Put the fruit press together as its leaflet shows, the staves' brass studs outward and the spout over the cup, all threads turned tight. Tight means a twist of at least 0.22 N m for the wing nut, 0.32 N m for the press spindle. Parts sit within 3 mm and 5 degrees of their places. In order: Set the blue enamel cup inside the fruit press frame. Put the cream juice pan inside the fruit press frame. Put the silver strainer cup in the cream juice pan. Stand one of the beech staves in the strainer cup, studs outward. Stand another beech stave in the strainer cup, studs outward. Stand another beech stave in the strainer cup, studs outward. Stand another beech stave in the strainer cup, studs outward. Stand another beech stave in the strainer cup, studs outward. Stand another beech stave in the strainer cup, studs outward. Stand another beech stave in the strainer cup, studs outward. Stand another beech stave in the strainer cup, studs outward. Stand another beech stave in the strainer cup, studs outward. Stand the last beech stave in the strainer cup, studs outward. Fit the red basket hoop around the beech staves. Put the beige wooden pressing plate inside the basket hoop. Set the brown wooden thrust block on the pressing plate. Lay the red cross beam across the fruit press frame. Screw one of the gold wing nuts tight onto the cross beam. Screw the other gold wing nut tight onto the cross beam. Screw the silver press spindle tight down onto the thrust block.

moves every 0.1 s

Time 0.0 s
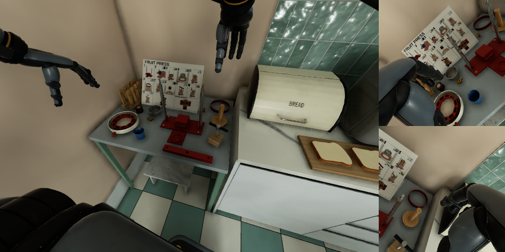C545 R525537355500600499540501592096t517487622i529606624m506607625r482607621e580512275 L413555345500600500460500408096t517513622i529394623m506393625r482393621e379568261 E523545

hold
R499500500500500501500
R496502499500500503500
R491504498500499508500
R486506498500499514500e509507500
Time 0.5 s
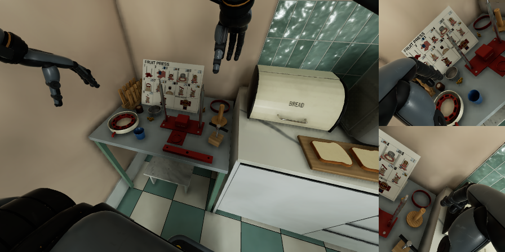C545 R522538354494600499539503592096t517487622i529606624m506607625r482607621e581513275 L413555345500600500460500408096t517513622i529394623m506393625r482393621e379568261 E523545

R481507497499500520500e511508499
R476506493498501525500e514512499
R471504490496502531500e517517499
R468498488494503537500e520519497
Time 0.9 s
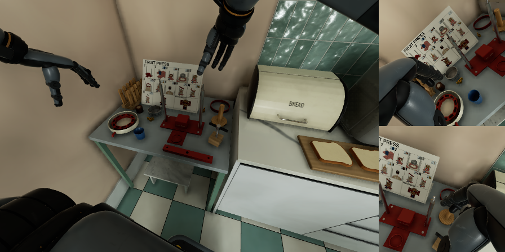C545 R511540352458591497536520591096t517487622i529606623m506607625r482607621e587518274 L413555345500600500460500408096t517513622i529394623m506393625r482393621e379568261 E523545

R468490485491506543500e522522496
R471480482487509547500e524524494
R477470482483511551500e526526491
R487461484477513555500e527530489
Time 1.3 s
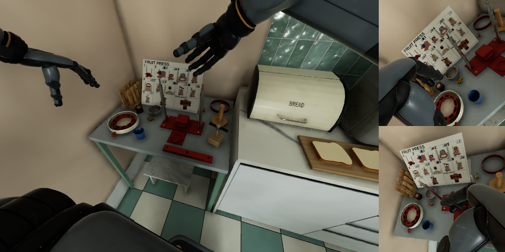C545 R496530345410542494521556580096t517487622i529606623m506607625r482607621e597528272 L413555345500600500460500408096t517513622i529394623m506393625r482393621e379568261 E523545

R500454488471514558500e526532487
R516451495466516560500e527535483
R533454503461516561500e526535480
R549461510456515562500e525533476
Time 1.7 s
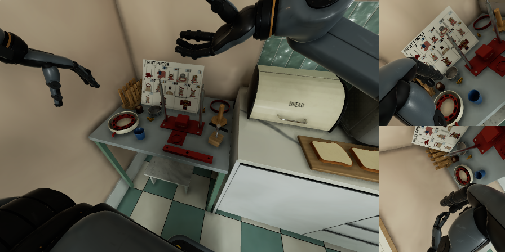C545 R502507343411458518469585542096t517487622i529606623m506607625r482607621e608541265 L413555345500600500460500408096t517513622i529394623m506393625r482393621e379568261 E523545

R562475517452515562500e523533474
R571493523449515562500e520532473
R576513525448514561500e518530470
R576535522447514560500e517528466
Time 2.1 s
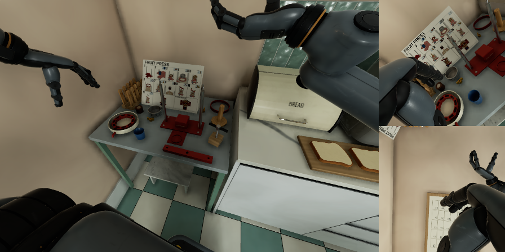C545 R534502354476441577409541504096t517487622i529606623m506607625r482607621e617554252 L413555345500600500460500408096t517513622i529394623m506393625r482393621e379568261 E523545

R571554517448515559500e514524467
R563574509447516557500e512523466
R553582498449517554500e509521467
R539587487452518547500e507515469
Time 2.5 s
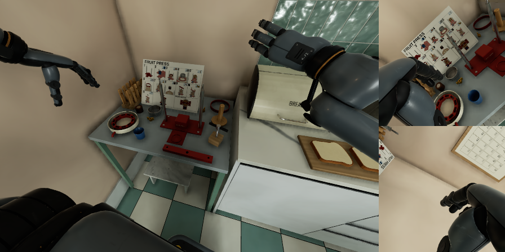C545 R563533359520515597409466524096t517487622i529606623m506607625r482607621e622563237 L413555345500600500460500408096t517513622i529394623m506393625r482393621e378568261 E523545

R528587477456520540500
R520583469459521534500
R514577463461521529500
R508568458464520524500
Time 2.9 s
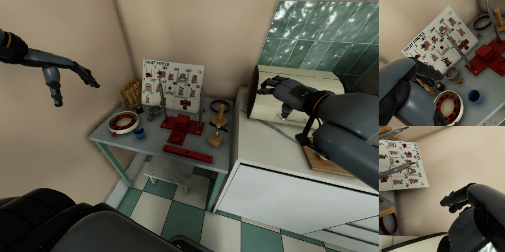C545 R572572345518578559448456573096t517487622i529606623m506607625r482607621e624567226 L413555345500600500460500408096t517513622i529394623m506393625r482393621e379568261 E523545

R504559457468518519500
R502550458472516515500
R500540461476515511500
R499531466480512508500e500502491
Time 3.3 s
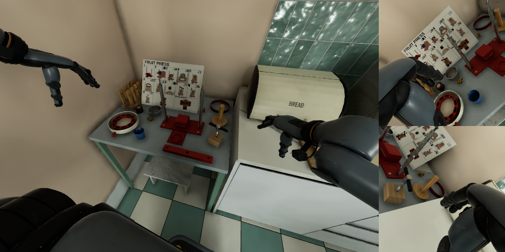C545 R573596325506598518478484596096t517487622i529606623m506607625r482607621e625566218 L413555345500600500460500408096t517513622i529394623m506393625r482393621e379568261 E523545

R499523473485509506500
R499515481489506504500
R500508489493504502500
hold
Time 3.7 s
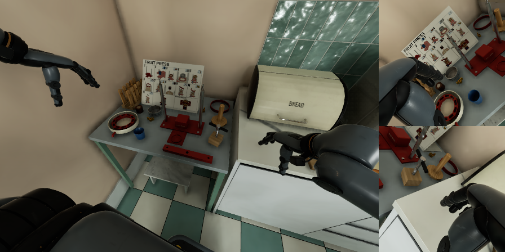C545 R572603316500600500489500599096t517487622i529606623m506607625r482607621e625567215 L413555345500600500460500408096t517513622i529394623m506393625r482393621e379568261 E523545

hold
hold
hold
Lr501508501
Lr503537497
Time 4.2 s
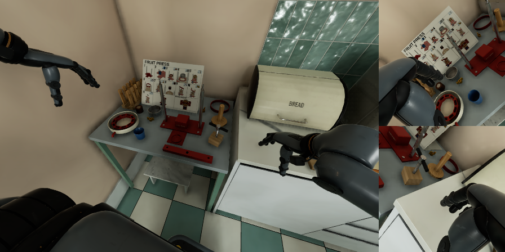C545 R572603315500600500489500599096t517487622i529606623m506607625r482607621e625567216 L413555345500600500460500408096t517513622i529394623m506393625r482394621e379568261 E523545

Lr505563472
Lr504556453
Lr502530451
hold
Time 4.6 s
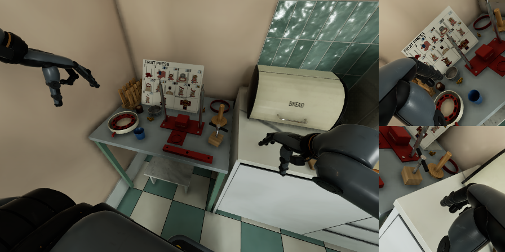C545 R572603315500600500489500599096t517487622i529606623m506607625r482607621e625567216 L413555345500600500460500408096t517513622i529394623m506393625r487460579e379568261 E523545

hold
Lr500500496
L502504503t500495501i499505501m500506500
L505513508500499500500t500489502i499511501m500511500
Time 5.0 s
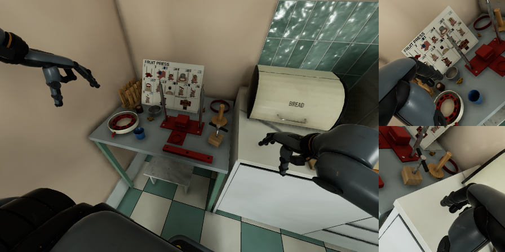C545 R572603315500600500489500599096t517487622i529606623m506607625r482607621e625567216 L413556345500600500461500408096t517512622i529395624m506394625r487460567e379568261 E523545

L508524515500498500500t500487502i499511501m500512500
L511532522500497500500t500491501i499506500m500499500
L513537525500497500500t500492502i500503501m500502500r500500499
L513540526501497500500t500505500i500502500m500503500
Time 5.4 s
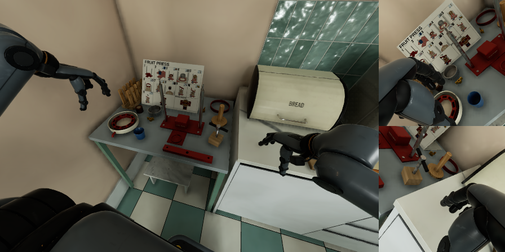C545 R572603315500600500489500599096t517487622i529606623m506607625r482607621e625567216 L418569354500600500464500407080t517500625i528406625m506401625r487460567e379568262 E523545

L513540526501497500500t500502499i500503500m500505500e499495502
L513540527501497500500t500499498m500505500
L514540526501497500500t500494501i500503500m500505500
L514540526501497500500t501478501i499511500m500513499r500500498
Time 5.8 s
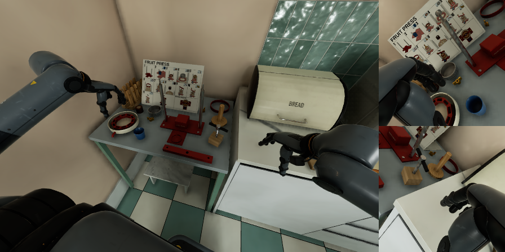C545 R572603315500600500489500599096t517487622i529606623m506607625r482607621e625567216 L424586366500600500468500405074t517499624i528409625m506408625r487460566e379566265 E523545

L513540525501497499500t500499499i500501500m500501500r500500501
L511541522501497499500t500495499i500503500m500503500r500499500
L509542519501498500500t499510498i501494499m500494500r500500502e502493514
L508542515501498500500i500496500m500497500e502495512
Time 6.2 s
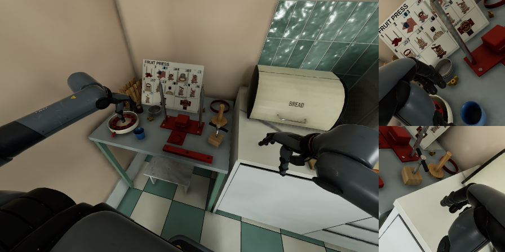C545 R572603315500600500489500599096t517487622i529606623m506607625r482607621e625567216 L429604375500600500472500404063t517492624i527413625m506412625r487459566e380563272 E523545

L506542511e503501511
L504543507e503506508
L502538504
L501528501
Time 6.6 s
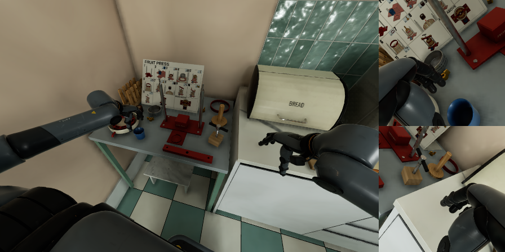C545 R572603315500600500489500599096t517487622i529606623m506607625r482607621e625567216 L430622379500600500473500404072t516497623i528409625m506409625r487460567e381564276 E523545

L501518500
R500500499
L500501500
hold
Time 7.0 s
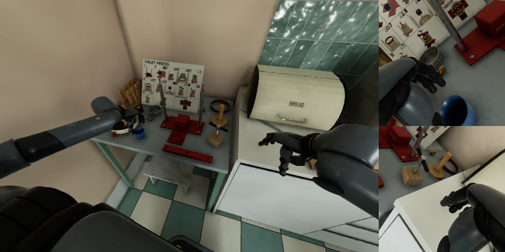C545 R572603315500600500489500599096t517487622i529606623m506607625r482607621e625567216 L431627379500600501473501404072t516498623i528409625m506409625r487460567e381566277 E523545

hold
L500508500t500494500i500504500m500506500
L500515500t500488500i499510500m500511500
L500518500t500487500i499510500m500512500
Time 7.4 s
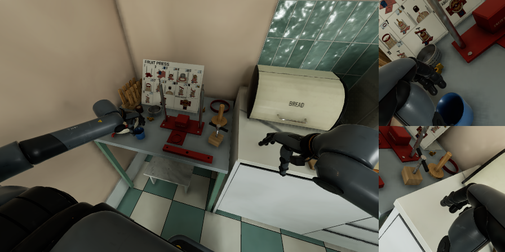C545 R572603315500600500489500599096t517487622i529606623m506607625r482607621e625567215 L431631379500600501473500404058t516490624i527415625m506417625r487460567e382568277 E523545

L500519501t500488500i499510500m500512500
L500518500t500490500i499511500m500512500
L499515500500499500500t500501500i500501500m500501500
L499510500t501494500m500502499r500500499
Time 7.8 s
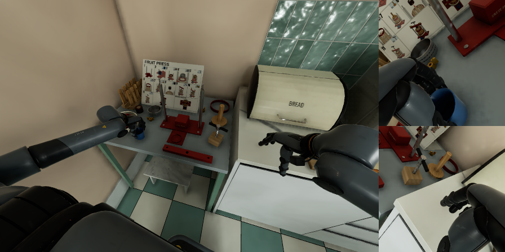C545 R572603315500600500489500599096t517487622i529606623m506607625r482607621e625567216 L430638380500600500474500404049t516488624i526422625m506422625r487460567e383572277 E523545

Lt501487498i500500499m500504498r500500497
Lt501484498i500506499m500506498
Lm500507498r500500497
Lt501485498i499509499m500512498r500500497
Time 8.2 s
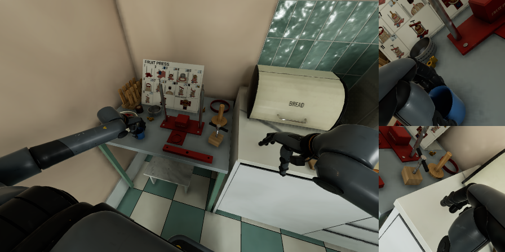C545 R572603315500600500489500599096t517487622i529606623m506607625r482607621e625567215 L430638379500600501474501403046t517484623i526422625m506421624r487460564e383573277 E523545

L501498500r500500497
L505489500m500511498r500500497
L512481499r500500497
L529484497e502498508
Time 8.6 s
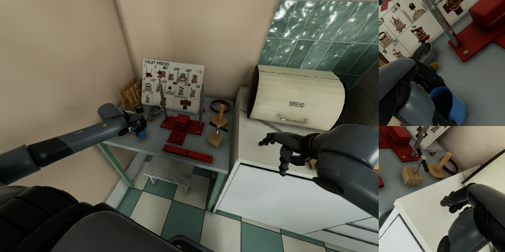C545 R572603315500600500489500599096t517487622i529606623m506607625r482607621e625567215 L435633379500600501474501403046t517485624i526423625m506422625r487460560e383571277 E523545

L545492495r500499497e507508514
L552496495
L553497496
L553497495t500484497r500499499
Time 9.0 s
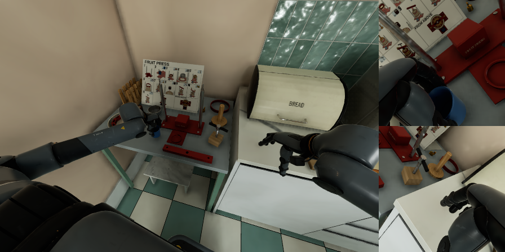C545 R572603315500600500489500599096t517487622i529606623m506607625r482607621e625567215 L457632377500600501474501403046t517485624i526423625m506422625r487459558e388577285 E523545

L553496494
L553496495
L549498495500501499500
L535505496
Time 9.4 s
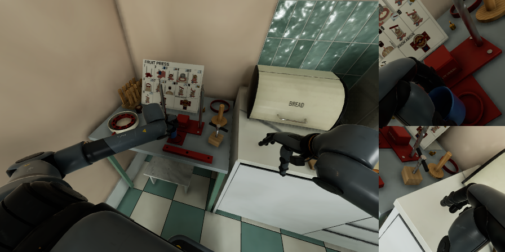C545 R572603315500600500489500599096t517487622i529606623m506607625r482607621e624567215 L478631374500600501474501404046t516485623i526423625m506422625r487458557e398587295 E523545

L519511498
L507509499
hold
hold
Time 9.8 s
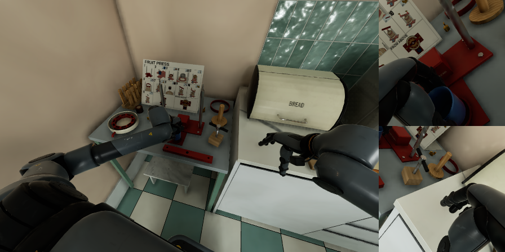C545 R572603315500600500489500599096t517487622i529606623m506607625r482607621e625567215 L482634374501600501474501404046t516485623i526423625m506422625r487458557e402591296 E523545

hold
hold
L500502500501500501500
L500504499502500502500
L500504499502500502500
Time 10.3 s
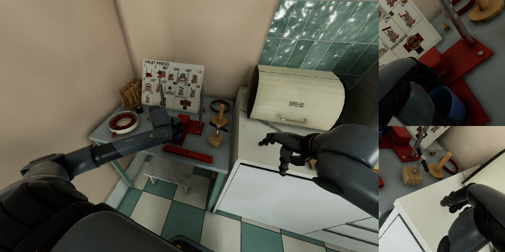C545 R572603315500600500489500599096t517487622i529606623m506607625r482607621e625567215 L482635374499600502474502404046t516485623i526423625m506422625r487458557e402591296 E523545

L501504499
L500505500
L500505500
L500505500
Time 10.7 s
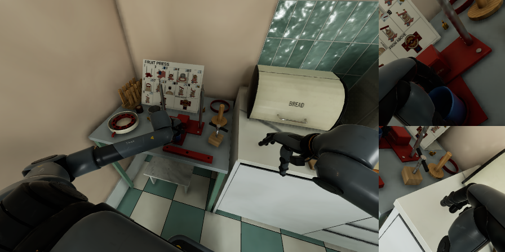C545 R572603315500600500489500599096t517487622i529606623m506607625r482607621e625567215 L482637374498600503474502404046t516485623i526423625m506422625r487458557e402592296 E523545

L500504500
hold
L500502499t502484498i500506499r500499499
hold
L500500500
hold
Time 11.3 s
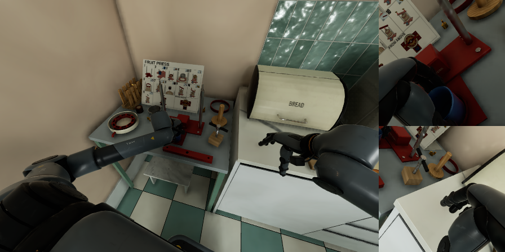C545 R572603315500600500489500599096t517487622i529606623m506607625r482607621e625567215 L482638374498600503474502404046t516485623i526423624m506422625r486457556e402593296 E523545

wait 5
Lt501493499i500503500m500505499
L500499500t500501500i500499500m500500501
Lm500499500
Lt500501500i500498500m500498500
L500499500t500501500i500498500m500498499
L500497500t500503500i500497500m500497500
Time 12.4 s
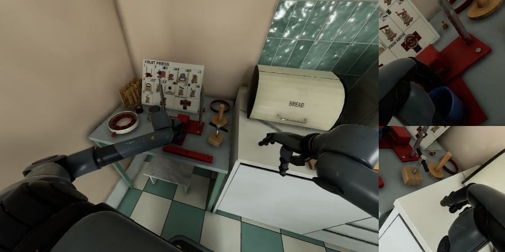C545 R572603315500600500489500599096t517487622i529606623m506607625r482607621e625567215 L482637374498600503474502404051t516487623i527420625m506419625r486457556e402592296 E523545

L500490500t500509500i501492500m500492500r500502504
L500484500t500510500i501489500m500490500r500501505
L500482499r500500506
L500485499r500501506
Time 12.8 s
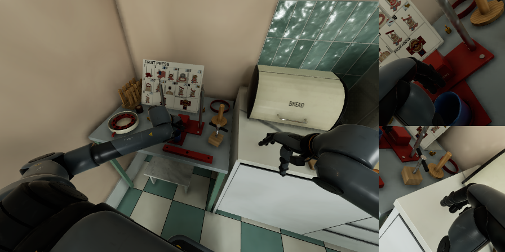C545 R572603315500600500489500599096t517487622i529606623m506607625r482607621e625567215 L482631374498600503474503404070t516497623i528410625m506410625r487458562e402591296 E523545

L500491500r500501505
hold
Lt501500500r500501502
hold
L498500501t501496500i500503500m500503500
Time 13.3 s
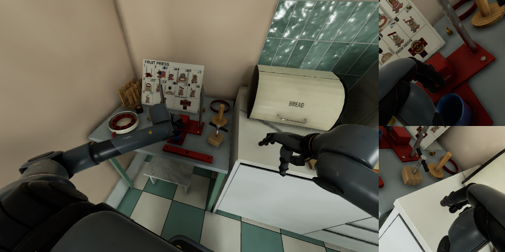C545 R572603315500600500489500599096t517487622i529606623m506607625r482607621e625567215 L482630374498600503474502404072t517498623i528409625m506409625r487460566e402590297 E523545

L489499506t500494500i499505500m500505500
L478499513t500494500
L467499519t500499500i500501500m500501500
L458498524t500495500i500503500m500502499
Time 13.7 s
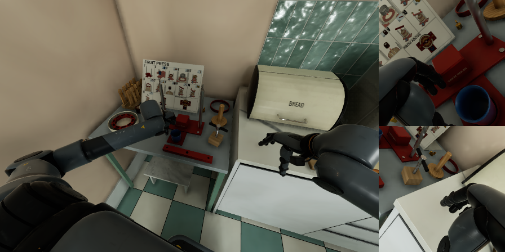C545 R572603315500600500489500599096t517487622i529606623m506607625r482607621e625567215 L471629381498600503473502404062t517492623i527413625m506413625r487460566e398586295 E523545

L454497526t500498500m500502500
L454497526500499499500t500494500m500503500
L455497526t500501500
L455497526500500500500t500501500e493483501
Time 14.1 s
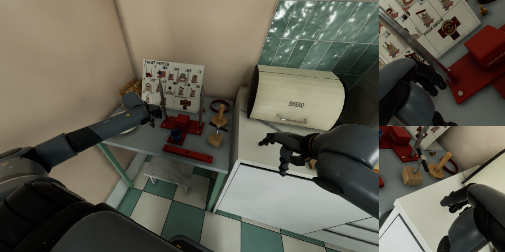C545 R572603315500600500489500599096t517487622i529606623m506607625r482607621e625567215 L451628392499600502474502403056t517489623i527416625m506416625r487460566e393580293 E523545

L454498526
L454497526500500500500
L455497526
L455497527
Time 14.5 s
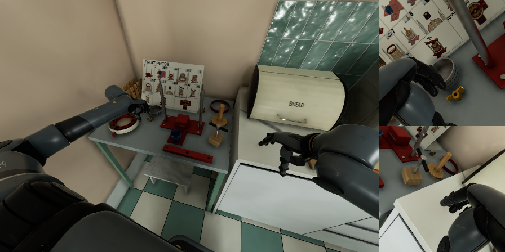C545 R572603315500600500489500599096t517487622i529606623m506607625r482607621e625567215 L431626404500600502474502404057t517490623i527416625m506416625r487460566e392574295 E523545

L455497526500500500500
L455497526
L455497526
L458498525
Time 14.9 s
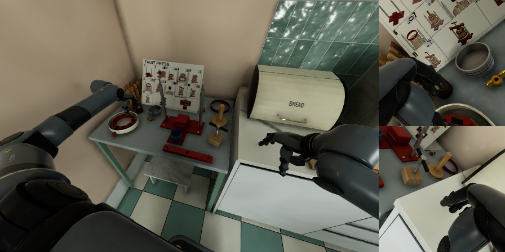C545 R572603315500600500489500599096t517487622i529606623m506607625r482607621e625567215 L411625415500600501473501404057t517490623i527416625m506416625r487460566e396573301 E523545

L469504519
L482511510
L492508504500500501500
L498502501
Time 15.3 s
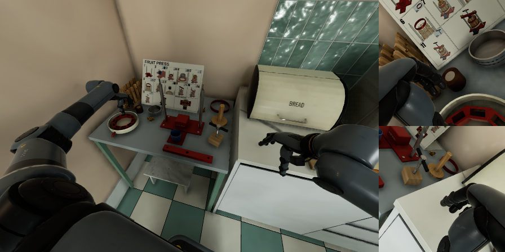C545 R572603315500600500489500599096t517487622i529606623m506607625r482607621e625567215 L404628420500600501473501404057t517490623i527416625m506416625r487460566e402575307 E523545

hold
hold
L501507500499499500500
L501514501
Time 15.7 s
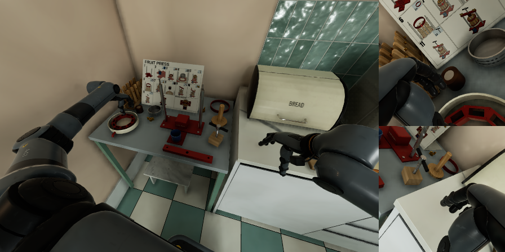C545 R572603315500600500489500599096t517487622i529606623m506607625r482607621e625567216 L404630420500600500474500403057t517490623i527416625m506416625r487460566e402575308 E523545

L501518501
L500518500
L500516500
L500513500
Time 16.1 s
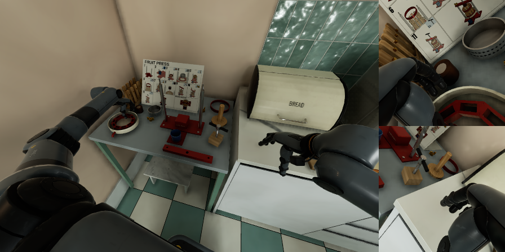C545 R572603315500600500489500599096t517487622i529606623m506607625r482607621e625567215 L404638420500600500474500403057t517490623i527416625m506416625r487460566e405578309 E523545

L501507500
hold
L500500499
hold
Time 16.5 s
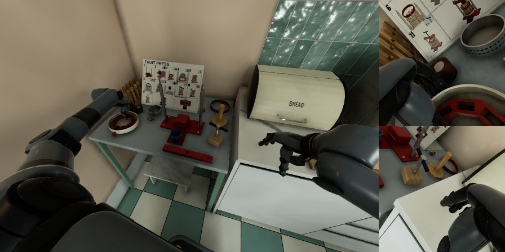C545 R572603315500600500489500599096t517487622i529606623m506607625r482607621e625567215 L404639420500600500474500403057t517490623i527416625m506416625r487460566e405579309 E523545

L500500500t500497500i500503500m500503500
Lt500491500i499508500m500508500
L500501500500501500500t500488500i499512500m500512500
Lt500488500i499512500m500512500
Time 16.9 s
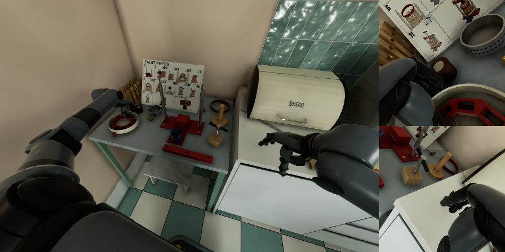C545 R572603315500600500489500599096t517487622i529606623m506607625r482607621e625567215 L404639420500600500474500404040t517482623i526425625m506425625r487460566e405579309 E523545

Lt500490500i499512500m500512500
Lt500501500i500501500m500501500
Lt501489497i500506498m500506497r500500499
Lt502474492i499511496m500511494r500500497
Lt504464487i499517495m500517493
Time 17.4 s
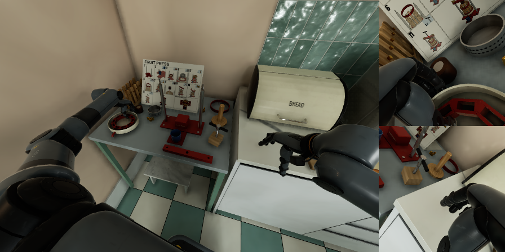C545 R572603315500600500489500599096t517487622i529606623m506607625r482607621e625567215 L404639420500600500473500404034t517479623i526429624m506429624r487460565e406579309 E523545

Lt504466488r500500497
Lt504465488i498519495m500518494r500500497
Lr500500497
L500497500m500519493r500500497
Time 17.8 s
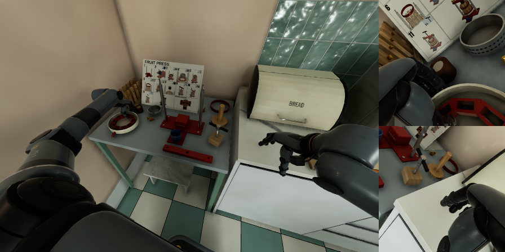C545 R572603315500600500489500599096t517487622i529606623m506607625r482607621e625567215 L404639420500600500473500404032t517478623i526429624m506429624r487460562e406579309 E523545

L500487500
L503476498m500518493r500499497
L515468491
L528467483499500500500
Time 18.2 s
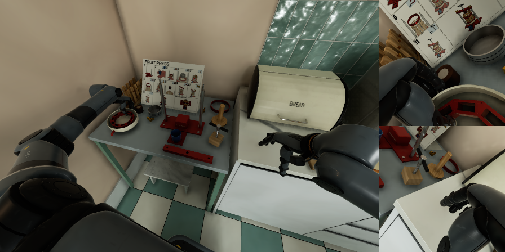C545 R572603315500600500489500599096t517487622i529606623m506607625r482607621e625567215 L407631418500600501473501404032t516479623i526430624m506430624r487459558e401576305 E523545

L538476477498500500500t504463487m500517494r500499499e480487482
L543488474e484490484
L545495474498500500500e489495487
L545496474498500500500r500499499e493497492
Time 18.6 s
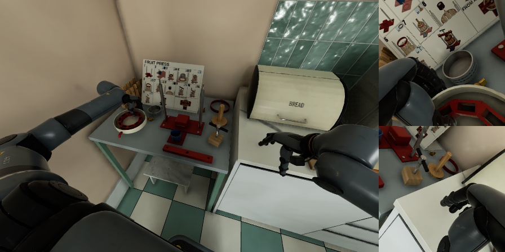C545 R572603315500600500489500599096t517487622i529606623m506607625r482607621e625567215 L425625408500600500473500404032t516479623i526430624m506430624r487458557e393573298 E523545

L544495474
L544495473498500500500
L545495473
L545495474498500500500
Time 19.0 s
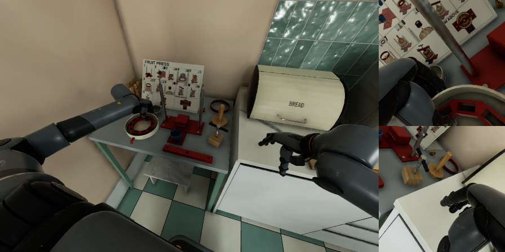C545 R572603315500600500489500599096t517487622i529606623m506607625r482607621e625567215 L444624396499600499474499404032t516479623i526430624m506430624r486458557e392573295 E523545

L545495475497500500500
L545495474
L545495475
L546495479498500501500
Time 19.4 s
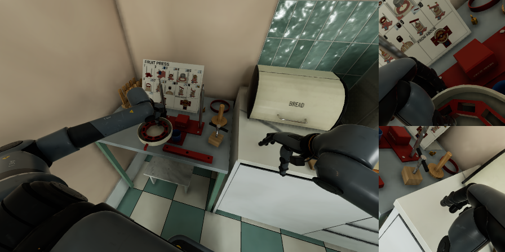C545 R572603315500600500489500599096t517487622i529606623m506607625r482607621e625567215 L464622385499600498474498403032t516479623i526430624m506430624r486458557e394577297 E523545

L548494492
L547494506498501500500
L539495524497501500500
L529495538
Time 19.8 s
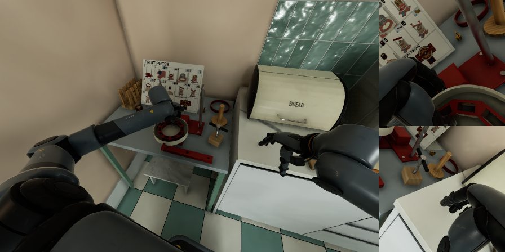C545 R572603315500600500489500599096t517487622i529606623m506607625r482607621e625567215 L483621387499600496474495404032t516479623i526430624m506430624r486458557e407584308 E523545

L521494546
L515495549499500501500t505463486
L513495549
L512496546499500500500
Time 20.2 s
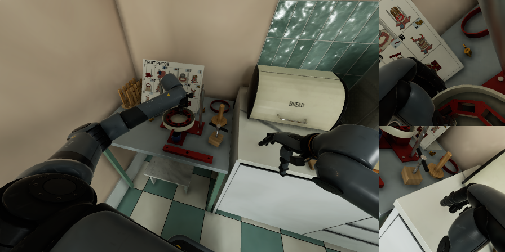C545 R572603315500600500489500599096t517487622i529606623m506607625r482607621e625567215 L491619408498600494474493404032t516479623i526430624m506430624r486458557e426582320 E523545

L508503532
L504510517
L500508507
hold
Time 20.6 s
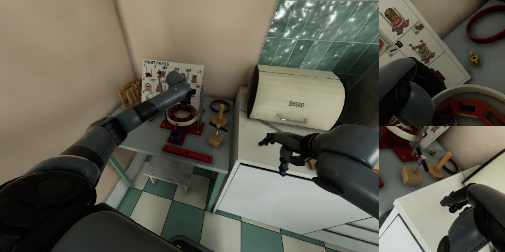C545 R572603315500600500489500599096t517487622i529606623m506607625r482607621e625567215 L494623417498600493474493404032t517479623i526430624m506430624r486458557e435581324 E523545

hold
hold
hold
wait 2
L499497499
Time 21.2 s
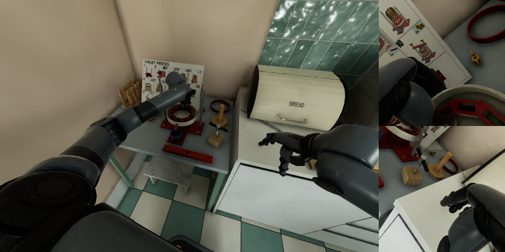C545 R572603315500600500489500599096t517487622i529606623m506607625r482607621e625567215 L494623417499600494474494404032t517479623i526430624m506430624r486458557e435581324 E523545

hold
L500498499
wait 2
L501499499
L501501500499500500500
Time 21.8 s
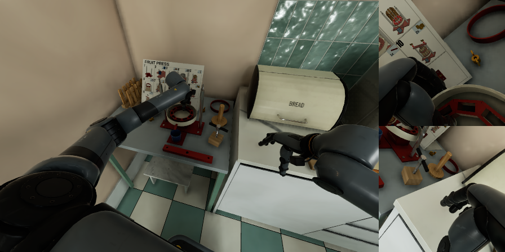C545 R572603315500600500489500599096t517487622i529606623m506607625r482607621e625567215 L494623417499600494474494404032t517479623i526430624m506430624r486458557e435581324 E523545

L501502500499500499500
L501502500
L500503500
L499503499
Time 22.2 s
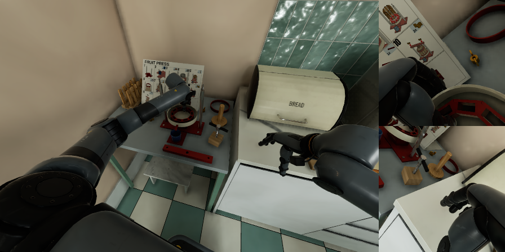C545 R572603315500600500489500599096t517487622i529606623m506607625r482607621e625567215 L494625418500600494474494404032t517479623i526430624m506430624r486458557e435582324 E523545

L500503499
L500503499
L500504499
L500503499
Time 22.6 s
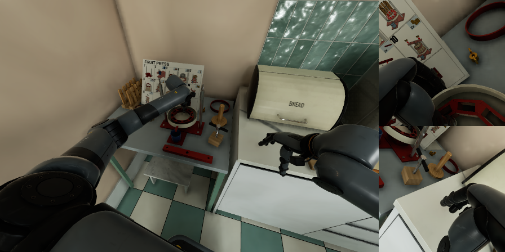C545 R572603315500600500489500599096t517487622i529606623m506607625r482607621e625567215 L494627418500600494474494404032t517479623i526430624m506430624r486458557e435583323 E523545

L500502499
Le499498500
hold
L500498499
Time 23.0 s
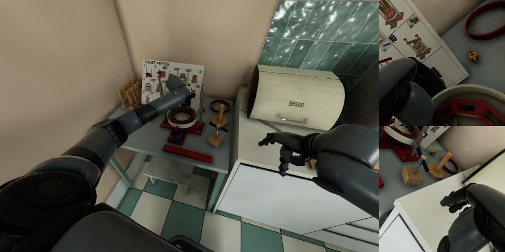C545 R572603315500600500489500599096t517487622i529606623m506607625r482607621e625567215 L494627418500600494474494404032t517479623i526430624m506430624r486458557e435583324 E523545

hold
hold
hold
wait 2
L500499499500500500500t503480495i499509498m500508498
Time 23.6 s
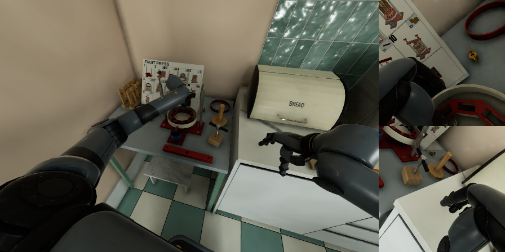C545 R572603315500600500489500599096t517487622i529606623m506607625r482607621e625567215 L494627418500600494474494404032t517479623i526430624m506430624r486458557e435582323 E523545

Lt500499500i500501500m500501500
Lt500501500i500499500m500499500
L500499499t500501500i500498500m500499500
L500499499t500501500i500498500m500498500
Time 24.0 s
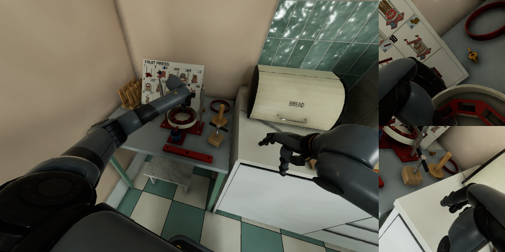C545 R572603315500600500489500599096t517487622i529606623m506607625r482607621e625567215 L494627418500600494474494404037t517481624i526427625m506427624r486458557e435583323 E523545

L500496500t500502500i500498500m500498500
L500487500t500509500i501492500m500491500r500501504
L500478496500501500500t500511500i501488500m500487500r500502506
L500477480501505500500t500508500i501491500m500491500r500502508
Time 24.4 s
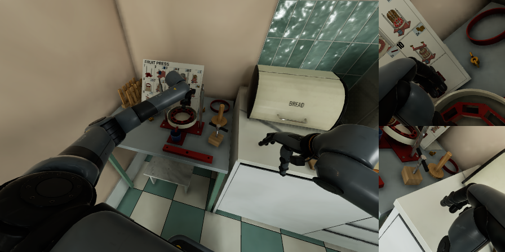C545 R572603315500600500489500599096t517487622i529606623m506607625r482607621e624567215 L494620416500600494472494404055t517490624i527418625m506417625r487459561e434581324 E523545

L501482463501508500500t500503500
L500488453500510500500r500500504
L501492450500512500500
L504494449500512499500
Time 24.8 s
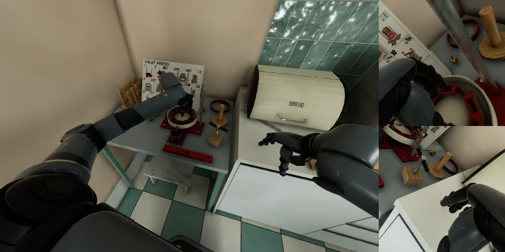C545 R572603315500600500489500599096t517487622i529606623m506607625r482607621e625567216 L495615396499600497457496410058t516491624i527416625m506416625r487460566e420582317 E523545

L506494449500512499500r500500501
L510493449500512500500
L514493451500512500500
L518493453500513499500
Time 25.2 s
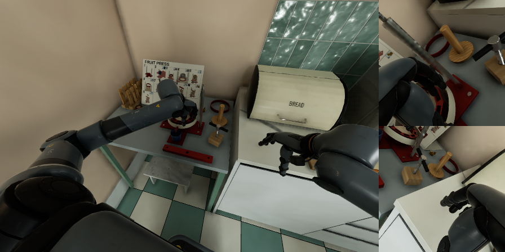C545 R572603315500600500489500599096t517487622i529606623m506607625r482607621e625567216 L500612374499600499442498419058t516491624i527416625m506416625r487460567e410583311 E523545

L522493454500513499500
L526493456500512500500
L529494458500512500500
L530493460500511499500
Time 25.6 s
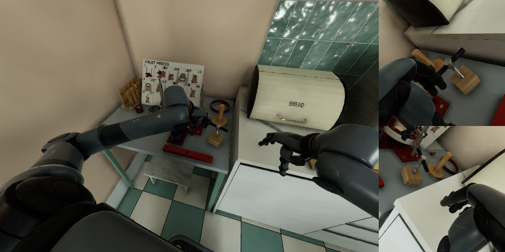C545 R572603315500600500489500599096t517487622i529606623m506607625r482607621e625567216 L511609355499600500428499431058t516491624i527416625m506416625r487460567e410584310 E523545

L528493463500511499500
L522495471500509499500
L515496480500506499500
L507498490
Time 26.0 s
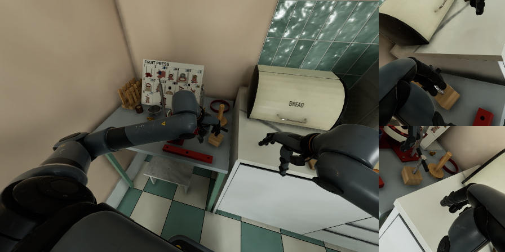C545 R572603315500600500489500599096t517487622i529606623m506607625r482607621e625567216 L520607344500600501420500440058t516491624i527416625m506416625r487460567e415586312 E523545

hold
L500500500
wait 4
L500501500
hold
hold
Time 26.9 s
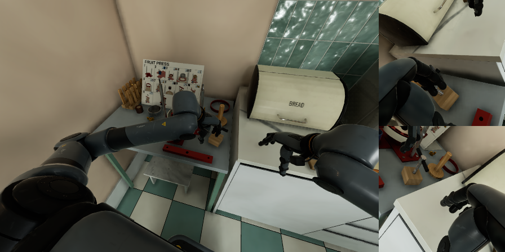C545 R572603315500600500489500599096t517487622i529606623m506607625r482607621e625567215 L520607344500600500420500440058t516491624i527416625m506416625r487460567e415587312 E523545

hold
Le504507497
L501499500e512522492
L501499500501500500500e518532487
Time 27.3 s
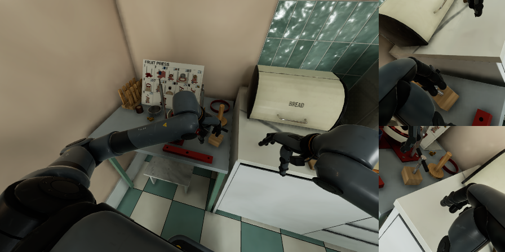C545 R572603315500600500489500599096t517487622i529606623m506607625r482607621e625567215 L520607344500600500420500440058t516491624i527416625m506416625r487460567e418591311 E523545

Le521535484
Le524533482
Le527531481
L500499501e529528481
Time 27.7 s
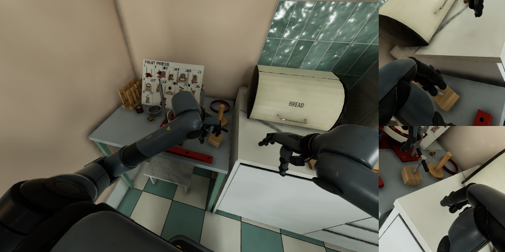C545 R572603315500600500489500599096t517487622i529606623m506607625r482607621e625567215 L520608344500600500420501440058t516491624i527416625m506416625r487460567e428606303 E523545

Le531526481
Le532523480
Le533520479
Le531515480
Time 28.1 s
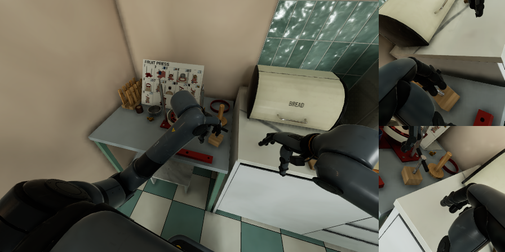C545 R572603315500600500489500599096t517487622i529606623m506607625r482607621e625567215 L520608344500600500420500440058t516491624i527416625m506416625r487460567e442616293 E523545

hold
hold
hold
L500499500
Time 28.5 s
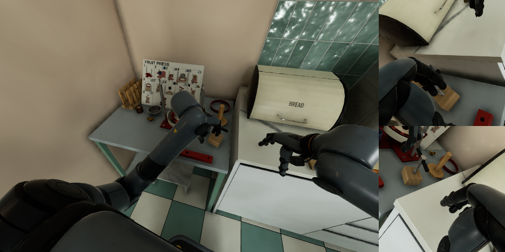C545 R572603315500600500489500599096t517487622i529606623m506607625r482607621e625567215 L520608344500600500420500440058t516491624i527416625m506416625r487460567e446618291 E523545

R500498500 L500497500
R500494500e500494500 L501493500e502495498
R500488500e500488500 L500488500e502489498
R500483499e500483500 L500483499e500483498
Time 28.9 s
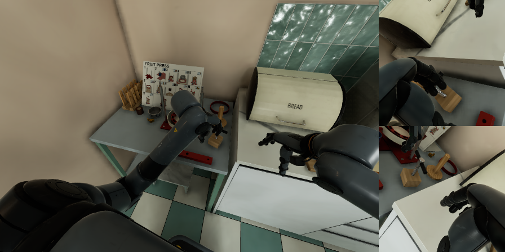C545 R572603315500600500489500599096t517487622i529606623m506607625r482607621e624568216 L520607344500600500420500440058t516491624i527416625m506416625r487460567e447619291 E523545

R500478499e500479500 L499479499e500480500
R500474500e501476501 L500474500e501478502
R500474500e500477501 L500474500e502478503
R500477500e500478500 L500477500e501479501
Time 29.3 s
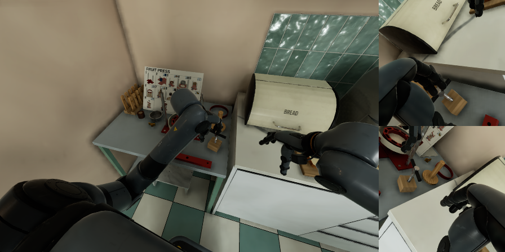C545 R572601315500600500489500599096t517487622i529606623m506607625r482607621e625567216 L520606344500600501420500440058t516491624i527416625m506416625r487460567e447619292 E523545

R500480500e500479500 L500480500e499480500
R500479500e500480500 L500479500e499480500
R500480500e500480500 L500481500e499480499
R500480500e500480500 L500480500e499480499
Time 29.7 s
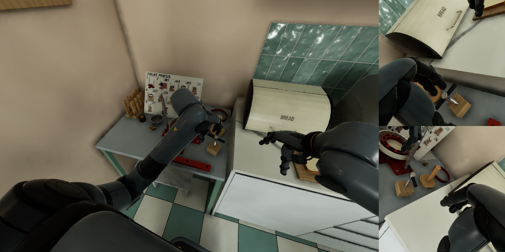C545 R572601315500600500489500599096t517487622i529606623m506607625r482607621e625567216 L520606344500600500420500440058t516491624i527416625m506416625r487460567e447619292 E523545

R500479500e500479500 L500479500e500480499
R500479500e500479500 L500479500e500479500
R500479500e500479500 L500479500e499479499
R500479500e500479500 L500478500e500479500
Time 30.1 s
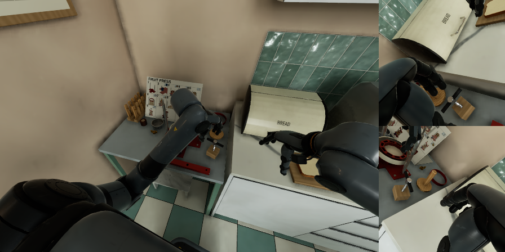C545 R572601315500600500489500599096t517487622i529606623m506607625r482607621e625567216 L520606344500600501420500440058t516491624i527416625m506416625r487460567e447619292 E523545

R500479500e500479500 L500479500e500480499
R500480500e500479500 L500480500e499480499
R500479500e500479500 L500480500e499479499
R500478500e500478500 L500478500e499479500
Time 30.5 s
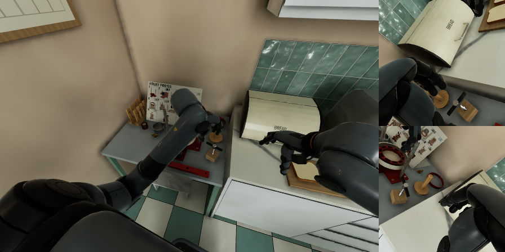C545 R572601315500600500489500599096t517487622i529606623m506607625r482607621e625567216 L520606344500600500420500440058t516491624i527416625m506416625r487460567e447619291 E523545

R499480499e500479500 L500479500e499479499
R499483499e500481499 L500483500e498480497
R500489500e500486499 L500489499e497486496
R500495500 Le498493498
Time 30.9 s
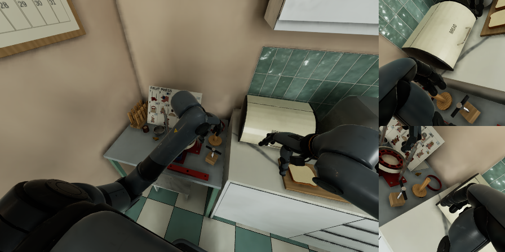C545 R572603315500600500489500599096t517487622i529606623m506607625r482607621e625567216 L520608344500600501420500440058t516491624i527416625m506416625r487460567e447619291 E523545

hold
hold
hold
hold
R500499500
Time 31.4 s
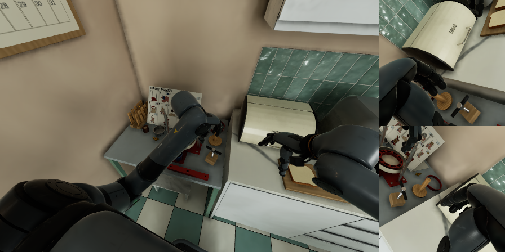C545 R572603315500600500489500599096t517487622i529606623m506607625r482607621e625567215 L520608344500600500420500440058t516491624i527416625m506416625r487460567e446618290 E523545

B495500500
B482500500
B467500500
B455500500
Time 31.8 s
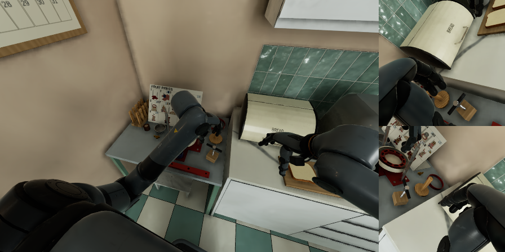C546 R572604315499600499489501599096t517487622i529606623m506607625r482607621e623566213 L520609343500600500420499440058t516491624i527416625m506416625r487460567e445618288 E523545

L496495493501500499500 B447500500
B444500500
B446500500
B454500500
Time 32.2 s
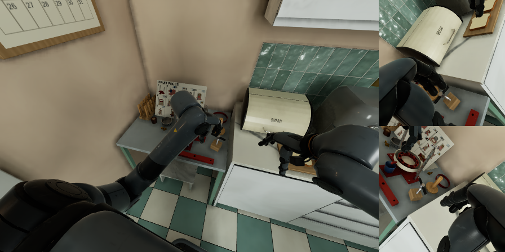C545 R572603316500600500489500599096t517487622i529606623m506607625r482607621e625567217 L520607344501600501420501440058t516491624i527416625m506416625r487460567e447618292 E523545

L502502503 B467500500
B482500500
B495500503
B500500511
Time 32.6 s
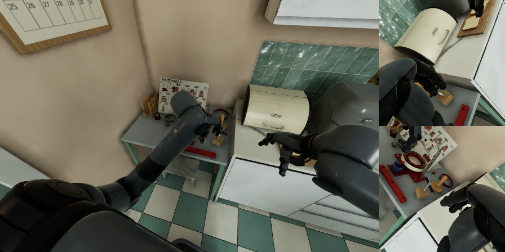C545 R572603316500600500489500599096t517487622i529606623m506607625r482607621e625567217 L520607344501600501420501440058t516491624i527416625m506416625r487460567e447619292 E523545

B501500523
B501500535
R497498498 L496498498 B500500546
R497498499 B499500556
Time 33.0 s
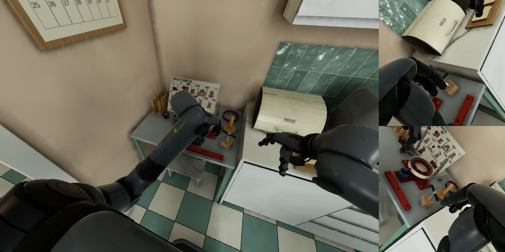C545 R572603315500600500489500599096t517487622i529606623m506607625r482607621e624567216 L520608344500600501420500440058t516491624i527416625m506416625r487460567e446618290 E523545

B500500563
B501500569
R500501502 B500500574
B500500577
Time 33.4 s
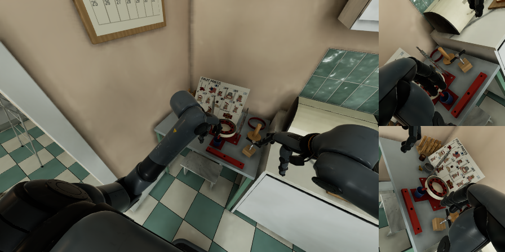C545 R572603315500600500489500599096t517487622i529606623m506607625r482607621e624567216 L519608344500600500420500440058t516491624i527416625m506416625r487460567e446618290 E523545

L498499499 B500500578
B500500576
B500500574
B500500569
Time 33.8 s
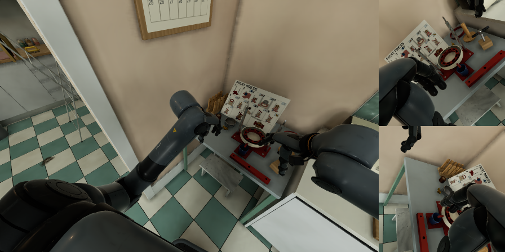C545 R572603316500600500489500599096t517487622i529606623m506607625r482607621e625567216 L520607344500600500420501440058t516491624i527416625m506416625r487460567e446618290 E523545

B500500562
B500500553
L500500499 B500500543
L501500499 B500500533
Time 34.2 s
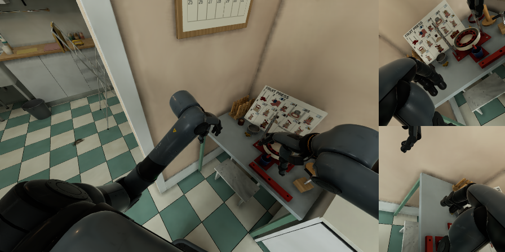C545 R572603316500600500489500599096t517487622i529606623m506607625r482607621e625567216 L519608344501600500420501440058t516491624i527416625m506416625r487460567e446618290 E523545

R501500498 B500500521
B500500509
R502500499 L502500499 B504500501
B511500499
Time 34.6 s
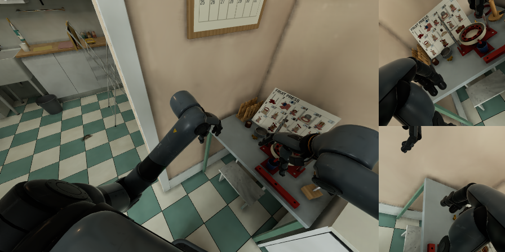C545 R572603315500600500489500599096t517487622i529606623m506607625r482607621e625567216 L520608344501600501420501440058t516491624i527416625m506416625r487460567e447618291 E523545

B521500499
L501501504 B531500500
B540500500
B547500500
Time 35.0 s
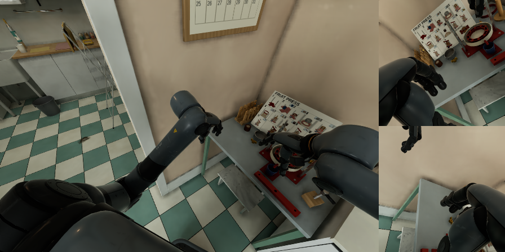C545 R572603316500600500489500599096t517487622i529606623m506607625r482607621e625567216 L520607344501600501420501440058t516491624i527416625m506416625r487460567e447618291 E523545

B554500500
B559500500
B563500500
B566500500
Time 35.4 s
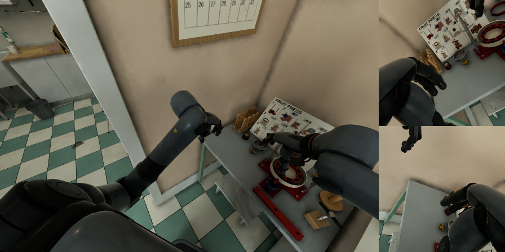C545 R572603315500600500489500599096t517487622i529606623m506607625r482607621e625567216 L520607344500600501420501440058t516491624i527416625m506416625r487460567e446618291 E523545

B567500500
B567500500
B565500500
B562500500
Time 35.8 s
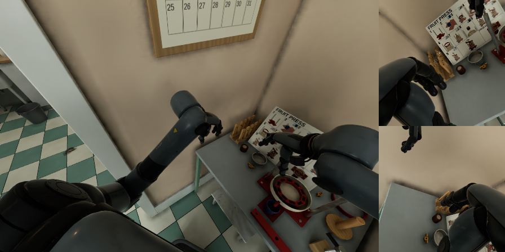C545 R572603315500600500489500599096t517487622i529606623m506607625r482607621e624567215 L520608344500600500420500440058t516491624i527416625m506416625r487460567e446618290 E523545

B558500500
B552500500
B545500500
B537500500
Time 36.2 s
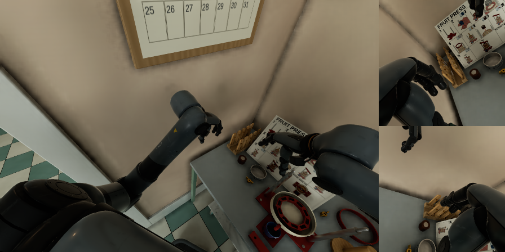C545 R572603315500600500489500599096t517487622i529606623m506607625r482607621e624567215 L520608344500600500420500440058t516491624i527416625m506416625r487460567e446618290 E523545

B528500500
B518500500
B509500500
B502500496
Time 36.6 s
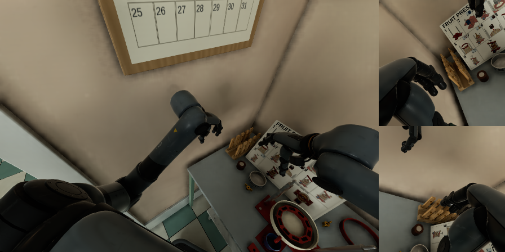C545 R572603315500600500489500599096t517487622i529606623m506607625r482607621e624567215 L520608344500600500420500440058t516491624i527416625m506416625r487460567e446618290 E523545

B500500487
B499500475
L502500500 B500500463
R503501500 B500500453
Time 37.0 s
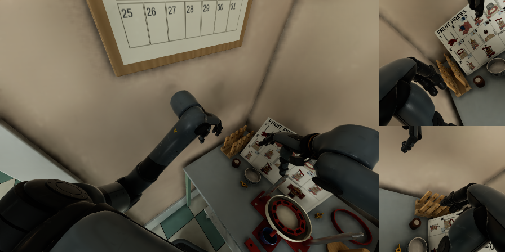C545 R572603315500600500489500599096t517487622i529606623m506607625r482607621e625567216 L520608344501600500420501440058t516491624i527416625m506416625r487460567e447618291 E523545

B500500445
L501500499 B500500438
R500499498 B500500431
B500500426
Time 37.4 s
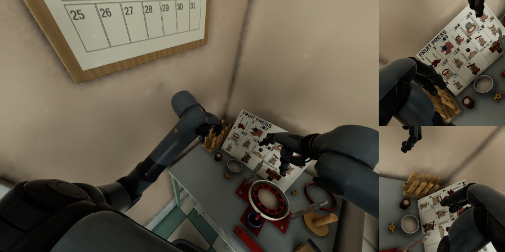C545 R572603315500600500489500599096t517487622i529606623m506607625r482607621e625566215 L520608344500600500420501440058t516491624i527416625m506416625r487460567e447618290 E523545

B500500423
B500500422
B500500422
L500499499 B500500424
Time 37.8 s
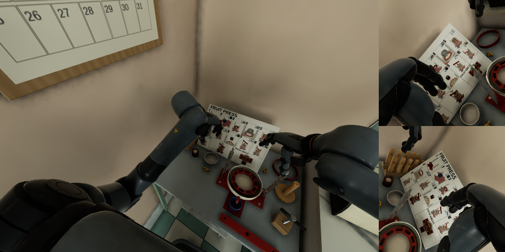C545 R572603315500600500489500599096t517487622i529606623m506607625r482607621e624566215 L520608344500600500420500440058t516491624i527416625m506416625r487460567e446618290 E523545

R499499499 B500500428
B500500434
L499500500 B500500441
B500500450
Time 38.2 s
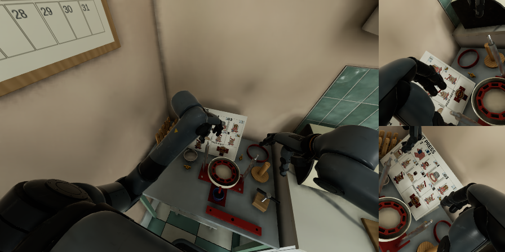C545 R572603315500600500489500599096t517487622i529606623m506607625r482607621e624566215 L520608344500600500420501440058t516491624i527416625m506416625r487460567e446618291 E523545

B500500459
R499500501 B500500470
L498500500 B500500481
L498500501 B500500492
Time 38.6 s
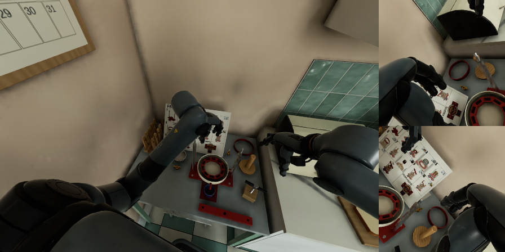C545 R572603315500600500489500599096t517487622i529606623m506607625r482607621e624567215 L520608344500600501420501440058t516491624i527416625m506416625r487460567e446618291 E523545

R498500501 L498500501
hold
hold
hold
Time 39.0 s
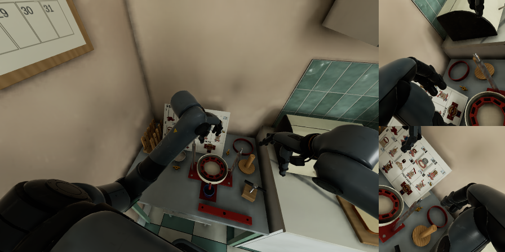C545 R572603315500600500489500599096t517487622i529606623m506607625r482607621e625567215 L520608344500600500420501440058t516491624i527416625m506416625r487460567e447618290 E523545

hold
L494509504500499500500t500505500i500495500m500495500
L488519509500498500500t500511500i501489500m500489500
L482529515500497500500t500516500i501485500m500484500
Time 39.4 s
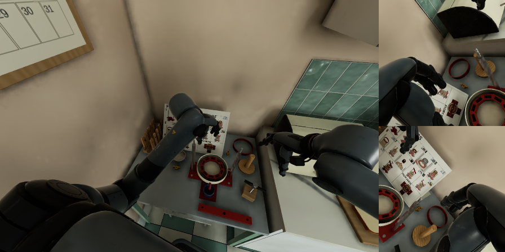C545 R572603315500600500489500599096t517487622i529606623m506607625r482607621e624567216 L517612346500600500421500438067t516495624i527411625m506411625r487460567e443619288 E523545

L477535518500497500500t500517498i501485499m500483500
L475539519500497500500t501512498i501489499m500487500
L475540519500496500500i501493499
L476540519500496500500
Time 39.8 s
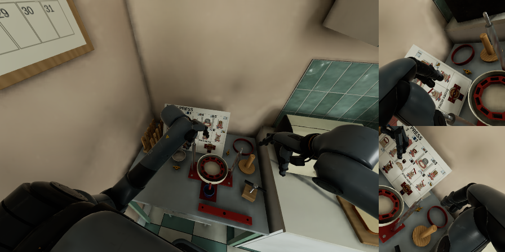C545 R572603315500600500489500599096t517487622i529606623m506607625r482607621e625567215 L507628354500600500424500435096t517512622i529394624m506394625r487460567e435621281 E523545

L476539519500497500500
L476539519500497500500
L475539519501496500500
L475540519501496500500
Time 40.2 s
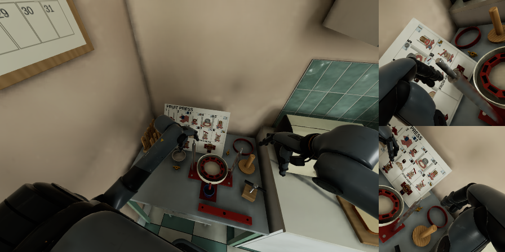C545 R572603315500600500489500599096t517487622i529606623m506607625r482607621e625567215 L496645363500600500428500431096t517513622i529395624m506393625r487460567e430621276 E523545

L476540519500496500500
L477539519500496501500
L477539518501497501500
L481541514501497500500
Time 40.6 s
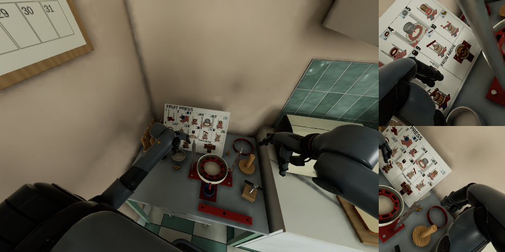C545 R572603315500600500489500599096t517487622i529606623m506607625r482607621e625567215 L486663371499600500432499427096t517513622i529395624m506393625r487460567e429620276 E523545

L487541510
L494534505
L499524502
L500513500
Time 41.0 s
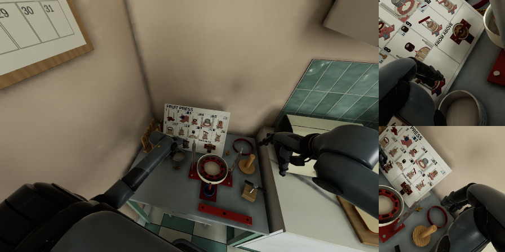C545 R572603315500600500489500599096t517487622i529606623m506607625r482607621e625567215 L482678374500600500433500426096t517513622i529395624m506393625r487460567e430621276 E523545

hold
hold
hold
L500509500
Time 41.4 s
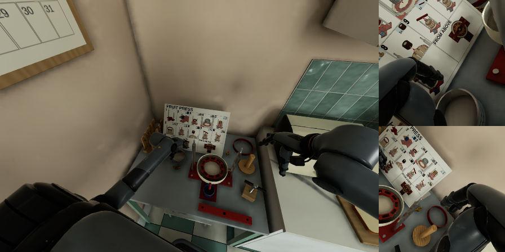C545 R572603315500600500489500599096t517487622i529606623m506607625r482607621e625567216 L482679374500600500433500426096t517513622i529395624m506393625r487460567e430621276 E523545

L500518500500499500500
L501520500
L501518499e508502500
L500511499e506502500
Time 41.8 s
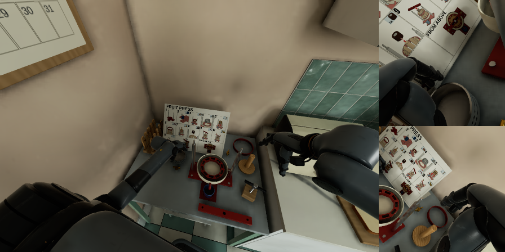C545 R572603315500600500489500599096t517487622i529606623m506607625r482607621e625567215 L482687374500600500433500425096t517513622i529395624m506393625r487460567e433621276 E523545

L500503500500500500500
hold
hold
L499501500t500498501i500503501m500503500
Lt500492502i499508501m500508500
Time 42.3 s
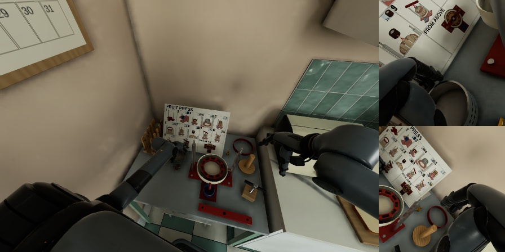C545 R572603315500600500489500599096t517487622i529606623m506607625r482607621e625567215 L482688374500600500433500425096t517512622i529397624m506394625r487460567e433622276 E523545

L500501501t500488502i499512501m500512500
L500500501500499499500t500487501i499510500m500511500
Lt500497501i501495499m500511500
L500500499500500500500i501495500m500499500
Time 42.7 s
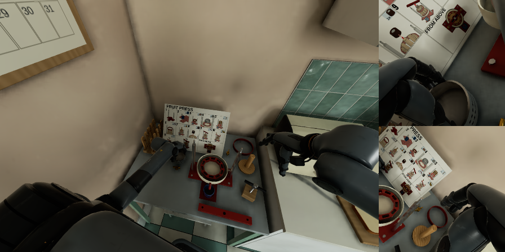C545 R572603315500600500489500599096t517487622i529606623m506607625r482607621e625567216 L482688374500600500434500425086t517506623i528401625m506405625r487460567e433622277 E523545

Lt500493503i500500501m500501500r500500498
Lt500486503i500507502m500504500r500500497
Lm500506500
L500498500t500488502i500507501m500509500r500500497
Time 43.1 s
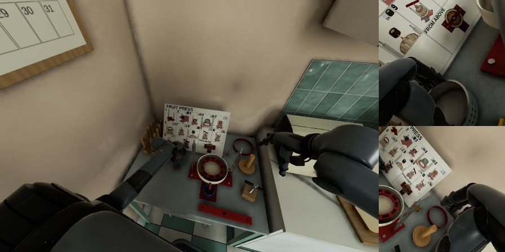C545 R572603315500600500489500599096t517487622i529606623m506607625r482607621e625567215 L482688374500600500434500425083t517502625i528402626m506404625r487460564e433622276 E523545

L500488500r500500497
L500476501
L500463501t501487502r500500497
L500453500
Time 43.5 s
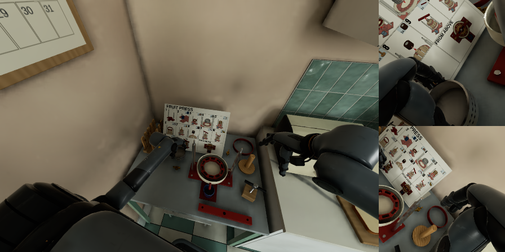C545 R572603315500600500489500599096t517487622i529606623m506607625r482607621e625567215 L482676374500600500434500425082t517503625i528404626m506405625r487459560e431621276 E523545

L505450501
L513452503r500499497
L525458506
L535467508
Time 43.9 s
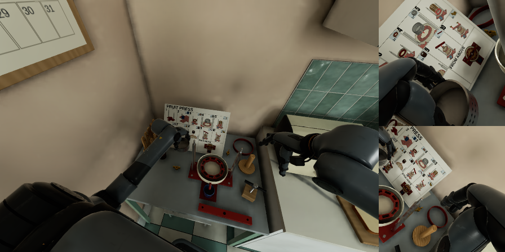C545 R572603315500600500489500599096t517487622i529606623m506607625r482607621e625567216 L490656376500600500434500425082t517503625i528403626m506405625r487459557e431620280 E523545

L544477509
L548486508r500499499
L549490502
L548491492
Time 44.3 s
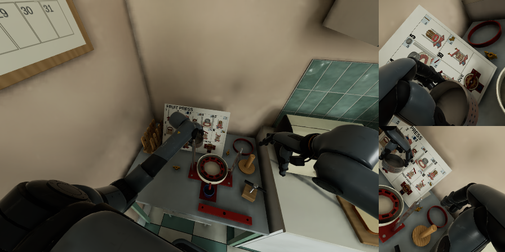C545 R572603315500600500489500599096t517487622i529606623m506607625r482607621e624567215 L511650378500600499434500425082t517503625i528403626m506405625r486458556e443619288 E523545

L543491479
L535492467
L527493459e503507484
L520496455500501500500e493506484
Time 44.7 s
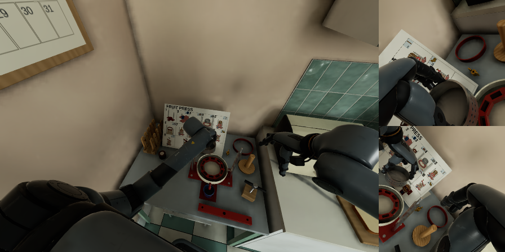C545 R572603315500600500489500599096t517487622i529606623m506607625r482607621e624567216 L525647363500600500434500425082t517503625i528403626m506405625r486458556e449621285 E523545

L515506456e493507480
L513518461e496507475
L510529472e496505480
L507536482e493503488
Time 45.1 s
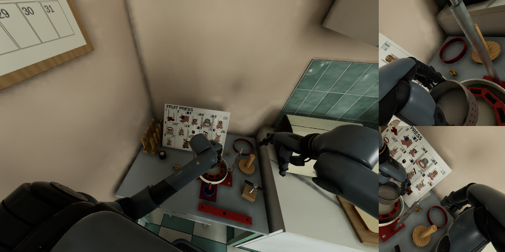C545 R572603315500600500489500599096t517487622i529606623m506607625r482607621e625567216 L530657348500600500433500425082t517503625i528403626m506405625r486458556e446624276 E523545

L503534491e494501494
L501525497
L499512500
L500503500
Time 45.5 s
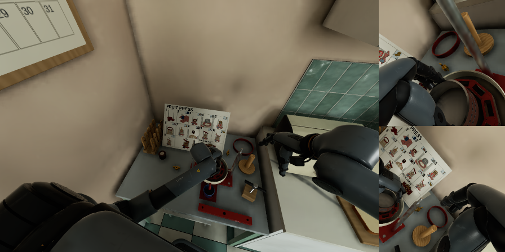C545 R572603315500600500489500599096t517487622i529606623m506607625r482607621e625567215 L531666346500600500433500425082t517503625i528403626m506405625r486458556e445624273 E523545

L500500500t500488502
hold
hold
L500502499501500501500
L500504498502500502500
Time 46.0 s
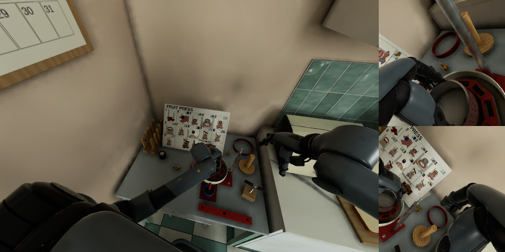C545 R572603315500600500489500599096t517487622i529606623m506607625r482607621e625567215 L531666346499600500433500426082t517503625i528403626m506405625r486458556e445624273 E523545

L501505498501500502500
L501505499501500501500
L500505500
L500505500
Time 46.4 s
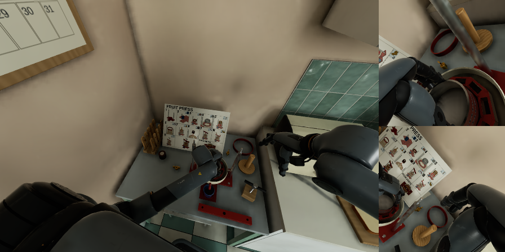C545 R572603315500600500489500599096t517487622i529606623m506607625r482607621e624567215 L531669346497600502433500426082t517503625i528403626m506405625r486458556e445624273 E523545

L500505500
L500505500
L500505500
L500505500
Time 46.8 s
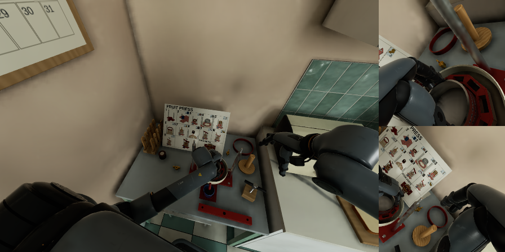C545 R572603315500600500489500599096t517487622i529606623m506607625r482607621e625567215 L531671346497600502433500426082t517503625i528403626m506405625r486458556e445624273 E523545

L500506500
L500505500
L500503500
L500500500
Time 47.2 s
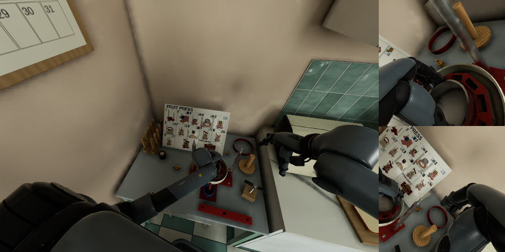C545 R572603315500600500489500599096t517487622i529606623m506607625r482607621e625567216 L531673346497600502433500426082t516503625i528404626m506405625r486458556e446625273 E523545

Lt501489502
hold
hold
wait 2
L499500500t501493501i500503500m500505500
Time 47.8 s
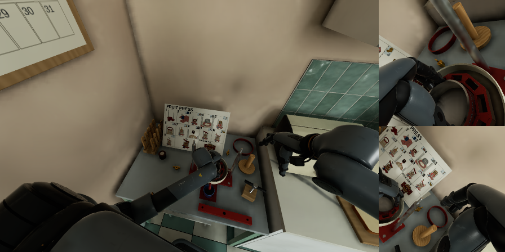C545 R572603315500600500489500599096t517487622i529606623m506607625r482607621e625567216 L531673346497600502433500426082t517503625i528404626m506405625r486458556e446625273 E523545

L499499500t500499500i500501500m500501500
Lt500501500i500499500m500499500
Lt500501500i500498500m500498500
L500498499t500501500i500498500m500497500
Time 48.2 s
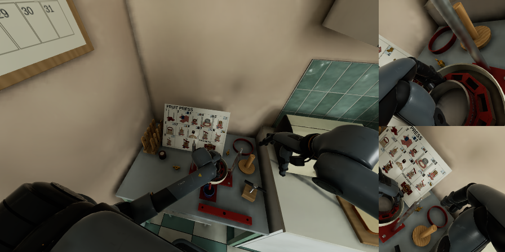C545 R572603315500600500489500599096t517487622i529606623m506607625r482607621e625567215 L531672346497600502433500426086t517505624i528402626m506404625r486458556e446625272 E523545

L500497499t500502500i500497500m500497500
L500494500t500504499i500495499m500492500r500501503
L500490500t500505499i501495499m500491500r500502506
L501489500t500505499i500495499r500502508
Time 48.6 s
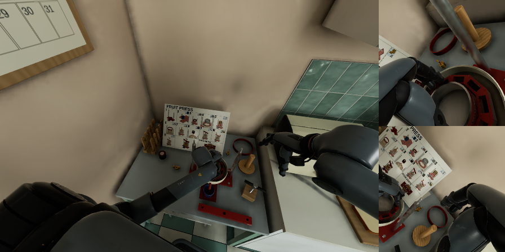C545 R572603315500600500489500599096t517487622i529606623m506607625r482607621e625567215 L531670346497600502433500426095t517509623i529398625m506396625r487459559e445624273 E523545

L500491500t500504499
L500495500r500500504
Li500498500r500500503
hold
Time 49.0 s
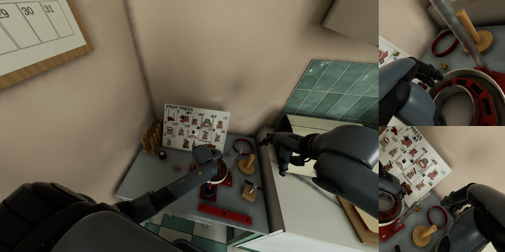C545 R572603315500600500489500599096t517487622i529606623m506607625r482607621e625567216 L531667346497600502433500426096t517513622i529394623m506393625r487460565e445624273 E523545

hold
L500487500t500493502i499510502m500505500
L499472501t500488502i499512501m500511500
L497459504500498500500t500486501i499510500m500511499
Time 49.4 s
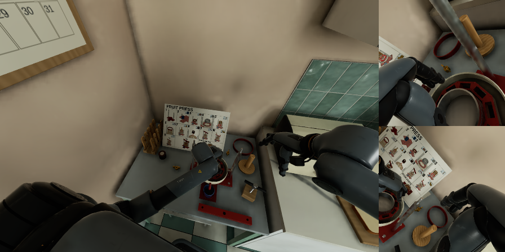C545 R572603315500600500489500599096t517487622i529606623m506607625r482607621e625567215 L531661346497600502433500426090t517508623i528403626m506398625r487460567e445624274 E523545

L493452508500494501500i499506498m500511499
L486454517499488500500i500506499m500512500e507497514
L479461526499483500500i499510500m500513501e504495518
L473474534500477500500t500498498i499512500m500512500e501493520
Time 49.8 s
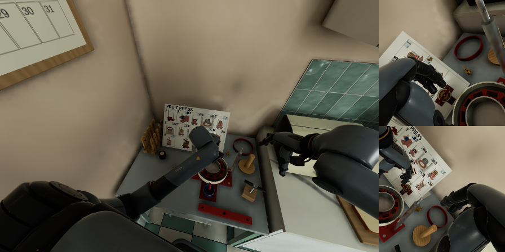C545 R572603315500600500489500599096t517487622i529606623m506607625r482607621e624567216 L525642353497600501447499415067t517497624i527413625m506413625r487460567e447623279 E523545

L468486540500473500500t500492500i499511500m500512500e502494518
L466497542500471500500t500488500i499511500m500512500e506496514
L466504541500471500500t500489500i500505500m500510500e509496512
L465508540500470500500t500490500i499506500m500505500e509495511
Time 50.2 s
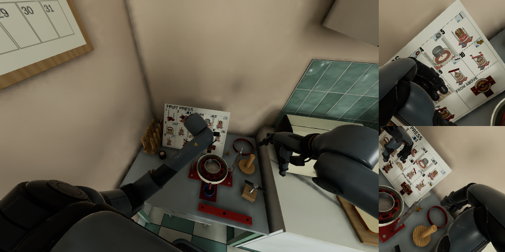C545 R572603315500600500489500599096t517487622i529606623m506607625r482607621e625567215 L511639371498600500487499401043t517487624i526426625m506427625r487460567e450621286 E523545

L463508538501470500500t500490500i500504500m500503500
L458508533501469501500t500499500m500502500
L454509527501468501500t500494499i500506499m500505499r500500498
L450509518501468500500t500497500i500501500m500501500r500500501
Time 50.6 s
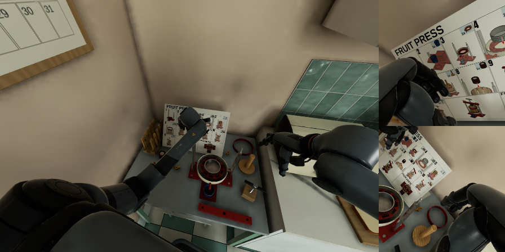C545 R572603315500600500489500599096t517487622i529606623m506607625r482607621e625567215 L493643386498600499534500406033t517480624i526431625m506431625r487460566e453618290 E523545

L447509511501468500500t500495499i500502499m500502499r500500499
L446509504501469500500t501490498i500503499m500503499r500500498
L446508500500471500500t500499500i500499500m500498500r500500501e493500500
L445509498500471501500r500500501e492499501
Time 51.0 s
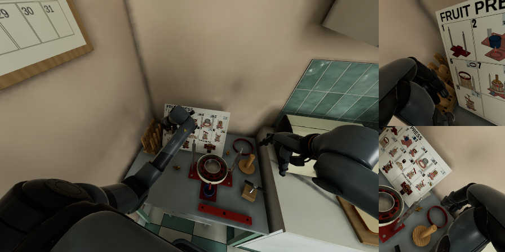C545 R572603315500600500489500599096t517487622i529606623m506607625r482607621e624567215 L469646388500600499573500431021t517472622i525434624m506434624r487460565e452618291 E523545

L446509497500471501500m500497501e494499503
L447508497500471501500e495498504
L449508498501472501500i500499500e499497506
L463512499501480501500e502498504
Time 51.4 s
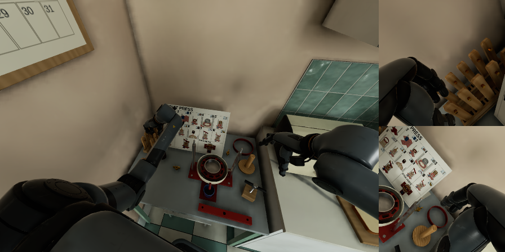C545 R572603315500600500489500599096t517487622i529606623m506607625r482607621e625567215 L446649387500600500595500469028t517476623i526431624m506431625r487460567e450617292 E523545

L479515499500489500500
L491510499500495500500
hold
hold
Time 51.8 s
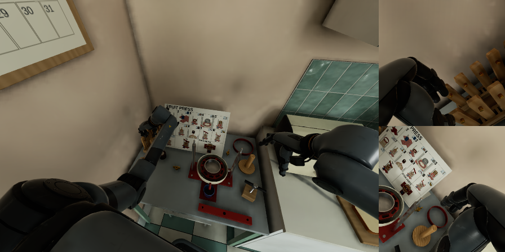C545 R572603315500600500489500599096t517487622i529606623m506607625r482607621e625567215 L440654387500600500598500480028t517476623i526430624m506431625r487460567e450617293 E523545

hold
L500507500t500495500i500504500m500505500
L500515499
L500518499i500504500m500505500
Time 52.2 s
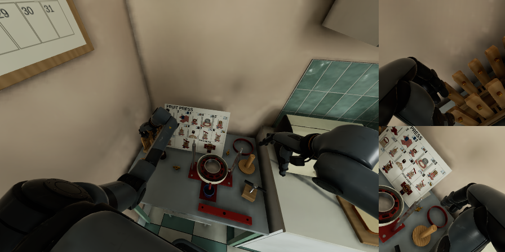C545 R572603315500600500489500599096t517487622i529606623m506607625r482607621e625567215 L440657387500600500598500479022t517473623i525433624m506434625r487460567e450617292 E523545

L500518499t500496500i500504500m500505500
L500516499t500496500i500504500m500505500
L500513499i500504500m500505500
L500508500t500496500i500505500m500505500
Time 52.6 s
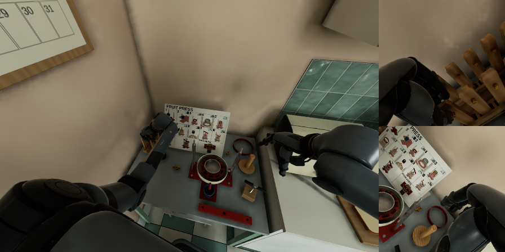C545 R572603315500600500489500599096t517487622i529606623m506607625r482607621e625567215 L440664387500600500598501479013t517468623i525438625m506440625r487460567e450618292 E523545

Lt500496500i500505500m500505500
Lt500496500i500505500m500505500
L500497500500500501500t500501500i500505500m500501500
L500487500t500499500i500502500m500502499
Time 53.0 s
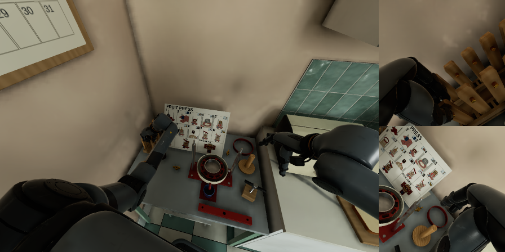C545 R572603315500600500489500599096t517487622i529606623m506607625r482607621e625567215 L440664387499600500598501479007t517467624i524442625m506443625r487460567e451618292 E523545

L501475498t501492498i500503499m500504498r500500499
L506464491500504500500t502483495i500505498m500507497r500500497
L512461481500509500500t502479493i499508497m500509496
L519471469500514500500t502481493r500500497
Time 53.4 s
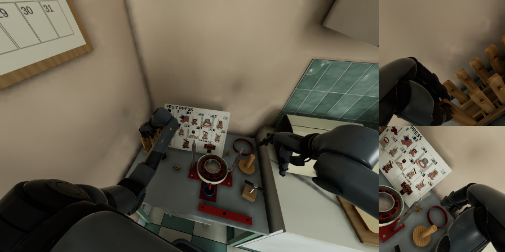C545 R572603315500600500489500599096t517487622i529606623m506607625r482607621e625567215 L443650383499600501596501473005t517465624i524442625m506444625r487460564e450620288 E523545

L526485459499518500500i499510496m500510495r500500497e491514460
L528493455499520500500r500500497e486512456
L529496455500521500500r500500497e475508459
L529498454499521500500e469504463
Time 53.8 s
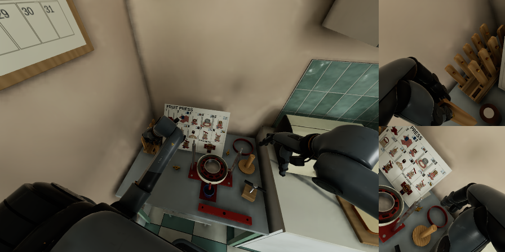C545 R572603315500600500489500599096t517487622i529606623m506607625r482607621e624567216 L454645364498600502584502446004t517465623i524443625m506444625r487460561e443625270 E523545

L529498455499521500500r500499497e475501465
L533497457499522500500e483499467
L537497461499523500500e488498472
L541497466499523500500r500499498e491498481
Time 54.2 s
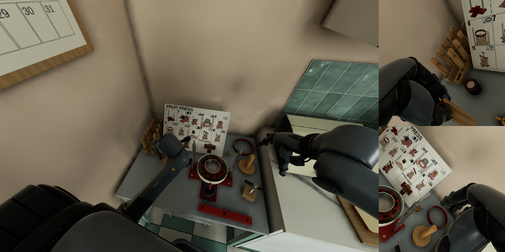C545 R572603315500600500489500599096t517487622i529606623m506607625r482607621e625567216 L469644346498600502562503422004t517465623i524443625m506444625r487459558e434625256 E523545

L546497472500523500500e494499491
L549496480500523499500e500500502
L551497487499522499500e506501510
L553497491499521500500e511502516
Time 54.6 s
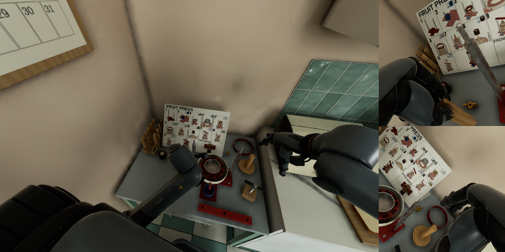C545 R572603315500600500489500599096t517487622i529606623m506607625r482607621e625567216 L490642337498600502532503405004t517465623i524443625m506444625r487458556e434624256 E523545

L554497493500521500500
L553496495500521499500
L553496495500522499500
L553497494500521499500e514499527
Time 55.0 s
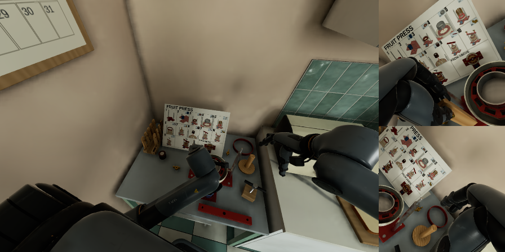C545 R572603315500600500489500599096t517487622i529606623m506607625r482607621e624567215 L513641334499600503501503400004t517465623i524443625m506444625r487458556e441625264 E523545

L549499494500520499500e513498527
L534507497500514499500e508498516
L518513498500507499500
L507510499500503499500
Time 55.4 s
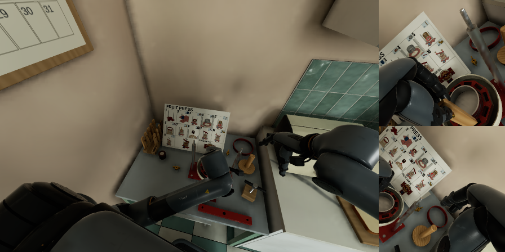C545 R572603315500600500489500599096t517487622i529606623m506607625r482607621e624567215 L528644332499600503480503402004t517465623i524443625m506444625r487458556e445625272 E523545

hold
hold
hold
hold
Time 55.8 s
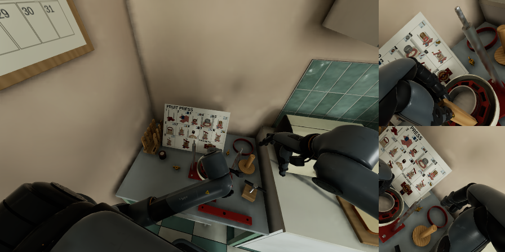C545 R572603315500600500489500599096t517487622i529606623m506607625r482607621e625567215 L529645332500600503479503402004t517465623i524443625m506444625r487458556e445625272 E523545

L499501501500502500500
L499502501501505499500
L499503502501506499500
L499504501500505499500
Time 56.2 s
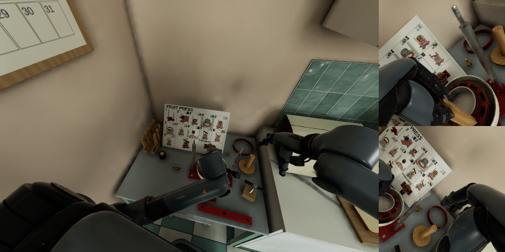C545 R572603315500600500489500599096t517487622i529606623m506607625r482607621e625567215 L528646333501600504472504404004t517465623i524443625m506444625r487458556e442624272 E523545

L499504501500503499500
L500505501
L500505500
L500505499
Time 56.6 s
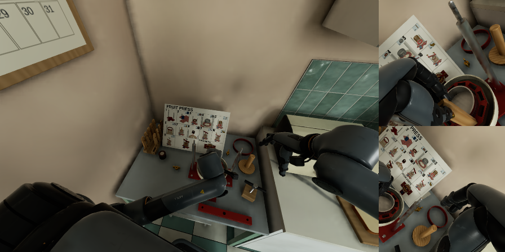C545 R572603315500600500489500599096t517487622i529606623m506607625r482607621e624567215 L528648333502600504471504404004t517465623i524443625m506444625r487458556e441624272 E523545

L500505500
L500505500
L500505500
L500505500
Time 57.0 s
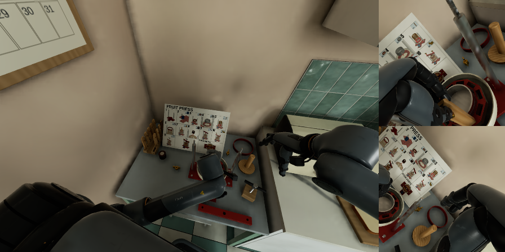C545 R572603315500600500489500599096t517487622i529606623m506607625r482607621e625567215 L528650333502600503471504404004t517465623i524443625m506444625r487458556e440624271 E523545

L500505500
L500505500t501482493m500509496r500499500
hold
L500500500
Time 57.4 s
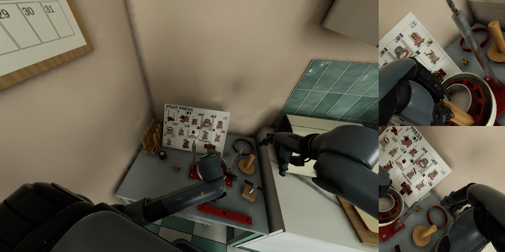C545 R572603315500600500489500599096t517487622i529606623m506607625r482607621e625567216 L528651333502600504471504404004t517465623i524443625m506444625r486457556e440624271 E523545

hold
L500500500
hold
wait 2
Lt501484495i499508497m500508497
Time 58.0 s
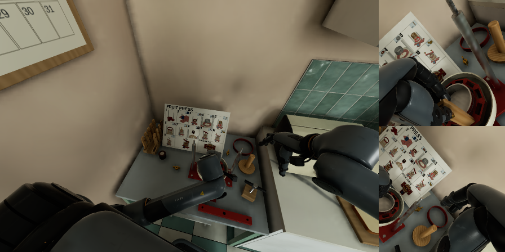C545 R572603315500600500489500599096t517487622i529606623m506607625r482607621e625567216 L528651333502600504471504404004t516465623i524443625m506444625r486457556e440624271 E523545

L500499500t501493498i500503499m500503499
Lt500501500i500499500m500499500
Lt500501500
L500499500t500502500i500498500m500498500
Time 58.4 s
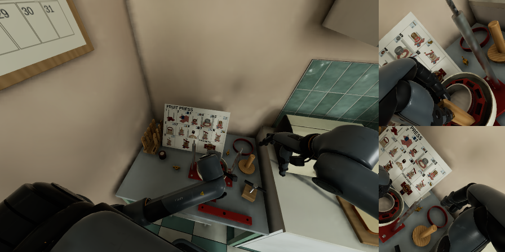C545 R572603315500600500489500599096t517487622i529606623m506607625r482607621e625567215 L528651333502600504471504404008t516467624i525441625m506443625r486457556e440624271 E523545

L500496500t500502500i500498500m500498500
L500486500t500504500i500495500m500495500
L497477498t500509500i501490500m500489500r500501505
L483480490r500503506
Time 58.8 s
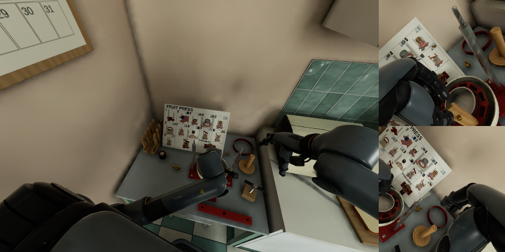C545 R572603315500600500489500599096t517487622i529606623m506607625r482607621e624567215 L527644332502600504471504404021t516472624i525434625m506435625r487458559e441624272 E523545

L468488483500500501500t500505500m500493499r500503507
L456496488r500501505
L449501499500499500500r500500504
L448504510500495501500e462488484
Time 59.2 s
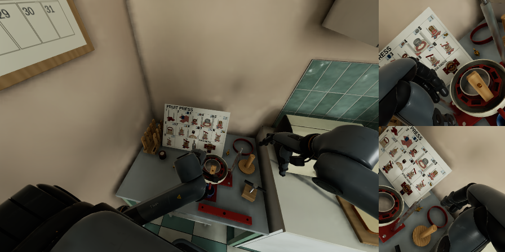C545 R572603315500600500489500599096t517487622i529606623m506607625r482607621e625567216 L508643329502600504472504404028t516476624i526431625m506431624r487460565e426622263 E523545

L451505518500489502500r500500502e473490489
L457506527500483503500
L462505533499478504500
L465504538499473504500
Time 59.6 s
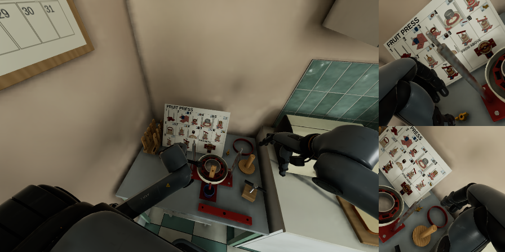C545 R572603315500600500489500599096t517487622i529606623m506607625r482607621e625567216 L489644341497600503499503400028t516476624i526431625m506431624r487460567e420620261 E523545

L467504541499471504500
L468505542499471504500e522505524
L467505542499471504500
L467504543498471504500
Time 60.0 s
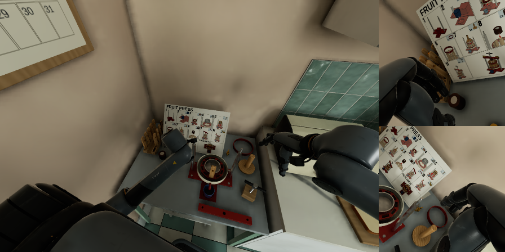C545 R572603315500600500489500599096t517487622i529606623m506607625r482607621e625567215 L473647359491600498542502409028t516476624i526431625m506431624r487460567e430622270 E523545

L468504542498471504500
L468504542498472504500
L467504543498472503500e520489541
L467504543497471503500e519484544
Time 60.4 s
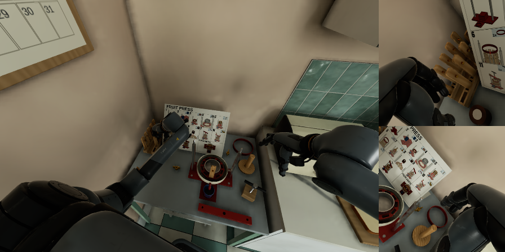C545 R572603315500600500489500599096t517487622i529606623m506607625r482607621e624567215 L459648378490599490576501435028t516476624i526431625m506431624r487460567e440620286 E523545

L466504543497471502500
L466504543497472502500
L468505540497473502500
L477509529498480501500
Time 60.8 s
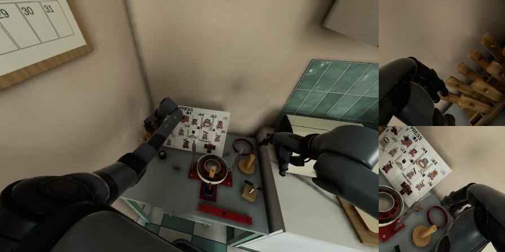C545 R572603315500600500489500599096t517487622i529606623m506607625r482607621e625567215 L445651394494598480596500472028t516476624i526431625m506431624r487460567e450608306 E523545

L487512516500489501500
L494508506501495501500
L499502502
hold
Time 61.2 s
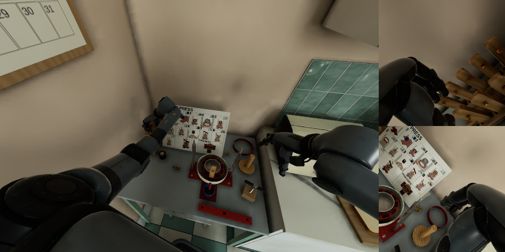C545 R572603315500600500489500599096t517487622i529606623m506607625r482607621e625567216 L442654397495598480598501479028t516476624i526431625m506431624r487460567e453602313 E523545

hold
L501507500t500497500i500503500m500502500
L501514499t500495500i499505500m500504500
L501517499t500495500i499505500
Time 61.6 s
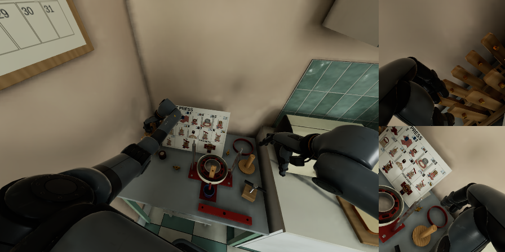C545 R572603315500600500489500599096t517487622i529606623m506607625r482607621e625567215 L443658397495598480598501478022t516473624i525434625m506433624r487460567e453602312 E523545

L500518499t500496500i499506500m500504500
L501516500t500496500i499506500m500504500
L501513500t500496500i499506500m500504500
L500507500t500496500i499506500m500504500
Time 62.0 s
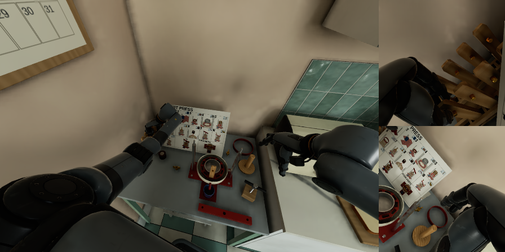C545 R572603315500600500489500599096t517487622i529606623m506607625r482607621e625567215 L443664397495598480598501479012t517468624i525441625m506438624r487460567e455602313 E523545

L500503499t500496500i499506500m500504500
Lt500496500i499506499m500504500
L500498500t501500500i500501499m500504500
L500488500m500504500
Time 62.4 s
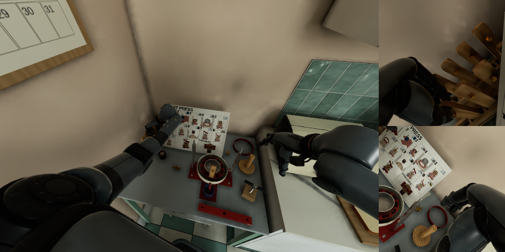C545 R572603315500600500489500599096t517487622i529606623m506607625r482607621e625567215 L443664397495598480598501478008t517467624i524444625m506442625r487460567e455602313 E523545

L501475499500501499500t500500499m500505500
L507465492500506499500t500491498i500505499m500501499r500500499
L514461484500512500500t501483495i499509498m500503498r500500497
L523472472500520501500t502478493i499511496m500505496e482525470
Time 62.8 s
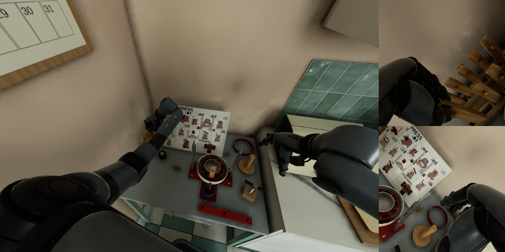C545 R572603315500600500489500599096t517487622i529606623m506607625r482607621e625567215 L447649393493598482594501466005t516465623i524444625m506442625r487460565e451607307 E523545

L531486463499527501500t502481493i499511496m500507496r500500497
L535494459499531500500i499512496m500508496r500500497
L536496459499531500500r500500497
L536498458499531500500t503482494r500500497
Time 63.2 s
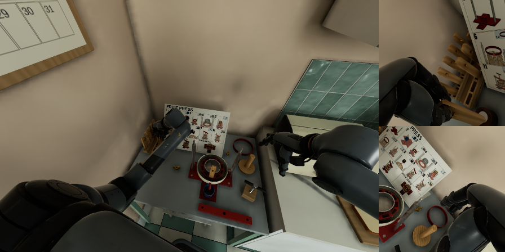C545 R572603315500600500489500599096t517487622i529606623m506607625r482607621e625567216 L462646375484598487569502428004t516465623i524444625m506443624r487460561e442618290 E523545

L535498459499531500500e479510466
L535498459499532500500i499511495r500500497e477506469
L535498459499532500500e478504472
L535498458500531499500e479502475
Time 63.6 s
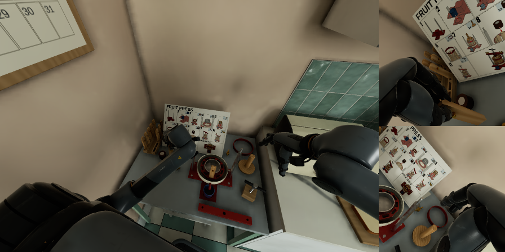C545 R572603315500600500489500599096t517487622i529606623m506607625r482607621e625567216 L477645358479598496528502404004t516465623i524444625m506443624r487460558e433622276 E523545

L535498458500531499500r500499498e478499478
L535498459500532500500
L535498459499532500500
L534498459499531500500r500498499
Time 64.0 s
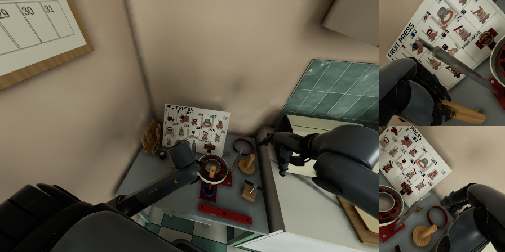C545 R572603315500600500489500599096t517487622i529606623m506607625r482607621e625567216 L492643340479598506481502402004t516465623i524444625m506443624r487459557e424620268 E523545

L534497459500532500500
L535498459500533499500
L534498462499533499500e485492506
L531498474499534499500e487490516
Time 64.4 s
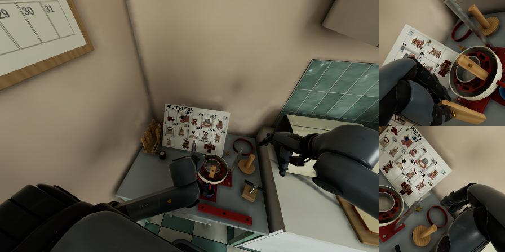C545 R572603315500600500489500599096t517487622i529606623m506607625r482607621e625567216 L506642324484598515437502422004t516465623i524444625m506443624r486457556e417618268 E523545

L528498490500535499500e488488526
L522499511500536500500e488482537
L516499530499535500500
L511499543499533499500
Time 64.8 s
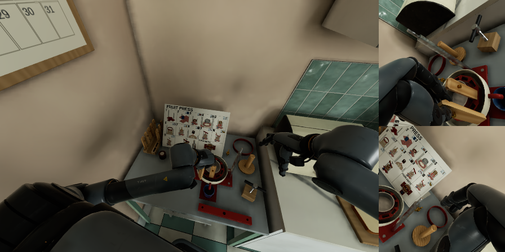C545 R572603315500600500489500599096t517487622i529606623m506607625r482607621e625567216 L516641331493598521406501465004t516465623i524444625m506443624r486457556e413610283 E523545

L507499548499530498500
L504504537499520498500
L502510521500511499500
L501509508
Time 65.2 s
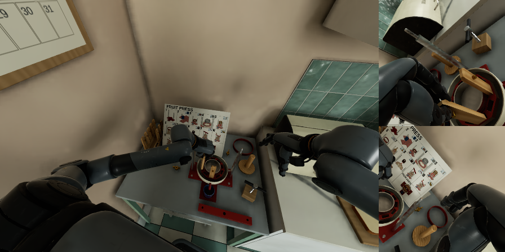C545 R572603315500600500489500599096t517487622i529606623m506607625r482607621e625567215 L517644344500598521400502491004t516465623i524444625m506443624r486457556e412601297 E523545

hold
L500500500500500499500
hold
L499500501
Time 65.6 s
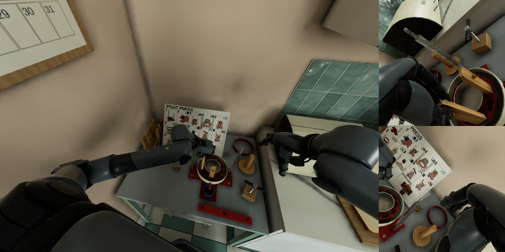C545 R572603315500600500489500599096t517487622i529606623m506607625r482607621e625567215 L518644344501598521400503491004t516465623i524444625m506443624r486457556e412601297 E523545

hold
L500500500499498499500t504482494
L500502501499496498500
L500503501499496498500
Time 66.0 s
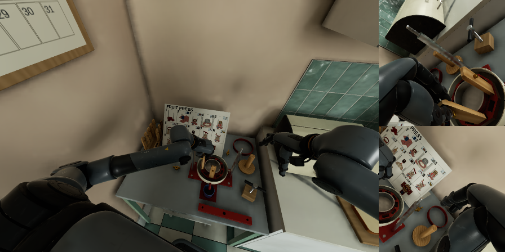C545 R572603315500600500489500599096t517487622i529606623m506607625r482607621e625567216 L517645345502598520401505487004t516465624i524444625m506443624r486457556e412602296 E523545

L500504501499497498500
L501504500
L501505500
L500505500
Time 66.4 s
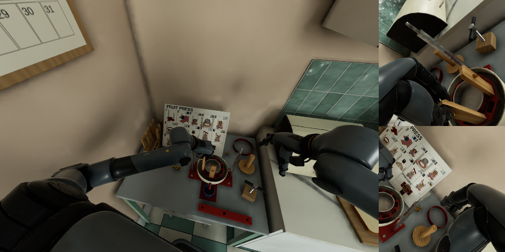C545 R572603315500600500489500599096t517487622i529606623m506607625r482607621e625567215 L518647345503598520401506485004t516465624i524444625m506443624r486457556e412603295 E523545

L499505500
L500505500
L500505500
L500504500
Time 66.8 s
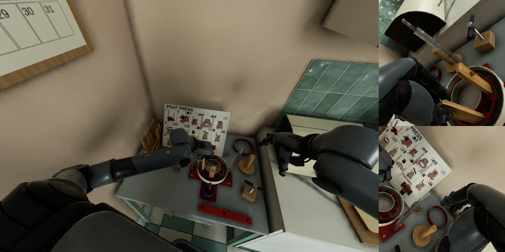C545 R572603315500600500489500599096t517487622i529606623m506607625r482607621e625567215 L518649345503598520401506485004t516465624i524444625m506443624r486457556e413603294 E523545

L500504500
L500505500
L499505500
hold
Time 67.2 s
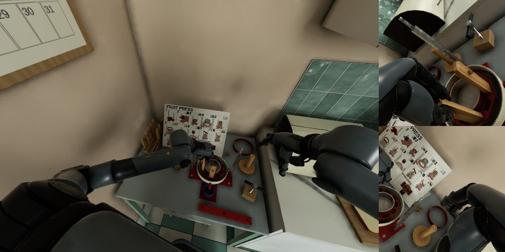C545 R572603315500600500489500599096t517487622i529606623m506607625r482607621e625567216 L518651345503598520401506485004t516465624i524444625m506443624r486457556e413604294 E523545

L500500500
L500500500
hold
hold
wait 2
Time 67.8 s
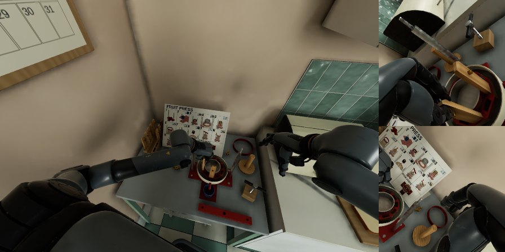C545 R572603315500600500489500599096t517487622i529606623m506607625r482607621e625567216 L518650345503598520401506485004t516465624i524444625m506443624r486457556e413604294 E523545

Lt503483495m500507497
L500499500t501492498i500505499m500503499
Lt500501500i500499500m500499500
Li500499500
L500499500t500502500i500498500m500498500
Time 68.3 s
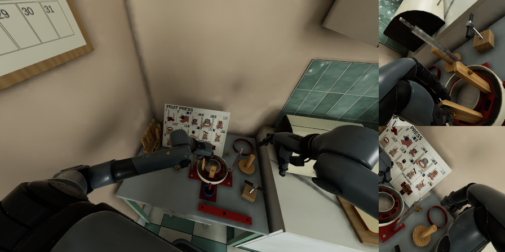C545 R572603315500600500489500599096t517487622i529606623m506607625r482607621e625567215 L518650345503598520401506485008t516467624i524443625m506442624r486457556e413604294 E523545

L500496500t500502500i500498500m500498500
L500486500t500503500i500496500m500496500
L502477503500498500500t500508500i501490500m500491500r500502504
L511479518499488500500i501489499m500491500r500503506
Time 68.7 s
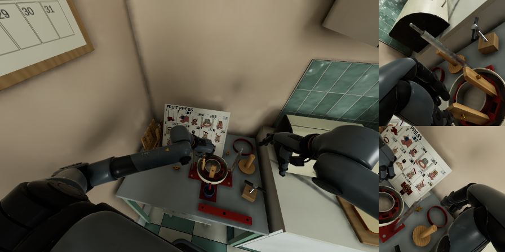C545 R572603315500600500489500599096t517487622i529606623m506607625r482607621e625567216 L519644346502598520402506482019t516472624i525436625m506435624r487458558e413603296 E523545

L522488534498477501500r500502508
L528496544498471501500
L529502546498468500500i500499500r500500505
L522504545499466499500
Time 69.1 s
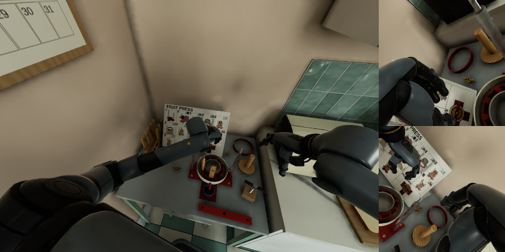C545 R572603315500600500489500599096t517487622i529606623m506607625r482607621e624567215 L529642365494599514420504441028t516475624i526430624m506431624r487460565e432609301 E523545

L512504544499465499500
L496504539499464499500
L481504534499463499500t501500500
L466504528500464498500
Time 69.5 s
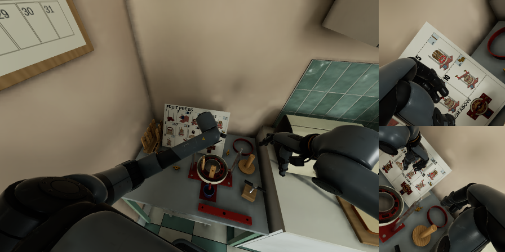C545 R572603315500600500489500599096t517487622i529606623m506607625r482607621e624567215 L525644381490599507462503408028t516476624i526430624m506431624r487460567e448611302 E523545

L455505523500466498500
L449505519500467498500e494503495
L448504517500468498500e494501497
L447505517499469499500e496501498
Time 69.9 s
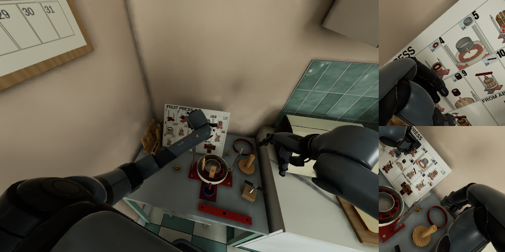C545 R572603315500600500489500599096t517487622i529606623m506607625r482607621e625567215 L504646389492600502511503401028t517476624i526430624m506431624r487460567e447613300 E523545

L448505516499469498500e498501499
L448504516500468498500e499499501
L448504516501468499500e500497504
L448505516501469499500
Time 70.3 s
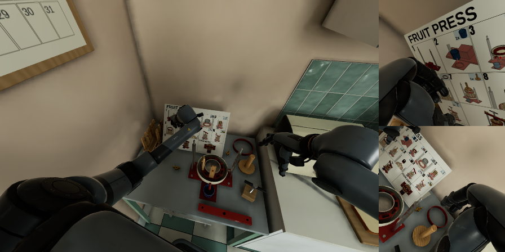C545 R572603315500600500489500599096t517487622i529606623m506607625r482607621e625567215 L481648396495600499555502417028t517476624i526430624m506431624r487460567e446612301 E523545

L447504516501469499500
L448504516501469499500
L448504516501469499500
L448504516502469499500
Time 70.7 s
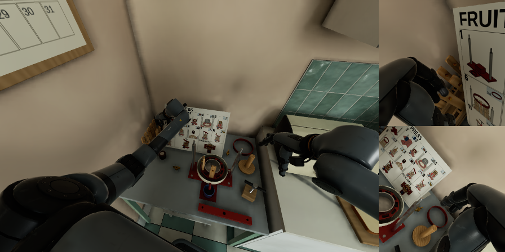C545 R572603315500600500489500599096t517487622i529606623m506607625r482607621e625567215 L458649403499600499587500451028t517476624i526430624m506431624r487460567e448609306 E523545

L451505515502471499500
L464509511502479499500
L478513506501487500500
L490509502
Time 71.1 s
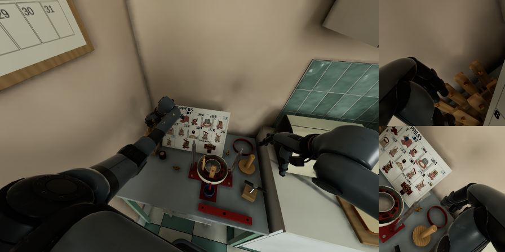C545 R572603315500600500489500599096t517487622i529606623m506607625r482607621e625567215 L445654407500600500597500478028t517476624i526430624m506431624r487460567e450603312 E523545

hold
hold
L501500500
hold
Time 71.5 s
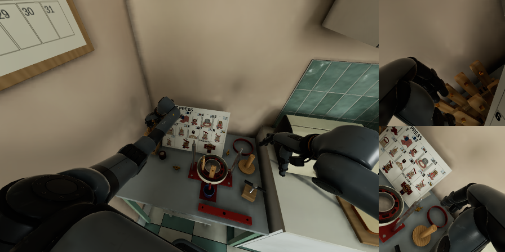C545 R572603315500600500489500599096t517487622i529606623m506607625r482607621e625567216 L444654407500600501597500477028t517476624i526430624m506431624r487460567e450603312 E523545

L500501500500499500500t500496500i500502500m500502500
L500507500t500494500i500504500m500505500
L501513500
L501517500t500495500i500504500m500505500
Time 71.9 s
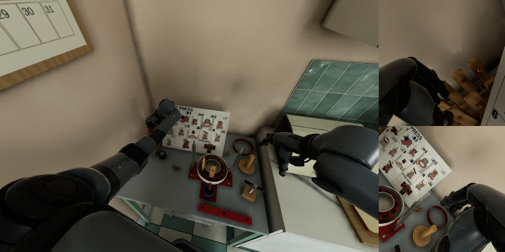C545 R572603315500600500489500599096t517487622i529606623m506607625r482607621e625567215 L445658407500600500598500478019t517470624i525434624m506435624r487460567e451602313 E523545

L500518500500499500500t500495500i500504500m500505500
L500517500t500495500i500504500m500505500
L501513500501499500500t500495500i500504500m500505500
L501507500t500495500i500504500m500505500
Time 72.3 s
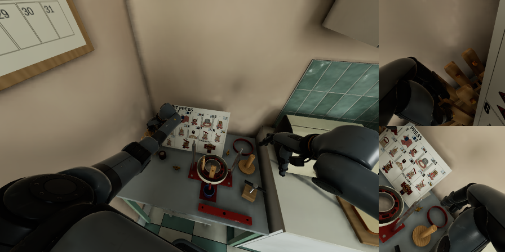C545 R572603315500600500489500599096t517487622i529606623m506607625r482607621e625567215 L445665407500600501598500480009t517465624i525438624m506441625r487460567e454601313 E523545

L500502500t500495500i500504500m500505500
Lt500499499i500505500m500500499
L499498500t500494498i500501500m500502499
L500489500t501487495i500504498m500505497r500500498
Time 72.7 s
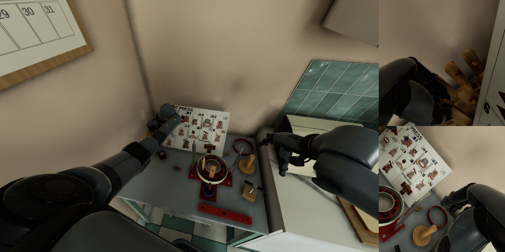C545 R572603315500600500489500599096t517487622i529606623m506607625r482607621e625567215 L445664407500600501598500480007t517464624i525440625m506441625r487460567e454601313 E523545

L501477499500501500500t502480493i500506497m500509496r500500497
L506466492500505500500t502480493i499508497m500510496e484511490
L512461483500509500500t502482493r500500497e480516483
L520471472499515500500i499509497r500500497e480522473
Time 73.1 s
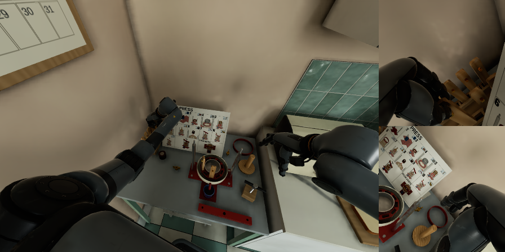C545 R572604315500600500489500599096t517487622i529606623m506607625r482607621e625567215 L449649402500600502595501470004t517462623i525440624m506442625r487460563e448606308 E523545

L527485463499521500500
L531494459499523501500r500500497
L532496459500524501500
L532498458499524500500
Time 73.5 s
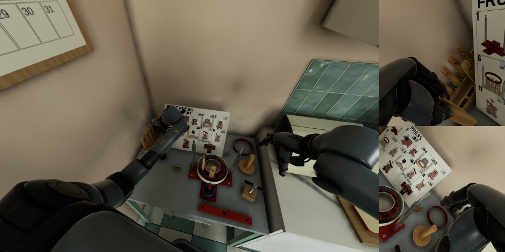C545 R572603315500600500489500599096t517487622i529606623m506607625r482607621e625567215 L462646385499600502579502439004t517462623i525440624m506442625r487460560e440616293 E523545

L532498458499524500500t502483494r500499498e482512468
L532498459500524500500e482508471
L532498458499524500500e483506472
L531498458499524500500r500499498
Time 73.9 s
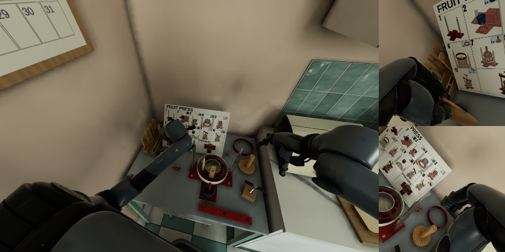C545 R572603315500600500489500599096t517487622i529606623m506607625r482607621e625567215 L475645367499600502553502415004t517462623i525440624m506442625r487459558e432620280 E523545

L531498459500524500500
L532498459500524500500
L532497459499524500500
L531497459499525499500e484497487
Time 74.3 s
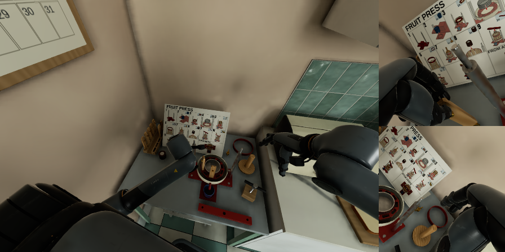C545 R572603315500600500489500599096t517487622i529606623m506607625r482607621e625567216 L489644349499600502519503402004t517462623i525440624m506442625r487458556e426621271 E523545

L531498459500525499500e484496490
L531498459500524500500e487496492
L531497459500524500500e491496495
L532497459500524500500e492497498
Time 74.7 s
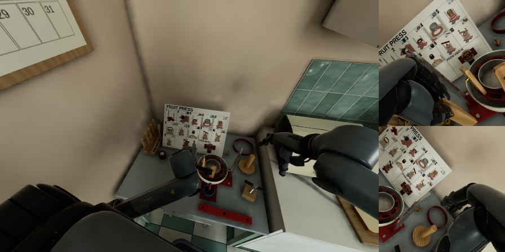C545 R572603315500600500489500599096t517487622i529606623m506607625r482607621e625567215 L503643331499600503482503402004t517462623i525440624m506442625r487458556e420619267 E523545

L533498463500525499500
L533497482499529499500
L532497503499532500500
L527498526500530500500
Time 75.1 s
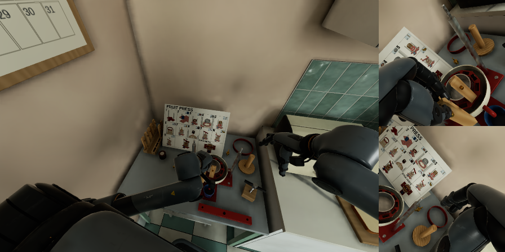C545 R572603315500600500489500599096t517487622i529606623m506607625r482607621e625567216 L517642326500600503441503419004t517462623i525440624m506442625r487458556e420617274 E523545

L520500539500524499500
L512505533499516499500
L506510519500508499500
L502508508500503499500
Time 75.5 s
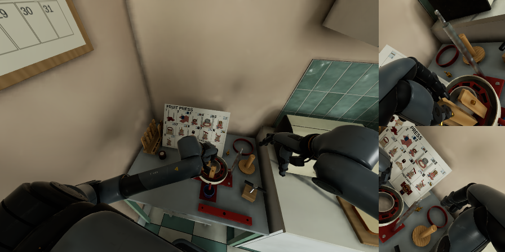C545 R572603315500600500489500599096t517487622i529606623m506607625r482607621e624567215 L522644337501600502426502433004t517462623i525440624m506442625r487458556e421614286 E523545

hold
hold
hold
hold
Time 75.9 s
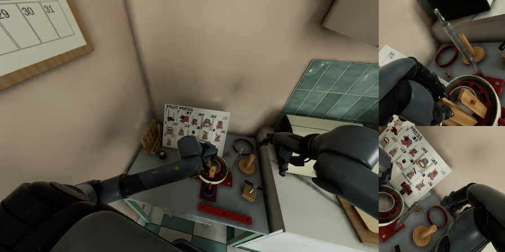C545 R572603315500600500489500599096t517487622i529606623m506607625r482607621e625567215 L522645337502600502426502433004t517462623i525440624m506442625r487458556e421613286 E523545

hold
L500500500501501500500
L499501499501504499500
L498502498501506499500
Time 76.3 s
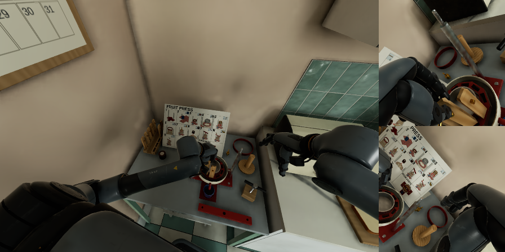C545 R572603315500600500489500599096t517487622i529606623m506607625r482607621e624567216 L521645337502600503423504436004t517462623i525440624m506442625r487458556e420613286 E523545

L498502499501506499500
L499503499501505499500
L499504500
L499505500500501500500
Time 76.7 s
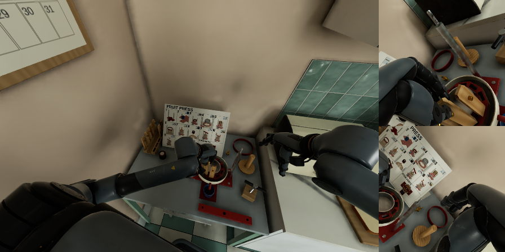C545 R572603315500600500489500599096t517487622i529606623m506607625r482607621e625567215 L521646337504600504420505441004t517462623i525440624m506442625r487458556e418612286 E523545

L500505500
L500500500
hold
hold
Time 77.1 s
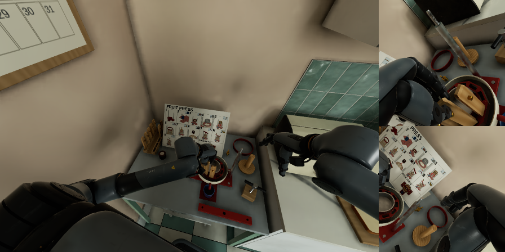C545 R572603315500600500489500599096t517487622i529606623m506607625r482607621e625567215 L521647337503600504420505441004t517462623i525440624m506442625r487458556e418612286 E523545

hold
hold
hold
L500496500
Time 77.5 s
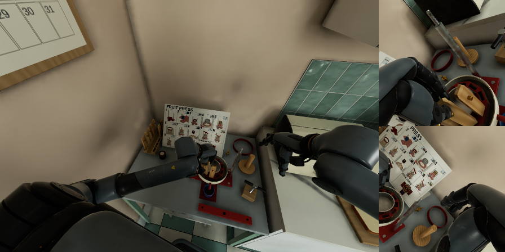C545 R572603315500600500489500599096t517487622i529606623m506607625r482607621e625567216 L521646337503600504420505441004t517462623i525440624m506442625r487458556e418612286 E523545

L500493500t503483494m500510495r500499500
L500495500
hold
hold
L500501500
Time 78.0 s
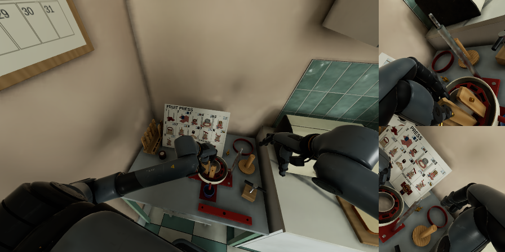C545 R572603315500600500489500599096t517487622i529606623m506607625r482607621e625567215 L521645337504600504420505441004t517463623i525440624m506442624r486457556e418611287 E523545

L499503499
L499504499500500501500
L500504499
L500504500
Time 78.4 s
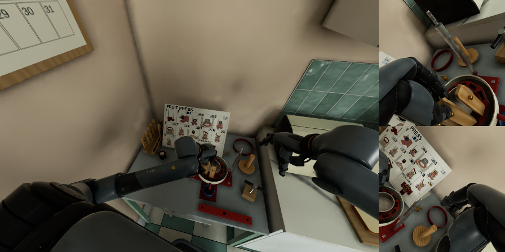C545 R572603315500600500489500599096t517487622i529606623m506607625r482607621e625567215 L521646337503600504420504441004t517463623i525440624m506443624r486457556e418612286 E523545

L500505500
L500505500
L500505500
L500505500
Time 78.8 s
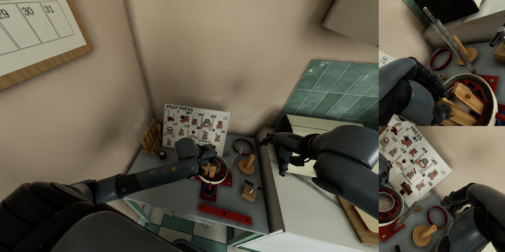C545 R572603315500600500489500599096t517487622i529606623m506607625r482607621e625567215 L521648337503600504420504441004t517463623i525440624m506442624r486457556e418612286 E523545

L500505500
L500504500
L500504500
L500504500
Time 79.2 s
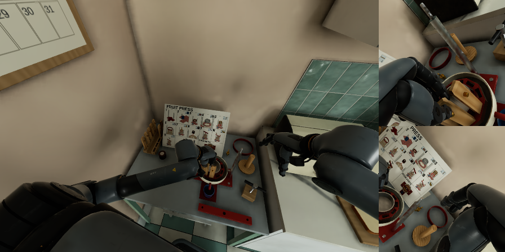C545 R572603315500600500489500599096t517487622i529606623m506607625r482607621e625567215 L521650337503600504420504441004t517463623i525440624m506442624r486457556e418612285 E523545

hold
hold
L499500500t502487496i499507498m500507497
Lt500496499i500502499m500503499
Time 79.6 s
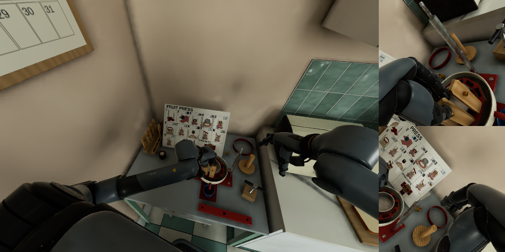C545 R572603315500600500489500599096t517487622i529606623m506607625r482607621e625567216 L521651337503600504420504441005t517463624i525440624m506442625r486457556e418612285 E523545

L500499500t500501500i500499500m500499500
Lt500501500
L500499500t500501500i500498500m500498500
L500497500t500502500i500497500m500498500
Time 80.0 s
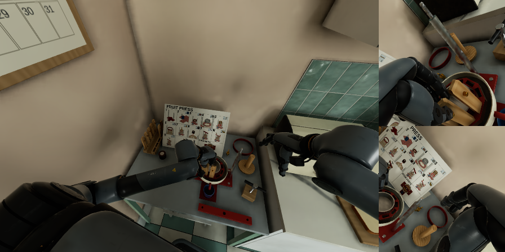C545 R572603315500600500489500599096t517487622i529606623m506607625r482607621e625567215 L521650337503600504420504441009t517465624i525438624m506440625r486457556e418612285 E523545

L500486500t500507500i501494500m500494500r500501502
L500476497500498500500r500501505
L500480483498489499500i500498500r500501505
L497489471497479498500r500501505
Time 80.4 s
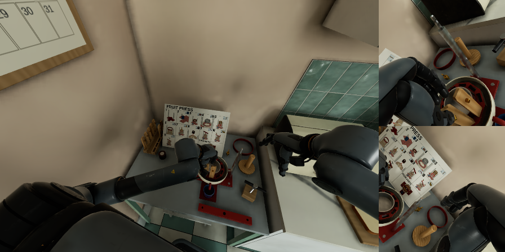C545 R572603315500600500489500599096t517487622i529606623m506607625r482607621e625567215 L521643332504600502427504432020t517471624i525434625m506435625r487458561e419613284 E523545

L478496479497474497500r500501505
L457500495497473496500r500501504
L448504509497472496500r500501503
L448506520497471496500
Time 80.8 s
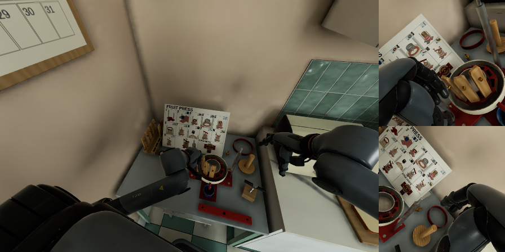C545 R572603315500600500489500599096t517487622i529606623m506607625r482607621e625567216 L503643331510600501461504408020t517472624i525434624m506435625r487460566e413615267 E523545

L456506531497472496500r500500501
L464505539498473497500r500500501e506504494
L469505544499473497500e512507504
L471505547500473496500e517509508
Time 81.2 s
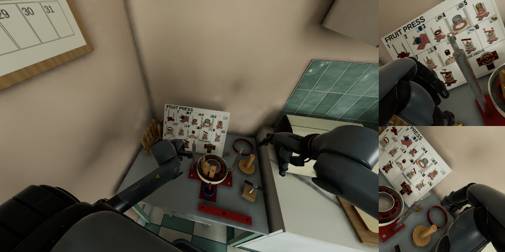C545 R572603315500600500489500599096t517487622i529606623m506607625r482607621e624567216 L487645348515599503501503400020t517472624i525434624m506435625r487460567e414617262 E523545

L472504547500474496500e519509512
L472504547500474496500e520507516
L472504547501474496500
L472505547502474496500
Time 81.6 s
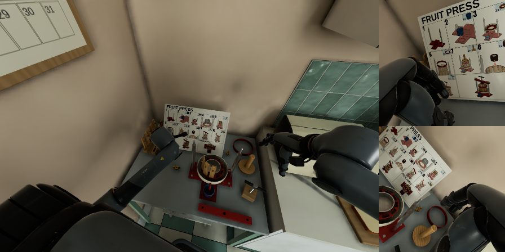C545 R572603315500600500489500599096t517487622i529606623m506607625r482607621e625567215 L475647369520597510540501408020t517472624i525434624m506435625r487460567e423620268 E523545

L473505546502474496500
L473504546502473496500
L473504547503473497500e521498531
L473504547504474497500e519494534
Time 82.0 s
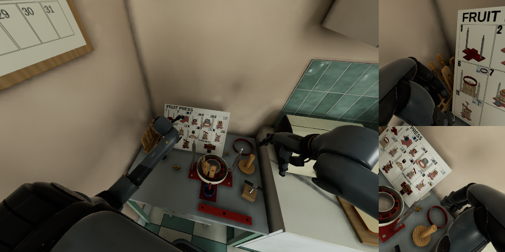C545 R572603315500600500489500599096t517487622i529606623m506607625r482607621e625567215 L463648390520596521572501431020t517472624i525434624m506435625r487460567e433621279 E523545

L473504547504474497500e520491536
L474504546504474498500
L474504546504474498500
L475504544504476498500
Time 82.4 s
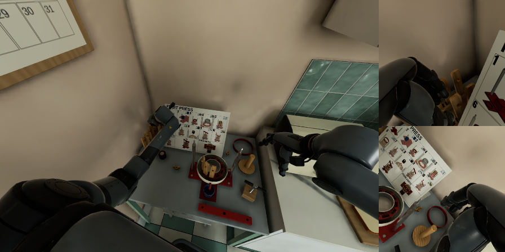C545 R572603315500600500489500599096t517487622i529606623m506607625r482607621e625567215 L451650410513594533593500464021t517472624i525434624m506435625r487460567e442615296 E523545

L482509533504482499500
L489513519503489500500
L495509508501495500500
L498502502
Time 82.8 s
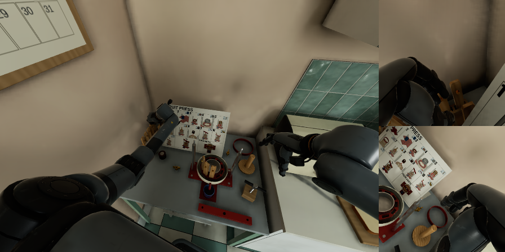C545 R572603315500600500489500599096t517487622i529606623m506607625r482607621e625567215 L447654417509593537597499478021t517472624i525434624m506435625r487460567e448609305 E523545

hold
hold
L500507500
L500513500500499500500
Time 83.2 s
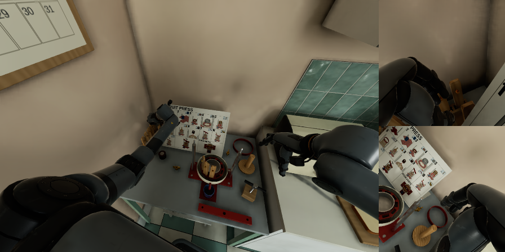C545 R572603315500600500489500599096t517487622i529606623m506607625r482607621e625567215 L447656417509593537598500478021t517472624i525434624m506435625r487460567e448609305 E523545

L500516500
L501516500
L501515499501500501500
L500512499
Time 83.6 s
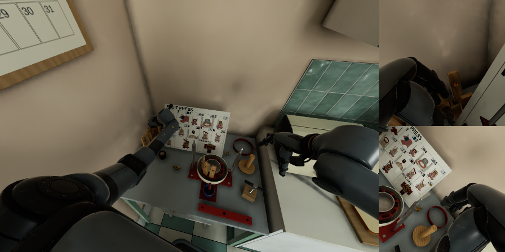C545 R572603315500600500489500599096t517487622i529606623m506607625r482607621e625567215 L447663417508592538598501479021t517472624i525434624m506435625r487460567e450609306 E523545

L500507499500499500500
hold
L500500500
hold
Lt500496500i500502500m500503500
L500501500500501500500t500494500i500504500m500506500
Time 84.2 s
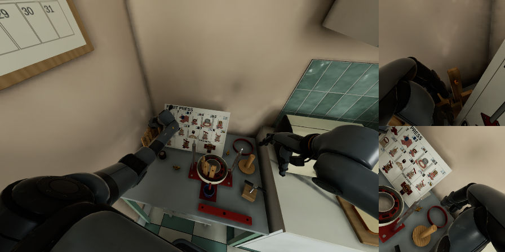C545 R572603315500600500489500599096t517487622i529606623m506607625r482607621e625567215 L447664417508592537598500479020t517471624i525434624m506435625r487460567e450608306 E523545

Li500504500
L500501500t500494500i500505500m500506500
Lt500495500i500505500m500506500
Lt500494500i500505500m500506500
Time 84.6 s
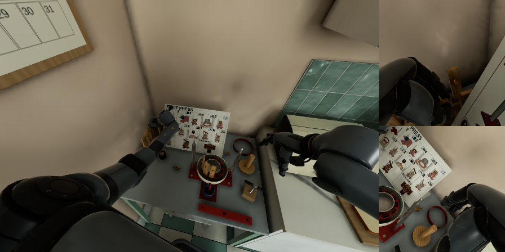C545 R572603315500600500489500599096t517487622i529606623m506607625r482607621e625567215 L447664417508592537598500479008t517465624i525440625m506442625r487460567e450608306 E523545

L500500500499500499500t500498499i500501500m500502499
Lt501491497i500502499m500504498r500500499
L500498500500500500500t501484494i500505498m500507496r500500497
L500487500t502480492i499508497m500509495
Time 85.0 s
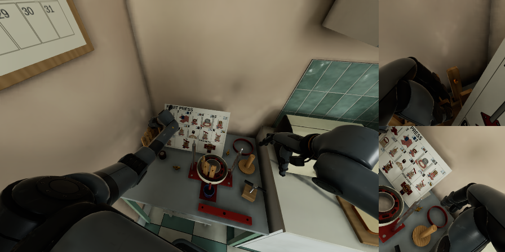C545 R572603315500600500489500599096t517487622i529606623m506607625r482607621e625567215 L447664417509593537598499479006t517464624i525441625m506443625r487460566e450608306 E523545

L500474500t502481493r500500497
L500460500i499509497m500510495r500500497
L500451499500501500500r500500497e491499500
L502447497500505500500r500500497e488500499
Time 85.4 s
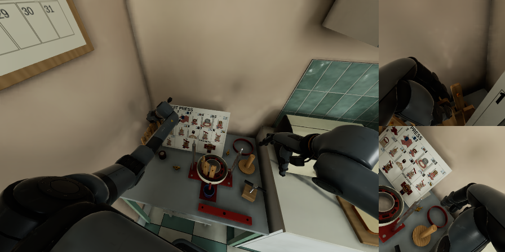C545 R572603315500600500489500599096t517487622i529606623m506607625r482607621e625567215 L447648417509592537598500478004t517463623i525441625m506443625r487460562e447609305 E523545

L506449493499511500500
L513455487500520500500r500500497
L519463482500528500500
L522476479500533500500
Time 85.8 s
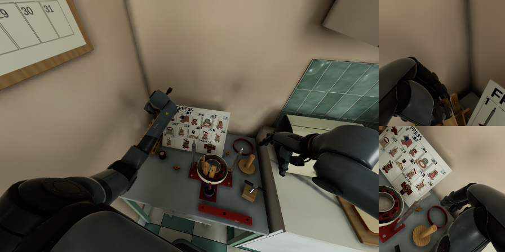C545 R572603315500600500489500599096t517487622i529606623m506607625r482607621e625567215 L453628412519592533587500452004t517463623i525441625m506443625r487460559e441612300 E523545

L524488478500536500500r500499498e476508478
L525499478500537500500e474506478
L525504478500537500500
L526506478500536500500r500498499
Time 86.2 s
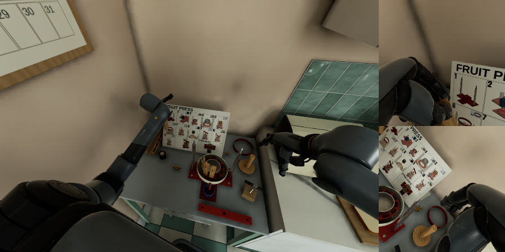C545 R572603315500600500489500599096t517487622i529606623m506607625r482607621e625567215 L464626402532593519550501413004t517463623i525441625m506443625r487459557e431615291 E523545

L526507478500536499500
L526507478500537499500
L526507479500537499500
L526507479500536499500
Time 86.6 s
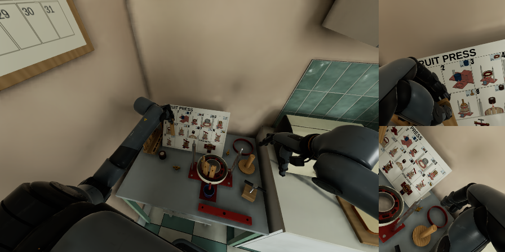C545 R572603315500600500489500599096t517487622i529606623m506607625r482607621e625567216 L476629392537593500497501400004t517463623i525441625m506443625r486457556e422613288 E523545

L527507479500536499500
L527507479500537499500
L527507479500537499500
L528507478500536499500
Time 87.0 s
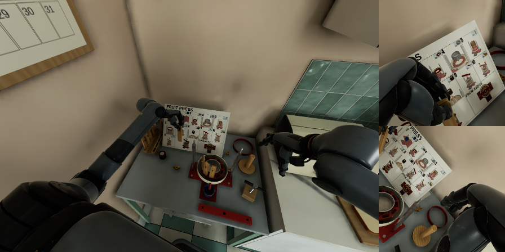C545 R572603315500600500489500599096t517487622i529606623m506607625r482607621e625567215 L487632381532593480445501417004t517463623i525441625m506443625r486457556e419609293 E523545

L528506478499536499500
L528506478499536499500
L528507479500536499500
L528507478500536499500
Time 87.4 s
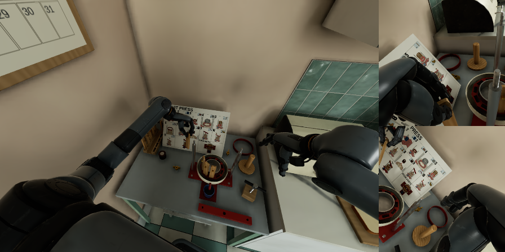C545 R572603315500600500489500599096t517487622i529606623m506607625r482607621e625567215 L499635371517593467409502458004t517463623i525441625m506443625r486457556e425605302 E523545

L528506478500536500500
L529506477500536500500
L529506477500536500500
L529506477500536500500
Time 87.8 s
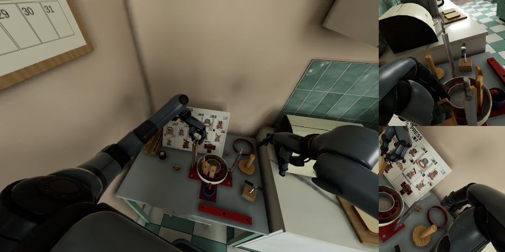C545 R572603315500600500489500599096t517487622i529606623m506607625r482607621e625567215 L511638361497593462401502512004t517463623i525441625m506443625r486457556e438600312 E523545

L527506478500534500500
L519511483500525500500
L511515490500514500500
L504510495500506500500
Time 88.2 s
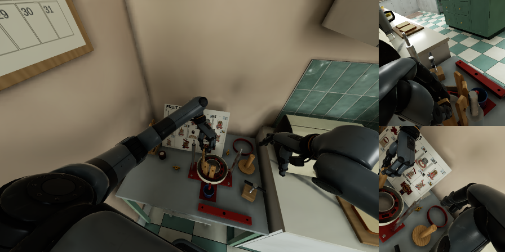C545 R572603315500600500489500599096t517487622i529606623m506607625r482607621e624567215 L519643353483592466412502548004t517463623i525441625m506443625r486457556e451597317 E523545

L500503499
hold
hold
L501500500500500500500
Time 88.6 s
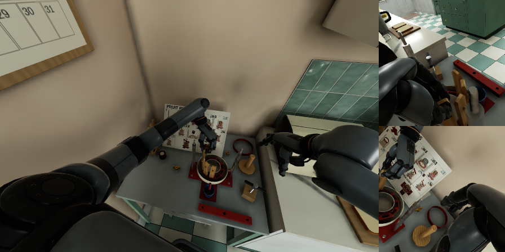C545 R572603315500600500489500599096t517487622i529606623m506607625r482607621e625567215 L519644353483593466413502549004t517463623i525441625m506443625r486457556e452597317 E523545

L501501500499502499500
L500502501499505499500
L499502501499506499500
L500502501499505498500
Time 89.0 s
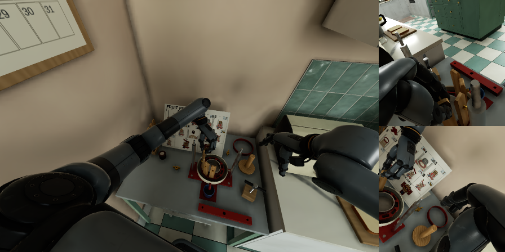C545 R572603315500600500489500599096t517487622i529606623m506607625r482607621e625567215 L519645353482592466416504554004t517463623i525441625m506443625r486457556e454596318 E523545

L500504500499503499500
L500505500500502500500
L500505500
L500505500t502483494i499510496
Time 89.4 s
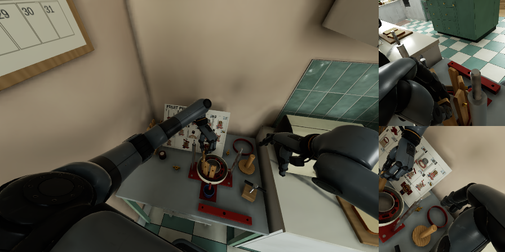C545 R572603315500600500489500599096t517487622i529606623m506607625r482607621e625567215 L519647354482592466418505557004t517463623i525441625m506443625r486457556e456595318 E523545

L500505500
L500505500
L500506500
L500506500
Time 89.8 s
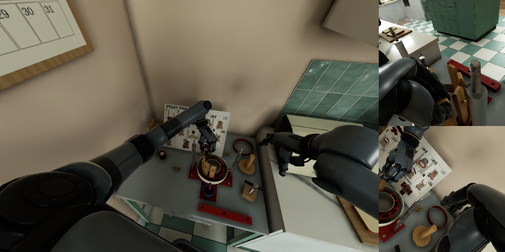C545 R572603315500600500489500599096t517487622i529606623m506607625r482607621e625567215 L519649354482592466418505557004t517463623i525441624m506443625r486457556e457596318 E523545

L500505500
L500504500
L500503500
L500500500
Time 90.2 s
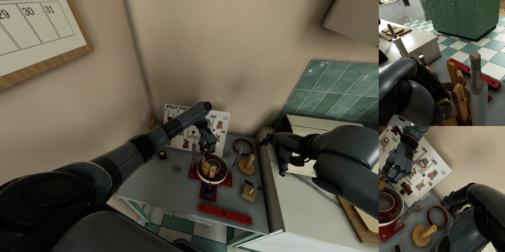C545 R572603315500600500489500599096t517487622i529606623m506607625r482607621e625567216 L519651354482592466418505557004t517463623i525441624m506443625r486457556e458596318 E523545

hold
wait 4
Li499509497
L500500500t501492498i500504499m500505498
L500499500t500501500i500499500m500499500
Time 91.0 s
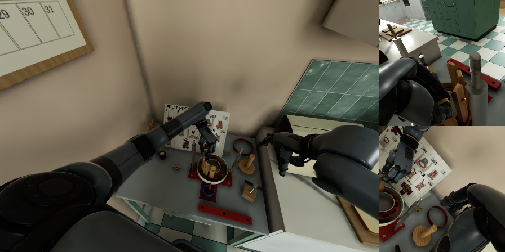C545 R572603315500600500489500599096t517487622i529606623m506607625r482607621e625567215 L519650354482592466418505557005t517463624i525441624m506443625r486457556e457596318 E523545

hold
Lt500501500i500498500m500498500
L500499500t500502500i500498500m500498500
L500496501t500503500i500497500m500497500
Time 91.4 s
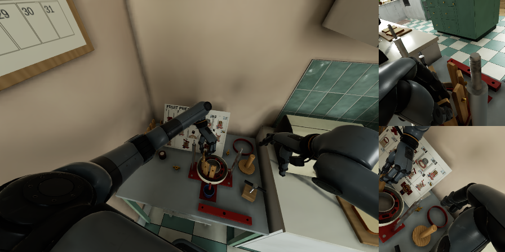C545 R572603315500600500489500599096t517487622i529606623m506607625r482607621e625567215 L519650354482592466418505557009t517465624i525439625m506440625r486457556e457596318 E523545

L500487500t500510500i501491500m500491500r500502504
L497477502500499500500t500514499i501486500m500486499r500501505
L486473512501491499500t500513499m500487499r500501505
L476475524502481499500t500509500i501494500r500501506
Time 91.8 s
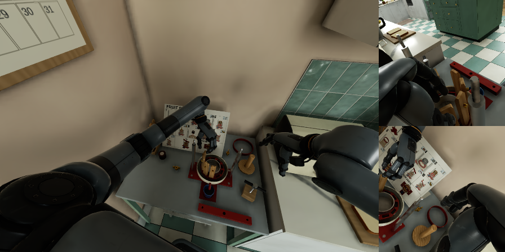C545 R572603315500600500489500599096t517487622i529606623m506607625r482607621e624567215 L517642356484593466415505553034t517477623i526426625m506428624r487458561e452595318 E523545

L467480531502475499500t500504500m500497500r500501505
L464484535502473499500r500501505
L464486536503472500500
L465486536504472500500
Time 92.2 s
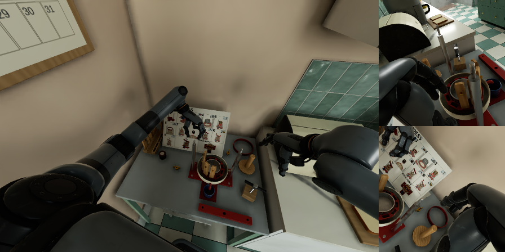C545 R572603315500600500489500599096t517487622i529606623m506607625r482607621e625567215 L503634371499594467401504515040t517481623i526425625m506425624r487460566e438595317 E523545

L465486536504472501500
L465486535503472501500
L465486535503472501500
L464487535503472502500
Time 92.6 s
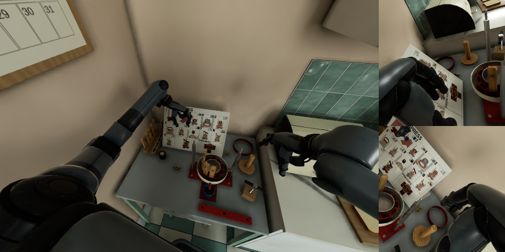C545 R572603315500600500489500599096t517487622i529606623m506607625r482607621e625567215 L488627387511596474404503473040t517481623i526425625m506425624r487460567e427594314 E523545

L465487535503473503500
L466486535503473503500
L466486535503472503500
L466487535503472503500
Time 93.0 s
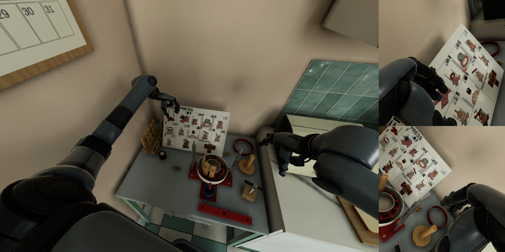C545 R572603315500600500489500599096t517487622i529606623m506607625r482607621e625567215 L473621403516597483423502436040t517481623i526425625m506425624r487460567e422591313 E523545

L466489536503472503500
L466493536502472504500
L468503534501473504500
L471514531501475504500
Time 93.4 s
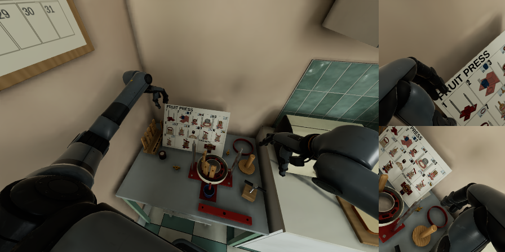C545 R572603315500600500489500599096t517487622i529606623m506607625r482607621e625567215 L458619419517598492457501410040t517481623i526425625m506425624r487460567e422588315 E523545

L478527525501480504500
L484537517501486503500
L491543510501492502500
L497545504500496501500
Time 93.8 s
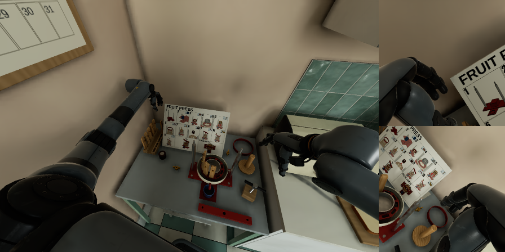C545 R572603315500600500489500599096t517487622i529606623m506607625r482607621e625567215 L450633427515599497478500402040t517481623i526425625m506425624r487460567e426589317 E523545

L500545501
L501543500
L501535499
L501525499
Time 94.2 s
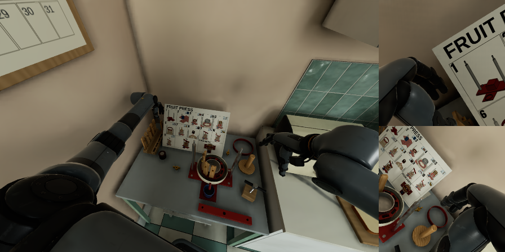C545 R572603315500600500489500599096t517487622i529606623m506607625r482607621e625567215 L449651428515599496479500402040t517481623i526425625m506425624r487460567e432592317 E523545

L500513499
hold
hold
L501506500
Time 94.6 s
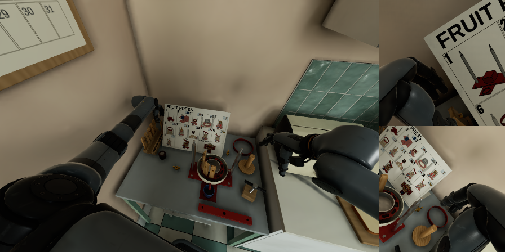C545 R572603315500600500489500599096t517487622i529606623m506607625r482607621e625567215 L449654428515599497479500402040t517481623i526425625m506425624r487460567e434592318 E523545

L501513500501500501500
L501517500
L499517500
L500515500
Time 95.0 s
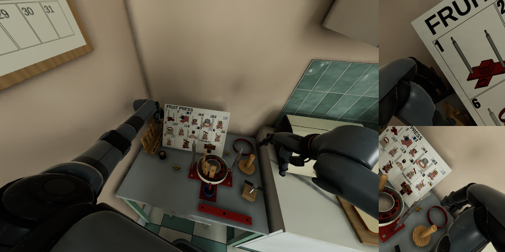C545 R572603315500600500489500599096t517487622i529606623m506607625r482607621e625567215 L450661428514599497479500402040t517481623i526425625m506425624r487460567e437592319 E523545

L500512499
L500506499
hold
L500500500
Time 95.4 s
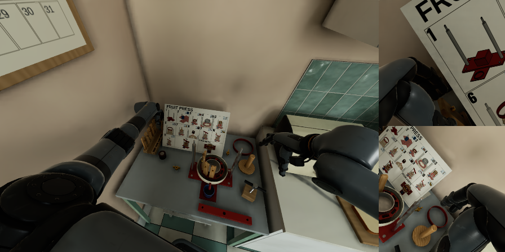C545 R572603315500600500489500599096t517487622i529606623m506607625r482607621e625567215 L450664427514599498479500402040t517481623i526425625m506425624r487460567e440591320 E523545

hold
Lt500497500i500503500m500503500
L499501500500501500500t500495500i500505500m500505500
hold
Lt500496500i500505500m500505500
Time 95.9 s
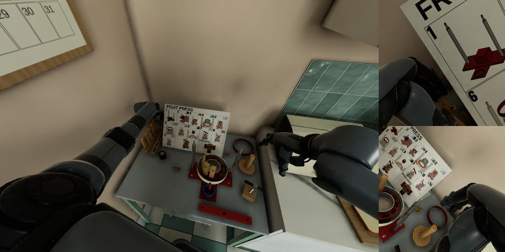C545 R572603315500600500489500599096t517487622i529606623m506607625r482607621e625567215 L449664428514599497479501402032t517477623i526429625m506429624r487460567e441590321 E523545

L500501500t500497500i500505500m500505500
Lt500497500i500505500m500505500
Lt500497500i500505500m500505500
Lt500497500i500505500m500505500
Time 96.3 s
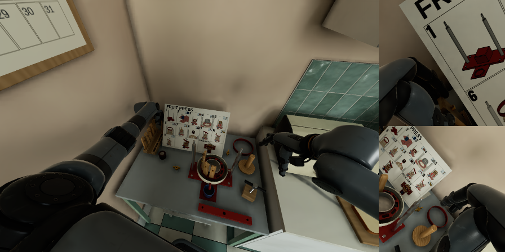C545 R572603315500600500489500599096t517487622i529606623m506607625r482607621e625567215 L449665428514599497479500402023t517474623i525434625m506435624r487460567e441590321 E523545

Lt500497500i500505500m500505500
Lt500499500i500505500m500505500
L500498500t500498500i500501500m500501500
L500494500t501492499i500502499m500502499r500500498
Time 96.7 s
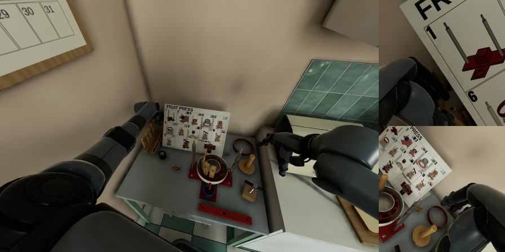C545 R572603315500600500489500599096t517487622i529606623m506607625r482607621e625567215 L450664428514599497479500402019t517474624i525438625m506438625r487460567e441590321 E523545

L500490500t501486497i500504498m500503498r500500497
L499492499t501486496i500506498m500505497
Lt501486496i499508498m500508497r500500497
L500500500t501488497r500500497
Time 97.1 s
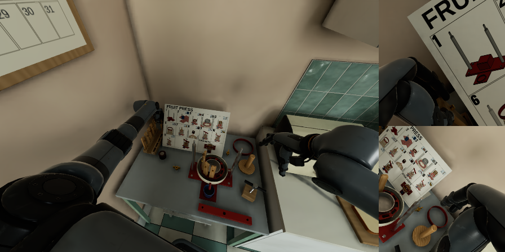C545 R572603315500600500489500599096t517487622i529606623m506607625r482607621e625567216 L449661427514599497479500402016t517470623i525439624m506437625r487460564e438592319 E523545

Lm500509497
Li500504499r500500497
L500498500
L500487499
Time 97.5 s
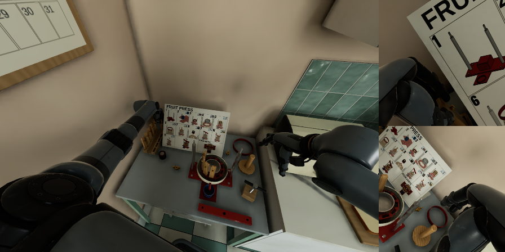C545 R572603315500600500489500599096t517487622i529606623m506607625r482607621e625567215 L450661428514599497479500402015t517471623i525441624m506437625r487460560e438591319 E523545

L499473500t500488497r500499497
L499460500
L500451499e477495495
L500447499
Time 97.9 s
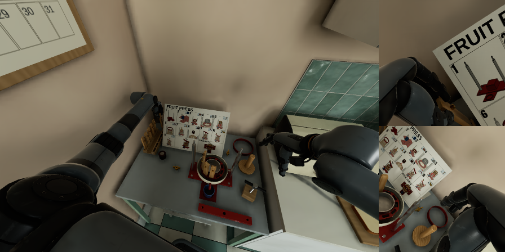C545 R572603315500600500489500599096t517487622i529606623m506607625r482607621e625567215 L449645428514599498479501402015t517470623i525441624m506437625r487459557e429592316 E523545

L500446500m500510496r500499499
L501446500
L503446499
L508448495500501499500
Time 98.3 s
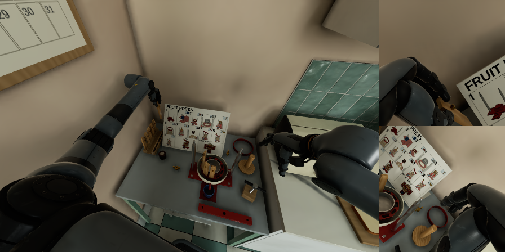C545 R572604315500600500489500599096t517487622i529606623m506607625r482607621e625567215 L450622427514599498479501402015t517470623i525441624m506437625r486458556e424587317 E523545

L516452490500502499500
L528464482500503500500
L537477477500504501500
L543494473500505500500
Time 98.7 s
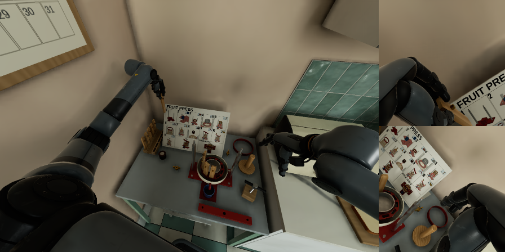C545 R572603315500600500489500599096t517487622i529606623m506607625r482607621e625567215 L461605420513599498475502403015t517470623i525441624m506437625r486458556e422586317 E523545

L545507472500505500500
L545514472500505500500
L544515473500505500500
L543517473500506500500
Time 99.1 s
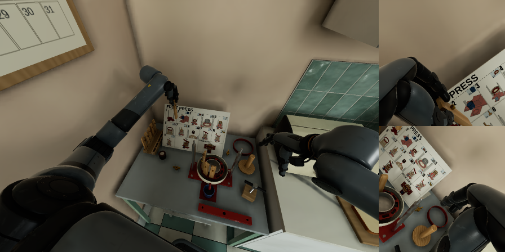C545 R572604315500600500489500599096t517487622i529606623m506607625r482607621e625567215 L480610408513599498468502405015t517470623i525441624m506437625r486458556e424593313 E523545

L544516472500505500500
L543516470500505499500
L541516469500505499500e507512493
L539517467500505500500
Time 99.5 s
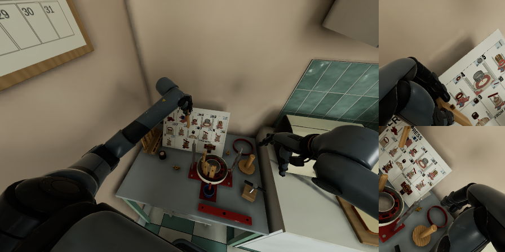C545 R572604315500600500489500599096t517487622i529606623m506607625r482607621e624567215 L499617395513599497461503408015t517470623i525441624m506437625r486458556e427600309 E523545

L537516465501505500500
L535516463501505500500
L533516461500505500500
L532516459500505500500
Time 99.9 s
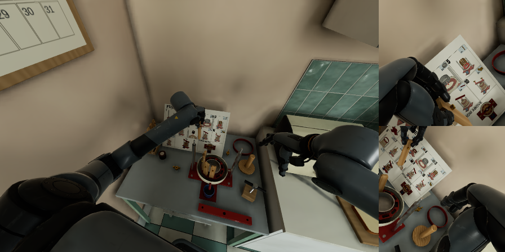C545 R572603315500600500489500599096t517487622i529606623m506607625r482607621e625567215 L515625379512599498454503411015t517470623i525441624m506437625r486458556e431606304 E523545

L531516458500505500500
L530516459500505499500
L530516459500505499500
L530516458501505500500
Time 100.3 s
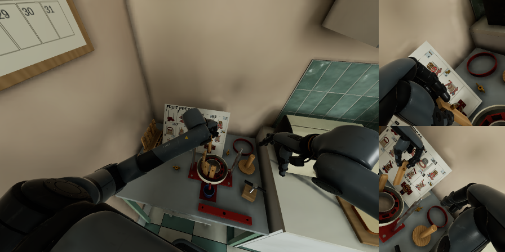C545 R572603315500600500489500599096t517487622i529606623m506607625r482607621e625567215 L528632361512599497447504415015t517470623i525441624m506437625r486458556e434612298 E523545

L530516458501505500500
L530516459500505500500
L528516461500505500500
L519517473e507506493
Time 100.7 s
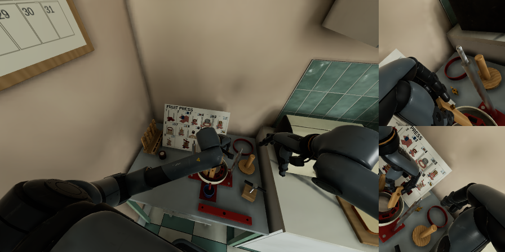C545 R572603315500600500489500599096t517487622i529606623m506607625r482607621e624567215 L541639343512599497441505419015t517470623i525441624m506437625r486458556e440616293 E523545

L510518486500502500500
L503512495
L500504499
hold
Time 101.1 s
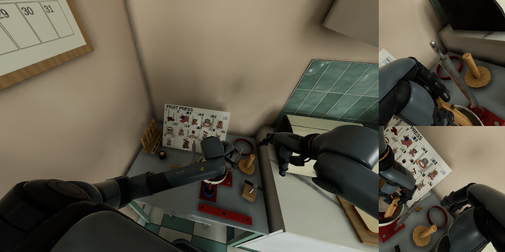C545 R572603315500600500489500599096t517487622i529606623m506607625r482607621e625567215 L544644339511599497440505420015t517470623i525441624m506437625r486458556e440617291 E523545

Lt499488497i500502499
hold
L500502500500500502500
L500504500501499505500
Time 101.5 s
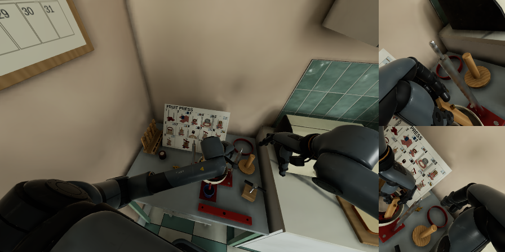C545 R572603315500600500489500599096t517487622i529606623m506607625r482607621e625567216 L544645339510599497440504420015t516470623i525441624m506437625r486458556e440617292 E523545

L500505500501499504500
L501505500500500502500
L500506499
L500505499
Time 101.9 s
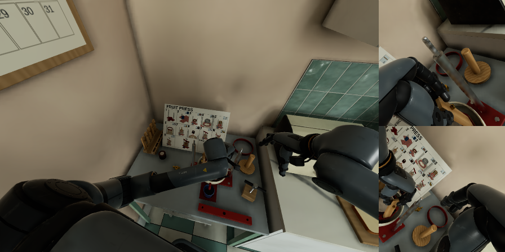C545 R572603315500600500489500599096t517487622i529606623m506607625r482607621e624567215 L544647339506600498440502420015t516470623i525441624m506437625r486458556e442617292 E523545

L500500500
L499499500
hold
hold
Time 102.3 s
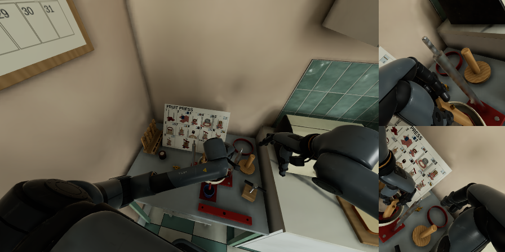C545 R572603315500600500489500599096t517487622i529606623m506607625r482607621e624567215 L544646339506600498440502420015t516470623i525441624m506437625r486458556e442617292 E523545

L500500500
hold
hold
L500498500
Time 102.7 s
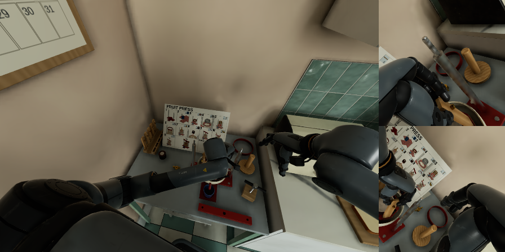C545 R572603315500600500489500599096t517487622i529606623m506607625r482607621e625567216 L544646339506600498440502420015t516470623i525441624m506437625r486458556e442617292 E523545

L500495500
L500495500
hold
hold
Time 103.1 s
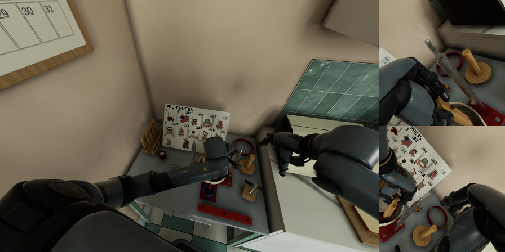C545 R572603315500600500489500599096t517487622i529606623m506607625r482607621e625567215 L544645339506600498440502420015t516470623i525441624m506437625r486458556e442617292 E523545

hold
L500500499501498501500
L500501499501497502500t501488496i500501500m500510495
L500503499501497502500
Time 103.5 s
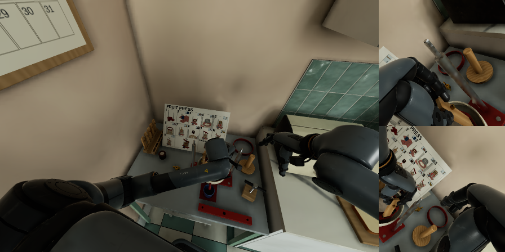C545 R572603315500600500489500599096t517487622i529606623m506607625r482607621e625567215 L544645339505600499443502418015t516470623i525440624m506437625r486458556e443617292 E523545

L500505499
L500506500
L499506500
L499506500
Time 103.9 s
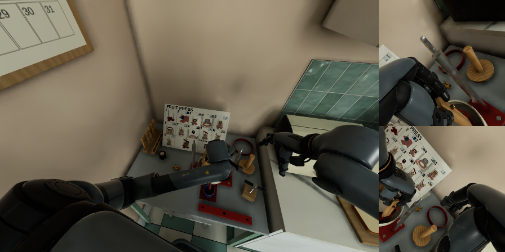C545 R572603315500600500489500599096t517487622i529606623m506607625r482607621e625567216 L544647339504600500443502418014t517470623i525440624m506437624r486458556e444618292 E523545

L500499500
hold
L500500501
hold
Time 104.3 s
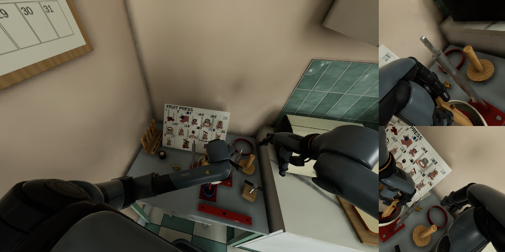C545 R572603315500600500489500599096t517487622i529606623m506607625r482607621e624567215 L543647339504600499443502418015t517470623i525440624m506437624r486458556e443618291 E523545

hold
hold
L500496500
L500493500
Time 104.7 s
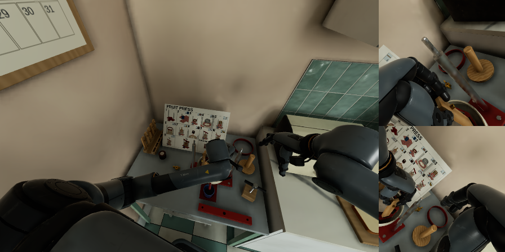C545 R572603315500600500489500599096t517487622i529606623m506607625r482607621e625567216 L543646339504600499443502418015t517470623i525440624m506437624r486458556e444618292 E523545

L500494500
hold
hold
hold
L500501500500501500500
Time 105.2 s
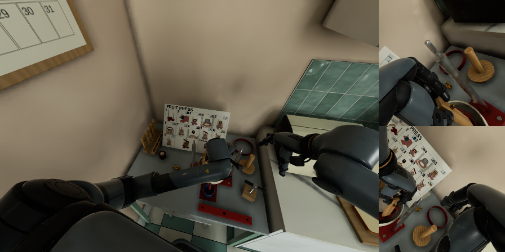C545 R572603315500600500489500599096t517487622i529606623m506607625r482607621e625567215 L543645339504600499443502418015t517470623i525440624m506437624r486458556e444617292 E523545

L500503501501503499500
L499504501502504498500
L499505501
L499505500
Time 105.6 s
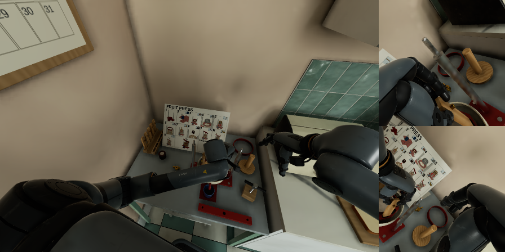C545 R572603315500600500489500599096t517487622i529606623m506607625r482607621e625567215 L543646339506600501440504420015t517470623i525440624m506437624r486458556e442617292 E523545

L500505500
L500506500
L500500500
hold
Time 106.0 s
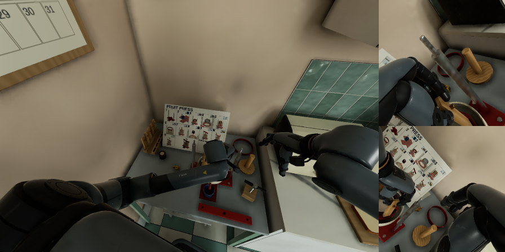C545 R572603315500600500489500599096t517487622i529606623m506607625r482607621e625567216 L544647339506600501440504420014t517470623i525440624m506437624r486458556e442617292 E523545

hold
hold
hold
hold
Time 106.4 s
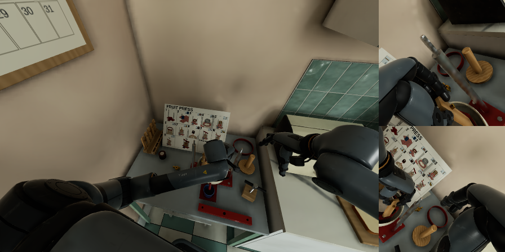C545 R572603315500600500489500599096t517487622i529606623m506607625r482607621e625567215 L543647339506600501440504420015t517470623i525440624m506437624r486458556e442617291 E523545

L500495500
L500492500
L500494500
hold
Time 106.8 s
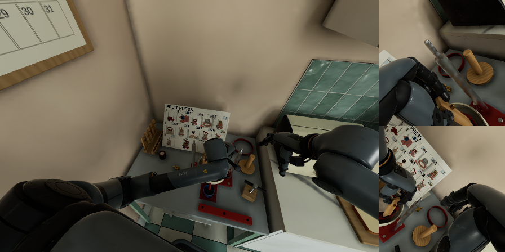C545 R572603315500600500489500599096t517487622i529606623m506607625r482607621e625567215 L543645339506600501440504420015t517470623i525440624m506437624r486458556e442617292 E523545

hold
hold
L499501499
L499503498500500499500
L499504497
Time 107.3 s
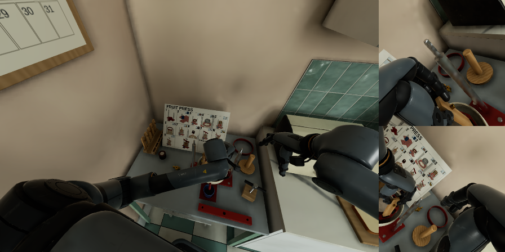C545 R572603315500600500489500599096t517487622i529606623m506607625r482607621e624567215 L543645339506600501440505420015t517470623i525440624m506437624r486458556e442617291 E523545

L499505498
L500505499t501489498
L500505500
L500506500
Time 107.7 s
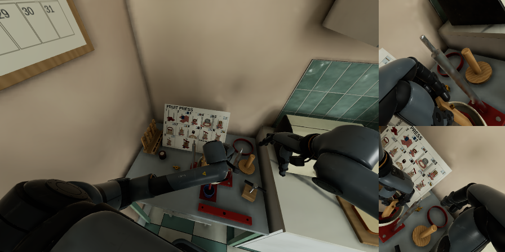C545 R572603315500600500489500599096t517487622i529606623m506607625r482607621e625567216 L543647339507600501440505420015t517470623i525440624m506437624r486458556e441618291 E523545

L500500500
hold
L500500500
hold
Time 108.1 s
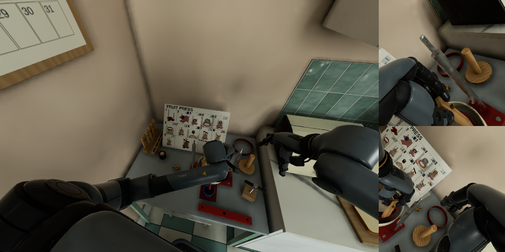C545 R572603315500600500489500599096t517487622i529606623m506607625r482607621e625567215 L543647338507600501440505420015t517470624i525440624m506437624r486458556e441618290 E523545

hold
hold
L500497500
L500494500
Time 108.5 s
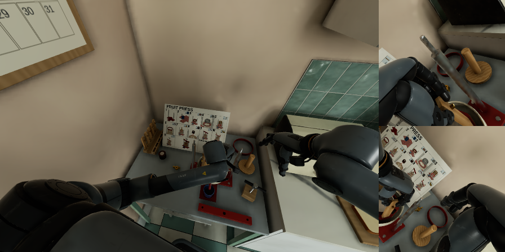C545 R572603315500600500489500599096t517487622i529606623m506607625r482607621e625567216 L543647338506600501440505420015t517470624i525440624m506437624r486458556e441618291 E523545

L500495500
Lt499489496
hold
hold
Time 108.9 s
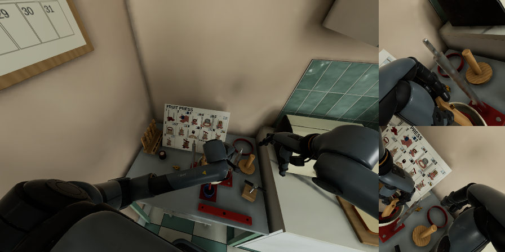C545 R572603315500600500489500599096t517487622i529606623m506607625r482607621e625567215 L543645338507600501440505420015t517470623i525440624m506437624r486458556e441618291 E523545

L500500501
L500501501
L500502502
hold
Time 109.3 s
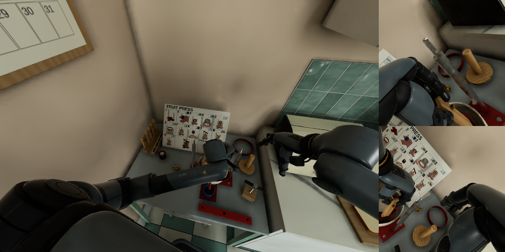C545 R572603315500600500489500599096t517487622i529606623m506607625r482607621e625567215 L543646339506600501440505420015t517470623i525440624m506437624r486458556e441618291 E523545

hold
L500500500
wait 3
L501501500
L502502501
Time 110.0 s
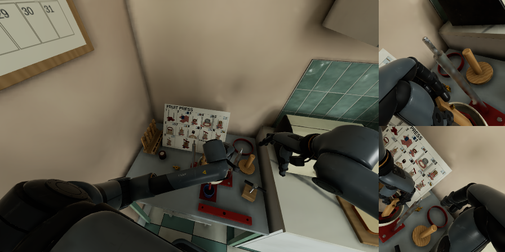C545 R572603315500600500489500599096t517487622i529606623m506607625r482607621e625567215 L543646339507600501440505420015t516470623i525440624m506437624r486458556e442618291 E523545

L502503501
L501504500
L500505500
L499505500
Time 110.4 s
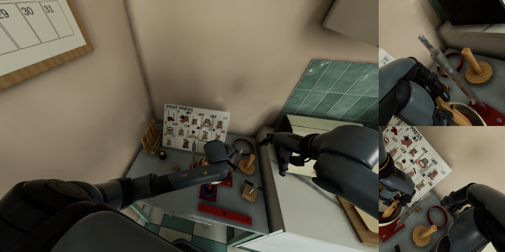C545 R572603315500600500489500599096t517487622i529606623m506607625r482607621e624567215 L544648339507600501440505420015t517470623i525440624m506437624r486458556e442618291 E523545

L499505500
L500505500
L500505500
L500505500
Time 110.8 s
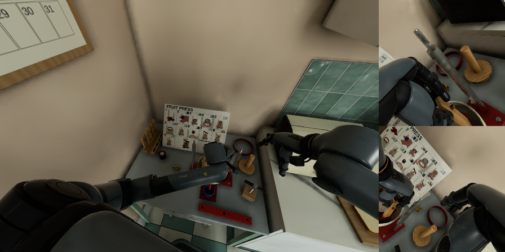C545 R572603315500600500489500599096t517487622i529606623m506607625r482607621e625567215 L544650339507600501440505420015t516470623i525440624m506437624r486458556e442618290 E523545

L500505500
L500504500
hold
hold
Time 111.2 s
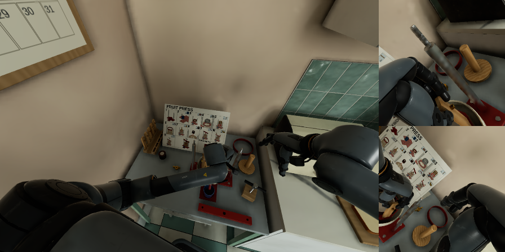C545 R572603315500600500489500599096t517487622i529606623m506607625r482607621e625567216 L544652340507600501440505420015t516470623i525441624m506437624r486458556e442618290 E523545

Lt500494499i500501500m500505498
Lt500499500i500500501m500501500
Lt500501500i500499500m500499500
Lt500501500i500498500m500498500
L499500500t500502500i500497500m500498500
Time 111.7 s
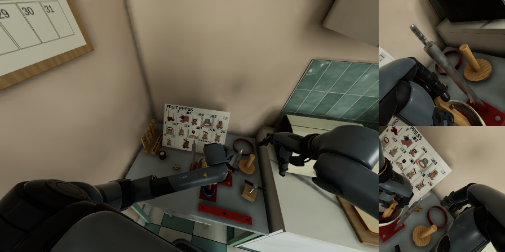C545 R572603315500600500489500599096t517487622i529606623m506607625r482607621e625567216 L544652339507600501440505420018t516472623i525440624m506435624r486458556e442618290 E523545

L500497500t500502500i500496500m500498500
L500491500t500509500i501488500m500491500r500501504
L500485500t500509500i501488500m500491500r500502506
L500484500t500506500i501490500r500503507
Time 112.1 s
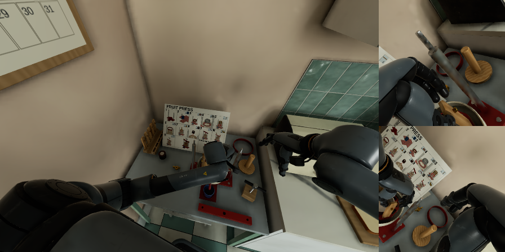C545 R572603315500600500489500599096t517487622i529606623m506607625r482607621e625567215 L544648339507600501440505420033t516479623i526430625m506428624r487459560e442618290 E523545

L500486499r500501506
L500492500r500500504
Lr500499503
hold
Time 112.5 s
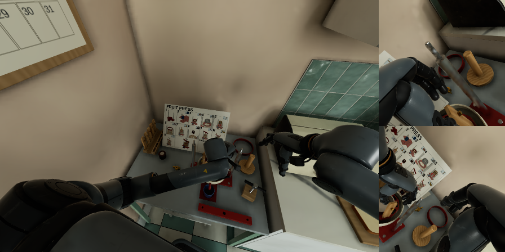C545 R572603315500600500489500599096t517487622i529606623m506607625r482607621e625567215 L544645339507600501440505420039t516481623i526425625m506425625r487460566e442618291 E523545

Lr500500501
L498499501t501498500i500502500m500503500
L492493507500496499500t501495500i500505500m500505500
L483488516500490499500
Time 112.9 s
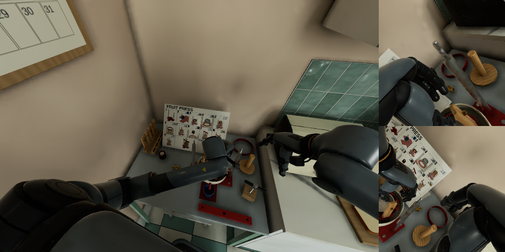C545 R572603315500600500489500599096t517487622i529606623m506607625r482607621e624567215 L541642342507600501444505417033t517478623i526428625m506428625r487460567e442618291 E523545

L472491527499484499500t500501500i500500501m500501500
L465497535499480499500t500497500i500501500m500502500r500500499e490499499
L461501538499478499500t500500501m500501500r500500501e491499499
L461501539499477499500t500498500i500503499r500500499e494499498
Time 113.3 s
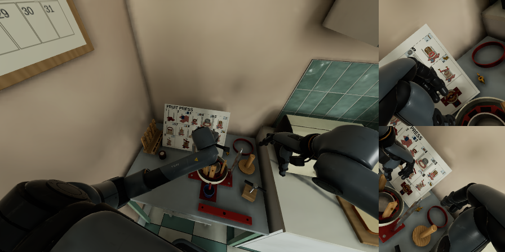C545 R572603315500600500489500599096t517487622i529606623m506607625r482607621e625567215 L526641357509600502471505404030t517477624i526430625m506430625r487460567e438617290 E523545

L461501538499477499500t500493499i500505499m500504499r500500498e496499499
L461501538499477498500t500499500i500501500m500500501r500501500e498499501
L460502538500477498500i500499500m500499500r500500501e499499503
L460502537500477499500e501498504
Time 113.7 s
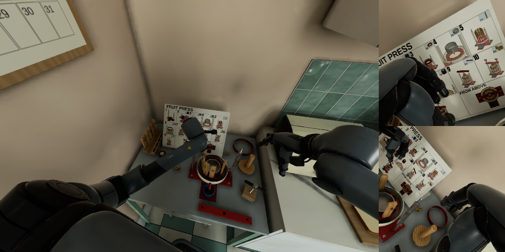C545 R572603315500600500489500599096t517487622i529606623m506607625r482607621e625567215 L509642374511599504506503400027t517475624i526431624m506431625r487460566e437617291 E523545

L458501534500477499500e501498504
L455501530500476498500e499498503
L452501524500476498500
L450500518501476499500
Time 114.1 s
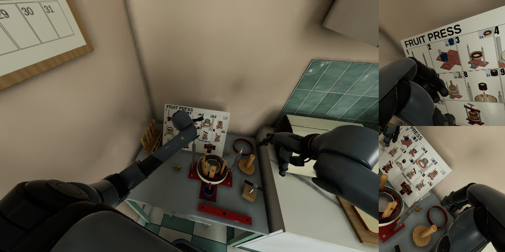C545 R572603315500600500489500599096t517487622i529606623m506607625r482607621e624567215 L488642386512599508542502409028t517475624i526430624m506430624r487460567e437616292 E523545

L448501511501476499500
L446502506501476499500
L445501504501477499500e489501493
L446501502501477499500e489500494
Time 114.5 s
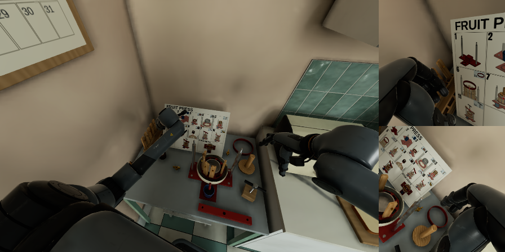C545 R572603315500600500489500599096t517487622i529606623m506607625r482607621e625567215 L464642389511598514571502430028t517476624i526430624m506430624r487460567e433617289 E523545

L446501502501478498500e491500495
L446502501501478499500e493500496
L446501501501477499500e494499499
L447503502501477499500
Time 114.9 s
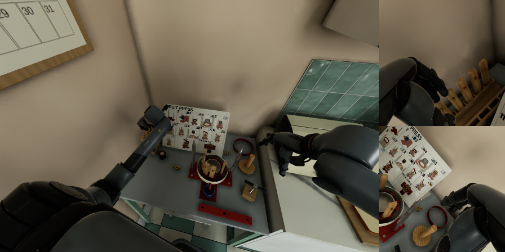C545 R572603315500600500489500599096t517487622i529606623m506607625r482607621e625567215 L440643390508598519591500458029t517476624i526430624m506430624r487460567e430617287 E523545

L452510502501480500500
L459519501501483500500
L474524501501489500500
L490523500
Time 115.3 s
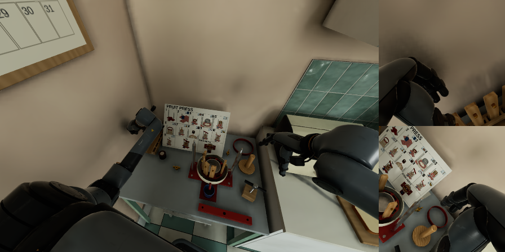C545 R572603315500600500489500599096t517487622i529606623m506607625r482607621e625567215 L426651391505598521598500478029t517476624i526430624m506430624r487460567e429616287 E523545

L499514500
L501505499
hold
L500500500500499500500
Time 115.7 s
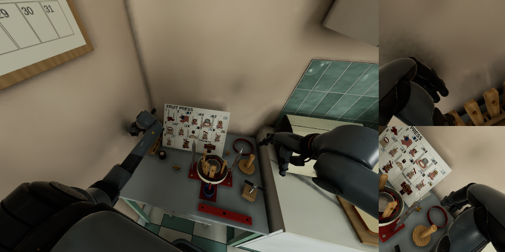C545 R572603315500600500489500599096t517487622i529606623m506607625r482607621e625567216 L425654391504598521598500478029t517476624i526430624m506430624r487460567e429617286 E523545

hold
hold
L500506500t500497500i500501500m500502500
L500513499t500495500i500504500m500505500
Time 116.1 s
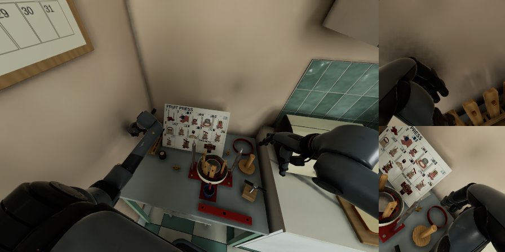C545 R572603315500600500489500599096t517487622i529606623m506607625r482607621e625567215 L425655391504598521598500479027t517474624i526431624m506431624r487460567e430617287 E523545

L500517498t500495500
L500518499500499500500t500495500i500504500m500505500
L500516499t500496500i500504500m500505500
L501513499t500496500i500504500m500505500e499499500
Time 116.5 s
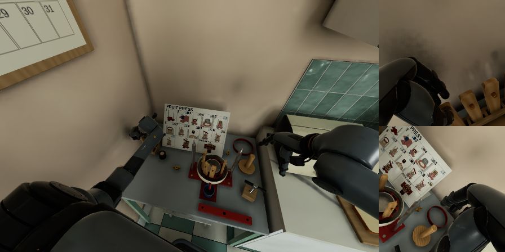C545 R572603315500600500489500599096t517487622i529606623m506607625r482607621e625567215 L425663390504598521598500480015t517469624i525436624m506437625r487460567e431618286 E523545

L500507499t500496500i500504500m500505500
Lt500495500i500504500m500505500
L500500500t500495500i500504500m500505500
L500498500t500495500i500504500m500505500
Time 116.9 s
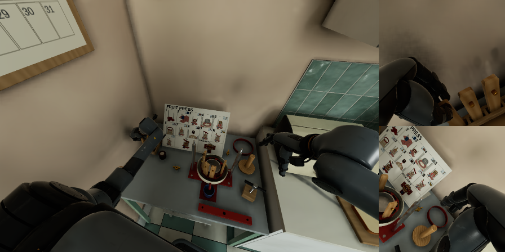C545 R572603315500600500489500599096t517487622i529606623m506607625r482607621e625567215 L425664390504598521598500480007t517465624i525440625m506442625r487460567e430617286 E523545

L500488500t500500499i500504500m500500499
L501476499t500494498i500501499m500502498
L507465493500502500500t501487495i500504498m500505497r500500497
L515461486500504501500t502480493i500506497m500509496
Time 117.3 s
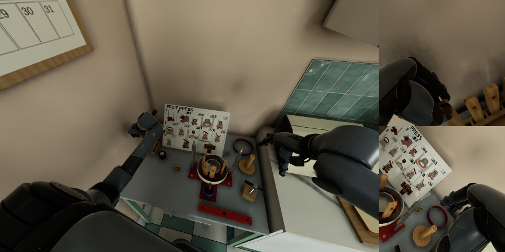C545 R572603315500600500489500599096t517487622i529606623m506607625r482607621e625567215 L428652388505598521598500478005t517464623i525441624m506442624r487460565e430618285 E523545

L526472476500507501500t502481493i499508497r500500497
L534486468499510500500m500509496r500500497e497508477
L538494465499511500500t502483494r500500497e496508474
L538497465500511500500r500500497e499507474
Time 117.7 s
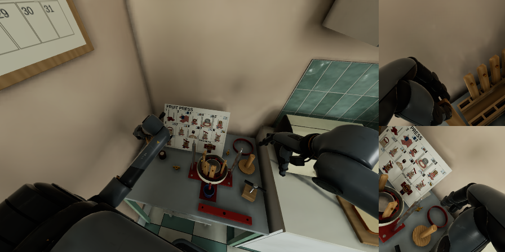C545 R572603315500600500489500599096t517487622i529606623m506607625r482607621e625567216 L442646375507598521593501464004t517463623i525441624m506442624r487460562e428620276 E523545

L538499464500511500500r500500497e501506474
L539499464499511500500e501504476
L539498465499511500500r500499497e501503478
L538498465500511500500e500502480
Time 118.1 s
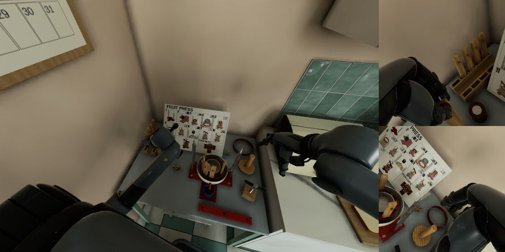C545 R572603315500600500489500599096t517487622i529606623m506607625r482607621e625567216 L459645359509598519586502449004t517463623i525441624m506442624r487459558e428623265 E523545

L538498465500511500500e500502481
L538498465500511500500r500499499e501502483
L538498465499511500500e502501486
L538498465499511500500e503501488
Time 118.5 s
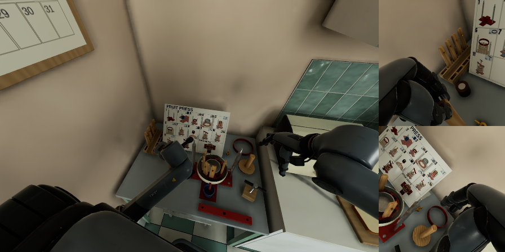C545 R572603315500600500489500599096t517487622i529606623m506607625r482607621e625567216 L476644344511598518576503435004t517463623i525441624m506442624r487458557e429623258 E523545

L538498465500511500500e503501489
L538498465500511499500e504501491
L538497465500510499500e506501493
L538497465500510500500e508502495
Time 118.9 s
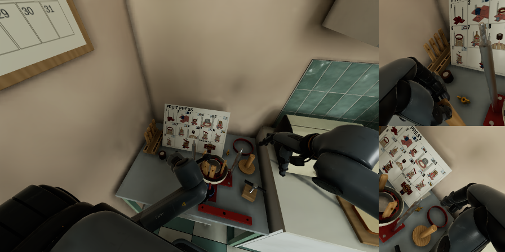C545 R572603315500600500489500599096t517487622i529606623m506607625r482607621e625567216 L493643328514598516565503424004t517463623i525441624m506442624r487458557e430624253 E523545

L538498466500511500500e509502497
L538498466499512500500e513503492
L539497467499511500500e517503491
L540497471500511500500
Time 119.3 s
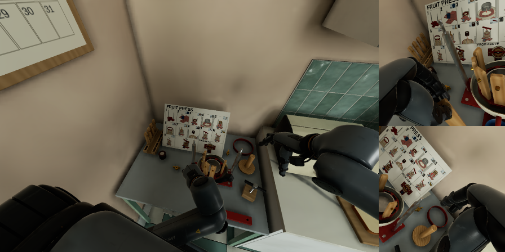C545 R572603315500600500489500599096t517487622i529606623m506607625r482607621e625567216 L510643313516598513551504414004t517463623i525441624m506442624r487458557e436625251 E523545

L543497485500510500500
L545498502500509500500
L540498522500506499500
L532498537500503499500e531501528
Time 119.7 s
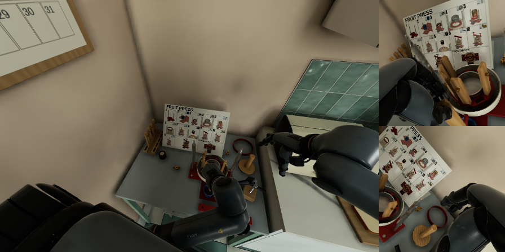C545 R572603315500600500489500599096t517487622i529606623m506607625r482607621e624567216 L528642317517598512542504409004t517463623i525441624m506442624r487458557e449626256 E523545

L526498544e529498531
L521499544e525496528
L514505531
L507511517
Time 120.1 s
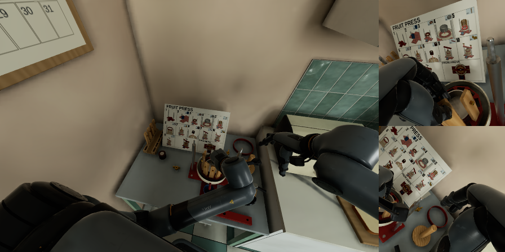C545 R572603315500600500489500599096t517487622i529606623m506607625r482607621e624567215 L536643331517598511541503409004t517463623i525441624m506442624r487458557e460625267 E523545

L502509507
hold
L499500501500500500500
L499500501
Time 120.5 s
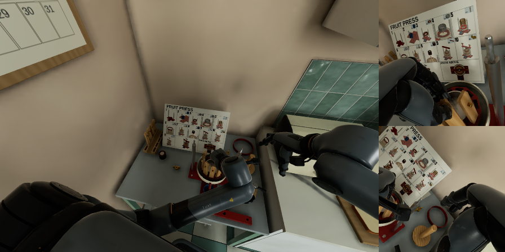C545 R572603315500600500489500599096t517487622i529606623m506607625r482607621e625567216 L537644333518598512541503409004t517463623i525441624m506442624r487458557e461625268 E523545

L499500500500501500500
L500501500501503500500
L500501501501505500500
L500502501501506500500e491500506
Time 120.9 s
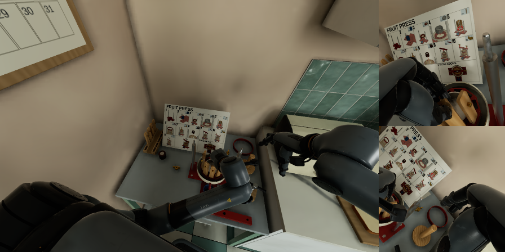C545 R572603315500600500489500599096t517487622i529606623m506607625r482607621e624567216 L537645333518598512536504407004t517463623i525441624m506442624r487458557e459625268 E523545

L500503501501505500500e489499509
L500503501501503500500e491499509
L500504500e493499508
L500505500e494499508
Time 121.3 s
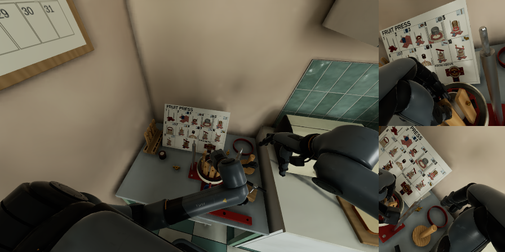C545 R572603315500600500489500599096t517487622i529606623m506607625r482607621e625567215 L537647333518598512532506406004t517463623i525441624m506442624r487458557e455625272 E523545

L501505500e495498508
L500506500e495498508
L500506500e495499507
L500505500
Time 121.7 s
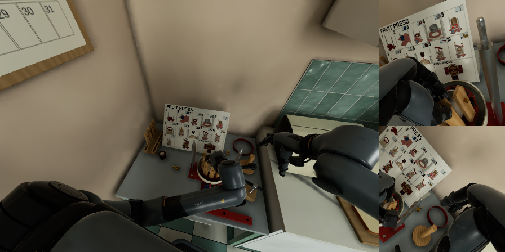C545 R572603315500600500489500599096t517487622i529606623m506607625r482607621e625567215 L537649334518598512532506406004t517463623i525441624m506442624r487458557e453624275 E523545

L500504500
L500505499e496499503
L500505499e495498506
L499503500
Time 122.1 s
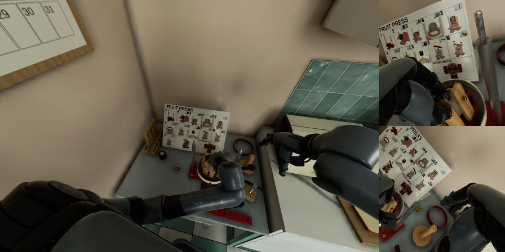C545 R572603315500600500489500599096t517487622i529606623m506607625r482607621e625567216 L537651334519597512532506406004t517463623i525441624m506442624r487458557e452624277 E523545

Li499509497r500499499
L500500500
hold
hold
hold
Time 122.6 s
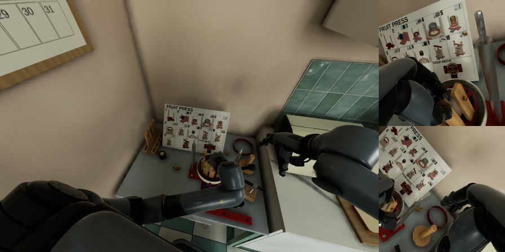C545 R572603315500600500489500599096t517487622i529606623m506607625r482607621e625567215 L537651333518598512532505406004t517463623i525441624m506442624r486457556e452624277 E523545

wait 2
L499500500t501490497i500506498m500506498
L499499500t500498500i500501500m500501500
Lt500501500i500499500m500499500
Lt500501500i500498500m500498500
L500499500t500502500i500498500m500498500
L500497500i500497500m500497500
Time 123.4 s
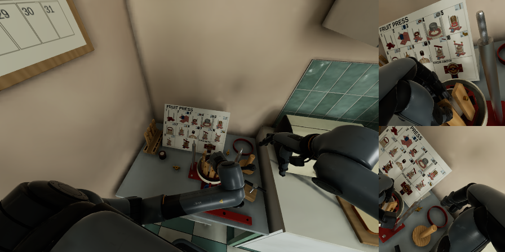C545 R572603315500600500489500599096t517487622i529606623m506607625r482607621e625567215 L537650333518598512532505406010t517466624i525438624m506440625r486457556e452624277 E523545

L500486500t500508500i501493500m500493500r500501503
L499477497500501500500t500510500i501491500m500491500r500502506
L491481483498503503500i501494500r500502507
L482490467497505505500r500502507
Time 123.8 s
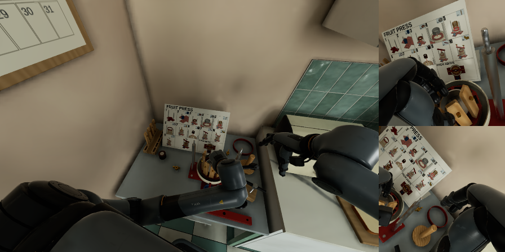C545 R572604315500600500489500599096t517487622i529606623m506607625r482607621e624567215 L534643328516598510529505405027t517475624i526430624m506431625r487459562e452624276 E523545

L476499458497507506500e477503485
L474505455496507507500r500500503e474502484
L474508455496507508500e475501483
L476510455497507508500r500500501e477501474
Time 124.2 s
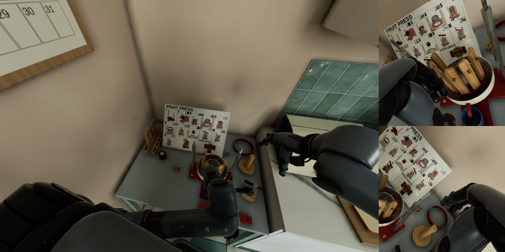C545 R572603315500600500489500599096t517487622i529606623m506607625r482607621e625567215 L523645309507600504518503402028t517476624i526430624m506431625r487460566e441625269 E523545

L479516459497506507500e478500468
L483523465497505505500e479498474
L489526479498503504500e484497487
L495524491
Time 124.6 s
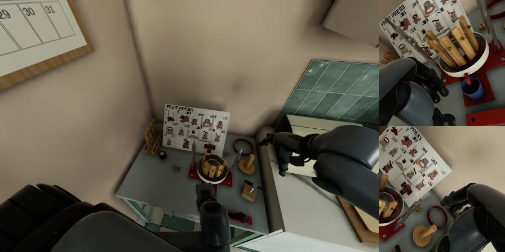C545 R572603316500600500489500599096t517487622i529606623m506607625r482607621e625567216 L516655297500600501512501401029t517476624i526430624m506431625r487460567e432624260 E523545

L498515498
L500505500
hold
hold
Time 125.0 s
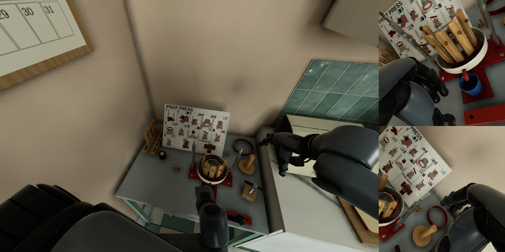C545 R572604315500600500489500599096t517487622i529606623m506607625r482607621e624567215 L516657296500600501512501401029t517476624i526430624m506431625r487460567e431624258 E523545

B500500501
B500500507
B500500520
B500500535
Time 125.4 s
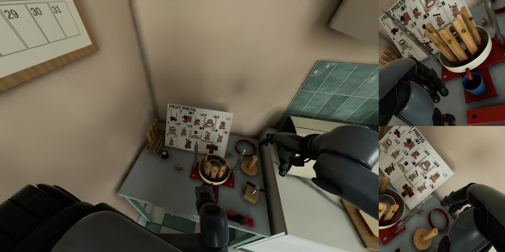C545 R572604315500600500489500599096t517487622i529606623m506607625r482607621e624567214 L516657296500600501512501401029t517476624i526430624m506431625r487460567e432624260 E523545

R498500501 L499500501 B500500549
B500500559
B500500566
R499499501 L499500500 B500500571
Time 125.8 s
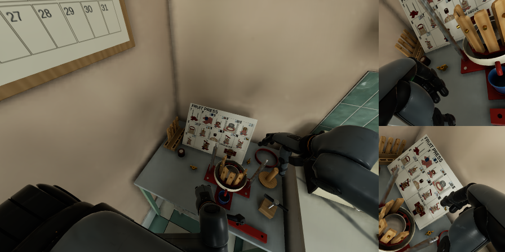C545 R572604315500600500489500599096t517487622i529606623m506607625r482607621e624567212 L516657296500600500512501401029t517476624i526430624m506431625r487460567e432624260 E523545

B500500574
B500500574
B500500570
B500500564
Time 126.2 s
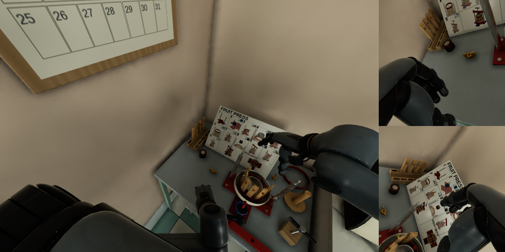C545 R572603316500600500489500599096t517487622i529606623m506607625r482607621e624567213 L516657296500600500512500401029t517476624i526430624m506431625r487460567e432624260 E523545

B500500555
R501500499 B500500544
B500500531
B500500517
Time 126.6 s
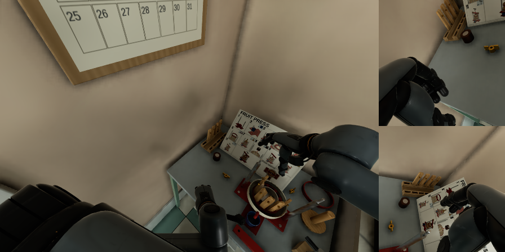C545 R572603316500600500489500599096t517487622i529606623m506607625r482607621e625567215 L516657296500600500512500401029t517476624i526430624m506431625r487460567e432624259 E523545

R501500499 B500500507
L501500499 B501500510
R501500499 B502500522
L500500501 B504500536
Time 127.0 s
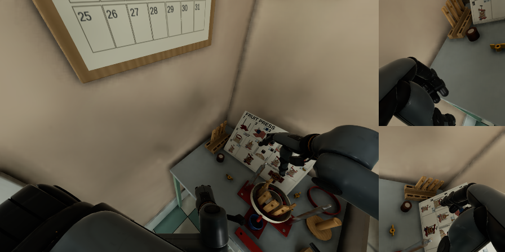C545 R572603316500600500489500599096t517487622i529606623m506607625r482607621e624567214 L516657296499600501512501401029t517476624i526430624m506431625r487460567e431624260 E523545

R498500502 B505500548
B506500558
L499500501 B507500565
R499500500 B508501571
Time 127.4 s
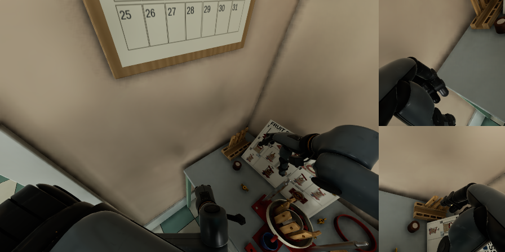C545 R572603316500600500489500599096t517487622i529606623m506607625r482607621e624567212 L516657296500600501512501401029t517476624i526430624m506431625r487460567e432624260 E523545

B509501575
B509501576
B508501574
L499500500 B508501572
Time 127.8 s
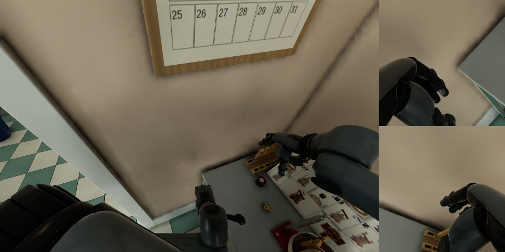C545 R572604316500600500489500599096t517487622i529606623m506607625r482607621e624567212 L516657296500600500512500401029t517476624i526430624m506431625r487460567e432624259 E523545

B507501566
B506500558
B505500549
B505500539
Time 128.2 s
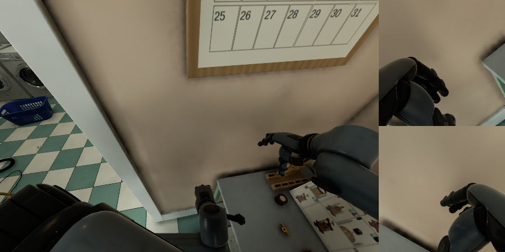C545 R572604316500600500489500599096t517487622i529606623m506607625r482607621e624567214 L516657296500600500512500401029t517476624i526430624m506431625r487460567e432624259 E523545

L501500499 B503500527
R501500499 B502500514
hold
R501499498
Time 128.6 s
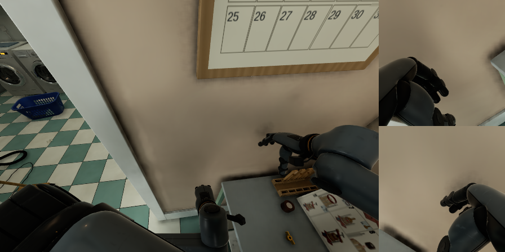C545 R572604315500600500489500599096t517487622i529606623m506607625r482607621e625567216 L516657296500600500512500401029t517476624i526430624m506431625r487460567e431624258 E523545

hold
hold
hold
E498500
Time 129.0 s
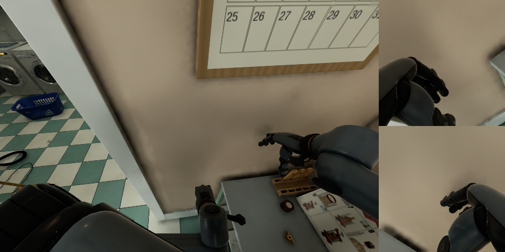C545 R572603315500600500489500599096t517487622i529606623m506607625r482607621e625567215 L516657296500600500512501401029t517476624i526430624m506431625r487460567e431624258 E523545

E486500
E462500
E431500
E400500
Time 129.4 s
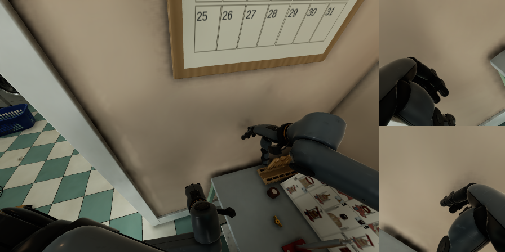C545 R555603328500600500471500596096t517487622i529606623m506607625r482607621e625567239 L503657298500600500531501405029t517476624i526430624m506431625r487460567e427624245 E512545

E374500
E356500
E346500
E345500
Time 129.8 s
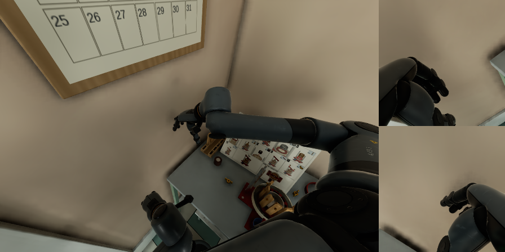C545 R487603342500600500420500561096t517487622i529606623m506607625r482607621e596567311 L463657288499600500580501441029t517476624i526430624m506431625r487460567e432624200 E477545

E353500
E371500
E397500
E429500
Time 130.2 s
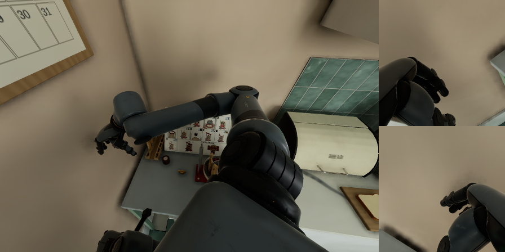C545 R431603319500600500401500510096t517487622i529606623m506607625r482607621e540567349 L438657260499600500600501491029t517476624i526430624m506431625r487460567e457624169 E445545

hold
hold
hold
hold
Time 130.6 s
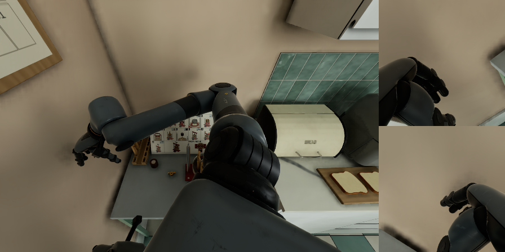C545 R423603312500600500400500501096t517487622i529606623m506607625r482607621e528567352 L435657254499600500600501500029t517476624i526430624m506431625r487460567e463624166 E440545

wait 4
Rr500495501
Rr502473499
Rr505441478
Rr504440453
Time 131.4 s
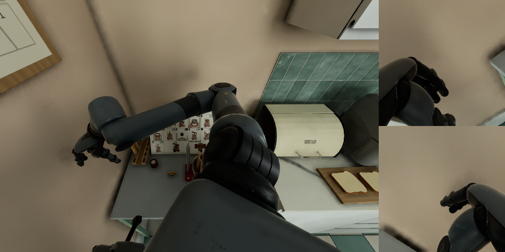C545 R423603312500600500400500501096t517487622i529606623m506607625r486563612e529567352 L435657254499600500600501500029t517476624i526430624m506431625r487460567e463624166 E440545

Rr502463448
hold
Rr500499487
Rr500500496
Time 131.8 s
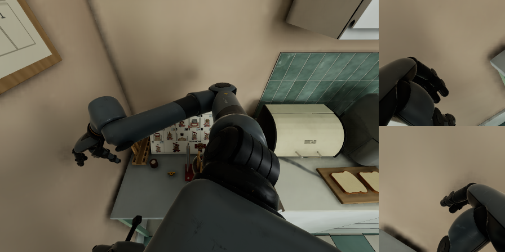C545 R423603312500600500400500501096t517487622i529606623m506607625r487540568e528567352 L435657254499600500600501500029t517476624i526430624m506431625r487460567e463624166 E440545

R499503504t500504501i500496501m500495500
R498510513499500500500t500510502i499491501m500490500
R497518525497500500500t500511502i499489501m500488500
R495525536496500500500t500511501i499488500m500488500
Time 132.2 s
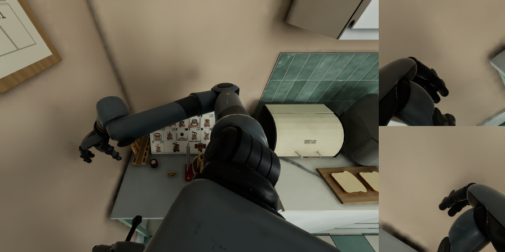C545 R422609320500600497400500501083t517497624i528596625m506597625r487540566e531567352 L435657254499600500600501500029t517476624i526430624m506431625r487460567e463624166 E440545

R493530542496500500500t500511500i499488500m500488500
R493532544496500500500t500510500i499488500m500488500
R493532544496500500500t500510500i499488500m500488500
R493531544497500501500t500511500i499488500m500488500
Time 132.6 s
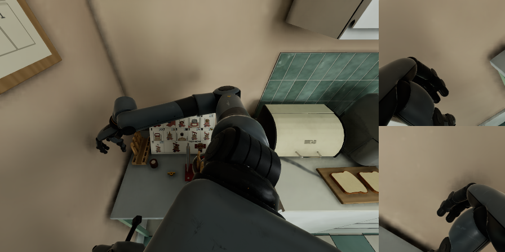C545 R419623339500600490400500501056t517509624i527581625m506582625r487540566e533569351 L435657254499600500600501500029t517476624i526430624m506431625r487460567e463624166 E440545

R493531544497500501500t500510500i499488500m500488500
R493531543496500500500t500509500i500495500m500489500
R493531544496500500500t500509500i499495500m500495500
R493532544497500500500t500501500
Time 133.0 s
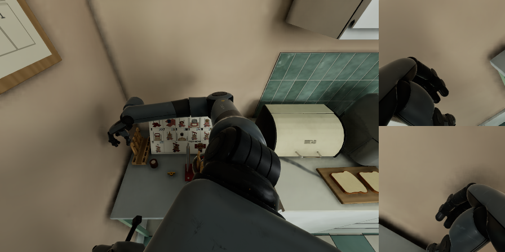C545 R416637358500599484400500500035t517520624i526572625m506571625r487540566e528575350 L435657254499600500600501500029t517476624i526430624m506431625r487460567e463624166 E440545

R493532544497501500500t500511497i499490498m500494498r500500499
R493531544496501500500t500503500i500498500m500499500r500500501
R494529539497500500500t500509498i500496499m500496499r500500499
R496526526499500500500t500497501i500503501m500502501r500500501
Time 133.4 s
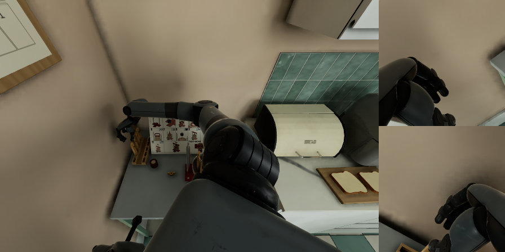C545 R413651375500598478400500500024t517526623i525567624m506568624r487541566e515582348 L435657254499600500600501500029t517476624i526430624m506431625r487460567e463624165 E440545

R499520513500500500500t500499500
R501510505
hold
R500500500i500501500
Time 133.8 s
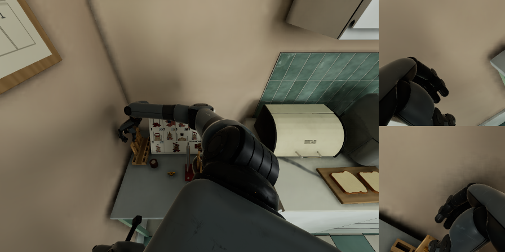C545 R413655377500598478400500500028t517524623i526569625m506569625r487540567e511584347 L435657254499600500600501500029t517476624i526430624m506431625r487460567e463624166 E440545

hold
hold
Re501509495
R500499499e500518491
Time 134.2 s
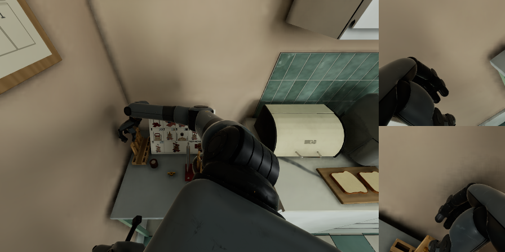C545 R413655377500598479400500500029t517524623i526570625m506569625r487541567e511585346 L435657254499600500600501500029t517476624i526430624m506431625r487460567e463624166 E440545

Re498520489
Re496519488
Re495518487
Re494516487
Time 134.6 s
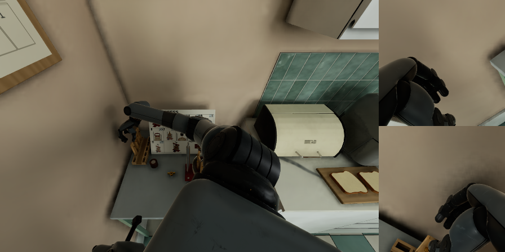C545 R413654377500598478400500501029t517524623i526570625m506569625r487541567e509594340 L435657254499600500600501500029t517476624i526430624m506431625r487460567e463624166 E440545

hold
hold
hold
R500501500i500499500m500499500
R500507500t500504500i499495500m500495500
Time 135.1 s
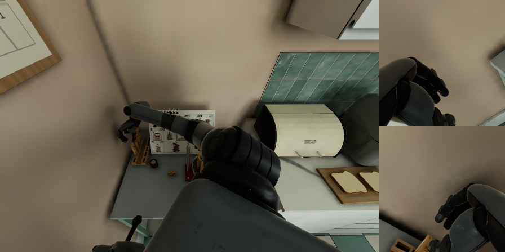C545 R413655377500598479400500501028t517525623i526569625m506569625r487541567e508596339 L435657254499600500600501500029t517476624i526430624m506431625r487460567e463624166 E440545

R500513500
R500517500i499495500m500495500
R500518500t500503501i499494500m500495500
R500516500i499494500m500495500
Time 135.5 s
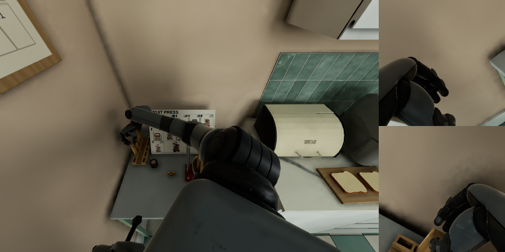C545 R413663377500598478400500501017t517529624i525562625m506562625r487541567e506597337 L435657254499600500600501500029t517476624i526430624m506431625r487460567e463624166 E440545

R500512500t500503500i499494500m500495500
R500507499t500506500i499494500m500495500
Rt500506500i499494500m500495500
R501500500i499494500m500495500
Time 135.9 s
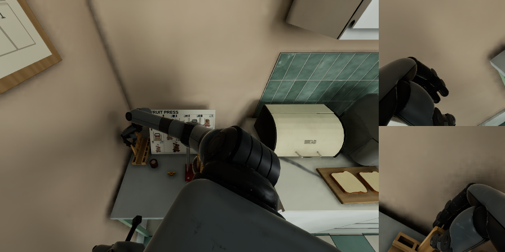C545 R413665377500598479400500500008t517533624i524556626m506557625r487541567e504598336 L435657254499600500600501500029t517476624i526430624m506431625r487460567e463624166 E440545

R501498501t500502499i500497499m500499499
R501488501t501509497i500495498m500497498r500500499
R503477500t501517494i499493496m500494496r500500497
R518475499500499501500t502521493i499490496m500492496
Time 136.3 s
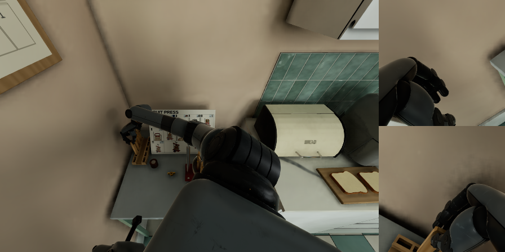C545 R414659377500598479400500500005t517534623i524555625m506556624r487541565e508597337 L435657254500600500600500500029t517476624i526430624m506431625r487460567e463624166 E440545

R535479499499498501500t502519493r500500497
R546484500499497500500m500492496r500500497
R550489500499496500500i499489496r500500497
R551492499499496500500r500500497
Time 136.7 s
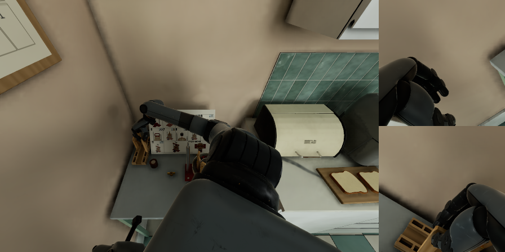C545 R434652377500598479400499496005t517535623i524556625m506556624r487541562e526597339 L435657254499600500600501500029t517476624i526430624m506431625r487460567e462624166 E440545

R551492499499496500500
R551492499500496500500r500500497
R552492499500496500500
R552492499499496500500
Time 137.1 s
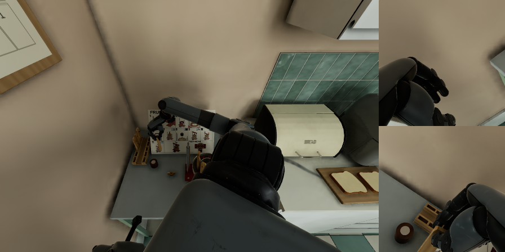C545 R457649377501598480400499491005t517535623i524556625m506556624r487541559e546594336 L435657254500600500600500500029t517476624i526430624m506431625r487460567e463624166 E440545

R551492499499496500500r500501498
R551492496499496500500
R551492493499497500500
R551491490499497500500r500501499
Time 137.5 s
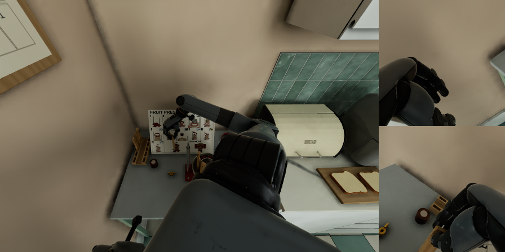C545 R479645374501598479401498486005t517535623i524556625m506556624r487542557e562590330 L435657254500600500600500500029t517476624i526430624m506431625r487460567e463624166 E440545

R550491488499496500500
R549492485499496500500
R548493483499496500500
R548493482499496500500
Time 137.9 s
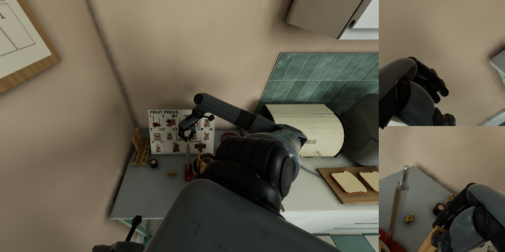C545 R500641368502598479402497480005t517535623i524556625m506556624r486542556e576586319 L435657254500600500600500500029t517476624i526430624m506431625r487460567e463624166 E440545

R548492481499496500500
R548492480499496500500
R548492480499497500500
R548492481499497500500
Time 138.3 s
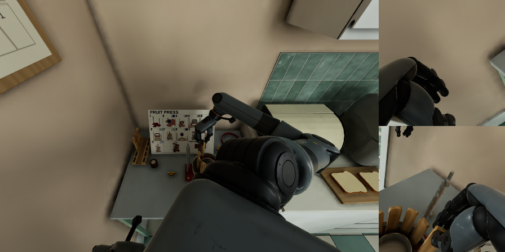C545 R521637359502598480403497475005t517535623i524556625m506556624r486542556e586582305 L435657254500600500600500500029t517476624i526430624m506431625r487460567e463624166 E440545

R547494481499496500500e513497469
R544504482499496500500e507506470
R537514485
R523520491499499500500
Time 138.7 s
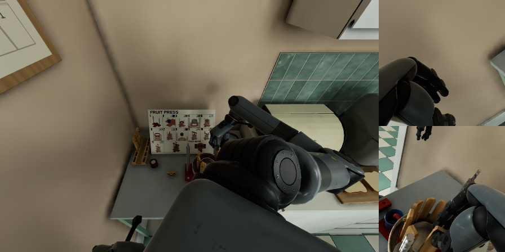C545 R538640352503598479404496472005t517535623i524556625m506556624r486542556e591583292 L435657254499600500600501500029t517476624i526430624m506431625r487460567e463624166 E440545

R509521497
R502514500
R500505500
hold
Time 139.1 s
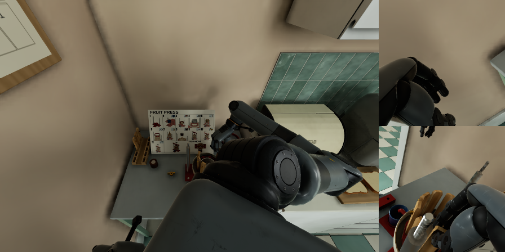C545 R539645351503598479404496471005t517535623i524556625m506556624r486542556e590584291 L435657254499600500600501500029t517476624i526430624m506431625r487460567e463624165 E440545

hold
Rt503517494i499488495r500501500
hold
R500501500499500500500
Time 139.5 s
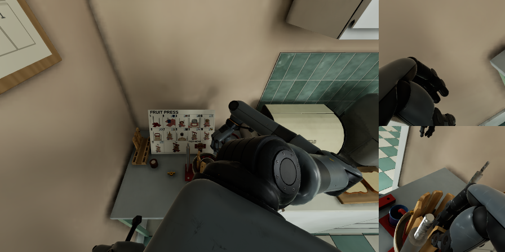C545 R539645351503598479404496471005t517535623i524555625m506556624r486543556e590584291 L435657254499600500600501500029t517476624i526430624m506431625r487460567e463624166 E440545

R499503500498501500500
R499504500499502500500
R499504500
R500504499
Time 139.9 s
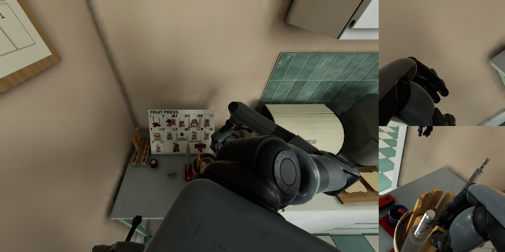C545 R539647351502597477404496473005t517535623i524555625m506556624r486543556e590585292 L435657254499600500600501500029t517476624i526430624m506431625r487460567e463624166 E440545

R500505500
R500505500
R500505500
R500504500
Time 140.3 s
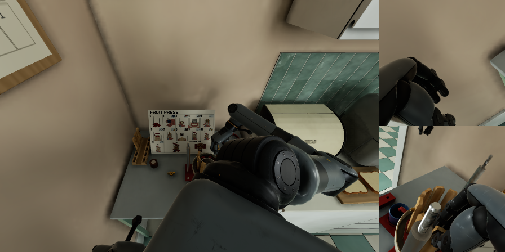C545 R539649351502597477404496473005t517535623i524555625m506556624r486543556e589586292 L435657254499600500600501500029t517476624i526430624m506431625r487460567e463624166 E440545

R500504500
R500505500
R500505500
R500503500
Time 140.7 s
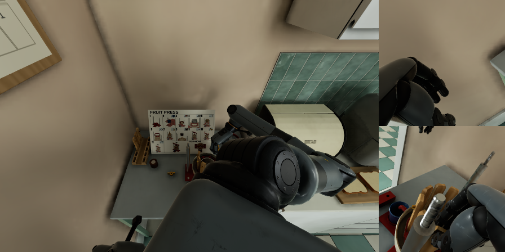C545 R539651352502597478404496473005t517535623i524555625m506556624r486543556e589586292 L435657254499600500600501500029t517476624i526430624m506431625r487460567e463624166 E440545

R500500500
hold
R500500500
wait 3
Rm500493497
Rt501508498i500495498m500497499
R500499500t500499500i500501500m500501500
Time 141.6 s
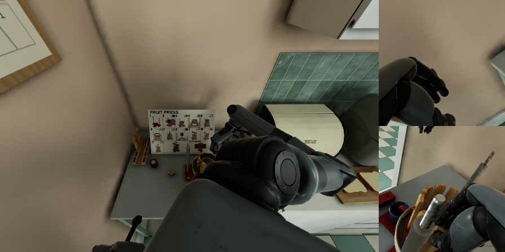C545 R539651351502597478404496473005t517534623i524556625m506556624r486543556e589586292 L435657254499600500600501500029t517476624i526430624m506431625r487460567e463624166 E440545

hold
Rt500498500i500501500m500502500
R500499500t500498500i500502500m500502500
R500496500t500497500i500503500m500503500
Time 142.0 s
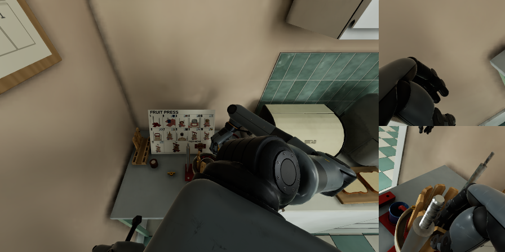C545 R539650351502597477404496473010t517531624i524558625m506559624r486543556e589586292 L435657254499600500600501500029t517476624i526430624m506431625r487460567e463624166 E440545

R499487500t500492500i501511500m500509500r500498504
R496478501i501511500m500510500r500499505
R482479505500501500500r500499505
R466485508501502500500r500499506
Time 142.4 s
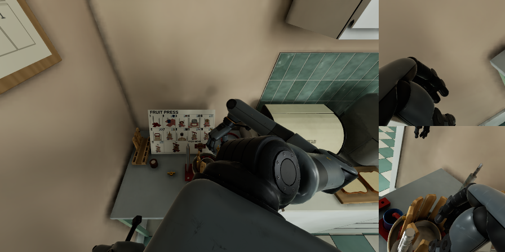C545 R533642353502597478404496474028t517524624i525569625m506569624r487542561e589585293 L435657254499600500600501500029t517476624i526430624m506431625r487460567e462624166 E440545

R456493512502503501500
R452499514503504501500r500499504
R450501514503504500500
R451501513503503500500
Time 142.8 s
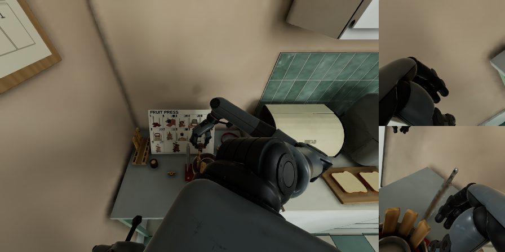C545 R513642359501598481402497478029t517524624i526569625m506569624r487541566e584589302 L435657254499600500600501500029t517476624i526430624m506431625r487460567e463624166 E440545

R451501513503503501500r500500501e483507526
R451501513503504501500
R450501513503504501500
R450501514503503501500
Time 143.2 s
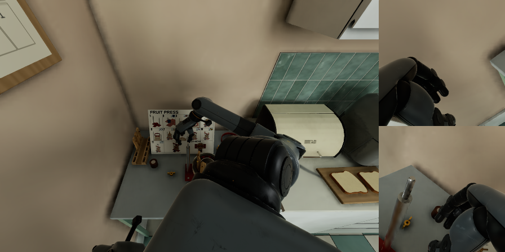C545 R491642365500599484401497483029t517524624i526569625m506569624r487541567e576592314 L435657254499600500600501500029t517476624i526430624m506431625r487460567e463624166 E440545

R451501514503503500500
R451500514503504500500
R451500513503504501500
R451501513504504501500
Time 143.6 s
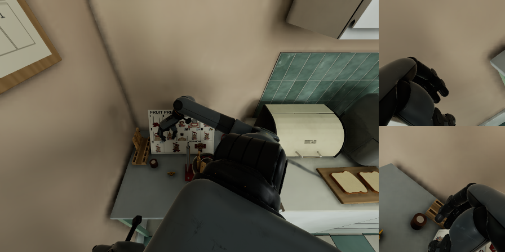C545 R469642371499599488401498488029t517524624i526569625m506569624r487541567e563595325 L435657254499600500600501500029t517476624i526430624m506431625r487460567e463624166 E440545

R450501514504504500500
R451501514503503500500
R450501514503503501500
R450502513503504500500
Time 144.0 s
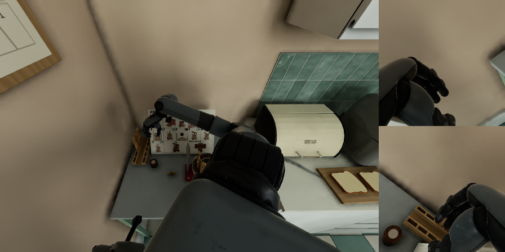C545 R447643378499600492400498493029t517524624i526569625m506569624r487541567e546597334 L435657254499600500600501500029t517476624i526430624m506431625r487460567e463624166 E440545

R450502513503504500500
R451501513504504501500
R451501513504504500500
R451503513503503500500
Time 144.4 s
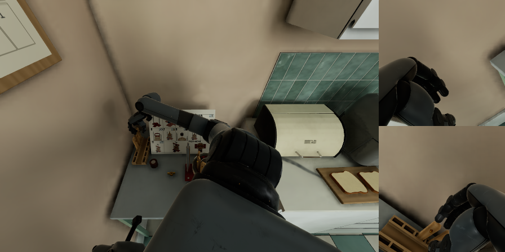C545 R426644384499600496400499498029t517524624i526569625m506569624r487541567e526597339 L435657254499600500600501500029t517476624i526430624m506431625r487460567e463624166 E440545

R456512512503503500500
R464521510
R479525505502501500500
R492523502
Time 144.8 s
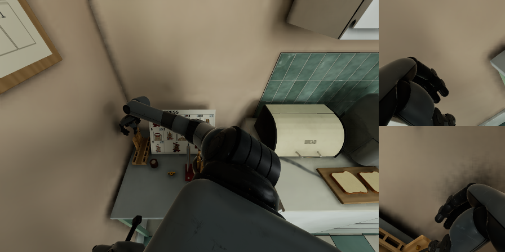C545 R413652387500600498400500501029t517524624i526569625m506569624r487541567e509596339 L436657254500600500600500500029t517476624i526430624m506431625r487460567e463624166 E440545

R500514500501501501500
R501505499
hold
hold
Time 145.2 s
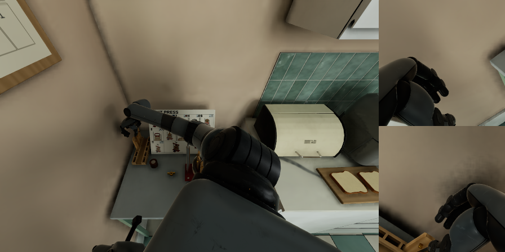C545 R413654388499600499400499502029t517524624i526569625m506569624r487541567e508597338 L435657254499600500600501500029t517476624i526430624m506431625r487460567e463624166 E440545

R499507500t500503500i500495499m500498500
R500514499500499500500t500505500i499493499m500495500
R501517499t500505500
R500518499501500500500t500504500i500496500m500495500
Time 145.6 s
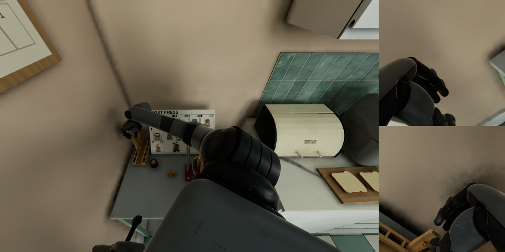C545 R413660387499600499400499501019t517528624i525563624m506565624r487541567e507598337 L435657254499600500600501500029t517476624i526430624m506431625r487460567e463624166 E440545

R500517499501500500500t500504500i500496500m500495500
R501513499t500504500m500495500
R500507500t500504500i500496500m500495500
Rt500504500i500496500m500495500
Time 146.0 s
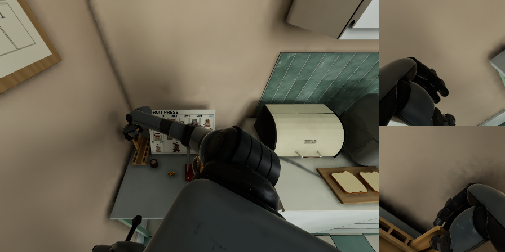C545 R413665387499600499400499501010t517533624i525559624m506559625r487541567e505599335 L435657254499600500600501500029t517476624i526430624m506431625r487460567e463624166 E440545

Rt500504500i500496500m500495500
R500497500i500496500m500495500
R501488500t500504499i500499500m500499499
R502476499500499500500t501511496i500496498m500496497r500500498
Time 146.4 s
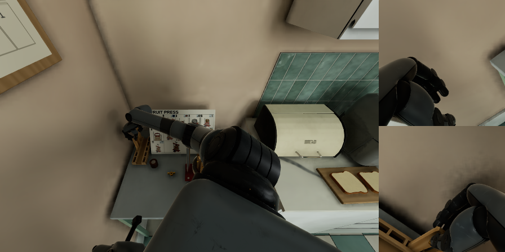C545 R413662387499600499400499501007t517533624i524557625m506557625r487541567e506599336 L435657254500600500600500500029t517476624i526430624m506431625r487460567e463624166 E440545

R509465498500498500500t502518494i499493497m500494496r500500497
R518461496500496500500t502518493i499492496m500492496
R532470492500493500500i499491496r500500497
R543482490500490500500m500491496r500500497
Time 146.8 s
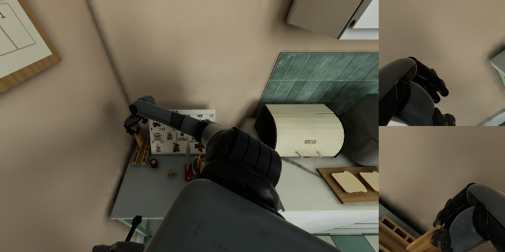C545 R423648385499600500400499493005t517536623i524557624m506557624r487541563e518598339 L435657254500600500600500500029t517476624i526430624m506431625r487460567e463624166 E440545

R549490489499489500500i499490497
R550493489499489500500r500500497
R550495488499488500500
R550495488499488500500
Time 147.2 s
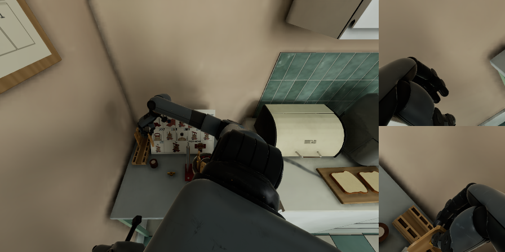C545 R445644380498600500403498476005t517535623i524557625m506556624r487541560e538596337 L435657254500600500600500500029t517476624i526430624m506431625r487460567e463624166 E440545

R550495488499489499500m500492496r500501497
R550494489499489499500
R550494489499488500500
R550495489499488500500
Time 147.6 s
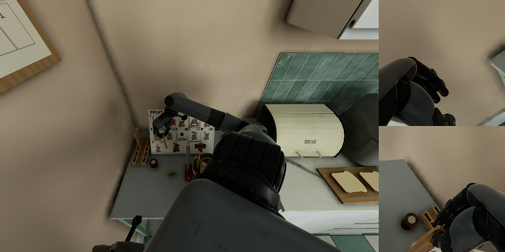C545 R467642374498600500408498460005t517535623i524557625m506556624r487542557e555593333 L435657254500600500600500500029t517476624i526430624m506431625r487460567e463624166 E440545

R550495489499489499500r500501499
R550495488499489499500
R550495488499489500500
R550495489498488500500
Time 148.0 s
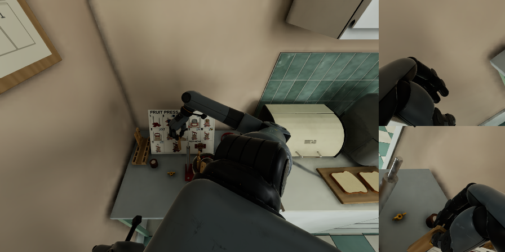C545 R488639369497600499416498445005t517535623i524557625m506556624r486543556e569589325 L435657254500600500600500500029t517476624i526430624m506431625r487460567e463624166 E440545

R550494489498488499500
R550494489499489499500
R550495489499489500500
R550495489499489500500
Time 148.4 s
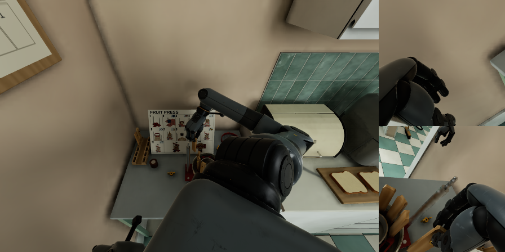C545 R510637364497600499427497432005t517535623i524557625m506556624r486543556e579585316 L435657254500600500600500500029t517476624i526430624m506431625r487460567e463624166 E440545

R551494489499489499500
R550496488499489499500
R545506490499490500500e513491484
R537517492499491500500e509494487
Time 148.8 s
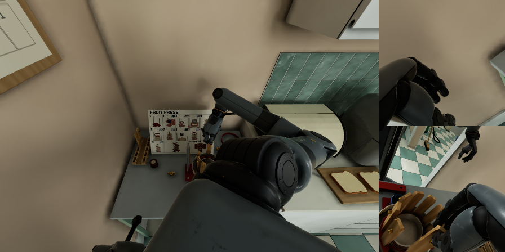C545 R530637360498600498438497422005t517535623i524557625m506556624r486543556e586581308 L435657254499600500600501500029t517476624i526430624m506431625r487460567e463624166 E440545

R523522495
R509521498500498499500
R502513500
hold
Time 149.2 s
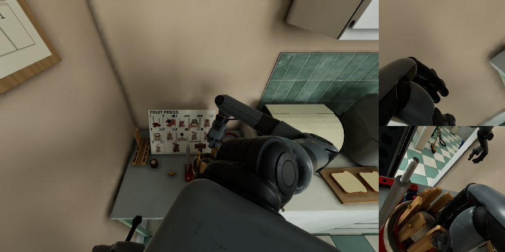C545 R534645359498600498441497420005t517535623i524557625m506556624r486543556e586582306 L435657254499600500600501500029t517476624i526430624m506431625r487460567e463624165 E440545

R500500500500500500500
hold
R500500499
R500501499498498500500
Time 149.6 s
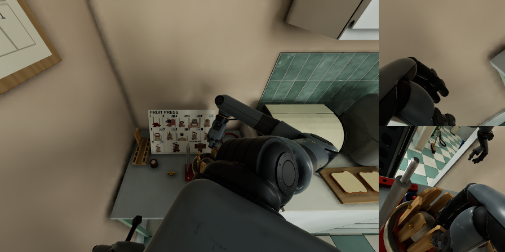C545 R534645358498600497441497419005t517535623i524557625m506556624r486543556e586582306 L435657254499600500600501500029t517476624i526430624m506431625r487460567e463624166 E440545

R500502499497496500500
R500503499497496500500
R500505499498497500500
R500505499
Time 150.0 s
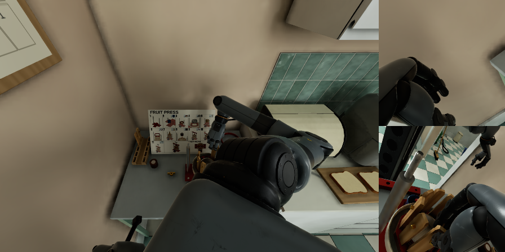C545 R534647358498600493445494416005t517535623i524557625m506556624r486543556e585583308 L435657254499600500600501500029t517476624i526430624m506431625r487460567e463624166 E440545

R500505500
R500506500
R500506500
R500505500
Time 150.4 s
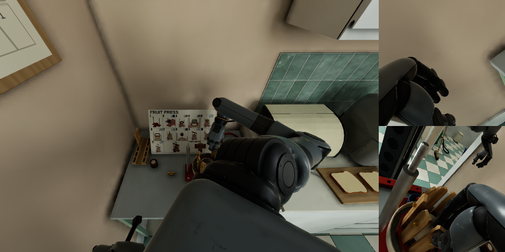C545 R534649358498600493445493416005t517536623i524557625m506556624r486543556e584583309 L435657254499600500600501500029t517476624i526430624m506431625r487460567e463624166 E440545

R500505500
R500505499
R500505499t501516495i499490496m500493497
R500503500
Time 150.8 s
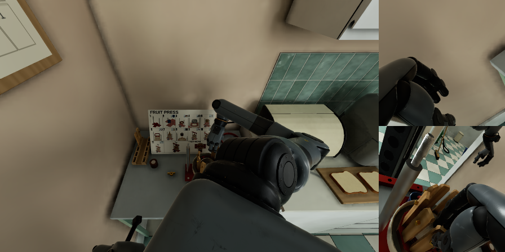C545 R534651358498600494445494416005t517535623i524557624m506556624r486543556e584584309 L435657254499600500600501500029t517476624i526430624m506431625r487460567e463624166 E440545

hold
R500500500
hold
hold
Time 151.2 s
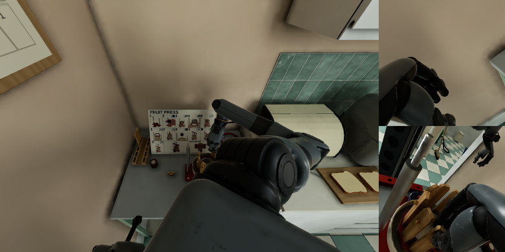C545 R534651358498600494445494416005t517535623i524557624m506556624r486543556e584584309 L435657254499600500600501500029t517476624i526430624m506431625r487460567e463624166 E440545

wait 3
R500500500t501508497i500495498m500496498
R500499500t501500500i500499500m500499500
Rt500499500i500501500m500501500
Rt500499500i500502500m500502500
R500499500t500499500i500502500m500503500
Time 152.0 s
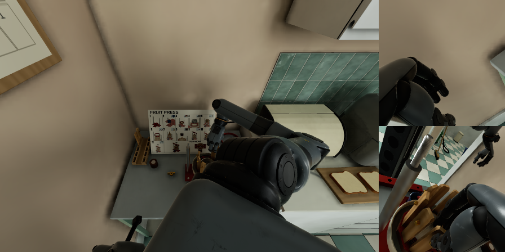C545 R534651358498600493445494416008t517533624i525558625m506558625r486543556e584584308 L435657254499600500600501500029t517476624i526430624m506431625r487460567e463624166 E440545

R500496500t500498500i500503500m500503500
R500486500t500492500i501509500m500509500r500499504
R496478501t500491500i501510500m500510500r500499505
R482480509t500493500r500499505
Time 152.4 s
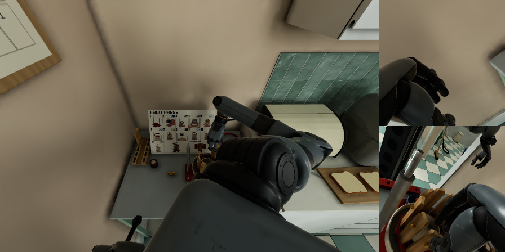C545 R534645358498600494445494416022t517527624i525566625m506565625r487542559e585583308 L435657254499600500600501500029t517476624i526430624m506431625r487460567e463624166 E440545

R466488518r500499506
R457497525r500499505
R454502527r500499504
R454504526
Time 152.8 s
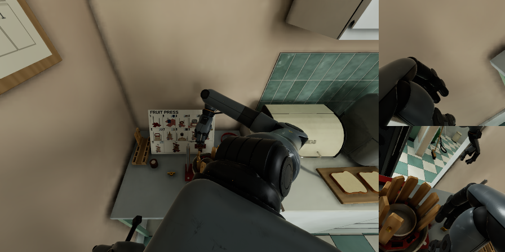C545 R517643368499600493446493416029t517524624i526570625m506569625r487540565e575585321 L435657254499600500600501500029t517476624i526430624m506431625r487460567e463624165 E440545

R454503525r500500501
R454503525
R454504525
R453504525501502500500
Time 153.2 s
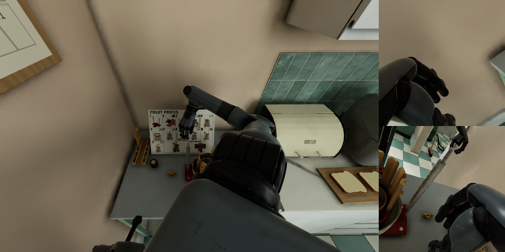C545 R497645379499600493446493416029t517524624i526570625m506569625r487540566e557588335 L435657254499600500600501500029t517476624i526430624m506431625r487460567e463624166 E440545

R452504523501504501500
R452504520502506502500
R451504517503510502500
R450505513504514502500
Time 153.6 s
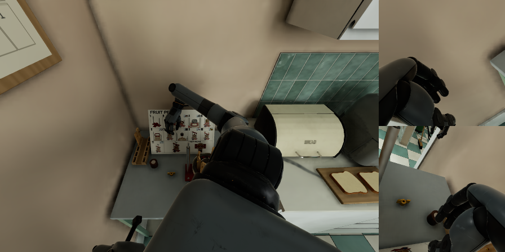C545 R476646389497600494438494422029t517524624i526570625m506569625r487540566e539590341 L435657254499600500600501500029t517476624i526430624m506431625r487460567e463624165 E440545

R448505510504517503500
R448505508505519503500
R448505506506522503500e487508497
R448505504506523502500
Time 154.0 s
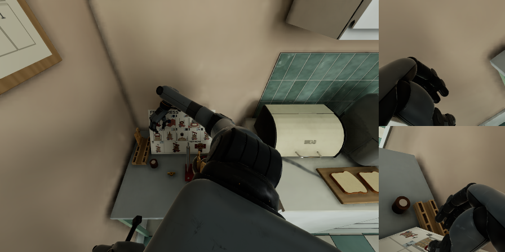C545 R453649393494600502419496442029t517524624i526570625m506569625r487540566e529593342 L435657254499600500600501500029t517476624i526430624m506431625r487460567e463624166 E440545

R447504504507524502500
R446505504507524502500
R446505504506524502500
R447505504506524501500
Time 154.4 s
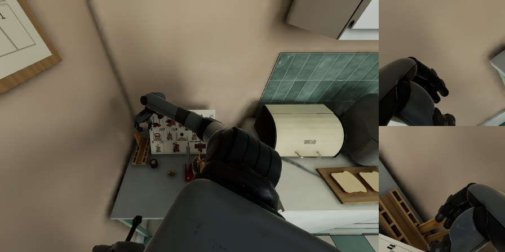C545 R430650396496599512403499474029t517524624i526570625m506569625r487540566e519596340 L435657254499600500600501500029t517476624i526430624m506431625r487460567e463624166 E440545

R449506504507522501500
R462510502506516501500
R478513500503510501500
R491510499
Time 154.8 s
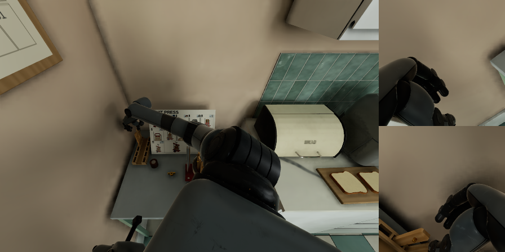C545 R414654398500598519400500499029t517524624i526570625m506569625r487540566e507598337 L436658254499600500600501500029t517476624i526430624m506431625r487460567e463624166 E440545

hold
R501502500501500500500
hold
hold
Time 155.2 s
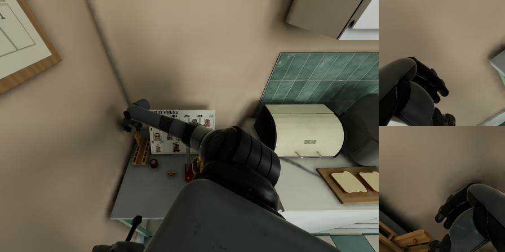C545 R413655398500598520400500500029t517524624i526570625m506569625r487540566e506598336 L435657254499600500600501500029t517476624i526430624m506431625r487460567e463624166 E440545

R500507499t500503500i500497500m500497500
R500514499t500505500i500495500m500495500
R500517499t500505500m500495500
R500518500500501500500t500504500i499495500m500495500
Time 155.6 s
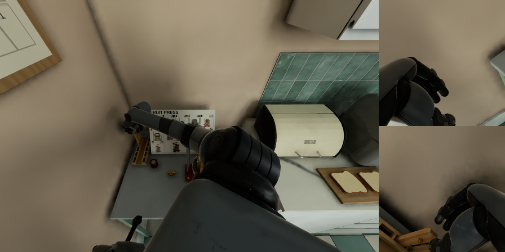C545 R413660398500598520400500500021t517528624i525566625m506565625r487540566e504599335 L435657254499600500600501500029t517476624i526430624m506431625r487460567e463624166 E440545

R501516500t500504500i500495500m500495500
R500513499t500504500i499495500m500495500
R500507499t500504500i499494500m500495500
Rt500504500i499494500m500495500
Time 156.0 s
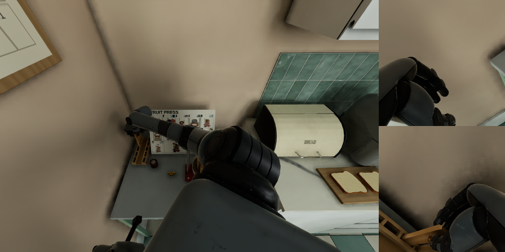C545 R413666398500598520400500501011t517532624i525560625m506560625r487540566e503600334 L435658254499600500600501500029t517476624i526430624m506431625r487460567e463624166 E440545

Rt500504500i499494500m500495500
R500498500t500499500i499494500m500494500
R500488500t500504499i500497499m500498499
R501475500t501512496i500495497m500496497r500500498
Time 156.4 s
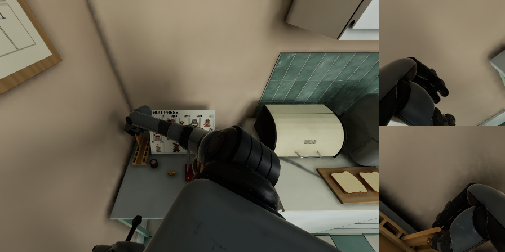C545 R413664398500598520400500501007t517531624i524555626m506555625r487540566e504600334 L435658254499600500600501500029t517476624i526430624m506431625r487460567e463624166 E440545

R504462498500498500500t502521493i500494496m500495496r500500497
R508454497500495500500t502520493i499492496m500493496
R516453494500490500500i499490497m500492496r500500497
R526459490499485500500r500500497
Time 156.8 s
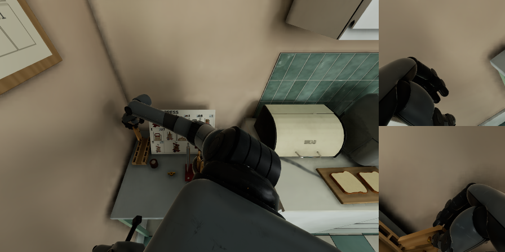C545 R417646396498598521400500493005t517535623i524556625m506556624r487540563e513598338 L435658254500600500600500500029t517476624i526430624m506431625r487460567e463624166 E440545

R536469487499479500500
R543479485499475500500i499490496r500500497
R548489483499472499500
R549497482499470499500
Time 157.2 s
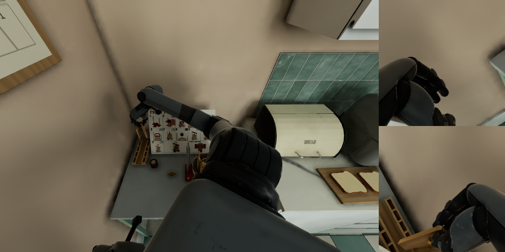C545 R434635390491598519409500459005t516535623i524556625m506556624r487541560e529594341 L435657254500600500600500500029t517476624i526430624m506431625r487460567e463624166 E440545

R549502482499470500500r500501498
R550504483498470500500
R550504483498470499500
R549504483499470499500t503517494r500501498
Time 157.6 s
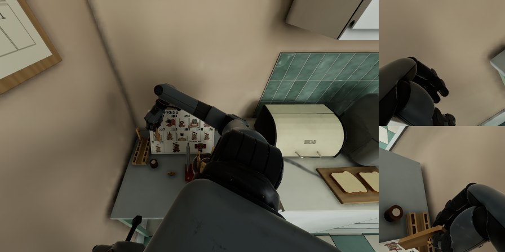C545 R455637382483598513436499423005t516535623i524556625m506556624r487541558e542592339 L435658254500600500600500500029t517476624i526430624m506431625r487460567e463624166 E440545

R549504482499470500500
R550504482498470500500
R550504483498470499500
R549504483499470499500e522484498
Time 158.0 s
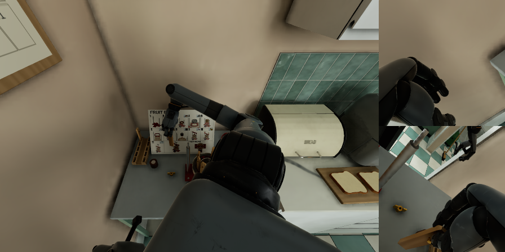C545 R477638374479598504476499403005t517535623i524556625m506556624r486542556e553588337 L435658254500600500600500500029t517476624i526430624m506431625r487460567e463624166 E440545

R548504484499470499500e525470502
R549504483499470499500e525458505
R549504482498470499500e522458503
R549504482498471499500e520457500
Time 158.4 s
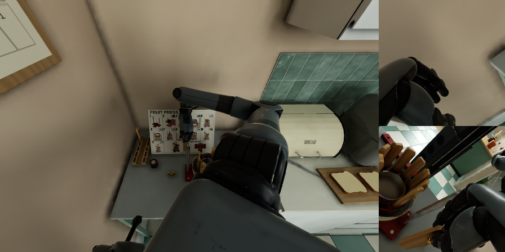C545 R498640366480598494520499402005t517535623i524556625m506556624r486542556e564573337 L435658254499600500600501500029t517476624i526430624m506431625r487460567e463624166 E440545

R548504483499471499500e518466496
R545504484499472499500e518478491
R532509488499480500500e511491493
R517514494499489500500
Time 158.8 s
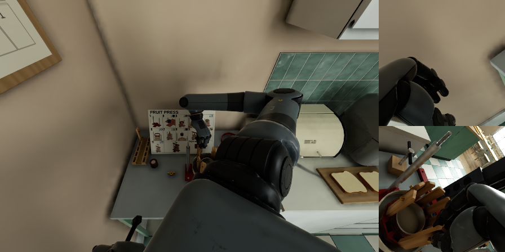C545 R516642359483598487555498417005t517535623i524556625m506556624r486542556e571563335 L435657254499600500600501500029t517476624i526430624m506431625r487460567e463624166 E440545

R507511498
hold
R500500500500500499500
hold
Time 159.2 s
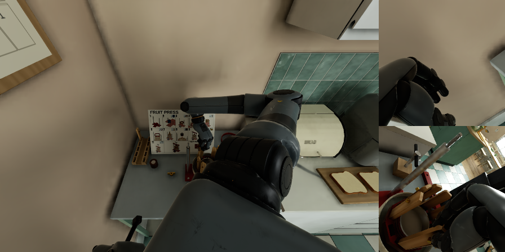C545 R518645358484598485558497419005t517535623i524556625m506556624r486542556e571563334 L435658254499600500600501500029t517476624i526430624m506431625r487460567e463624165 E440545

hold
R501502501500499499500
R502504502499497498500
R501504501
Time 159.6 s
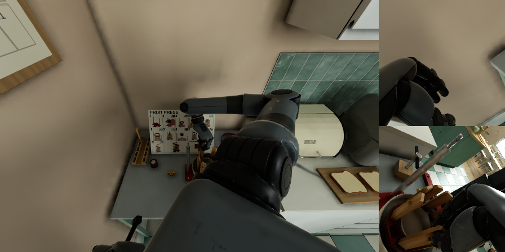C545 R518646359486598485560496420005t517535623i524556625m506556624r486542556e570564335 L435657254499600500600501500029t517476624i526430624m506431625r487460567e463624166 E440545

R500505500
R500505499
R500505500
R500505500
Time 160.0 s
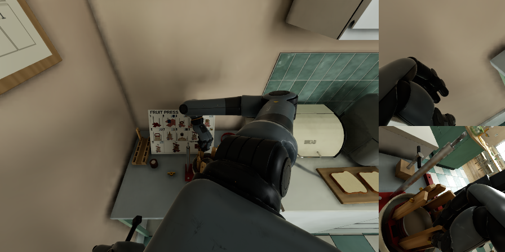C545 R518648359487598484560495420005t517535623i524556625m506556624r486542556e569565336 L435657254499600500600501500029t517476624i526430624m506431625r487460567e463624166 E440545

R500505500
R500505500
R500505500
R500505499
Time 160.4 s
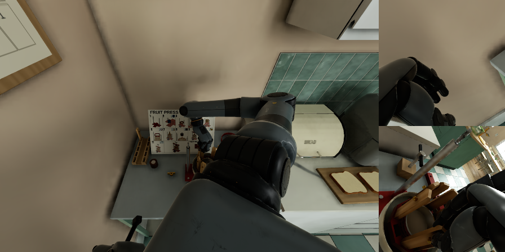C545 R518651359487598484560495420005t517535623i524556625m506556624r486542556e569567336 L435658254499600500600501500029t517476624i526430624m506431625r487460567e463624166 E440545

R500505499
R500503500
R500500500
hold
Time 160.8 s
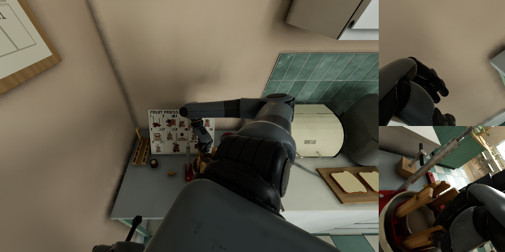C545 R518652358487598484560495420005t517535623i524556625m506556624r486542556e569567336 L435658254499600500600501500029t517476624i526430624m506431625r487460567e463624166 E440545

hold
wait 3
Rt502516495m500493497r500501500
R500500501t501508498i500495499m500496499
R500499501t500499500i500501500m500501500r500499500
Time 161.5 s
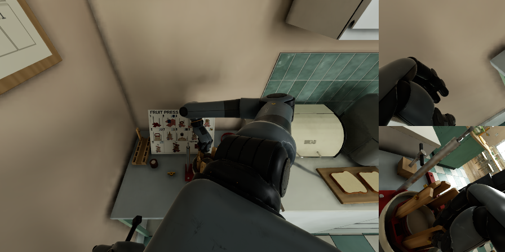C545 R518651359487598484560495420006t517534623i524556625m506556625r486543556e569567336 L435657254499600500600501500029t517476624i526430624m506431625r487460567e463624166 E440545

R500499500r500499500
Rt500499500i500502500m500502500
R500499500t500498500i500502500m500502500
R500496500t500497500i500503500m500503500
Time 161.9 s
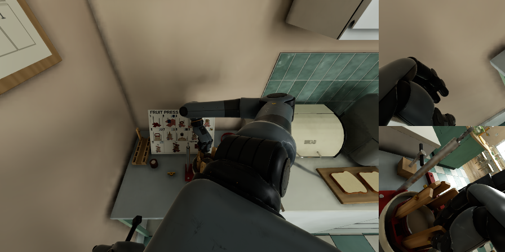C545 R518651359487598484560495420010t517532624i525559625m506559625r487542556e569567336 L435657254499600500600501500029t517476624i526430624m506431625r487460567e463624166 E440545

R500486500t500491500i501510500m500510500r500499504
R497477501500502500500i501511500m500510500r500499505
R481479507500512501500m500508500r500499505
R464486515500522502500t500498500r500499506
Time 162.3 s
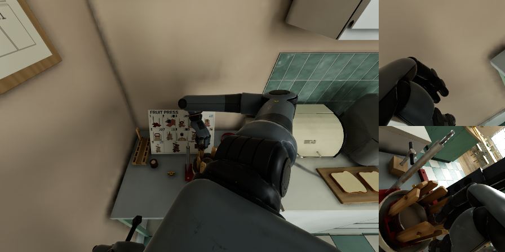C545 R512643361484598487550496413028t517524624i526569625m506569625r487541561e569564336 L435657254499600500600501500029t517476624i526430624m506431625r487460567e462624166 E440545

R455494521499527502500r500499505
R452500523499529503500r500500504
R451502523500530503500r500500502
R451502521501531503500e480516507
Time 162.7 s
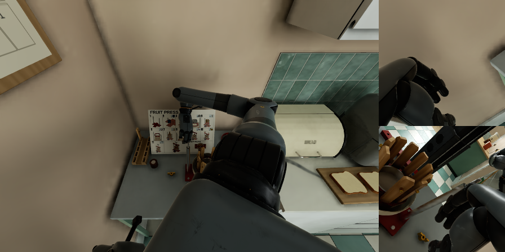C545 R491643371477597494508496400029t517524624i526570625m506569625r487540566e559574340 L435657254499600500600501500029t517476624i526430624m506431625r487460567e463624165 E440545

R452501520501531503500r500500501
R452501521502530503500
R451502522502530503500
R450502522502530503500
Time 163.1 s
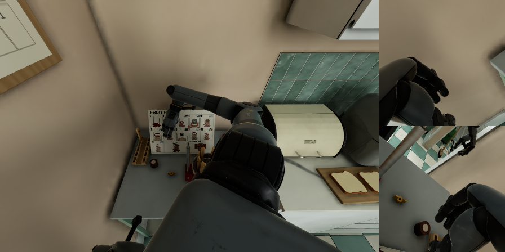C545 R470643381474596507463497407029t517524624i526570625m506569625r487540567e551580342 L435657254499600500600501500029t517476624i526430624m506431625r487460567e463624166 E440545

R450502522503530503500
R451502521503531503500e484508502
R451501521503531503500
R450501522504530502500
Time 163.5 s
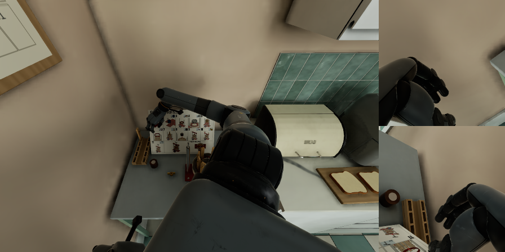C545 R448644392478595521426498433029t517524624i526570625m506569625r487540567e542584344 L435658254499600500600501500029t517476624i526430624m506431625r487460567e463624166 E440545

R450502522504530502500
R449502522504531502500
R449501522504531501500
R450502522504530501500
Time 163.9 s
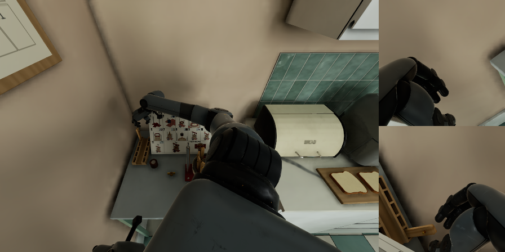C545 R427645402491594531404499473029t517524624i526570625m506569625r487540567e528588345 L435658254499600500600501500029t517476624i526430624m506431625r487460567e463624166 E440545

R453510520504527501500
R460519516504523501500
R475524510504514501500
R490523504503506500500
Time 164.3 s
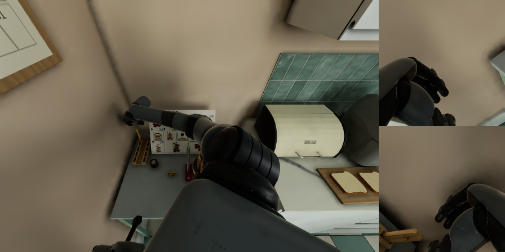C545 R413653408500593536400499501029t517524624i526570625m506569625r487540567e509592341 L436658254500600500600500500029t517476624i526430624m506431625r487460567e463624166 E440545

R499515501
hold
hold
hold
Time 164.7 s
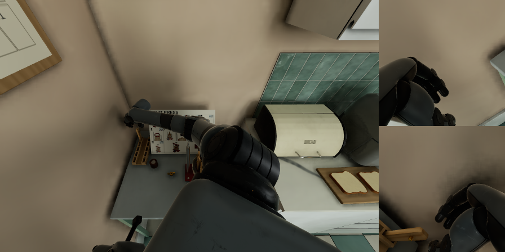C545 R413655408500593537400500501029t517524624i526570625m506569625r487540567e506593340 L435658254499600500600501500029t517476624i526430624m506431625r487460567e462624166 E440545

R500507500t500503500i500495500m500497500
R501515500500499500500t500505500i499493500m500495500
R501518499t500505500i499493499m500495500
R500518499t500504500i499493499m500494500
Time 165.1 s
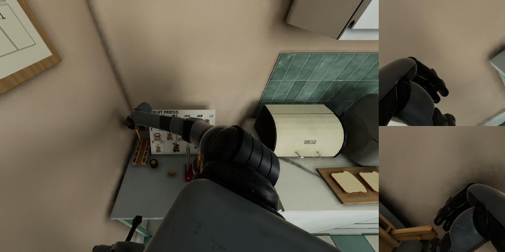C545 R413661408500593537400500501019t517528624i525563625m506565625r487540567e505594339 L435658254499600500600501500029t517476624i526430624m506431625r487460567e463624166 E440545

R500516499t500504500i499493500m500494500
R500513499t500504500i500495500m500494500
R500508500500499500500t500504500i500495500m500494500
R501503500t500504500i499494500m500494500
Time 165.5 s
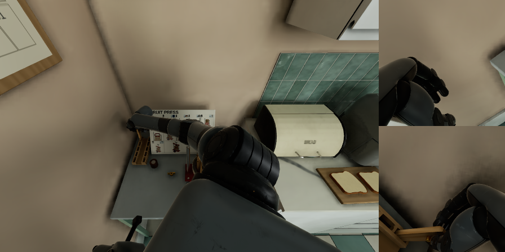C545 R413666408500593537400500500009t517532624i524557625m506558625r487540567e502595338 L435658254499600500600501500029t517476624i526430624m506431625r487460567e463624166 E440545

Rt500505500m500494500
R501498500t500503499i500498499m500498499
R500488500t501511496i500496497m500496497r500500498
R500475500t502518494i499493496m500494496r500500497
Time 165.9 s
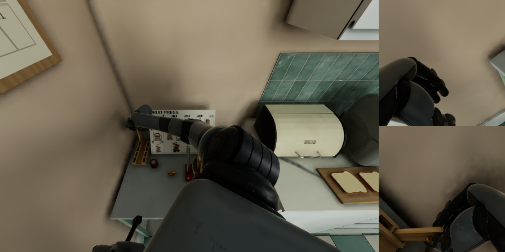C545 R413662408499593537400499500006t517533623i524556625m506556625r487540566e504595338 L435658254500600500600500500029t517476624i526430624m506431625r487460567e463624165 E440545

R500461500t502519493i499491496m500492495
R501451500t502518494i499490496r500500497
R500447500r500500497
R500447499
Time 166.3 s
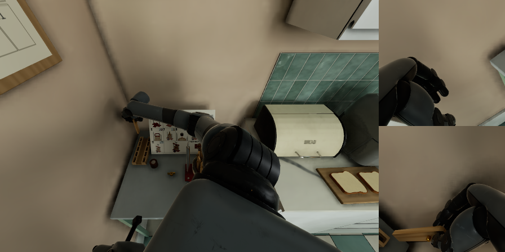C545 R413641408499593537400499500005t517535623i524556624m506556624r487540562e510591343 L435658254499600500600501500029t517476624i526430624m506431625r487460567e463624166 E440545

R500447499r500500497
R501447500
R505447499499499500500
R512449497500496500500r500501497
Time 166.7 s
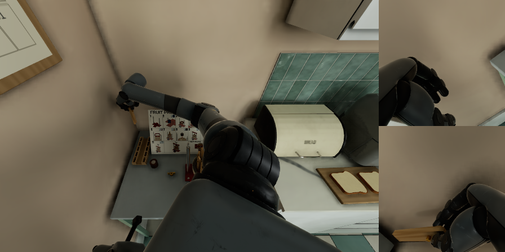C545 R415618408499593537400499498005t517535623i524556624m506556624r487540560e515584347 L435658254500600500600500500029t517476624i526430624m506431625r487460567e463624166 E440545

R524457495500491500500
R537468493499487500500e538482507
R547485492499484500500
R551499492500481500500r500501499
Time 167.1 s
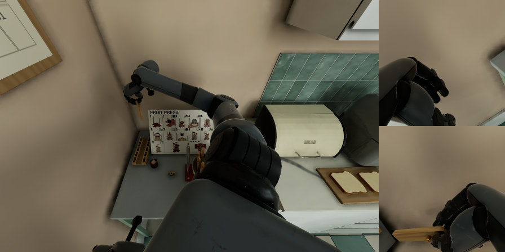C545 R431607404491593536403499478005t517535623i524556624m506556624r487541557e530577349 L435658254500600500600500500029t517476624i526430624m506431625r487460567e463624166 E440545

R552510491499481500500
R551515491499481500500
R550518491499481499500
R550518491499482499500
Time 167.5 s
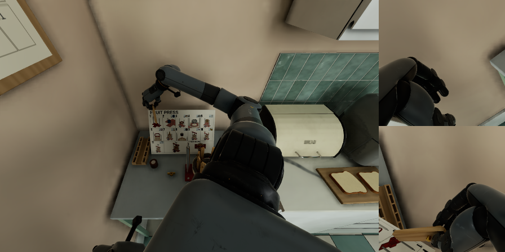C545 R453613400481593532413499451005t517535623i524556624m506556624r486542556e549576345 L435658254500600500600500500029t517476624i526430624m506431625r487460567e463624166 E440545

R551519491499482500500
R550519489499481500500
R549519486499481500500
R548519483499481500500
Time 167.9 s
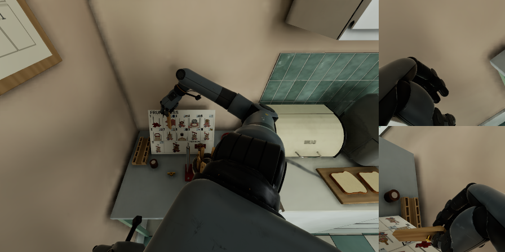C545 R474621394471592526430498429005t517535623i524556624m506556624r486542556e560579338 L435658254500600500600500500029t517476624i526430624m506431625r487460567e463624165 E440545

R547519480499481499500
R546518478499482499500
R545519475499482499500
R544519474499481500500
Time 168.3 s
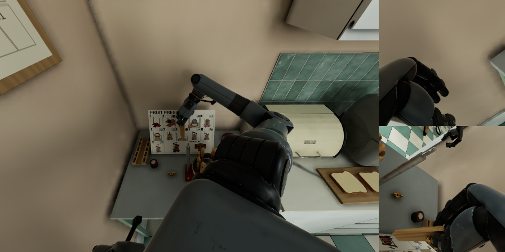C545 R494628383466592517452498412005t517535623i524556624m506556624r486542556e569581330 L435658254500600500600500500029t517476624i526430624m506431625r487460567e463624166 E440545

R543518473499481500500e519499483
R543518473499482499500e519497483
R543519473499482499500e517497483
R543519473499482500500
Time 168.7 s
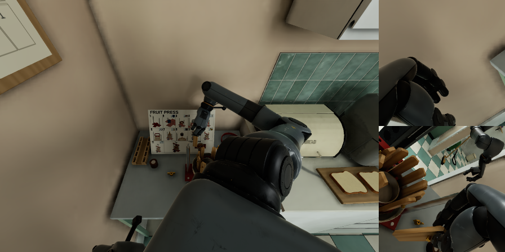C545 R512635371462592507478498402005t517535623i524556624m506556624r486542556e577581321 L435657254500600500600500500029t517476624i526430624m506431625r487460567e463624166 E440545

R543518474499482500500
R540518475499483499500
R528520482499488499500
R515520490499494500500
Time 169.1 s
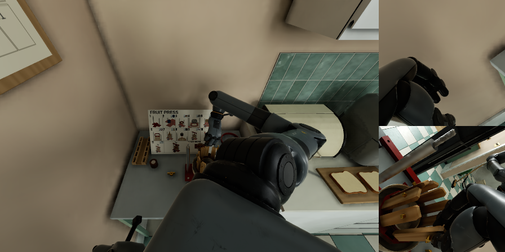C545 R526643362462592498499498400005t517535623i524556624m506556624r486542556e583580314 L435657254499600500600501500029t517476624i526430624m506431625r487460567e462624166 E440545

R505512497500497500500
R501505499500499499500
hold
hold
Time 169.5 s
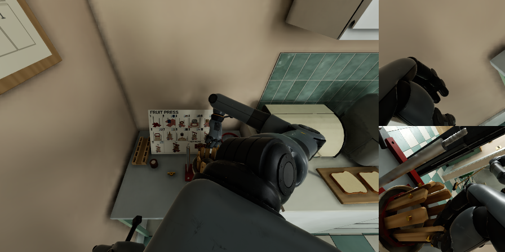C545 R527646361462593497501497400005t517535623i524556624m506556624r486542556e583581314 L435658254499600500600501500029t517476624i526430624m506431625r487460567e463624166 E440545

hold
R501501499502499501500
R501503498503499501500t503517494i499489496m500493497r500501500
R501504498502499500500
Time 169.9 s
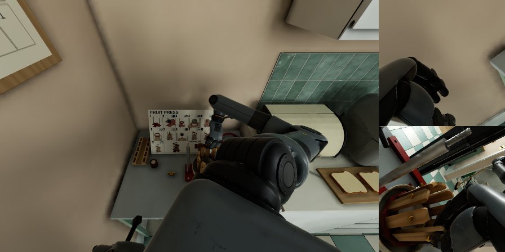C545 R527646361462592499501500400005t517535623i524556625m506556624r486543556e583581313 L435658254499600500600501500029t517476624i526430624m506431625r487460567e463624166 E440545

R500505499
R499505500501500500500
R500505500
R501500500
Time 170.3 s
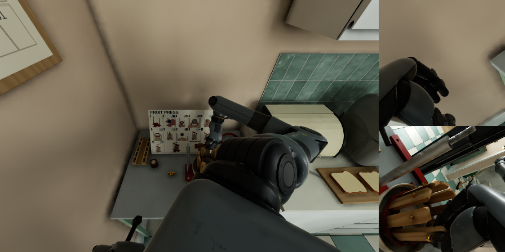C545 R527647361462592501502501400005t516535623i524556625m506556624r486543556e584581313 L435658254500600500600500500029t517476624i526430624m506431625r487460567e463624166 E440545

R501499500
hold
hold
hold
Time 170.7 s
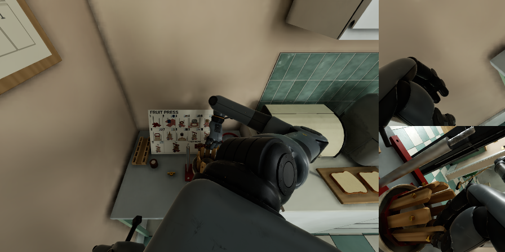C545 R527647361462592500502501400005t517535623i524556625m506556624r486543556e583581312 L435658254499600500600501500029t517476624i526430624m506431625r487460567e463624166 E440545

hold
R500498500
R500495500
R500496500
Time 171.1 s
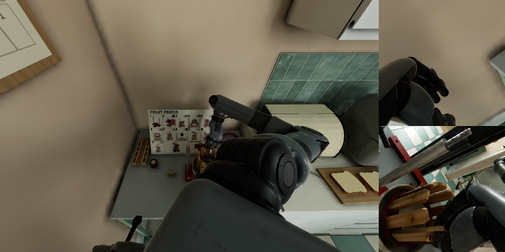C545 R527646361462592500502501400005t517535623i524556625m506556624r486543556e584581312 L435657254499600500600501500029t517476624i526430624m506431625r487460567e463624165 E440545

hold
hold
R500501500499500501500
R500503500499500502500
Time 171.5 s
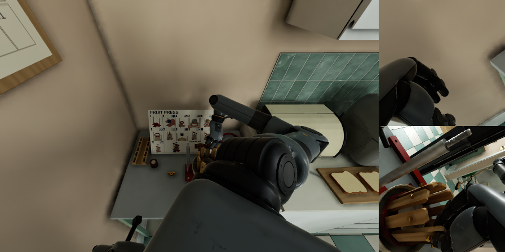C545 R527646361461592500502500400005t517535623i524556625m506556624r486543556e584581312 L435658254499600500600501500029t517476624i526430624m506431625r487460567e463624166 E440545

R500504500
R500505500
R499505500
R499505500
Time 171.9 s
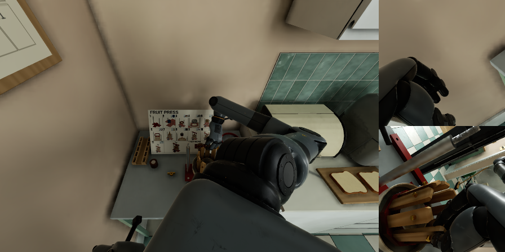C545 R527648361460592500502500400005t517535623i524556625m506556624r486543556e583582312 L435657254499600500600501500029t517476624i526430624m506431625r487460567e463624166 E440545

R500506500
R500506500
R500506500
R500505500
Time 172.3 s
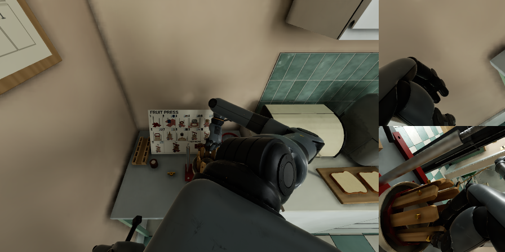C545 R527651361460592499502500400005t517535623i524556625m506556624r486543556e582583312 L435658254499600500600501500029t517476624i526430624m506431625r487460567e463624166 E440545

R500504500
hold
hold
R500500500
hold
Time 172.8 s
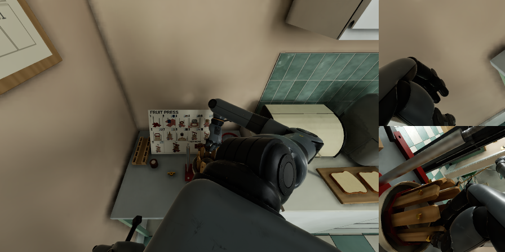C545 R527652361460592500502500400005t517535623i524556625m506556624r486543556e582583313 L435658254499600500600501500029t517476624i526430624m506431625r487460567e463624166 E440545

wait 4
Rt501510497i499493498m500496499
R501499500t500502500i500499500m500499500
Rt500499500i500501500m500501500
Rt500499500i500501500m500501500
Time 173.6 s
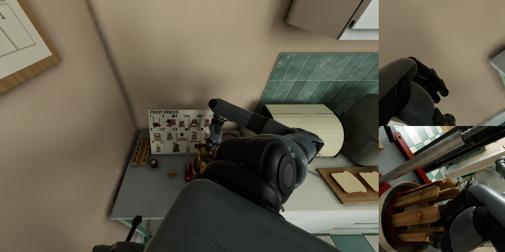C545 R527651361460592500502500400007t516533624i524557625m506557625r486543556e582583312 L435658254499600500600501500029t517476624i526430624m506431625r487460567e463624166 E440545

R500499499t500498499i500502499m500502499
R500497499t500498500i500503500m500503500
R500487500t500493500i501509500m500509500r500499503
R498477501499502500500t500491500i501511500m500511500r500498506
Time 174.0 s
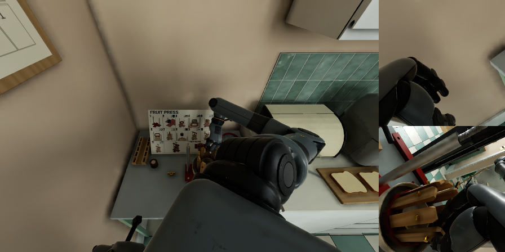C545 R527649361460592500502500400014t516530623i525561625m506561625r486543557e583582312 L435658254499600500600501500029t517476624i526430624m506431625r487460567e463624166 E440545

R490472504499512498500t500494500r500497506
R481472508499523496500r500498506
R475475510499529495500r500499505
R473479511498532494500e502498499
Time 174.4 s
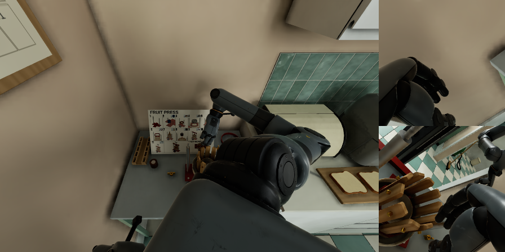C545 R520637364467594509473500404029t516524623i526569625m506569624r487540565e584581311 L435658254499600500600501500029t517476624i526430624m506431625r487460567e463624166 E440545

R472481512497534494500e501497500
R472481512497534495500e500498501
R472481512496533496500
R472481512496533496500
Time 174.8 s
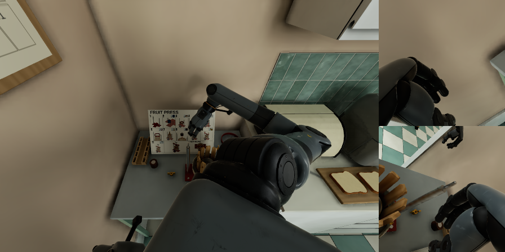C545 R508629370482597516429499429029t516524623i526569625m506569624r487540566e584580312 L435658254499600500600501500029t517476624i526430624m506431625r487460567e463624166 E440545

R472480513496534496500
R472480513495534497500
R472481513494534498500e497491511
R473481514494533499500e496489513
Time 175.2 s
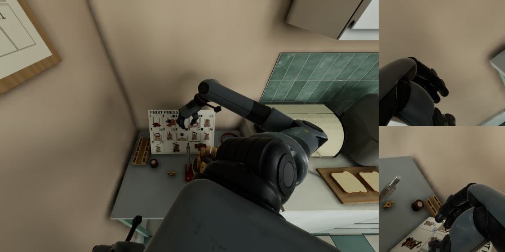C545 R497621376496599513404500474029t516524623i526569625m506569624r487540566e583577316 L435658254499600500600501500029t517476624i526430624m506431625r487460567e463624166 E440545

R473481514495533500500
R473481514495534500500
R473481514494534501500
R474481513494532502500
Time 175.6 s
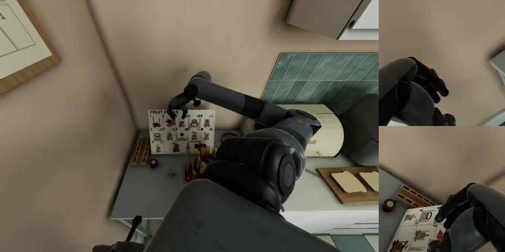C545 R485612382501600504403500524029t516524623i526569625m506569624r487540566e579573323 L435658254499600500600501500029t517476624i526430624m506431625r487460567e463624166 E440545

R480485511496526502500
R486490508498519502500
R493494504499510502500
hold
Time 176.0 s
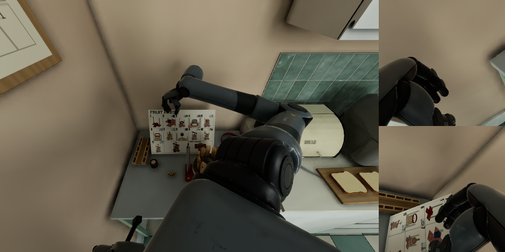C545 R479607385499600498414500551029t516524623i526569625m506569624r487540566e576571327 L435658254499600500600501500029t517476624i526430624m506431625r487460567e463624166 E440545

R500500500
hold
B500500501
B500500510
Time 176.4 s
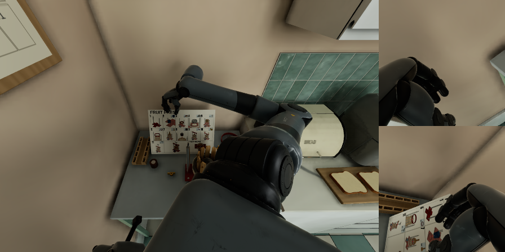C545 R479607385499600499414499551029t516524623i526569625m506569624r487540566e576571327 L435658254499600500600501500029t517476624i526430624m506431625r487460567e463624166 E440545

B500500526
R499499499 B500500544
R497499499 L499500499 B500500557
B500500563
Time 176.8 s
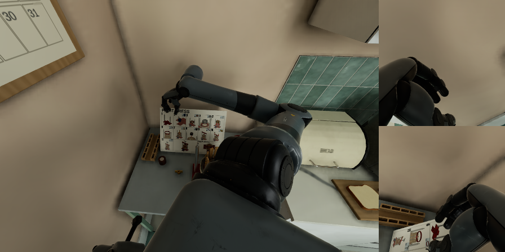C545 R478607385498600499414499551029t516524623i526569625m506569624r487540566e576571327 L435657254499600500600501500029t517476624i526430624m506431625r487460567e462624165 E440545

L499500499 B500500563
B500500557
B500500546
B500500530
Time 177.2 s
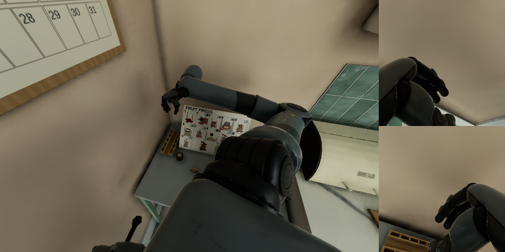C545 R478607385499600499414500551029t516524623i526569625m506569624r487540566e576571328 L435657254500600500600500500029t517476624i526430624m506431625r487460567e463624166 E440545

hold
R502500500 L501500501 B493500500
B479500498
R504499499 B464500498
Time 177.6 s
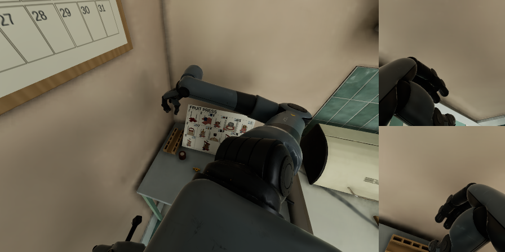C545 R479608384499600498414500551029t516524623i526569625m506569624r487540566e578571326 L436658254500600499600500500029t517476624i526430624m506431625r487460567e465624164 E440545

B453500498
B446500498
B442500499
B443500499
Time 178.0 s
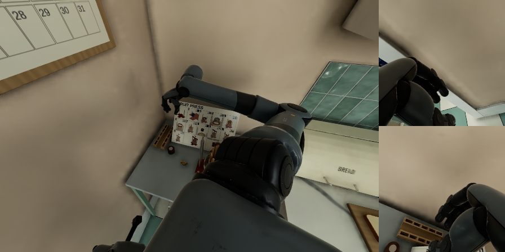C545 R478607385498600499414499551029t516524623i526569625m506569624r487540566e575571328 L435657254499600500600501500029t517476624i526430624m506431625r487460567e462624166 E440545

B448500499
B458500500
B470500500
R497501501500501499500 B484500500
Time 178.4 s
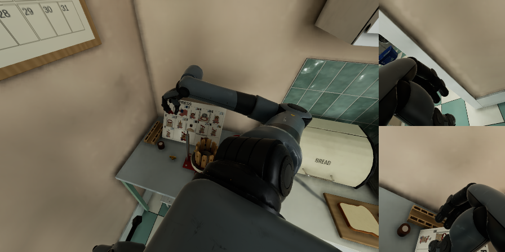C545 R478607385498600499414499551029t516524623i526569625m506569624r487540566e574572328 L435657255499600500600501500029t517476624i526430624m506431625r487460567e461624167 E440545

B495500495
B501500482
R498502502 B501500465
B500500449
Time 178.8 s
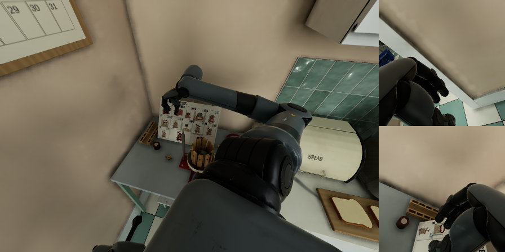C545 R479608385500600499414500552029t516524623i526569625m506569624r487540566e578571327 L436658254500600500600500500029t517476624i526430624m506431625r487460567e464624165 E440545

R506499499 B500500439
L503499500 B500500436
B500500440
B500500451
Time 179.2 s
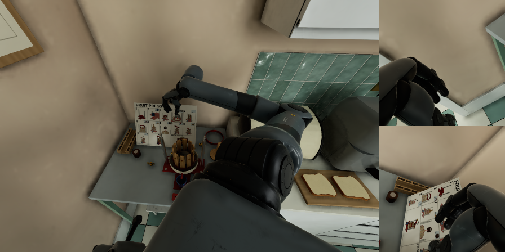C545 R479607385499600499414500552029t516524623i526569625m506569624r487540566e576571327 L435657254499600500600501500029t517476624i526430624m506431625r487460567e462624166 E440545

B500500465
R499499499 B500500483
R499499499 B506500496
L499500499 B520500502
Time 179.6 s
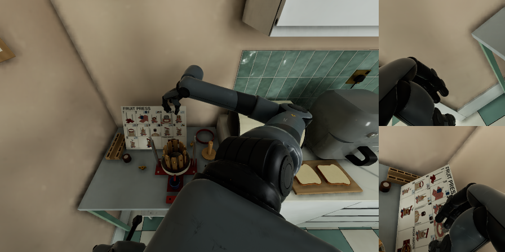C545 R478607385499600499414499552029t516524623i526569625m506569624r487540566e575571328 L435657255499600500600501500029t517476624i526430624m506431625r487460567e462624166 E440545

L497501500 B534500502
B541500502
B539500501
B528500501
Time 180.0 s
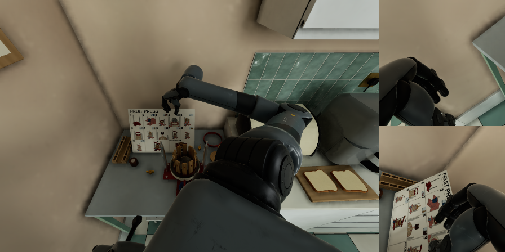C545 R479608385500600499414500552029t516524623i526569625m506569624r487540566e578571326 L436658254500600499600500500029t517476624i526430624m506431625r487460567e464624165 E440545

B512500500
hold
hold
hold
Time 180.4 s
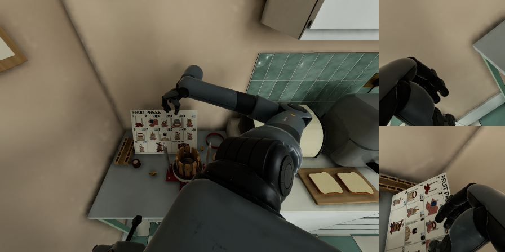C545 R478607385499600499414500552029t516524623i526569625m506569624r487540566e575571328 L435657255499600500600501500029t517476624i526430624m506431625r487460567e461624167 E440545

hold
hold
hold
hold
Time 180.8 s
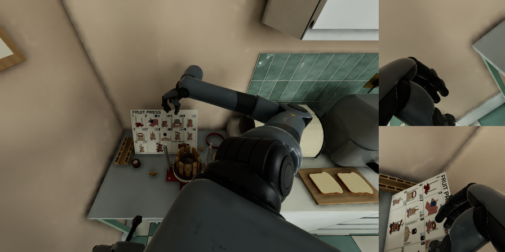C545 R479608385499600499414500552029t516524623i526569625m506569624r487540566e577571327 L436658254500600500600500500029t517476624i526430624m506431625r487460567e463624165 E440545

hold
hold
R510507499500500499500t500502500i500498500m500498500
R523514498499500498500t501505500
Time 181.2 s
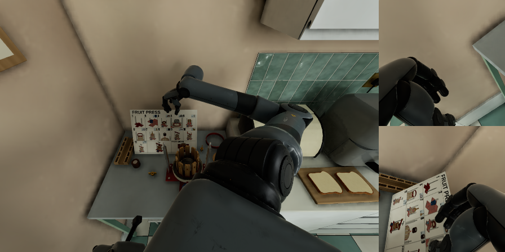C545 R481608385500600499414500552028t516524623i526569625m506569624r487540566e577572326 L436658254500600500600500500029t517476624i526430624m506431625r487460567e463624166 E440545

R536520495t500502500
R545524494499500498500t501505499i500498499m500498499
R548525494498499497500t500499500i500499500m500499500
R546526496498499497500
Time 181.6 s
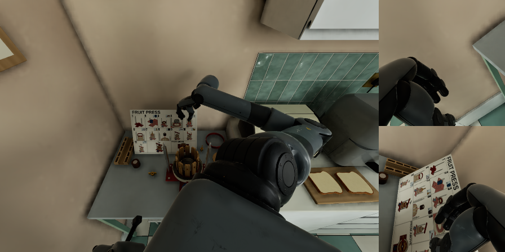C545 R498618382502600497414504551021t517529623i525567624m506567624r487540566e585576314 L435658254499600500600501500029t517476624i526430624m506431625r487460567e462624166 E440545

R544529502498500497500
R542530509498500496500
R539530518498500496500e502498498
R534530528498500497500
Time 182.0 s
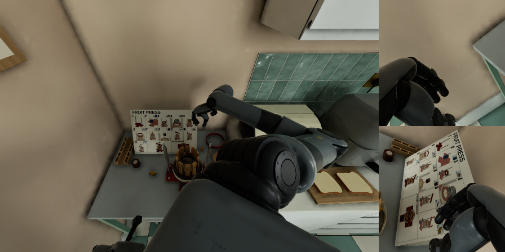C545 R518631386507600494414509551023t517527623i525567625m506567624r487540566e588577307 L435657254499600500600501500029t517476624i526430624m506431625r487460567e463624166 E440545

R527529536499500497500
R521528541499500497500
R517529541499500497500
R514531539499500497500
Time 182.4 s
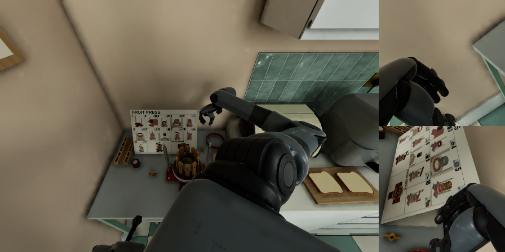C545 R528644402511599492415514550023t517527623i525567625m506567624r487540566e581579317 L435657254499600500600501500029t517476624i526430624m506431625r487460567e463624166 E440545

R512535534500500497500
R510539528
R508543520500500499500
R505544514500500499500
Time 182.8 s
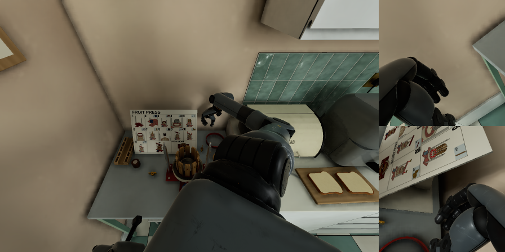C545 R533661414513599490415517550023t517527623i525567625m506567624r487540566e569586327 L435657254499600500600501500029t517476624i526430624m506431625r487460567e463624166 E440545

R502545508
R500544503
R499537501
R499526500
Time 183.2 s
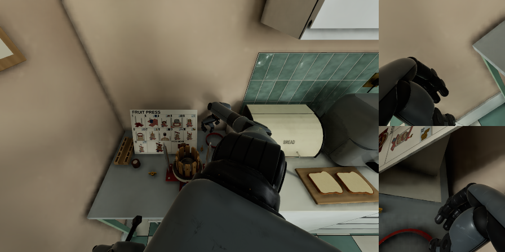C545 R534680417514599490415517550023t517527623i525567625m506567624r487540566e557593331 L435657254499600500600501500029t517476624i526430624m506431625r487460567e463624166 E440545

R500514500
hold
hold
hold
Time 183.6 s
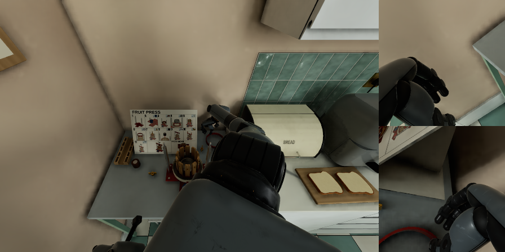C545 R534684417514599491415517550023t517527623i525567625m506567624r487540566e554595332 L435657254499600500600501500029t517476624i526430624m506431625r487460567e463624166 E440545

R499509500501500500500
R498518501
R498522501501500500500
R499519501
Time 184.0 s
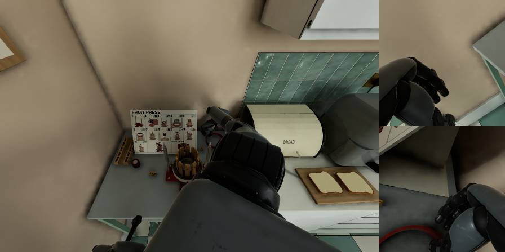C545 R533690417514599492415516550023t517527623i525567625m506567624r487540566e547596334 L435657254499600500600501500029t517476624i526430624m506431625r487460567e463624166 E440545

R499511500
hold
R500500499
hold
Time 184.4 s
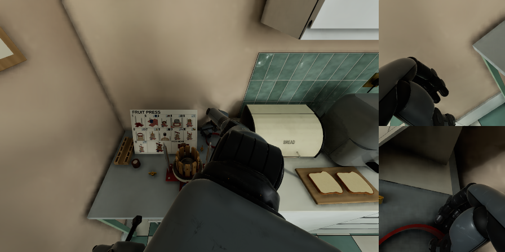C545 R533693417514599492415516550023t517527623i525567625m506567624r487540566e543597336 L435657254499600500600501500029t517476624i526430624m506431625r487460567e463624166 E440545

Rt500502500i500498500m500497500
R500501500500500501500t500504500i500495500m500495500
hold
Rt500504500i500495500m500495500
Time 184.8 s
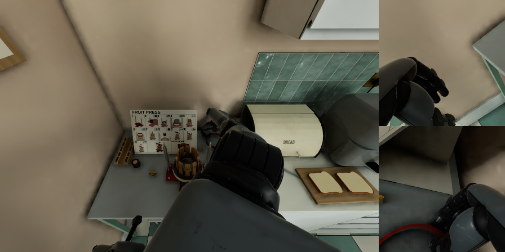C545 R533693417513599492415515550017t517530623i525563625m506563625r487540566e542596336 L435657254499600500600501500029t517476624i526430624m506431625r487460567e463624166 E440545

R500500499t500503500i500495500m500495500
Rt500503500i500495500m500495500
Rt500503500i500495500m500495500
Rt500504500i500495500m500495500
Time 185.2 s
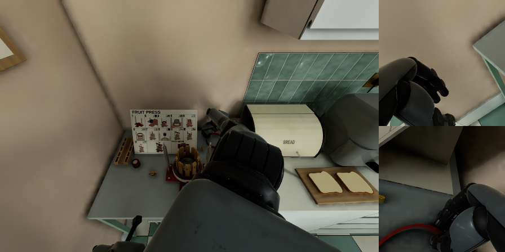C545 R533693417513599492415515550007t517533623i524557625m506557625r487540566e543597336 L435657254499600500600501500029t517476624i526430624m506431625r487460567e463624166 E440545

Ri499495500m500495500
Rt500504500i500495500m500498500
Rt500504501m500501500
Rt500506498i500496498m500496498
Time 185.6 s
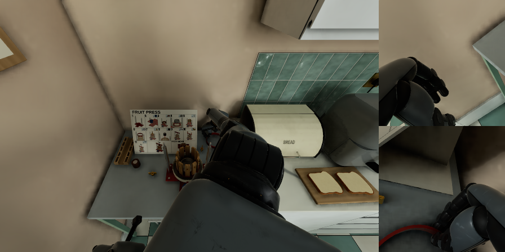C545 R533693417513599492415515550001t517536624i524553625m506554625r487540566e543597336 L435657254499600500600501500029t517476624i526430624m506431625r487460567e463624166 E440545

R501498500t502520492i499490495m500489495r500500498
R501488501t504531484i499483492m500484491r500500497
R500474501t505534482i499482491m500484490
R500460499t505534482i498481491m500483490r500500497
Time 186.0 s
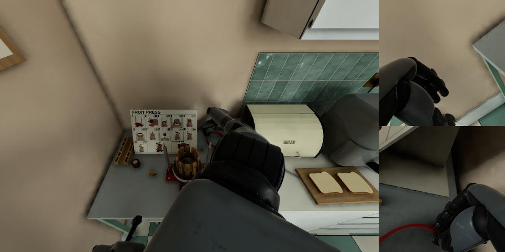C545 R533688417513599492415515550000t517538623i524552624m506552624r487540564e550596332 L435657254500600500600500500029t517476624i526430624m506431625r487460567e463624165 E440545

R500450498r500500497e541481489
R500447499e535476493
R499447499m500484491r500500497
R499447500
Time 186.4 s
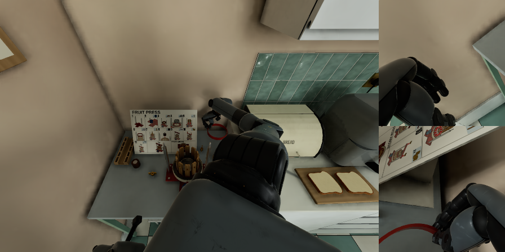C545 R533666417513599493415515550000t516538623i524552624m506552624r487540561e566587328 L435658254499600500600501500029t517476624i526430624m506431625r487460567e463624166 E440545

R499447499
R496449493r500501498
R491453484
R484466471
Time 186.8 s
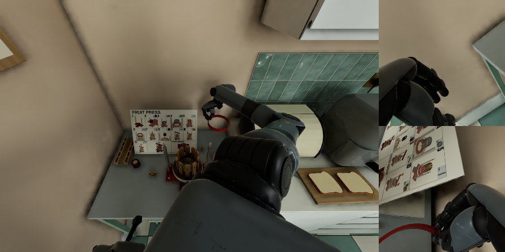C545 R531644413513599493415515550000t516538623i524552624m506552624r487541558e576578324 L435658254499600500600501500029t517476624i526430624m506431625r487460567e463624165 E440545

R477479462t506534482r500501499e522489479
R472491458499501500500e517493482
R467497460
R461500467499501500500
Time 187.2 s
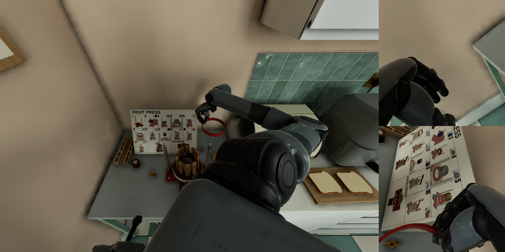C545 R519638396513599492415515551000t517538623i524552624m506551624r487542557e583575317 L435658254499600500600501500029t517476624i526430624m506431625r487460567e463624166 E440545

R455501475499502500500
R450500484
R449500489
R451499484499501500500
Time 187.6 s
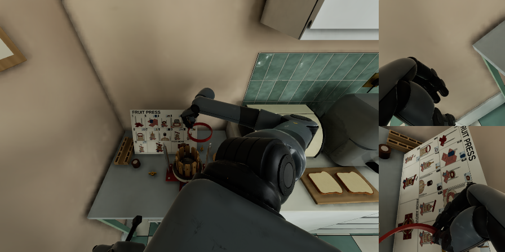C545 R498638388513599491416516552000t517538623i524552624m506551624r487542557e579577322 L435658254499600500600501500029t517476624i526430624m506431625r487460567e463624166 E440545

R457499475
R471499462500501500500
R485499452500501500500
R496500448e514501483
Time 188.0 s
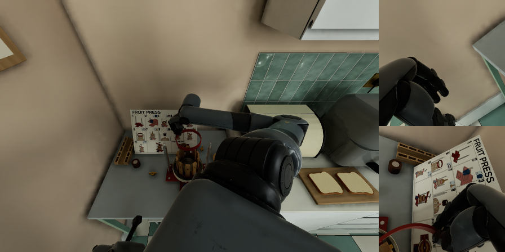C545 R485638373514599490418517554000t517538623i524552624m506551624r487542557e578579322 L436658254500600500600500500029t517476624i526430624m506431625r487460567e463624165 E440545

R500501450499501500500
R501507465499501500500
R500512482
R499510493
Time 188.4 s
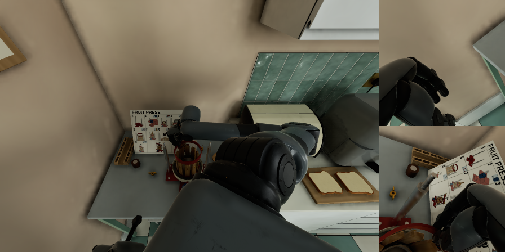C545 R485641358513599490418516555000t517538623i524552625m506551624r487542557e581580316 L435657254499600500600501500029t517476624i526430624m506431625r487460567e463624166 E440545

hold
hold
hold
R500500500
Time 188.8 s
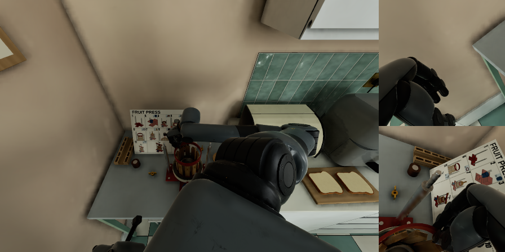C545 R484642357513599490418517555000t517538623i524552624m506551624r487542557e581580316 L435657254499600500600501500029t517476624i526430624m506431625r487460567e463624166 E440545

R500502501500499500500
R499504502501498501500
R499504502501497501500
R499504501501498500500
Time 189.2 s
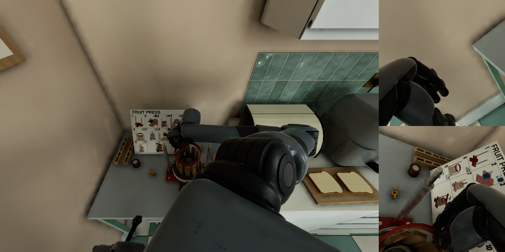C545 R484643357512599491416515553000t517538623i524552624m506551624r487542557e582581316 L435657254499600500600501500029t517476624i526430624m506431625r487460567e463624166 E440545

R499505500
R500505499
R500505500
R500505500500500500500
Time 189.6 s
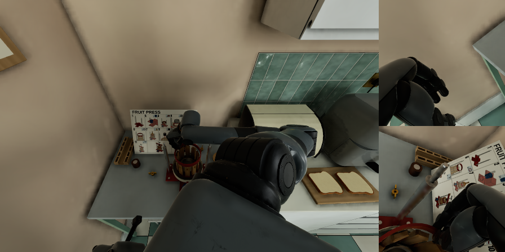C545 R484646358513599492416515552000t517538623i524552624m506551624r487542557e581582316 L435657254499600500600501500029t517476624i526430624m506431625r487460567e463624166 E440545

R500505500
R500505500
R500505500
R500505499
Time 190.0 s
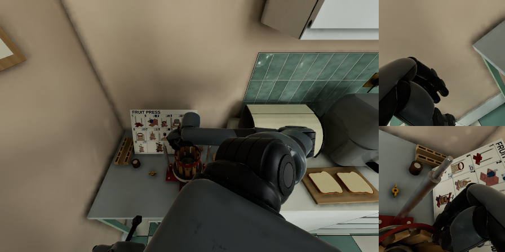C545 R484648358512599492416515552000t517538623i524552624m506551624r487542557e581583315 L435657254499600500600501500029t517476624i526430624m506431625r487460567e463624166 E440545

R500505499
R500505500
R500505500
R500504500
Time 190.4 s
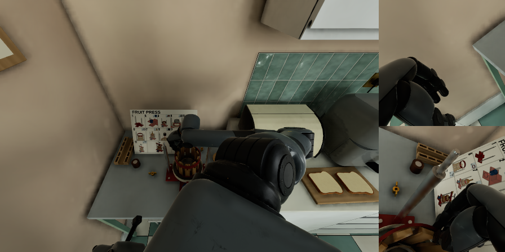C545 R484651358512599492416515552000t517538623i524552624m506551624r487542557e580584315 L435657254499600500600501500029t517476624i526430624m506431625r487460567e463624166 E440545

hold
hold
R500501499t505526488i499485494m500488494r500501499
Rt502509497i500495498m500496498r500501500
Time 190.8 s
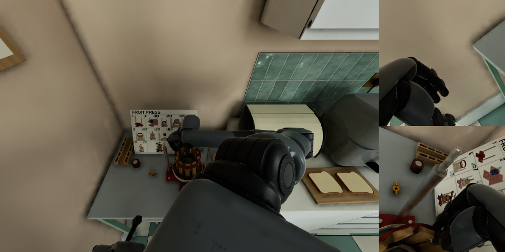C545 R484651358512599492416515552000t517538623i524552625m506551624r487542557e580584315 L435657254499600500600501500029t517476624i526430624m506431625r487460567e463624166 E440545

R500500500500500500500t500499500i500501500m500501500r500499500
Ri500501500r500499501
R500501500t500499500i500502500m500502500
Rt500499500i500502500m500503500
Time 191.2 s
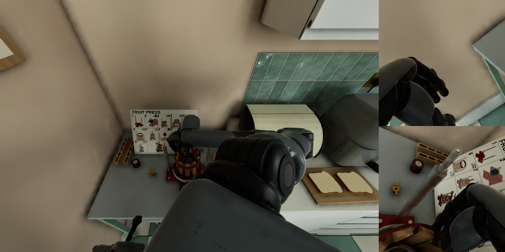C545 R484651358512599492416514552001t517536623i524554625m506553624r487542557e580584315 L435657254499600500600501500029t517476624i526430624m506431625r487460567e463624166 E440545

Rt500495500i501509501m500508500r500500501
Rt500494500i501508500m500508500r500499505
Ri501506500r500499505
Rt500498500r500499506
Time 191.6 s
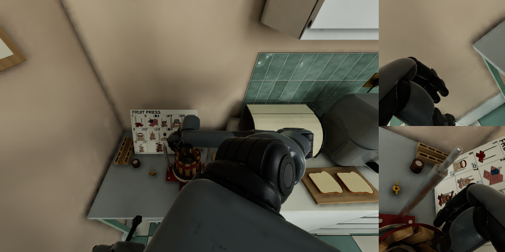C545 R484651358512599492416515552014t517531623i525562625m506561624r487541561e580584315 L435657254499600500600501500029t517476624i526430624m506431625r487460567e463624166 E440545

Rr500500505
R499498502r500500504
R499496503r500500502
R499491502
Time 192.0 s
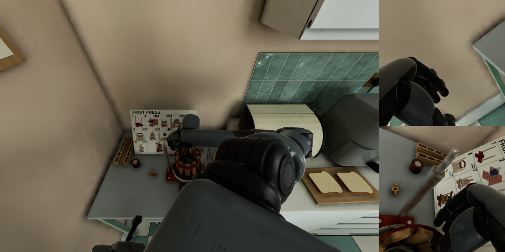C545 R484651358512599492416515552015t517530623i525562625m506562624r487541566e580584316 L435657254499600500600501500029t517476624i526430624m506431625r487460567e463624166 E440545

R500485499
R501484497
R502486497t500501500
R501492499t500502500
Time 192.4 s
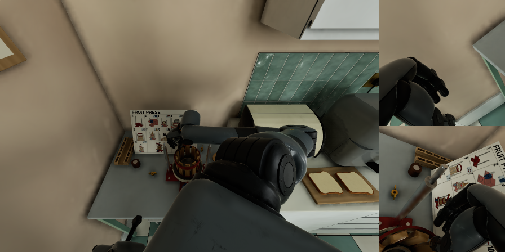C545 R484644358512599492416514552015t517530623i525562625m506562624r487540566e581581316 L435657254499600500600501500029t517476624i526430624m506431625r487460567e463624166 E440545

hold
R500500500
hold
R498499500
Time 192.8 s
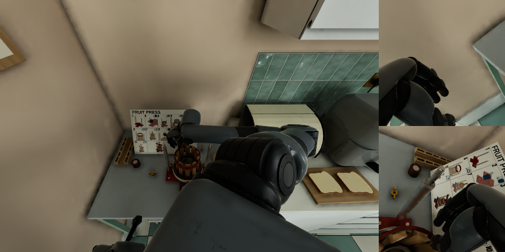C545 R484644358512599492416515552013t517532623i525562625m506562624r487540566e581581315 L435657254499600500600501500029t517476624i526430624m506431625r487460567e463624166 E440545

R490493503500500501500
R479487506501500502500
R467481510502500502500
R459476513502500503500
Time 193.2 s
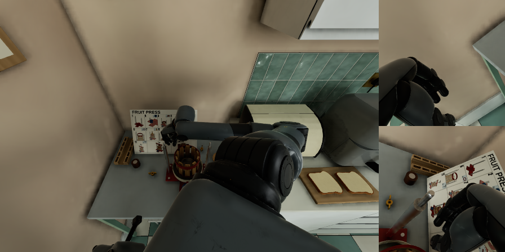C545 R475639360510599494416512552013t517532623i525562625m506562624r487540566e576583322 L435657254499600500600501500029t517476624i526430624m506431625r487460567e462624166 E440545

R456474514502500504500
R456473513502499504500
R457473513502499503500
R457474513502500504500
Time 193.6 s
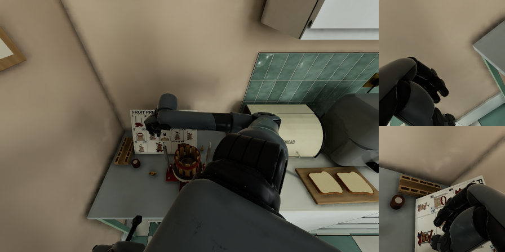C545 R456627366505600496415507552013t517532623i525562625m506562624r487540566e562583334 L435657254499600500600501500029t517476624i526430624m506431625r487460567e463624166 E440545

R457474513502500504500
R459475512502500504500
R467480510
R478487506501500502500
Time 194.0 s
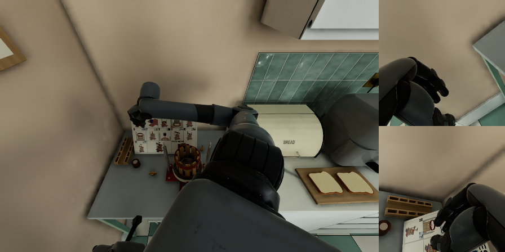C545 R439617372501600498415502552013t517532623i525562625m506562624r487540566e547583342 L435657254499600500600501500029t517476624i526430624m506431625r487460567e463624166 E440545

R490493503
R498497501
hold
hold
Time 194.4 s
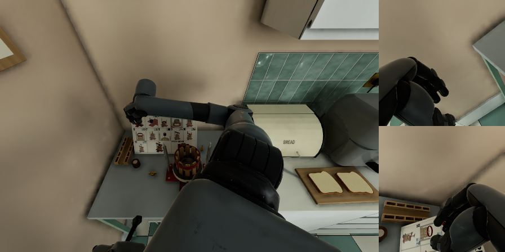C545 R436615373500600499415500552013t517532623i525562625m506562624r487540566e544583343 L435657254499600500600501500029t517476624i526430624m506431625r487460567e463624166 E440545

hold
B493500500
B483500500
B481500500
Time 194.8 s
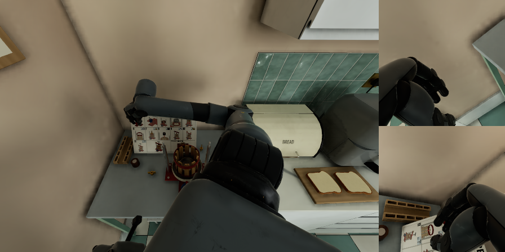C545 R436616372500600499415501552013t517532623i525562625m506562624r487540566e546583342 L436658254500600499600500500029t517476624i526430624m506431625r487460567e464624165 E440545

B489500499
B497500494
B500500484
B500500471
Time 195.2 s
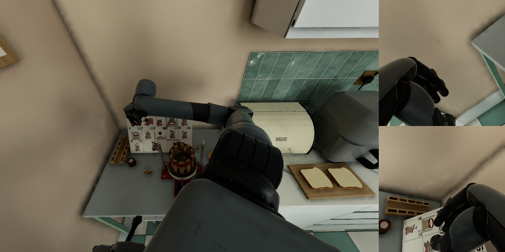C545 R436615373500600499414500552013t517532623i525562625m506562624r487540566e544584344 L435657254499600500600501500029t517476624i526430624m506431625r487460567e463624166 E440545

R500501502 B500500458
R506498499 B500500447
R506498499 B500500438
L501500501 B500500432
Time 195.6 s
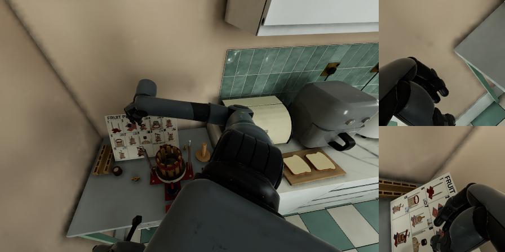C545 R436615373500600499415500552013t517532623i525562625m506562624r487540566e543583344 L435657254499600500600501500029t517476624i526430624m506431625r487460567e462624166 E440545

B500500427
B500500425
R501499500 B500500424
B500500425
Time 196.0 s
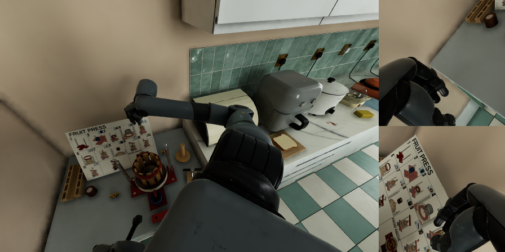C545 R436616373500600499415500552013t517532623i525562625m506562624r487540566e545583343 L436658254500600500600500500029t517476624i526430624m506431625r487460567e463624166 E440545

B500500429
B500500434
B500500442
L499500499 B500500452
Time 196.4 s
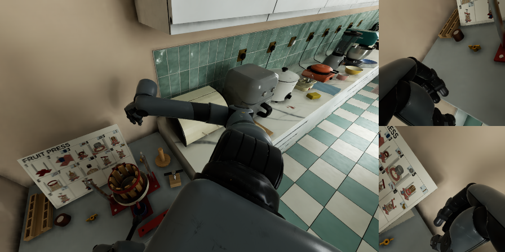C545 R436615373500600499414500552013t517532623i525562625m506562624r487540566e545583343 L435657254499600500600501500029t517476624i526430624m506431625r487460567e463624166 E440545

R499500499 B500500464
B500500475
B500500488
R498500499 L499500499
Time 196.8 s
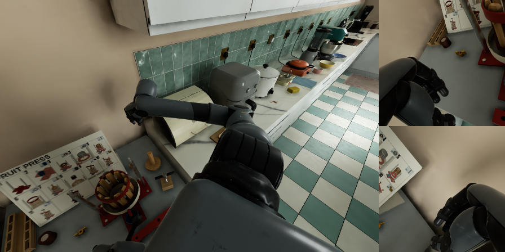C545 R436615373500600499415500552013t517532623i525562625m506562624r487540566e544583343 L435657254499600500600501500029t517476624i526430624m506431625r487460567e462624166 E440545

hold
hold
hold
hold
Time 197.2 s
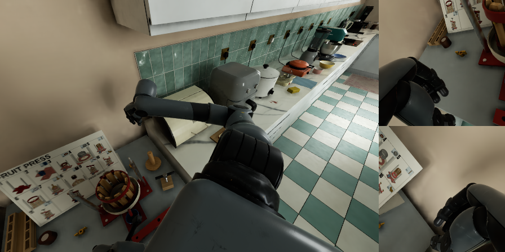C545 R436615373500600499415500552013t517532623i525562625m506562624r487540566e544584343 L435657254499600500600501500029t517476624i526430624m506431625r487460567e463624166 E440545

E503500
E519500
E548500
E582500
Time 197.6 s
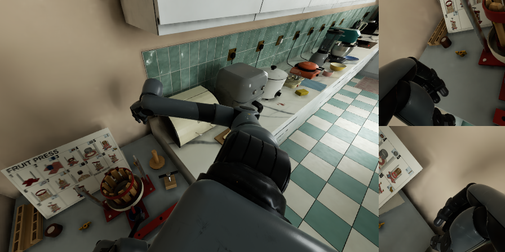C545 R446615377500600499419500558013t517532623i525562625m506562624r487540566e552584340 L437657259499600500600501493029t517476624i526430624m506431625r487460567e458624169 E444545

E611500
E628500
E630500
E617500
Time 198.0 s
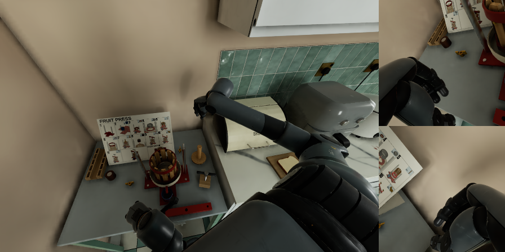C545 R526615384499600499458500591013t517532623i525562625m506562624r487540566e599584299 L460657286499600500583501445029t517476624i526430624m506431625r487460567e433624197 E474545

E590500
E554500
hold
hold
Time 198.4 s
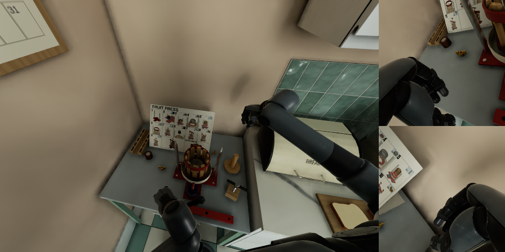C545 R571615369499600500487500599013t517532623i525562625m506562624r487540566e616584266 L479657295499600500563501422029t517476624i526430624m506431625r487460567e426624218 E491545

hold
hold
hold
hold
R497492492500507500500t500497500i500503499m500503500 L491507499500509500500
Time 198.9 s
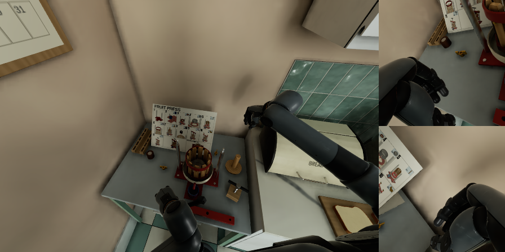C545 R572615368499600500489500599013t517532623i525562625m506562624r487540566e616584264 L479658295500600500561500420029t517476624i526430624m506431625r487460567e426624219 E492545

R494487482500515500500t500491500i501508499m500509500 L481515498500518500500
R489497472500521500500t500486500i501513500m500514500 L472521496500526500500
R487512469500524500500t500486500i501513500m500513500 L468524495500530499500
R492527479500517500500 L472520495501526499500e447466496
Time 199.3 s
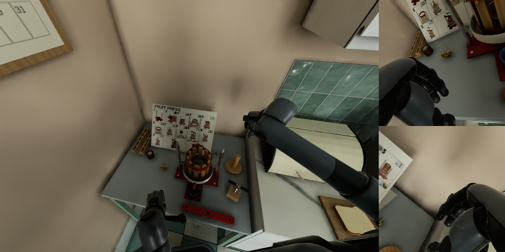C545 R569616357499600500520500598040t517519623i526575624m506576624r487540566e617587261 L467667294499600500526500403029t517476624i526430624m506431625r487460567e406614216 E492545

R498538492500507500500m500504500 L481514497501518500500e463473500
R501544499 L491507500500510500500
R501543500
R500542499 L500500500
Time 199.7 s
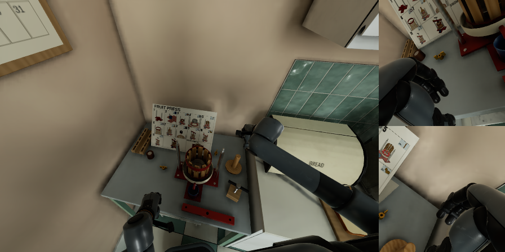C545 R568635355499600500523500597046t517516623i526578624m506578624r487540566e613593256 L463669293499600500513500401029t517476624i526430624m506431625r487460567e395607215 E492545

R500541499
R500542499500500500500
R499540500e493510496
R500532501
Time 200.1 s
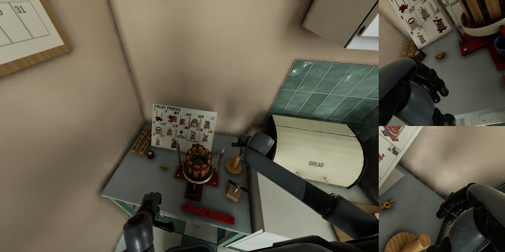C545 R568652355499600499523501597046t517516623i526578624m506578624r487540566e610598254 L463669294500600501513501401029t517476624i526430624m506431625r487460567e395607216 E492545

R501522500
R500512499
hold
hold
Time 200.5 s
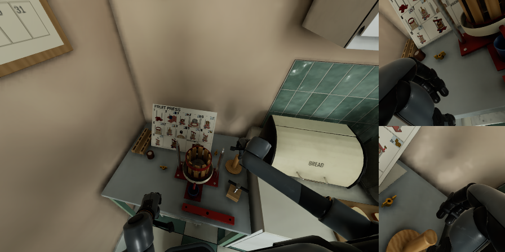C545 R568657355499600500523500597046t517516623i526578624m506578624r487540566e609600253 L463670294500600501513501401029t517476624i526430624m506431625r487460567e395607216 E492545

hold
hold
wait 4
R501507501t500507500i500495500m500495500
R501515501t500512500i499490500m500489500
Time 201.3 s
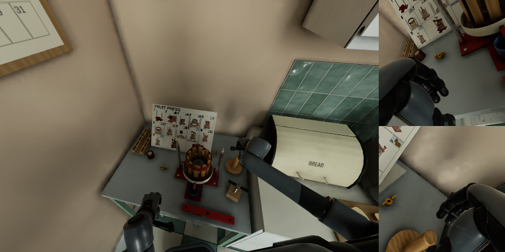C545 R568658356499600500523500597044t517517623i526577624m506577624r487540566e608600253 L463669294500600501513501401029t517476624i526430624m506431625r487460567e395607216 E492545

R500519501t500513500i499489500m500488500
R500520500t500511500i499489500m500488500
R501518500t500510500i499489500m500489500
R501515500t500501499i500501500m500500499
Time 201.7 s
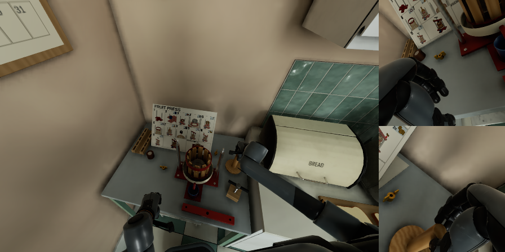C545 R569666356499600500523500597021t516527624i525566625m506564625r487540566e606603253 L463669294500600501513501401029t517476624i526430624m506431625r487460567e395607216 E492545

R500510500t501506498i500499499m500500499r500500498
R500505499499500500500t502508497m500501498r500500497
R500501500t502514497i499492498m500493498
Ri499490498m500492498r500500497
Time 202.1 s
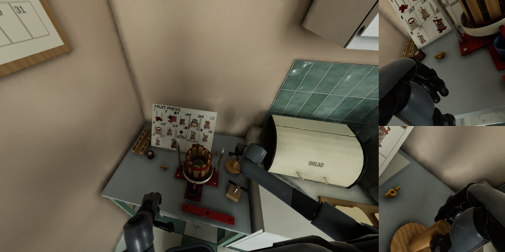C545 R569668356499600499523501597021t517529623i525567625m506565624r487540564e605604253 L463670294500600501513501401029t517476624i526430624m506431625r487460567e395607216 E492545

Rt501514497m500491498
R500499500t502515496i499490498r500501498
R500489500t502517496r500501498
R500476500t502518495i499490497
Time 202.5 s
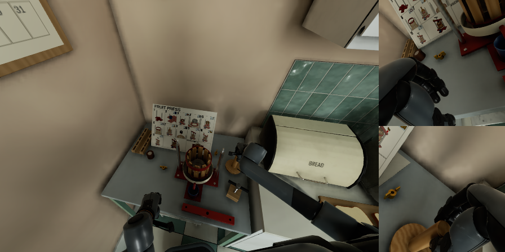C545 R569667356499600499523501597020t517528624i525566625m506563625r487541561e606603253 L463670293500600500513501401029t517476624i526430624m506431625r487460567e395607215 E492545

R500461500e513485502
R499452500t502520494i499489497m500491497r500500499e515482504
R499447500e513482505
R500447500t503522493i499488496m500490496r500500499e511483506
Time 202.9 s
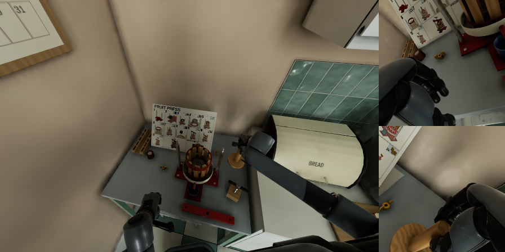C545 R569647356499600499523501597019t516529624i525566625m506563625r487541560e611597254 L463669294500600500513501401029t517476624i526430624m506431625r487460567e395607216 E492545

R500448500e510483507
R499448500t503524492i499487496m500489496r500501498e509484509
R493448502e505487515
R485452504t504526491i499486496m500489495e500491522
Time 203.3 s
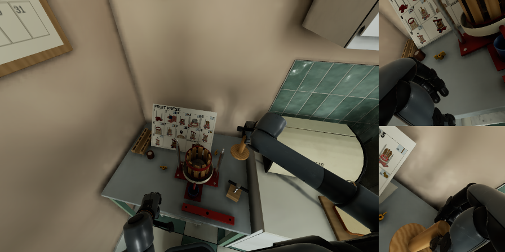C545 R568625356499600499523501597019t516529624i525565625m506563625r487542558e615590259 L463669294500600501513501401029t517476624i526430624m506431625r487460567e395607216 E492545

R472463507500500500500e492497530
R460476509t504527490i499485495m500487494r500500499e484503537
R452488509e478507538
R449496507
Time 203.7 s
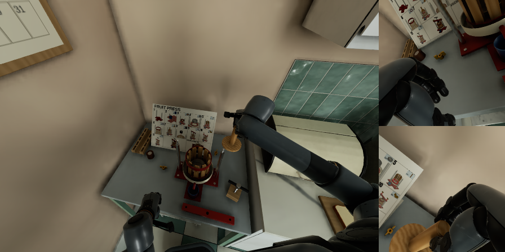C545 R552613359499600499523501597019t517529624i525565625m506563625r486542557e609590273 L463669293499600501513501401029t517476624i526430624m506431625r487460567e395607216 E492545

R449500500
R450500492
R452500483
R454500477
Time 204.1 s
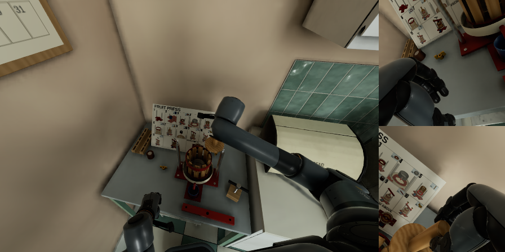C545 R530614357499600499523501597019t517529624i525565625m506563625r486542557e596596285 L463669293499600500513501401029t517476624i526430624m506431625r487460567e395607215 E492545

R456500474e476509514
R460501474e477507512
R473507481
R486513490
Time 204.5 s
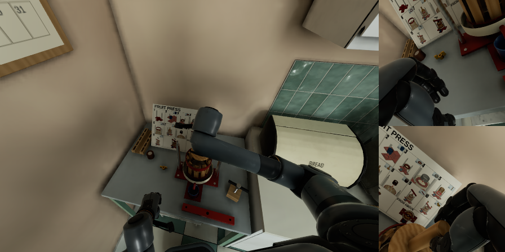C545 R513615347499600500523501597019t517529624i525565625m506563625r486542557e587599290 L463670294500600500513501401029t517476624i526430624m506431625r487460567e396607216 E492545

R495510496
hold
hold
hold
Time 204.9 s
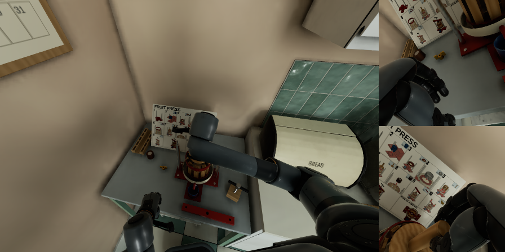C545 R512618346499600499523501597019t517529624i525565625m506563625r486542557e586600289 L463670293499600500513501401029t517476624i526430624m506431625r487460567e395607216 E492545

R500502499
R500505498
R501507498
R501508499501500500500
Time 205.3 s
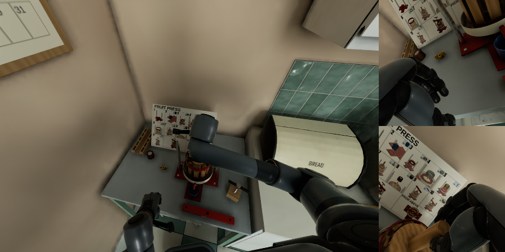C545 R512620345499600499523501597019t517529624i525565625m506563625r486542557e587601288 L463670294500600500513501401029t517476624i526430624m506431625r487460567e395607216 E492545

R500511500
R500514500
R500517500
R500519500
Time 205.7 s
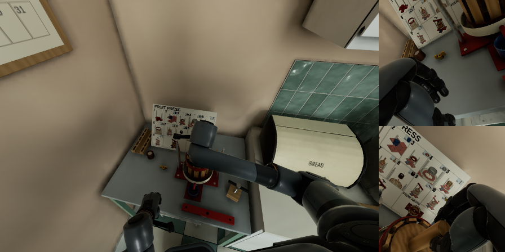C545 R512626345499600500523500597019t517529624i525565625m506563625r486542557e587602286 L463670294500600500513501401029t517476624i526430624m506431625r487460567e395607216 E492545

R500520500
R500521500
R500521499e504502495
R500520500
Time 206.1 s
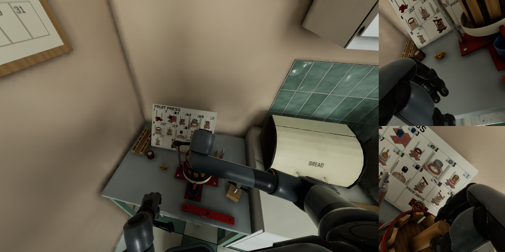C545 R512635345499600500523500597019t517529624i525565625m506563625r486542557e588604283 L463670294500600501513501401029t517476624i526430624m506431625r487460567e395607216 E492545

R500518500
R500516500
R500509500
hold
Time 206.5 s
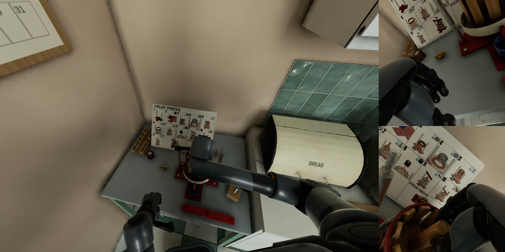C545 R512642345499600500523500597019t517529624i525565625m506563625r486542557e588605282 L463669294500600500513501401029t517476624i526430624m506431625r487460567e395607216 E492545

hold
hold
hold
R501501499
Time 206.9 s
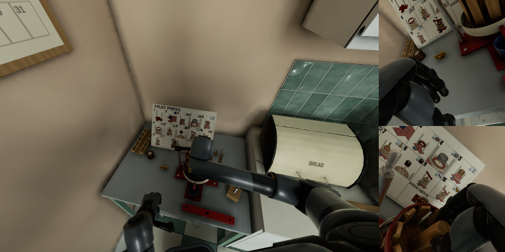C545 R512642345499600500523500597019t517529624i525565625m506563625r486542557e588605282 L463669294500600500513501401029t517476624i526430624m506431625r487460567e395607216 E492545

R501502499500499499500
R500504500
R500504500
R500503500
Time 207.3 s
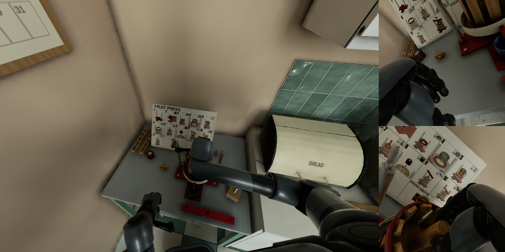C545 R512643345500600500522500598019t517529624i525565625m506563625r486542557e588605281 L463669294500600501513501401029t517476624i526430624m506431625r487460567e395607216 E492545

hold
R500500500
hold
R500500500
hold
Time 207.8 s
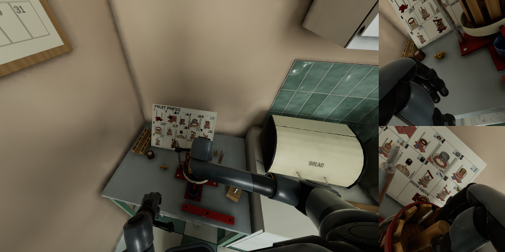C545 R512643345500600500522500598019t517529624i525566625m506563625r486542557e588605281 L463669294500600501513501401029t517476624i526430624m506431625r487460567e395607216 E492545

hold
hold
R500499500t503525492m500489496 L496501511500501500500t500501500m500499500
Rt501511497i499493498m500495498 L492502524500503500500t500507500i501494501m500494500
Rt500499500i500501500m500501500 L487503537500505500500t500512500i501488501m500488500
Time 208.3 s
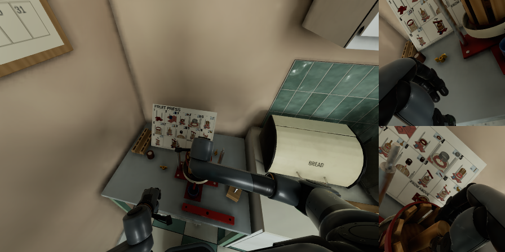C545 R512643345500600500522500598020t517528624i525566625m506563625r486542557e588605282 L461670301499600500510500401035t517479624i526427625m506428625r487460567e395607219 E492545

L484503545500505500500t500516500i502484500m500484500e493496530
R500499500t500499500i500502500m500502500 L483503549500505500500t500514500i501486500m500486500e493495533
R500496500t500499500i500502500m500502500 L483503549500506500500e495495532
R500485500t500497500i500504500m500504500 L483503548500506500500i500496500e497494531
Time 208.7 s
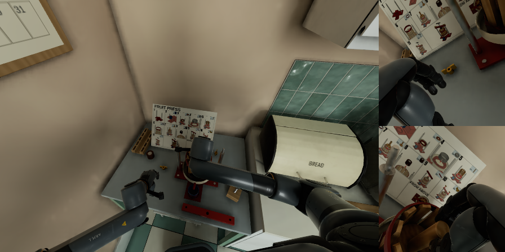C545 R512642345500600500522500598025t516526624i525568625m506566625r486542557e589605281 L454672322499600500501500400066t517494624i527412625m506412625r487460567e392605232 E492545

R503475501500499500500t500491500i501508500m500509500r500499504 L483503548501506500500e498494532
R516477510500491500500t500489500i501510500m500512500r500499505 L483503549501506500500e500493532
R531484521500482500500i501507500r500499505 L483503549500506500500e502493532
R542491526499477500500t500496500r500499505 L484503549500506500500e504492533
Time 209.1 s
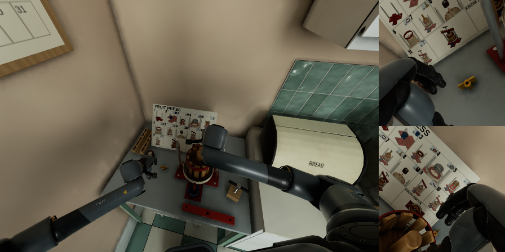C545 R521633351500600500504500600045t516516624i526578625m506578625r487541562e597598281 L446673344500600500492500400067t517495624i527411625m506412625r487460567e393602247 E492545

R548497524499474500500r500499505 L484503548501505500500e506492534
R552500515500472501500 L484503549501505500500
R553500503500472501500 L483503548500506500500
R553499492500473501500 L482503547500506500500
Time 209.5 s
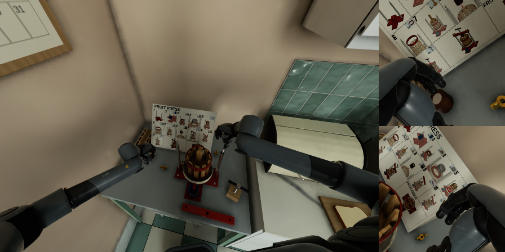C545 R543633356500600499463500593046t516515624i526578625m506579625r487540566e615580271 L439674365500600500484500401067t517495624i527411625m506412625r487460567e397598263 E492545

R550499485500475501500 L483504545501505500500
R539499485500480501500 L489509533501504500500
R526499490500487500500 L494513519
R513500495500493500500 L496510508
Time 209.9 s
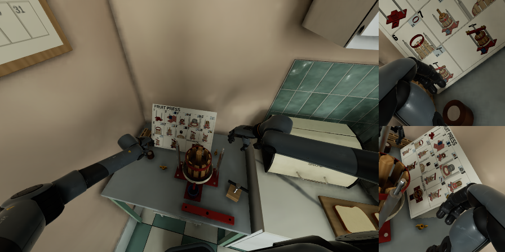C545 R558632350499600500441499580046t516515624i526578625m506579625r487540566e623559262 L435678378500600500479500402067t517495624i527411625m506411625r487460567e404595275 E492545

R504501498 L498504501
L499501499
hold
hold
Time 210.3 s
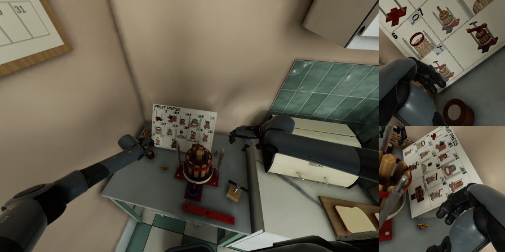C545 R559632350499600500440499580046t516515624i526578625m506579625r487540566e624557262 L435679378500600500479500402067t517495624i527411625m506411625r487460567e405595276 E492545

hold
L500508500t500495500i500504500m500506500
L500515499t500490500i499509500m500511500
L500518499t500489500i499510500m500512500
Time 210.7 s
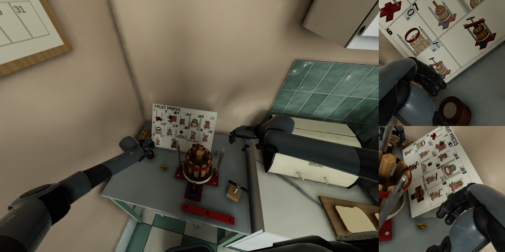C545 R559632350499600500440499580046t516515624i526578625m506579625r487540566e624557262 L435683378500600500479500402055t517489624i527417625m506419625r487460567e407597276 E492545

L499518500t500490500i499510500m500513500
L500517500t500491500i499512500m500511500
L500514500t500495500i499511500m500503500
L500509499t501496499i500501499m500501498
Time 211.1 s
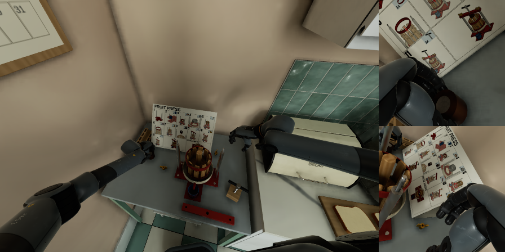C545 R559632350499600500440499580046t516515624i526578625m506579625r487540566e624557262 L434689378500600500479500402041t516485624i526426626m506427625r487460567e412599277 E492545

Lt502489498i500502499m500502498r500500497
Lt502484497i500504498m500505498
Lt502486498i500506499r500500497
Lt501484497i499510498m500509498r500500497
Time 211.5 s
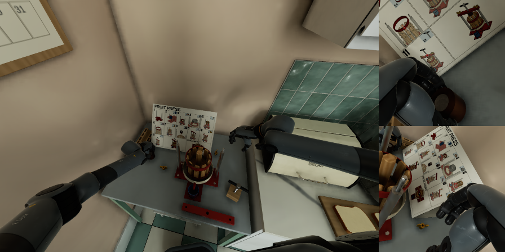C545 R559632350499600500440499580046t516515624i526578625m506579625r487540566e624557262 L434690378500600500479500402040t517482623i526424625m506427624r487460563e413599277 E492545

L500498501r500500497
L501488501r500500497
L502475500i499509499r500500497
L506464500e478485497
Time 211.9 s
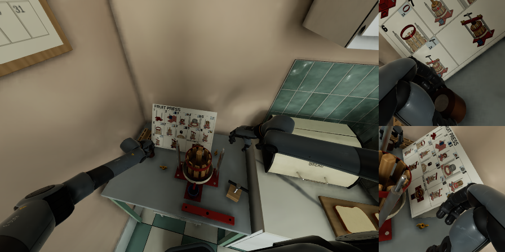C545 R559632350499600500440499580046t516515624i526578625m506579625r487540566e624557261 L435683378500600500479500402040t516482623i526424625m506428624r487460560e409598276 E492545

R500499499 L512456502r500499497e480483500
L521455504
L529459505
L537465506r500499499
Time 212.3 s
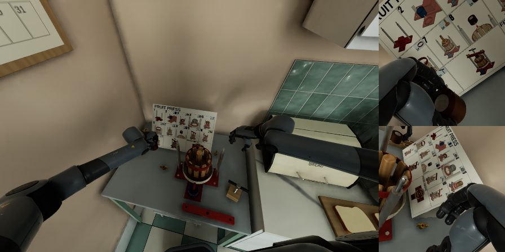C545 R559632350499600500440499580046t516515624i526578625m506579625r487540566e624557262 L445664380500600501479501402040t516482623i526424625m506428624r487459557e403592277 E492545

L541472506
L545477507
L546479507
L546479505500501500500e520495517
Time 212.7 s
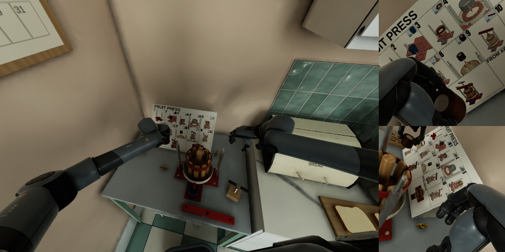C545 R559632350499600500440499580046t516515624i526578625m506579625r487540566e624557261 L465654382500600500479500402040t516482623i526424625m506428624r487458557e411592282 E492545

L546479500e518494515
L545478494
L543478487
L539477479
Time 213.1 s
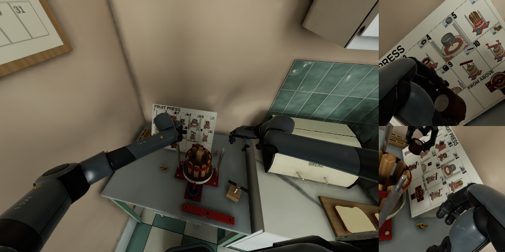C545 R559632350499600500440499580046t516515624i526578625m506579625r487540566e624557261 L484645378500600500479500402040t516482623i526424625m506428624r487458557e418590287 E492545

L535478472
L532479467
L529480464
L528480463e501502499
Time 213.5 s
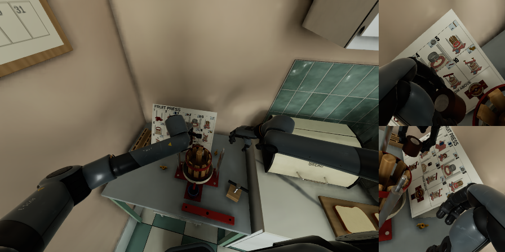C545 R559632350499600500440499580046t516515624i526578625m506579625r487540566e624557262 L498636364500600501479501402040t516482623i526424625m506428624r487458557e419592287 E492545

L528481462e504501501
L528481462e507502502
L526484465e509503501
L518496475e508504500
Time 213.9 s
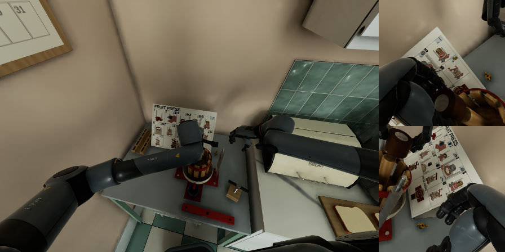C545 R559632350499600500440499580046t516515624i526578625m506579625r487540566e624557262 L510628349500600501479501402040t516482623i526424625m506428624r487458557e421593287 E492545

L510509486
L504509495
hold
hold
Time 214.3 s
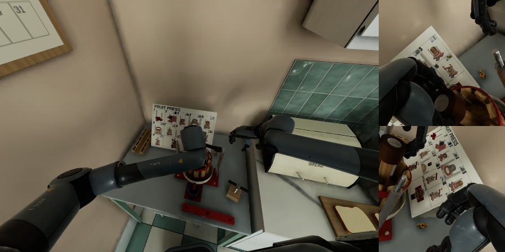C545 R559632350499600500440499580046t516515624i526578625m506579625r487540566e624557261 L511631346500600500479500402040t516482623i526424625m506428624r487458557e423595286 E492545

hold
hold
L499501500
L497503501500500499500
L497504501
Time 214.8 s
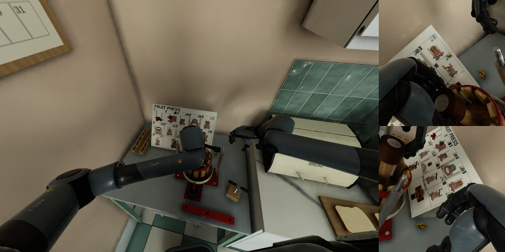C545 R559632350499600500440499580046t516515624i526578625m506579625r487540566e624557261 L511632347501600500479501402040t516482623i526424625m506428624r487458557e422595286 E492545

L498504501
L499505500
L500505500
L501505500
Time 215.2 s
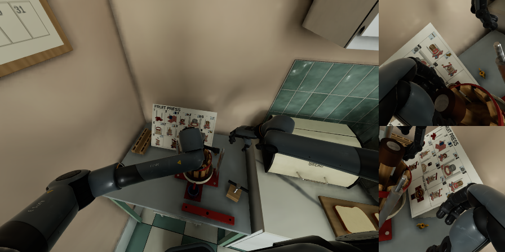C545 R559632350499600500440499580046t516515624i526578625m506579625r487540566e624557262 L510634347501600500479501402040t516482623i526424625m506428624r487458557e422596285 E492545

L500505500
L500504500
L500504499
L500502499
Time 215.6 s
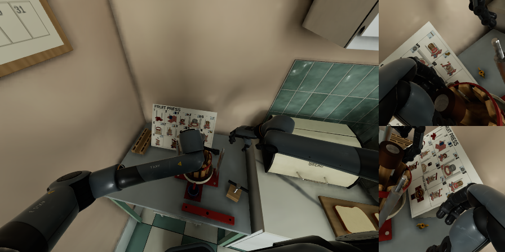C545 R559632350499600500440499580046t516515624i526578625m506579625r487540566e624557262 L511636347501600501479501402040t516482623i526424625m506428624r487458557e422596285 E492545

L500500500
hold
L500500500
hold
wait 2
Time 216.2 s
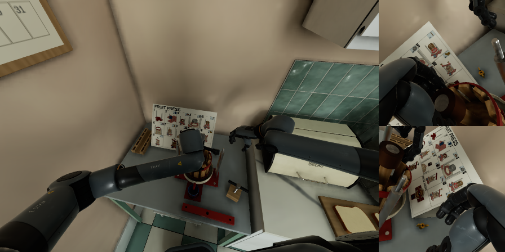C545 R559632350499600500440499580046t516515624i526578625m506579625r487540566e624557262 L511636347501600500479501402040t516482623i526425625m506428624r487458557e422596285 E492545

Lt502486498i499508499m500507499r500499500
L500499500t501494499i500504499m500503499
Lt500501500i500499500m500499500r500501500
Lr500501500
L500499500t500501500i500498500m500498500
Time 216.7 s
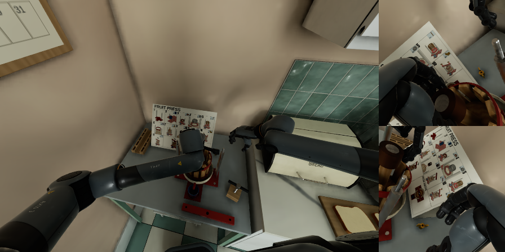C545 R559632350499600500440499580046t516515624i526578625m506579625r487540566e624557261 L511636347501600500479501402043t516484623i526423625m506426625r487458557e422596285 E492545

L500497500t500502500i500498500m500498500
L500491500t500504500i500496500m500496500
L500485500t500509500i501491500m500489500r500501504
L499484499t500510500i501490500m500487500r500501505
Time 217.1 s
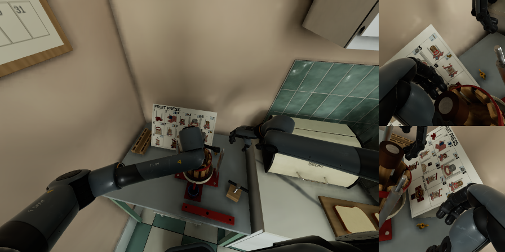C545 R559632350499600500440499580046t516515624i526578625m506579625r487540566e624557261 L511632347501600501479501402051t516488623i527419625m506422625r487459557e422595286 E492545

L499487499r500500507
L500492500r500500506
Lm500498500
Lr500501503
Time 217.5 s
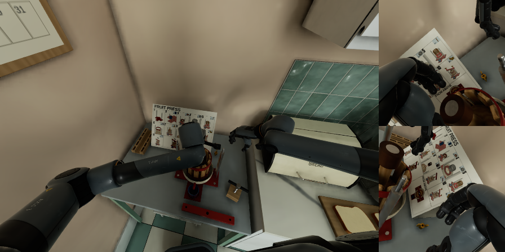C545 R559632350499600500440499580046t516515624i526578625m506579625r487540566e624557262 L511628347501600500479501402067t516496623i527412625m506412625r487459565e422594286 E492545

hold
L500498499t501496500i500503500m500503500
L503486496t501490500i499508500m500509500
L507477491t501497500i500501500m500501500
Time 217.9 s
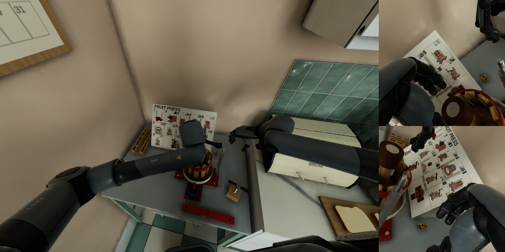C545 R559632350499600500440499580046t516515624i526578625m506579625r487540566e624557261 L512624346501600501479501402058t517491623i527416625m506416625r487460567e423594287 E492545

L516488478t500492500i500503500m500503500r500500499
L524507467t500497500i500503500m500503500r500499500
L526519462t500496500m500505500e514511496
L524525461500501501500t500497500i500505500m500505500r500500501
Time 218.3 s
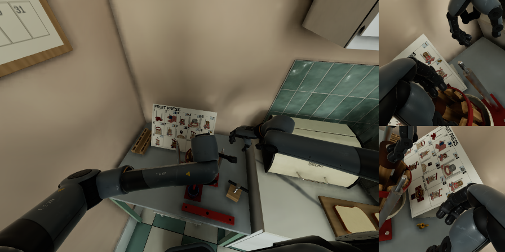C545 R559632350499600500440499580046t516515624i526578625m506579625r487540566e624557262 L521628332501600501479501402051t517487623i527419625m506419625r487459566e428597286 E492545

L517527460t500496500i500502500m500502500
L511528458500501500500t500490499i500504499m500504499r500500498
L504527456t500499500i500501500m500501500r500500499
L498527456t500502500r500500501e494514484
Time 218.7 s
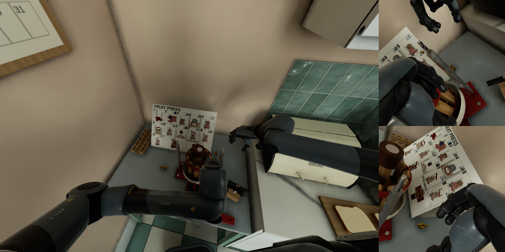C545 R559632350499600500440499580046t516515624i526578625m506579625r487540566e624557261 L525640313500600501477501403042t517481623i526422624m506422624r487460566e430604280 E492545

L494529458r500500501e490511484
L492532462500501500500
L493537469
L495540476
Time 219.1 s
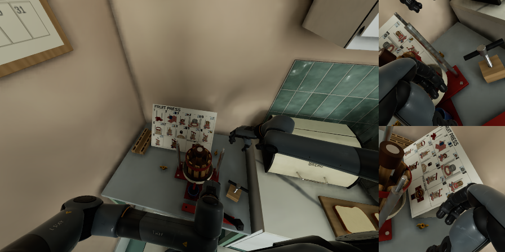C545 R559633350499600500440499580046t516515624i526578625m506579625r487540566e624557262 L522655298500600501477501403046t517485623i526422625m506422625r487459567e426609273 E492545

L496543484e497508488
L498544492e499506492
L499543497e502506492
L500541499e504506493
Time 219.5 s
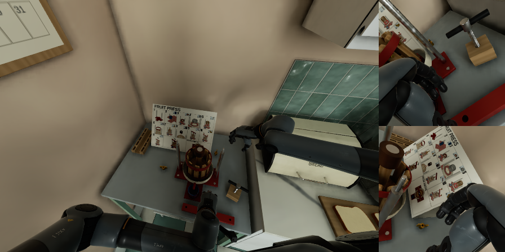C545 R559632350499600500440499580046t516515624i526578625m506579625r487540566e624557261 L521674294500600501477501403046t517485623i526422625m506422625r487459567e426612268 E492545

L500534500
L500524500
L499513500
hold
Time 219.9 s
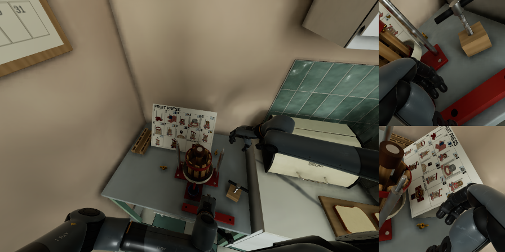C545 R559632350499600500440499580046t516515624i526578625m506579625r487540566e624557262 L521683295500600501477501403046t517485623i526422625m506422625r487459567e427614266 E492545

L500500500
hold
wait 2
L500506500
L499513500499500500500
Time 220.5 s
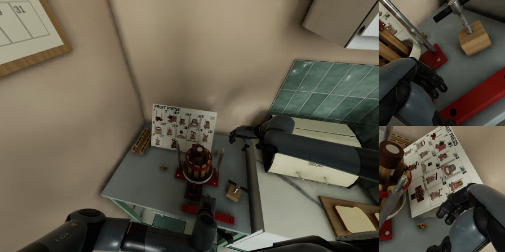C545 R559632350499600500440499580046t516515624i526578625m506579625r487540566e624557262 L521685294500600501477501403046t517485623i526422625m506422625r487459567e428614266 E492545

L499516499
L500516499
L500515499e504500500
L500512500
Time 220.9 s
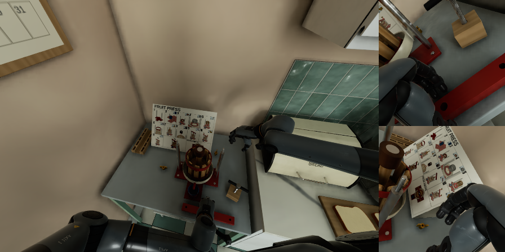C545 R559632350499600500440499580046t516515624i526578625m506579625r487540566e624557262 L521692294500600500477500403046t517485623i526422625m506422625r487459567e429615265 E492545

L499506500
hold
L500500500
hold
Lt500497500i500503500m500503500
L500501500t500491500i499508500m500509500
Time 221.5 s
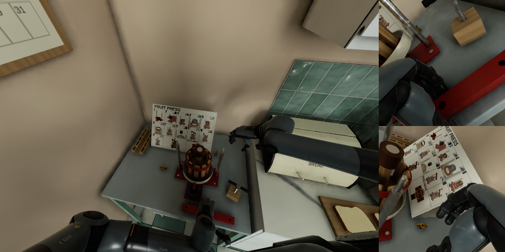C545 R559632350499600500440499580046t516515624i526578625m506579625r487540566e624557262 L521693294500600500477500403045t517484623i526422625m506422625r487459567e430616265 E492545

Lt500488500i499512500m500512500
L500501500t500489500i499512500m500512500
Lt500490500i499511500m500511500
L500500500t501496499i500502499m500503498
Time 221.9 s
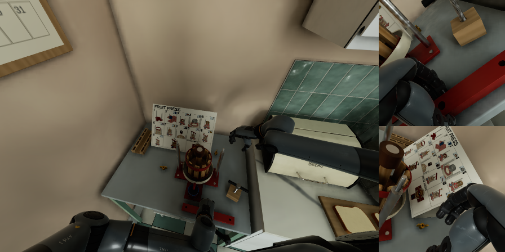C545 R559633350499600500440499580046t516515624i526578625m506579625r487540566e624557261 L521694294500600500477500403028t517477624i525432626m506432626r487459567e430616264 E492545

Lt502483495i500507497m500507496r500500497
Lt503471489i499512495m500512493
Lt503469488i499515495m500515493r500500497
Lt503469488i499517495m500517493r500500497
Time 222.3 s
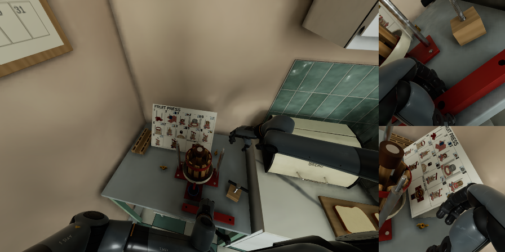C545 R559632350499600500440499580046t516515624i526578625m506579625r487540566e624557262 L521694294500600500477500403026t517474623i525432624m506432624r487459564e430616264 E492545

L500497500t504469489r500500497
L500486501r500500497
L500472502r500500497
L499458505e489491510
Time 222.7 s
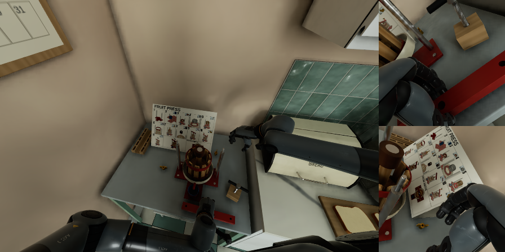C545 R559633350499600500440499580046t516515624i526578625m506579625r487540566e624557261 L521688294500600500477500403026t517475623i525432625m506432624r487459560e428615265 E492545

L498449509r500499497e489488514
L497446515e490487515
L496448520e491487516
L495451525m500516494r500499499e493486517
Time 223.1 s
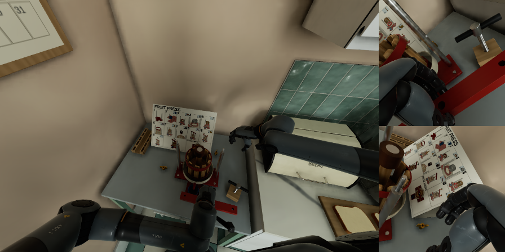C545 R559633350499600500440499580046t516515624i526578625m506579625r487540566e624557261 L520666301500600500477500403026t517475623i525432625m506432624r487458557e423609271 E492545

L495453529e495485517
L494455532e495484517
L494457534e497483517
L494458534500499500500e498482517
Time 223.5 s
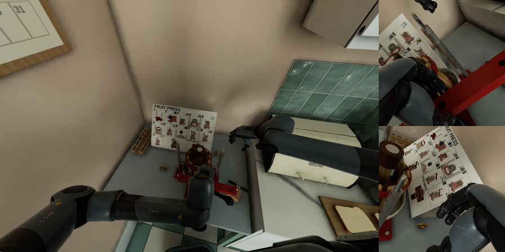C545 R559632350499600500440499580046t516515624i526578625m506579625r487540566e624557261 L517647314500600500477500403026t517475623i525432625m506432625r486458557e421602278 E492545

L493457534e499482517
L494457534e499481517
L494457534
L493457535501499500500
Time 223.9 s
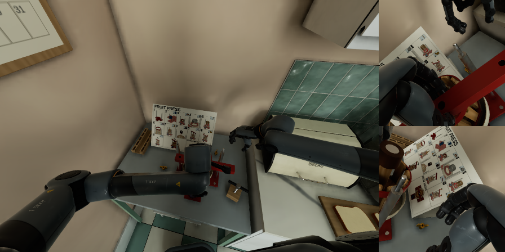C545 R559632350499600500440499580046t516515624i526578625m506579625r487540566e624557261 L515628329501600500477500403026t517475623i525432625m506432625r486458557e421594286 E492545

L493458535
L493464535
L494474534
L496495522e501492505
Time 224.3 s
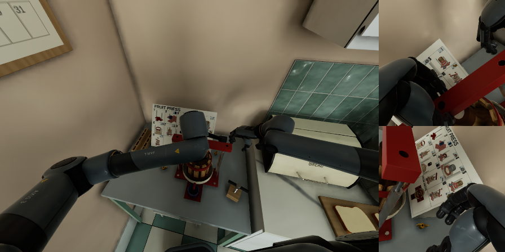C545 R559632350499600500440499580046t516515624i526578625m506579625r487540566e624557261 L512613345501600500478500402026t517475623i525432625m506432625r486458557e422587291 E492545

L498512508e499500499
L499513501e499503498
hold
hold
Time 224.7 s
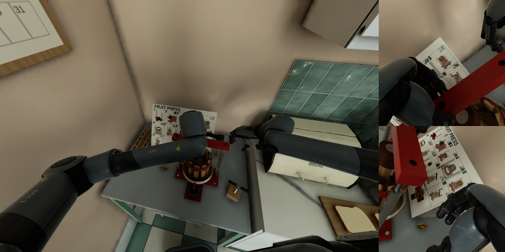C545 R559632350499600500440499580046t516515624i526578625m506579625r487540566e624557261 L511618347501600500478500402026t517475623i525432625m506432625r486458557e422587291 E492545

hold
L500499499
L499501498
L498502497500499499500
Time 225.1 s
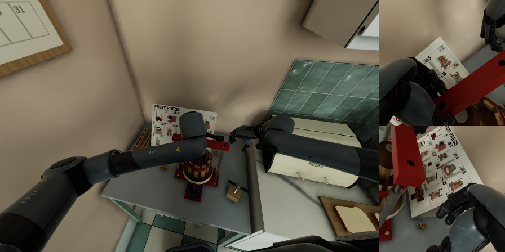C545 R559632350499600500440499580046t516515624i526578625m506579625r487540566e624557261 L511618347501600500478501402026t517475623i525432625m506432625r486458557e422588291 E492545

L499503498
L499504499
L500504500
L500504500
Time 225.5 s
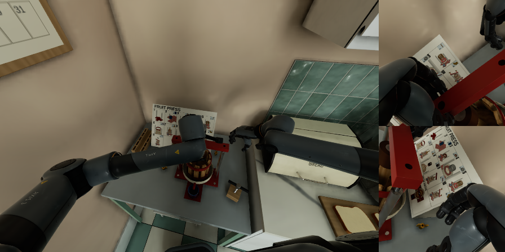C545 R559632350499600500440499580046t516515624i526578625m506579625r487540566e624557261 L511620347501600500479501402026t517475623i525432625m506432625r486458557e421589290 E492545

L500504499
L500504499
L500504499
L500504499
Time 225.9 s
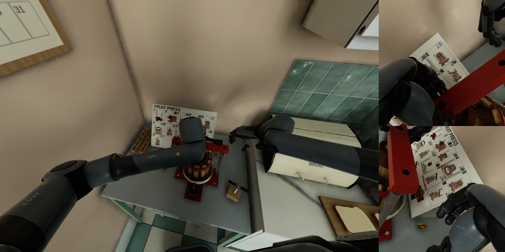C545 R559632350499600500440499580046t516515624i526578625m506579625r487540566e624557261 L511623347501600500479501402026t517475623i525432625m506432625r486458557e421590289 E492545

L500504499
L499504499
L499504499
L500504499
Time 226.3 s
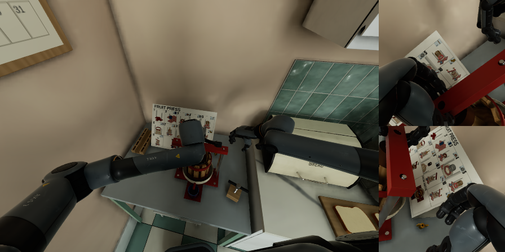C545 R559632350499600500440499580046t516515624i526578625m506579625r487540566e624557261 L511625347501600500479501402026t517475623i525432625m506432625r486458557e421591288 E492545

L500504499
L500504499
L500504499
L500503499
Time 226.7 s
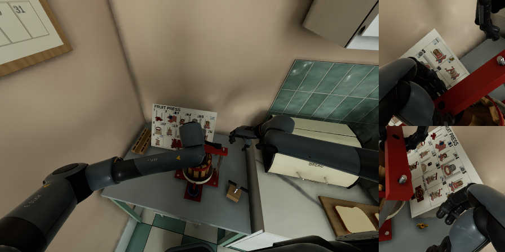C545 R559632350499600500440499580046t516515624i526578625m506579625r487540566e624557261 L511628347501600500479501402026t517475623i525432625m506432625r486458557e421592288 E492545

L499502499
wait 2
Lt502484496i499508498m500509497
Lt500501500i500501500m500501500
L500499499i500499500m500499500
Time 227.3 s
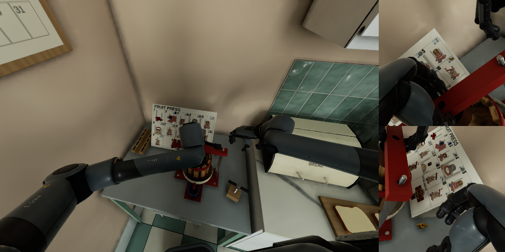C545 R559632350499600500440499580046t516515624i526578625m506579625r487540566e624557261 L511628347501600501479501402028t517476623i525431625m506431625r486458557e421592288 E492545

Lt500501500i500499500m500499500
Lt500501500i500498500m500498500
L500497499t500502500i500498500m500498500
L499487499t500506500i501494500m500494500r500501504
L498475500t500505500m500495499r500501505
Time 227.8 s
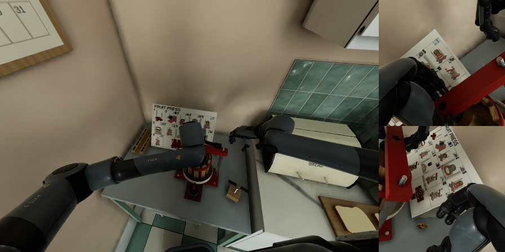C545 R559632350499600500440499580046t516515624i526578625m506579625r487540566e624557261 L511626346501600501479501402034t517479623i526428625m506428625r487458557e421591288 E492545

L493463501t500503500i500497499m500497499r500501505e495485508
L486458503r500501505e490482507
L472467505i500501500r500501505e480486499
L459480507500499501500
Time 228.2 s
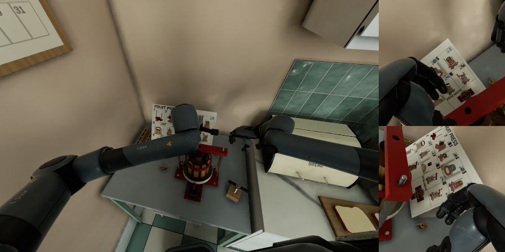C545 R558633350499600500440499580046t516515624i526578625m506579625r487540566e624557261 L504610348502600501479501402040t517482623i526425624m506425624r487460564e416585290 E492545

L452496508
L451509508r500500501
L452516508
L455519508500499500500
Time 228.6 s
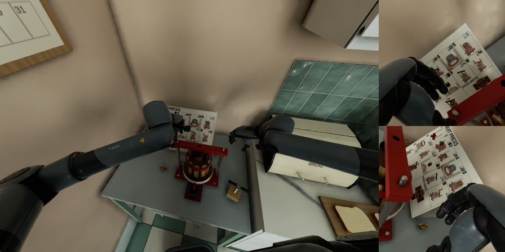C545 R559632350499600500440499580046t516515624i526578625m506579625r487540566e624557262 L483612351501600501480501402040t517482623i526425625m506425624r487460566e402585281 E492545

L458524507
L461528507500499501500e479500478
L467533506
L473537504500499500500
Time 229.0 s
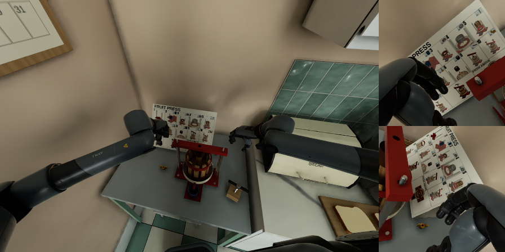C545 R559632350499600500440499580046t516515624i526578625m506579625r487540566e624557262 L466624354500600501481501402040t517482623i526425625m506425624r487460567e393586271 E492545

L480540503
L486542502
L492543501
L496543501
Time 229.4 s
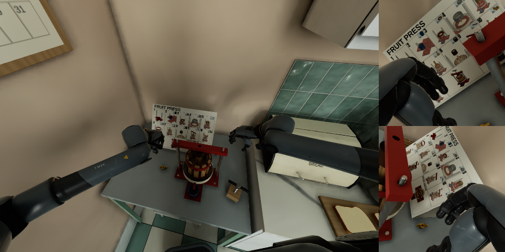C545 R559632350499600500440499580046t516515624i526578625m506579625r487540566e624557262 L459642355500600501482501402040t517482623i526425625m506425624r487460567e392591265 E492545

L499542500e508513496
L500543500
L500542500
L500542500
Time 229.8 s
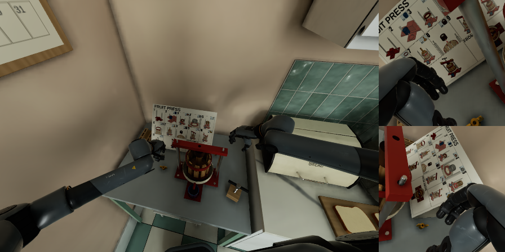C545 R559632350499600500440499580046t516515624i526578625m506579625r487540566e624557261 L459661356500600500481500402040t517482623i526425625m506425624r487460567e397598263 E492545

L500542499
L501541499
L501534499
L500523500
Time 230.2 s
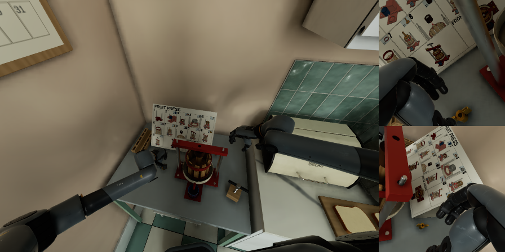C545 R559632350499600500440499580046t516515624i526578625m506579625r487540566e624557261 L459679356500600500482500402040t517482623i526425625m506425624r487460567e403605262 E492545

L500512500
hold
hold
hold
hold
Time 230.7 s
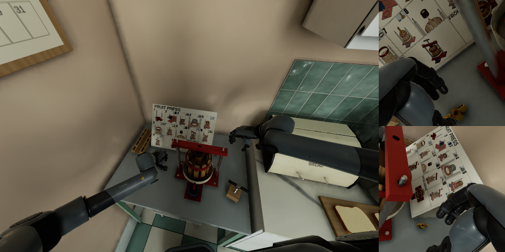C545 R559632350499600500440499580046t516515624i526578625m506579625r487540566e624557262 L459682356500600501482501402040t517482623i526425625m506425624r487460567e405606262 E492545

L499507500500499500500t500497500i500503500m500502500
L499515500500498500500t500495500i500505500m500505500e507504501
L500519500500498500500i500505500
L500519501500498500500t500496500i499505500m500504500
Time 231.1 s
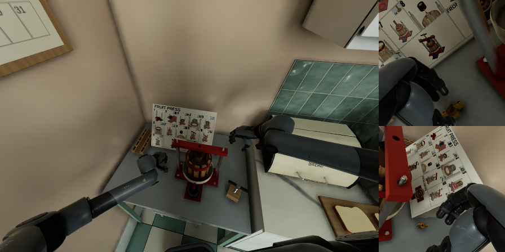C545 R559632350499600500440499580046t516515624i526578625m506579625r487540566e624557262 L459687356500600500484500401032t517478623i526429625m506428624r487460567e407608262 E492545

L500518500t500496500i499505500m500504500
L499514500501498500500i499505500m500504500
L499508500t500496500i499506500m500504500
Lt500496500i499506500m500504500
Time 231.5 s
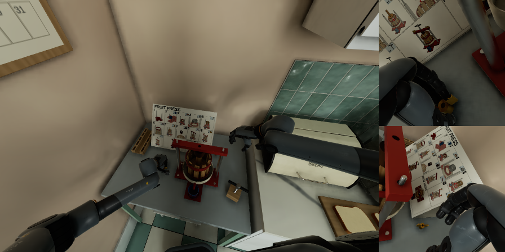C545 R559633350499600500440499580046t516515624i526578625m506579625r487540566e624557261 L458694356500600501486501401023t517474623i525435625m506433624r487460567e411610261 E492545

Lt500496500i499506500m500504500
Lt500496500i499506500m500504500
Lt500496500m500505500
Lt500501500i500501499m500505500
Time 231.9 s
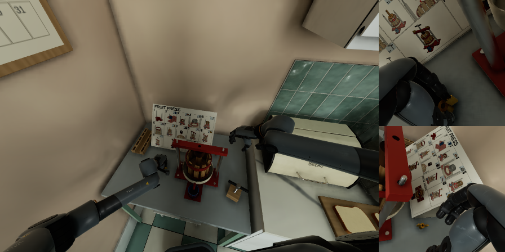C545 R559633350499600500440499580046t516515624i526578625m506579625r487540566e624557262 L458693356500600501486501401015t516471624i525440626m506438624r487460567e411610261 E492545

Lm500505500
L500498500m500505500
L500488500m500505500
L500475500m500505500
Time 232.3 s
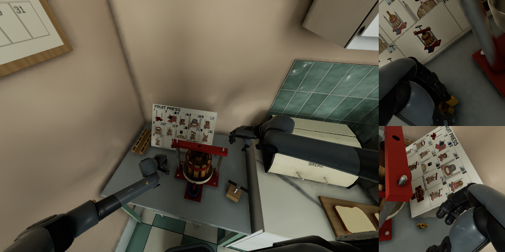C545 R559633350499600500440499580046t516515624i526578625m506579625r487540566e624557261 L458691356500600501486501401015t516473624i525440624m506443625r487460567e410610261 E492545

L500461500t501493499i500502500m500501499
L500452500t502484496i499507498m500504497r500500498e477482503
L500448500t502476492i499511496m500508495r500500497e477479505
L499448500t500498501i500503501m500503501r500500501
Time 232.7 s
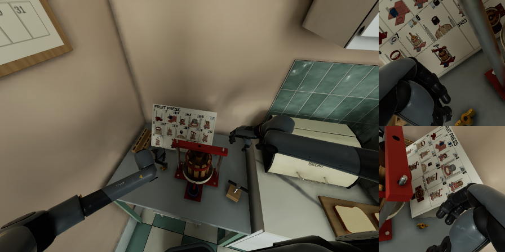C545 R559632350499600500440499580046t516515624i526578625m506579625r487540566e624557262 L459672356500600502486502401000t518460621i524446623m506449622r487460565e401603262 E492545

L500448500t499504503r500500502
L500447500t499505503i500501501
L500447500t500498501i500503500
L500447500t500496500e487478509
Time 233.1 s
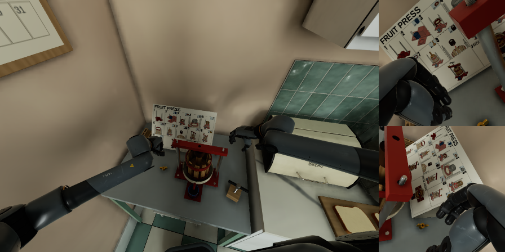C545 R559633350499600500440499580046t516515624i526578625m506579625r487540566e624557262 L459649356500600502486502401000t517463623i524447625m506449624r487460567e395596263 E492545

L500447501t500495500
L500447501t500495499i500504499m500503499r500500499
L504448500t502485494i499509496m500507496r500500497
L510450499499501500500t502483493i499510496m500508496
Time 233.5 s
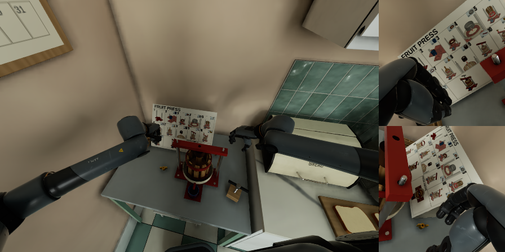C545 R559632350499600500440499580046t516515624i526578625m506579625r487540566e624557262 L459626356500600502486502401000t517459623i524449625m506451624r487460566e391587267 E492545

L525462498499502500500t501492497i500505498m500503498r500500497
L540475496499503500500t501499499i500502499m500499500r500500497
L549488495499504500500t500499499i500502499r500500497e524500527
L548498496500504501500t500499499r500500497e525502524
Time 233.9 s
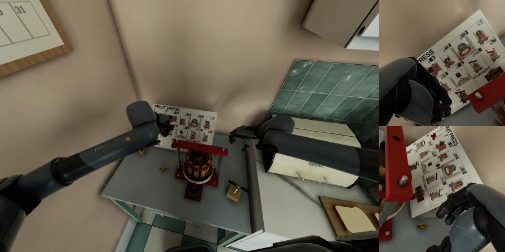C545 R559632350499600500440499580046t516515624i526578625m506579625r487540566e624557262 L475614354501600500482501402000t517459623i524448625m506450624r487460562e398585277 E492545

L534507497500503500500r500499498
L518513497m500501500r500499499
L506510498r500499500
Lr500500501
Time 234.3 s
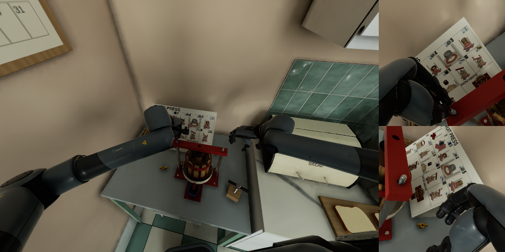C545 R559632350499600500440499580046t516515624i526578625m506579625r487540566e624557261 L485617353500600500479500402000t516460623i524448624m506450624r487459560e404587281 E492545

hold
L500500500
L498500500i500501500
L485499501500496500500t500503501i500495501m500494501r500500501
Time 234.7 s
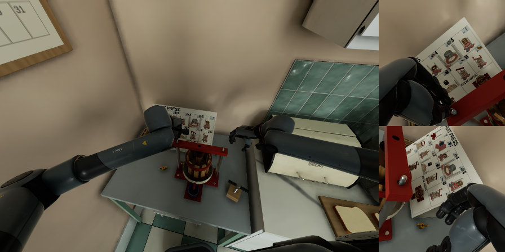C545 R559632350499600500440499580046t516515624i526578625m506579625r487540566e624557261 L484617353501600500479500402000t516460623i524448625m506451624r487459561e403587281 E492545

L470499502500492500500t500513501i501488501m500483501r500501504
L460505503500489500500t500521501i502481501m500477502r500501505
L456514503500487501500i501485500m500481500r500501505
L462524503500488501500i501487499m500488500e485503481
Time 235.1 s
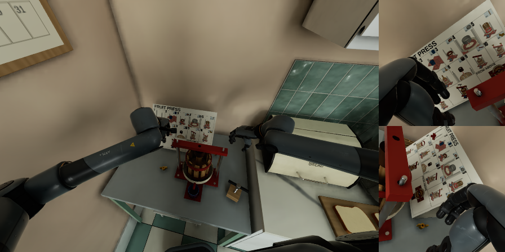C545 R559632350499600500440499580046t516515624i526578625m506579625r487540566e624557262 L469620354500600501495501400029t517477624i525432626m506430625r487460566e397588274 E492545

L472533502500491500500r500500501
L482540501500495500500m500498500
L490543500500497500500
L496543500
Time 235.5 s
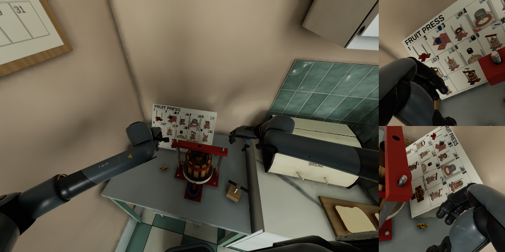C545 R559632350499600500440499580046t516515624i526578625m506579625r487540566e624557262 L459637355500600500505500400039t516481624i526425625m506425625r487460567e394592267 E492545

L499543500
L500544500e508512495
L501544500e508512496
L501543499e510514496
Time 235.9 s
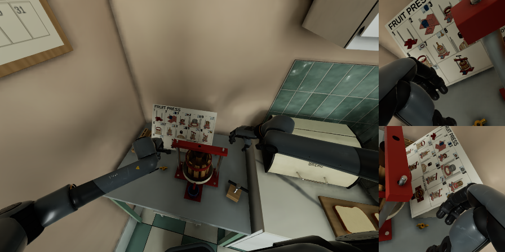C545 R559632350499600500440499580046t516515624i526578625m506579625r487540566e624557262 L459656355500600500505500400039t516481624i526425625m506425625r487460567e398598265 E492545

L500543499e512515495
L500543500501500500500e513514496
L500542500e514513497
L500534500
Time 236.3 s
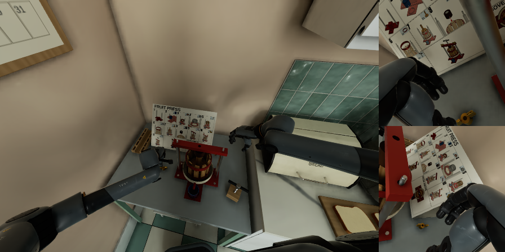C545 R559632350499600500440499580046t516515624i526578625m506579625r487540566e624557262 L459675355500600500505500400039t516481624i526425624m506425625r487460567e404604264 E492545

L500524499
L500512500
hold
L500500500
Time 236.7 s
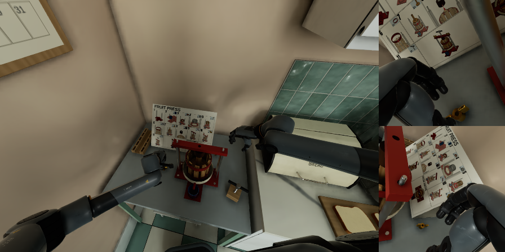C545 R559632350499600500440499580046t516515624i526578625m506579625r487540566e624557262 L459682355500600501505501400039t516481624i526425624m506425625r487460567e406606263 E492545

hold
L500501500
L500507500
L500514499
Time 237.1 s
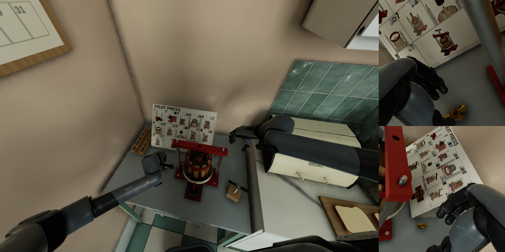C545 R559632350499600500440499580046t516515624i526578625m506579625r487540566e624557262 L459684355500600501505501400039t516481624i526425625m506425625r487460567e407607263 E492545

L500518499
L500519499500499499500
L500518499
L499514499
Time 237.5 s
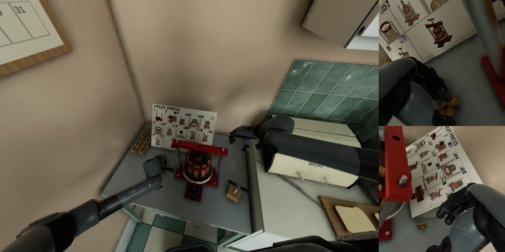C545 R559632350499600500440499580046t516515624i526578625m506579625r487540566e624557261 L459692355501600500506500400039t516481624i526425625m506425625r487460567e411610262 E492545

L500508500
hold
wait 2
Lt500494500i500505500m500505500
hold
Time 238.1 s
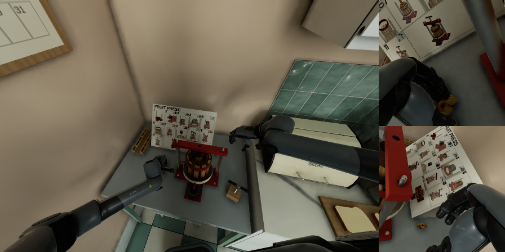C545 R559632350499600500440499580046t516515624i526578625m506579625r487540566e624557262 L459693355501600501506501400038t516480624i526426625m506426625r487460567e412610262 E492545

Lt500494500m500505500
Lt500495500i500504500m500505500
Lt500496500i500504500m500505500
Lt500496500i500504500m500505500
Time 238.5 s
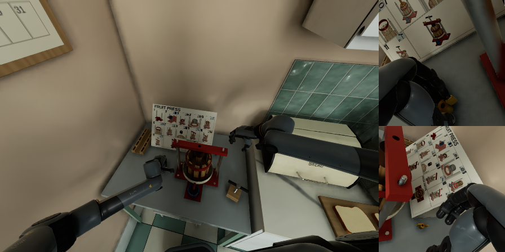C545 R559632350499600500440499580046t516515624i526578625m506579625r487540566e624557262 L459693355501600501506501400024t516473624i525432625m506433625r487460567e412610262 E492545

Lt500496500i500504500m500506500
Lt500495500i500504500m500506500
Lt500495500i500504500m500506500
Lt500495500i500505500m500506500
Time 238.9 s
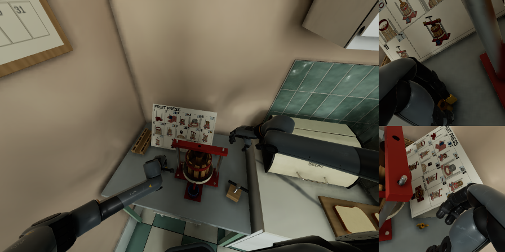C545 R559632350499600500440499580046t516515624i526578625m506579625r487540566e624557262 L459693355501600501506501400015t517469624i525437625m506439625r487460567e412610262 E492545

Lt500500499i500505500m500501499
Lt500497499i500501500m500502499
Lt501487496i500504498m500506497r500500498
Lt503477493i499507497m500510496r500500497
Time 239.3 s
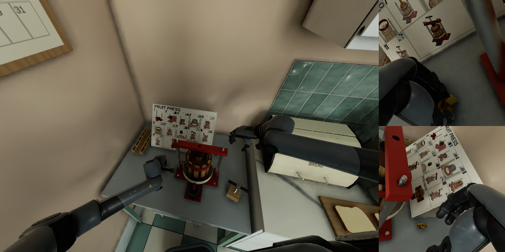C545 R559632350499600500440499580046t516515624i526578625m506579625r487540566e624557262 L459693355501600501506501400013t516469624i525439625m506440625r487460566e412610262 E492545

Lt503479493
Lt502481494i499509497r500500497
L500500500501500500500r500500497
Li499510497m500509496
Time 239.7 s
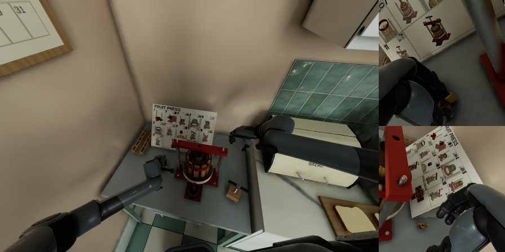C545 R559632350499600500440499580046t516515624i526578625m506579625r487540566e624557261 L459693355500600501506501400010t517466623i525438625m506441625r487460563e412610262 E492545

L500500500501500500500r500500497
Lt502481493m500510496r500500497
Lt502480493i499511497
Li499511496m500510495r500499498
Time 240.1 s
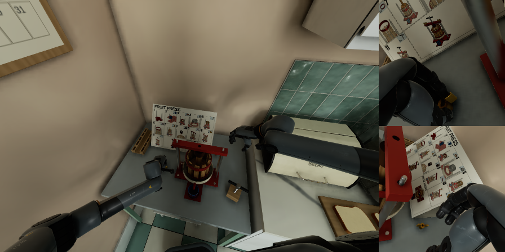C545 R559632350499600500440499580046t516515624i526578625m506579625r487540566e624557262 L459693355500600502506502400010t516466623i525438625m506441625r487460559e412611262 E492545

Lr500499498
L500494499e495496502
L500482499
L499468500t503480492m500509496r500499499
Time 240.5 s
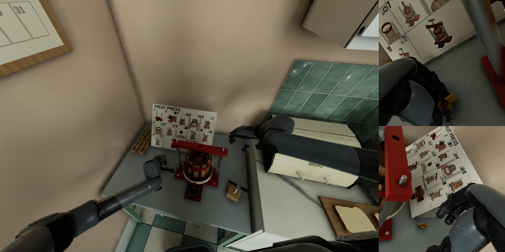C545 R559633350499600500440499580046t516515624i526578625m506579625r487540566e624557261 L459690355500600502506502400009t516466623i525438624m506442624r487459557e410609262 E492545

L500456501
L500449500t503479492i499512496r500498499e480484503
L500447500t504477491i499514495m500510495e480482505
L500447500m500511495e483482505
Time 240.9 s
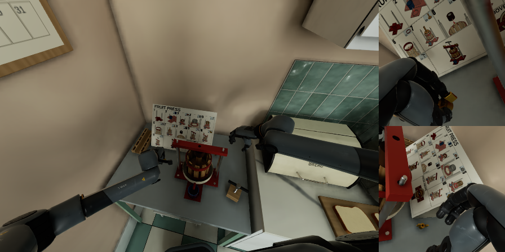C545 R559633350499600500440499580046t516515624i526578625m506579625r487540566e624557262 L459669355501600503506503400009t516465623i525437624m506442624r486457556e401603262 E492545

L500447501e486483506
L500447500e487483507
L500447500e489483508
L500447500e491482509
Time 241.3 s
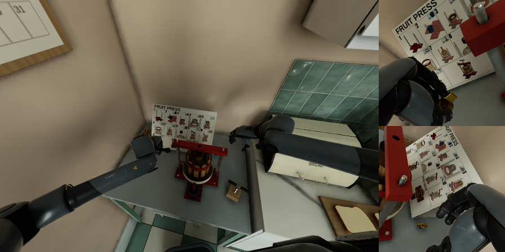C545 R559632350499600500440499580046t516515624i526578625m506579625r487540566e624557261 L459646355501600503506503400008t517465623i525437624m506443624r486457556e395595265 E492545

L500447501e492482510
L501448500e494482511
L505448500499502501500
L517455499499505501500
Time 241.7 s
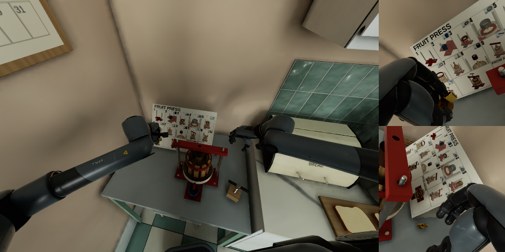C545 R559632350499600500440499580046t516515624i526578625m506579625r487540566e624557262 L460623355500600502504502400008t517465623i525437624m506443624r486457556e393588269 E492545

L533467498499510500500
L544481497500513500500
L549493496500515500500
L542503497499513500500
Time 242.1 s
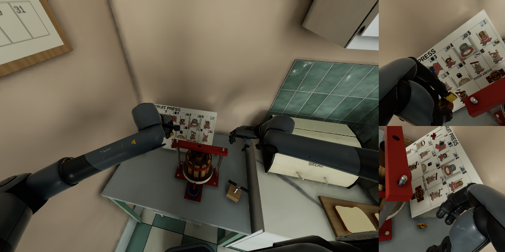C545 R559632350499600500440499580046t516515624i526578625m506579625r487540566e624557262 L478614353500600502486502401008t517465623i525437624m506443624r486457556e400586278 E492545

L526511498499508500500t503476491i499515495m500509496
L511511499500503500500e505502503
L503506499
hold
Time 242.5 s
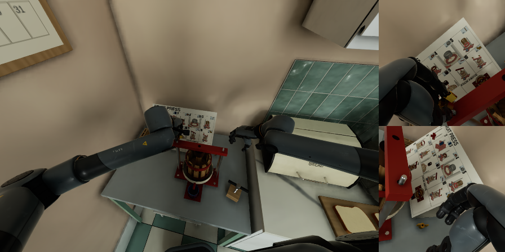C545 R559632350499600500440499580046t516515624i526578625m506579625r487540566e624557261 L485617353500600501479501402008t517465623i525437625m506443624r486457556e404587281 E492545

hold
hold
L499500499500500499500
L498502499500500498500
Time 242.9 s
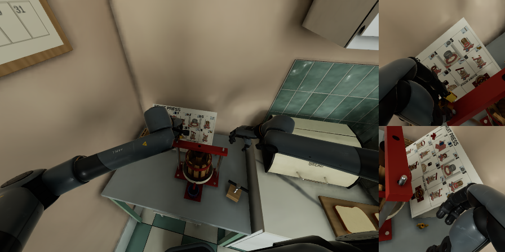C545 R559632350499600500440499580046t516515624i526578625m506579625r487540566e624557261 L485617352501600501479501402008t517465623i525437625m506443624r486457556e403587281 E492545

L497503499501500498500
L497504498501500498500
L498504498
L499504500500500499500
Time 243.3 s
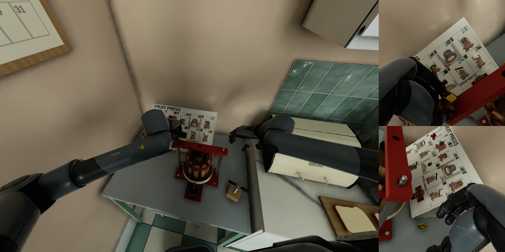C545 R559632350499600500440499580046t516515624i526578625m506579625r487540566e624557262 L484619352503600502479502402008t517465623i525437625m506443624r486457556e402588279 E492545

L500505500
L500506500
L500500500
hold
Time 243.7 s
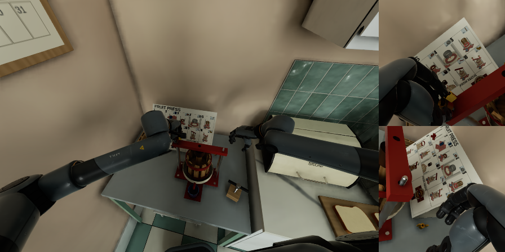C545 R559632350499600500440499580046t516515624i526578625m506579625r487540566e624557262 L484620352504600502479503402008t517465623i525437625m506443624r486457556e402589279 E492545

hold
hold
L500500500
hold
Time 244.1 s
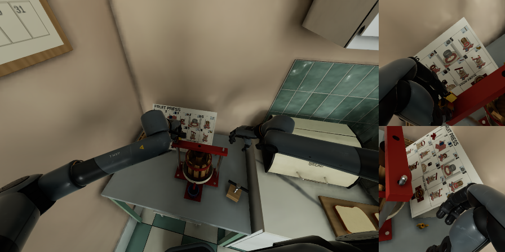C545 R559632350499600500440499580046t516515624i526578625m506579625r487540566e624557262 L484620352504600502479502402008t516465623i525437625m506443624r486457556e402589278 E492545

L500499500
L500497500
L500495500500500501500
L500496500
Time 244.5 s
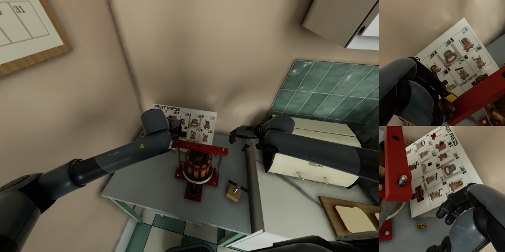C545 R559632350499600500440499580046t516515624i526578625m506579625r487540566e624557261 L484618352503600501479502402008t516465623i525437625m506443624r486457556e402588279 E492545

Lt503477491i499516494
hold
hold
hold
L500502500500501499500
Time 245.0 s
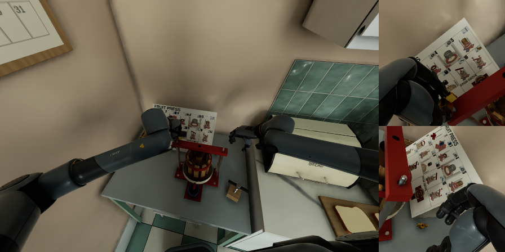C545 R559632350499600500440499580046t516515624i526578625m506579625r487540566e624557261 L484618352503600501479502402008t516465623i525437625m506443624r486457556e402588279 E492545

L500504500
L499505500501500499500
L499505500
L500505500
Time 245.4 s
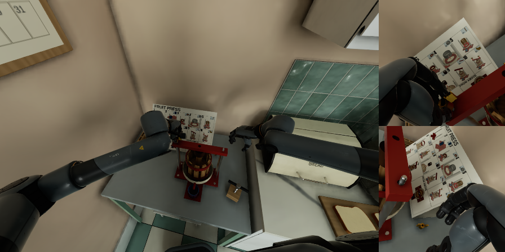C545 R559632350499600500440499580046t516515624i526578625m506579625r487540566e624557261 L484620352504600502478503402008t516465623i525437625m506443624r486457556e402589278 E492545

L500505500
L500505500
L500504500
Lm500508497
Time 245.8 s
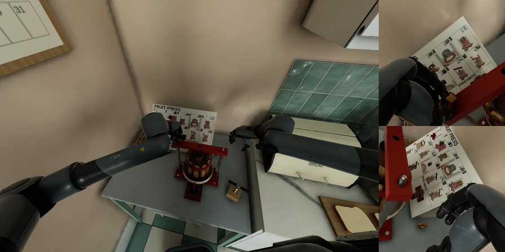C545 R559632350499600500440499580046t516515624i526578625m506579625r487540566e624557262 L484622353504600503479503402008t516465623i525438624m506443624r486457556e402590277 E492545

hold
L500503500499500500500
L500500500500500500500
L500500500500500500500
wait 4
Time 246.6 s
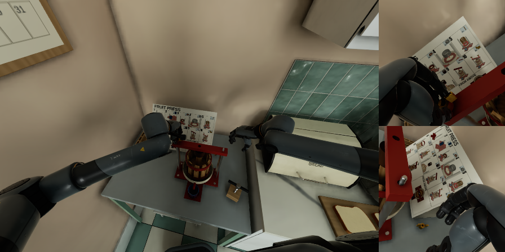C545 R559632350499600500440499580046t516515624i526578625m506579625r487540566e624557262 L484622353504600503478503402008t516465623i525438624m506443624r486457556e402590277 E492545

L499501500499511500500
L499501500499525500500
L499501500499537500500
L499501501500546500500
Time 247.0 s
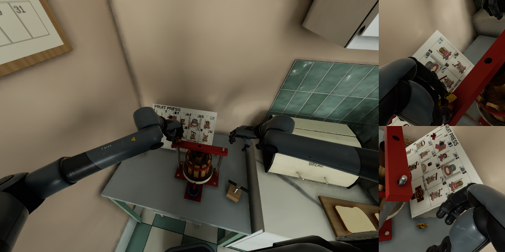C545 R559632350499600500440499580046t516515624i526578625m506579625r487540566e624557261 L484622353504600500440502420008t516465623i525437625m506443624r486457556e398585277 E492545

L499501501500549499500
L499501501499547499500
L500501501500539499500i499517493
L500500500500528499500
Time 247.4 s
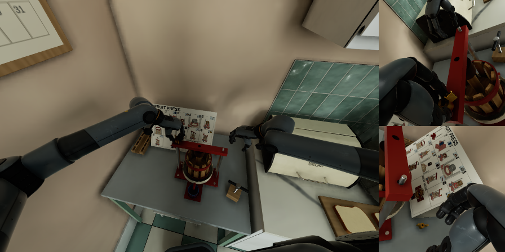C545 R559632350499600500440499580046t516515624i526578625m506579625r487540566e624557261 L484622353504600497404503471008t516465623i525437624m506443624r486457556e398576283 E492545

L500498499500516500500
L500497499
L500496499
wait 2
L501496499t502487496i499510497m500504498
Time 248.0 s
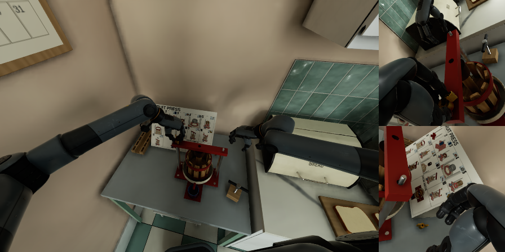C545 R559632350499600500440499580046t516515624i526578625m506579625r487540566e624557261 L484621353504600497402503480008t516465623i525437624m506443625r486457556e400575285 E492545

L502495500500500501500t500499500i500501500m500501500
L503495500501500501500t500501500i500499500m500499500
L504494500501500501500t500501500i500498500m500498500
L505496499501500501500t500500499i500497500m500497500
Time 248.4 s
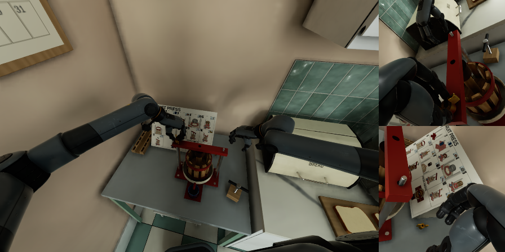C545 R559632350499600500440499580046t516515624i526578625m506579625r487540566e624557261 L485620354502600498402502480013t516469624i525436624m506442625r486457556e401574286 E492545

L505498500501500501500t501500499i500497500m500496500
L505498501501500502500t501506499i501492500m500489500r500501503
L505498502501500502500t502512499i501487500m500485500r500501505
L504498506501499501500t502517499i501486500m500484500r500501505
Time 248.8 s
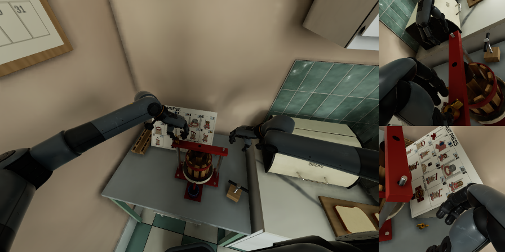C545 R559632350499600500440499580046t516515624i526578625m506579625r487540566e624557261 L487619354500600499402500480028t516475623i526428625m506432625r487458559e403574287 E492545

L503499511501497500500t501512500i501492500r500501505
L508500513500495500500t500505500i500498500r500501505
L514501513500495500500t499499501i500502500r500501504
L518500507500495500500r500501503
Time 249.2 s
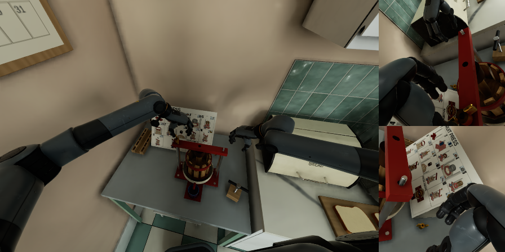C545 R559632350499600500440499580046t516515624i526578625m506579625r487540566e624557262 L491619359500600499403500474050t517488623i526421625m506422625r487459565e407574291 E492545

L520500499500494500500i500501500
L517500490501494500500t500494500
L511500483501494500500t501493500r500500501
L502500480500494499500t503493500
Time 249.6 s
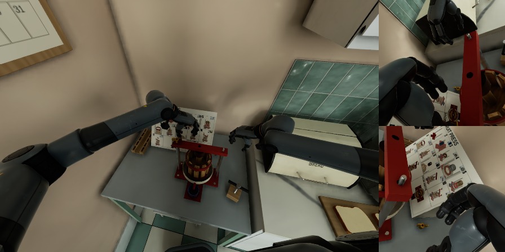C545 R559632350499600500440499580046t516515624i526578625m506579625r487540566e624557261 L497619356499600500406499466046t514485624i526422625m506422625r487460566e408575290 E492545

L493500480500494499500
L484501486500494500500t504499500
L479501494500494500500t503502500
L478501504500494500500t502504500
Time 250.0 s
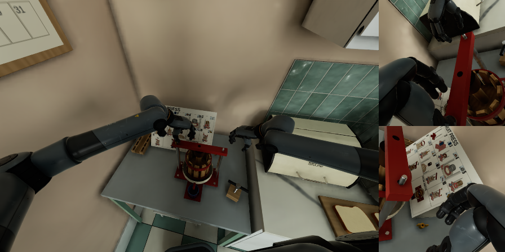C545 R559632350499600500440499580046t516515624i526578625m506579625r487540566e624557262 L491619351500600500410500457039t518478623i526422625m506422625r487460567e401576285 E492545

L481501512499494500500t500506500
L488501519499494500500t499507500
L497500523500495500500t497507500
L507500521501495500500t496505500
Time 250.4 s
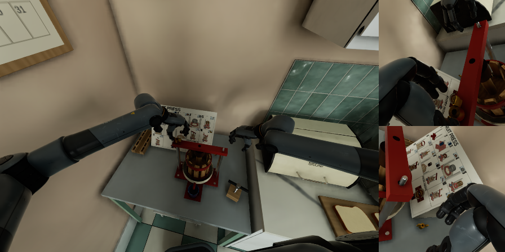C545 R559632350499600500440499580046t516515624i526578625m506579625r487540566e624557262 L487619358500600499414500449047t520486623i526422625m506422625r487460567e401575286 E492545

L515500516501494500500t496502500
L519500507500494500500t497499500
L520500498500494500500t498496500
L516500489501494500500t500494500e502501501
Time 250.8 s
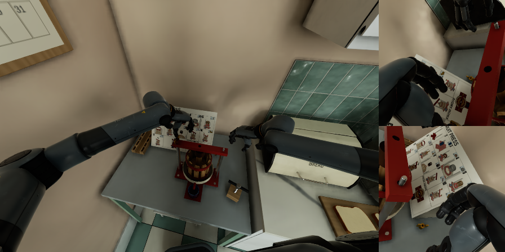C545 R559632350499600500440499580046t516515624i526578625m506579625r487540566e624557261 L493619362500600499419500442052t514491623i526422625m506422625r487460567e407576289 E492545

L511500483501495500500t502493500
L503500478500495500500t506494500
L493500478499494500500t506496500
L487500483499493499500t509499501
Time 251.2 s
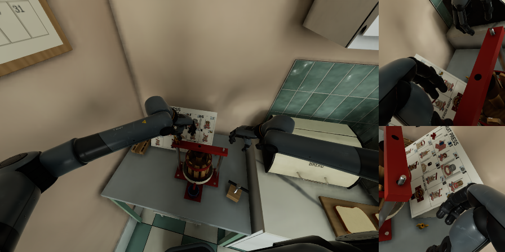C545 R559632350499600500440499580046t516515624i526578625m506579625r487540566e624557261 L494619355500600500424500436041t514479623i526422625m506422625r487460567e403577286 E492545

L479501492500493500500t505503501
L477502503500494500500t503505501
L480502513500495500500t500507501
L488502520500494500500t498507501
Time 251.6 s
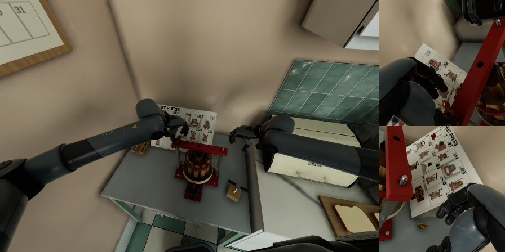C545 R559632350499600500440499580046t516515624i526578625m506579625r487540566e624557262 L486619356500600500430500429043t522482624i526422625m506422625r487460567e399578283 E492545

L497500522500494500500
L507500519500495500500t496502500
L514500515500495501500t496499499
L519500507500494501500t496497499
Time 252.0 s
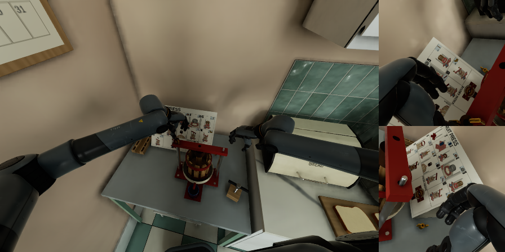C545 R559632350499600500440499580046t516515624i526578625m506579625r487540566e624557262 L488620364500600500437500423052t517491624i526422625m506422625r487460567e404578287 E492545

L520500498500494500500t498494499
L516499489501494499500t500492500
L512499481501494499500t504493500
L502500478500494500500t505495500
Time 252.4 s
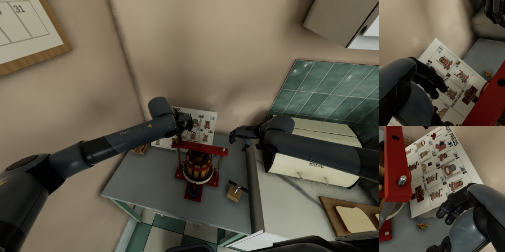C545 R559632350499600500440499580046t516515624i526578625m506579625r487540566e624557261 L494619360500600500444500417044t512482623i526422625m506422625r487460567e407580287 E492545

L493501478500495500500t506499501
L485501485500497500500t505503501
L479501493499498500500t503505501
L479501503t501506501
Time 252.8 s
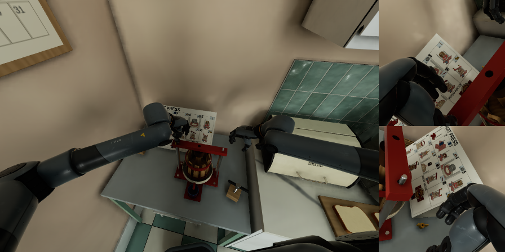C545 R558632350499600500440499580046t516515624i526578625m506579625r487540566e624557262 L488619355500600500449500414040t520479623i526422625m506422625r487460567e401581283 E492545

L482501512500500500500t498507500e493493498
L490500518t497506500
L498500521t496504500
L508500519t496501500
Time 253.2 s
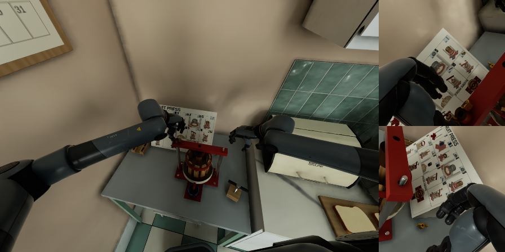C545 R559632350499600500440499580046t516515624i526578625m506579625r487540566e624557262 L484620361500600500449500414050t519489624i526422625m506422625r487460567e401579284 E492545

L515500514t496498500
L520500505t497495500
L521500497t499493500
L517500488t501492500
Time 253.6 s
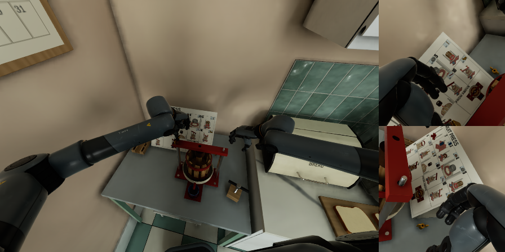C545 R559632350499600500440499580046t516515624i526578625m506579625r487540566e624557261 L491620364500600500449500414050t511489623i526422625m506422625r487460567e407580288 E492545

L512500480t505493500
L503500477t506495500
L495501478t507499500
L485501485t505504500
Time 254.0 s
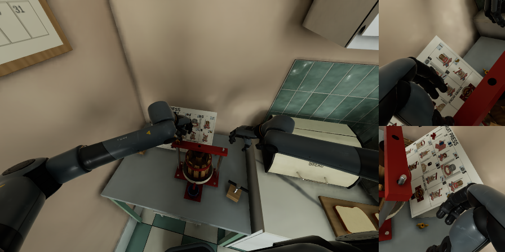C545 R558632350499600500440499580046t516515624i526578625m506579625r487540566e624557261 L492620356500600500448500414039t517478623i526422625m506422625r487460567e404582285 E492545

L479501494t503506500
L479500504t501507501
L482500512t499507501
L488501513t497506501e498493502
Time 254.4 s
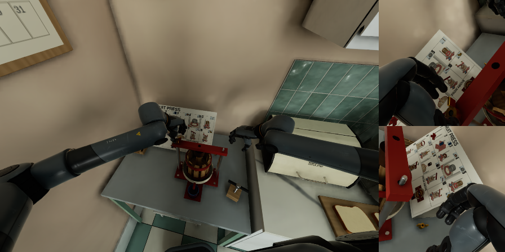C545 R559632350499600500440499580046t516515624i526578625m506579625r487540566e624557262 L485620357500600500449500414045t521484624i526422625m506422625r487460567e400581282 E492545

L495500511t496504500
L499500504t496501500
L501500497t496499499
L503499491t497498499
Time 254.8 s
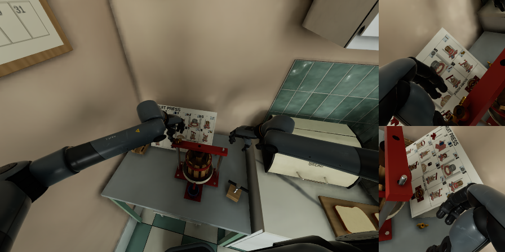C545 R559632350499600500440499580046t516515624i526578625m506579625r487540566e624557261 L483620358500600500449500414049t517488624i526422625m506422625r487460567e399580282 E492545

L505500489t499497500
L505502489
L503504491t501498500
hold
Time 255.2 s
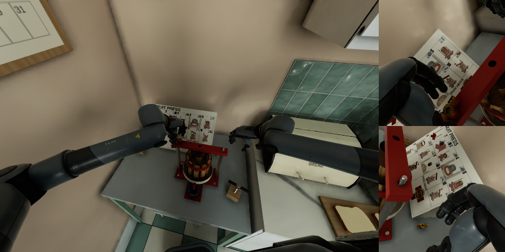C545 R559632350499600500440499580046t516515624i526578625m506579625r487540566e624557262 L485621354500600500449500414046t516485624i526422625m506422625r487460567e399581281 E492545

hold
hold
L499502498
L498504496
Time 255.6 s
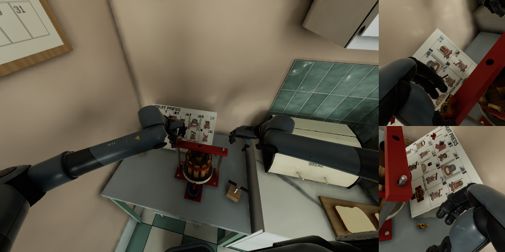C545 R559632350499600500440499580046t516515624i526578625m506579625r487540566e624557261 L485622353500600500449500414046t517484623i526422625m506422625r487460567e399581280 E492545

L499503496
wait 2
L500500500
Lt500498500i500503500m500503500
L500500500500501500500t500496500i500505500m500505500
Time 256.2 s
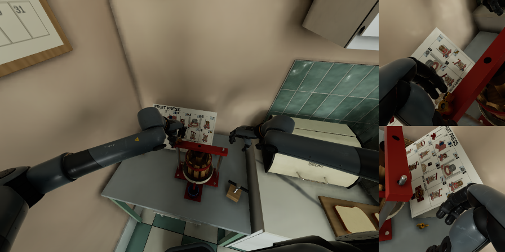C545 R559632350499600500440499580046t516515624i526578625m506579625r487540566e624557261 L485622353500600500448500414044t517484623i526423625m506423625r487460567e398582280 E492545

L500500500500502500500t500496500m500505500
L500500500500497500500t500496500i500505500m500505500
L500500501500490500500t500497500i500505500m500505500
L500501500500488500500t500497500i500505500m500505500
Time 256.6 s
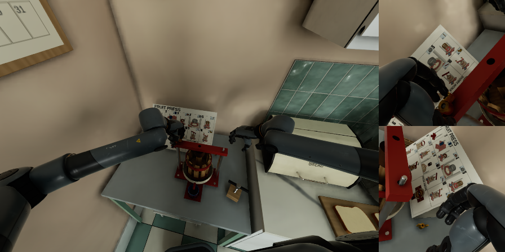C545 R559632350499600500440499580046t516515624i526578625m506579625r487540566e624557262 L485622353500600500456500410033t517479623i526430625m506430625r487460567e399583280 E492545

L500501500500490500500t500497500i500505500m500505500
L501500500500493500500t500496500i500505500m500505500
L500500500500495500500t500496500i500505500m500505500
L500501500500497500500t500496500i500505500m500505500
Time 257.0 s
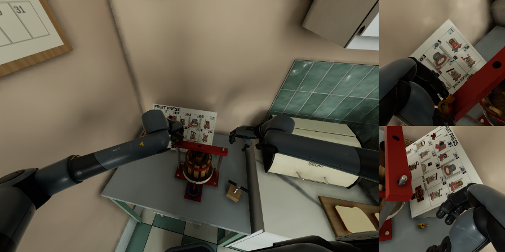C545 R559632350499600500440499580046t516515624i526578625m506579625r487540566e624557262 L485623353500600500465500406023t517475623i525435625m506436625r487460567e400584280 E492545

Lt500496500i500505500m500506500
Lt500496500i500505500m500506500
L500500500500501500500t500496500i500505500m500506500
L500499500500509500500t500496500i500501500m500506500
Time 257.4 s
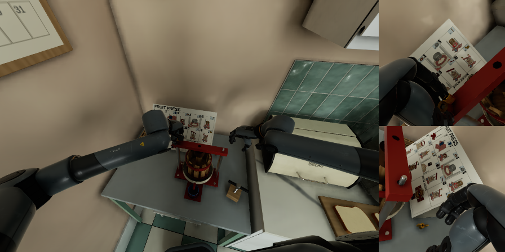C545 R559632350499600500440499580046t516515624i526578625m506579625r487540566e624557261 L485623353500600500463500407014t517471623i525440625m506442625r487460567e401585280 E492545

L499500499500518500500t500496500m500500499
L499500499500522500500t500493498i500505498m500504497r500500499
L499500499500523500500t502480493i499513495m500510494r500500497
L500499500500523499500t503471488i498519493m500516492
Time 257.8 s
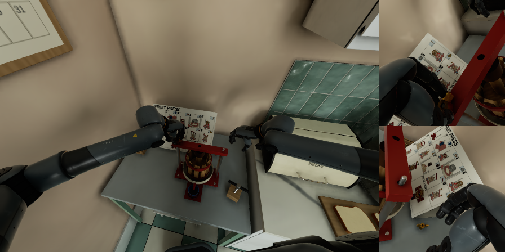C545 R559632350499600500440499580046t516515624i526578625m506579625r487540566e624557261 L485623353500600500435500424010t518468623i525440625m506443624r487460565e398580280 E492545

L500499500500523499500t502476491i499517494m500513494r500500497
L500499499500523500500t502474489i499517493m500513493r500500497
L500499499500523500500t503472488i499517493m500514493r500500497
L500499499500523500500t504469486i498519492m500516492r500500497
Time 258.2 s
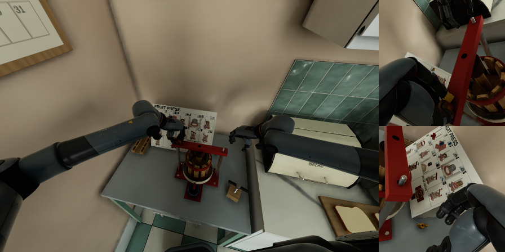C545 R559632350499600500440499580046t516515624i526578625m506579625r487540566e624557261 L485623353500600500413500451009t517468623i525441625m506444624r487460561e397576282 E492545

L500499499500523500500t504468485i498520491m500516491r500500497
L500499499500523500500
L499499499500523500500r500499497
L499499499500523501500
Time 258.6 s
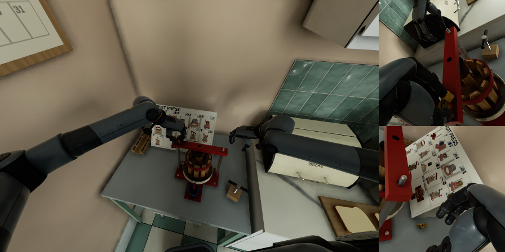C545 R559632350499600500440499580046t516515624i526578625m506579625r487540566e624557261 L485623353501600500401501484008t518468623i525441625m506444624r487459558e400574285 E492545

L499499499500523501500
L499499499500523500500r500499499
L499499499500523500500e516495513
L499499499500523501500
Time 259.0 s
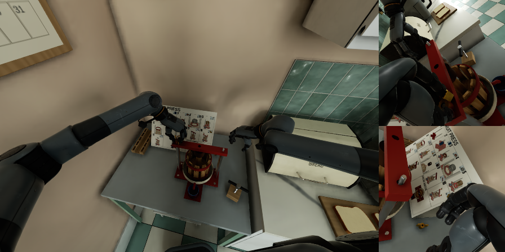C545 R559632350499600500440499580046t516515624i526578625m506579625r487540566e624557261 L485623353501600500402501518008t519467623i525440625m506445624r487458557e406573290 E492545

L499499499500523501500
L499499499500523501500
L499499498500522500500t500469485i498522490m500513492r500499500
L498499498500517500500
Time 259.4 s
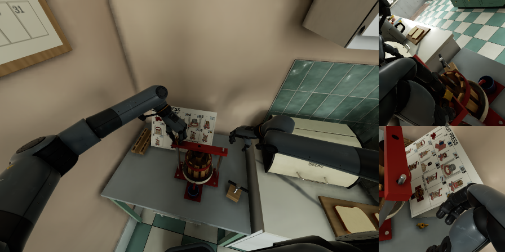C545 R558633350499600500440499580046t516515624i526578625m506579625r487540566e624557261 L485623353501600500413501548008t521468623i525439625m506447623r486457557e414572295 E492545

L498499498500512501500t498468485m500511494
L499499498500500500500
Lt497469485i498524490
hold
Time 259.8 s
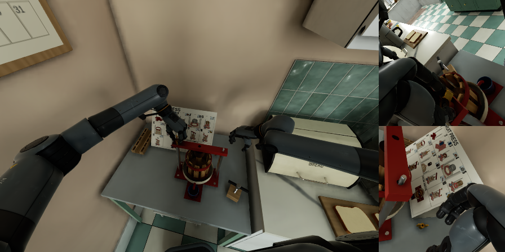C545 R559633350499600500440499580046t516515624i526578625m506579625r487540566e624557261 L485623353502600499413502550008t521467623i525439625m506447623r486457557e416572296 E492545

hold
hold
Lt496469485i498523490m500510494
Rt500499500i500502500m500498499
Rt500492501i501509501m500487493
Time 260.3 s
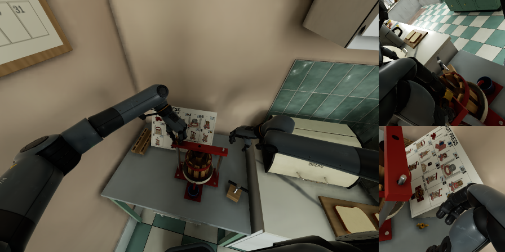C545 R559633350499600500440499580046t516515624i526579625m506578625r487540566e624557261 L485623353501600499413502550008t521468623i525439625m506447623r486457557e416572296 E492545

Rt501482500i502518501m500471477
Rt500476498i502522499m500471463
Rt501479497i502518498m500480460
Rm500493476 Lt495468485m500510495
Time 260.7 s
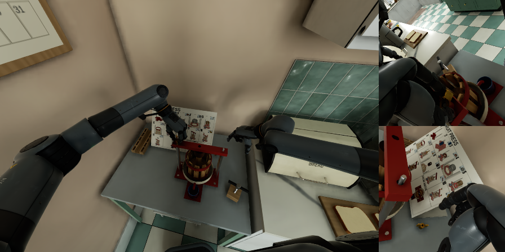C545 R559633350499600500440499580064t517493623i529601625m506546589r487540566e624557261 L485623353501600499413502550008t520468623i525439625m506447623r486457557e416572296 E492545

Rt500494499m500497490
Rm500499494
hold
Re500504499
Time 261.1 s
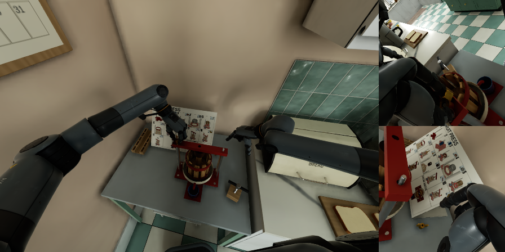C545 R559633350499600500440499580070t517487622i529603624m506544576r487540566e624557261 L485623353502600499413502550008t519468623i525439625m506447623r486457557e416572296 E492545

Re500518494
R499499499e499529491
Re497535489
Re495536489
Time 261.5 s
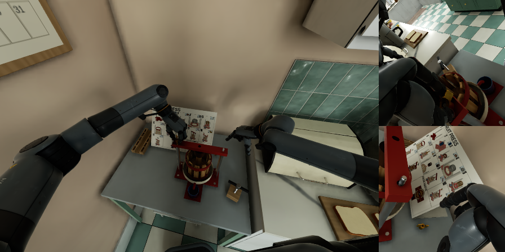C545 R558632350498600500440499580070t517487622i529603624m506544575r487540566e623568258 L485623353502600500413502550008t519468623i525439625m506447623r486457557e416572296 E492545

Re492539488 Lt495469485m500509495
Re488541490
Re484541491
Re481540492 Lt499467485i498525489m500511495
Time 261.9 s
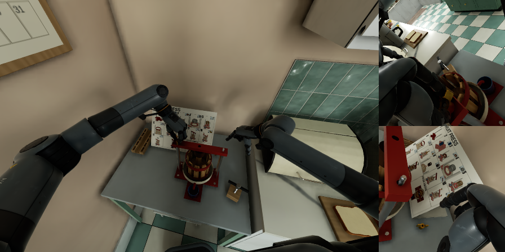C545 R558633350498600500440499580070t517487622i529603624m506544575r487540566e618585253 L485623353502600499413502550007t514467622i525439625m506447623r486457557e416572296 E492545

Re478539493 Lt501468486i498526489
Re475538495
Re479528497
Lt502466485m500510495
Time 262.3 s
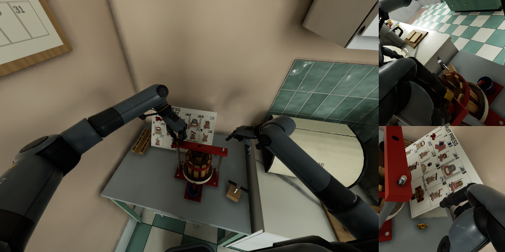C545 R559633350498600500440499580070t517487622i529603624m506544575r487540566e608601251 L485623353502600500413502550007t514468622i525440625m506448624r486457557e416572296 E492545

hold
hold
R497510506498503501500t500503501i500497501 L499499498500496501500t501477491i499518493m500507497
R494522514497507503500t500509502i499491501 L499499498500491501500t500494499i500504499m500502500
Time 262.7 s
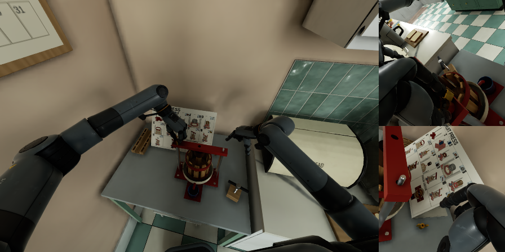C545 R558634351498600499441500581069t517488622i529603625m506544575r487540566e607602252 L485623353501600500412501547007t513468623i525440625m506447624r486457557e415572295 E492545

R491533522496510504500t500511501i499489500 L499499498500490500500t500501500i500499500m500499500
R490539527495512505500t500510501i499490500 L499499499500490500500t501501500i500498500m500499499
R489543529495513506500t500511500i499491499 L499499499500493501500t501501499i500497500m500498499
R489544530495513506500t500512500i499489500 L499496499t501502499i500497499m500498499
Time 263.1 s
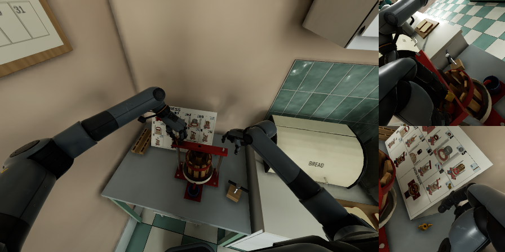C545 R554651362489599492456503590050t517500624i527590625m506544575r487540566e598608261 L485623353501600500406501535012t513470623i525438626m506445624r486457557e412573293 E492545

R489544530495513507500t500511500i499489500 L499485499500503500500t502506500i501493500m500491500r500501502
R489544529496513507500t500511500i499488500 L500476497500506500500t503512500i501490499m500483499r500502506
R489544529497513507500t500510500i499489500 L502479486500499500500t503512501i501489500m500480500r500503507
R490542528498512507500t500509500i500495500 L505490473500490500500t502507501m500488501r500502507e475499486
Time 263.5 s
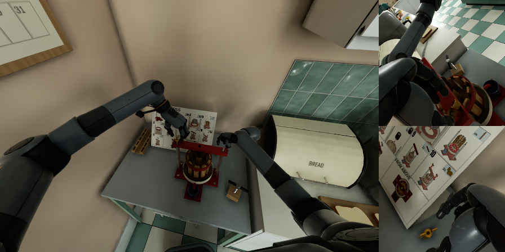C545 R549671375477596487473507596029t517514624i526575625m506544575r487540566e585612272 L485615350501600500407501538035t516480623i526428625m506429624r487459562e410570293 E492545

R492536519499509505500t500507500i500496500 L505512465500480500500t501502501e467505477
R496527510500505502500t500502500i499493499 L505531463500473500500i500499500r500500503e466512470
R499514504500503500500t500499500i500498500 L506539462500470500500t500499500e470518467
R500504501t500501500i500498500 L507540461500470500500e475520466
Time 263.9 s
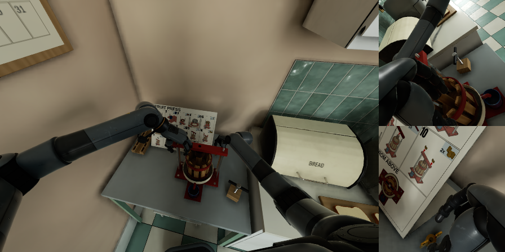C545 R547682381471595487482508598021t517519624i525569625m506544575r487540566e578613278 L488625335500600501400500502041t517482624i526425625m506424625r487460566e396574282 E492545

Rt500502500i500503500 L506540461501470500500e481524465
L504539462501470500500e487531462
L500540463500469499500e492540455
L495540464500469499500e498544448
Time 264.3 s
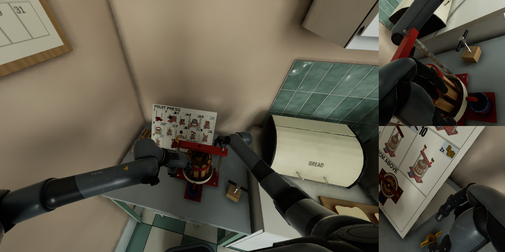C545 R546682381471595487482508598020t517521624i526571625m506544575r487540566e577613278 L489643319499600500410500457040t516482623i526425625m506425625r487460567e390588265 E492545

R500500500 L491540465501469500500
L487540466501469501500
L484540466500469501500
L483538469500471501500
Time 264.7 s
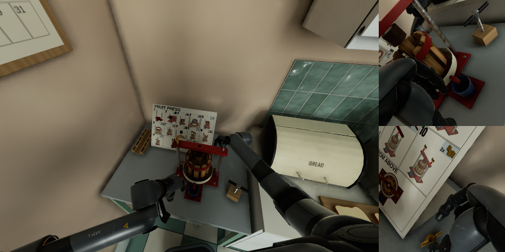C545 R546682381471595487482508598020t517521624i526571625m506544575r487540566e577613278 L483660304500600500439500421040t516482623i526425625m506425625r487460567e392604238 E492545

L485531476501477501500
L488522484501484501500
L493513492500492501500
hold
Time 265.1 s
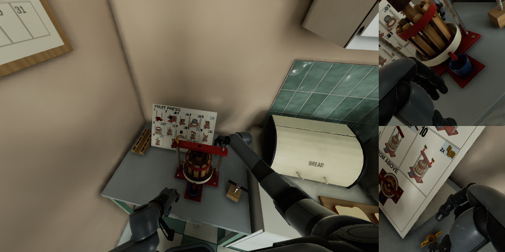C545 R546682381471595487482508598020t517521624i526571625m506544575r487540566e577613279 L479669296499600501461500408040t516482623i526425625m506425625r487460567e396609223 E492545

hold
hold
R500507501500499501500
R499514502499499501500
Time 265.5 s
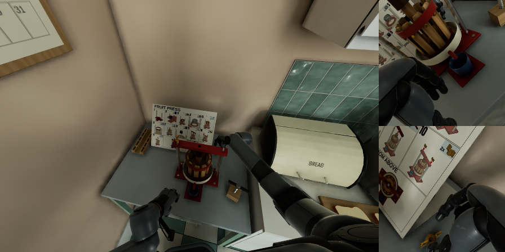C545 R547684382471595487481508598020t517521624i526571625m506544575r487540566e577613279 L478670296499600501461500408040t516482623i526425625m506425625r487460567e396609222 E492545

R499518501 L500500500
R500518501
R500517500
R499513500
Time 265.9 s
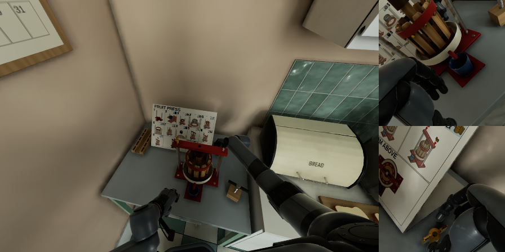C545 R546692382471595486481508598020t517521624i526571625m506544575r487540566e573612282 L478670296499600501461500408040t516482623i526425625m506425625r487460567e396609222 E492545

R500508500
hold
R500500500
hold
hold
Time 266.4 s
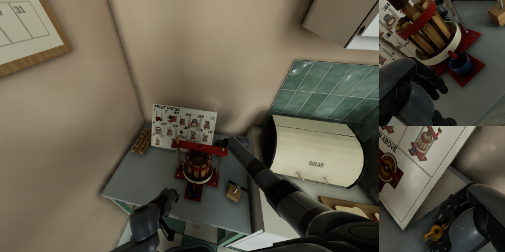C545 R546694382471595486481508598020t517521624i526571625m506544575r487540566e572612283 L478670296499600501461500408040t516482623i526425625m506425625r487460567e396609222 E492545

hold
Rt500506500i500496500
hold
R500501499t500506500i500496500
Rt500505500i500496500
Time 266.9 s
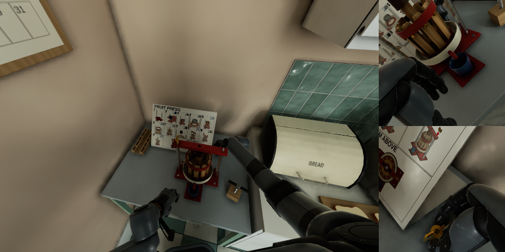C545 R546694382471595486481508598012t517527624i525567625m506544575r487540566e572612283 L478670296499600501461500408040t516482623i526425625m506425625r487460567e396609222 E492545

Rt500504500i500496500
Rt500505500i500496500
R500500500t500505500i500496500
Rt500505500i500496500
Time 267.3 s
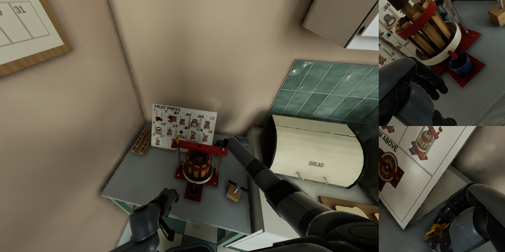C545 R546694382471595486481508598006t517531624i525564625m506544575r487540566e572612283 L478670296499600501461500408040t516482623i526425625m506425625r487460567e396609222 E492545

Rt500504499i500497499
Rt501510497i499491497m500500498r500500498
R500500500t502517494i499484494m500500497r500500497
R500494500t502518493i499483493
R500487499t503518494i499482493m500500497r500500497
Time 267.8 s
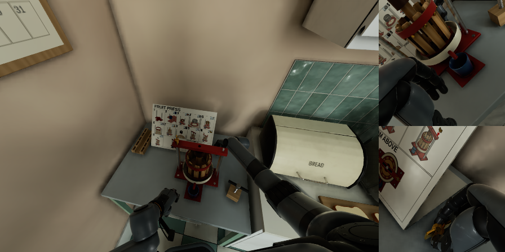C545 R546693381471595486481508598003t516534623i525562625m506544572r487540564e573612282 L478670296499600500461500408040t516482623i526425625m506425625r487460567e396609222 E492545

R501484499m500500497r500500497
R501486499m500500497
R500492500m500500497r500500497
R499498500500500500500
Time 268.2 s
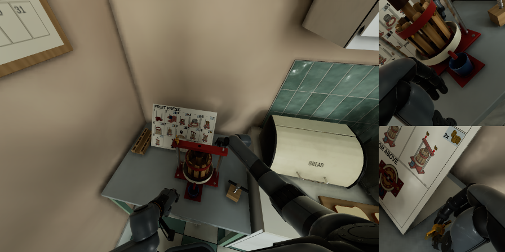C545 R546688382471595487481508598003t515533623i525562624m506544569r487540561e575612280 L478670296499600501461500408040t516482623i526425625m506425625r487460567e396609223 E492545

Rm500500497r500501497
hold
hold
Rt505517494m500500497r500501498
R500498500 L500498500
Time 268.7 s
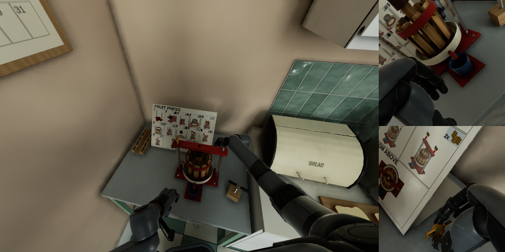C545 R546688381471595487481508598003t515533623i525562624m506544565r487542558e575612280 L478670296499600501461500408040t516482623i526425625m506425625r487460567e396609222 E492545

R500494500e499494499 L500494500e500493501
R501487500e499486500 L500487500e500486501
R500480500e500481500 L500481500e500481500
R500475500e502480498 L500476499e499479500
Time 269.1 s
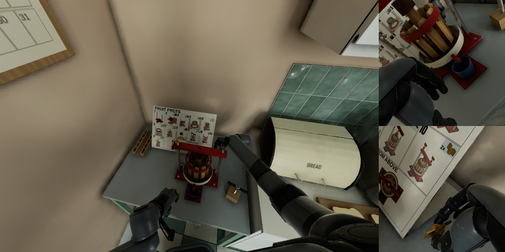C545 R546687381471595487481508598003t516533623i525562624m506544563r487542556e575612280 L478669296499600501461500408040t516482623i526425625m506425625r487460567e396609222 E492545

R500474499e502480498 L500474499e499479500
R500477500e501480499 L500477500e500479500
R500480500e500480500 L500480500e500480500
R500481500e500480500 L500481500e500480500
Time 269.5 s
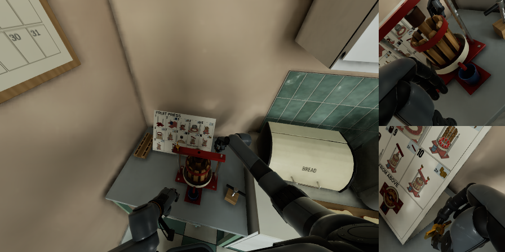C545 R546686381471595487481508598003t516533623i525562624m506544563r487542556e576613280 L478668296499600500461500408040t516482623i526425625m506425625r487460567e396609223 E492545

R500480500e500480500 L500480500e500480500
R500480500e500480500 L500480500e500480500
R500480500e500480500 L500481500e500480500
R500480500e500480500 L500481500e500480500
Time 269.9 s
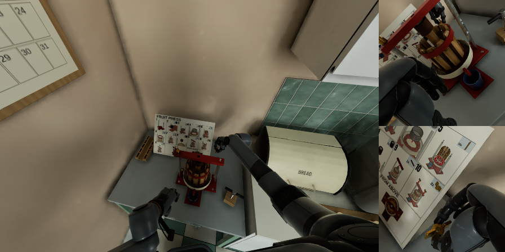C545 R546686381471595487481508598003t516533623i525562624m506544563r487542556e576613280 L478668296499600501461500408040t516482623i526425625m506425625r487460567e396609223 E492545

R500480500e500480500 L500480500e500480500
R500480500e500480500 L500480500e500480500
R500482500e499480501 L500482500500499500500e501480500
R500487500e497480502 L500487500e502482500
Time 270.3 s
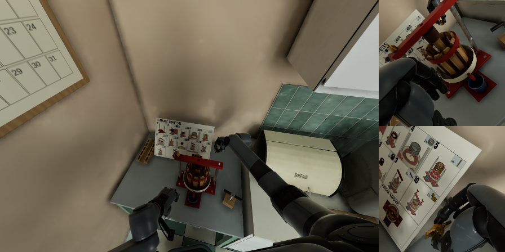C545 R546686381471595487481508598003t516533623i525562624m506544563r487542556e576613280 L478668296499600501461500408040t516482623i526425625m506425625r487460567e396609223 E492545

Re498489501
hold
hold
hold
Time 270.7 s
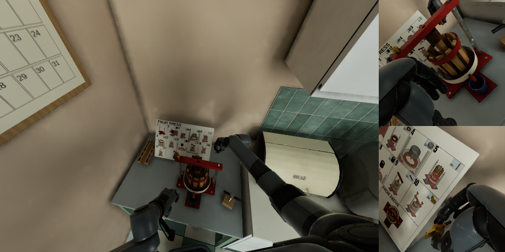C545 R546688381471595487481508598003t516533623i525562624m506544563r487542556e575612280 L478670296499600500462500408040t516482623i526425625m506425625r487460567e396609223 E492545

hold
R500488499t505517494m500501500r500501500 L500499499
R500476497500499500500
R498466490500495500500
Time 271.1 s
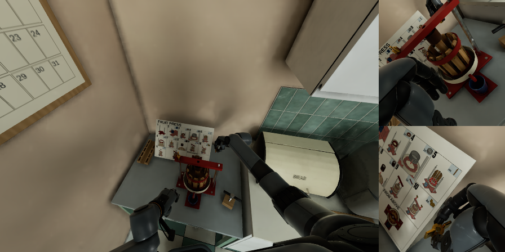C545 R546683381471595486481508598004t517533623i525562624m506545563r486543556e577613278 L478670296499600500462500408040t516482623i526425625m506425625r487460567e396609222 E492545

R497461482500492500500
R495464473500487500500
R493469465499484500500
R492473462499482501500
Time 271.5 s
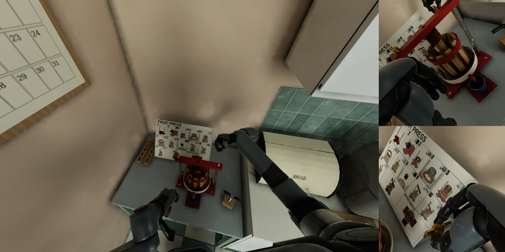C545 R544667370475595482464508593004t517533623i525562624m506545563r486543556e587613270 L478670296499600500462500408040t516482623i526425625m506425625r487460567e396609223 E492545

R492474461499481501500
R493474460498481501500
R493475460498481500500
R492475461498481500500
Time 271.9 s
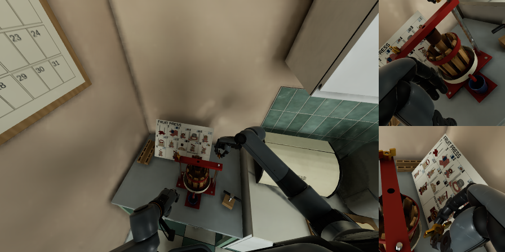C545 R541656352480595475440508579004t517533623i525562624m506545563r486543556e596610262 L478670296499600500462500408040t516482623i526425625m506425625r487460567e396609222 E492545

R493478464498482500500
R495490474499487501500
R497503485499493501500
R499506494499497500500
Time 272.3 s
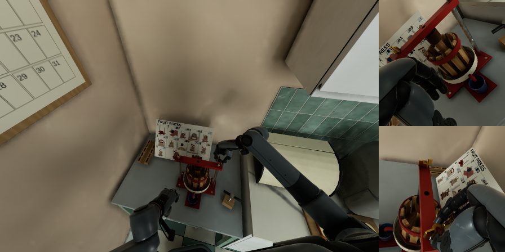C545 R539651341485595471426509567004t517533623i525562624m506545563r486543556e600608258 L478670296499600501462500408040t516482623i526425625m506425625r487460567e396609223 E492545

R500503499499499500500
hold
hold
hold
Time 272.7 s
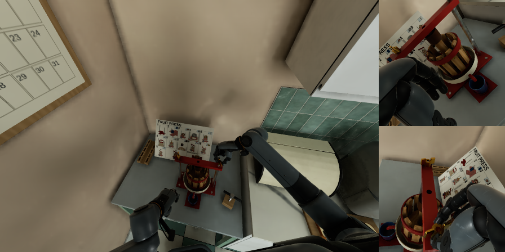C545 R539652340486594470425509566004t517533623i525562624m506545563r486543556e600608258 L478670296499600500462500408040t516482623i526425625m506425625r487460567e396609222 E492545

R500501500500500501500
R500504501500499502500
R500505502
R500504501500500501500
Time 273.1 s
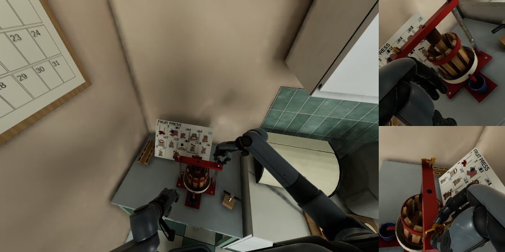C545 R539654341484594470425508565004t517533623i525562624m506545563r486543556e599608258 L478670296499600501462500408040t516482623i526425625m506425625r487460567e396609223 E492545

R500505500
R500505500
R500505500
R500504500
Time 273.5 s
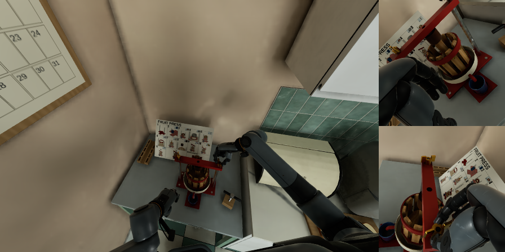C545 R539656341484594470425507565004t517533623i525562624m506545563r486543556e599609258 L478670296499600501462500408040t516482623i526425625m506425625r487460567e396609223 E492545

R499505500
R499505500
hold
R500500500
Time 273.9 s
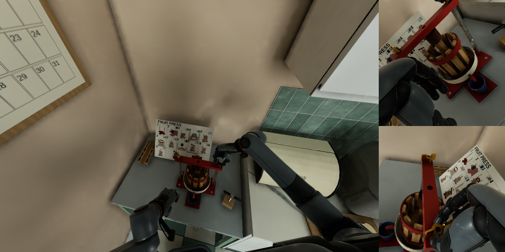C545 R539657341484594470425507565004t518533623i525562624m506545563r486543556e598609258 L478670296499600501462500408040t516482623i526425625m506425625r487460567e396609223 E492545

R500500500
hold
hold
hold
hold
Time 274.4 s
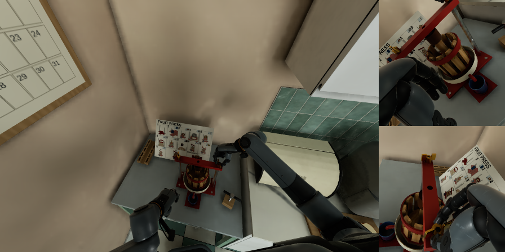C545 R539657341484594470425507565004t517533623i525562624m506545563r486543556e598609258 L478670296499600501462500408040t516482623i526425625m506425625r487460567e396609223 E492545

R501500499500512500500
R502501498500525500500
R502501497500537500500
R502501496500546500500e476521453
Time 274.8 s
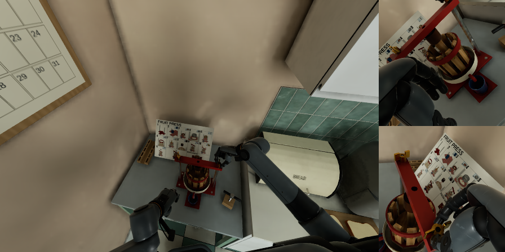C545 R539657340473594479458508591004t517533623i525562624m506545563r486543556e597612248 L478670296499600500462500408040t516482623i526425625m506425625r487460567e396609223 E492545

R501501495500550500500e460525451
R500501495500549499500e450524457
R499501496501539499500
R499500497501528499500
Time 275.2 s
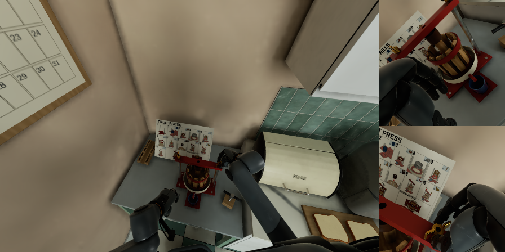C545 R540657339466594499521508597004t517533623i525562624m506545563r486543556e579621231 L478670296499600500462500408040t516482623i526425625m506425625r487460567e396609223 E492545

R500499498500515500500
R500497500
R500497500
hold
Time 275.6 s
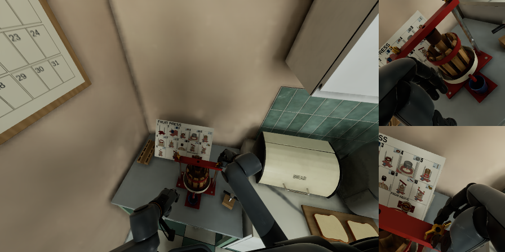C545 R539657339466594502529509595004t517533623i525562624m506545563r486543556e573622228 L478670296499600500462500408040t516482623i526425625m506425625r487460567e396609222 E492545

hold
R499496501500501495500t503513496i499487495
R499495502500501490500t501504499i500495499
R500493504499501487500t500499500i500501500
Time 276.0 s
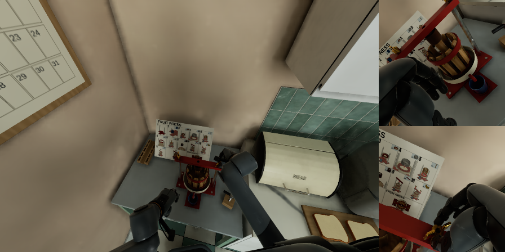C545 R539656339475597501530506595006t516531623i525561624m506545563r486543556e572623230 L478670296499600501462500408040t516482623i526425625m506425625r487460567e396609223 E492545

R500493505499501485500i500502500
R500494506499501484500t501500499i500503500
R499496506499500484500t501500499i500504500
R495498505499497489500t501495499i500506500m500499502r500499502
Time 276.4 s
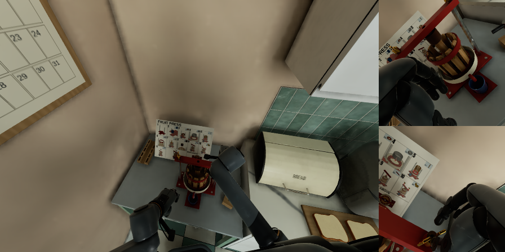C545 R540654342497600500531501595009t516529623i525565624m506545563r486543556e571624238 L478670296499600501462500408040t516482623i526425625m506425625r487460567e396609223 E492545

R489500505500495496500t501486500i501512500m500499505r500499505
R485500509500492499500t502483500i501511500m500500506r500499505
R483500514500490500500t505483501i501508501m500500506r500499505
R490500520500489500500t504490500m500500506r500499505
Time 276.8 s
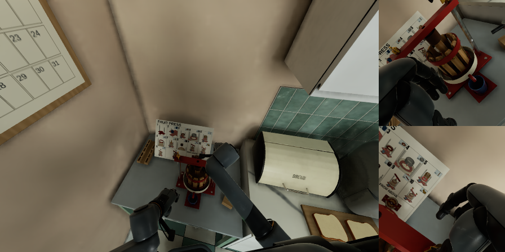C545 R534654347500600500519500598035t516509623i526577625m506544570r487541562e571624244 L478669296499600501462500408040t516482623i526425625m506425625r487460567e396609223 E492545

R498500521500489501500t504497500m500499505r500499505
R508500518500489501500t503502500
R515500511500489500500t502506500m500500502
R519500501500489500500t499508501e522492498
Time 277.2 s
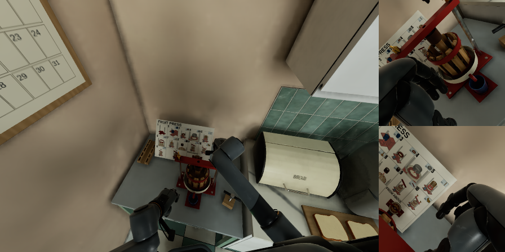C545 R538654352500600500502500600036t522508623i526577625m506544574r487541566e576623249 L478670296499600500462500408040t516482623i526425625m506425625r487460567e396609222 E492545

R518500493500489500500t497508500e524492490
R513500485500489500500t495507500e521493485
R510501480500489500500t494504500
R502502479500489500500t492499501
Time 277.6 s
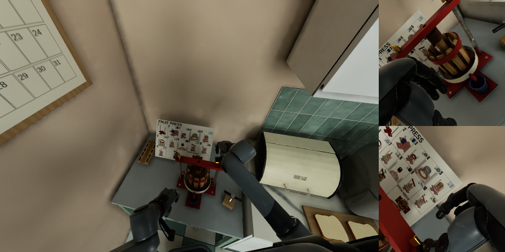C545 R541653346499600501486499599020t526524623i526577625m506544575r487541566e585620243 L479670296499600500462500408040t516482623i526425625m506425625r487460567e397609222 E492545

R494502480499489499500t490494501
R486502485499488499500t488488501
R481502492499488500500t488483501
R480502502499488500500t491485500
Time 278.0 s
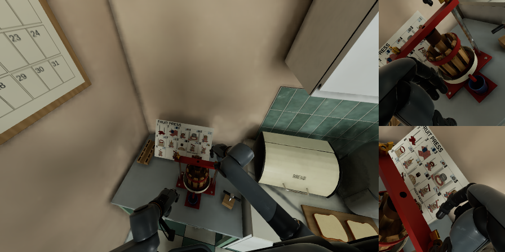C545 R533654343499600500469500595029t512515623i526577625m506544575r487541566e586619243 L478670296499600501462500408040t516482623i526425625m506425625r487460567e396609223 E492545

R481501513500488500500t501497500
R489501519500489500500t505502500
R499501519499489500500
R508499515500489501500t503505500 L500500500
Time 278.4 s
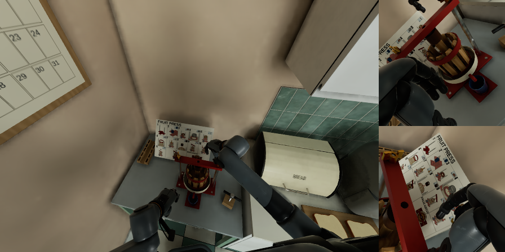C545 R530654350500600499453501588032t517512624i526577625m506544575r487541566e588617252 L479670296499600501462500408040t516482623i526425625m506425625r487460567e397609222 E492545

R515499510501489501500t501505500
R519500501500489500500t499504500
R519500492500489500500t498502500 L501500500
R515500484500489500500t497500500
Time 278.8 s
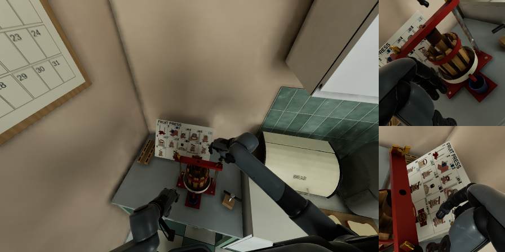C545 R536654349499600500439500579024t518520623i526577625m506544575r487541566e595612254 L478670296499600500462500408040t516482623i526425625m506425625r487460567e396609222 E492545

R508501478500489500500t497497500
R498501477499489500500t498495500
R489501478499489500500t499493501
R481501484500489500500t501493501
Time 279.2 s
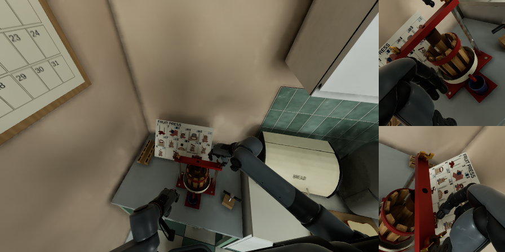C545 R534654340500600500427500568028t514516624i526577625m506544575r487541566e600609250 L478670296499600500462500408040t516482623i526425625m506425625r487460567e396609222 E492545

R477501493500489500500
R478500503499489500500t504499500
R482500511499489500500
R490500517500490501500t503504500
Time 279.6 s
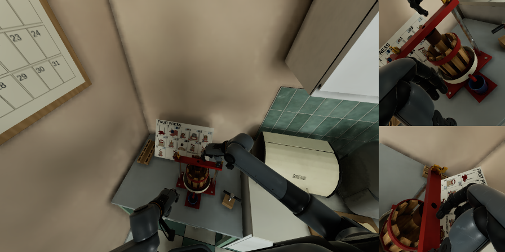C545 R526655343500600499416500554035t518509624i526577625m506544575r487541566e599609258 L478670296499600501462500408040t516482623i526425625m506425625r487460567e396609223 E492545

R499500519500490501500t502506500
R509500515500489500500t500507500
R516499510500489500500t498506499
R521499502500489500500t497503499
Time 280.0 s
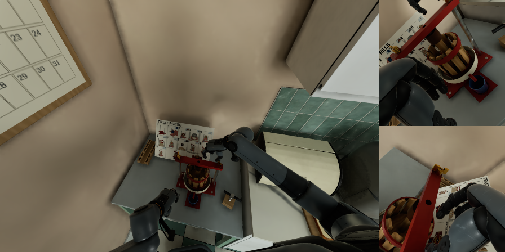C545 R530654347499600499408500540025t520519623i526577625m506544575r487541566e600605265 L479670296499600501462500408040t516482623i526425625m506425625r487460567e397609223 E492545

R521500494501489500500t496500499
R517501486500493500500t496497500
R512501481t497495501
R502502478t499492501
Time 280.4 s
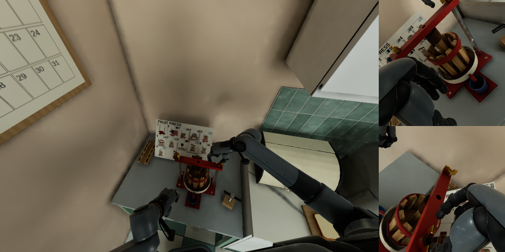C545 R535654341499600500405499532024t514520623i526577625m506544575r487541566e605602262 L478670296499600500462500408040t516482623i526425625m506425625r487460567e396609222 E492545

R493501479t501492501
R485501486500500500500
R480500494t504498500
R480500504t504501500
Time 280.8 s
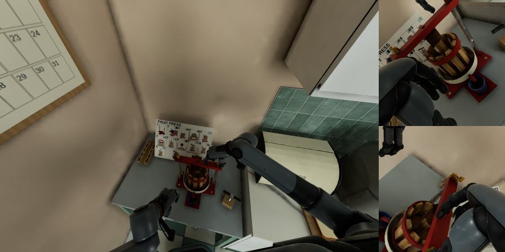C545 R528654338499600500405499532034t515510623i526577625m506544575r487541566e604603260 L478670296499600501462500408040t516482623i526425625m506425625r487460567e396609223 E492545

R483500512t504504500
R491500518500500500500t502506500
R499500520t501507500
R509500518t499507500
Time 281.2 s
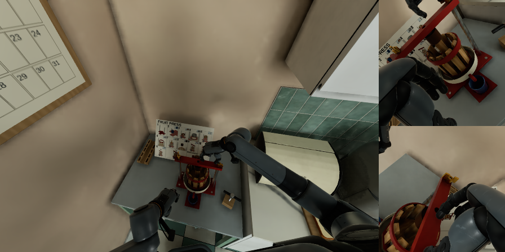C545 R526655345499600499405499532029t520515624i526577625m506544575r487541566e600605266 L478670296499600501462500408040t516482623i526425625m506425625r487460567e396609223 E492545

R517500514t497505500
R521501506
R522501497t496500500
R518501488t496497500
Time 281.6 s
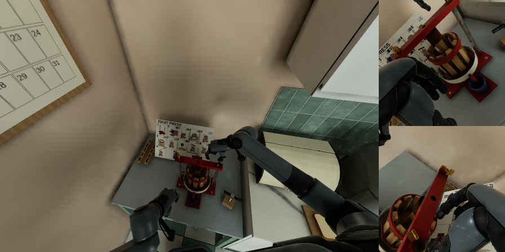C545 R533655346499600500405499532022t517522623i526577625m506544575r487541566e603602265 L478670296499600500462500408040t516482623i526425625m506425625r487460567e396609222 E492545

R512501481t497495500
R503501479t499493501
R494501480t501493501
R490501485t502494501
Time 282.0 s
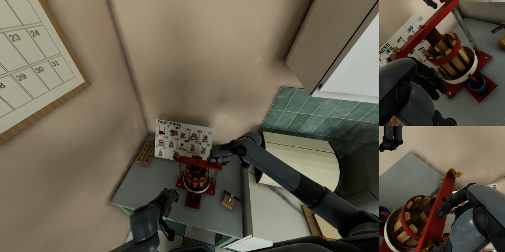C545 R533655338499600500405499532030t513514624i526577625m506544575r487541566e605602259 L478670296499600500462500408040t516482623i526425625m506425625r487460567e396609222 E492545

R490501491t504497500
R496500497t504500500
R503500501t504502500
R508500505t503504500
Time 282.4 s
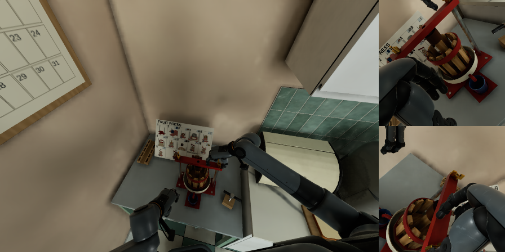C545 R533655337499600500405499532032t517512624i526577625m506544575r487541566e606602259 L478670296499600500462500408040t516482623i526425625m506425625r487460567e396609222 E492545

R510500508
R509501506t500503500
R508503504t499502500
R507505501t499501500
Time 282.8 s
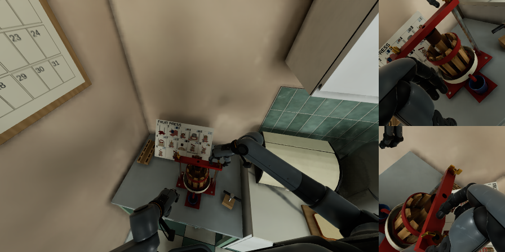C545 R536656340499600500405499532029t517515624i526577625m506544575r487541566e606601259 L478670296499600500462500408040t516482623i526425625m506425625r487460567e396609222 E492545

R505505499
hold
R501501499
hold
hold
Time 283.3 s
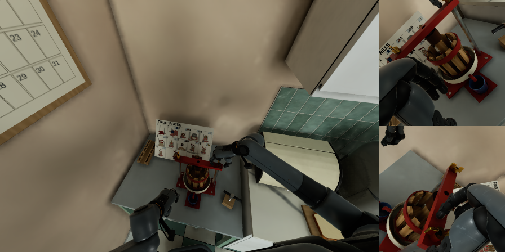C545 R537657339499600500405499532029t517515624i526577625m506544575r487541566e607601259 L478670296499600500462500408040t516482623i526425625m506425625r487460567e396609222 E492545

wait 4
R499500500
hold
hold
hold
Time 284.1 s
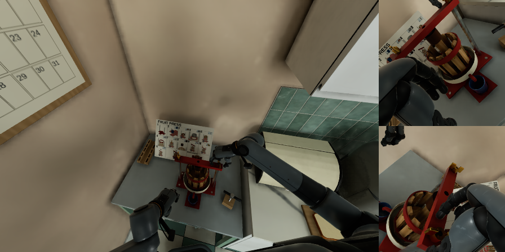C545 R537657339499600500405499532029t517515624i526577625m506544575r487541566e606601259 L478670296499600500462500408040t516482623i526425625m506425625r487460567e396609222 E492545

R500492500500498500500
R500485500500496500500
R501485500500493500500
R501488500499491500500
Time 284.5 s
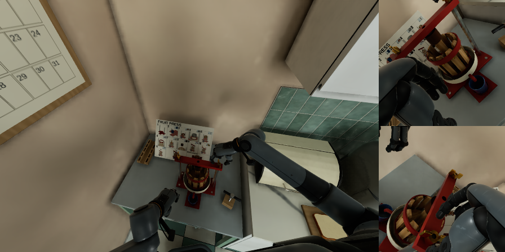C545 R537652339499600500403499524029t517515624i526577625m506544575r487541566e608599260 L478670296499600501462500408040t516482623i526425625m506425625r487460567e396609223 E492545

R501493500499494500500
hold
hold
hold
Rt500499500i500502500m500500501
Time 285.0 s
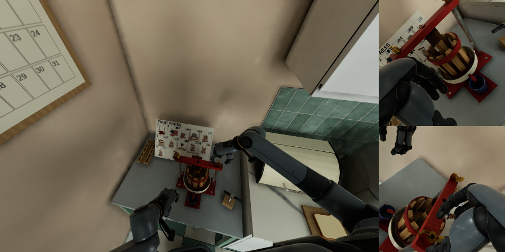C545 R538651339499600499402500521029t517515624i526577625m506544575r487541566e608598262 L478670296499600500462500408040t516482623i526425625m506425625r487460567e396609223 E492545

Rt500493501i501509501m500501512
Rt500483501i501516501m500515534
Rt500476499i502524499m500537546
Rt500478497i502521497m500558537
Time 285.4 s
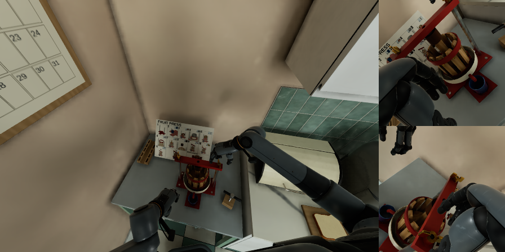C545 R538651339499600499402500521058t517500625i528593626m506555607r487541566e608598262 L478670296499600500462500408040t516482623i526425625m506425625r487460567e396609222 E492545

Rt500487497m500545517
Rm500527502
Rm500513499
hold
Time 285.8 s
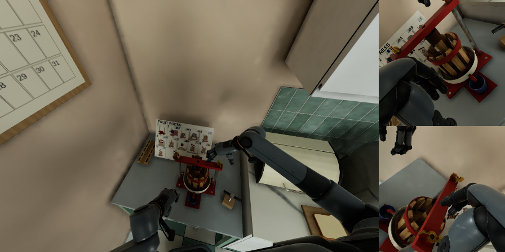C545 R538651339499600499402499521096t517487622i529606623m506603624r487541566e608598262 L478670296499600501462500408040t516482623i526425625m506425625r487460567e396609223 E492545

Rt500504501i500496501m500495500
R500500500500502500500m500495500
R500503500i500496501m500495500
R499508500500499500500t500507501i499494500m500495500
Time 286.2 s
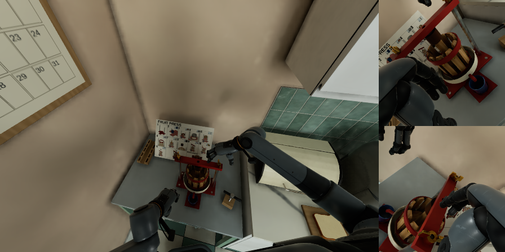C545 R538651339499600499403499523094t517491623i529602624m506601625r487541566e608598262 L478670296499600500462500408040t516482623i526425625m506425625r487460567e396609222 E492545

R500511500500497500500t500507500i499494500
R500512500t500507500m500495500
R500511500t500505500i500495500m500495500
R500507500t500506500i499494500m500495500
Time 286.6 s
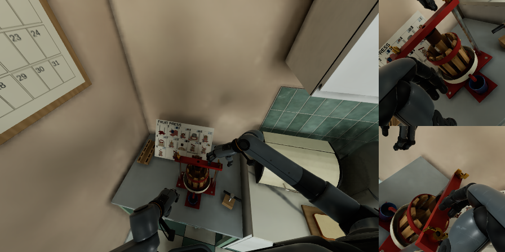C545 R538656339499600499402499520079t517499623i528595625m506595625r487541566e607600262 L478670296499600500462500408040t516482623i526425625m506425625r487460567e396609222 E492545

R500503500t500506500m500495500
Rt500506500i499495500m500495500
Rt500506500i499494500m500495500
Rt500506500m500495500
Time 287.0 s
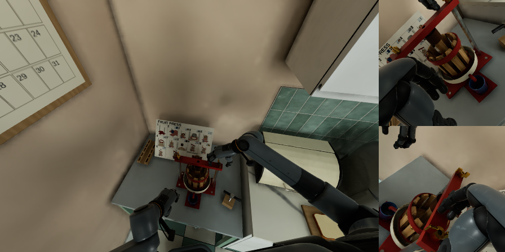C545 R538657340499600499402499520066t517506623i527588625m506589625r487541566e606600262 L478670296499600501462500408040t516482623i526425625m506425625r487460567e396609223 E492545

Rt500505500i499495500m500495500
R500501500t500505500i499495500m500495500
Rt500504500i500495500m500495500
Rt500504500i500495500m500495500
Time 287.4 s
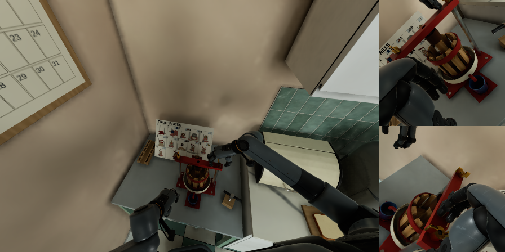C545 R538657340499600499402499520054t517512623i527582625m506583625r487541566e606600262 L478670296499600500462500408040t516482623i526425625m506425625r487460567e396609222 E492545

Rt499504500i500495500m500495500
Rt499504500i500495500m500495500
Rt500504500i500495500m500495500
Rt500504500i500495500m500495500
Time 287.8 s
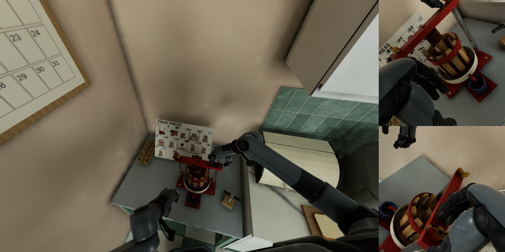C545 R538657340499600499402499520043t517516623i526576625m506577625r487541566e606600262 L478670296499600501462500408040t516482623i526425625m506425625r487460567e396609222 E492545

Rt500504500i500495500m500495500
Rt500504500i500495500m500495500
Rt500504500i500495500m500495500
Rt500504500i500495500m500495500
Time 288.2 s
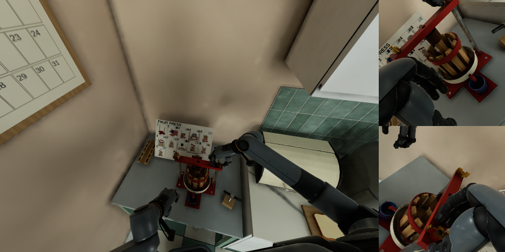C545 R538657340499600499402499520033t517521623i526570625m506570625r487541566e606600262 L478670296499600501462500408040t516482623i526425625m506425625r487460567e396609223 E492545

R500501499t500504500i500495500m500495500
Rt500504500i500495500m500495500
Rt500504500i500495500m500495500
Rt500504500i500495500m500495500
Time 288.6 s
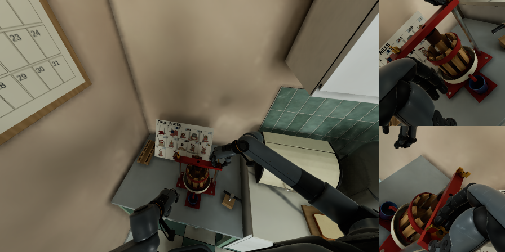C545 R538658339499600499402499520023t517525624i525564625m506564625r487541566e606600262 L478670296499600501462500408040t516482623i526425625m506425625r487460567e396609223 E492545

Rt500504500i500495500m500495500
Rt500504500i500495500m500495500
Rt500505500i500495500m500495500
Rt500505500i500499500m500495500
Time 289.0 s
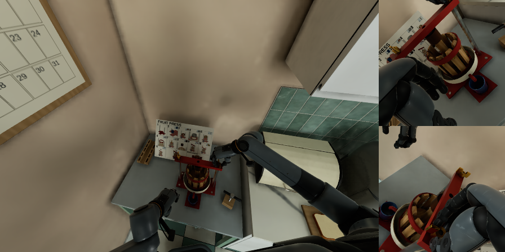C545 R537658339499600499402499520014t517529624i525559625m506559625r487541566e606600262 L478670296499600500462500408040t516482623i526425625m506425625r487460567e396609222 E492545

R500500500501505500500t500506498i500496498m500497498
R500500500500515500500t502520493i499489496m500491495r500500498e498507486
R500500500500521500500t504532486i499483493m500485491r500500497
R500500501501523500500t505535484i499482493m500483491
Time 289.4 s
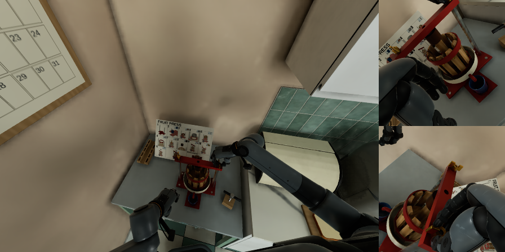C545 R537658339499600499408500538010t516532623i524558624m506558624r487541565e606602257 L478670296499600500462500408040t516482623i526425625m506425625r487460567e396609222 E492545

R500500501501523500500i498481492m500482491r500500497
R500499501500523500500t504529488i499484494m500485493r500500497
R500500501500523500500m500485492
R500500501500522500500i499484493r500500497
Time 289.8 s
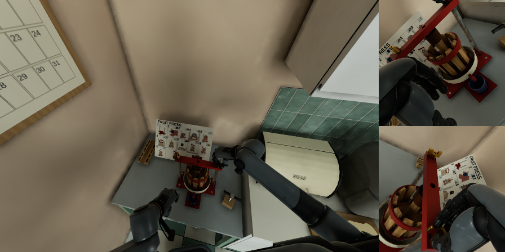C545 R538658340499600499427499568009t516532623i524557625m506557625r487541561e602608248 L478670296499600500462500408040t516482623i526425625m506425625r487460567e396609223 E492545

R500500500500522500500t505532486i499484493m500485492
R500500500500523499500t505533485i499483492m500484491r500501497
R500500500500523499500
R500500500500523500500t506535484i499482492m500483491r500501498
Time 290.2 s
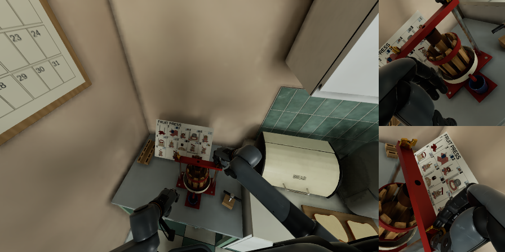C545 R538658340499600499454500589009t516532623i524557624m506558625r487542558e594615241 L478670296499600500462500408040t516482623i526425625m506425625r487460567e396609222 E492545

R500500500500523500500r500501498
R500500500500523500500
R500500500500522500500
R500500500500522499500
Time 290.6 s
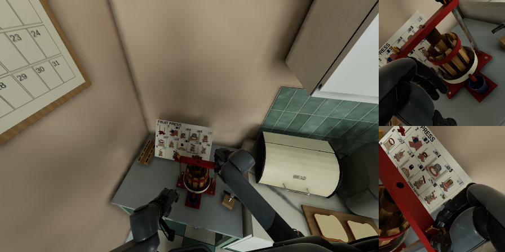C545 R538658340498600500487500599009t516532623i524557624m506558625r486543556e582620236 L478670296499600500462500408040t516482623i526425625m506425625r487460567e396609223 E492545

R500500500500523499500
R500500500500523500500
R500500500500522500500
R500500500500522500500e483505505
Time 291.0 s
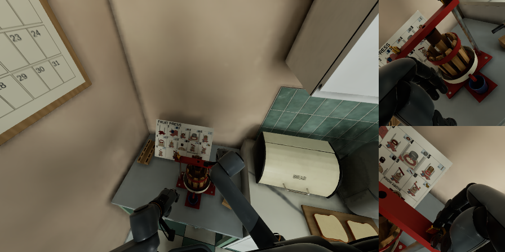C545 R538658340499600500522500598009t516532623i524557624m506558625r486543556e570624235 L478670296499600500462500408040t516482623i526425625m506425625r487460567e396609222 E492545

R500500500500523500500e490503510
R500500500499523500500e494502514
R500500500499523500500e493502515
R500500500500522500500e494501516
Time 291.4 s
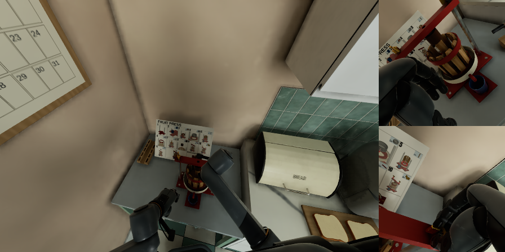C545 R538658340499600500554501584009t516532623i524557624m506558625r486543556e566625240 L478670296499600501462500408040t516482623i526425625m506425625r487460567e396609222 E492545

R500500500500517500500e498500514
R500500500500508500500
hold
hold
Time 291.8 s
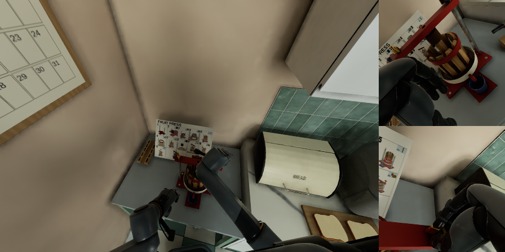C545 R538658340499600500566500575009t516532623i524557624m506558625r486543556e566625244 L478670296499600501462500408040t516482623i526425625m506425625r487460567e396609222 E492545

R500500500500510500500e500500510
R500500500500520500500e494500516
R500500500499522500500e492500519
R500500500499522500500e489500518
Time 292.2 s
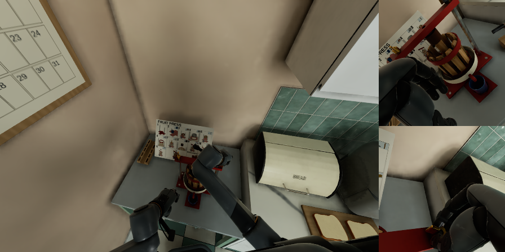C545 R538658340499600500582500557009t516532623i524557624m506558625r486543556e564625249 L478670296499600501462500408040t516482623i526425625m506425625r487460567e396609222 E492545

R500500500500523500500
R500500500500521500500
R500500500500513500500
hold
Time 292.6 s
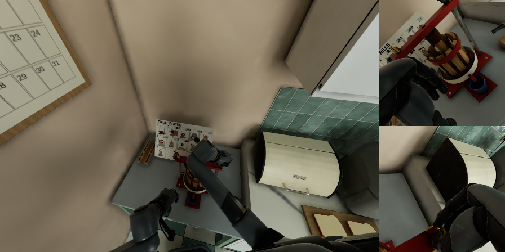C545 R538658340500600500595500532009t516532623i524557624m506558625r486543556e557625254 L478670296499600501462500408040t516482623i526425625m506425625r487460567e396609222 E492545

hold
Rt504526490i499486494m500486493
Rt501509497i500495498m500495498
Rt500499500i500501500m500501500
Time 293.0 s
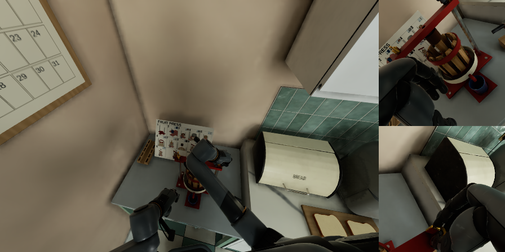C545 R538658340500600500595500532010t516531623i524558625m506558625r486543556e556625254 L478670296499600501462500408040t516482623i526425625m506425625r487460567e396609223 E492545

Rt500499500i500501500
Rt500499500i500502500m500502500
Rt500498500i500502500m500502500
Rt500495500i501507500m500507500r500499502
Rt500490500i501513499m500514499r500499505
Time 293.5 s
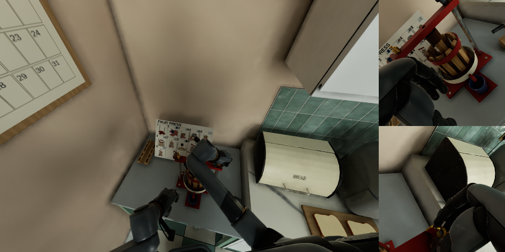C545 R538658340500600500595500532020t516527623i525563625m506563625r487542557e556625254 L478670296499600501462500408040t516482623i526425625m506425625r487460567e396609223 E492545

Rt500486500i502516500m500517499r500500506
Rt501484500i502517500m500517500r500499505
Rt501490500r500499505
Rr500499504
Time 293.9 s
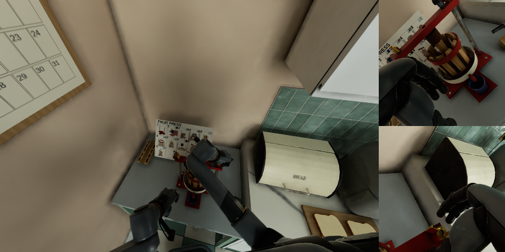C545 R538658340500600500595500532054t517511623i527582625m506582625r487541564e556625254 L478670296499600501462500408040t516482623i526425625m506425625r487460567e396609223 E492545

Rr500499503
hold
Rr500500501
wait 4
R500500500500498500500
R500500500500496500500
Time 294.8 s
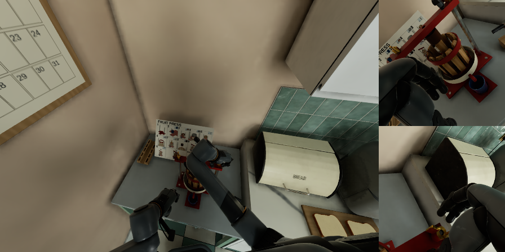C545 R538658340500600500594500533055t517511623i527582625m506583625r487540567e557625254 L478670296499600500462500408040t516482623i526425625m506425625r487460567e396609222 E492545

R500500500500492500500
R500500500500488500500
R500500500500484501500
R500500500500482501500e522498493
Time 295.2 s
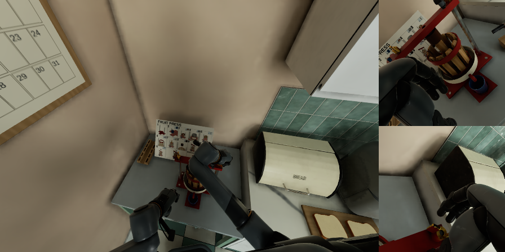C545 R538658340499600500587501549055t517511623i527582625m506583625r487540567e562625251 L478670296499600500462500408040t516482623i526425625m506425625r487460567e396609222 E492545

R500499499500480500500
R500499499500478500500
R501500500500476501500
R500500500500473501500
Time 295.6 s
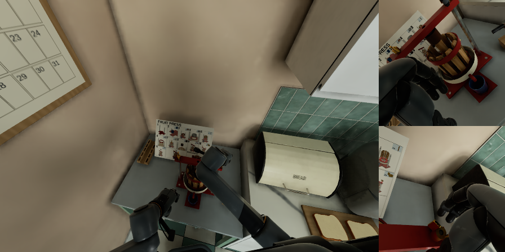C545 R538658340499600500566501575055t517511623i527582625m506583625r487540567e572624248 L478670296499600500462500408040t516482623i526425625m506425625r487460567e396609222 E492545

R500500500500469500500
R501500500500465500500e542484493
R501500500500458501500
R501500499500452501500
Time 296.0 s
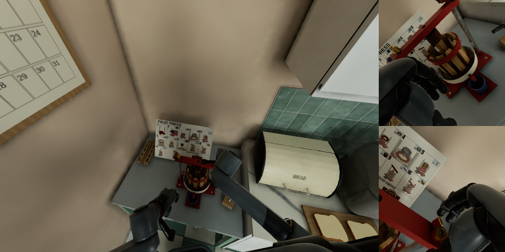C545 R538658340499600499518501598055t517511623i527582625m506583625r487540567e590617245 L478670296499600501462500408040t516482623i526425625m506425625r487460567e396609223 E492545

R500499500501450501500e552461509
R500499500500449502500
R500499500499450501500
R499499501500451501500
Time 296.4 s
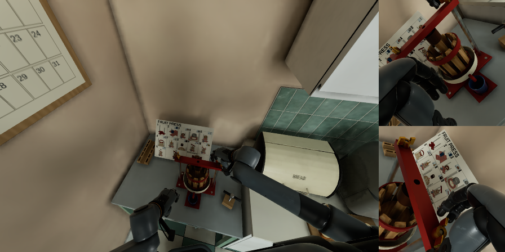C545 R537658339499600499444500583055t517511623i527582625m506583625r487540567e610598253 L478670296499600501462500408040t516482623i526425625m506425625r487460567e396609223 E492545

R501499501500453501500
R502499502499456501500e509460540
R502498502499457501500
R500498501499455501500
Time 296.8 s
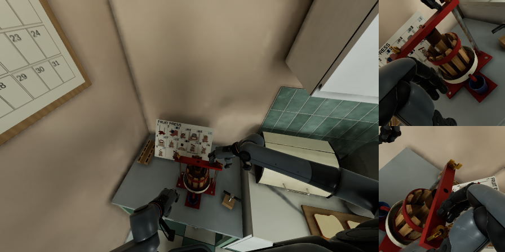C545 R538658339499600499404500529055t517511623i527582625m506583625r487540567e615581270 L478670296499600501462500408040t516482623i526425625m506425625r487460567e396609222 E492545

R499498500500457501500
R498498500499462501500
R499498500499469500500
R500499500499477500500
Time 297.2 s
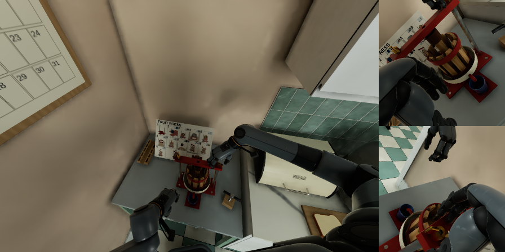C545 R537658339499600500404499472055t517511623i527582625m506583625r487540567e609583281 L478670296499600501462500408040t516482623i526425625m506425625r487460567e396609222 E492545

R500499500499486500500
R500499500500494500500
hold
hold
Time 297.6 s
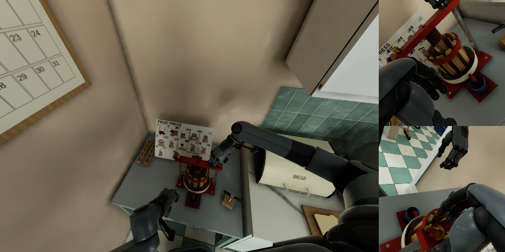C545 R537657339498600500408498460055t517511623i527582625m506583625r487540567e607583283 L478670296499600501462500408040t516482623i526425625m506425625r487460567e396609222 E492545

R500500500499502499500t500504500i500497500m500496500
R500501500500503499500t500506500i500495500m500495500
Rm500495500
R500500500500501500500t500504500i500495500m500495500
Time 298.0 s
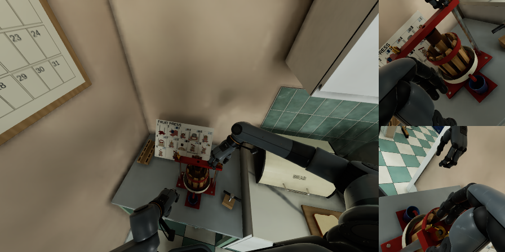C545 R537658339499600499407499462047t517515623i526579625m506578625r487540567e607583283 L478670296499600500462500408040t516482623i526425625m506425625r487460567e396609222 E492545

R500499500500502500500t500504500i500495500m500495500
R500499500500502500500i500495500m500495500
R500500500500502499500t500503500i500495500m500495500
R500500500t500503500i500495500m500495500
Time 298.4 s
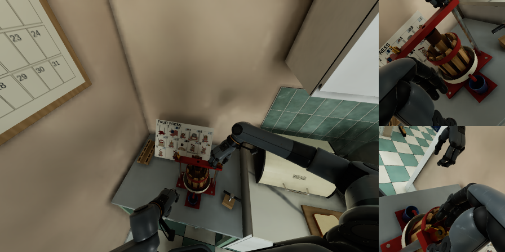C545 R537658339500600499406499465037t517519623i526573625m506573625r487540567e607583283 L478670296499600501462500408040t516482623i526425625m506425625r487460567e396609223 E492545

R500500500500501500500t499504500i500495500m500495500
Ri500495500m500495500
Rt500504500i500495500m500494500
Rt500504500i500495500m500495500
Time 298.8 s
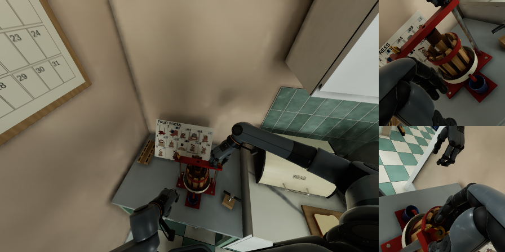C545 R537658339500600499406499466027t517523623i525567625m506566625r487540567e608583282 L478670296499600500462500408040t516482623i526425625m506425625r487460567e396609222 E492545

Rt500504500i500495500m500494500
Rt500504500i500495500m500494500
Rt500504500i500495500m500494500
R500500500500502500500t500505500i500495500m500494500
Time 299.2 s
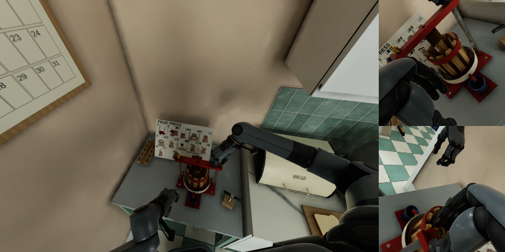C545 R537658339500600499406499466017t517527624i525561625m506560625r487540567e608583282 L478670296499600500462500408040t516482623i526425625m506425625r487460567e396609222 E492545

R500500500500510500500t500505500i500495500m500499499
R501500500500518500500t500502500i500499500m500500499
R501500500500522500500t501513496i499493497m500492496r500500499
R500500500501523500500t503526490i499487494m500484493r500500497
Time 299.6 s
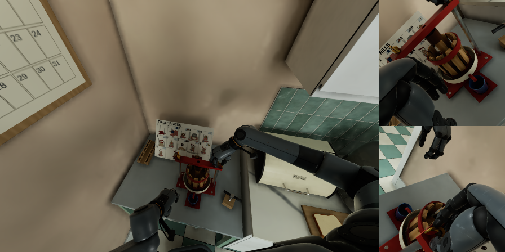C545 R538658339500600499401500488013t516530624i525559625m506560625r487540567e611582278 L478670296499600501462500408040t516482623i526425625m506425625r487460567e396609223 E492545

R500500500501523500500t505532486i499483493m500480490
R500500500500523500500t505533485i499483493r500500497
R500500500500523500500t505533485m500481490r500500497
R500500500500523500500t504530487i499484494m500483491r500500497
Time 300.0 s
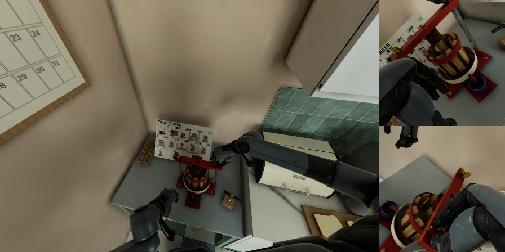C545 R537658339500600499403500523009t517532623i524558624m506557625r487540563e615580272 L478670296499600500462500408040t516482623i526425625m506425625r487460567e396609223 E492545

R500500500500523500500t502523491i499488495m500486493r500500497
R500500500500523500500r500500497
R500500500500523500500
R500500500501523500500r500501497
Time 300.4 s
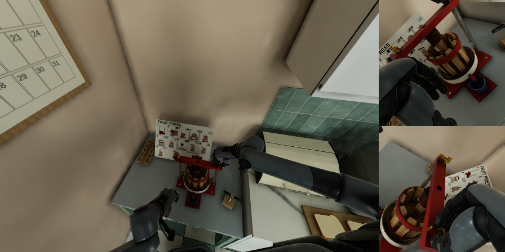C545 R537658339500600499417500555009t517532623i524558624m506557625r487541559e616583265 L478670296499600500462500408040t516482623i526425625m506425625r487460567e396609222 E492545

R500500500501524500500t503527489i499487495m500485492
R500500500500524500500t503525490i499488495m500486493
R500500500500523500500t504528488i499486494m500484491r500501499
R500500500500523500500t504532486i499484493m500482490
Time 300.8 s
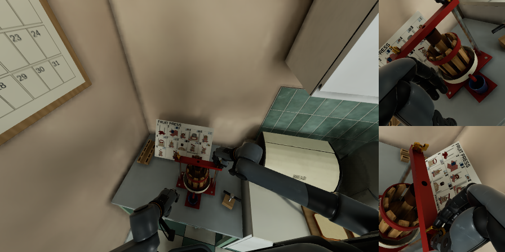C545 R537658339499600499441500581009t517532623i524557624m506558625r487542557e613594256 L478670296499600500462500408040t516482623i526425625m506425625r487460567e396609222 E492545

R500500500500523500500t504533485m500481490r500501499
R500500500500523499500i499484493
R501500500500523499500t506533485
R501500500500523500500
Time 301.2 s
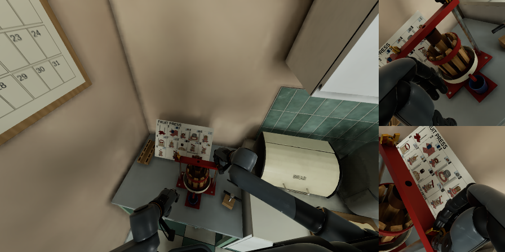C545 R538658340499600499472501596009t515532623i524557624m506558625r486543556e605605249 L478670296499600500462500408040t516482623i526425625m506425625r487460567e396609222 E492545

R501500500500523500500
R501500500500523499500
R502500499500517499500
R502500499500511500500
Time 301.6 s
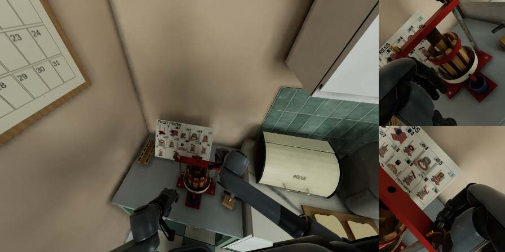C545 R538658340499600500502500600009t513532623i524556624m506559626r486543556e597612247 L479670296499600500462500408040t516482623i526425625m506425625r487460567e397609222 E492545

R502500499500509500500t510534484i499487494m500478488
R502500499500508500500
R502500499500508500500
R502500499499508500500
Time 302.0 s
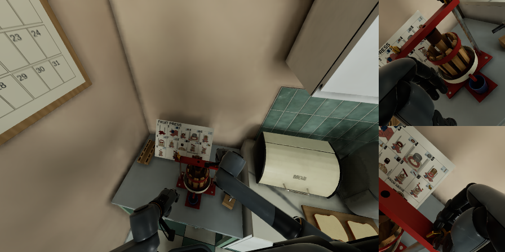C545 R537658340499600500514500599009t512531623i524555623m506560626r486543556e593615246 L478670296499600500462500408040t516482623i526425625m506425625r487460567e397609222 E492545

R501500499500498500500t512534484
hold
hold
hold
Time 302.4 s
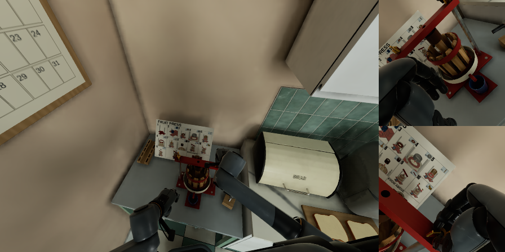C545 R537658340499600501512500599009t513532623i524555623m506560626r486543556e593615246 L478670296499600500462500408040t516482623i526425625m506425625r487460567e396609222 E492545

hold
R501499499500496500500t508523492i499492497m500485493
R501499499500491500500t502506499i500498500m500496499
R501499500500489500500t500499500i500501500m500501500
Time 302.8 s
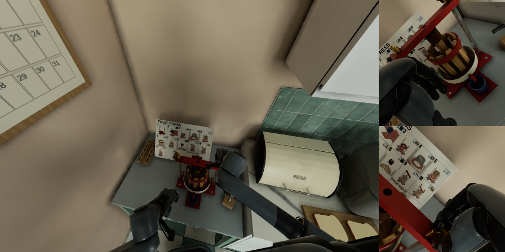C545 R537658340499600501506499600010t514531623i524556624m506560626r486543556e596613246 L478670296499600500462500408040t516482623i526425625m506425625r487460567e397609222 E492545

R501499500499489500500t499499500m500502500
R500498500499493500500t500498499i500501499
R500496500t500498499i500501499m500503499
R500487500500502500500t501494500i501507500m500508500r500499503
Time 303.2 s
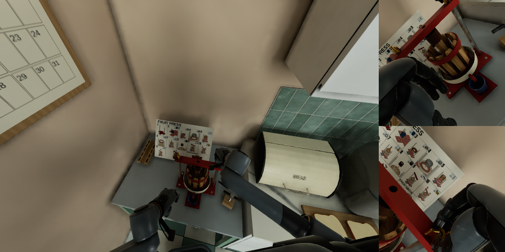C545 R537657340499600500496500600015t513528623i525559624m506562625r486543556e598611247 L478670296499600500462500408040t516482623i526425625m506425625r487460567e396609222 E492545

R501479499500507500500t502490500i501515500m500512499r500498506
R510476498500514500500t502489501i502517501m500513500r500497507
R520481496500519500500t502493501i501511501r500499506
R528502495500517500500m500504500r500500505e501500486
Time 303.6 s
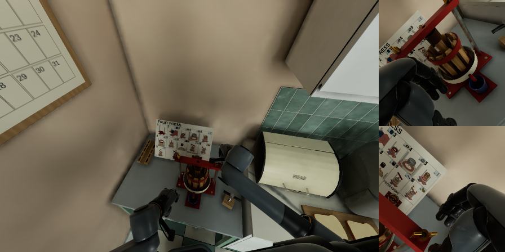C545 R542648339499600500515500599041t515518623i526575624m506575625r487540563e596613245 L478670296499600500462500408040t516482623i526425625m506425625r487460567e396609222 E492545

R532524493500513500500e505497480
R531536489499512500500t501500500e503498476
R527539484499512500500r500500501
R520538477500511499500
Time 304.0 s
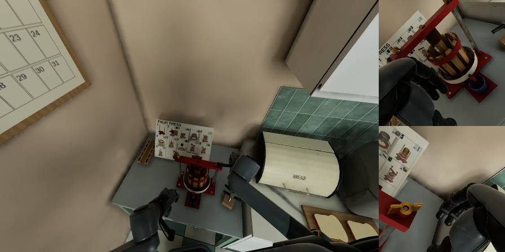C545 R555661334498600499535501594042t517517624i526576625m506576625r487540566e597612235 L478670296499600500462500408040t516482623i526425625m506425625r487460567e396609222 E492545

R513537472500511499500
R507537469500511500500
R504536469500510500500e490501476
R502538474500508500500e490501483
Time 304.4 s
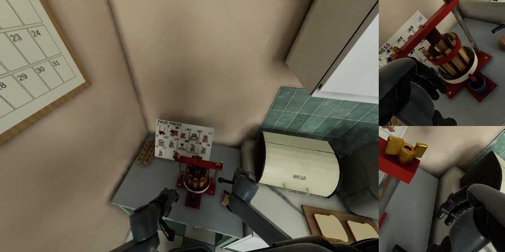C545 R559678321499600499549501587042t517517624i526576625m506576625r487540567e593612224 L478670296499600501462500408040t516482623i526425625m506425625r487460567e396609223 E492545

R502539482500506500500e489504490
R501533490e491505497
R500523497e494504501
R500512500e497502502
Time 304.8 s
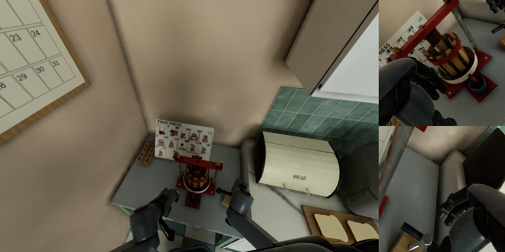C545 R559692316499600499554501584042t517517624i526576625m506576625r487540567e589614221 L478670296499600501462500408040t516482623i526425625m506425625r487460567e396609222 E492545

Re499501501
hold
hold
R500507500t500503500i500497500m500497500
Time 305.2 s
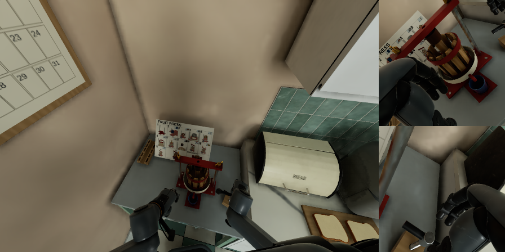C545 R560693316499600499554501584042t517517624i526576625m506576625r487540567e589614221 L478670296499600501462500408040t516482623i526425625m506425625r487460567e396609223 E492545

R500514500t500505500i500495500m500494500
R500517500501500501500t500505500i500495500
R500517500t500505500i500495500m500494500
R501516499500499501500t500504500i500495500m500494500
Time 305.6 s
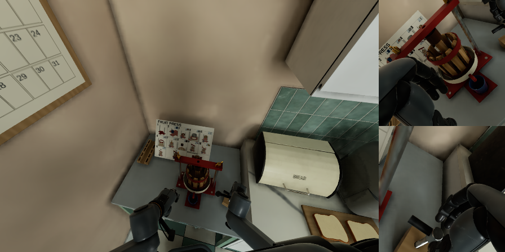C545 R559700316498600500554501584030t517523624i526570625m506569625r487540567e587616222 L478670296499600500462500408040t516482623i526425625m506425625r487460567e396609222 E492545

R501513500t500504500i500495500m500494500
R500507500t500504500i500495500m500494500
Rt500505500i500495500m500494500
Ri500495500m500494500
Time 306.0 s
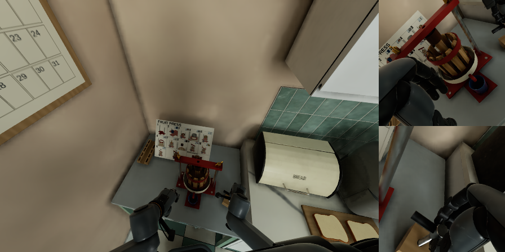C545 R559703316497600500553502585019t517528624i525564625m506562625r487540567e586616223 L478670296499600501462500408040t516482623i526425625m506425625r487460567e396609222 E492545

Rt500505500i499495500m500494500
Rt500500499i499494500m500494500
Rt500507498i500497499m500497498
Rt502520494i499492497m500492495r500500498
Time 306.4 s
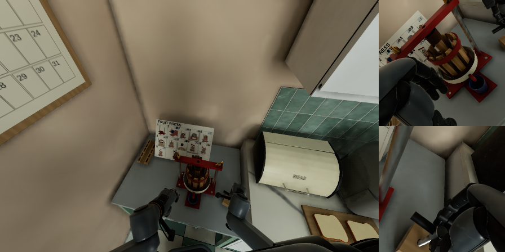C545 R560703316497600500553502585015t517527624i525560625m506558625r487540567e586616223 L478670296499600501462500408040t516482623i526425625m506425625r487460567e396609223 E492545

R500498500t504532488i499488495m500488493r500500497
R500487500t504533487i499485494m500486493e506496498
R499473500i499483493m500485492r500500497e509493495
R491462498r500500497e507494492
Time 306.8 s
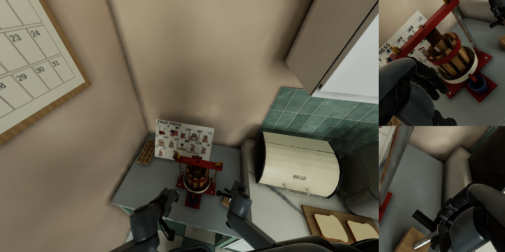C545 R559695316497600500553502585012t517531623i525561625m506558625r487540563e588615222 L478670296499600500462500408040t516482623i526425625m506425625r487460567e396609222 E492545

R482457496e502497492
R470458495r500500497e494502495
R461463493500500500500e486506498
R457466492e482509500
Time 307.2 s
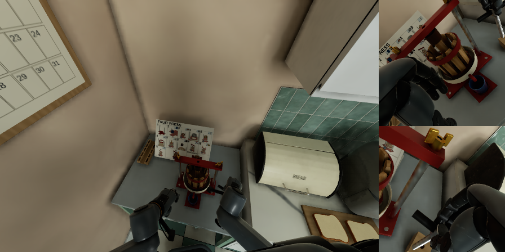C545 R545678313497600500553501585012t517531623i525561625m506558625r487540560e586615219 L478670296499600501462500408040t516482623i526425625m506425625r487460567e396609223 E492545

R458466493r500501497e481510503
R459464497500497500500
R461463502500493500500
R465462510500486499500
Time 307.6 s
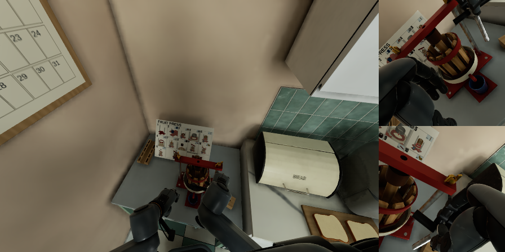C545 R528662313498600500546501589012t517531623i525561625m506558625r487541557e578620223 L478670296499600501462500408040t516482623i526425625m506425625r487460567e396609223 E492545

R469462519499480499500r500502499
R475462528499474500500e504505540
R480463534500469500500e512500545
R485464538500466500500e514496548
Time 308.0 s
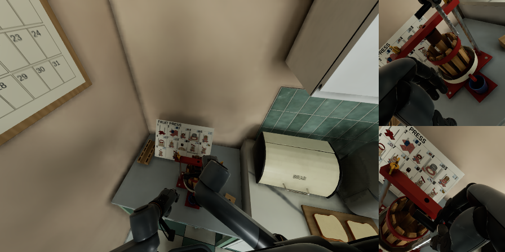C545 R517646326499600499506501600012t517531623i525561625m506558625r486543556e579622239 L478670296499600501462500408040t516482623i526425625m506425625r487460567e396609222 E492545

R488465540500465500500e514492551
R488465541500464500500
R488468538500466501500
R492482529501475501500
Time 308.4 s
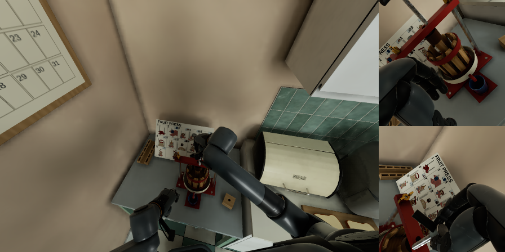C545 R512632342500600499456501590012t517531623i525561625m506558625r486543556e584617261 L478670296499600501462500408040t516482623i526425625m506425625r487460567e396609222 E492545

R496497518501485501500
R499502508500493501500
hold
hold
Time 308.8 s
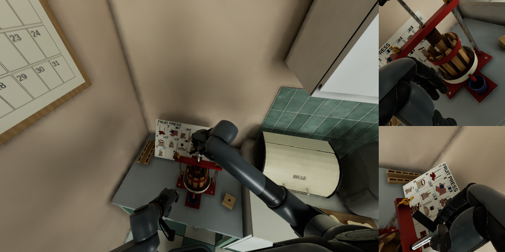C545 R511633345499600499448500585012t517531623i525561625m506558625r486543556e585615266 L478670296499600501462500408040t516482623i526425625m506425625r487460567e396609223 E492545

hold
R500500501501500500500
R500502500503500501500
R501503499504500502500
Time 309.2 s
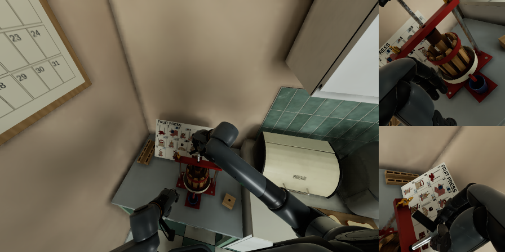C545 R511633345498600502448497585012t517531623i525561625m506558625r486543556e586615265 L478670296499600500462500408040t516482623i526425625m506425625r487460567e396609222 E492545

R501504498503500501500
R501504499
R500505500501500500500
R500504500
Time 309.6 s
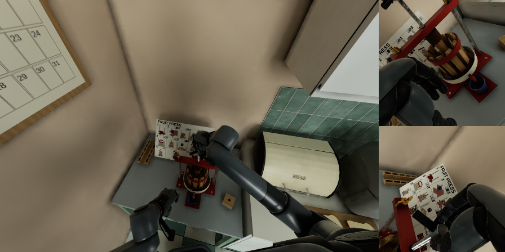C545 R512635346498600505448495585012t517531623i525561625m506558624r486543556e586615263 L478670296499600501462500408040t516482623i526425625m506425625r487460567e396609223 E492545

R500500500
hold
hold
hold
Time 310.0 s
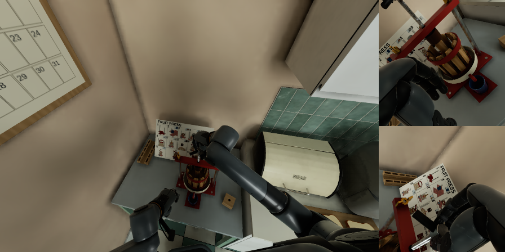C545 R512635345498600504448495585012t517531623i525561625m506558624r486543556e586615263 L478670296499600500462500408040t516482623i526425625m506425625r487460567e396609222 E492545

hold
hold
R500500500500512500500
R500501500500525500500
R499501499500537500500
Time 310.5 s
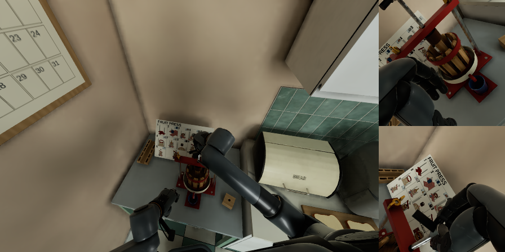C545 R512635346499600505471495595012t517531623i525561625m506558624r486543556e582618261 L478670296499600500462500408040t516482623i526425625m506425625r487460567e396609222 E492545

R499502500499546500500
R499502500499550500500
R499502500499549499500e457505513
R499502500500539499500e472499519
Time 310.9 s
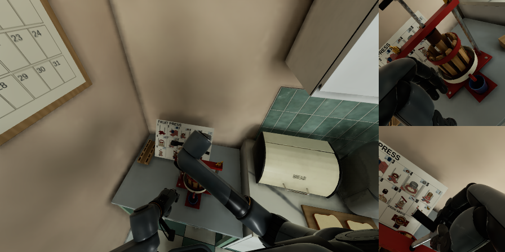C545 R512635346501600503540497592012t517531623i525561625m506558624r486543556e563623263 L479670296499600501462500408040t516482623i526425625m506425625r487460567e397609223 E492545

R500501500500528499500
R501500500499515499500
R501498500
hold
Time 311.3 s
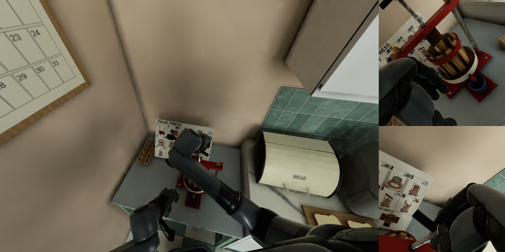C545 R512635345503600502557497582012t517531623i525561625m506558624r486543556e557622266 L478670296499600500462500408040t516482623i526425625m506425625r487460567e396609222 E492545

hold
R500499500
hold
R500498500500499500500
R500496499500495500500
R500494499500489500500
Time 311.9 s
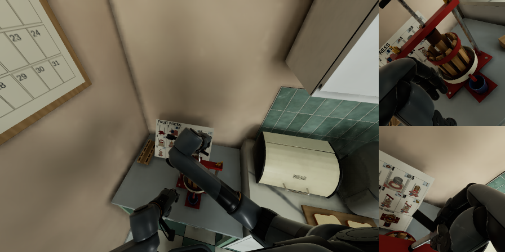C545 R512634345503600502554497584012t517531623i525561625m506558624r486543556e558622267 L478670296499600500462500408040t516482623i526425625m506425625r487460567e396609222 E492545

R500496499500480500500e523498497
R501499499501473500500e532497495
R501500499501469500500
R501499499500469501500
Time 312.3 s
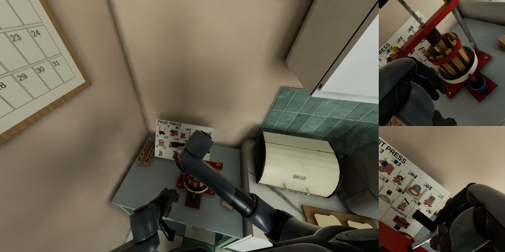C545 R512633345502600504519496598012t517531623i525561625m506558624r486543556e569621265 L478670296499600500462500408040t516482623i526425625m506425625r487460567e396609222 E492545

R501499500500469501500
R500500500500468500500
R500500500500468500500
R501499500500470501500
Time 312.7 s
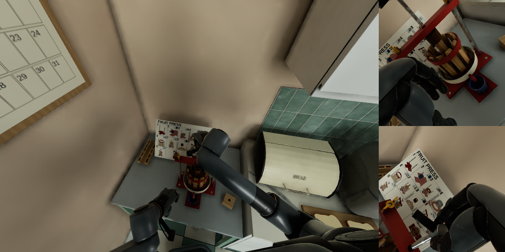C545 R512633345500600505472496596012t517531623i525561625m506558624r486543556e582617263 L478670296499600501462500408040t516482623i526425625m506425625r487460567e396609222 E492545

R501499500500476501500
R500499500500483501500
R500499500
R500499500500498500500
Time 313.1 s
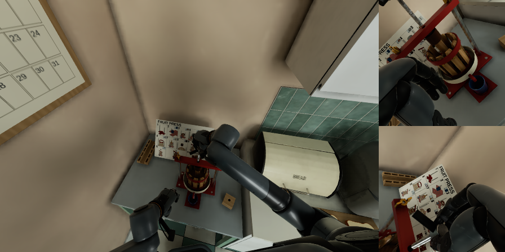C545 R512633345497600504448495585012t517531623i525561625m506558624r486543556e588614264 L478670296499600500462500408040t516482623i526425625m506425625r487460567e396609222 E492545

hold
hold
hold
R500501500499500499500
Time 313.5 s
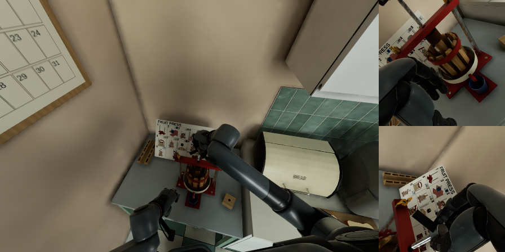C545 R512633345498600504448495585012t517531623i525561625m506558624r486543556e588614264 L478670296499600500462500408040t516482623i526425625m506425625r487460567e396609222 E492545

R499503501498499499500
R499504501
R499504500499500499500
R500504499i499483493m500486493
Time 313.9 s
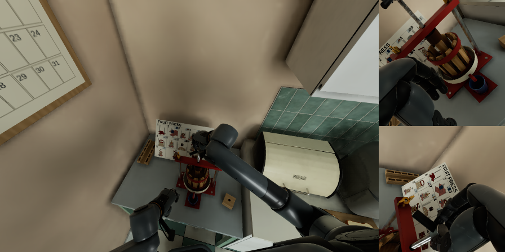C545 R511635345499600502447498585012t517531623i525561625m506558624r486543556e588614265 L478670296499600500462500408040t516482623i526425625m506425625r487460567e396609222 E492545

R500504500
R500499500
hold
R501500501
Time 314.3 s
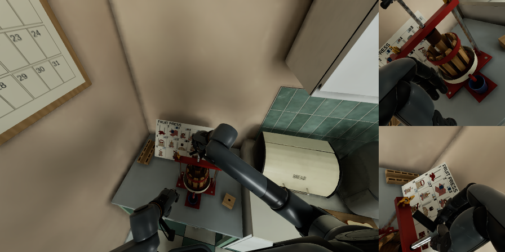C545 R511635345499600502447498585012t517531623i525561625m506558625r486543556e588614266 L478670296499600501462500408040t516482623i526425625m506425625r487460567e396609223 E492545

hold
hold
hold
R500500500501512500500
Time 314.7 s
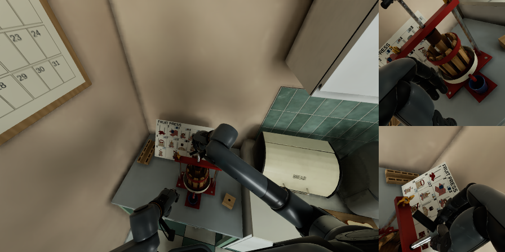C545 R512635346500600502449498586012t517531623i525561625m506558625r486543556e588614266 L478670296499600501462500408040t516482623i526425625m506425625r487460567e396609223 E492545

R500500500500525500500
R499501500500537500500
R499501500500546500500
R499501499500550500500
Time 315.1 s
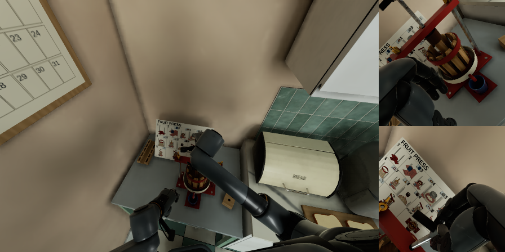C545 R512635346500600502506498600012t517531623i525561625m506558625r486543556e575620264 L478670296499600501462500408040t516482623i526425625m506425625r487460567e396609223 E492545

R499501500500549500500
R499501500500540500500
R500501500500528499500e473500508
R501499500500515499500
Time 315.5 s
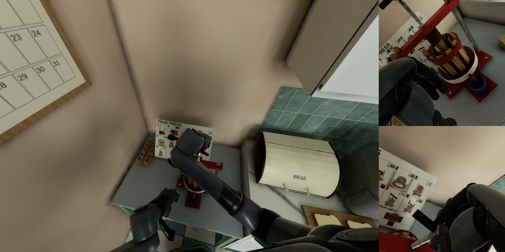C545 R512635345501600501555498584012t517531623i525561625m506558625r486543556e558622266 L479670296499600501462500408040t516482623i526425625m506425625r487460567e397609222 E492545

R501497500
hold
hold
hold
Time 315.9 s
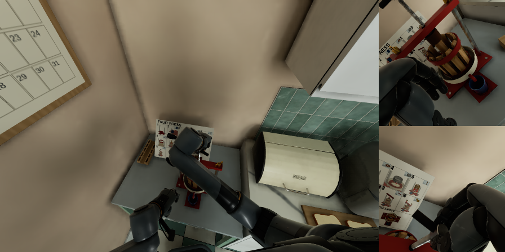C545 R512634345501600501556498583012t517531623i525561625m506558625r486543556e557622267 L478670296499600500462500408040t516482623i526425625m506425625r487460567e396609222 E492545

hold
R499497500500491500500
R499495500500481500500
R501496500500472499500
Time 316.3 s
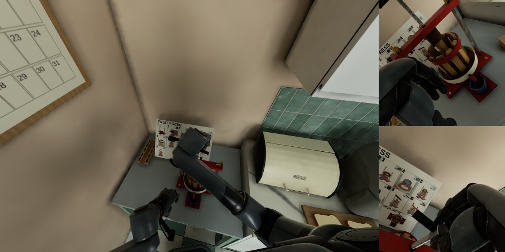C545 R511633346501600501539498592012t517531623i525561625m506558625r486543556e561622266 L478670296499600500462500408040t516482623i526425625m506425625r487460567e397609222 E492545

R502499499500466499500
R501500499499463500500e537494495
R500499500499463501500
R500499500500463501500
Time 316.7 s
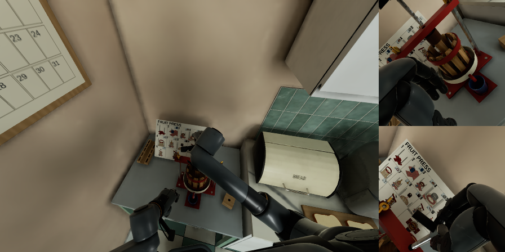C545 R511633346501600501485499599012t517531623i525561625m506558625r486543556e575620265 L478670296499600501462500408040t516482623i526425625m506425625r487460567e396609223 E492545

R500499500500464500500
R500499500500470500500
R501499500500478501500
R501499500500488501500
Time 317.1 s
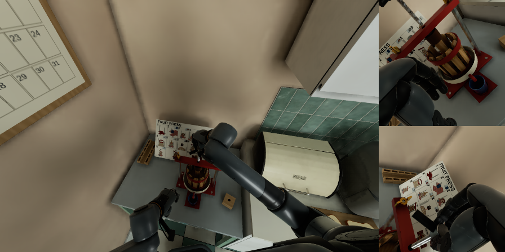C545 R512633345500600502448498585012t517531623i525561625m506558625r486543556e585615265 L478670296499600500462500408040t516482623i526425625m506425625r487460567e396609222 E492545

hold
hold
R499500500
R500501501497501501500
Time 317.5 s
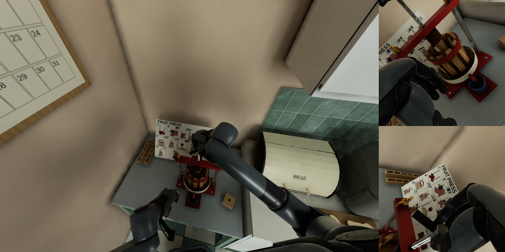C545 R511633345499600502447498585012t517531623i525561625m506558625r486543556e586615265 L478670296499600500462500408040t516482623i526425625m506425625r487460567e396609223 E492545

R500501501495500501500
R500502501495500501500
R500504500496500500500
R500505499
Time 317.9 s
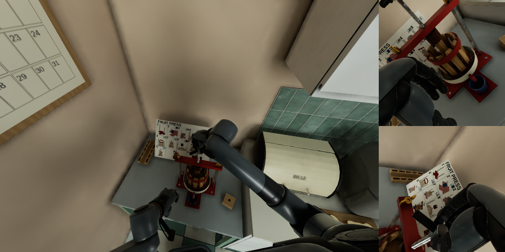C545 R511635345499600495447504585012t517531623i525561625m506558625r486543556e585614267 L478670296499600500462500408040t516482623i526425625m506425625r487460567e396609222 E492545

R499504499
R500503499
R500499500
hold
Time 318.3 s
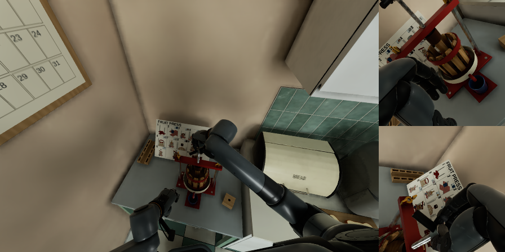C545 R511634346499600495447504585012t517531623i525561625m506558625r486543556e585615268 L478670296499600501462500408040t516482623i526425625m506425625r487460567e396609223 E492545

hold
hold
hold
hold
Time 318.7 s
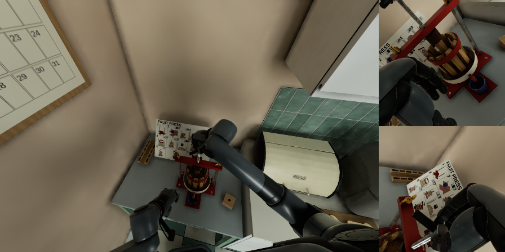C545 R511635346499600495447504585012t517531623i525561625m506558625r486543556e585615267 L478670296499600500462500408040t516482623i526425625m506425625r487460567e396609222 E492545

R500500499500512500500
R501501500500525500500
R500501500500537500500
R500501499500546500500
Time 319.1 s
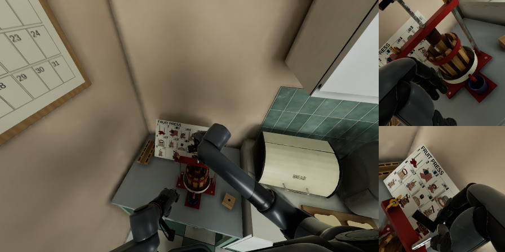C545 R511635346496600495487504599012t517531623i525561625m506558625r486543556e578618265 L478670296499600500462500408040t516482623i526425625m506425625r487460567e396609223 E492545

R500501499500551499500
R500501499500549499500
R500501500500539499500
R500500500500528499500
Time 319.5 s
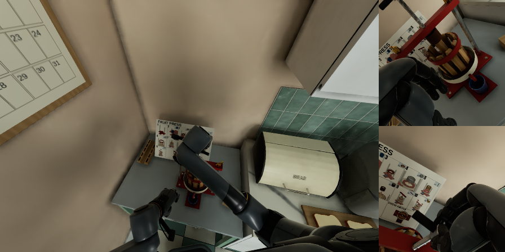C545 R512635346495600498549505587012t517531623i525561625m506558625r486543556e561622265 L478670296499600501462500408040t516482623i526425625m506425625r487460567e397609223 E492545

R500499500500515499500
R501497499500505500500
R501497499
R500498500
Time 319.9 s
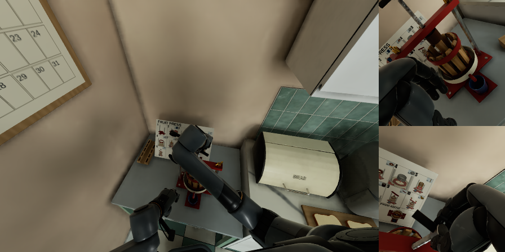C545 R512634345495600498556505583012t517531623i525561625m506558625r486543556e557622266 L478670296499600501462500408040t516482623i526425625m506425625r487460567e396609222 E492545

Rt505530487i499482492
hold
R500499500500498500500
R500497500500491500500e511499502
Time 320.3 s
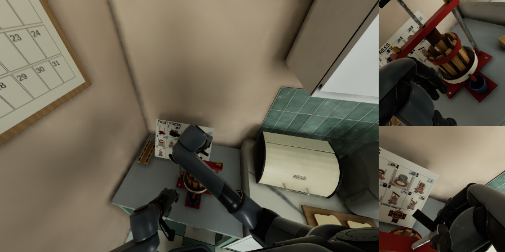C545 R512634345495600498554505584012t517531623i525561624m506558625r486543556e557622266 L478670296499600500462500408040t516482623i526425625m506425625r487460567e396609222 E492545

R499495500500482500500
R500496500500473500500
R500499500500466500500
R501500500500463500500
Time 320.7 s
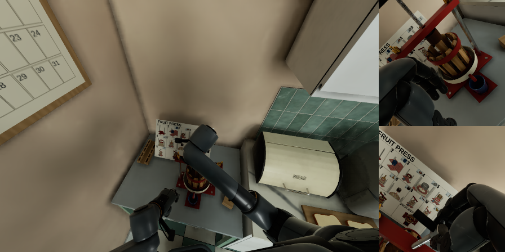C545 R511633346497600496513504599012t517531623i525561624m506558625r486543556e567621266 L478670296499600500462500408040t516482623i526425625m506425625r487460567e396609222 E492545

R501499500500463500500e534491498
R500499500500463501500
R500500500500464501500
R500500500500470501500
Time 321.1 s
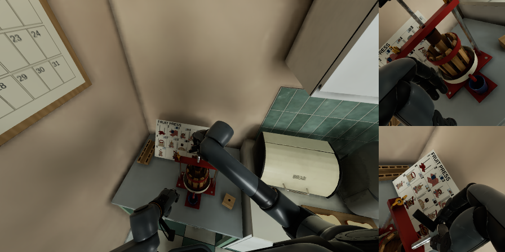C545 R511633345499600495460504592012t517531623i525561624m506558625r486543556e580617266 L478670296499600500462500408040t516482623i526425625m506425625r487460567e396609222 E492545

R500499500500478501500
R500499500500488501500
hold
hold
hold
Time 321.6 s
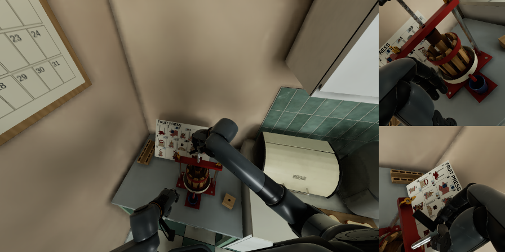C545 R511633346499600495446503584012t517531623i525561624m506558625r486543556e584615267 L478670296499600500462500408040t516482623i526425625m506425625r487460567e396609222 E492545

R500502499
R500504499499501500500
R500505499
R500505500499500500500
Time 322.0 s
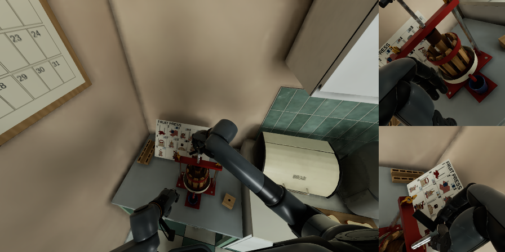C545 R511635345498600494447504585012t517531623i525561624m506558625r486543556e584615267 L478670296499600500462500408040t516482623i526425625m506425625r487460567e396609222 E492545

hold
R500499499500500500500
hold
hold
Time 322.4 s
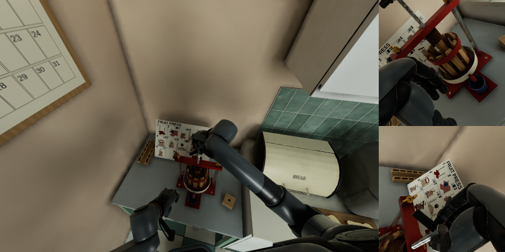C545 R511635345498600494447504585012t517531623i525561624m506558625r486543556e584615267 L478670296499600501462500408040t516482623i526425625m506425625r487460567e396609222 E492545

hold
hold
hold
R500500500500512500500
R500501500500525500500
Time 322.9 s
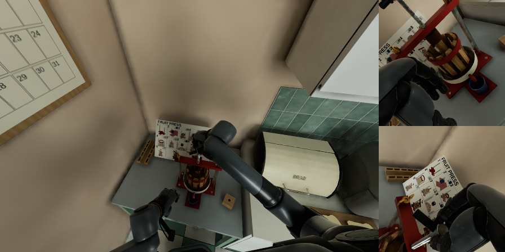C545 R511635345497600494458504591012t517531623i525561624m506558625r486543556e583616266 L478670296499600500462500408040t516482623i526425625m506425625r487460567e396609222 E492545

R499501499500537500500
R498501499500546500500
R498501499500550500500
R498501500500549499500
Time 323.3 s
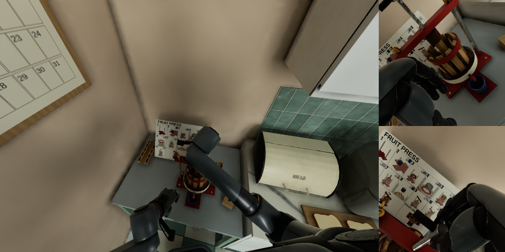C545 R511635345494600496525505597012t517531623i525561624m506558624r486543556e568622264 L478670296499600501462500408040t516482623i526425625m506425625r487460567e396609223 E492545

R498501500500539499500
R499500500500527499500t503530488
R500499500500515500500
R501497500e497499504
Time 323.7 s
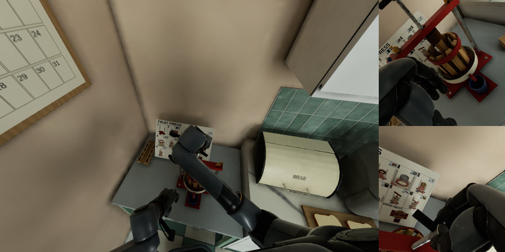C545 R511635345493600498556505583012t517531623i525561624m506558625r486543556e556623265 L478670296499600500462500408040t516482623i526425625m506425625r487460567e397609222 E492545

hold
hold
hold
R499499500
hold
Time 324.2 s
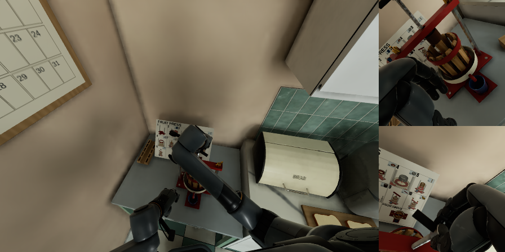C545 R511634345493600498556505583012t517531623i525561624m506558625r486543556e557623266 L478670296499600500462500408040t516482623i526425625m506425625r487460567e396609222 E492545

hold
R500497500500491499500e510498503
R499495500500482499500e521496505
R500496500500473500500e529496502
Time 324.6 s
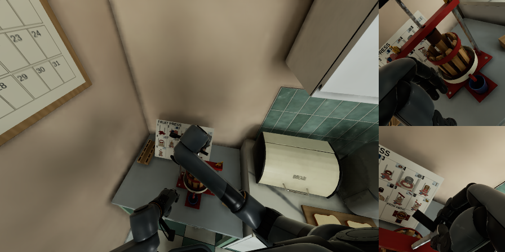C545 R511633345495600497545505589012t517531623i525561624m506558625r486543556e561622267 L478670296499600500462500408040t516482623i526425625m506425625r487460567e397609222 E492545

R501498500499466500500
R502499500500463500500
R502499500500463501500
R501499500500463501500
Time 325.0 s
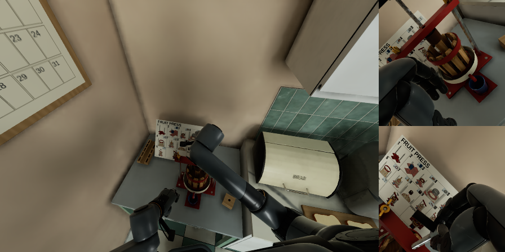C545 R511633345497600495493505600012t517531623i525561624m506558625r486543556e574619266 L478670296499600500462500408040t516482623i526425625m506425625r487460567e396609222 E492545

R501500500500464501500
R501500500500470501500
R501499500500478501500
R500499500500488500500
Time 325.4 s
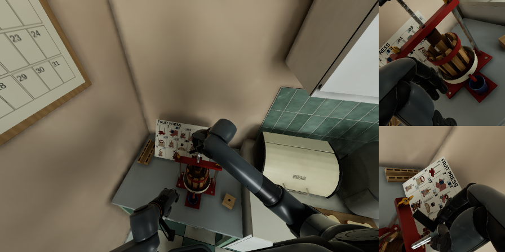C545 R511633345499600494450504586012t517531623i525561624m506558625r486543556e584615267 L478670296499600500462500408040t516482623i526425625m506425625r487460567e396609222 E492545

R500499500500496500500
hold
hold
R500501499503501500500
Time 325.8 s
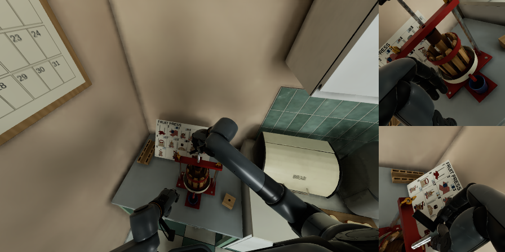C545 R511633345499600494447504584012t517531623i525561624m506558625r486543556e584615268 L478670296499600500462500408040t516482623i526425625m506425625r487460567e396609222 E492545

R501502498505501500500
R501502498504501500500
R500500499
hold
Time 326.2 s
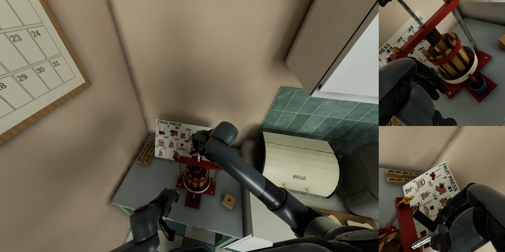C545 R511634345499600500448500585012t517531623i525561624m506558625r486543556e585615265 L478670296499600501462500408040t516482623i526425625m506425625r487460567e396609223 E492545

hold
hold
R500502501499500501500
R500504501499499501500
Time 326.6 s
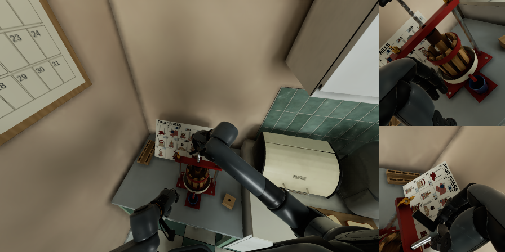C545 R511634345498600499448500585012t517531623i525561624m506558625r486543556e585615265 L478670296499600500462500408040t516482623i526425625m506425625r487460567e396609222 E492545

R501505500
R501505500
hold
R500499500
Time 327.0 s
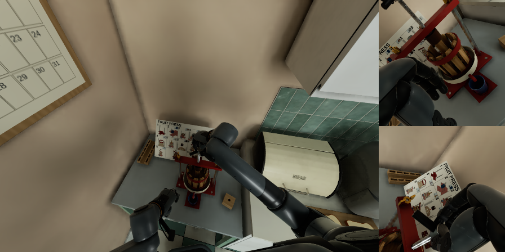C545 R511635346498600499447500585012t517531623i525561624m506558625r486543556e585615265 L478670296499600501462500408040t516482623i526425625m506425625r487460567e396609223 E492545

hold
hold
hold
hold
hold
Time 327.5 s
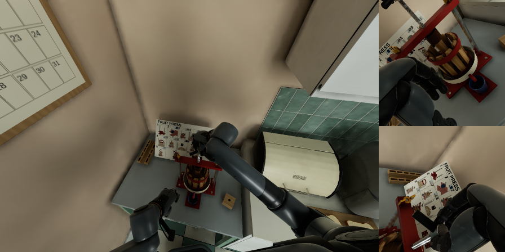C545 R512635346498600499447500585012t517531623i525561624m506558625r486543556e585615265 L478670296499600500462500408040t516482623i526425625m506425625r487460567e396609222 E492545

R499500499500512500500
R499501499500525500500
R500501500500537500500
R500501500500546500500t506530488
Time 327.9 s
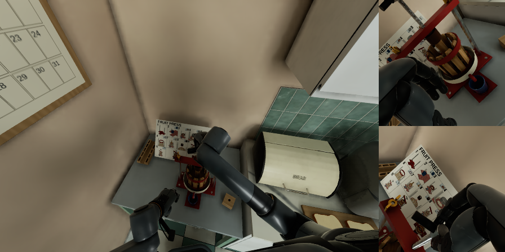C545 R512635346497600499487501599012t516531623i525560624m506559625r486543556e578619263 L478670296499600501462500408040t516482623i526425625m506425625r487460567e396609223 E492545

R500501500500550500500
R499501499500549500500e456507505
R499501499500539500500e471501513
R499501500500527500500e483498514
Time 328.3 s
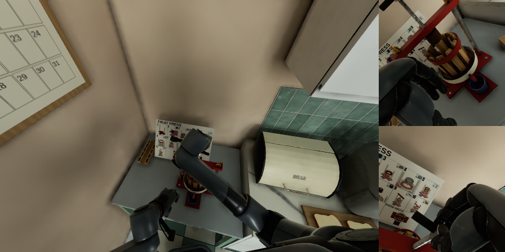C545 R512636345497600500549501587012t516531623i525560624m506559625r486543556e562622265 L478670296499600500462500408040t516482623i526425625m506425625r487460567e396609222 E492545

R499499500500515500500
R499497500
hold
hold
R500497500500500500500t503516495i499491497m500492497
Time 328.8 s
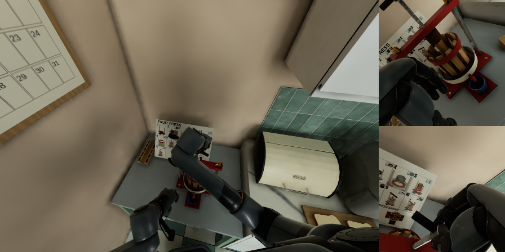C545 R511636345497600500556501583012t516531623i525560624m506559625r486543556e559622267 L478670296499600500462500408040t516482623i526425625m506425625r487460567e396609222 E492545

Rt500501500i500499500m500499500
R501497501t500499500i500501500m500501500
R502498502t500499500i500502500m500502500
R502499502t500499499i500502499m500502499
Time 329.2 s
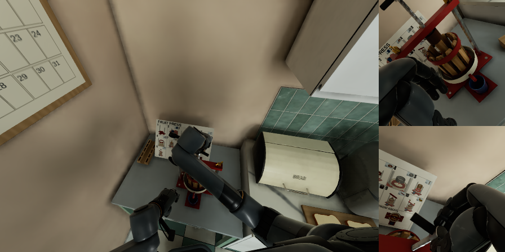C545 R512635346497600500556501583018t515527624i525562624m506560625r486543556e559622267 L478670296499600501462500408040t516482623i526425625m506425625r487460567e396609223 E492545

R502500502t501499499i500503500m500503500
R502501503t501494499i501509500m500510499r500498504
R503501503500500499500t502489500i501514501m500515500r500499505
R503500502t502483500i502518501m500518500r500499505
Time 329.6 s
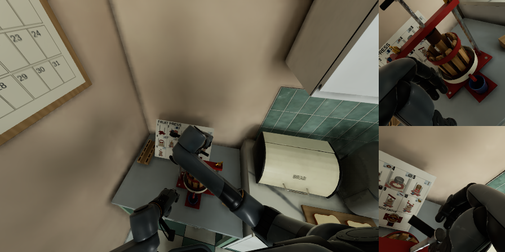C545 R513635347498600500556501583037t517518623i526573625m506572624r487542560e559622268 L478670296499600501462500408040t516482623i526425625m506425625r487460567e396609222 E492545

R502500502t501480499i502518500m500519500r500499506
R502500502t500483500i502518500m500518500
R502500502m500514500r500499504
R502500502499500500500t500496501m500508500
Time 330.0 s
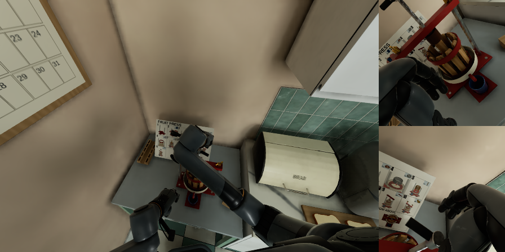C545 R514635348498600500556501583077t517499623i528593625m506593625r487541565e559622268 L478670296499600501462500408040t516482623i526425625m506425625r487460567e396609223 E492545

R502500503r500500502
R503500503500500499500
R502500503
R495500506500498500500
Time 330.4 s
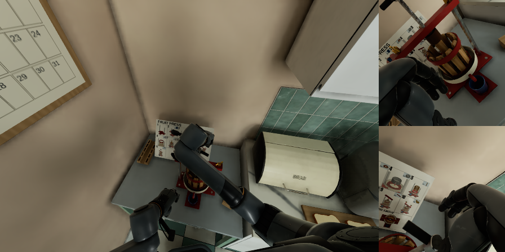C545 R514635350499600500556501583078t517499624i528594625m506594625r487541567e559621269 L478670296499600501462500408040t516482623i526425625m506425625r487460567e396609222 E492545

R489500511500495500500
R489500519500492500500
R493500526500491500500
R502500527500490500500
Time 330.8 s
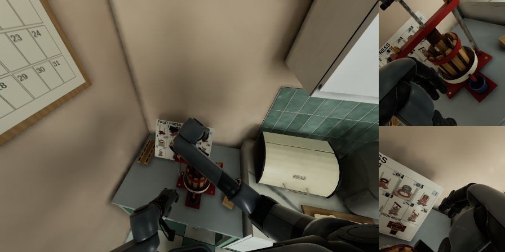C545 R511635359499600499545501589081t517496623i528594625m506594625r487541567e558619275 L478670296499600501462500408040t516482623i526425625m506425625r487460567e397609223 E492545

R512500522501490500500e516494509
R520500513501490501500t500505501
R524500503501489501500t499507501
R522501491500489500500t498507500
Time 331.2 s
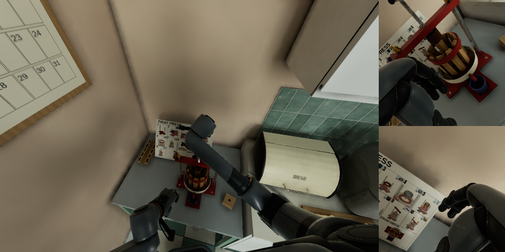C545 R518635362499600500531501595078t521499624i528594625m506594625r487541567e566618275 L479670296499600500462500408040t516482623i526425625m506425625r487460567e397609222 E492545

R517502481500490499500t495507500
R504502474500489500500t494502499
R492501473500489500500t495498499
R480501478500489500500t495493499
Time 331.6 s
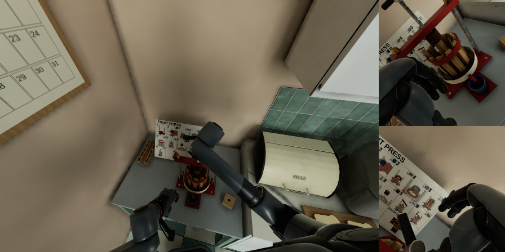C545 R518636353499600500516500599068t515509624i528594625m506594625r487541567e572619268 L478670296499600500462500408040t516482623i526425625m506425625r487460567e396609222 E492545

R471501486500489500500t498490499
R468501499499490500500t500489499
R469501510499490500500t504489500
R476501519500489501500t506493500
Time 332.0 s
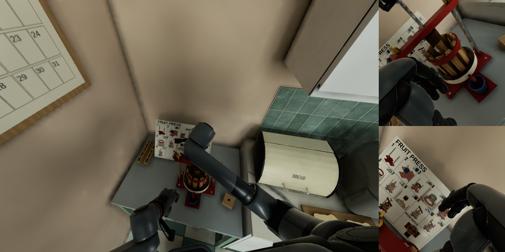C545 R506636355500600499499501600083t511494622i528594625m506594625r487541567e569619272 L478670296499600501462500408040t516482623i526425625m506425625r487460567e396609223 E492545

R486501525500490501500t508498501e499491520
R501501525500490500500t508503501
R514501521501490501500t505506501
R522502511501490501500t502508502
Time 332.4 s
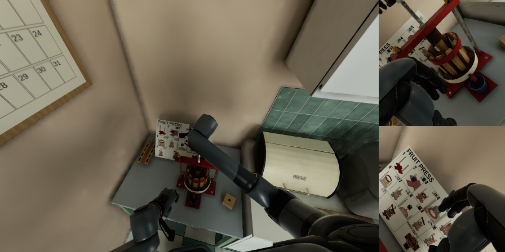C545 R508636363499600499484501599084t522493623i528594625m506594625r487541567e571615278 L479670296499600501462500408040t516482623i526425625m506425625r487460567e397609223 E492545

R524502500501490500500t498509501
R522502487500490500500t496507501
R517503478500490500500
R504503472500489500500t493498500
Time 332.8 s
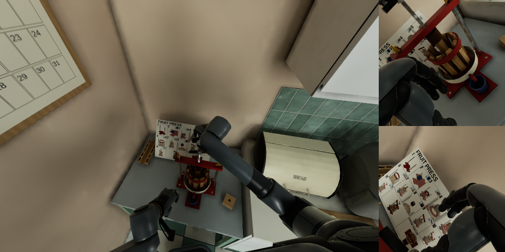C545 R514636357499600500470500595067t522510625i528594625m506594625r487541567e580615272 L478670296499600500462500408040t516482623i526425625m506425625r487460567e396609222 E492545

R492503470500489499500t491492499
R480502475500489500500t494488499
R470501484499489500500t498489499
R467501497499489500500t502490499
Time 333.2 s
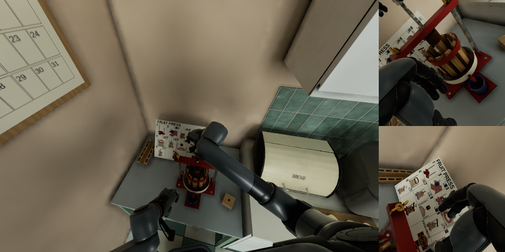C545 R505637350500600499454500589080t510497623i528594625m506594625r487541567e580615271 L478670296499600501462500408040t516482623i526425625m506425625r487460567e396609223 E492545

R470502509500490500500t505495499
R479502519500490501500t507500500
R490501524500490501500t507505501
R503501523500490500500t504507501
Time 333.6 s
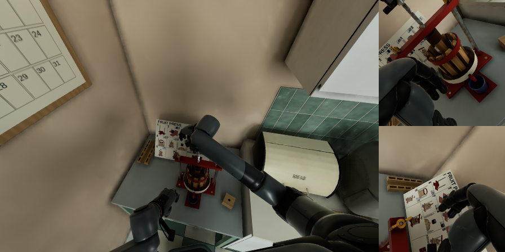C545 R498637358499600499441500581084t519493622i528594625m506594625r487541567e577613279 L478670296499600501462500408040t516482623i526425625m506425625r487460567e397609223 E492545

R515501518500490500500t501508501
R524501507500490500500t498507501
R527501497501489500500t495506501
R523503484501489500500t493501500
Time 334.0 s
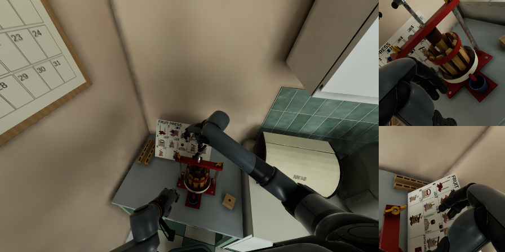C545 R507637359499600500429500571071t521506624i528594625m506594625r487541567e583609279 L479670296499600500462500408040t516482623i526425625m506425625r487460567e397609222 E492545

R516503475500490500500t494498500
R504504469499490500500t495492499
R491502470499489500500t498490499
R479501476499489500500t501489499
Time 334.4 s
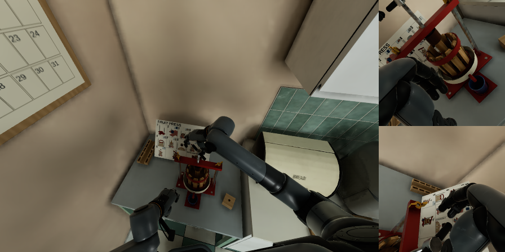C545 R506638348499600500419500559076t511501623i528594625m506594625r487541567e588609274 L478670296499600500462500408040t516482623i526425625m506425625r487460567e396609222 E492545

R472502485500490500500t504492500
R470501498500494500500t506497500
R474501511t507502501
R484501521499499501500t506507502
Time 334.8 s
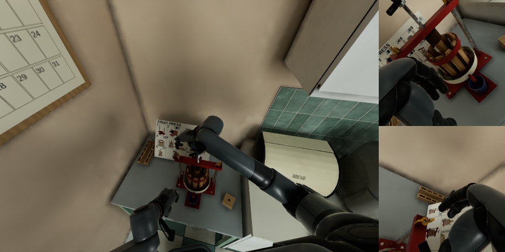C545 R495638349500600499415500552086t518491622i528594625m506594625r487541567e583609280 L478670296499600501462500408040t516482623i526425625m506425625r487460567e396609223 E492545

R495501526t503508502
R508501526t500510502
R520501521501500500500t497510501
R527501511t495508500
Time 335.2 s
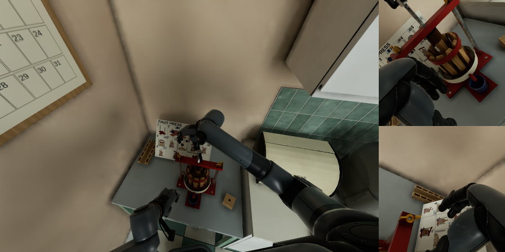C545 R500638358499600499415500552074t522503624i528594625m506594625r487541567e582607284 L479670296499600501462500408040t516482623i526425625m506425625r487460567e397609223 E492545

R529502498t493503500
R525502486t494498499
R518502477t494493499
R505502473t496489499
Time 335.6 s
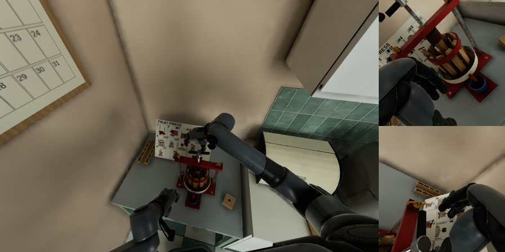C545 R508639351499600500414499552069t513508624i528594625m506594625r487541567e589607278 L478670296499600500462500408040t516482623i526425625m506425625r487460567e396609222 E492545

R492502474t499488499
R481502480t503488499
R474502488t505492500
R481501495t507497500
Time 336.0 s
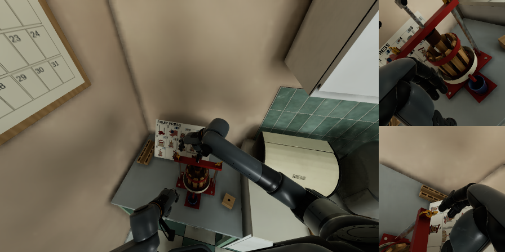C545 R500639345499600500414500551085t513492622i528594625m506594625r487541567e587609276 L478670296499600501462500408040t516482623i526425625m506425625r487460567e396609223 E492545

R492500498t507502501
R497500499t505505501
Rt504507501
R499500500t503507501
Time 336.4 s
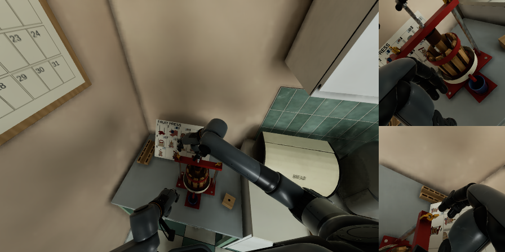C545 R499639345499600499414500551082t517495623i528594625m506594625r487541567e586609276 L478670296499600501462500408040t516482623i526425625m506425625r487460567e396609223 E492545

R491501507t503507501
R483501515t502506501
R486501523t500507501
R495501527t499508501
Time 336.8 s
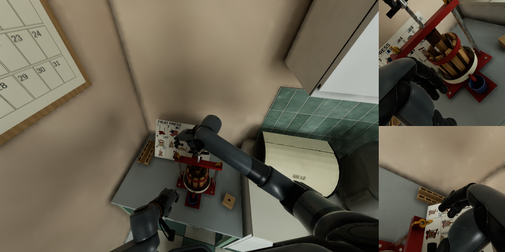C545 R495640352500600499414500552081t521497623i528594625m506594625r487541567e582609282 L478670296499600501462500408040t516482623i526425625m506425625r487460567e396609223 E492545

R509501525t497509501
R520501520
R522501512t495503501
R518500504t494499500
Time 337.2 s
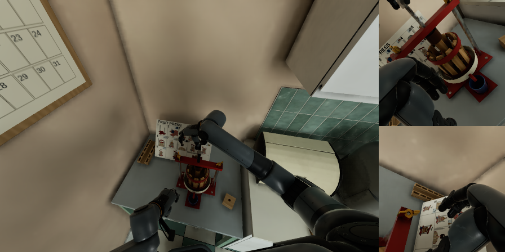C545 R501640358499600499414500552070t519507625i528594625m506594625r487541567e583607284 L478670296499600501462500408040t516482623i526425625m506425625r487460567e396609222 E492545

R512492500t494496500 L501500500
R506483498t495494499
R508482489t497493499
R514487477t500494499
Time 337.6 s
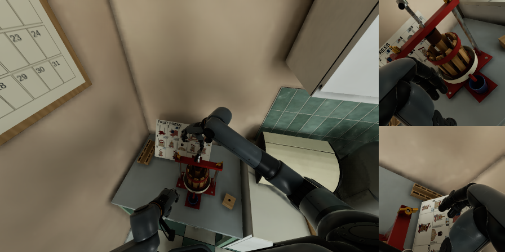C545 R505634355499600500414500552076t514502624i528594625m506594625r487541567e587605282 L479670296499600500462500408040t516482623i526425625m506425625r487460567e397609222 E492545

R518495470t502497500
R519501471
R512508481t502500500
R504513494
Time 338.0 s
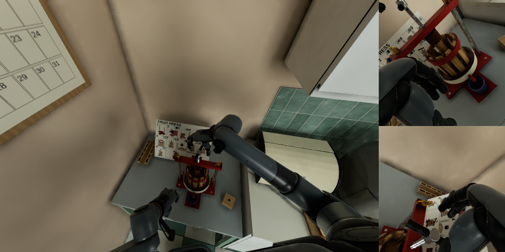C545 R511635346499600500414499552078t516500624i528594625m506594625r487541567e594606273 L478670296499600501462500408040t516482623i526425625m506425625r487460567e396609223 E492545

R499514501
R498513501
R499508500
hold
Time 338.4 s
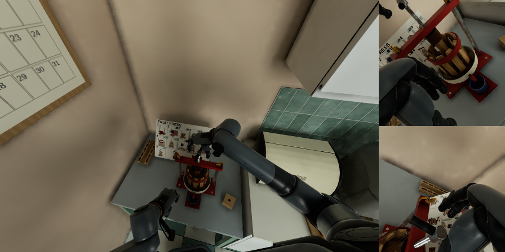C545 R511640345499600499414500552077t517500624i528594625m506594625r487541567e594607271 L479670296499600500462500408040t516482623i526425625m506425625r487460567e397609222 E492545

hold
hold
R500500500500502500500t500502500i500499500m500498500
R499500501500503500500t500504500i500496500m500495500
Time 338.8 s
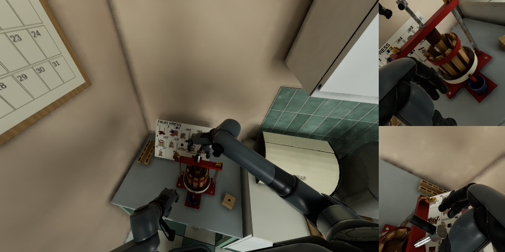C545 R511640345499600499415500553076t517501624i528593625m506593625r487541567e594607271 L478670296499600500462500408040t516482623i526425625m506425625r487460567e396609223 E492545

R500500500500500500500t500504500
R500501499500498500500t500504500i500496500m500495500
Rt500504500i500496500m500495500
R500501500500499500500t500504500i500496500m500495500
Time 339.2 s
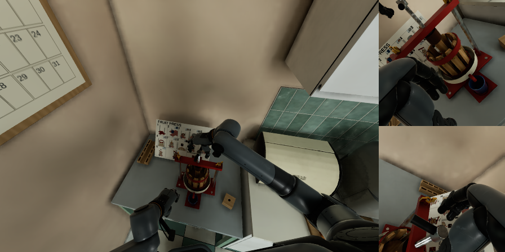C545 R511640345499600499415500552065t517506624i527588625m506587625r487541567e594607271 L478670296499600501462500408040t516482623i526425625m506425625r487460567e396609223 E492545

R500501500t500504500i500496500m500495500
Rt500504500i500496500m500495500
Rt500504500i500496500m500495500
Rt500504500i500496500m500495500
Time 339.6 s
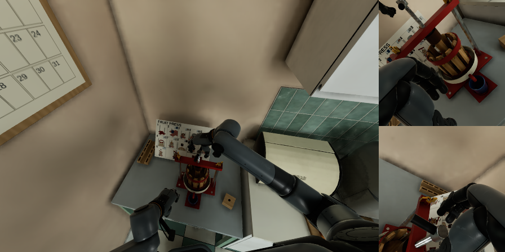C545 R511640345499600499414500552056t517510624i527583625m506581625r487541567e594607271 L478670296499600500462500408040t516482623i526425625m506425625r487460567e396609222 E492545

Rt500504500i500495500m500495500
Rt500504500i500495500m500495500
Rt500504500i500495500m500495500
Rt500504500i500495500m500495500
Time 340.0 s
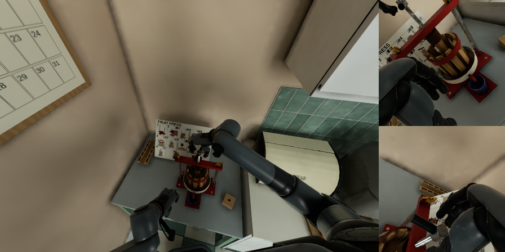C545 R511640345499600499414500552045t517514624i526577625m506575625r487541567e594607271 L478670296499600501462500408040t516482623i526425625m506425625r487460567e396609223 E492545

Rt500504500i500495500m500495500
Rt500504500i499494500m500495500
Rt500504500i499494500m500495500
Rt500505500i499494500m500495500
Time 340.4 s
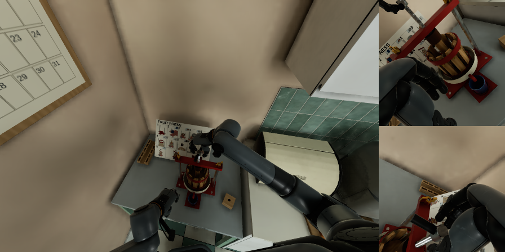C545 R511640345499600499414500552034t517519624i526570625m506569625r487541567e594607271 L478670296499600501462500408040t516482623i526425625m506425625r487460567e396609223 E492545

Rt500505500i499494500m500495500
Rt500505500i499494500m500495500
Rt500505500i499494500m500495500
Rt500505500i499494500m500495500
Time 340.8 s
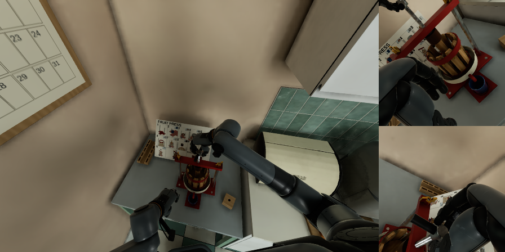C545 R511640345499600499414500552022t517525624i525563625m506563625r487541567e594607271 L478670296499600500462500408040t516482623i526425625m506425625r487460567e396609223 E492545

Rt500505500i499494500m500495500
R500500500500502500500t500505500i499493500m500497500
R500500500500510500500t500506500i500499500m500500499
R501501499500518500500t500507498i500495498m500496498
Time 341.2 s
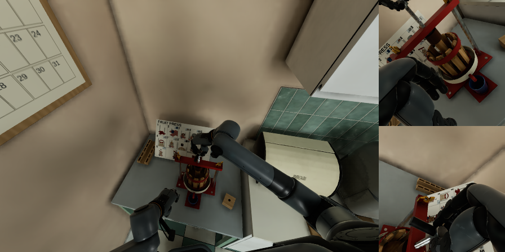C545 R511640345499600499420500560016t516528624i525560626m506561625r487541567e593608270 L478670296499600500462500408040t516482623i526425625m506425625r487460567e397609222 E492545

R501501499500522500500t502521493i499489495m500489495r500500497
R501501500500523500500t504532486i498482492m500481491
R501500501500523500500t505535484i498481492m500479490r500500497
R501500501500523500500t504528489i499485494m500483492r500500497
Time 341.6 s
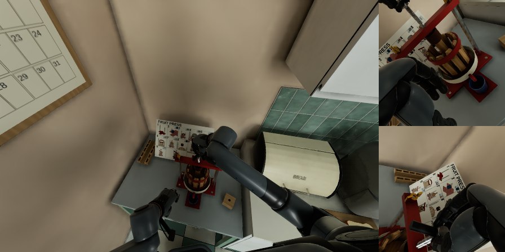C545 R511640345499600499445500584012t515531623i524557624m506561625r487541564e589614265 L479670296499600501462500408040t516482623i526425625m506425625r487460567e397609223 E492545

R502500501500523500500r500500497
R502500501500523499500t507531487i499485494m500481491r500500497
R502500501500523499500t508535484i499484493m500479489r500500497
R503500501500523500500m500478489
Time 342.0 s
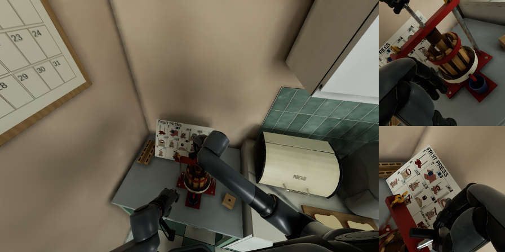C545 R511640345498600499476500597012t512530623i524555624m506563625r487541560e581618262 L479670296499600500462500408040t516482623i526425625m506425625r487460567e397609222 E492545

R503500500500518500500t511535484r500501497
R504500500500512499500i499486494
R504501500500509499500
R504501500500509499500t514535484i499487495m500477488r500501498
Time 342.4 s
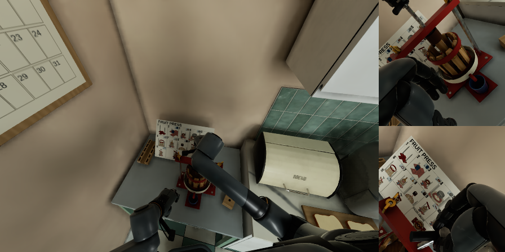C545 R511640345499600500493500600012t511530623i524554623m506563625r487542558e576620261 L479670296499600500462500408040t516482623i526425625m506425625r487460567e397609222 E492545

R504500500499509500500
R502500500500500500500
hold
Rt514536484i499489495m500477488
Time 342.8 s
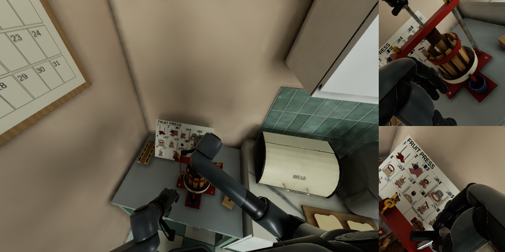C545 R510640346498600500494499600012t513530623i524554624m506563625r486543556e575621261 L479670296499600501462500408040t516482623i526425625m506425625r487460567e397609223 E492545

hold
hold
R502500500500500500500t513535484m500479489
R502499500500496500500t507517495i500494498m500489496
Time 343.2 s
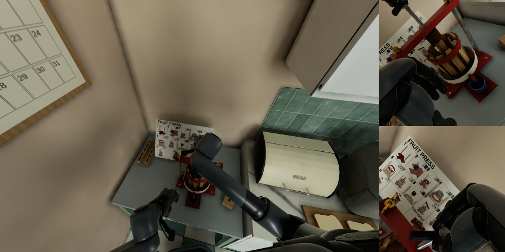C545 R510640346498600500492499600012t513530623i524554624m506563625r486543556e575621261 L479670296499600500462500408040t516482623i526425625m506425625r487460567e397609223 E492545

R502499500500492500500t500499500i500501500m500499500
R501499500500490500500m500501500
R501499500500490500500t499499500i500501500m500502500
R502499500500493500500t499499500i500502500m500503500
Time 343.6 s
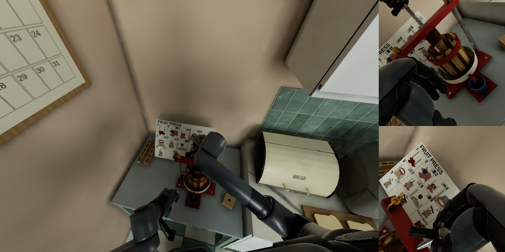C545 R510640346498600501478499598017t514527624i524557624m506564626r486543556e578619262 L479670296499600501462500408040t516482623i526425625m506425625r487460567e397609223 E492545

R501496500500498500500t499498500i500503500m500504500
R501486500500503500500t501493499i501513499m500508499r500499504 L500500500
R501476498500507500500t503489500i502517499m500512499r500497506
R504474487499511500500t503491500i502518499m500508499r500497507
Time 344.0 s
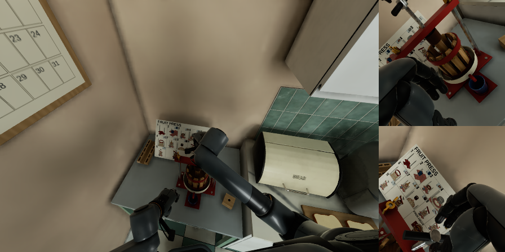C545 R511633345498600501485499599036t515520623i526571624m506574625r487540561e577619263 L478670296499600500462500408040t516482623i526425625m506425625r487460567e396609222 E492545

R508479474499512499500t502495501i501509501r500499506
R512500464500508499500t501499500r500500505
R514521459i500499501e522500459
R515531458
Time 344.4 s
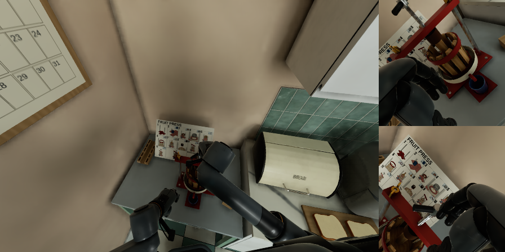C545 R517635329499600501495499600043t516517623i526576625m506576625r487540566e581621252 L478670296499600500462500408040t516482623i526425625m506425625r487460567e397609223 E492545

R516532458
R515532459
R514532459
R513532459499499500500
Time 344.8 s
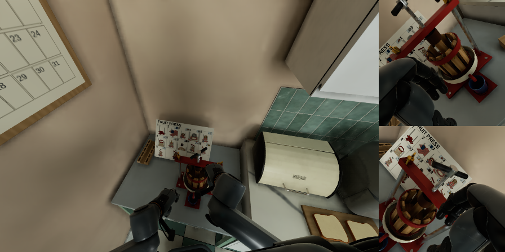C545 R523649311499600501495499600042t516517623i526576625m506576625r487540566e591615230 L478670296499600500462500408040t516482623i526425625m506425625r487460567e396609222 E492545

R514531459e520476460
R515532459e518473463
R515532459e515472466
R514532459499500500500e511473469
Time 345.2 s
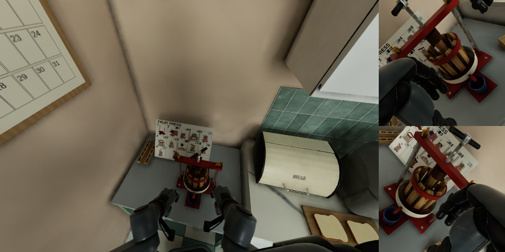C545 R529663293499600500494500600042t516517623i526576625m506576625r487540566e599604213 L478670296499600500462500408040t516482623i526425625m506425625r487460567e396609223 E492545

R514531459e508474472
R514531460e506475475 L500500500
R513529462e503479478
R511523469e501485484
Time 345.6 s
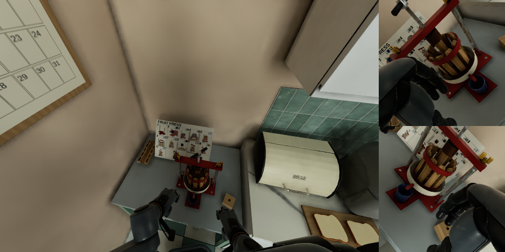C545 R535676276499600499495501600042t516517623i526576625m506576625r487540566e601593202 L479670296499600500462500408040t516482623i526425625m506425625r487460567e397609223 E492545

R508516479
R504508490
hold
hold
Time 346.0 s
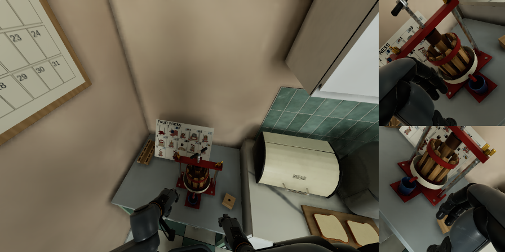C545 R536679272499600499495501600042t516517623i526576625m506576625r487540566e601590199 L478670296499600501462500408040t516482623i526425625m506425625r487460567e396609223 E492545

R500500501
hold
hold
R500500501
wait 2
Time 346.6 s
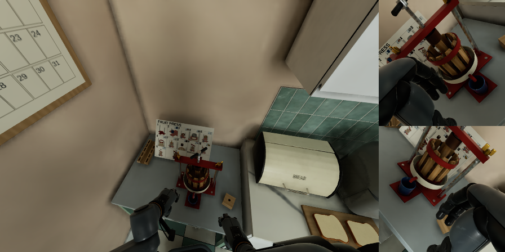C545 R536679272499600499495501600042t516517623i526576625m506576625r487540566e601590199 L478670296499600501462500408040t516482623i526425625m506425625r487460567e396609223 E492545

hold
hold
hold
hold
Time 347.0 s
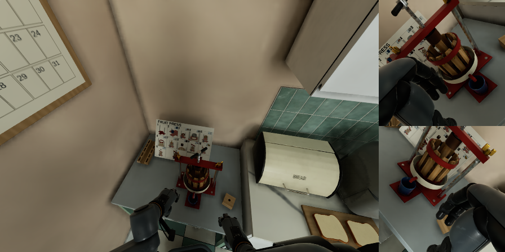C545 R536679272499600499495501600042t516517623i526576625m506576625r487540566e601590199 L478670296499600501462500408040t516482623i526425625m506425625r487460567e396609223 E492545

hold
hold
hold
hold
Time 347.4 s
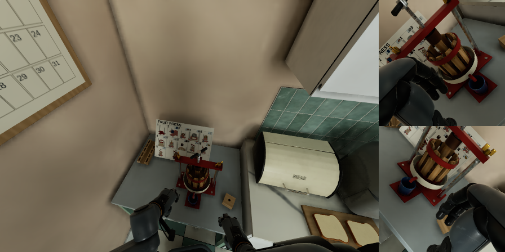C545 R536679272499600499495501600042t516517623i526576625m506576625r487540566e601590199 L478670296499600501462500408040t516482623i526425625m506425625r487460567e396609223 E492545

done
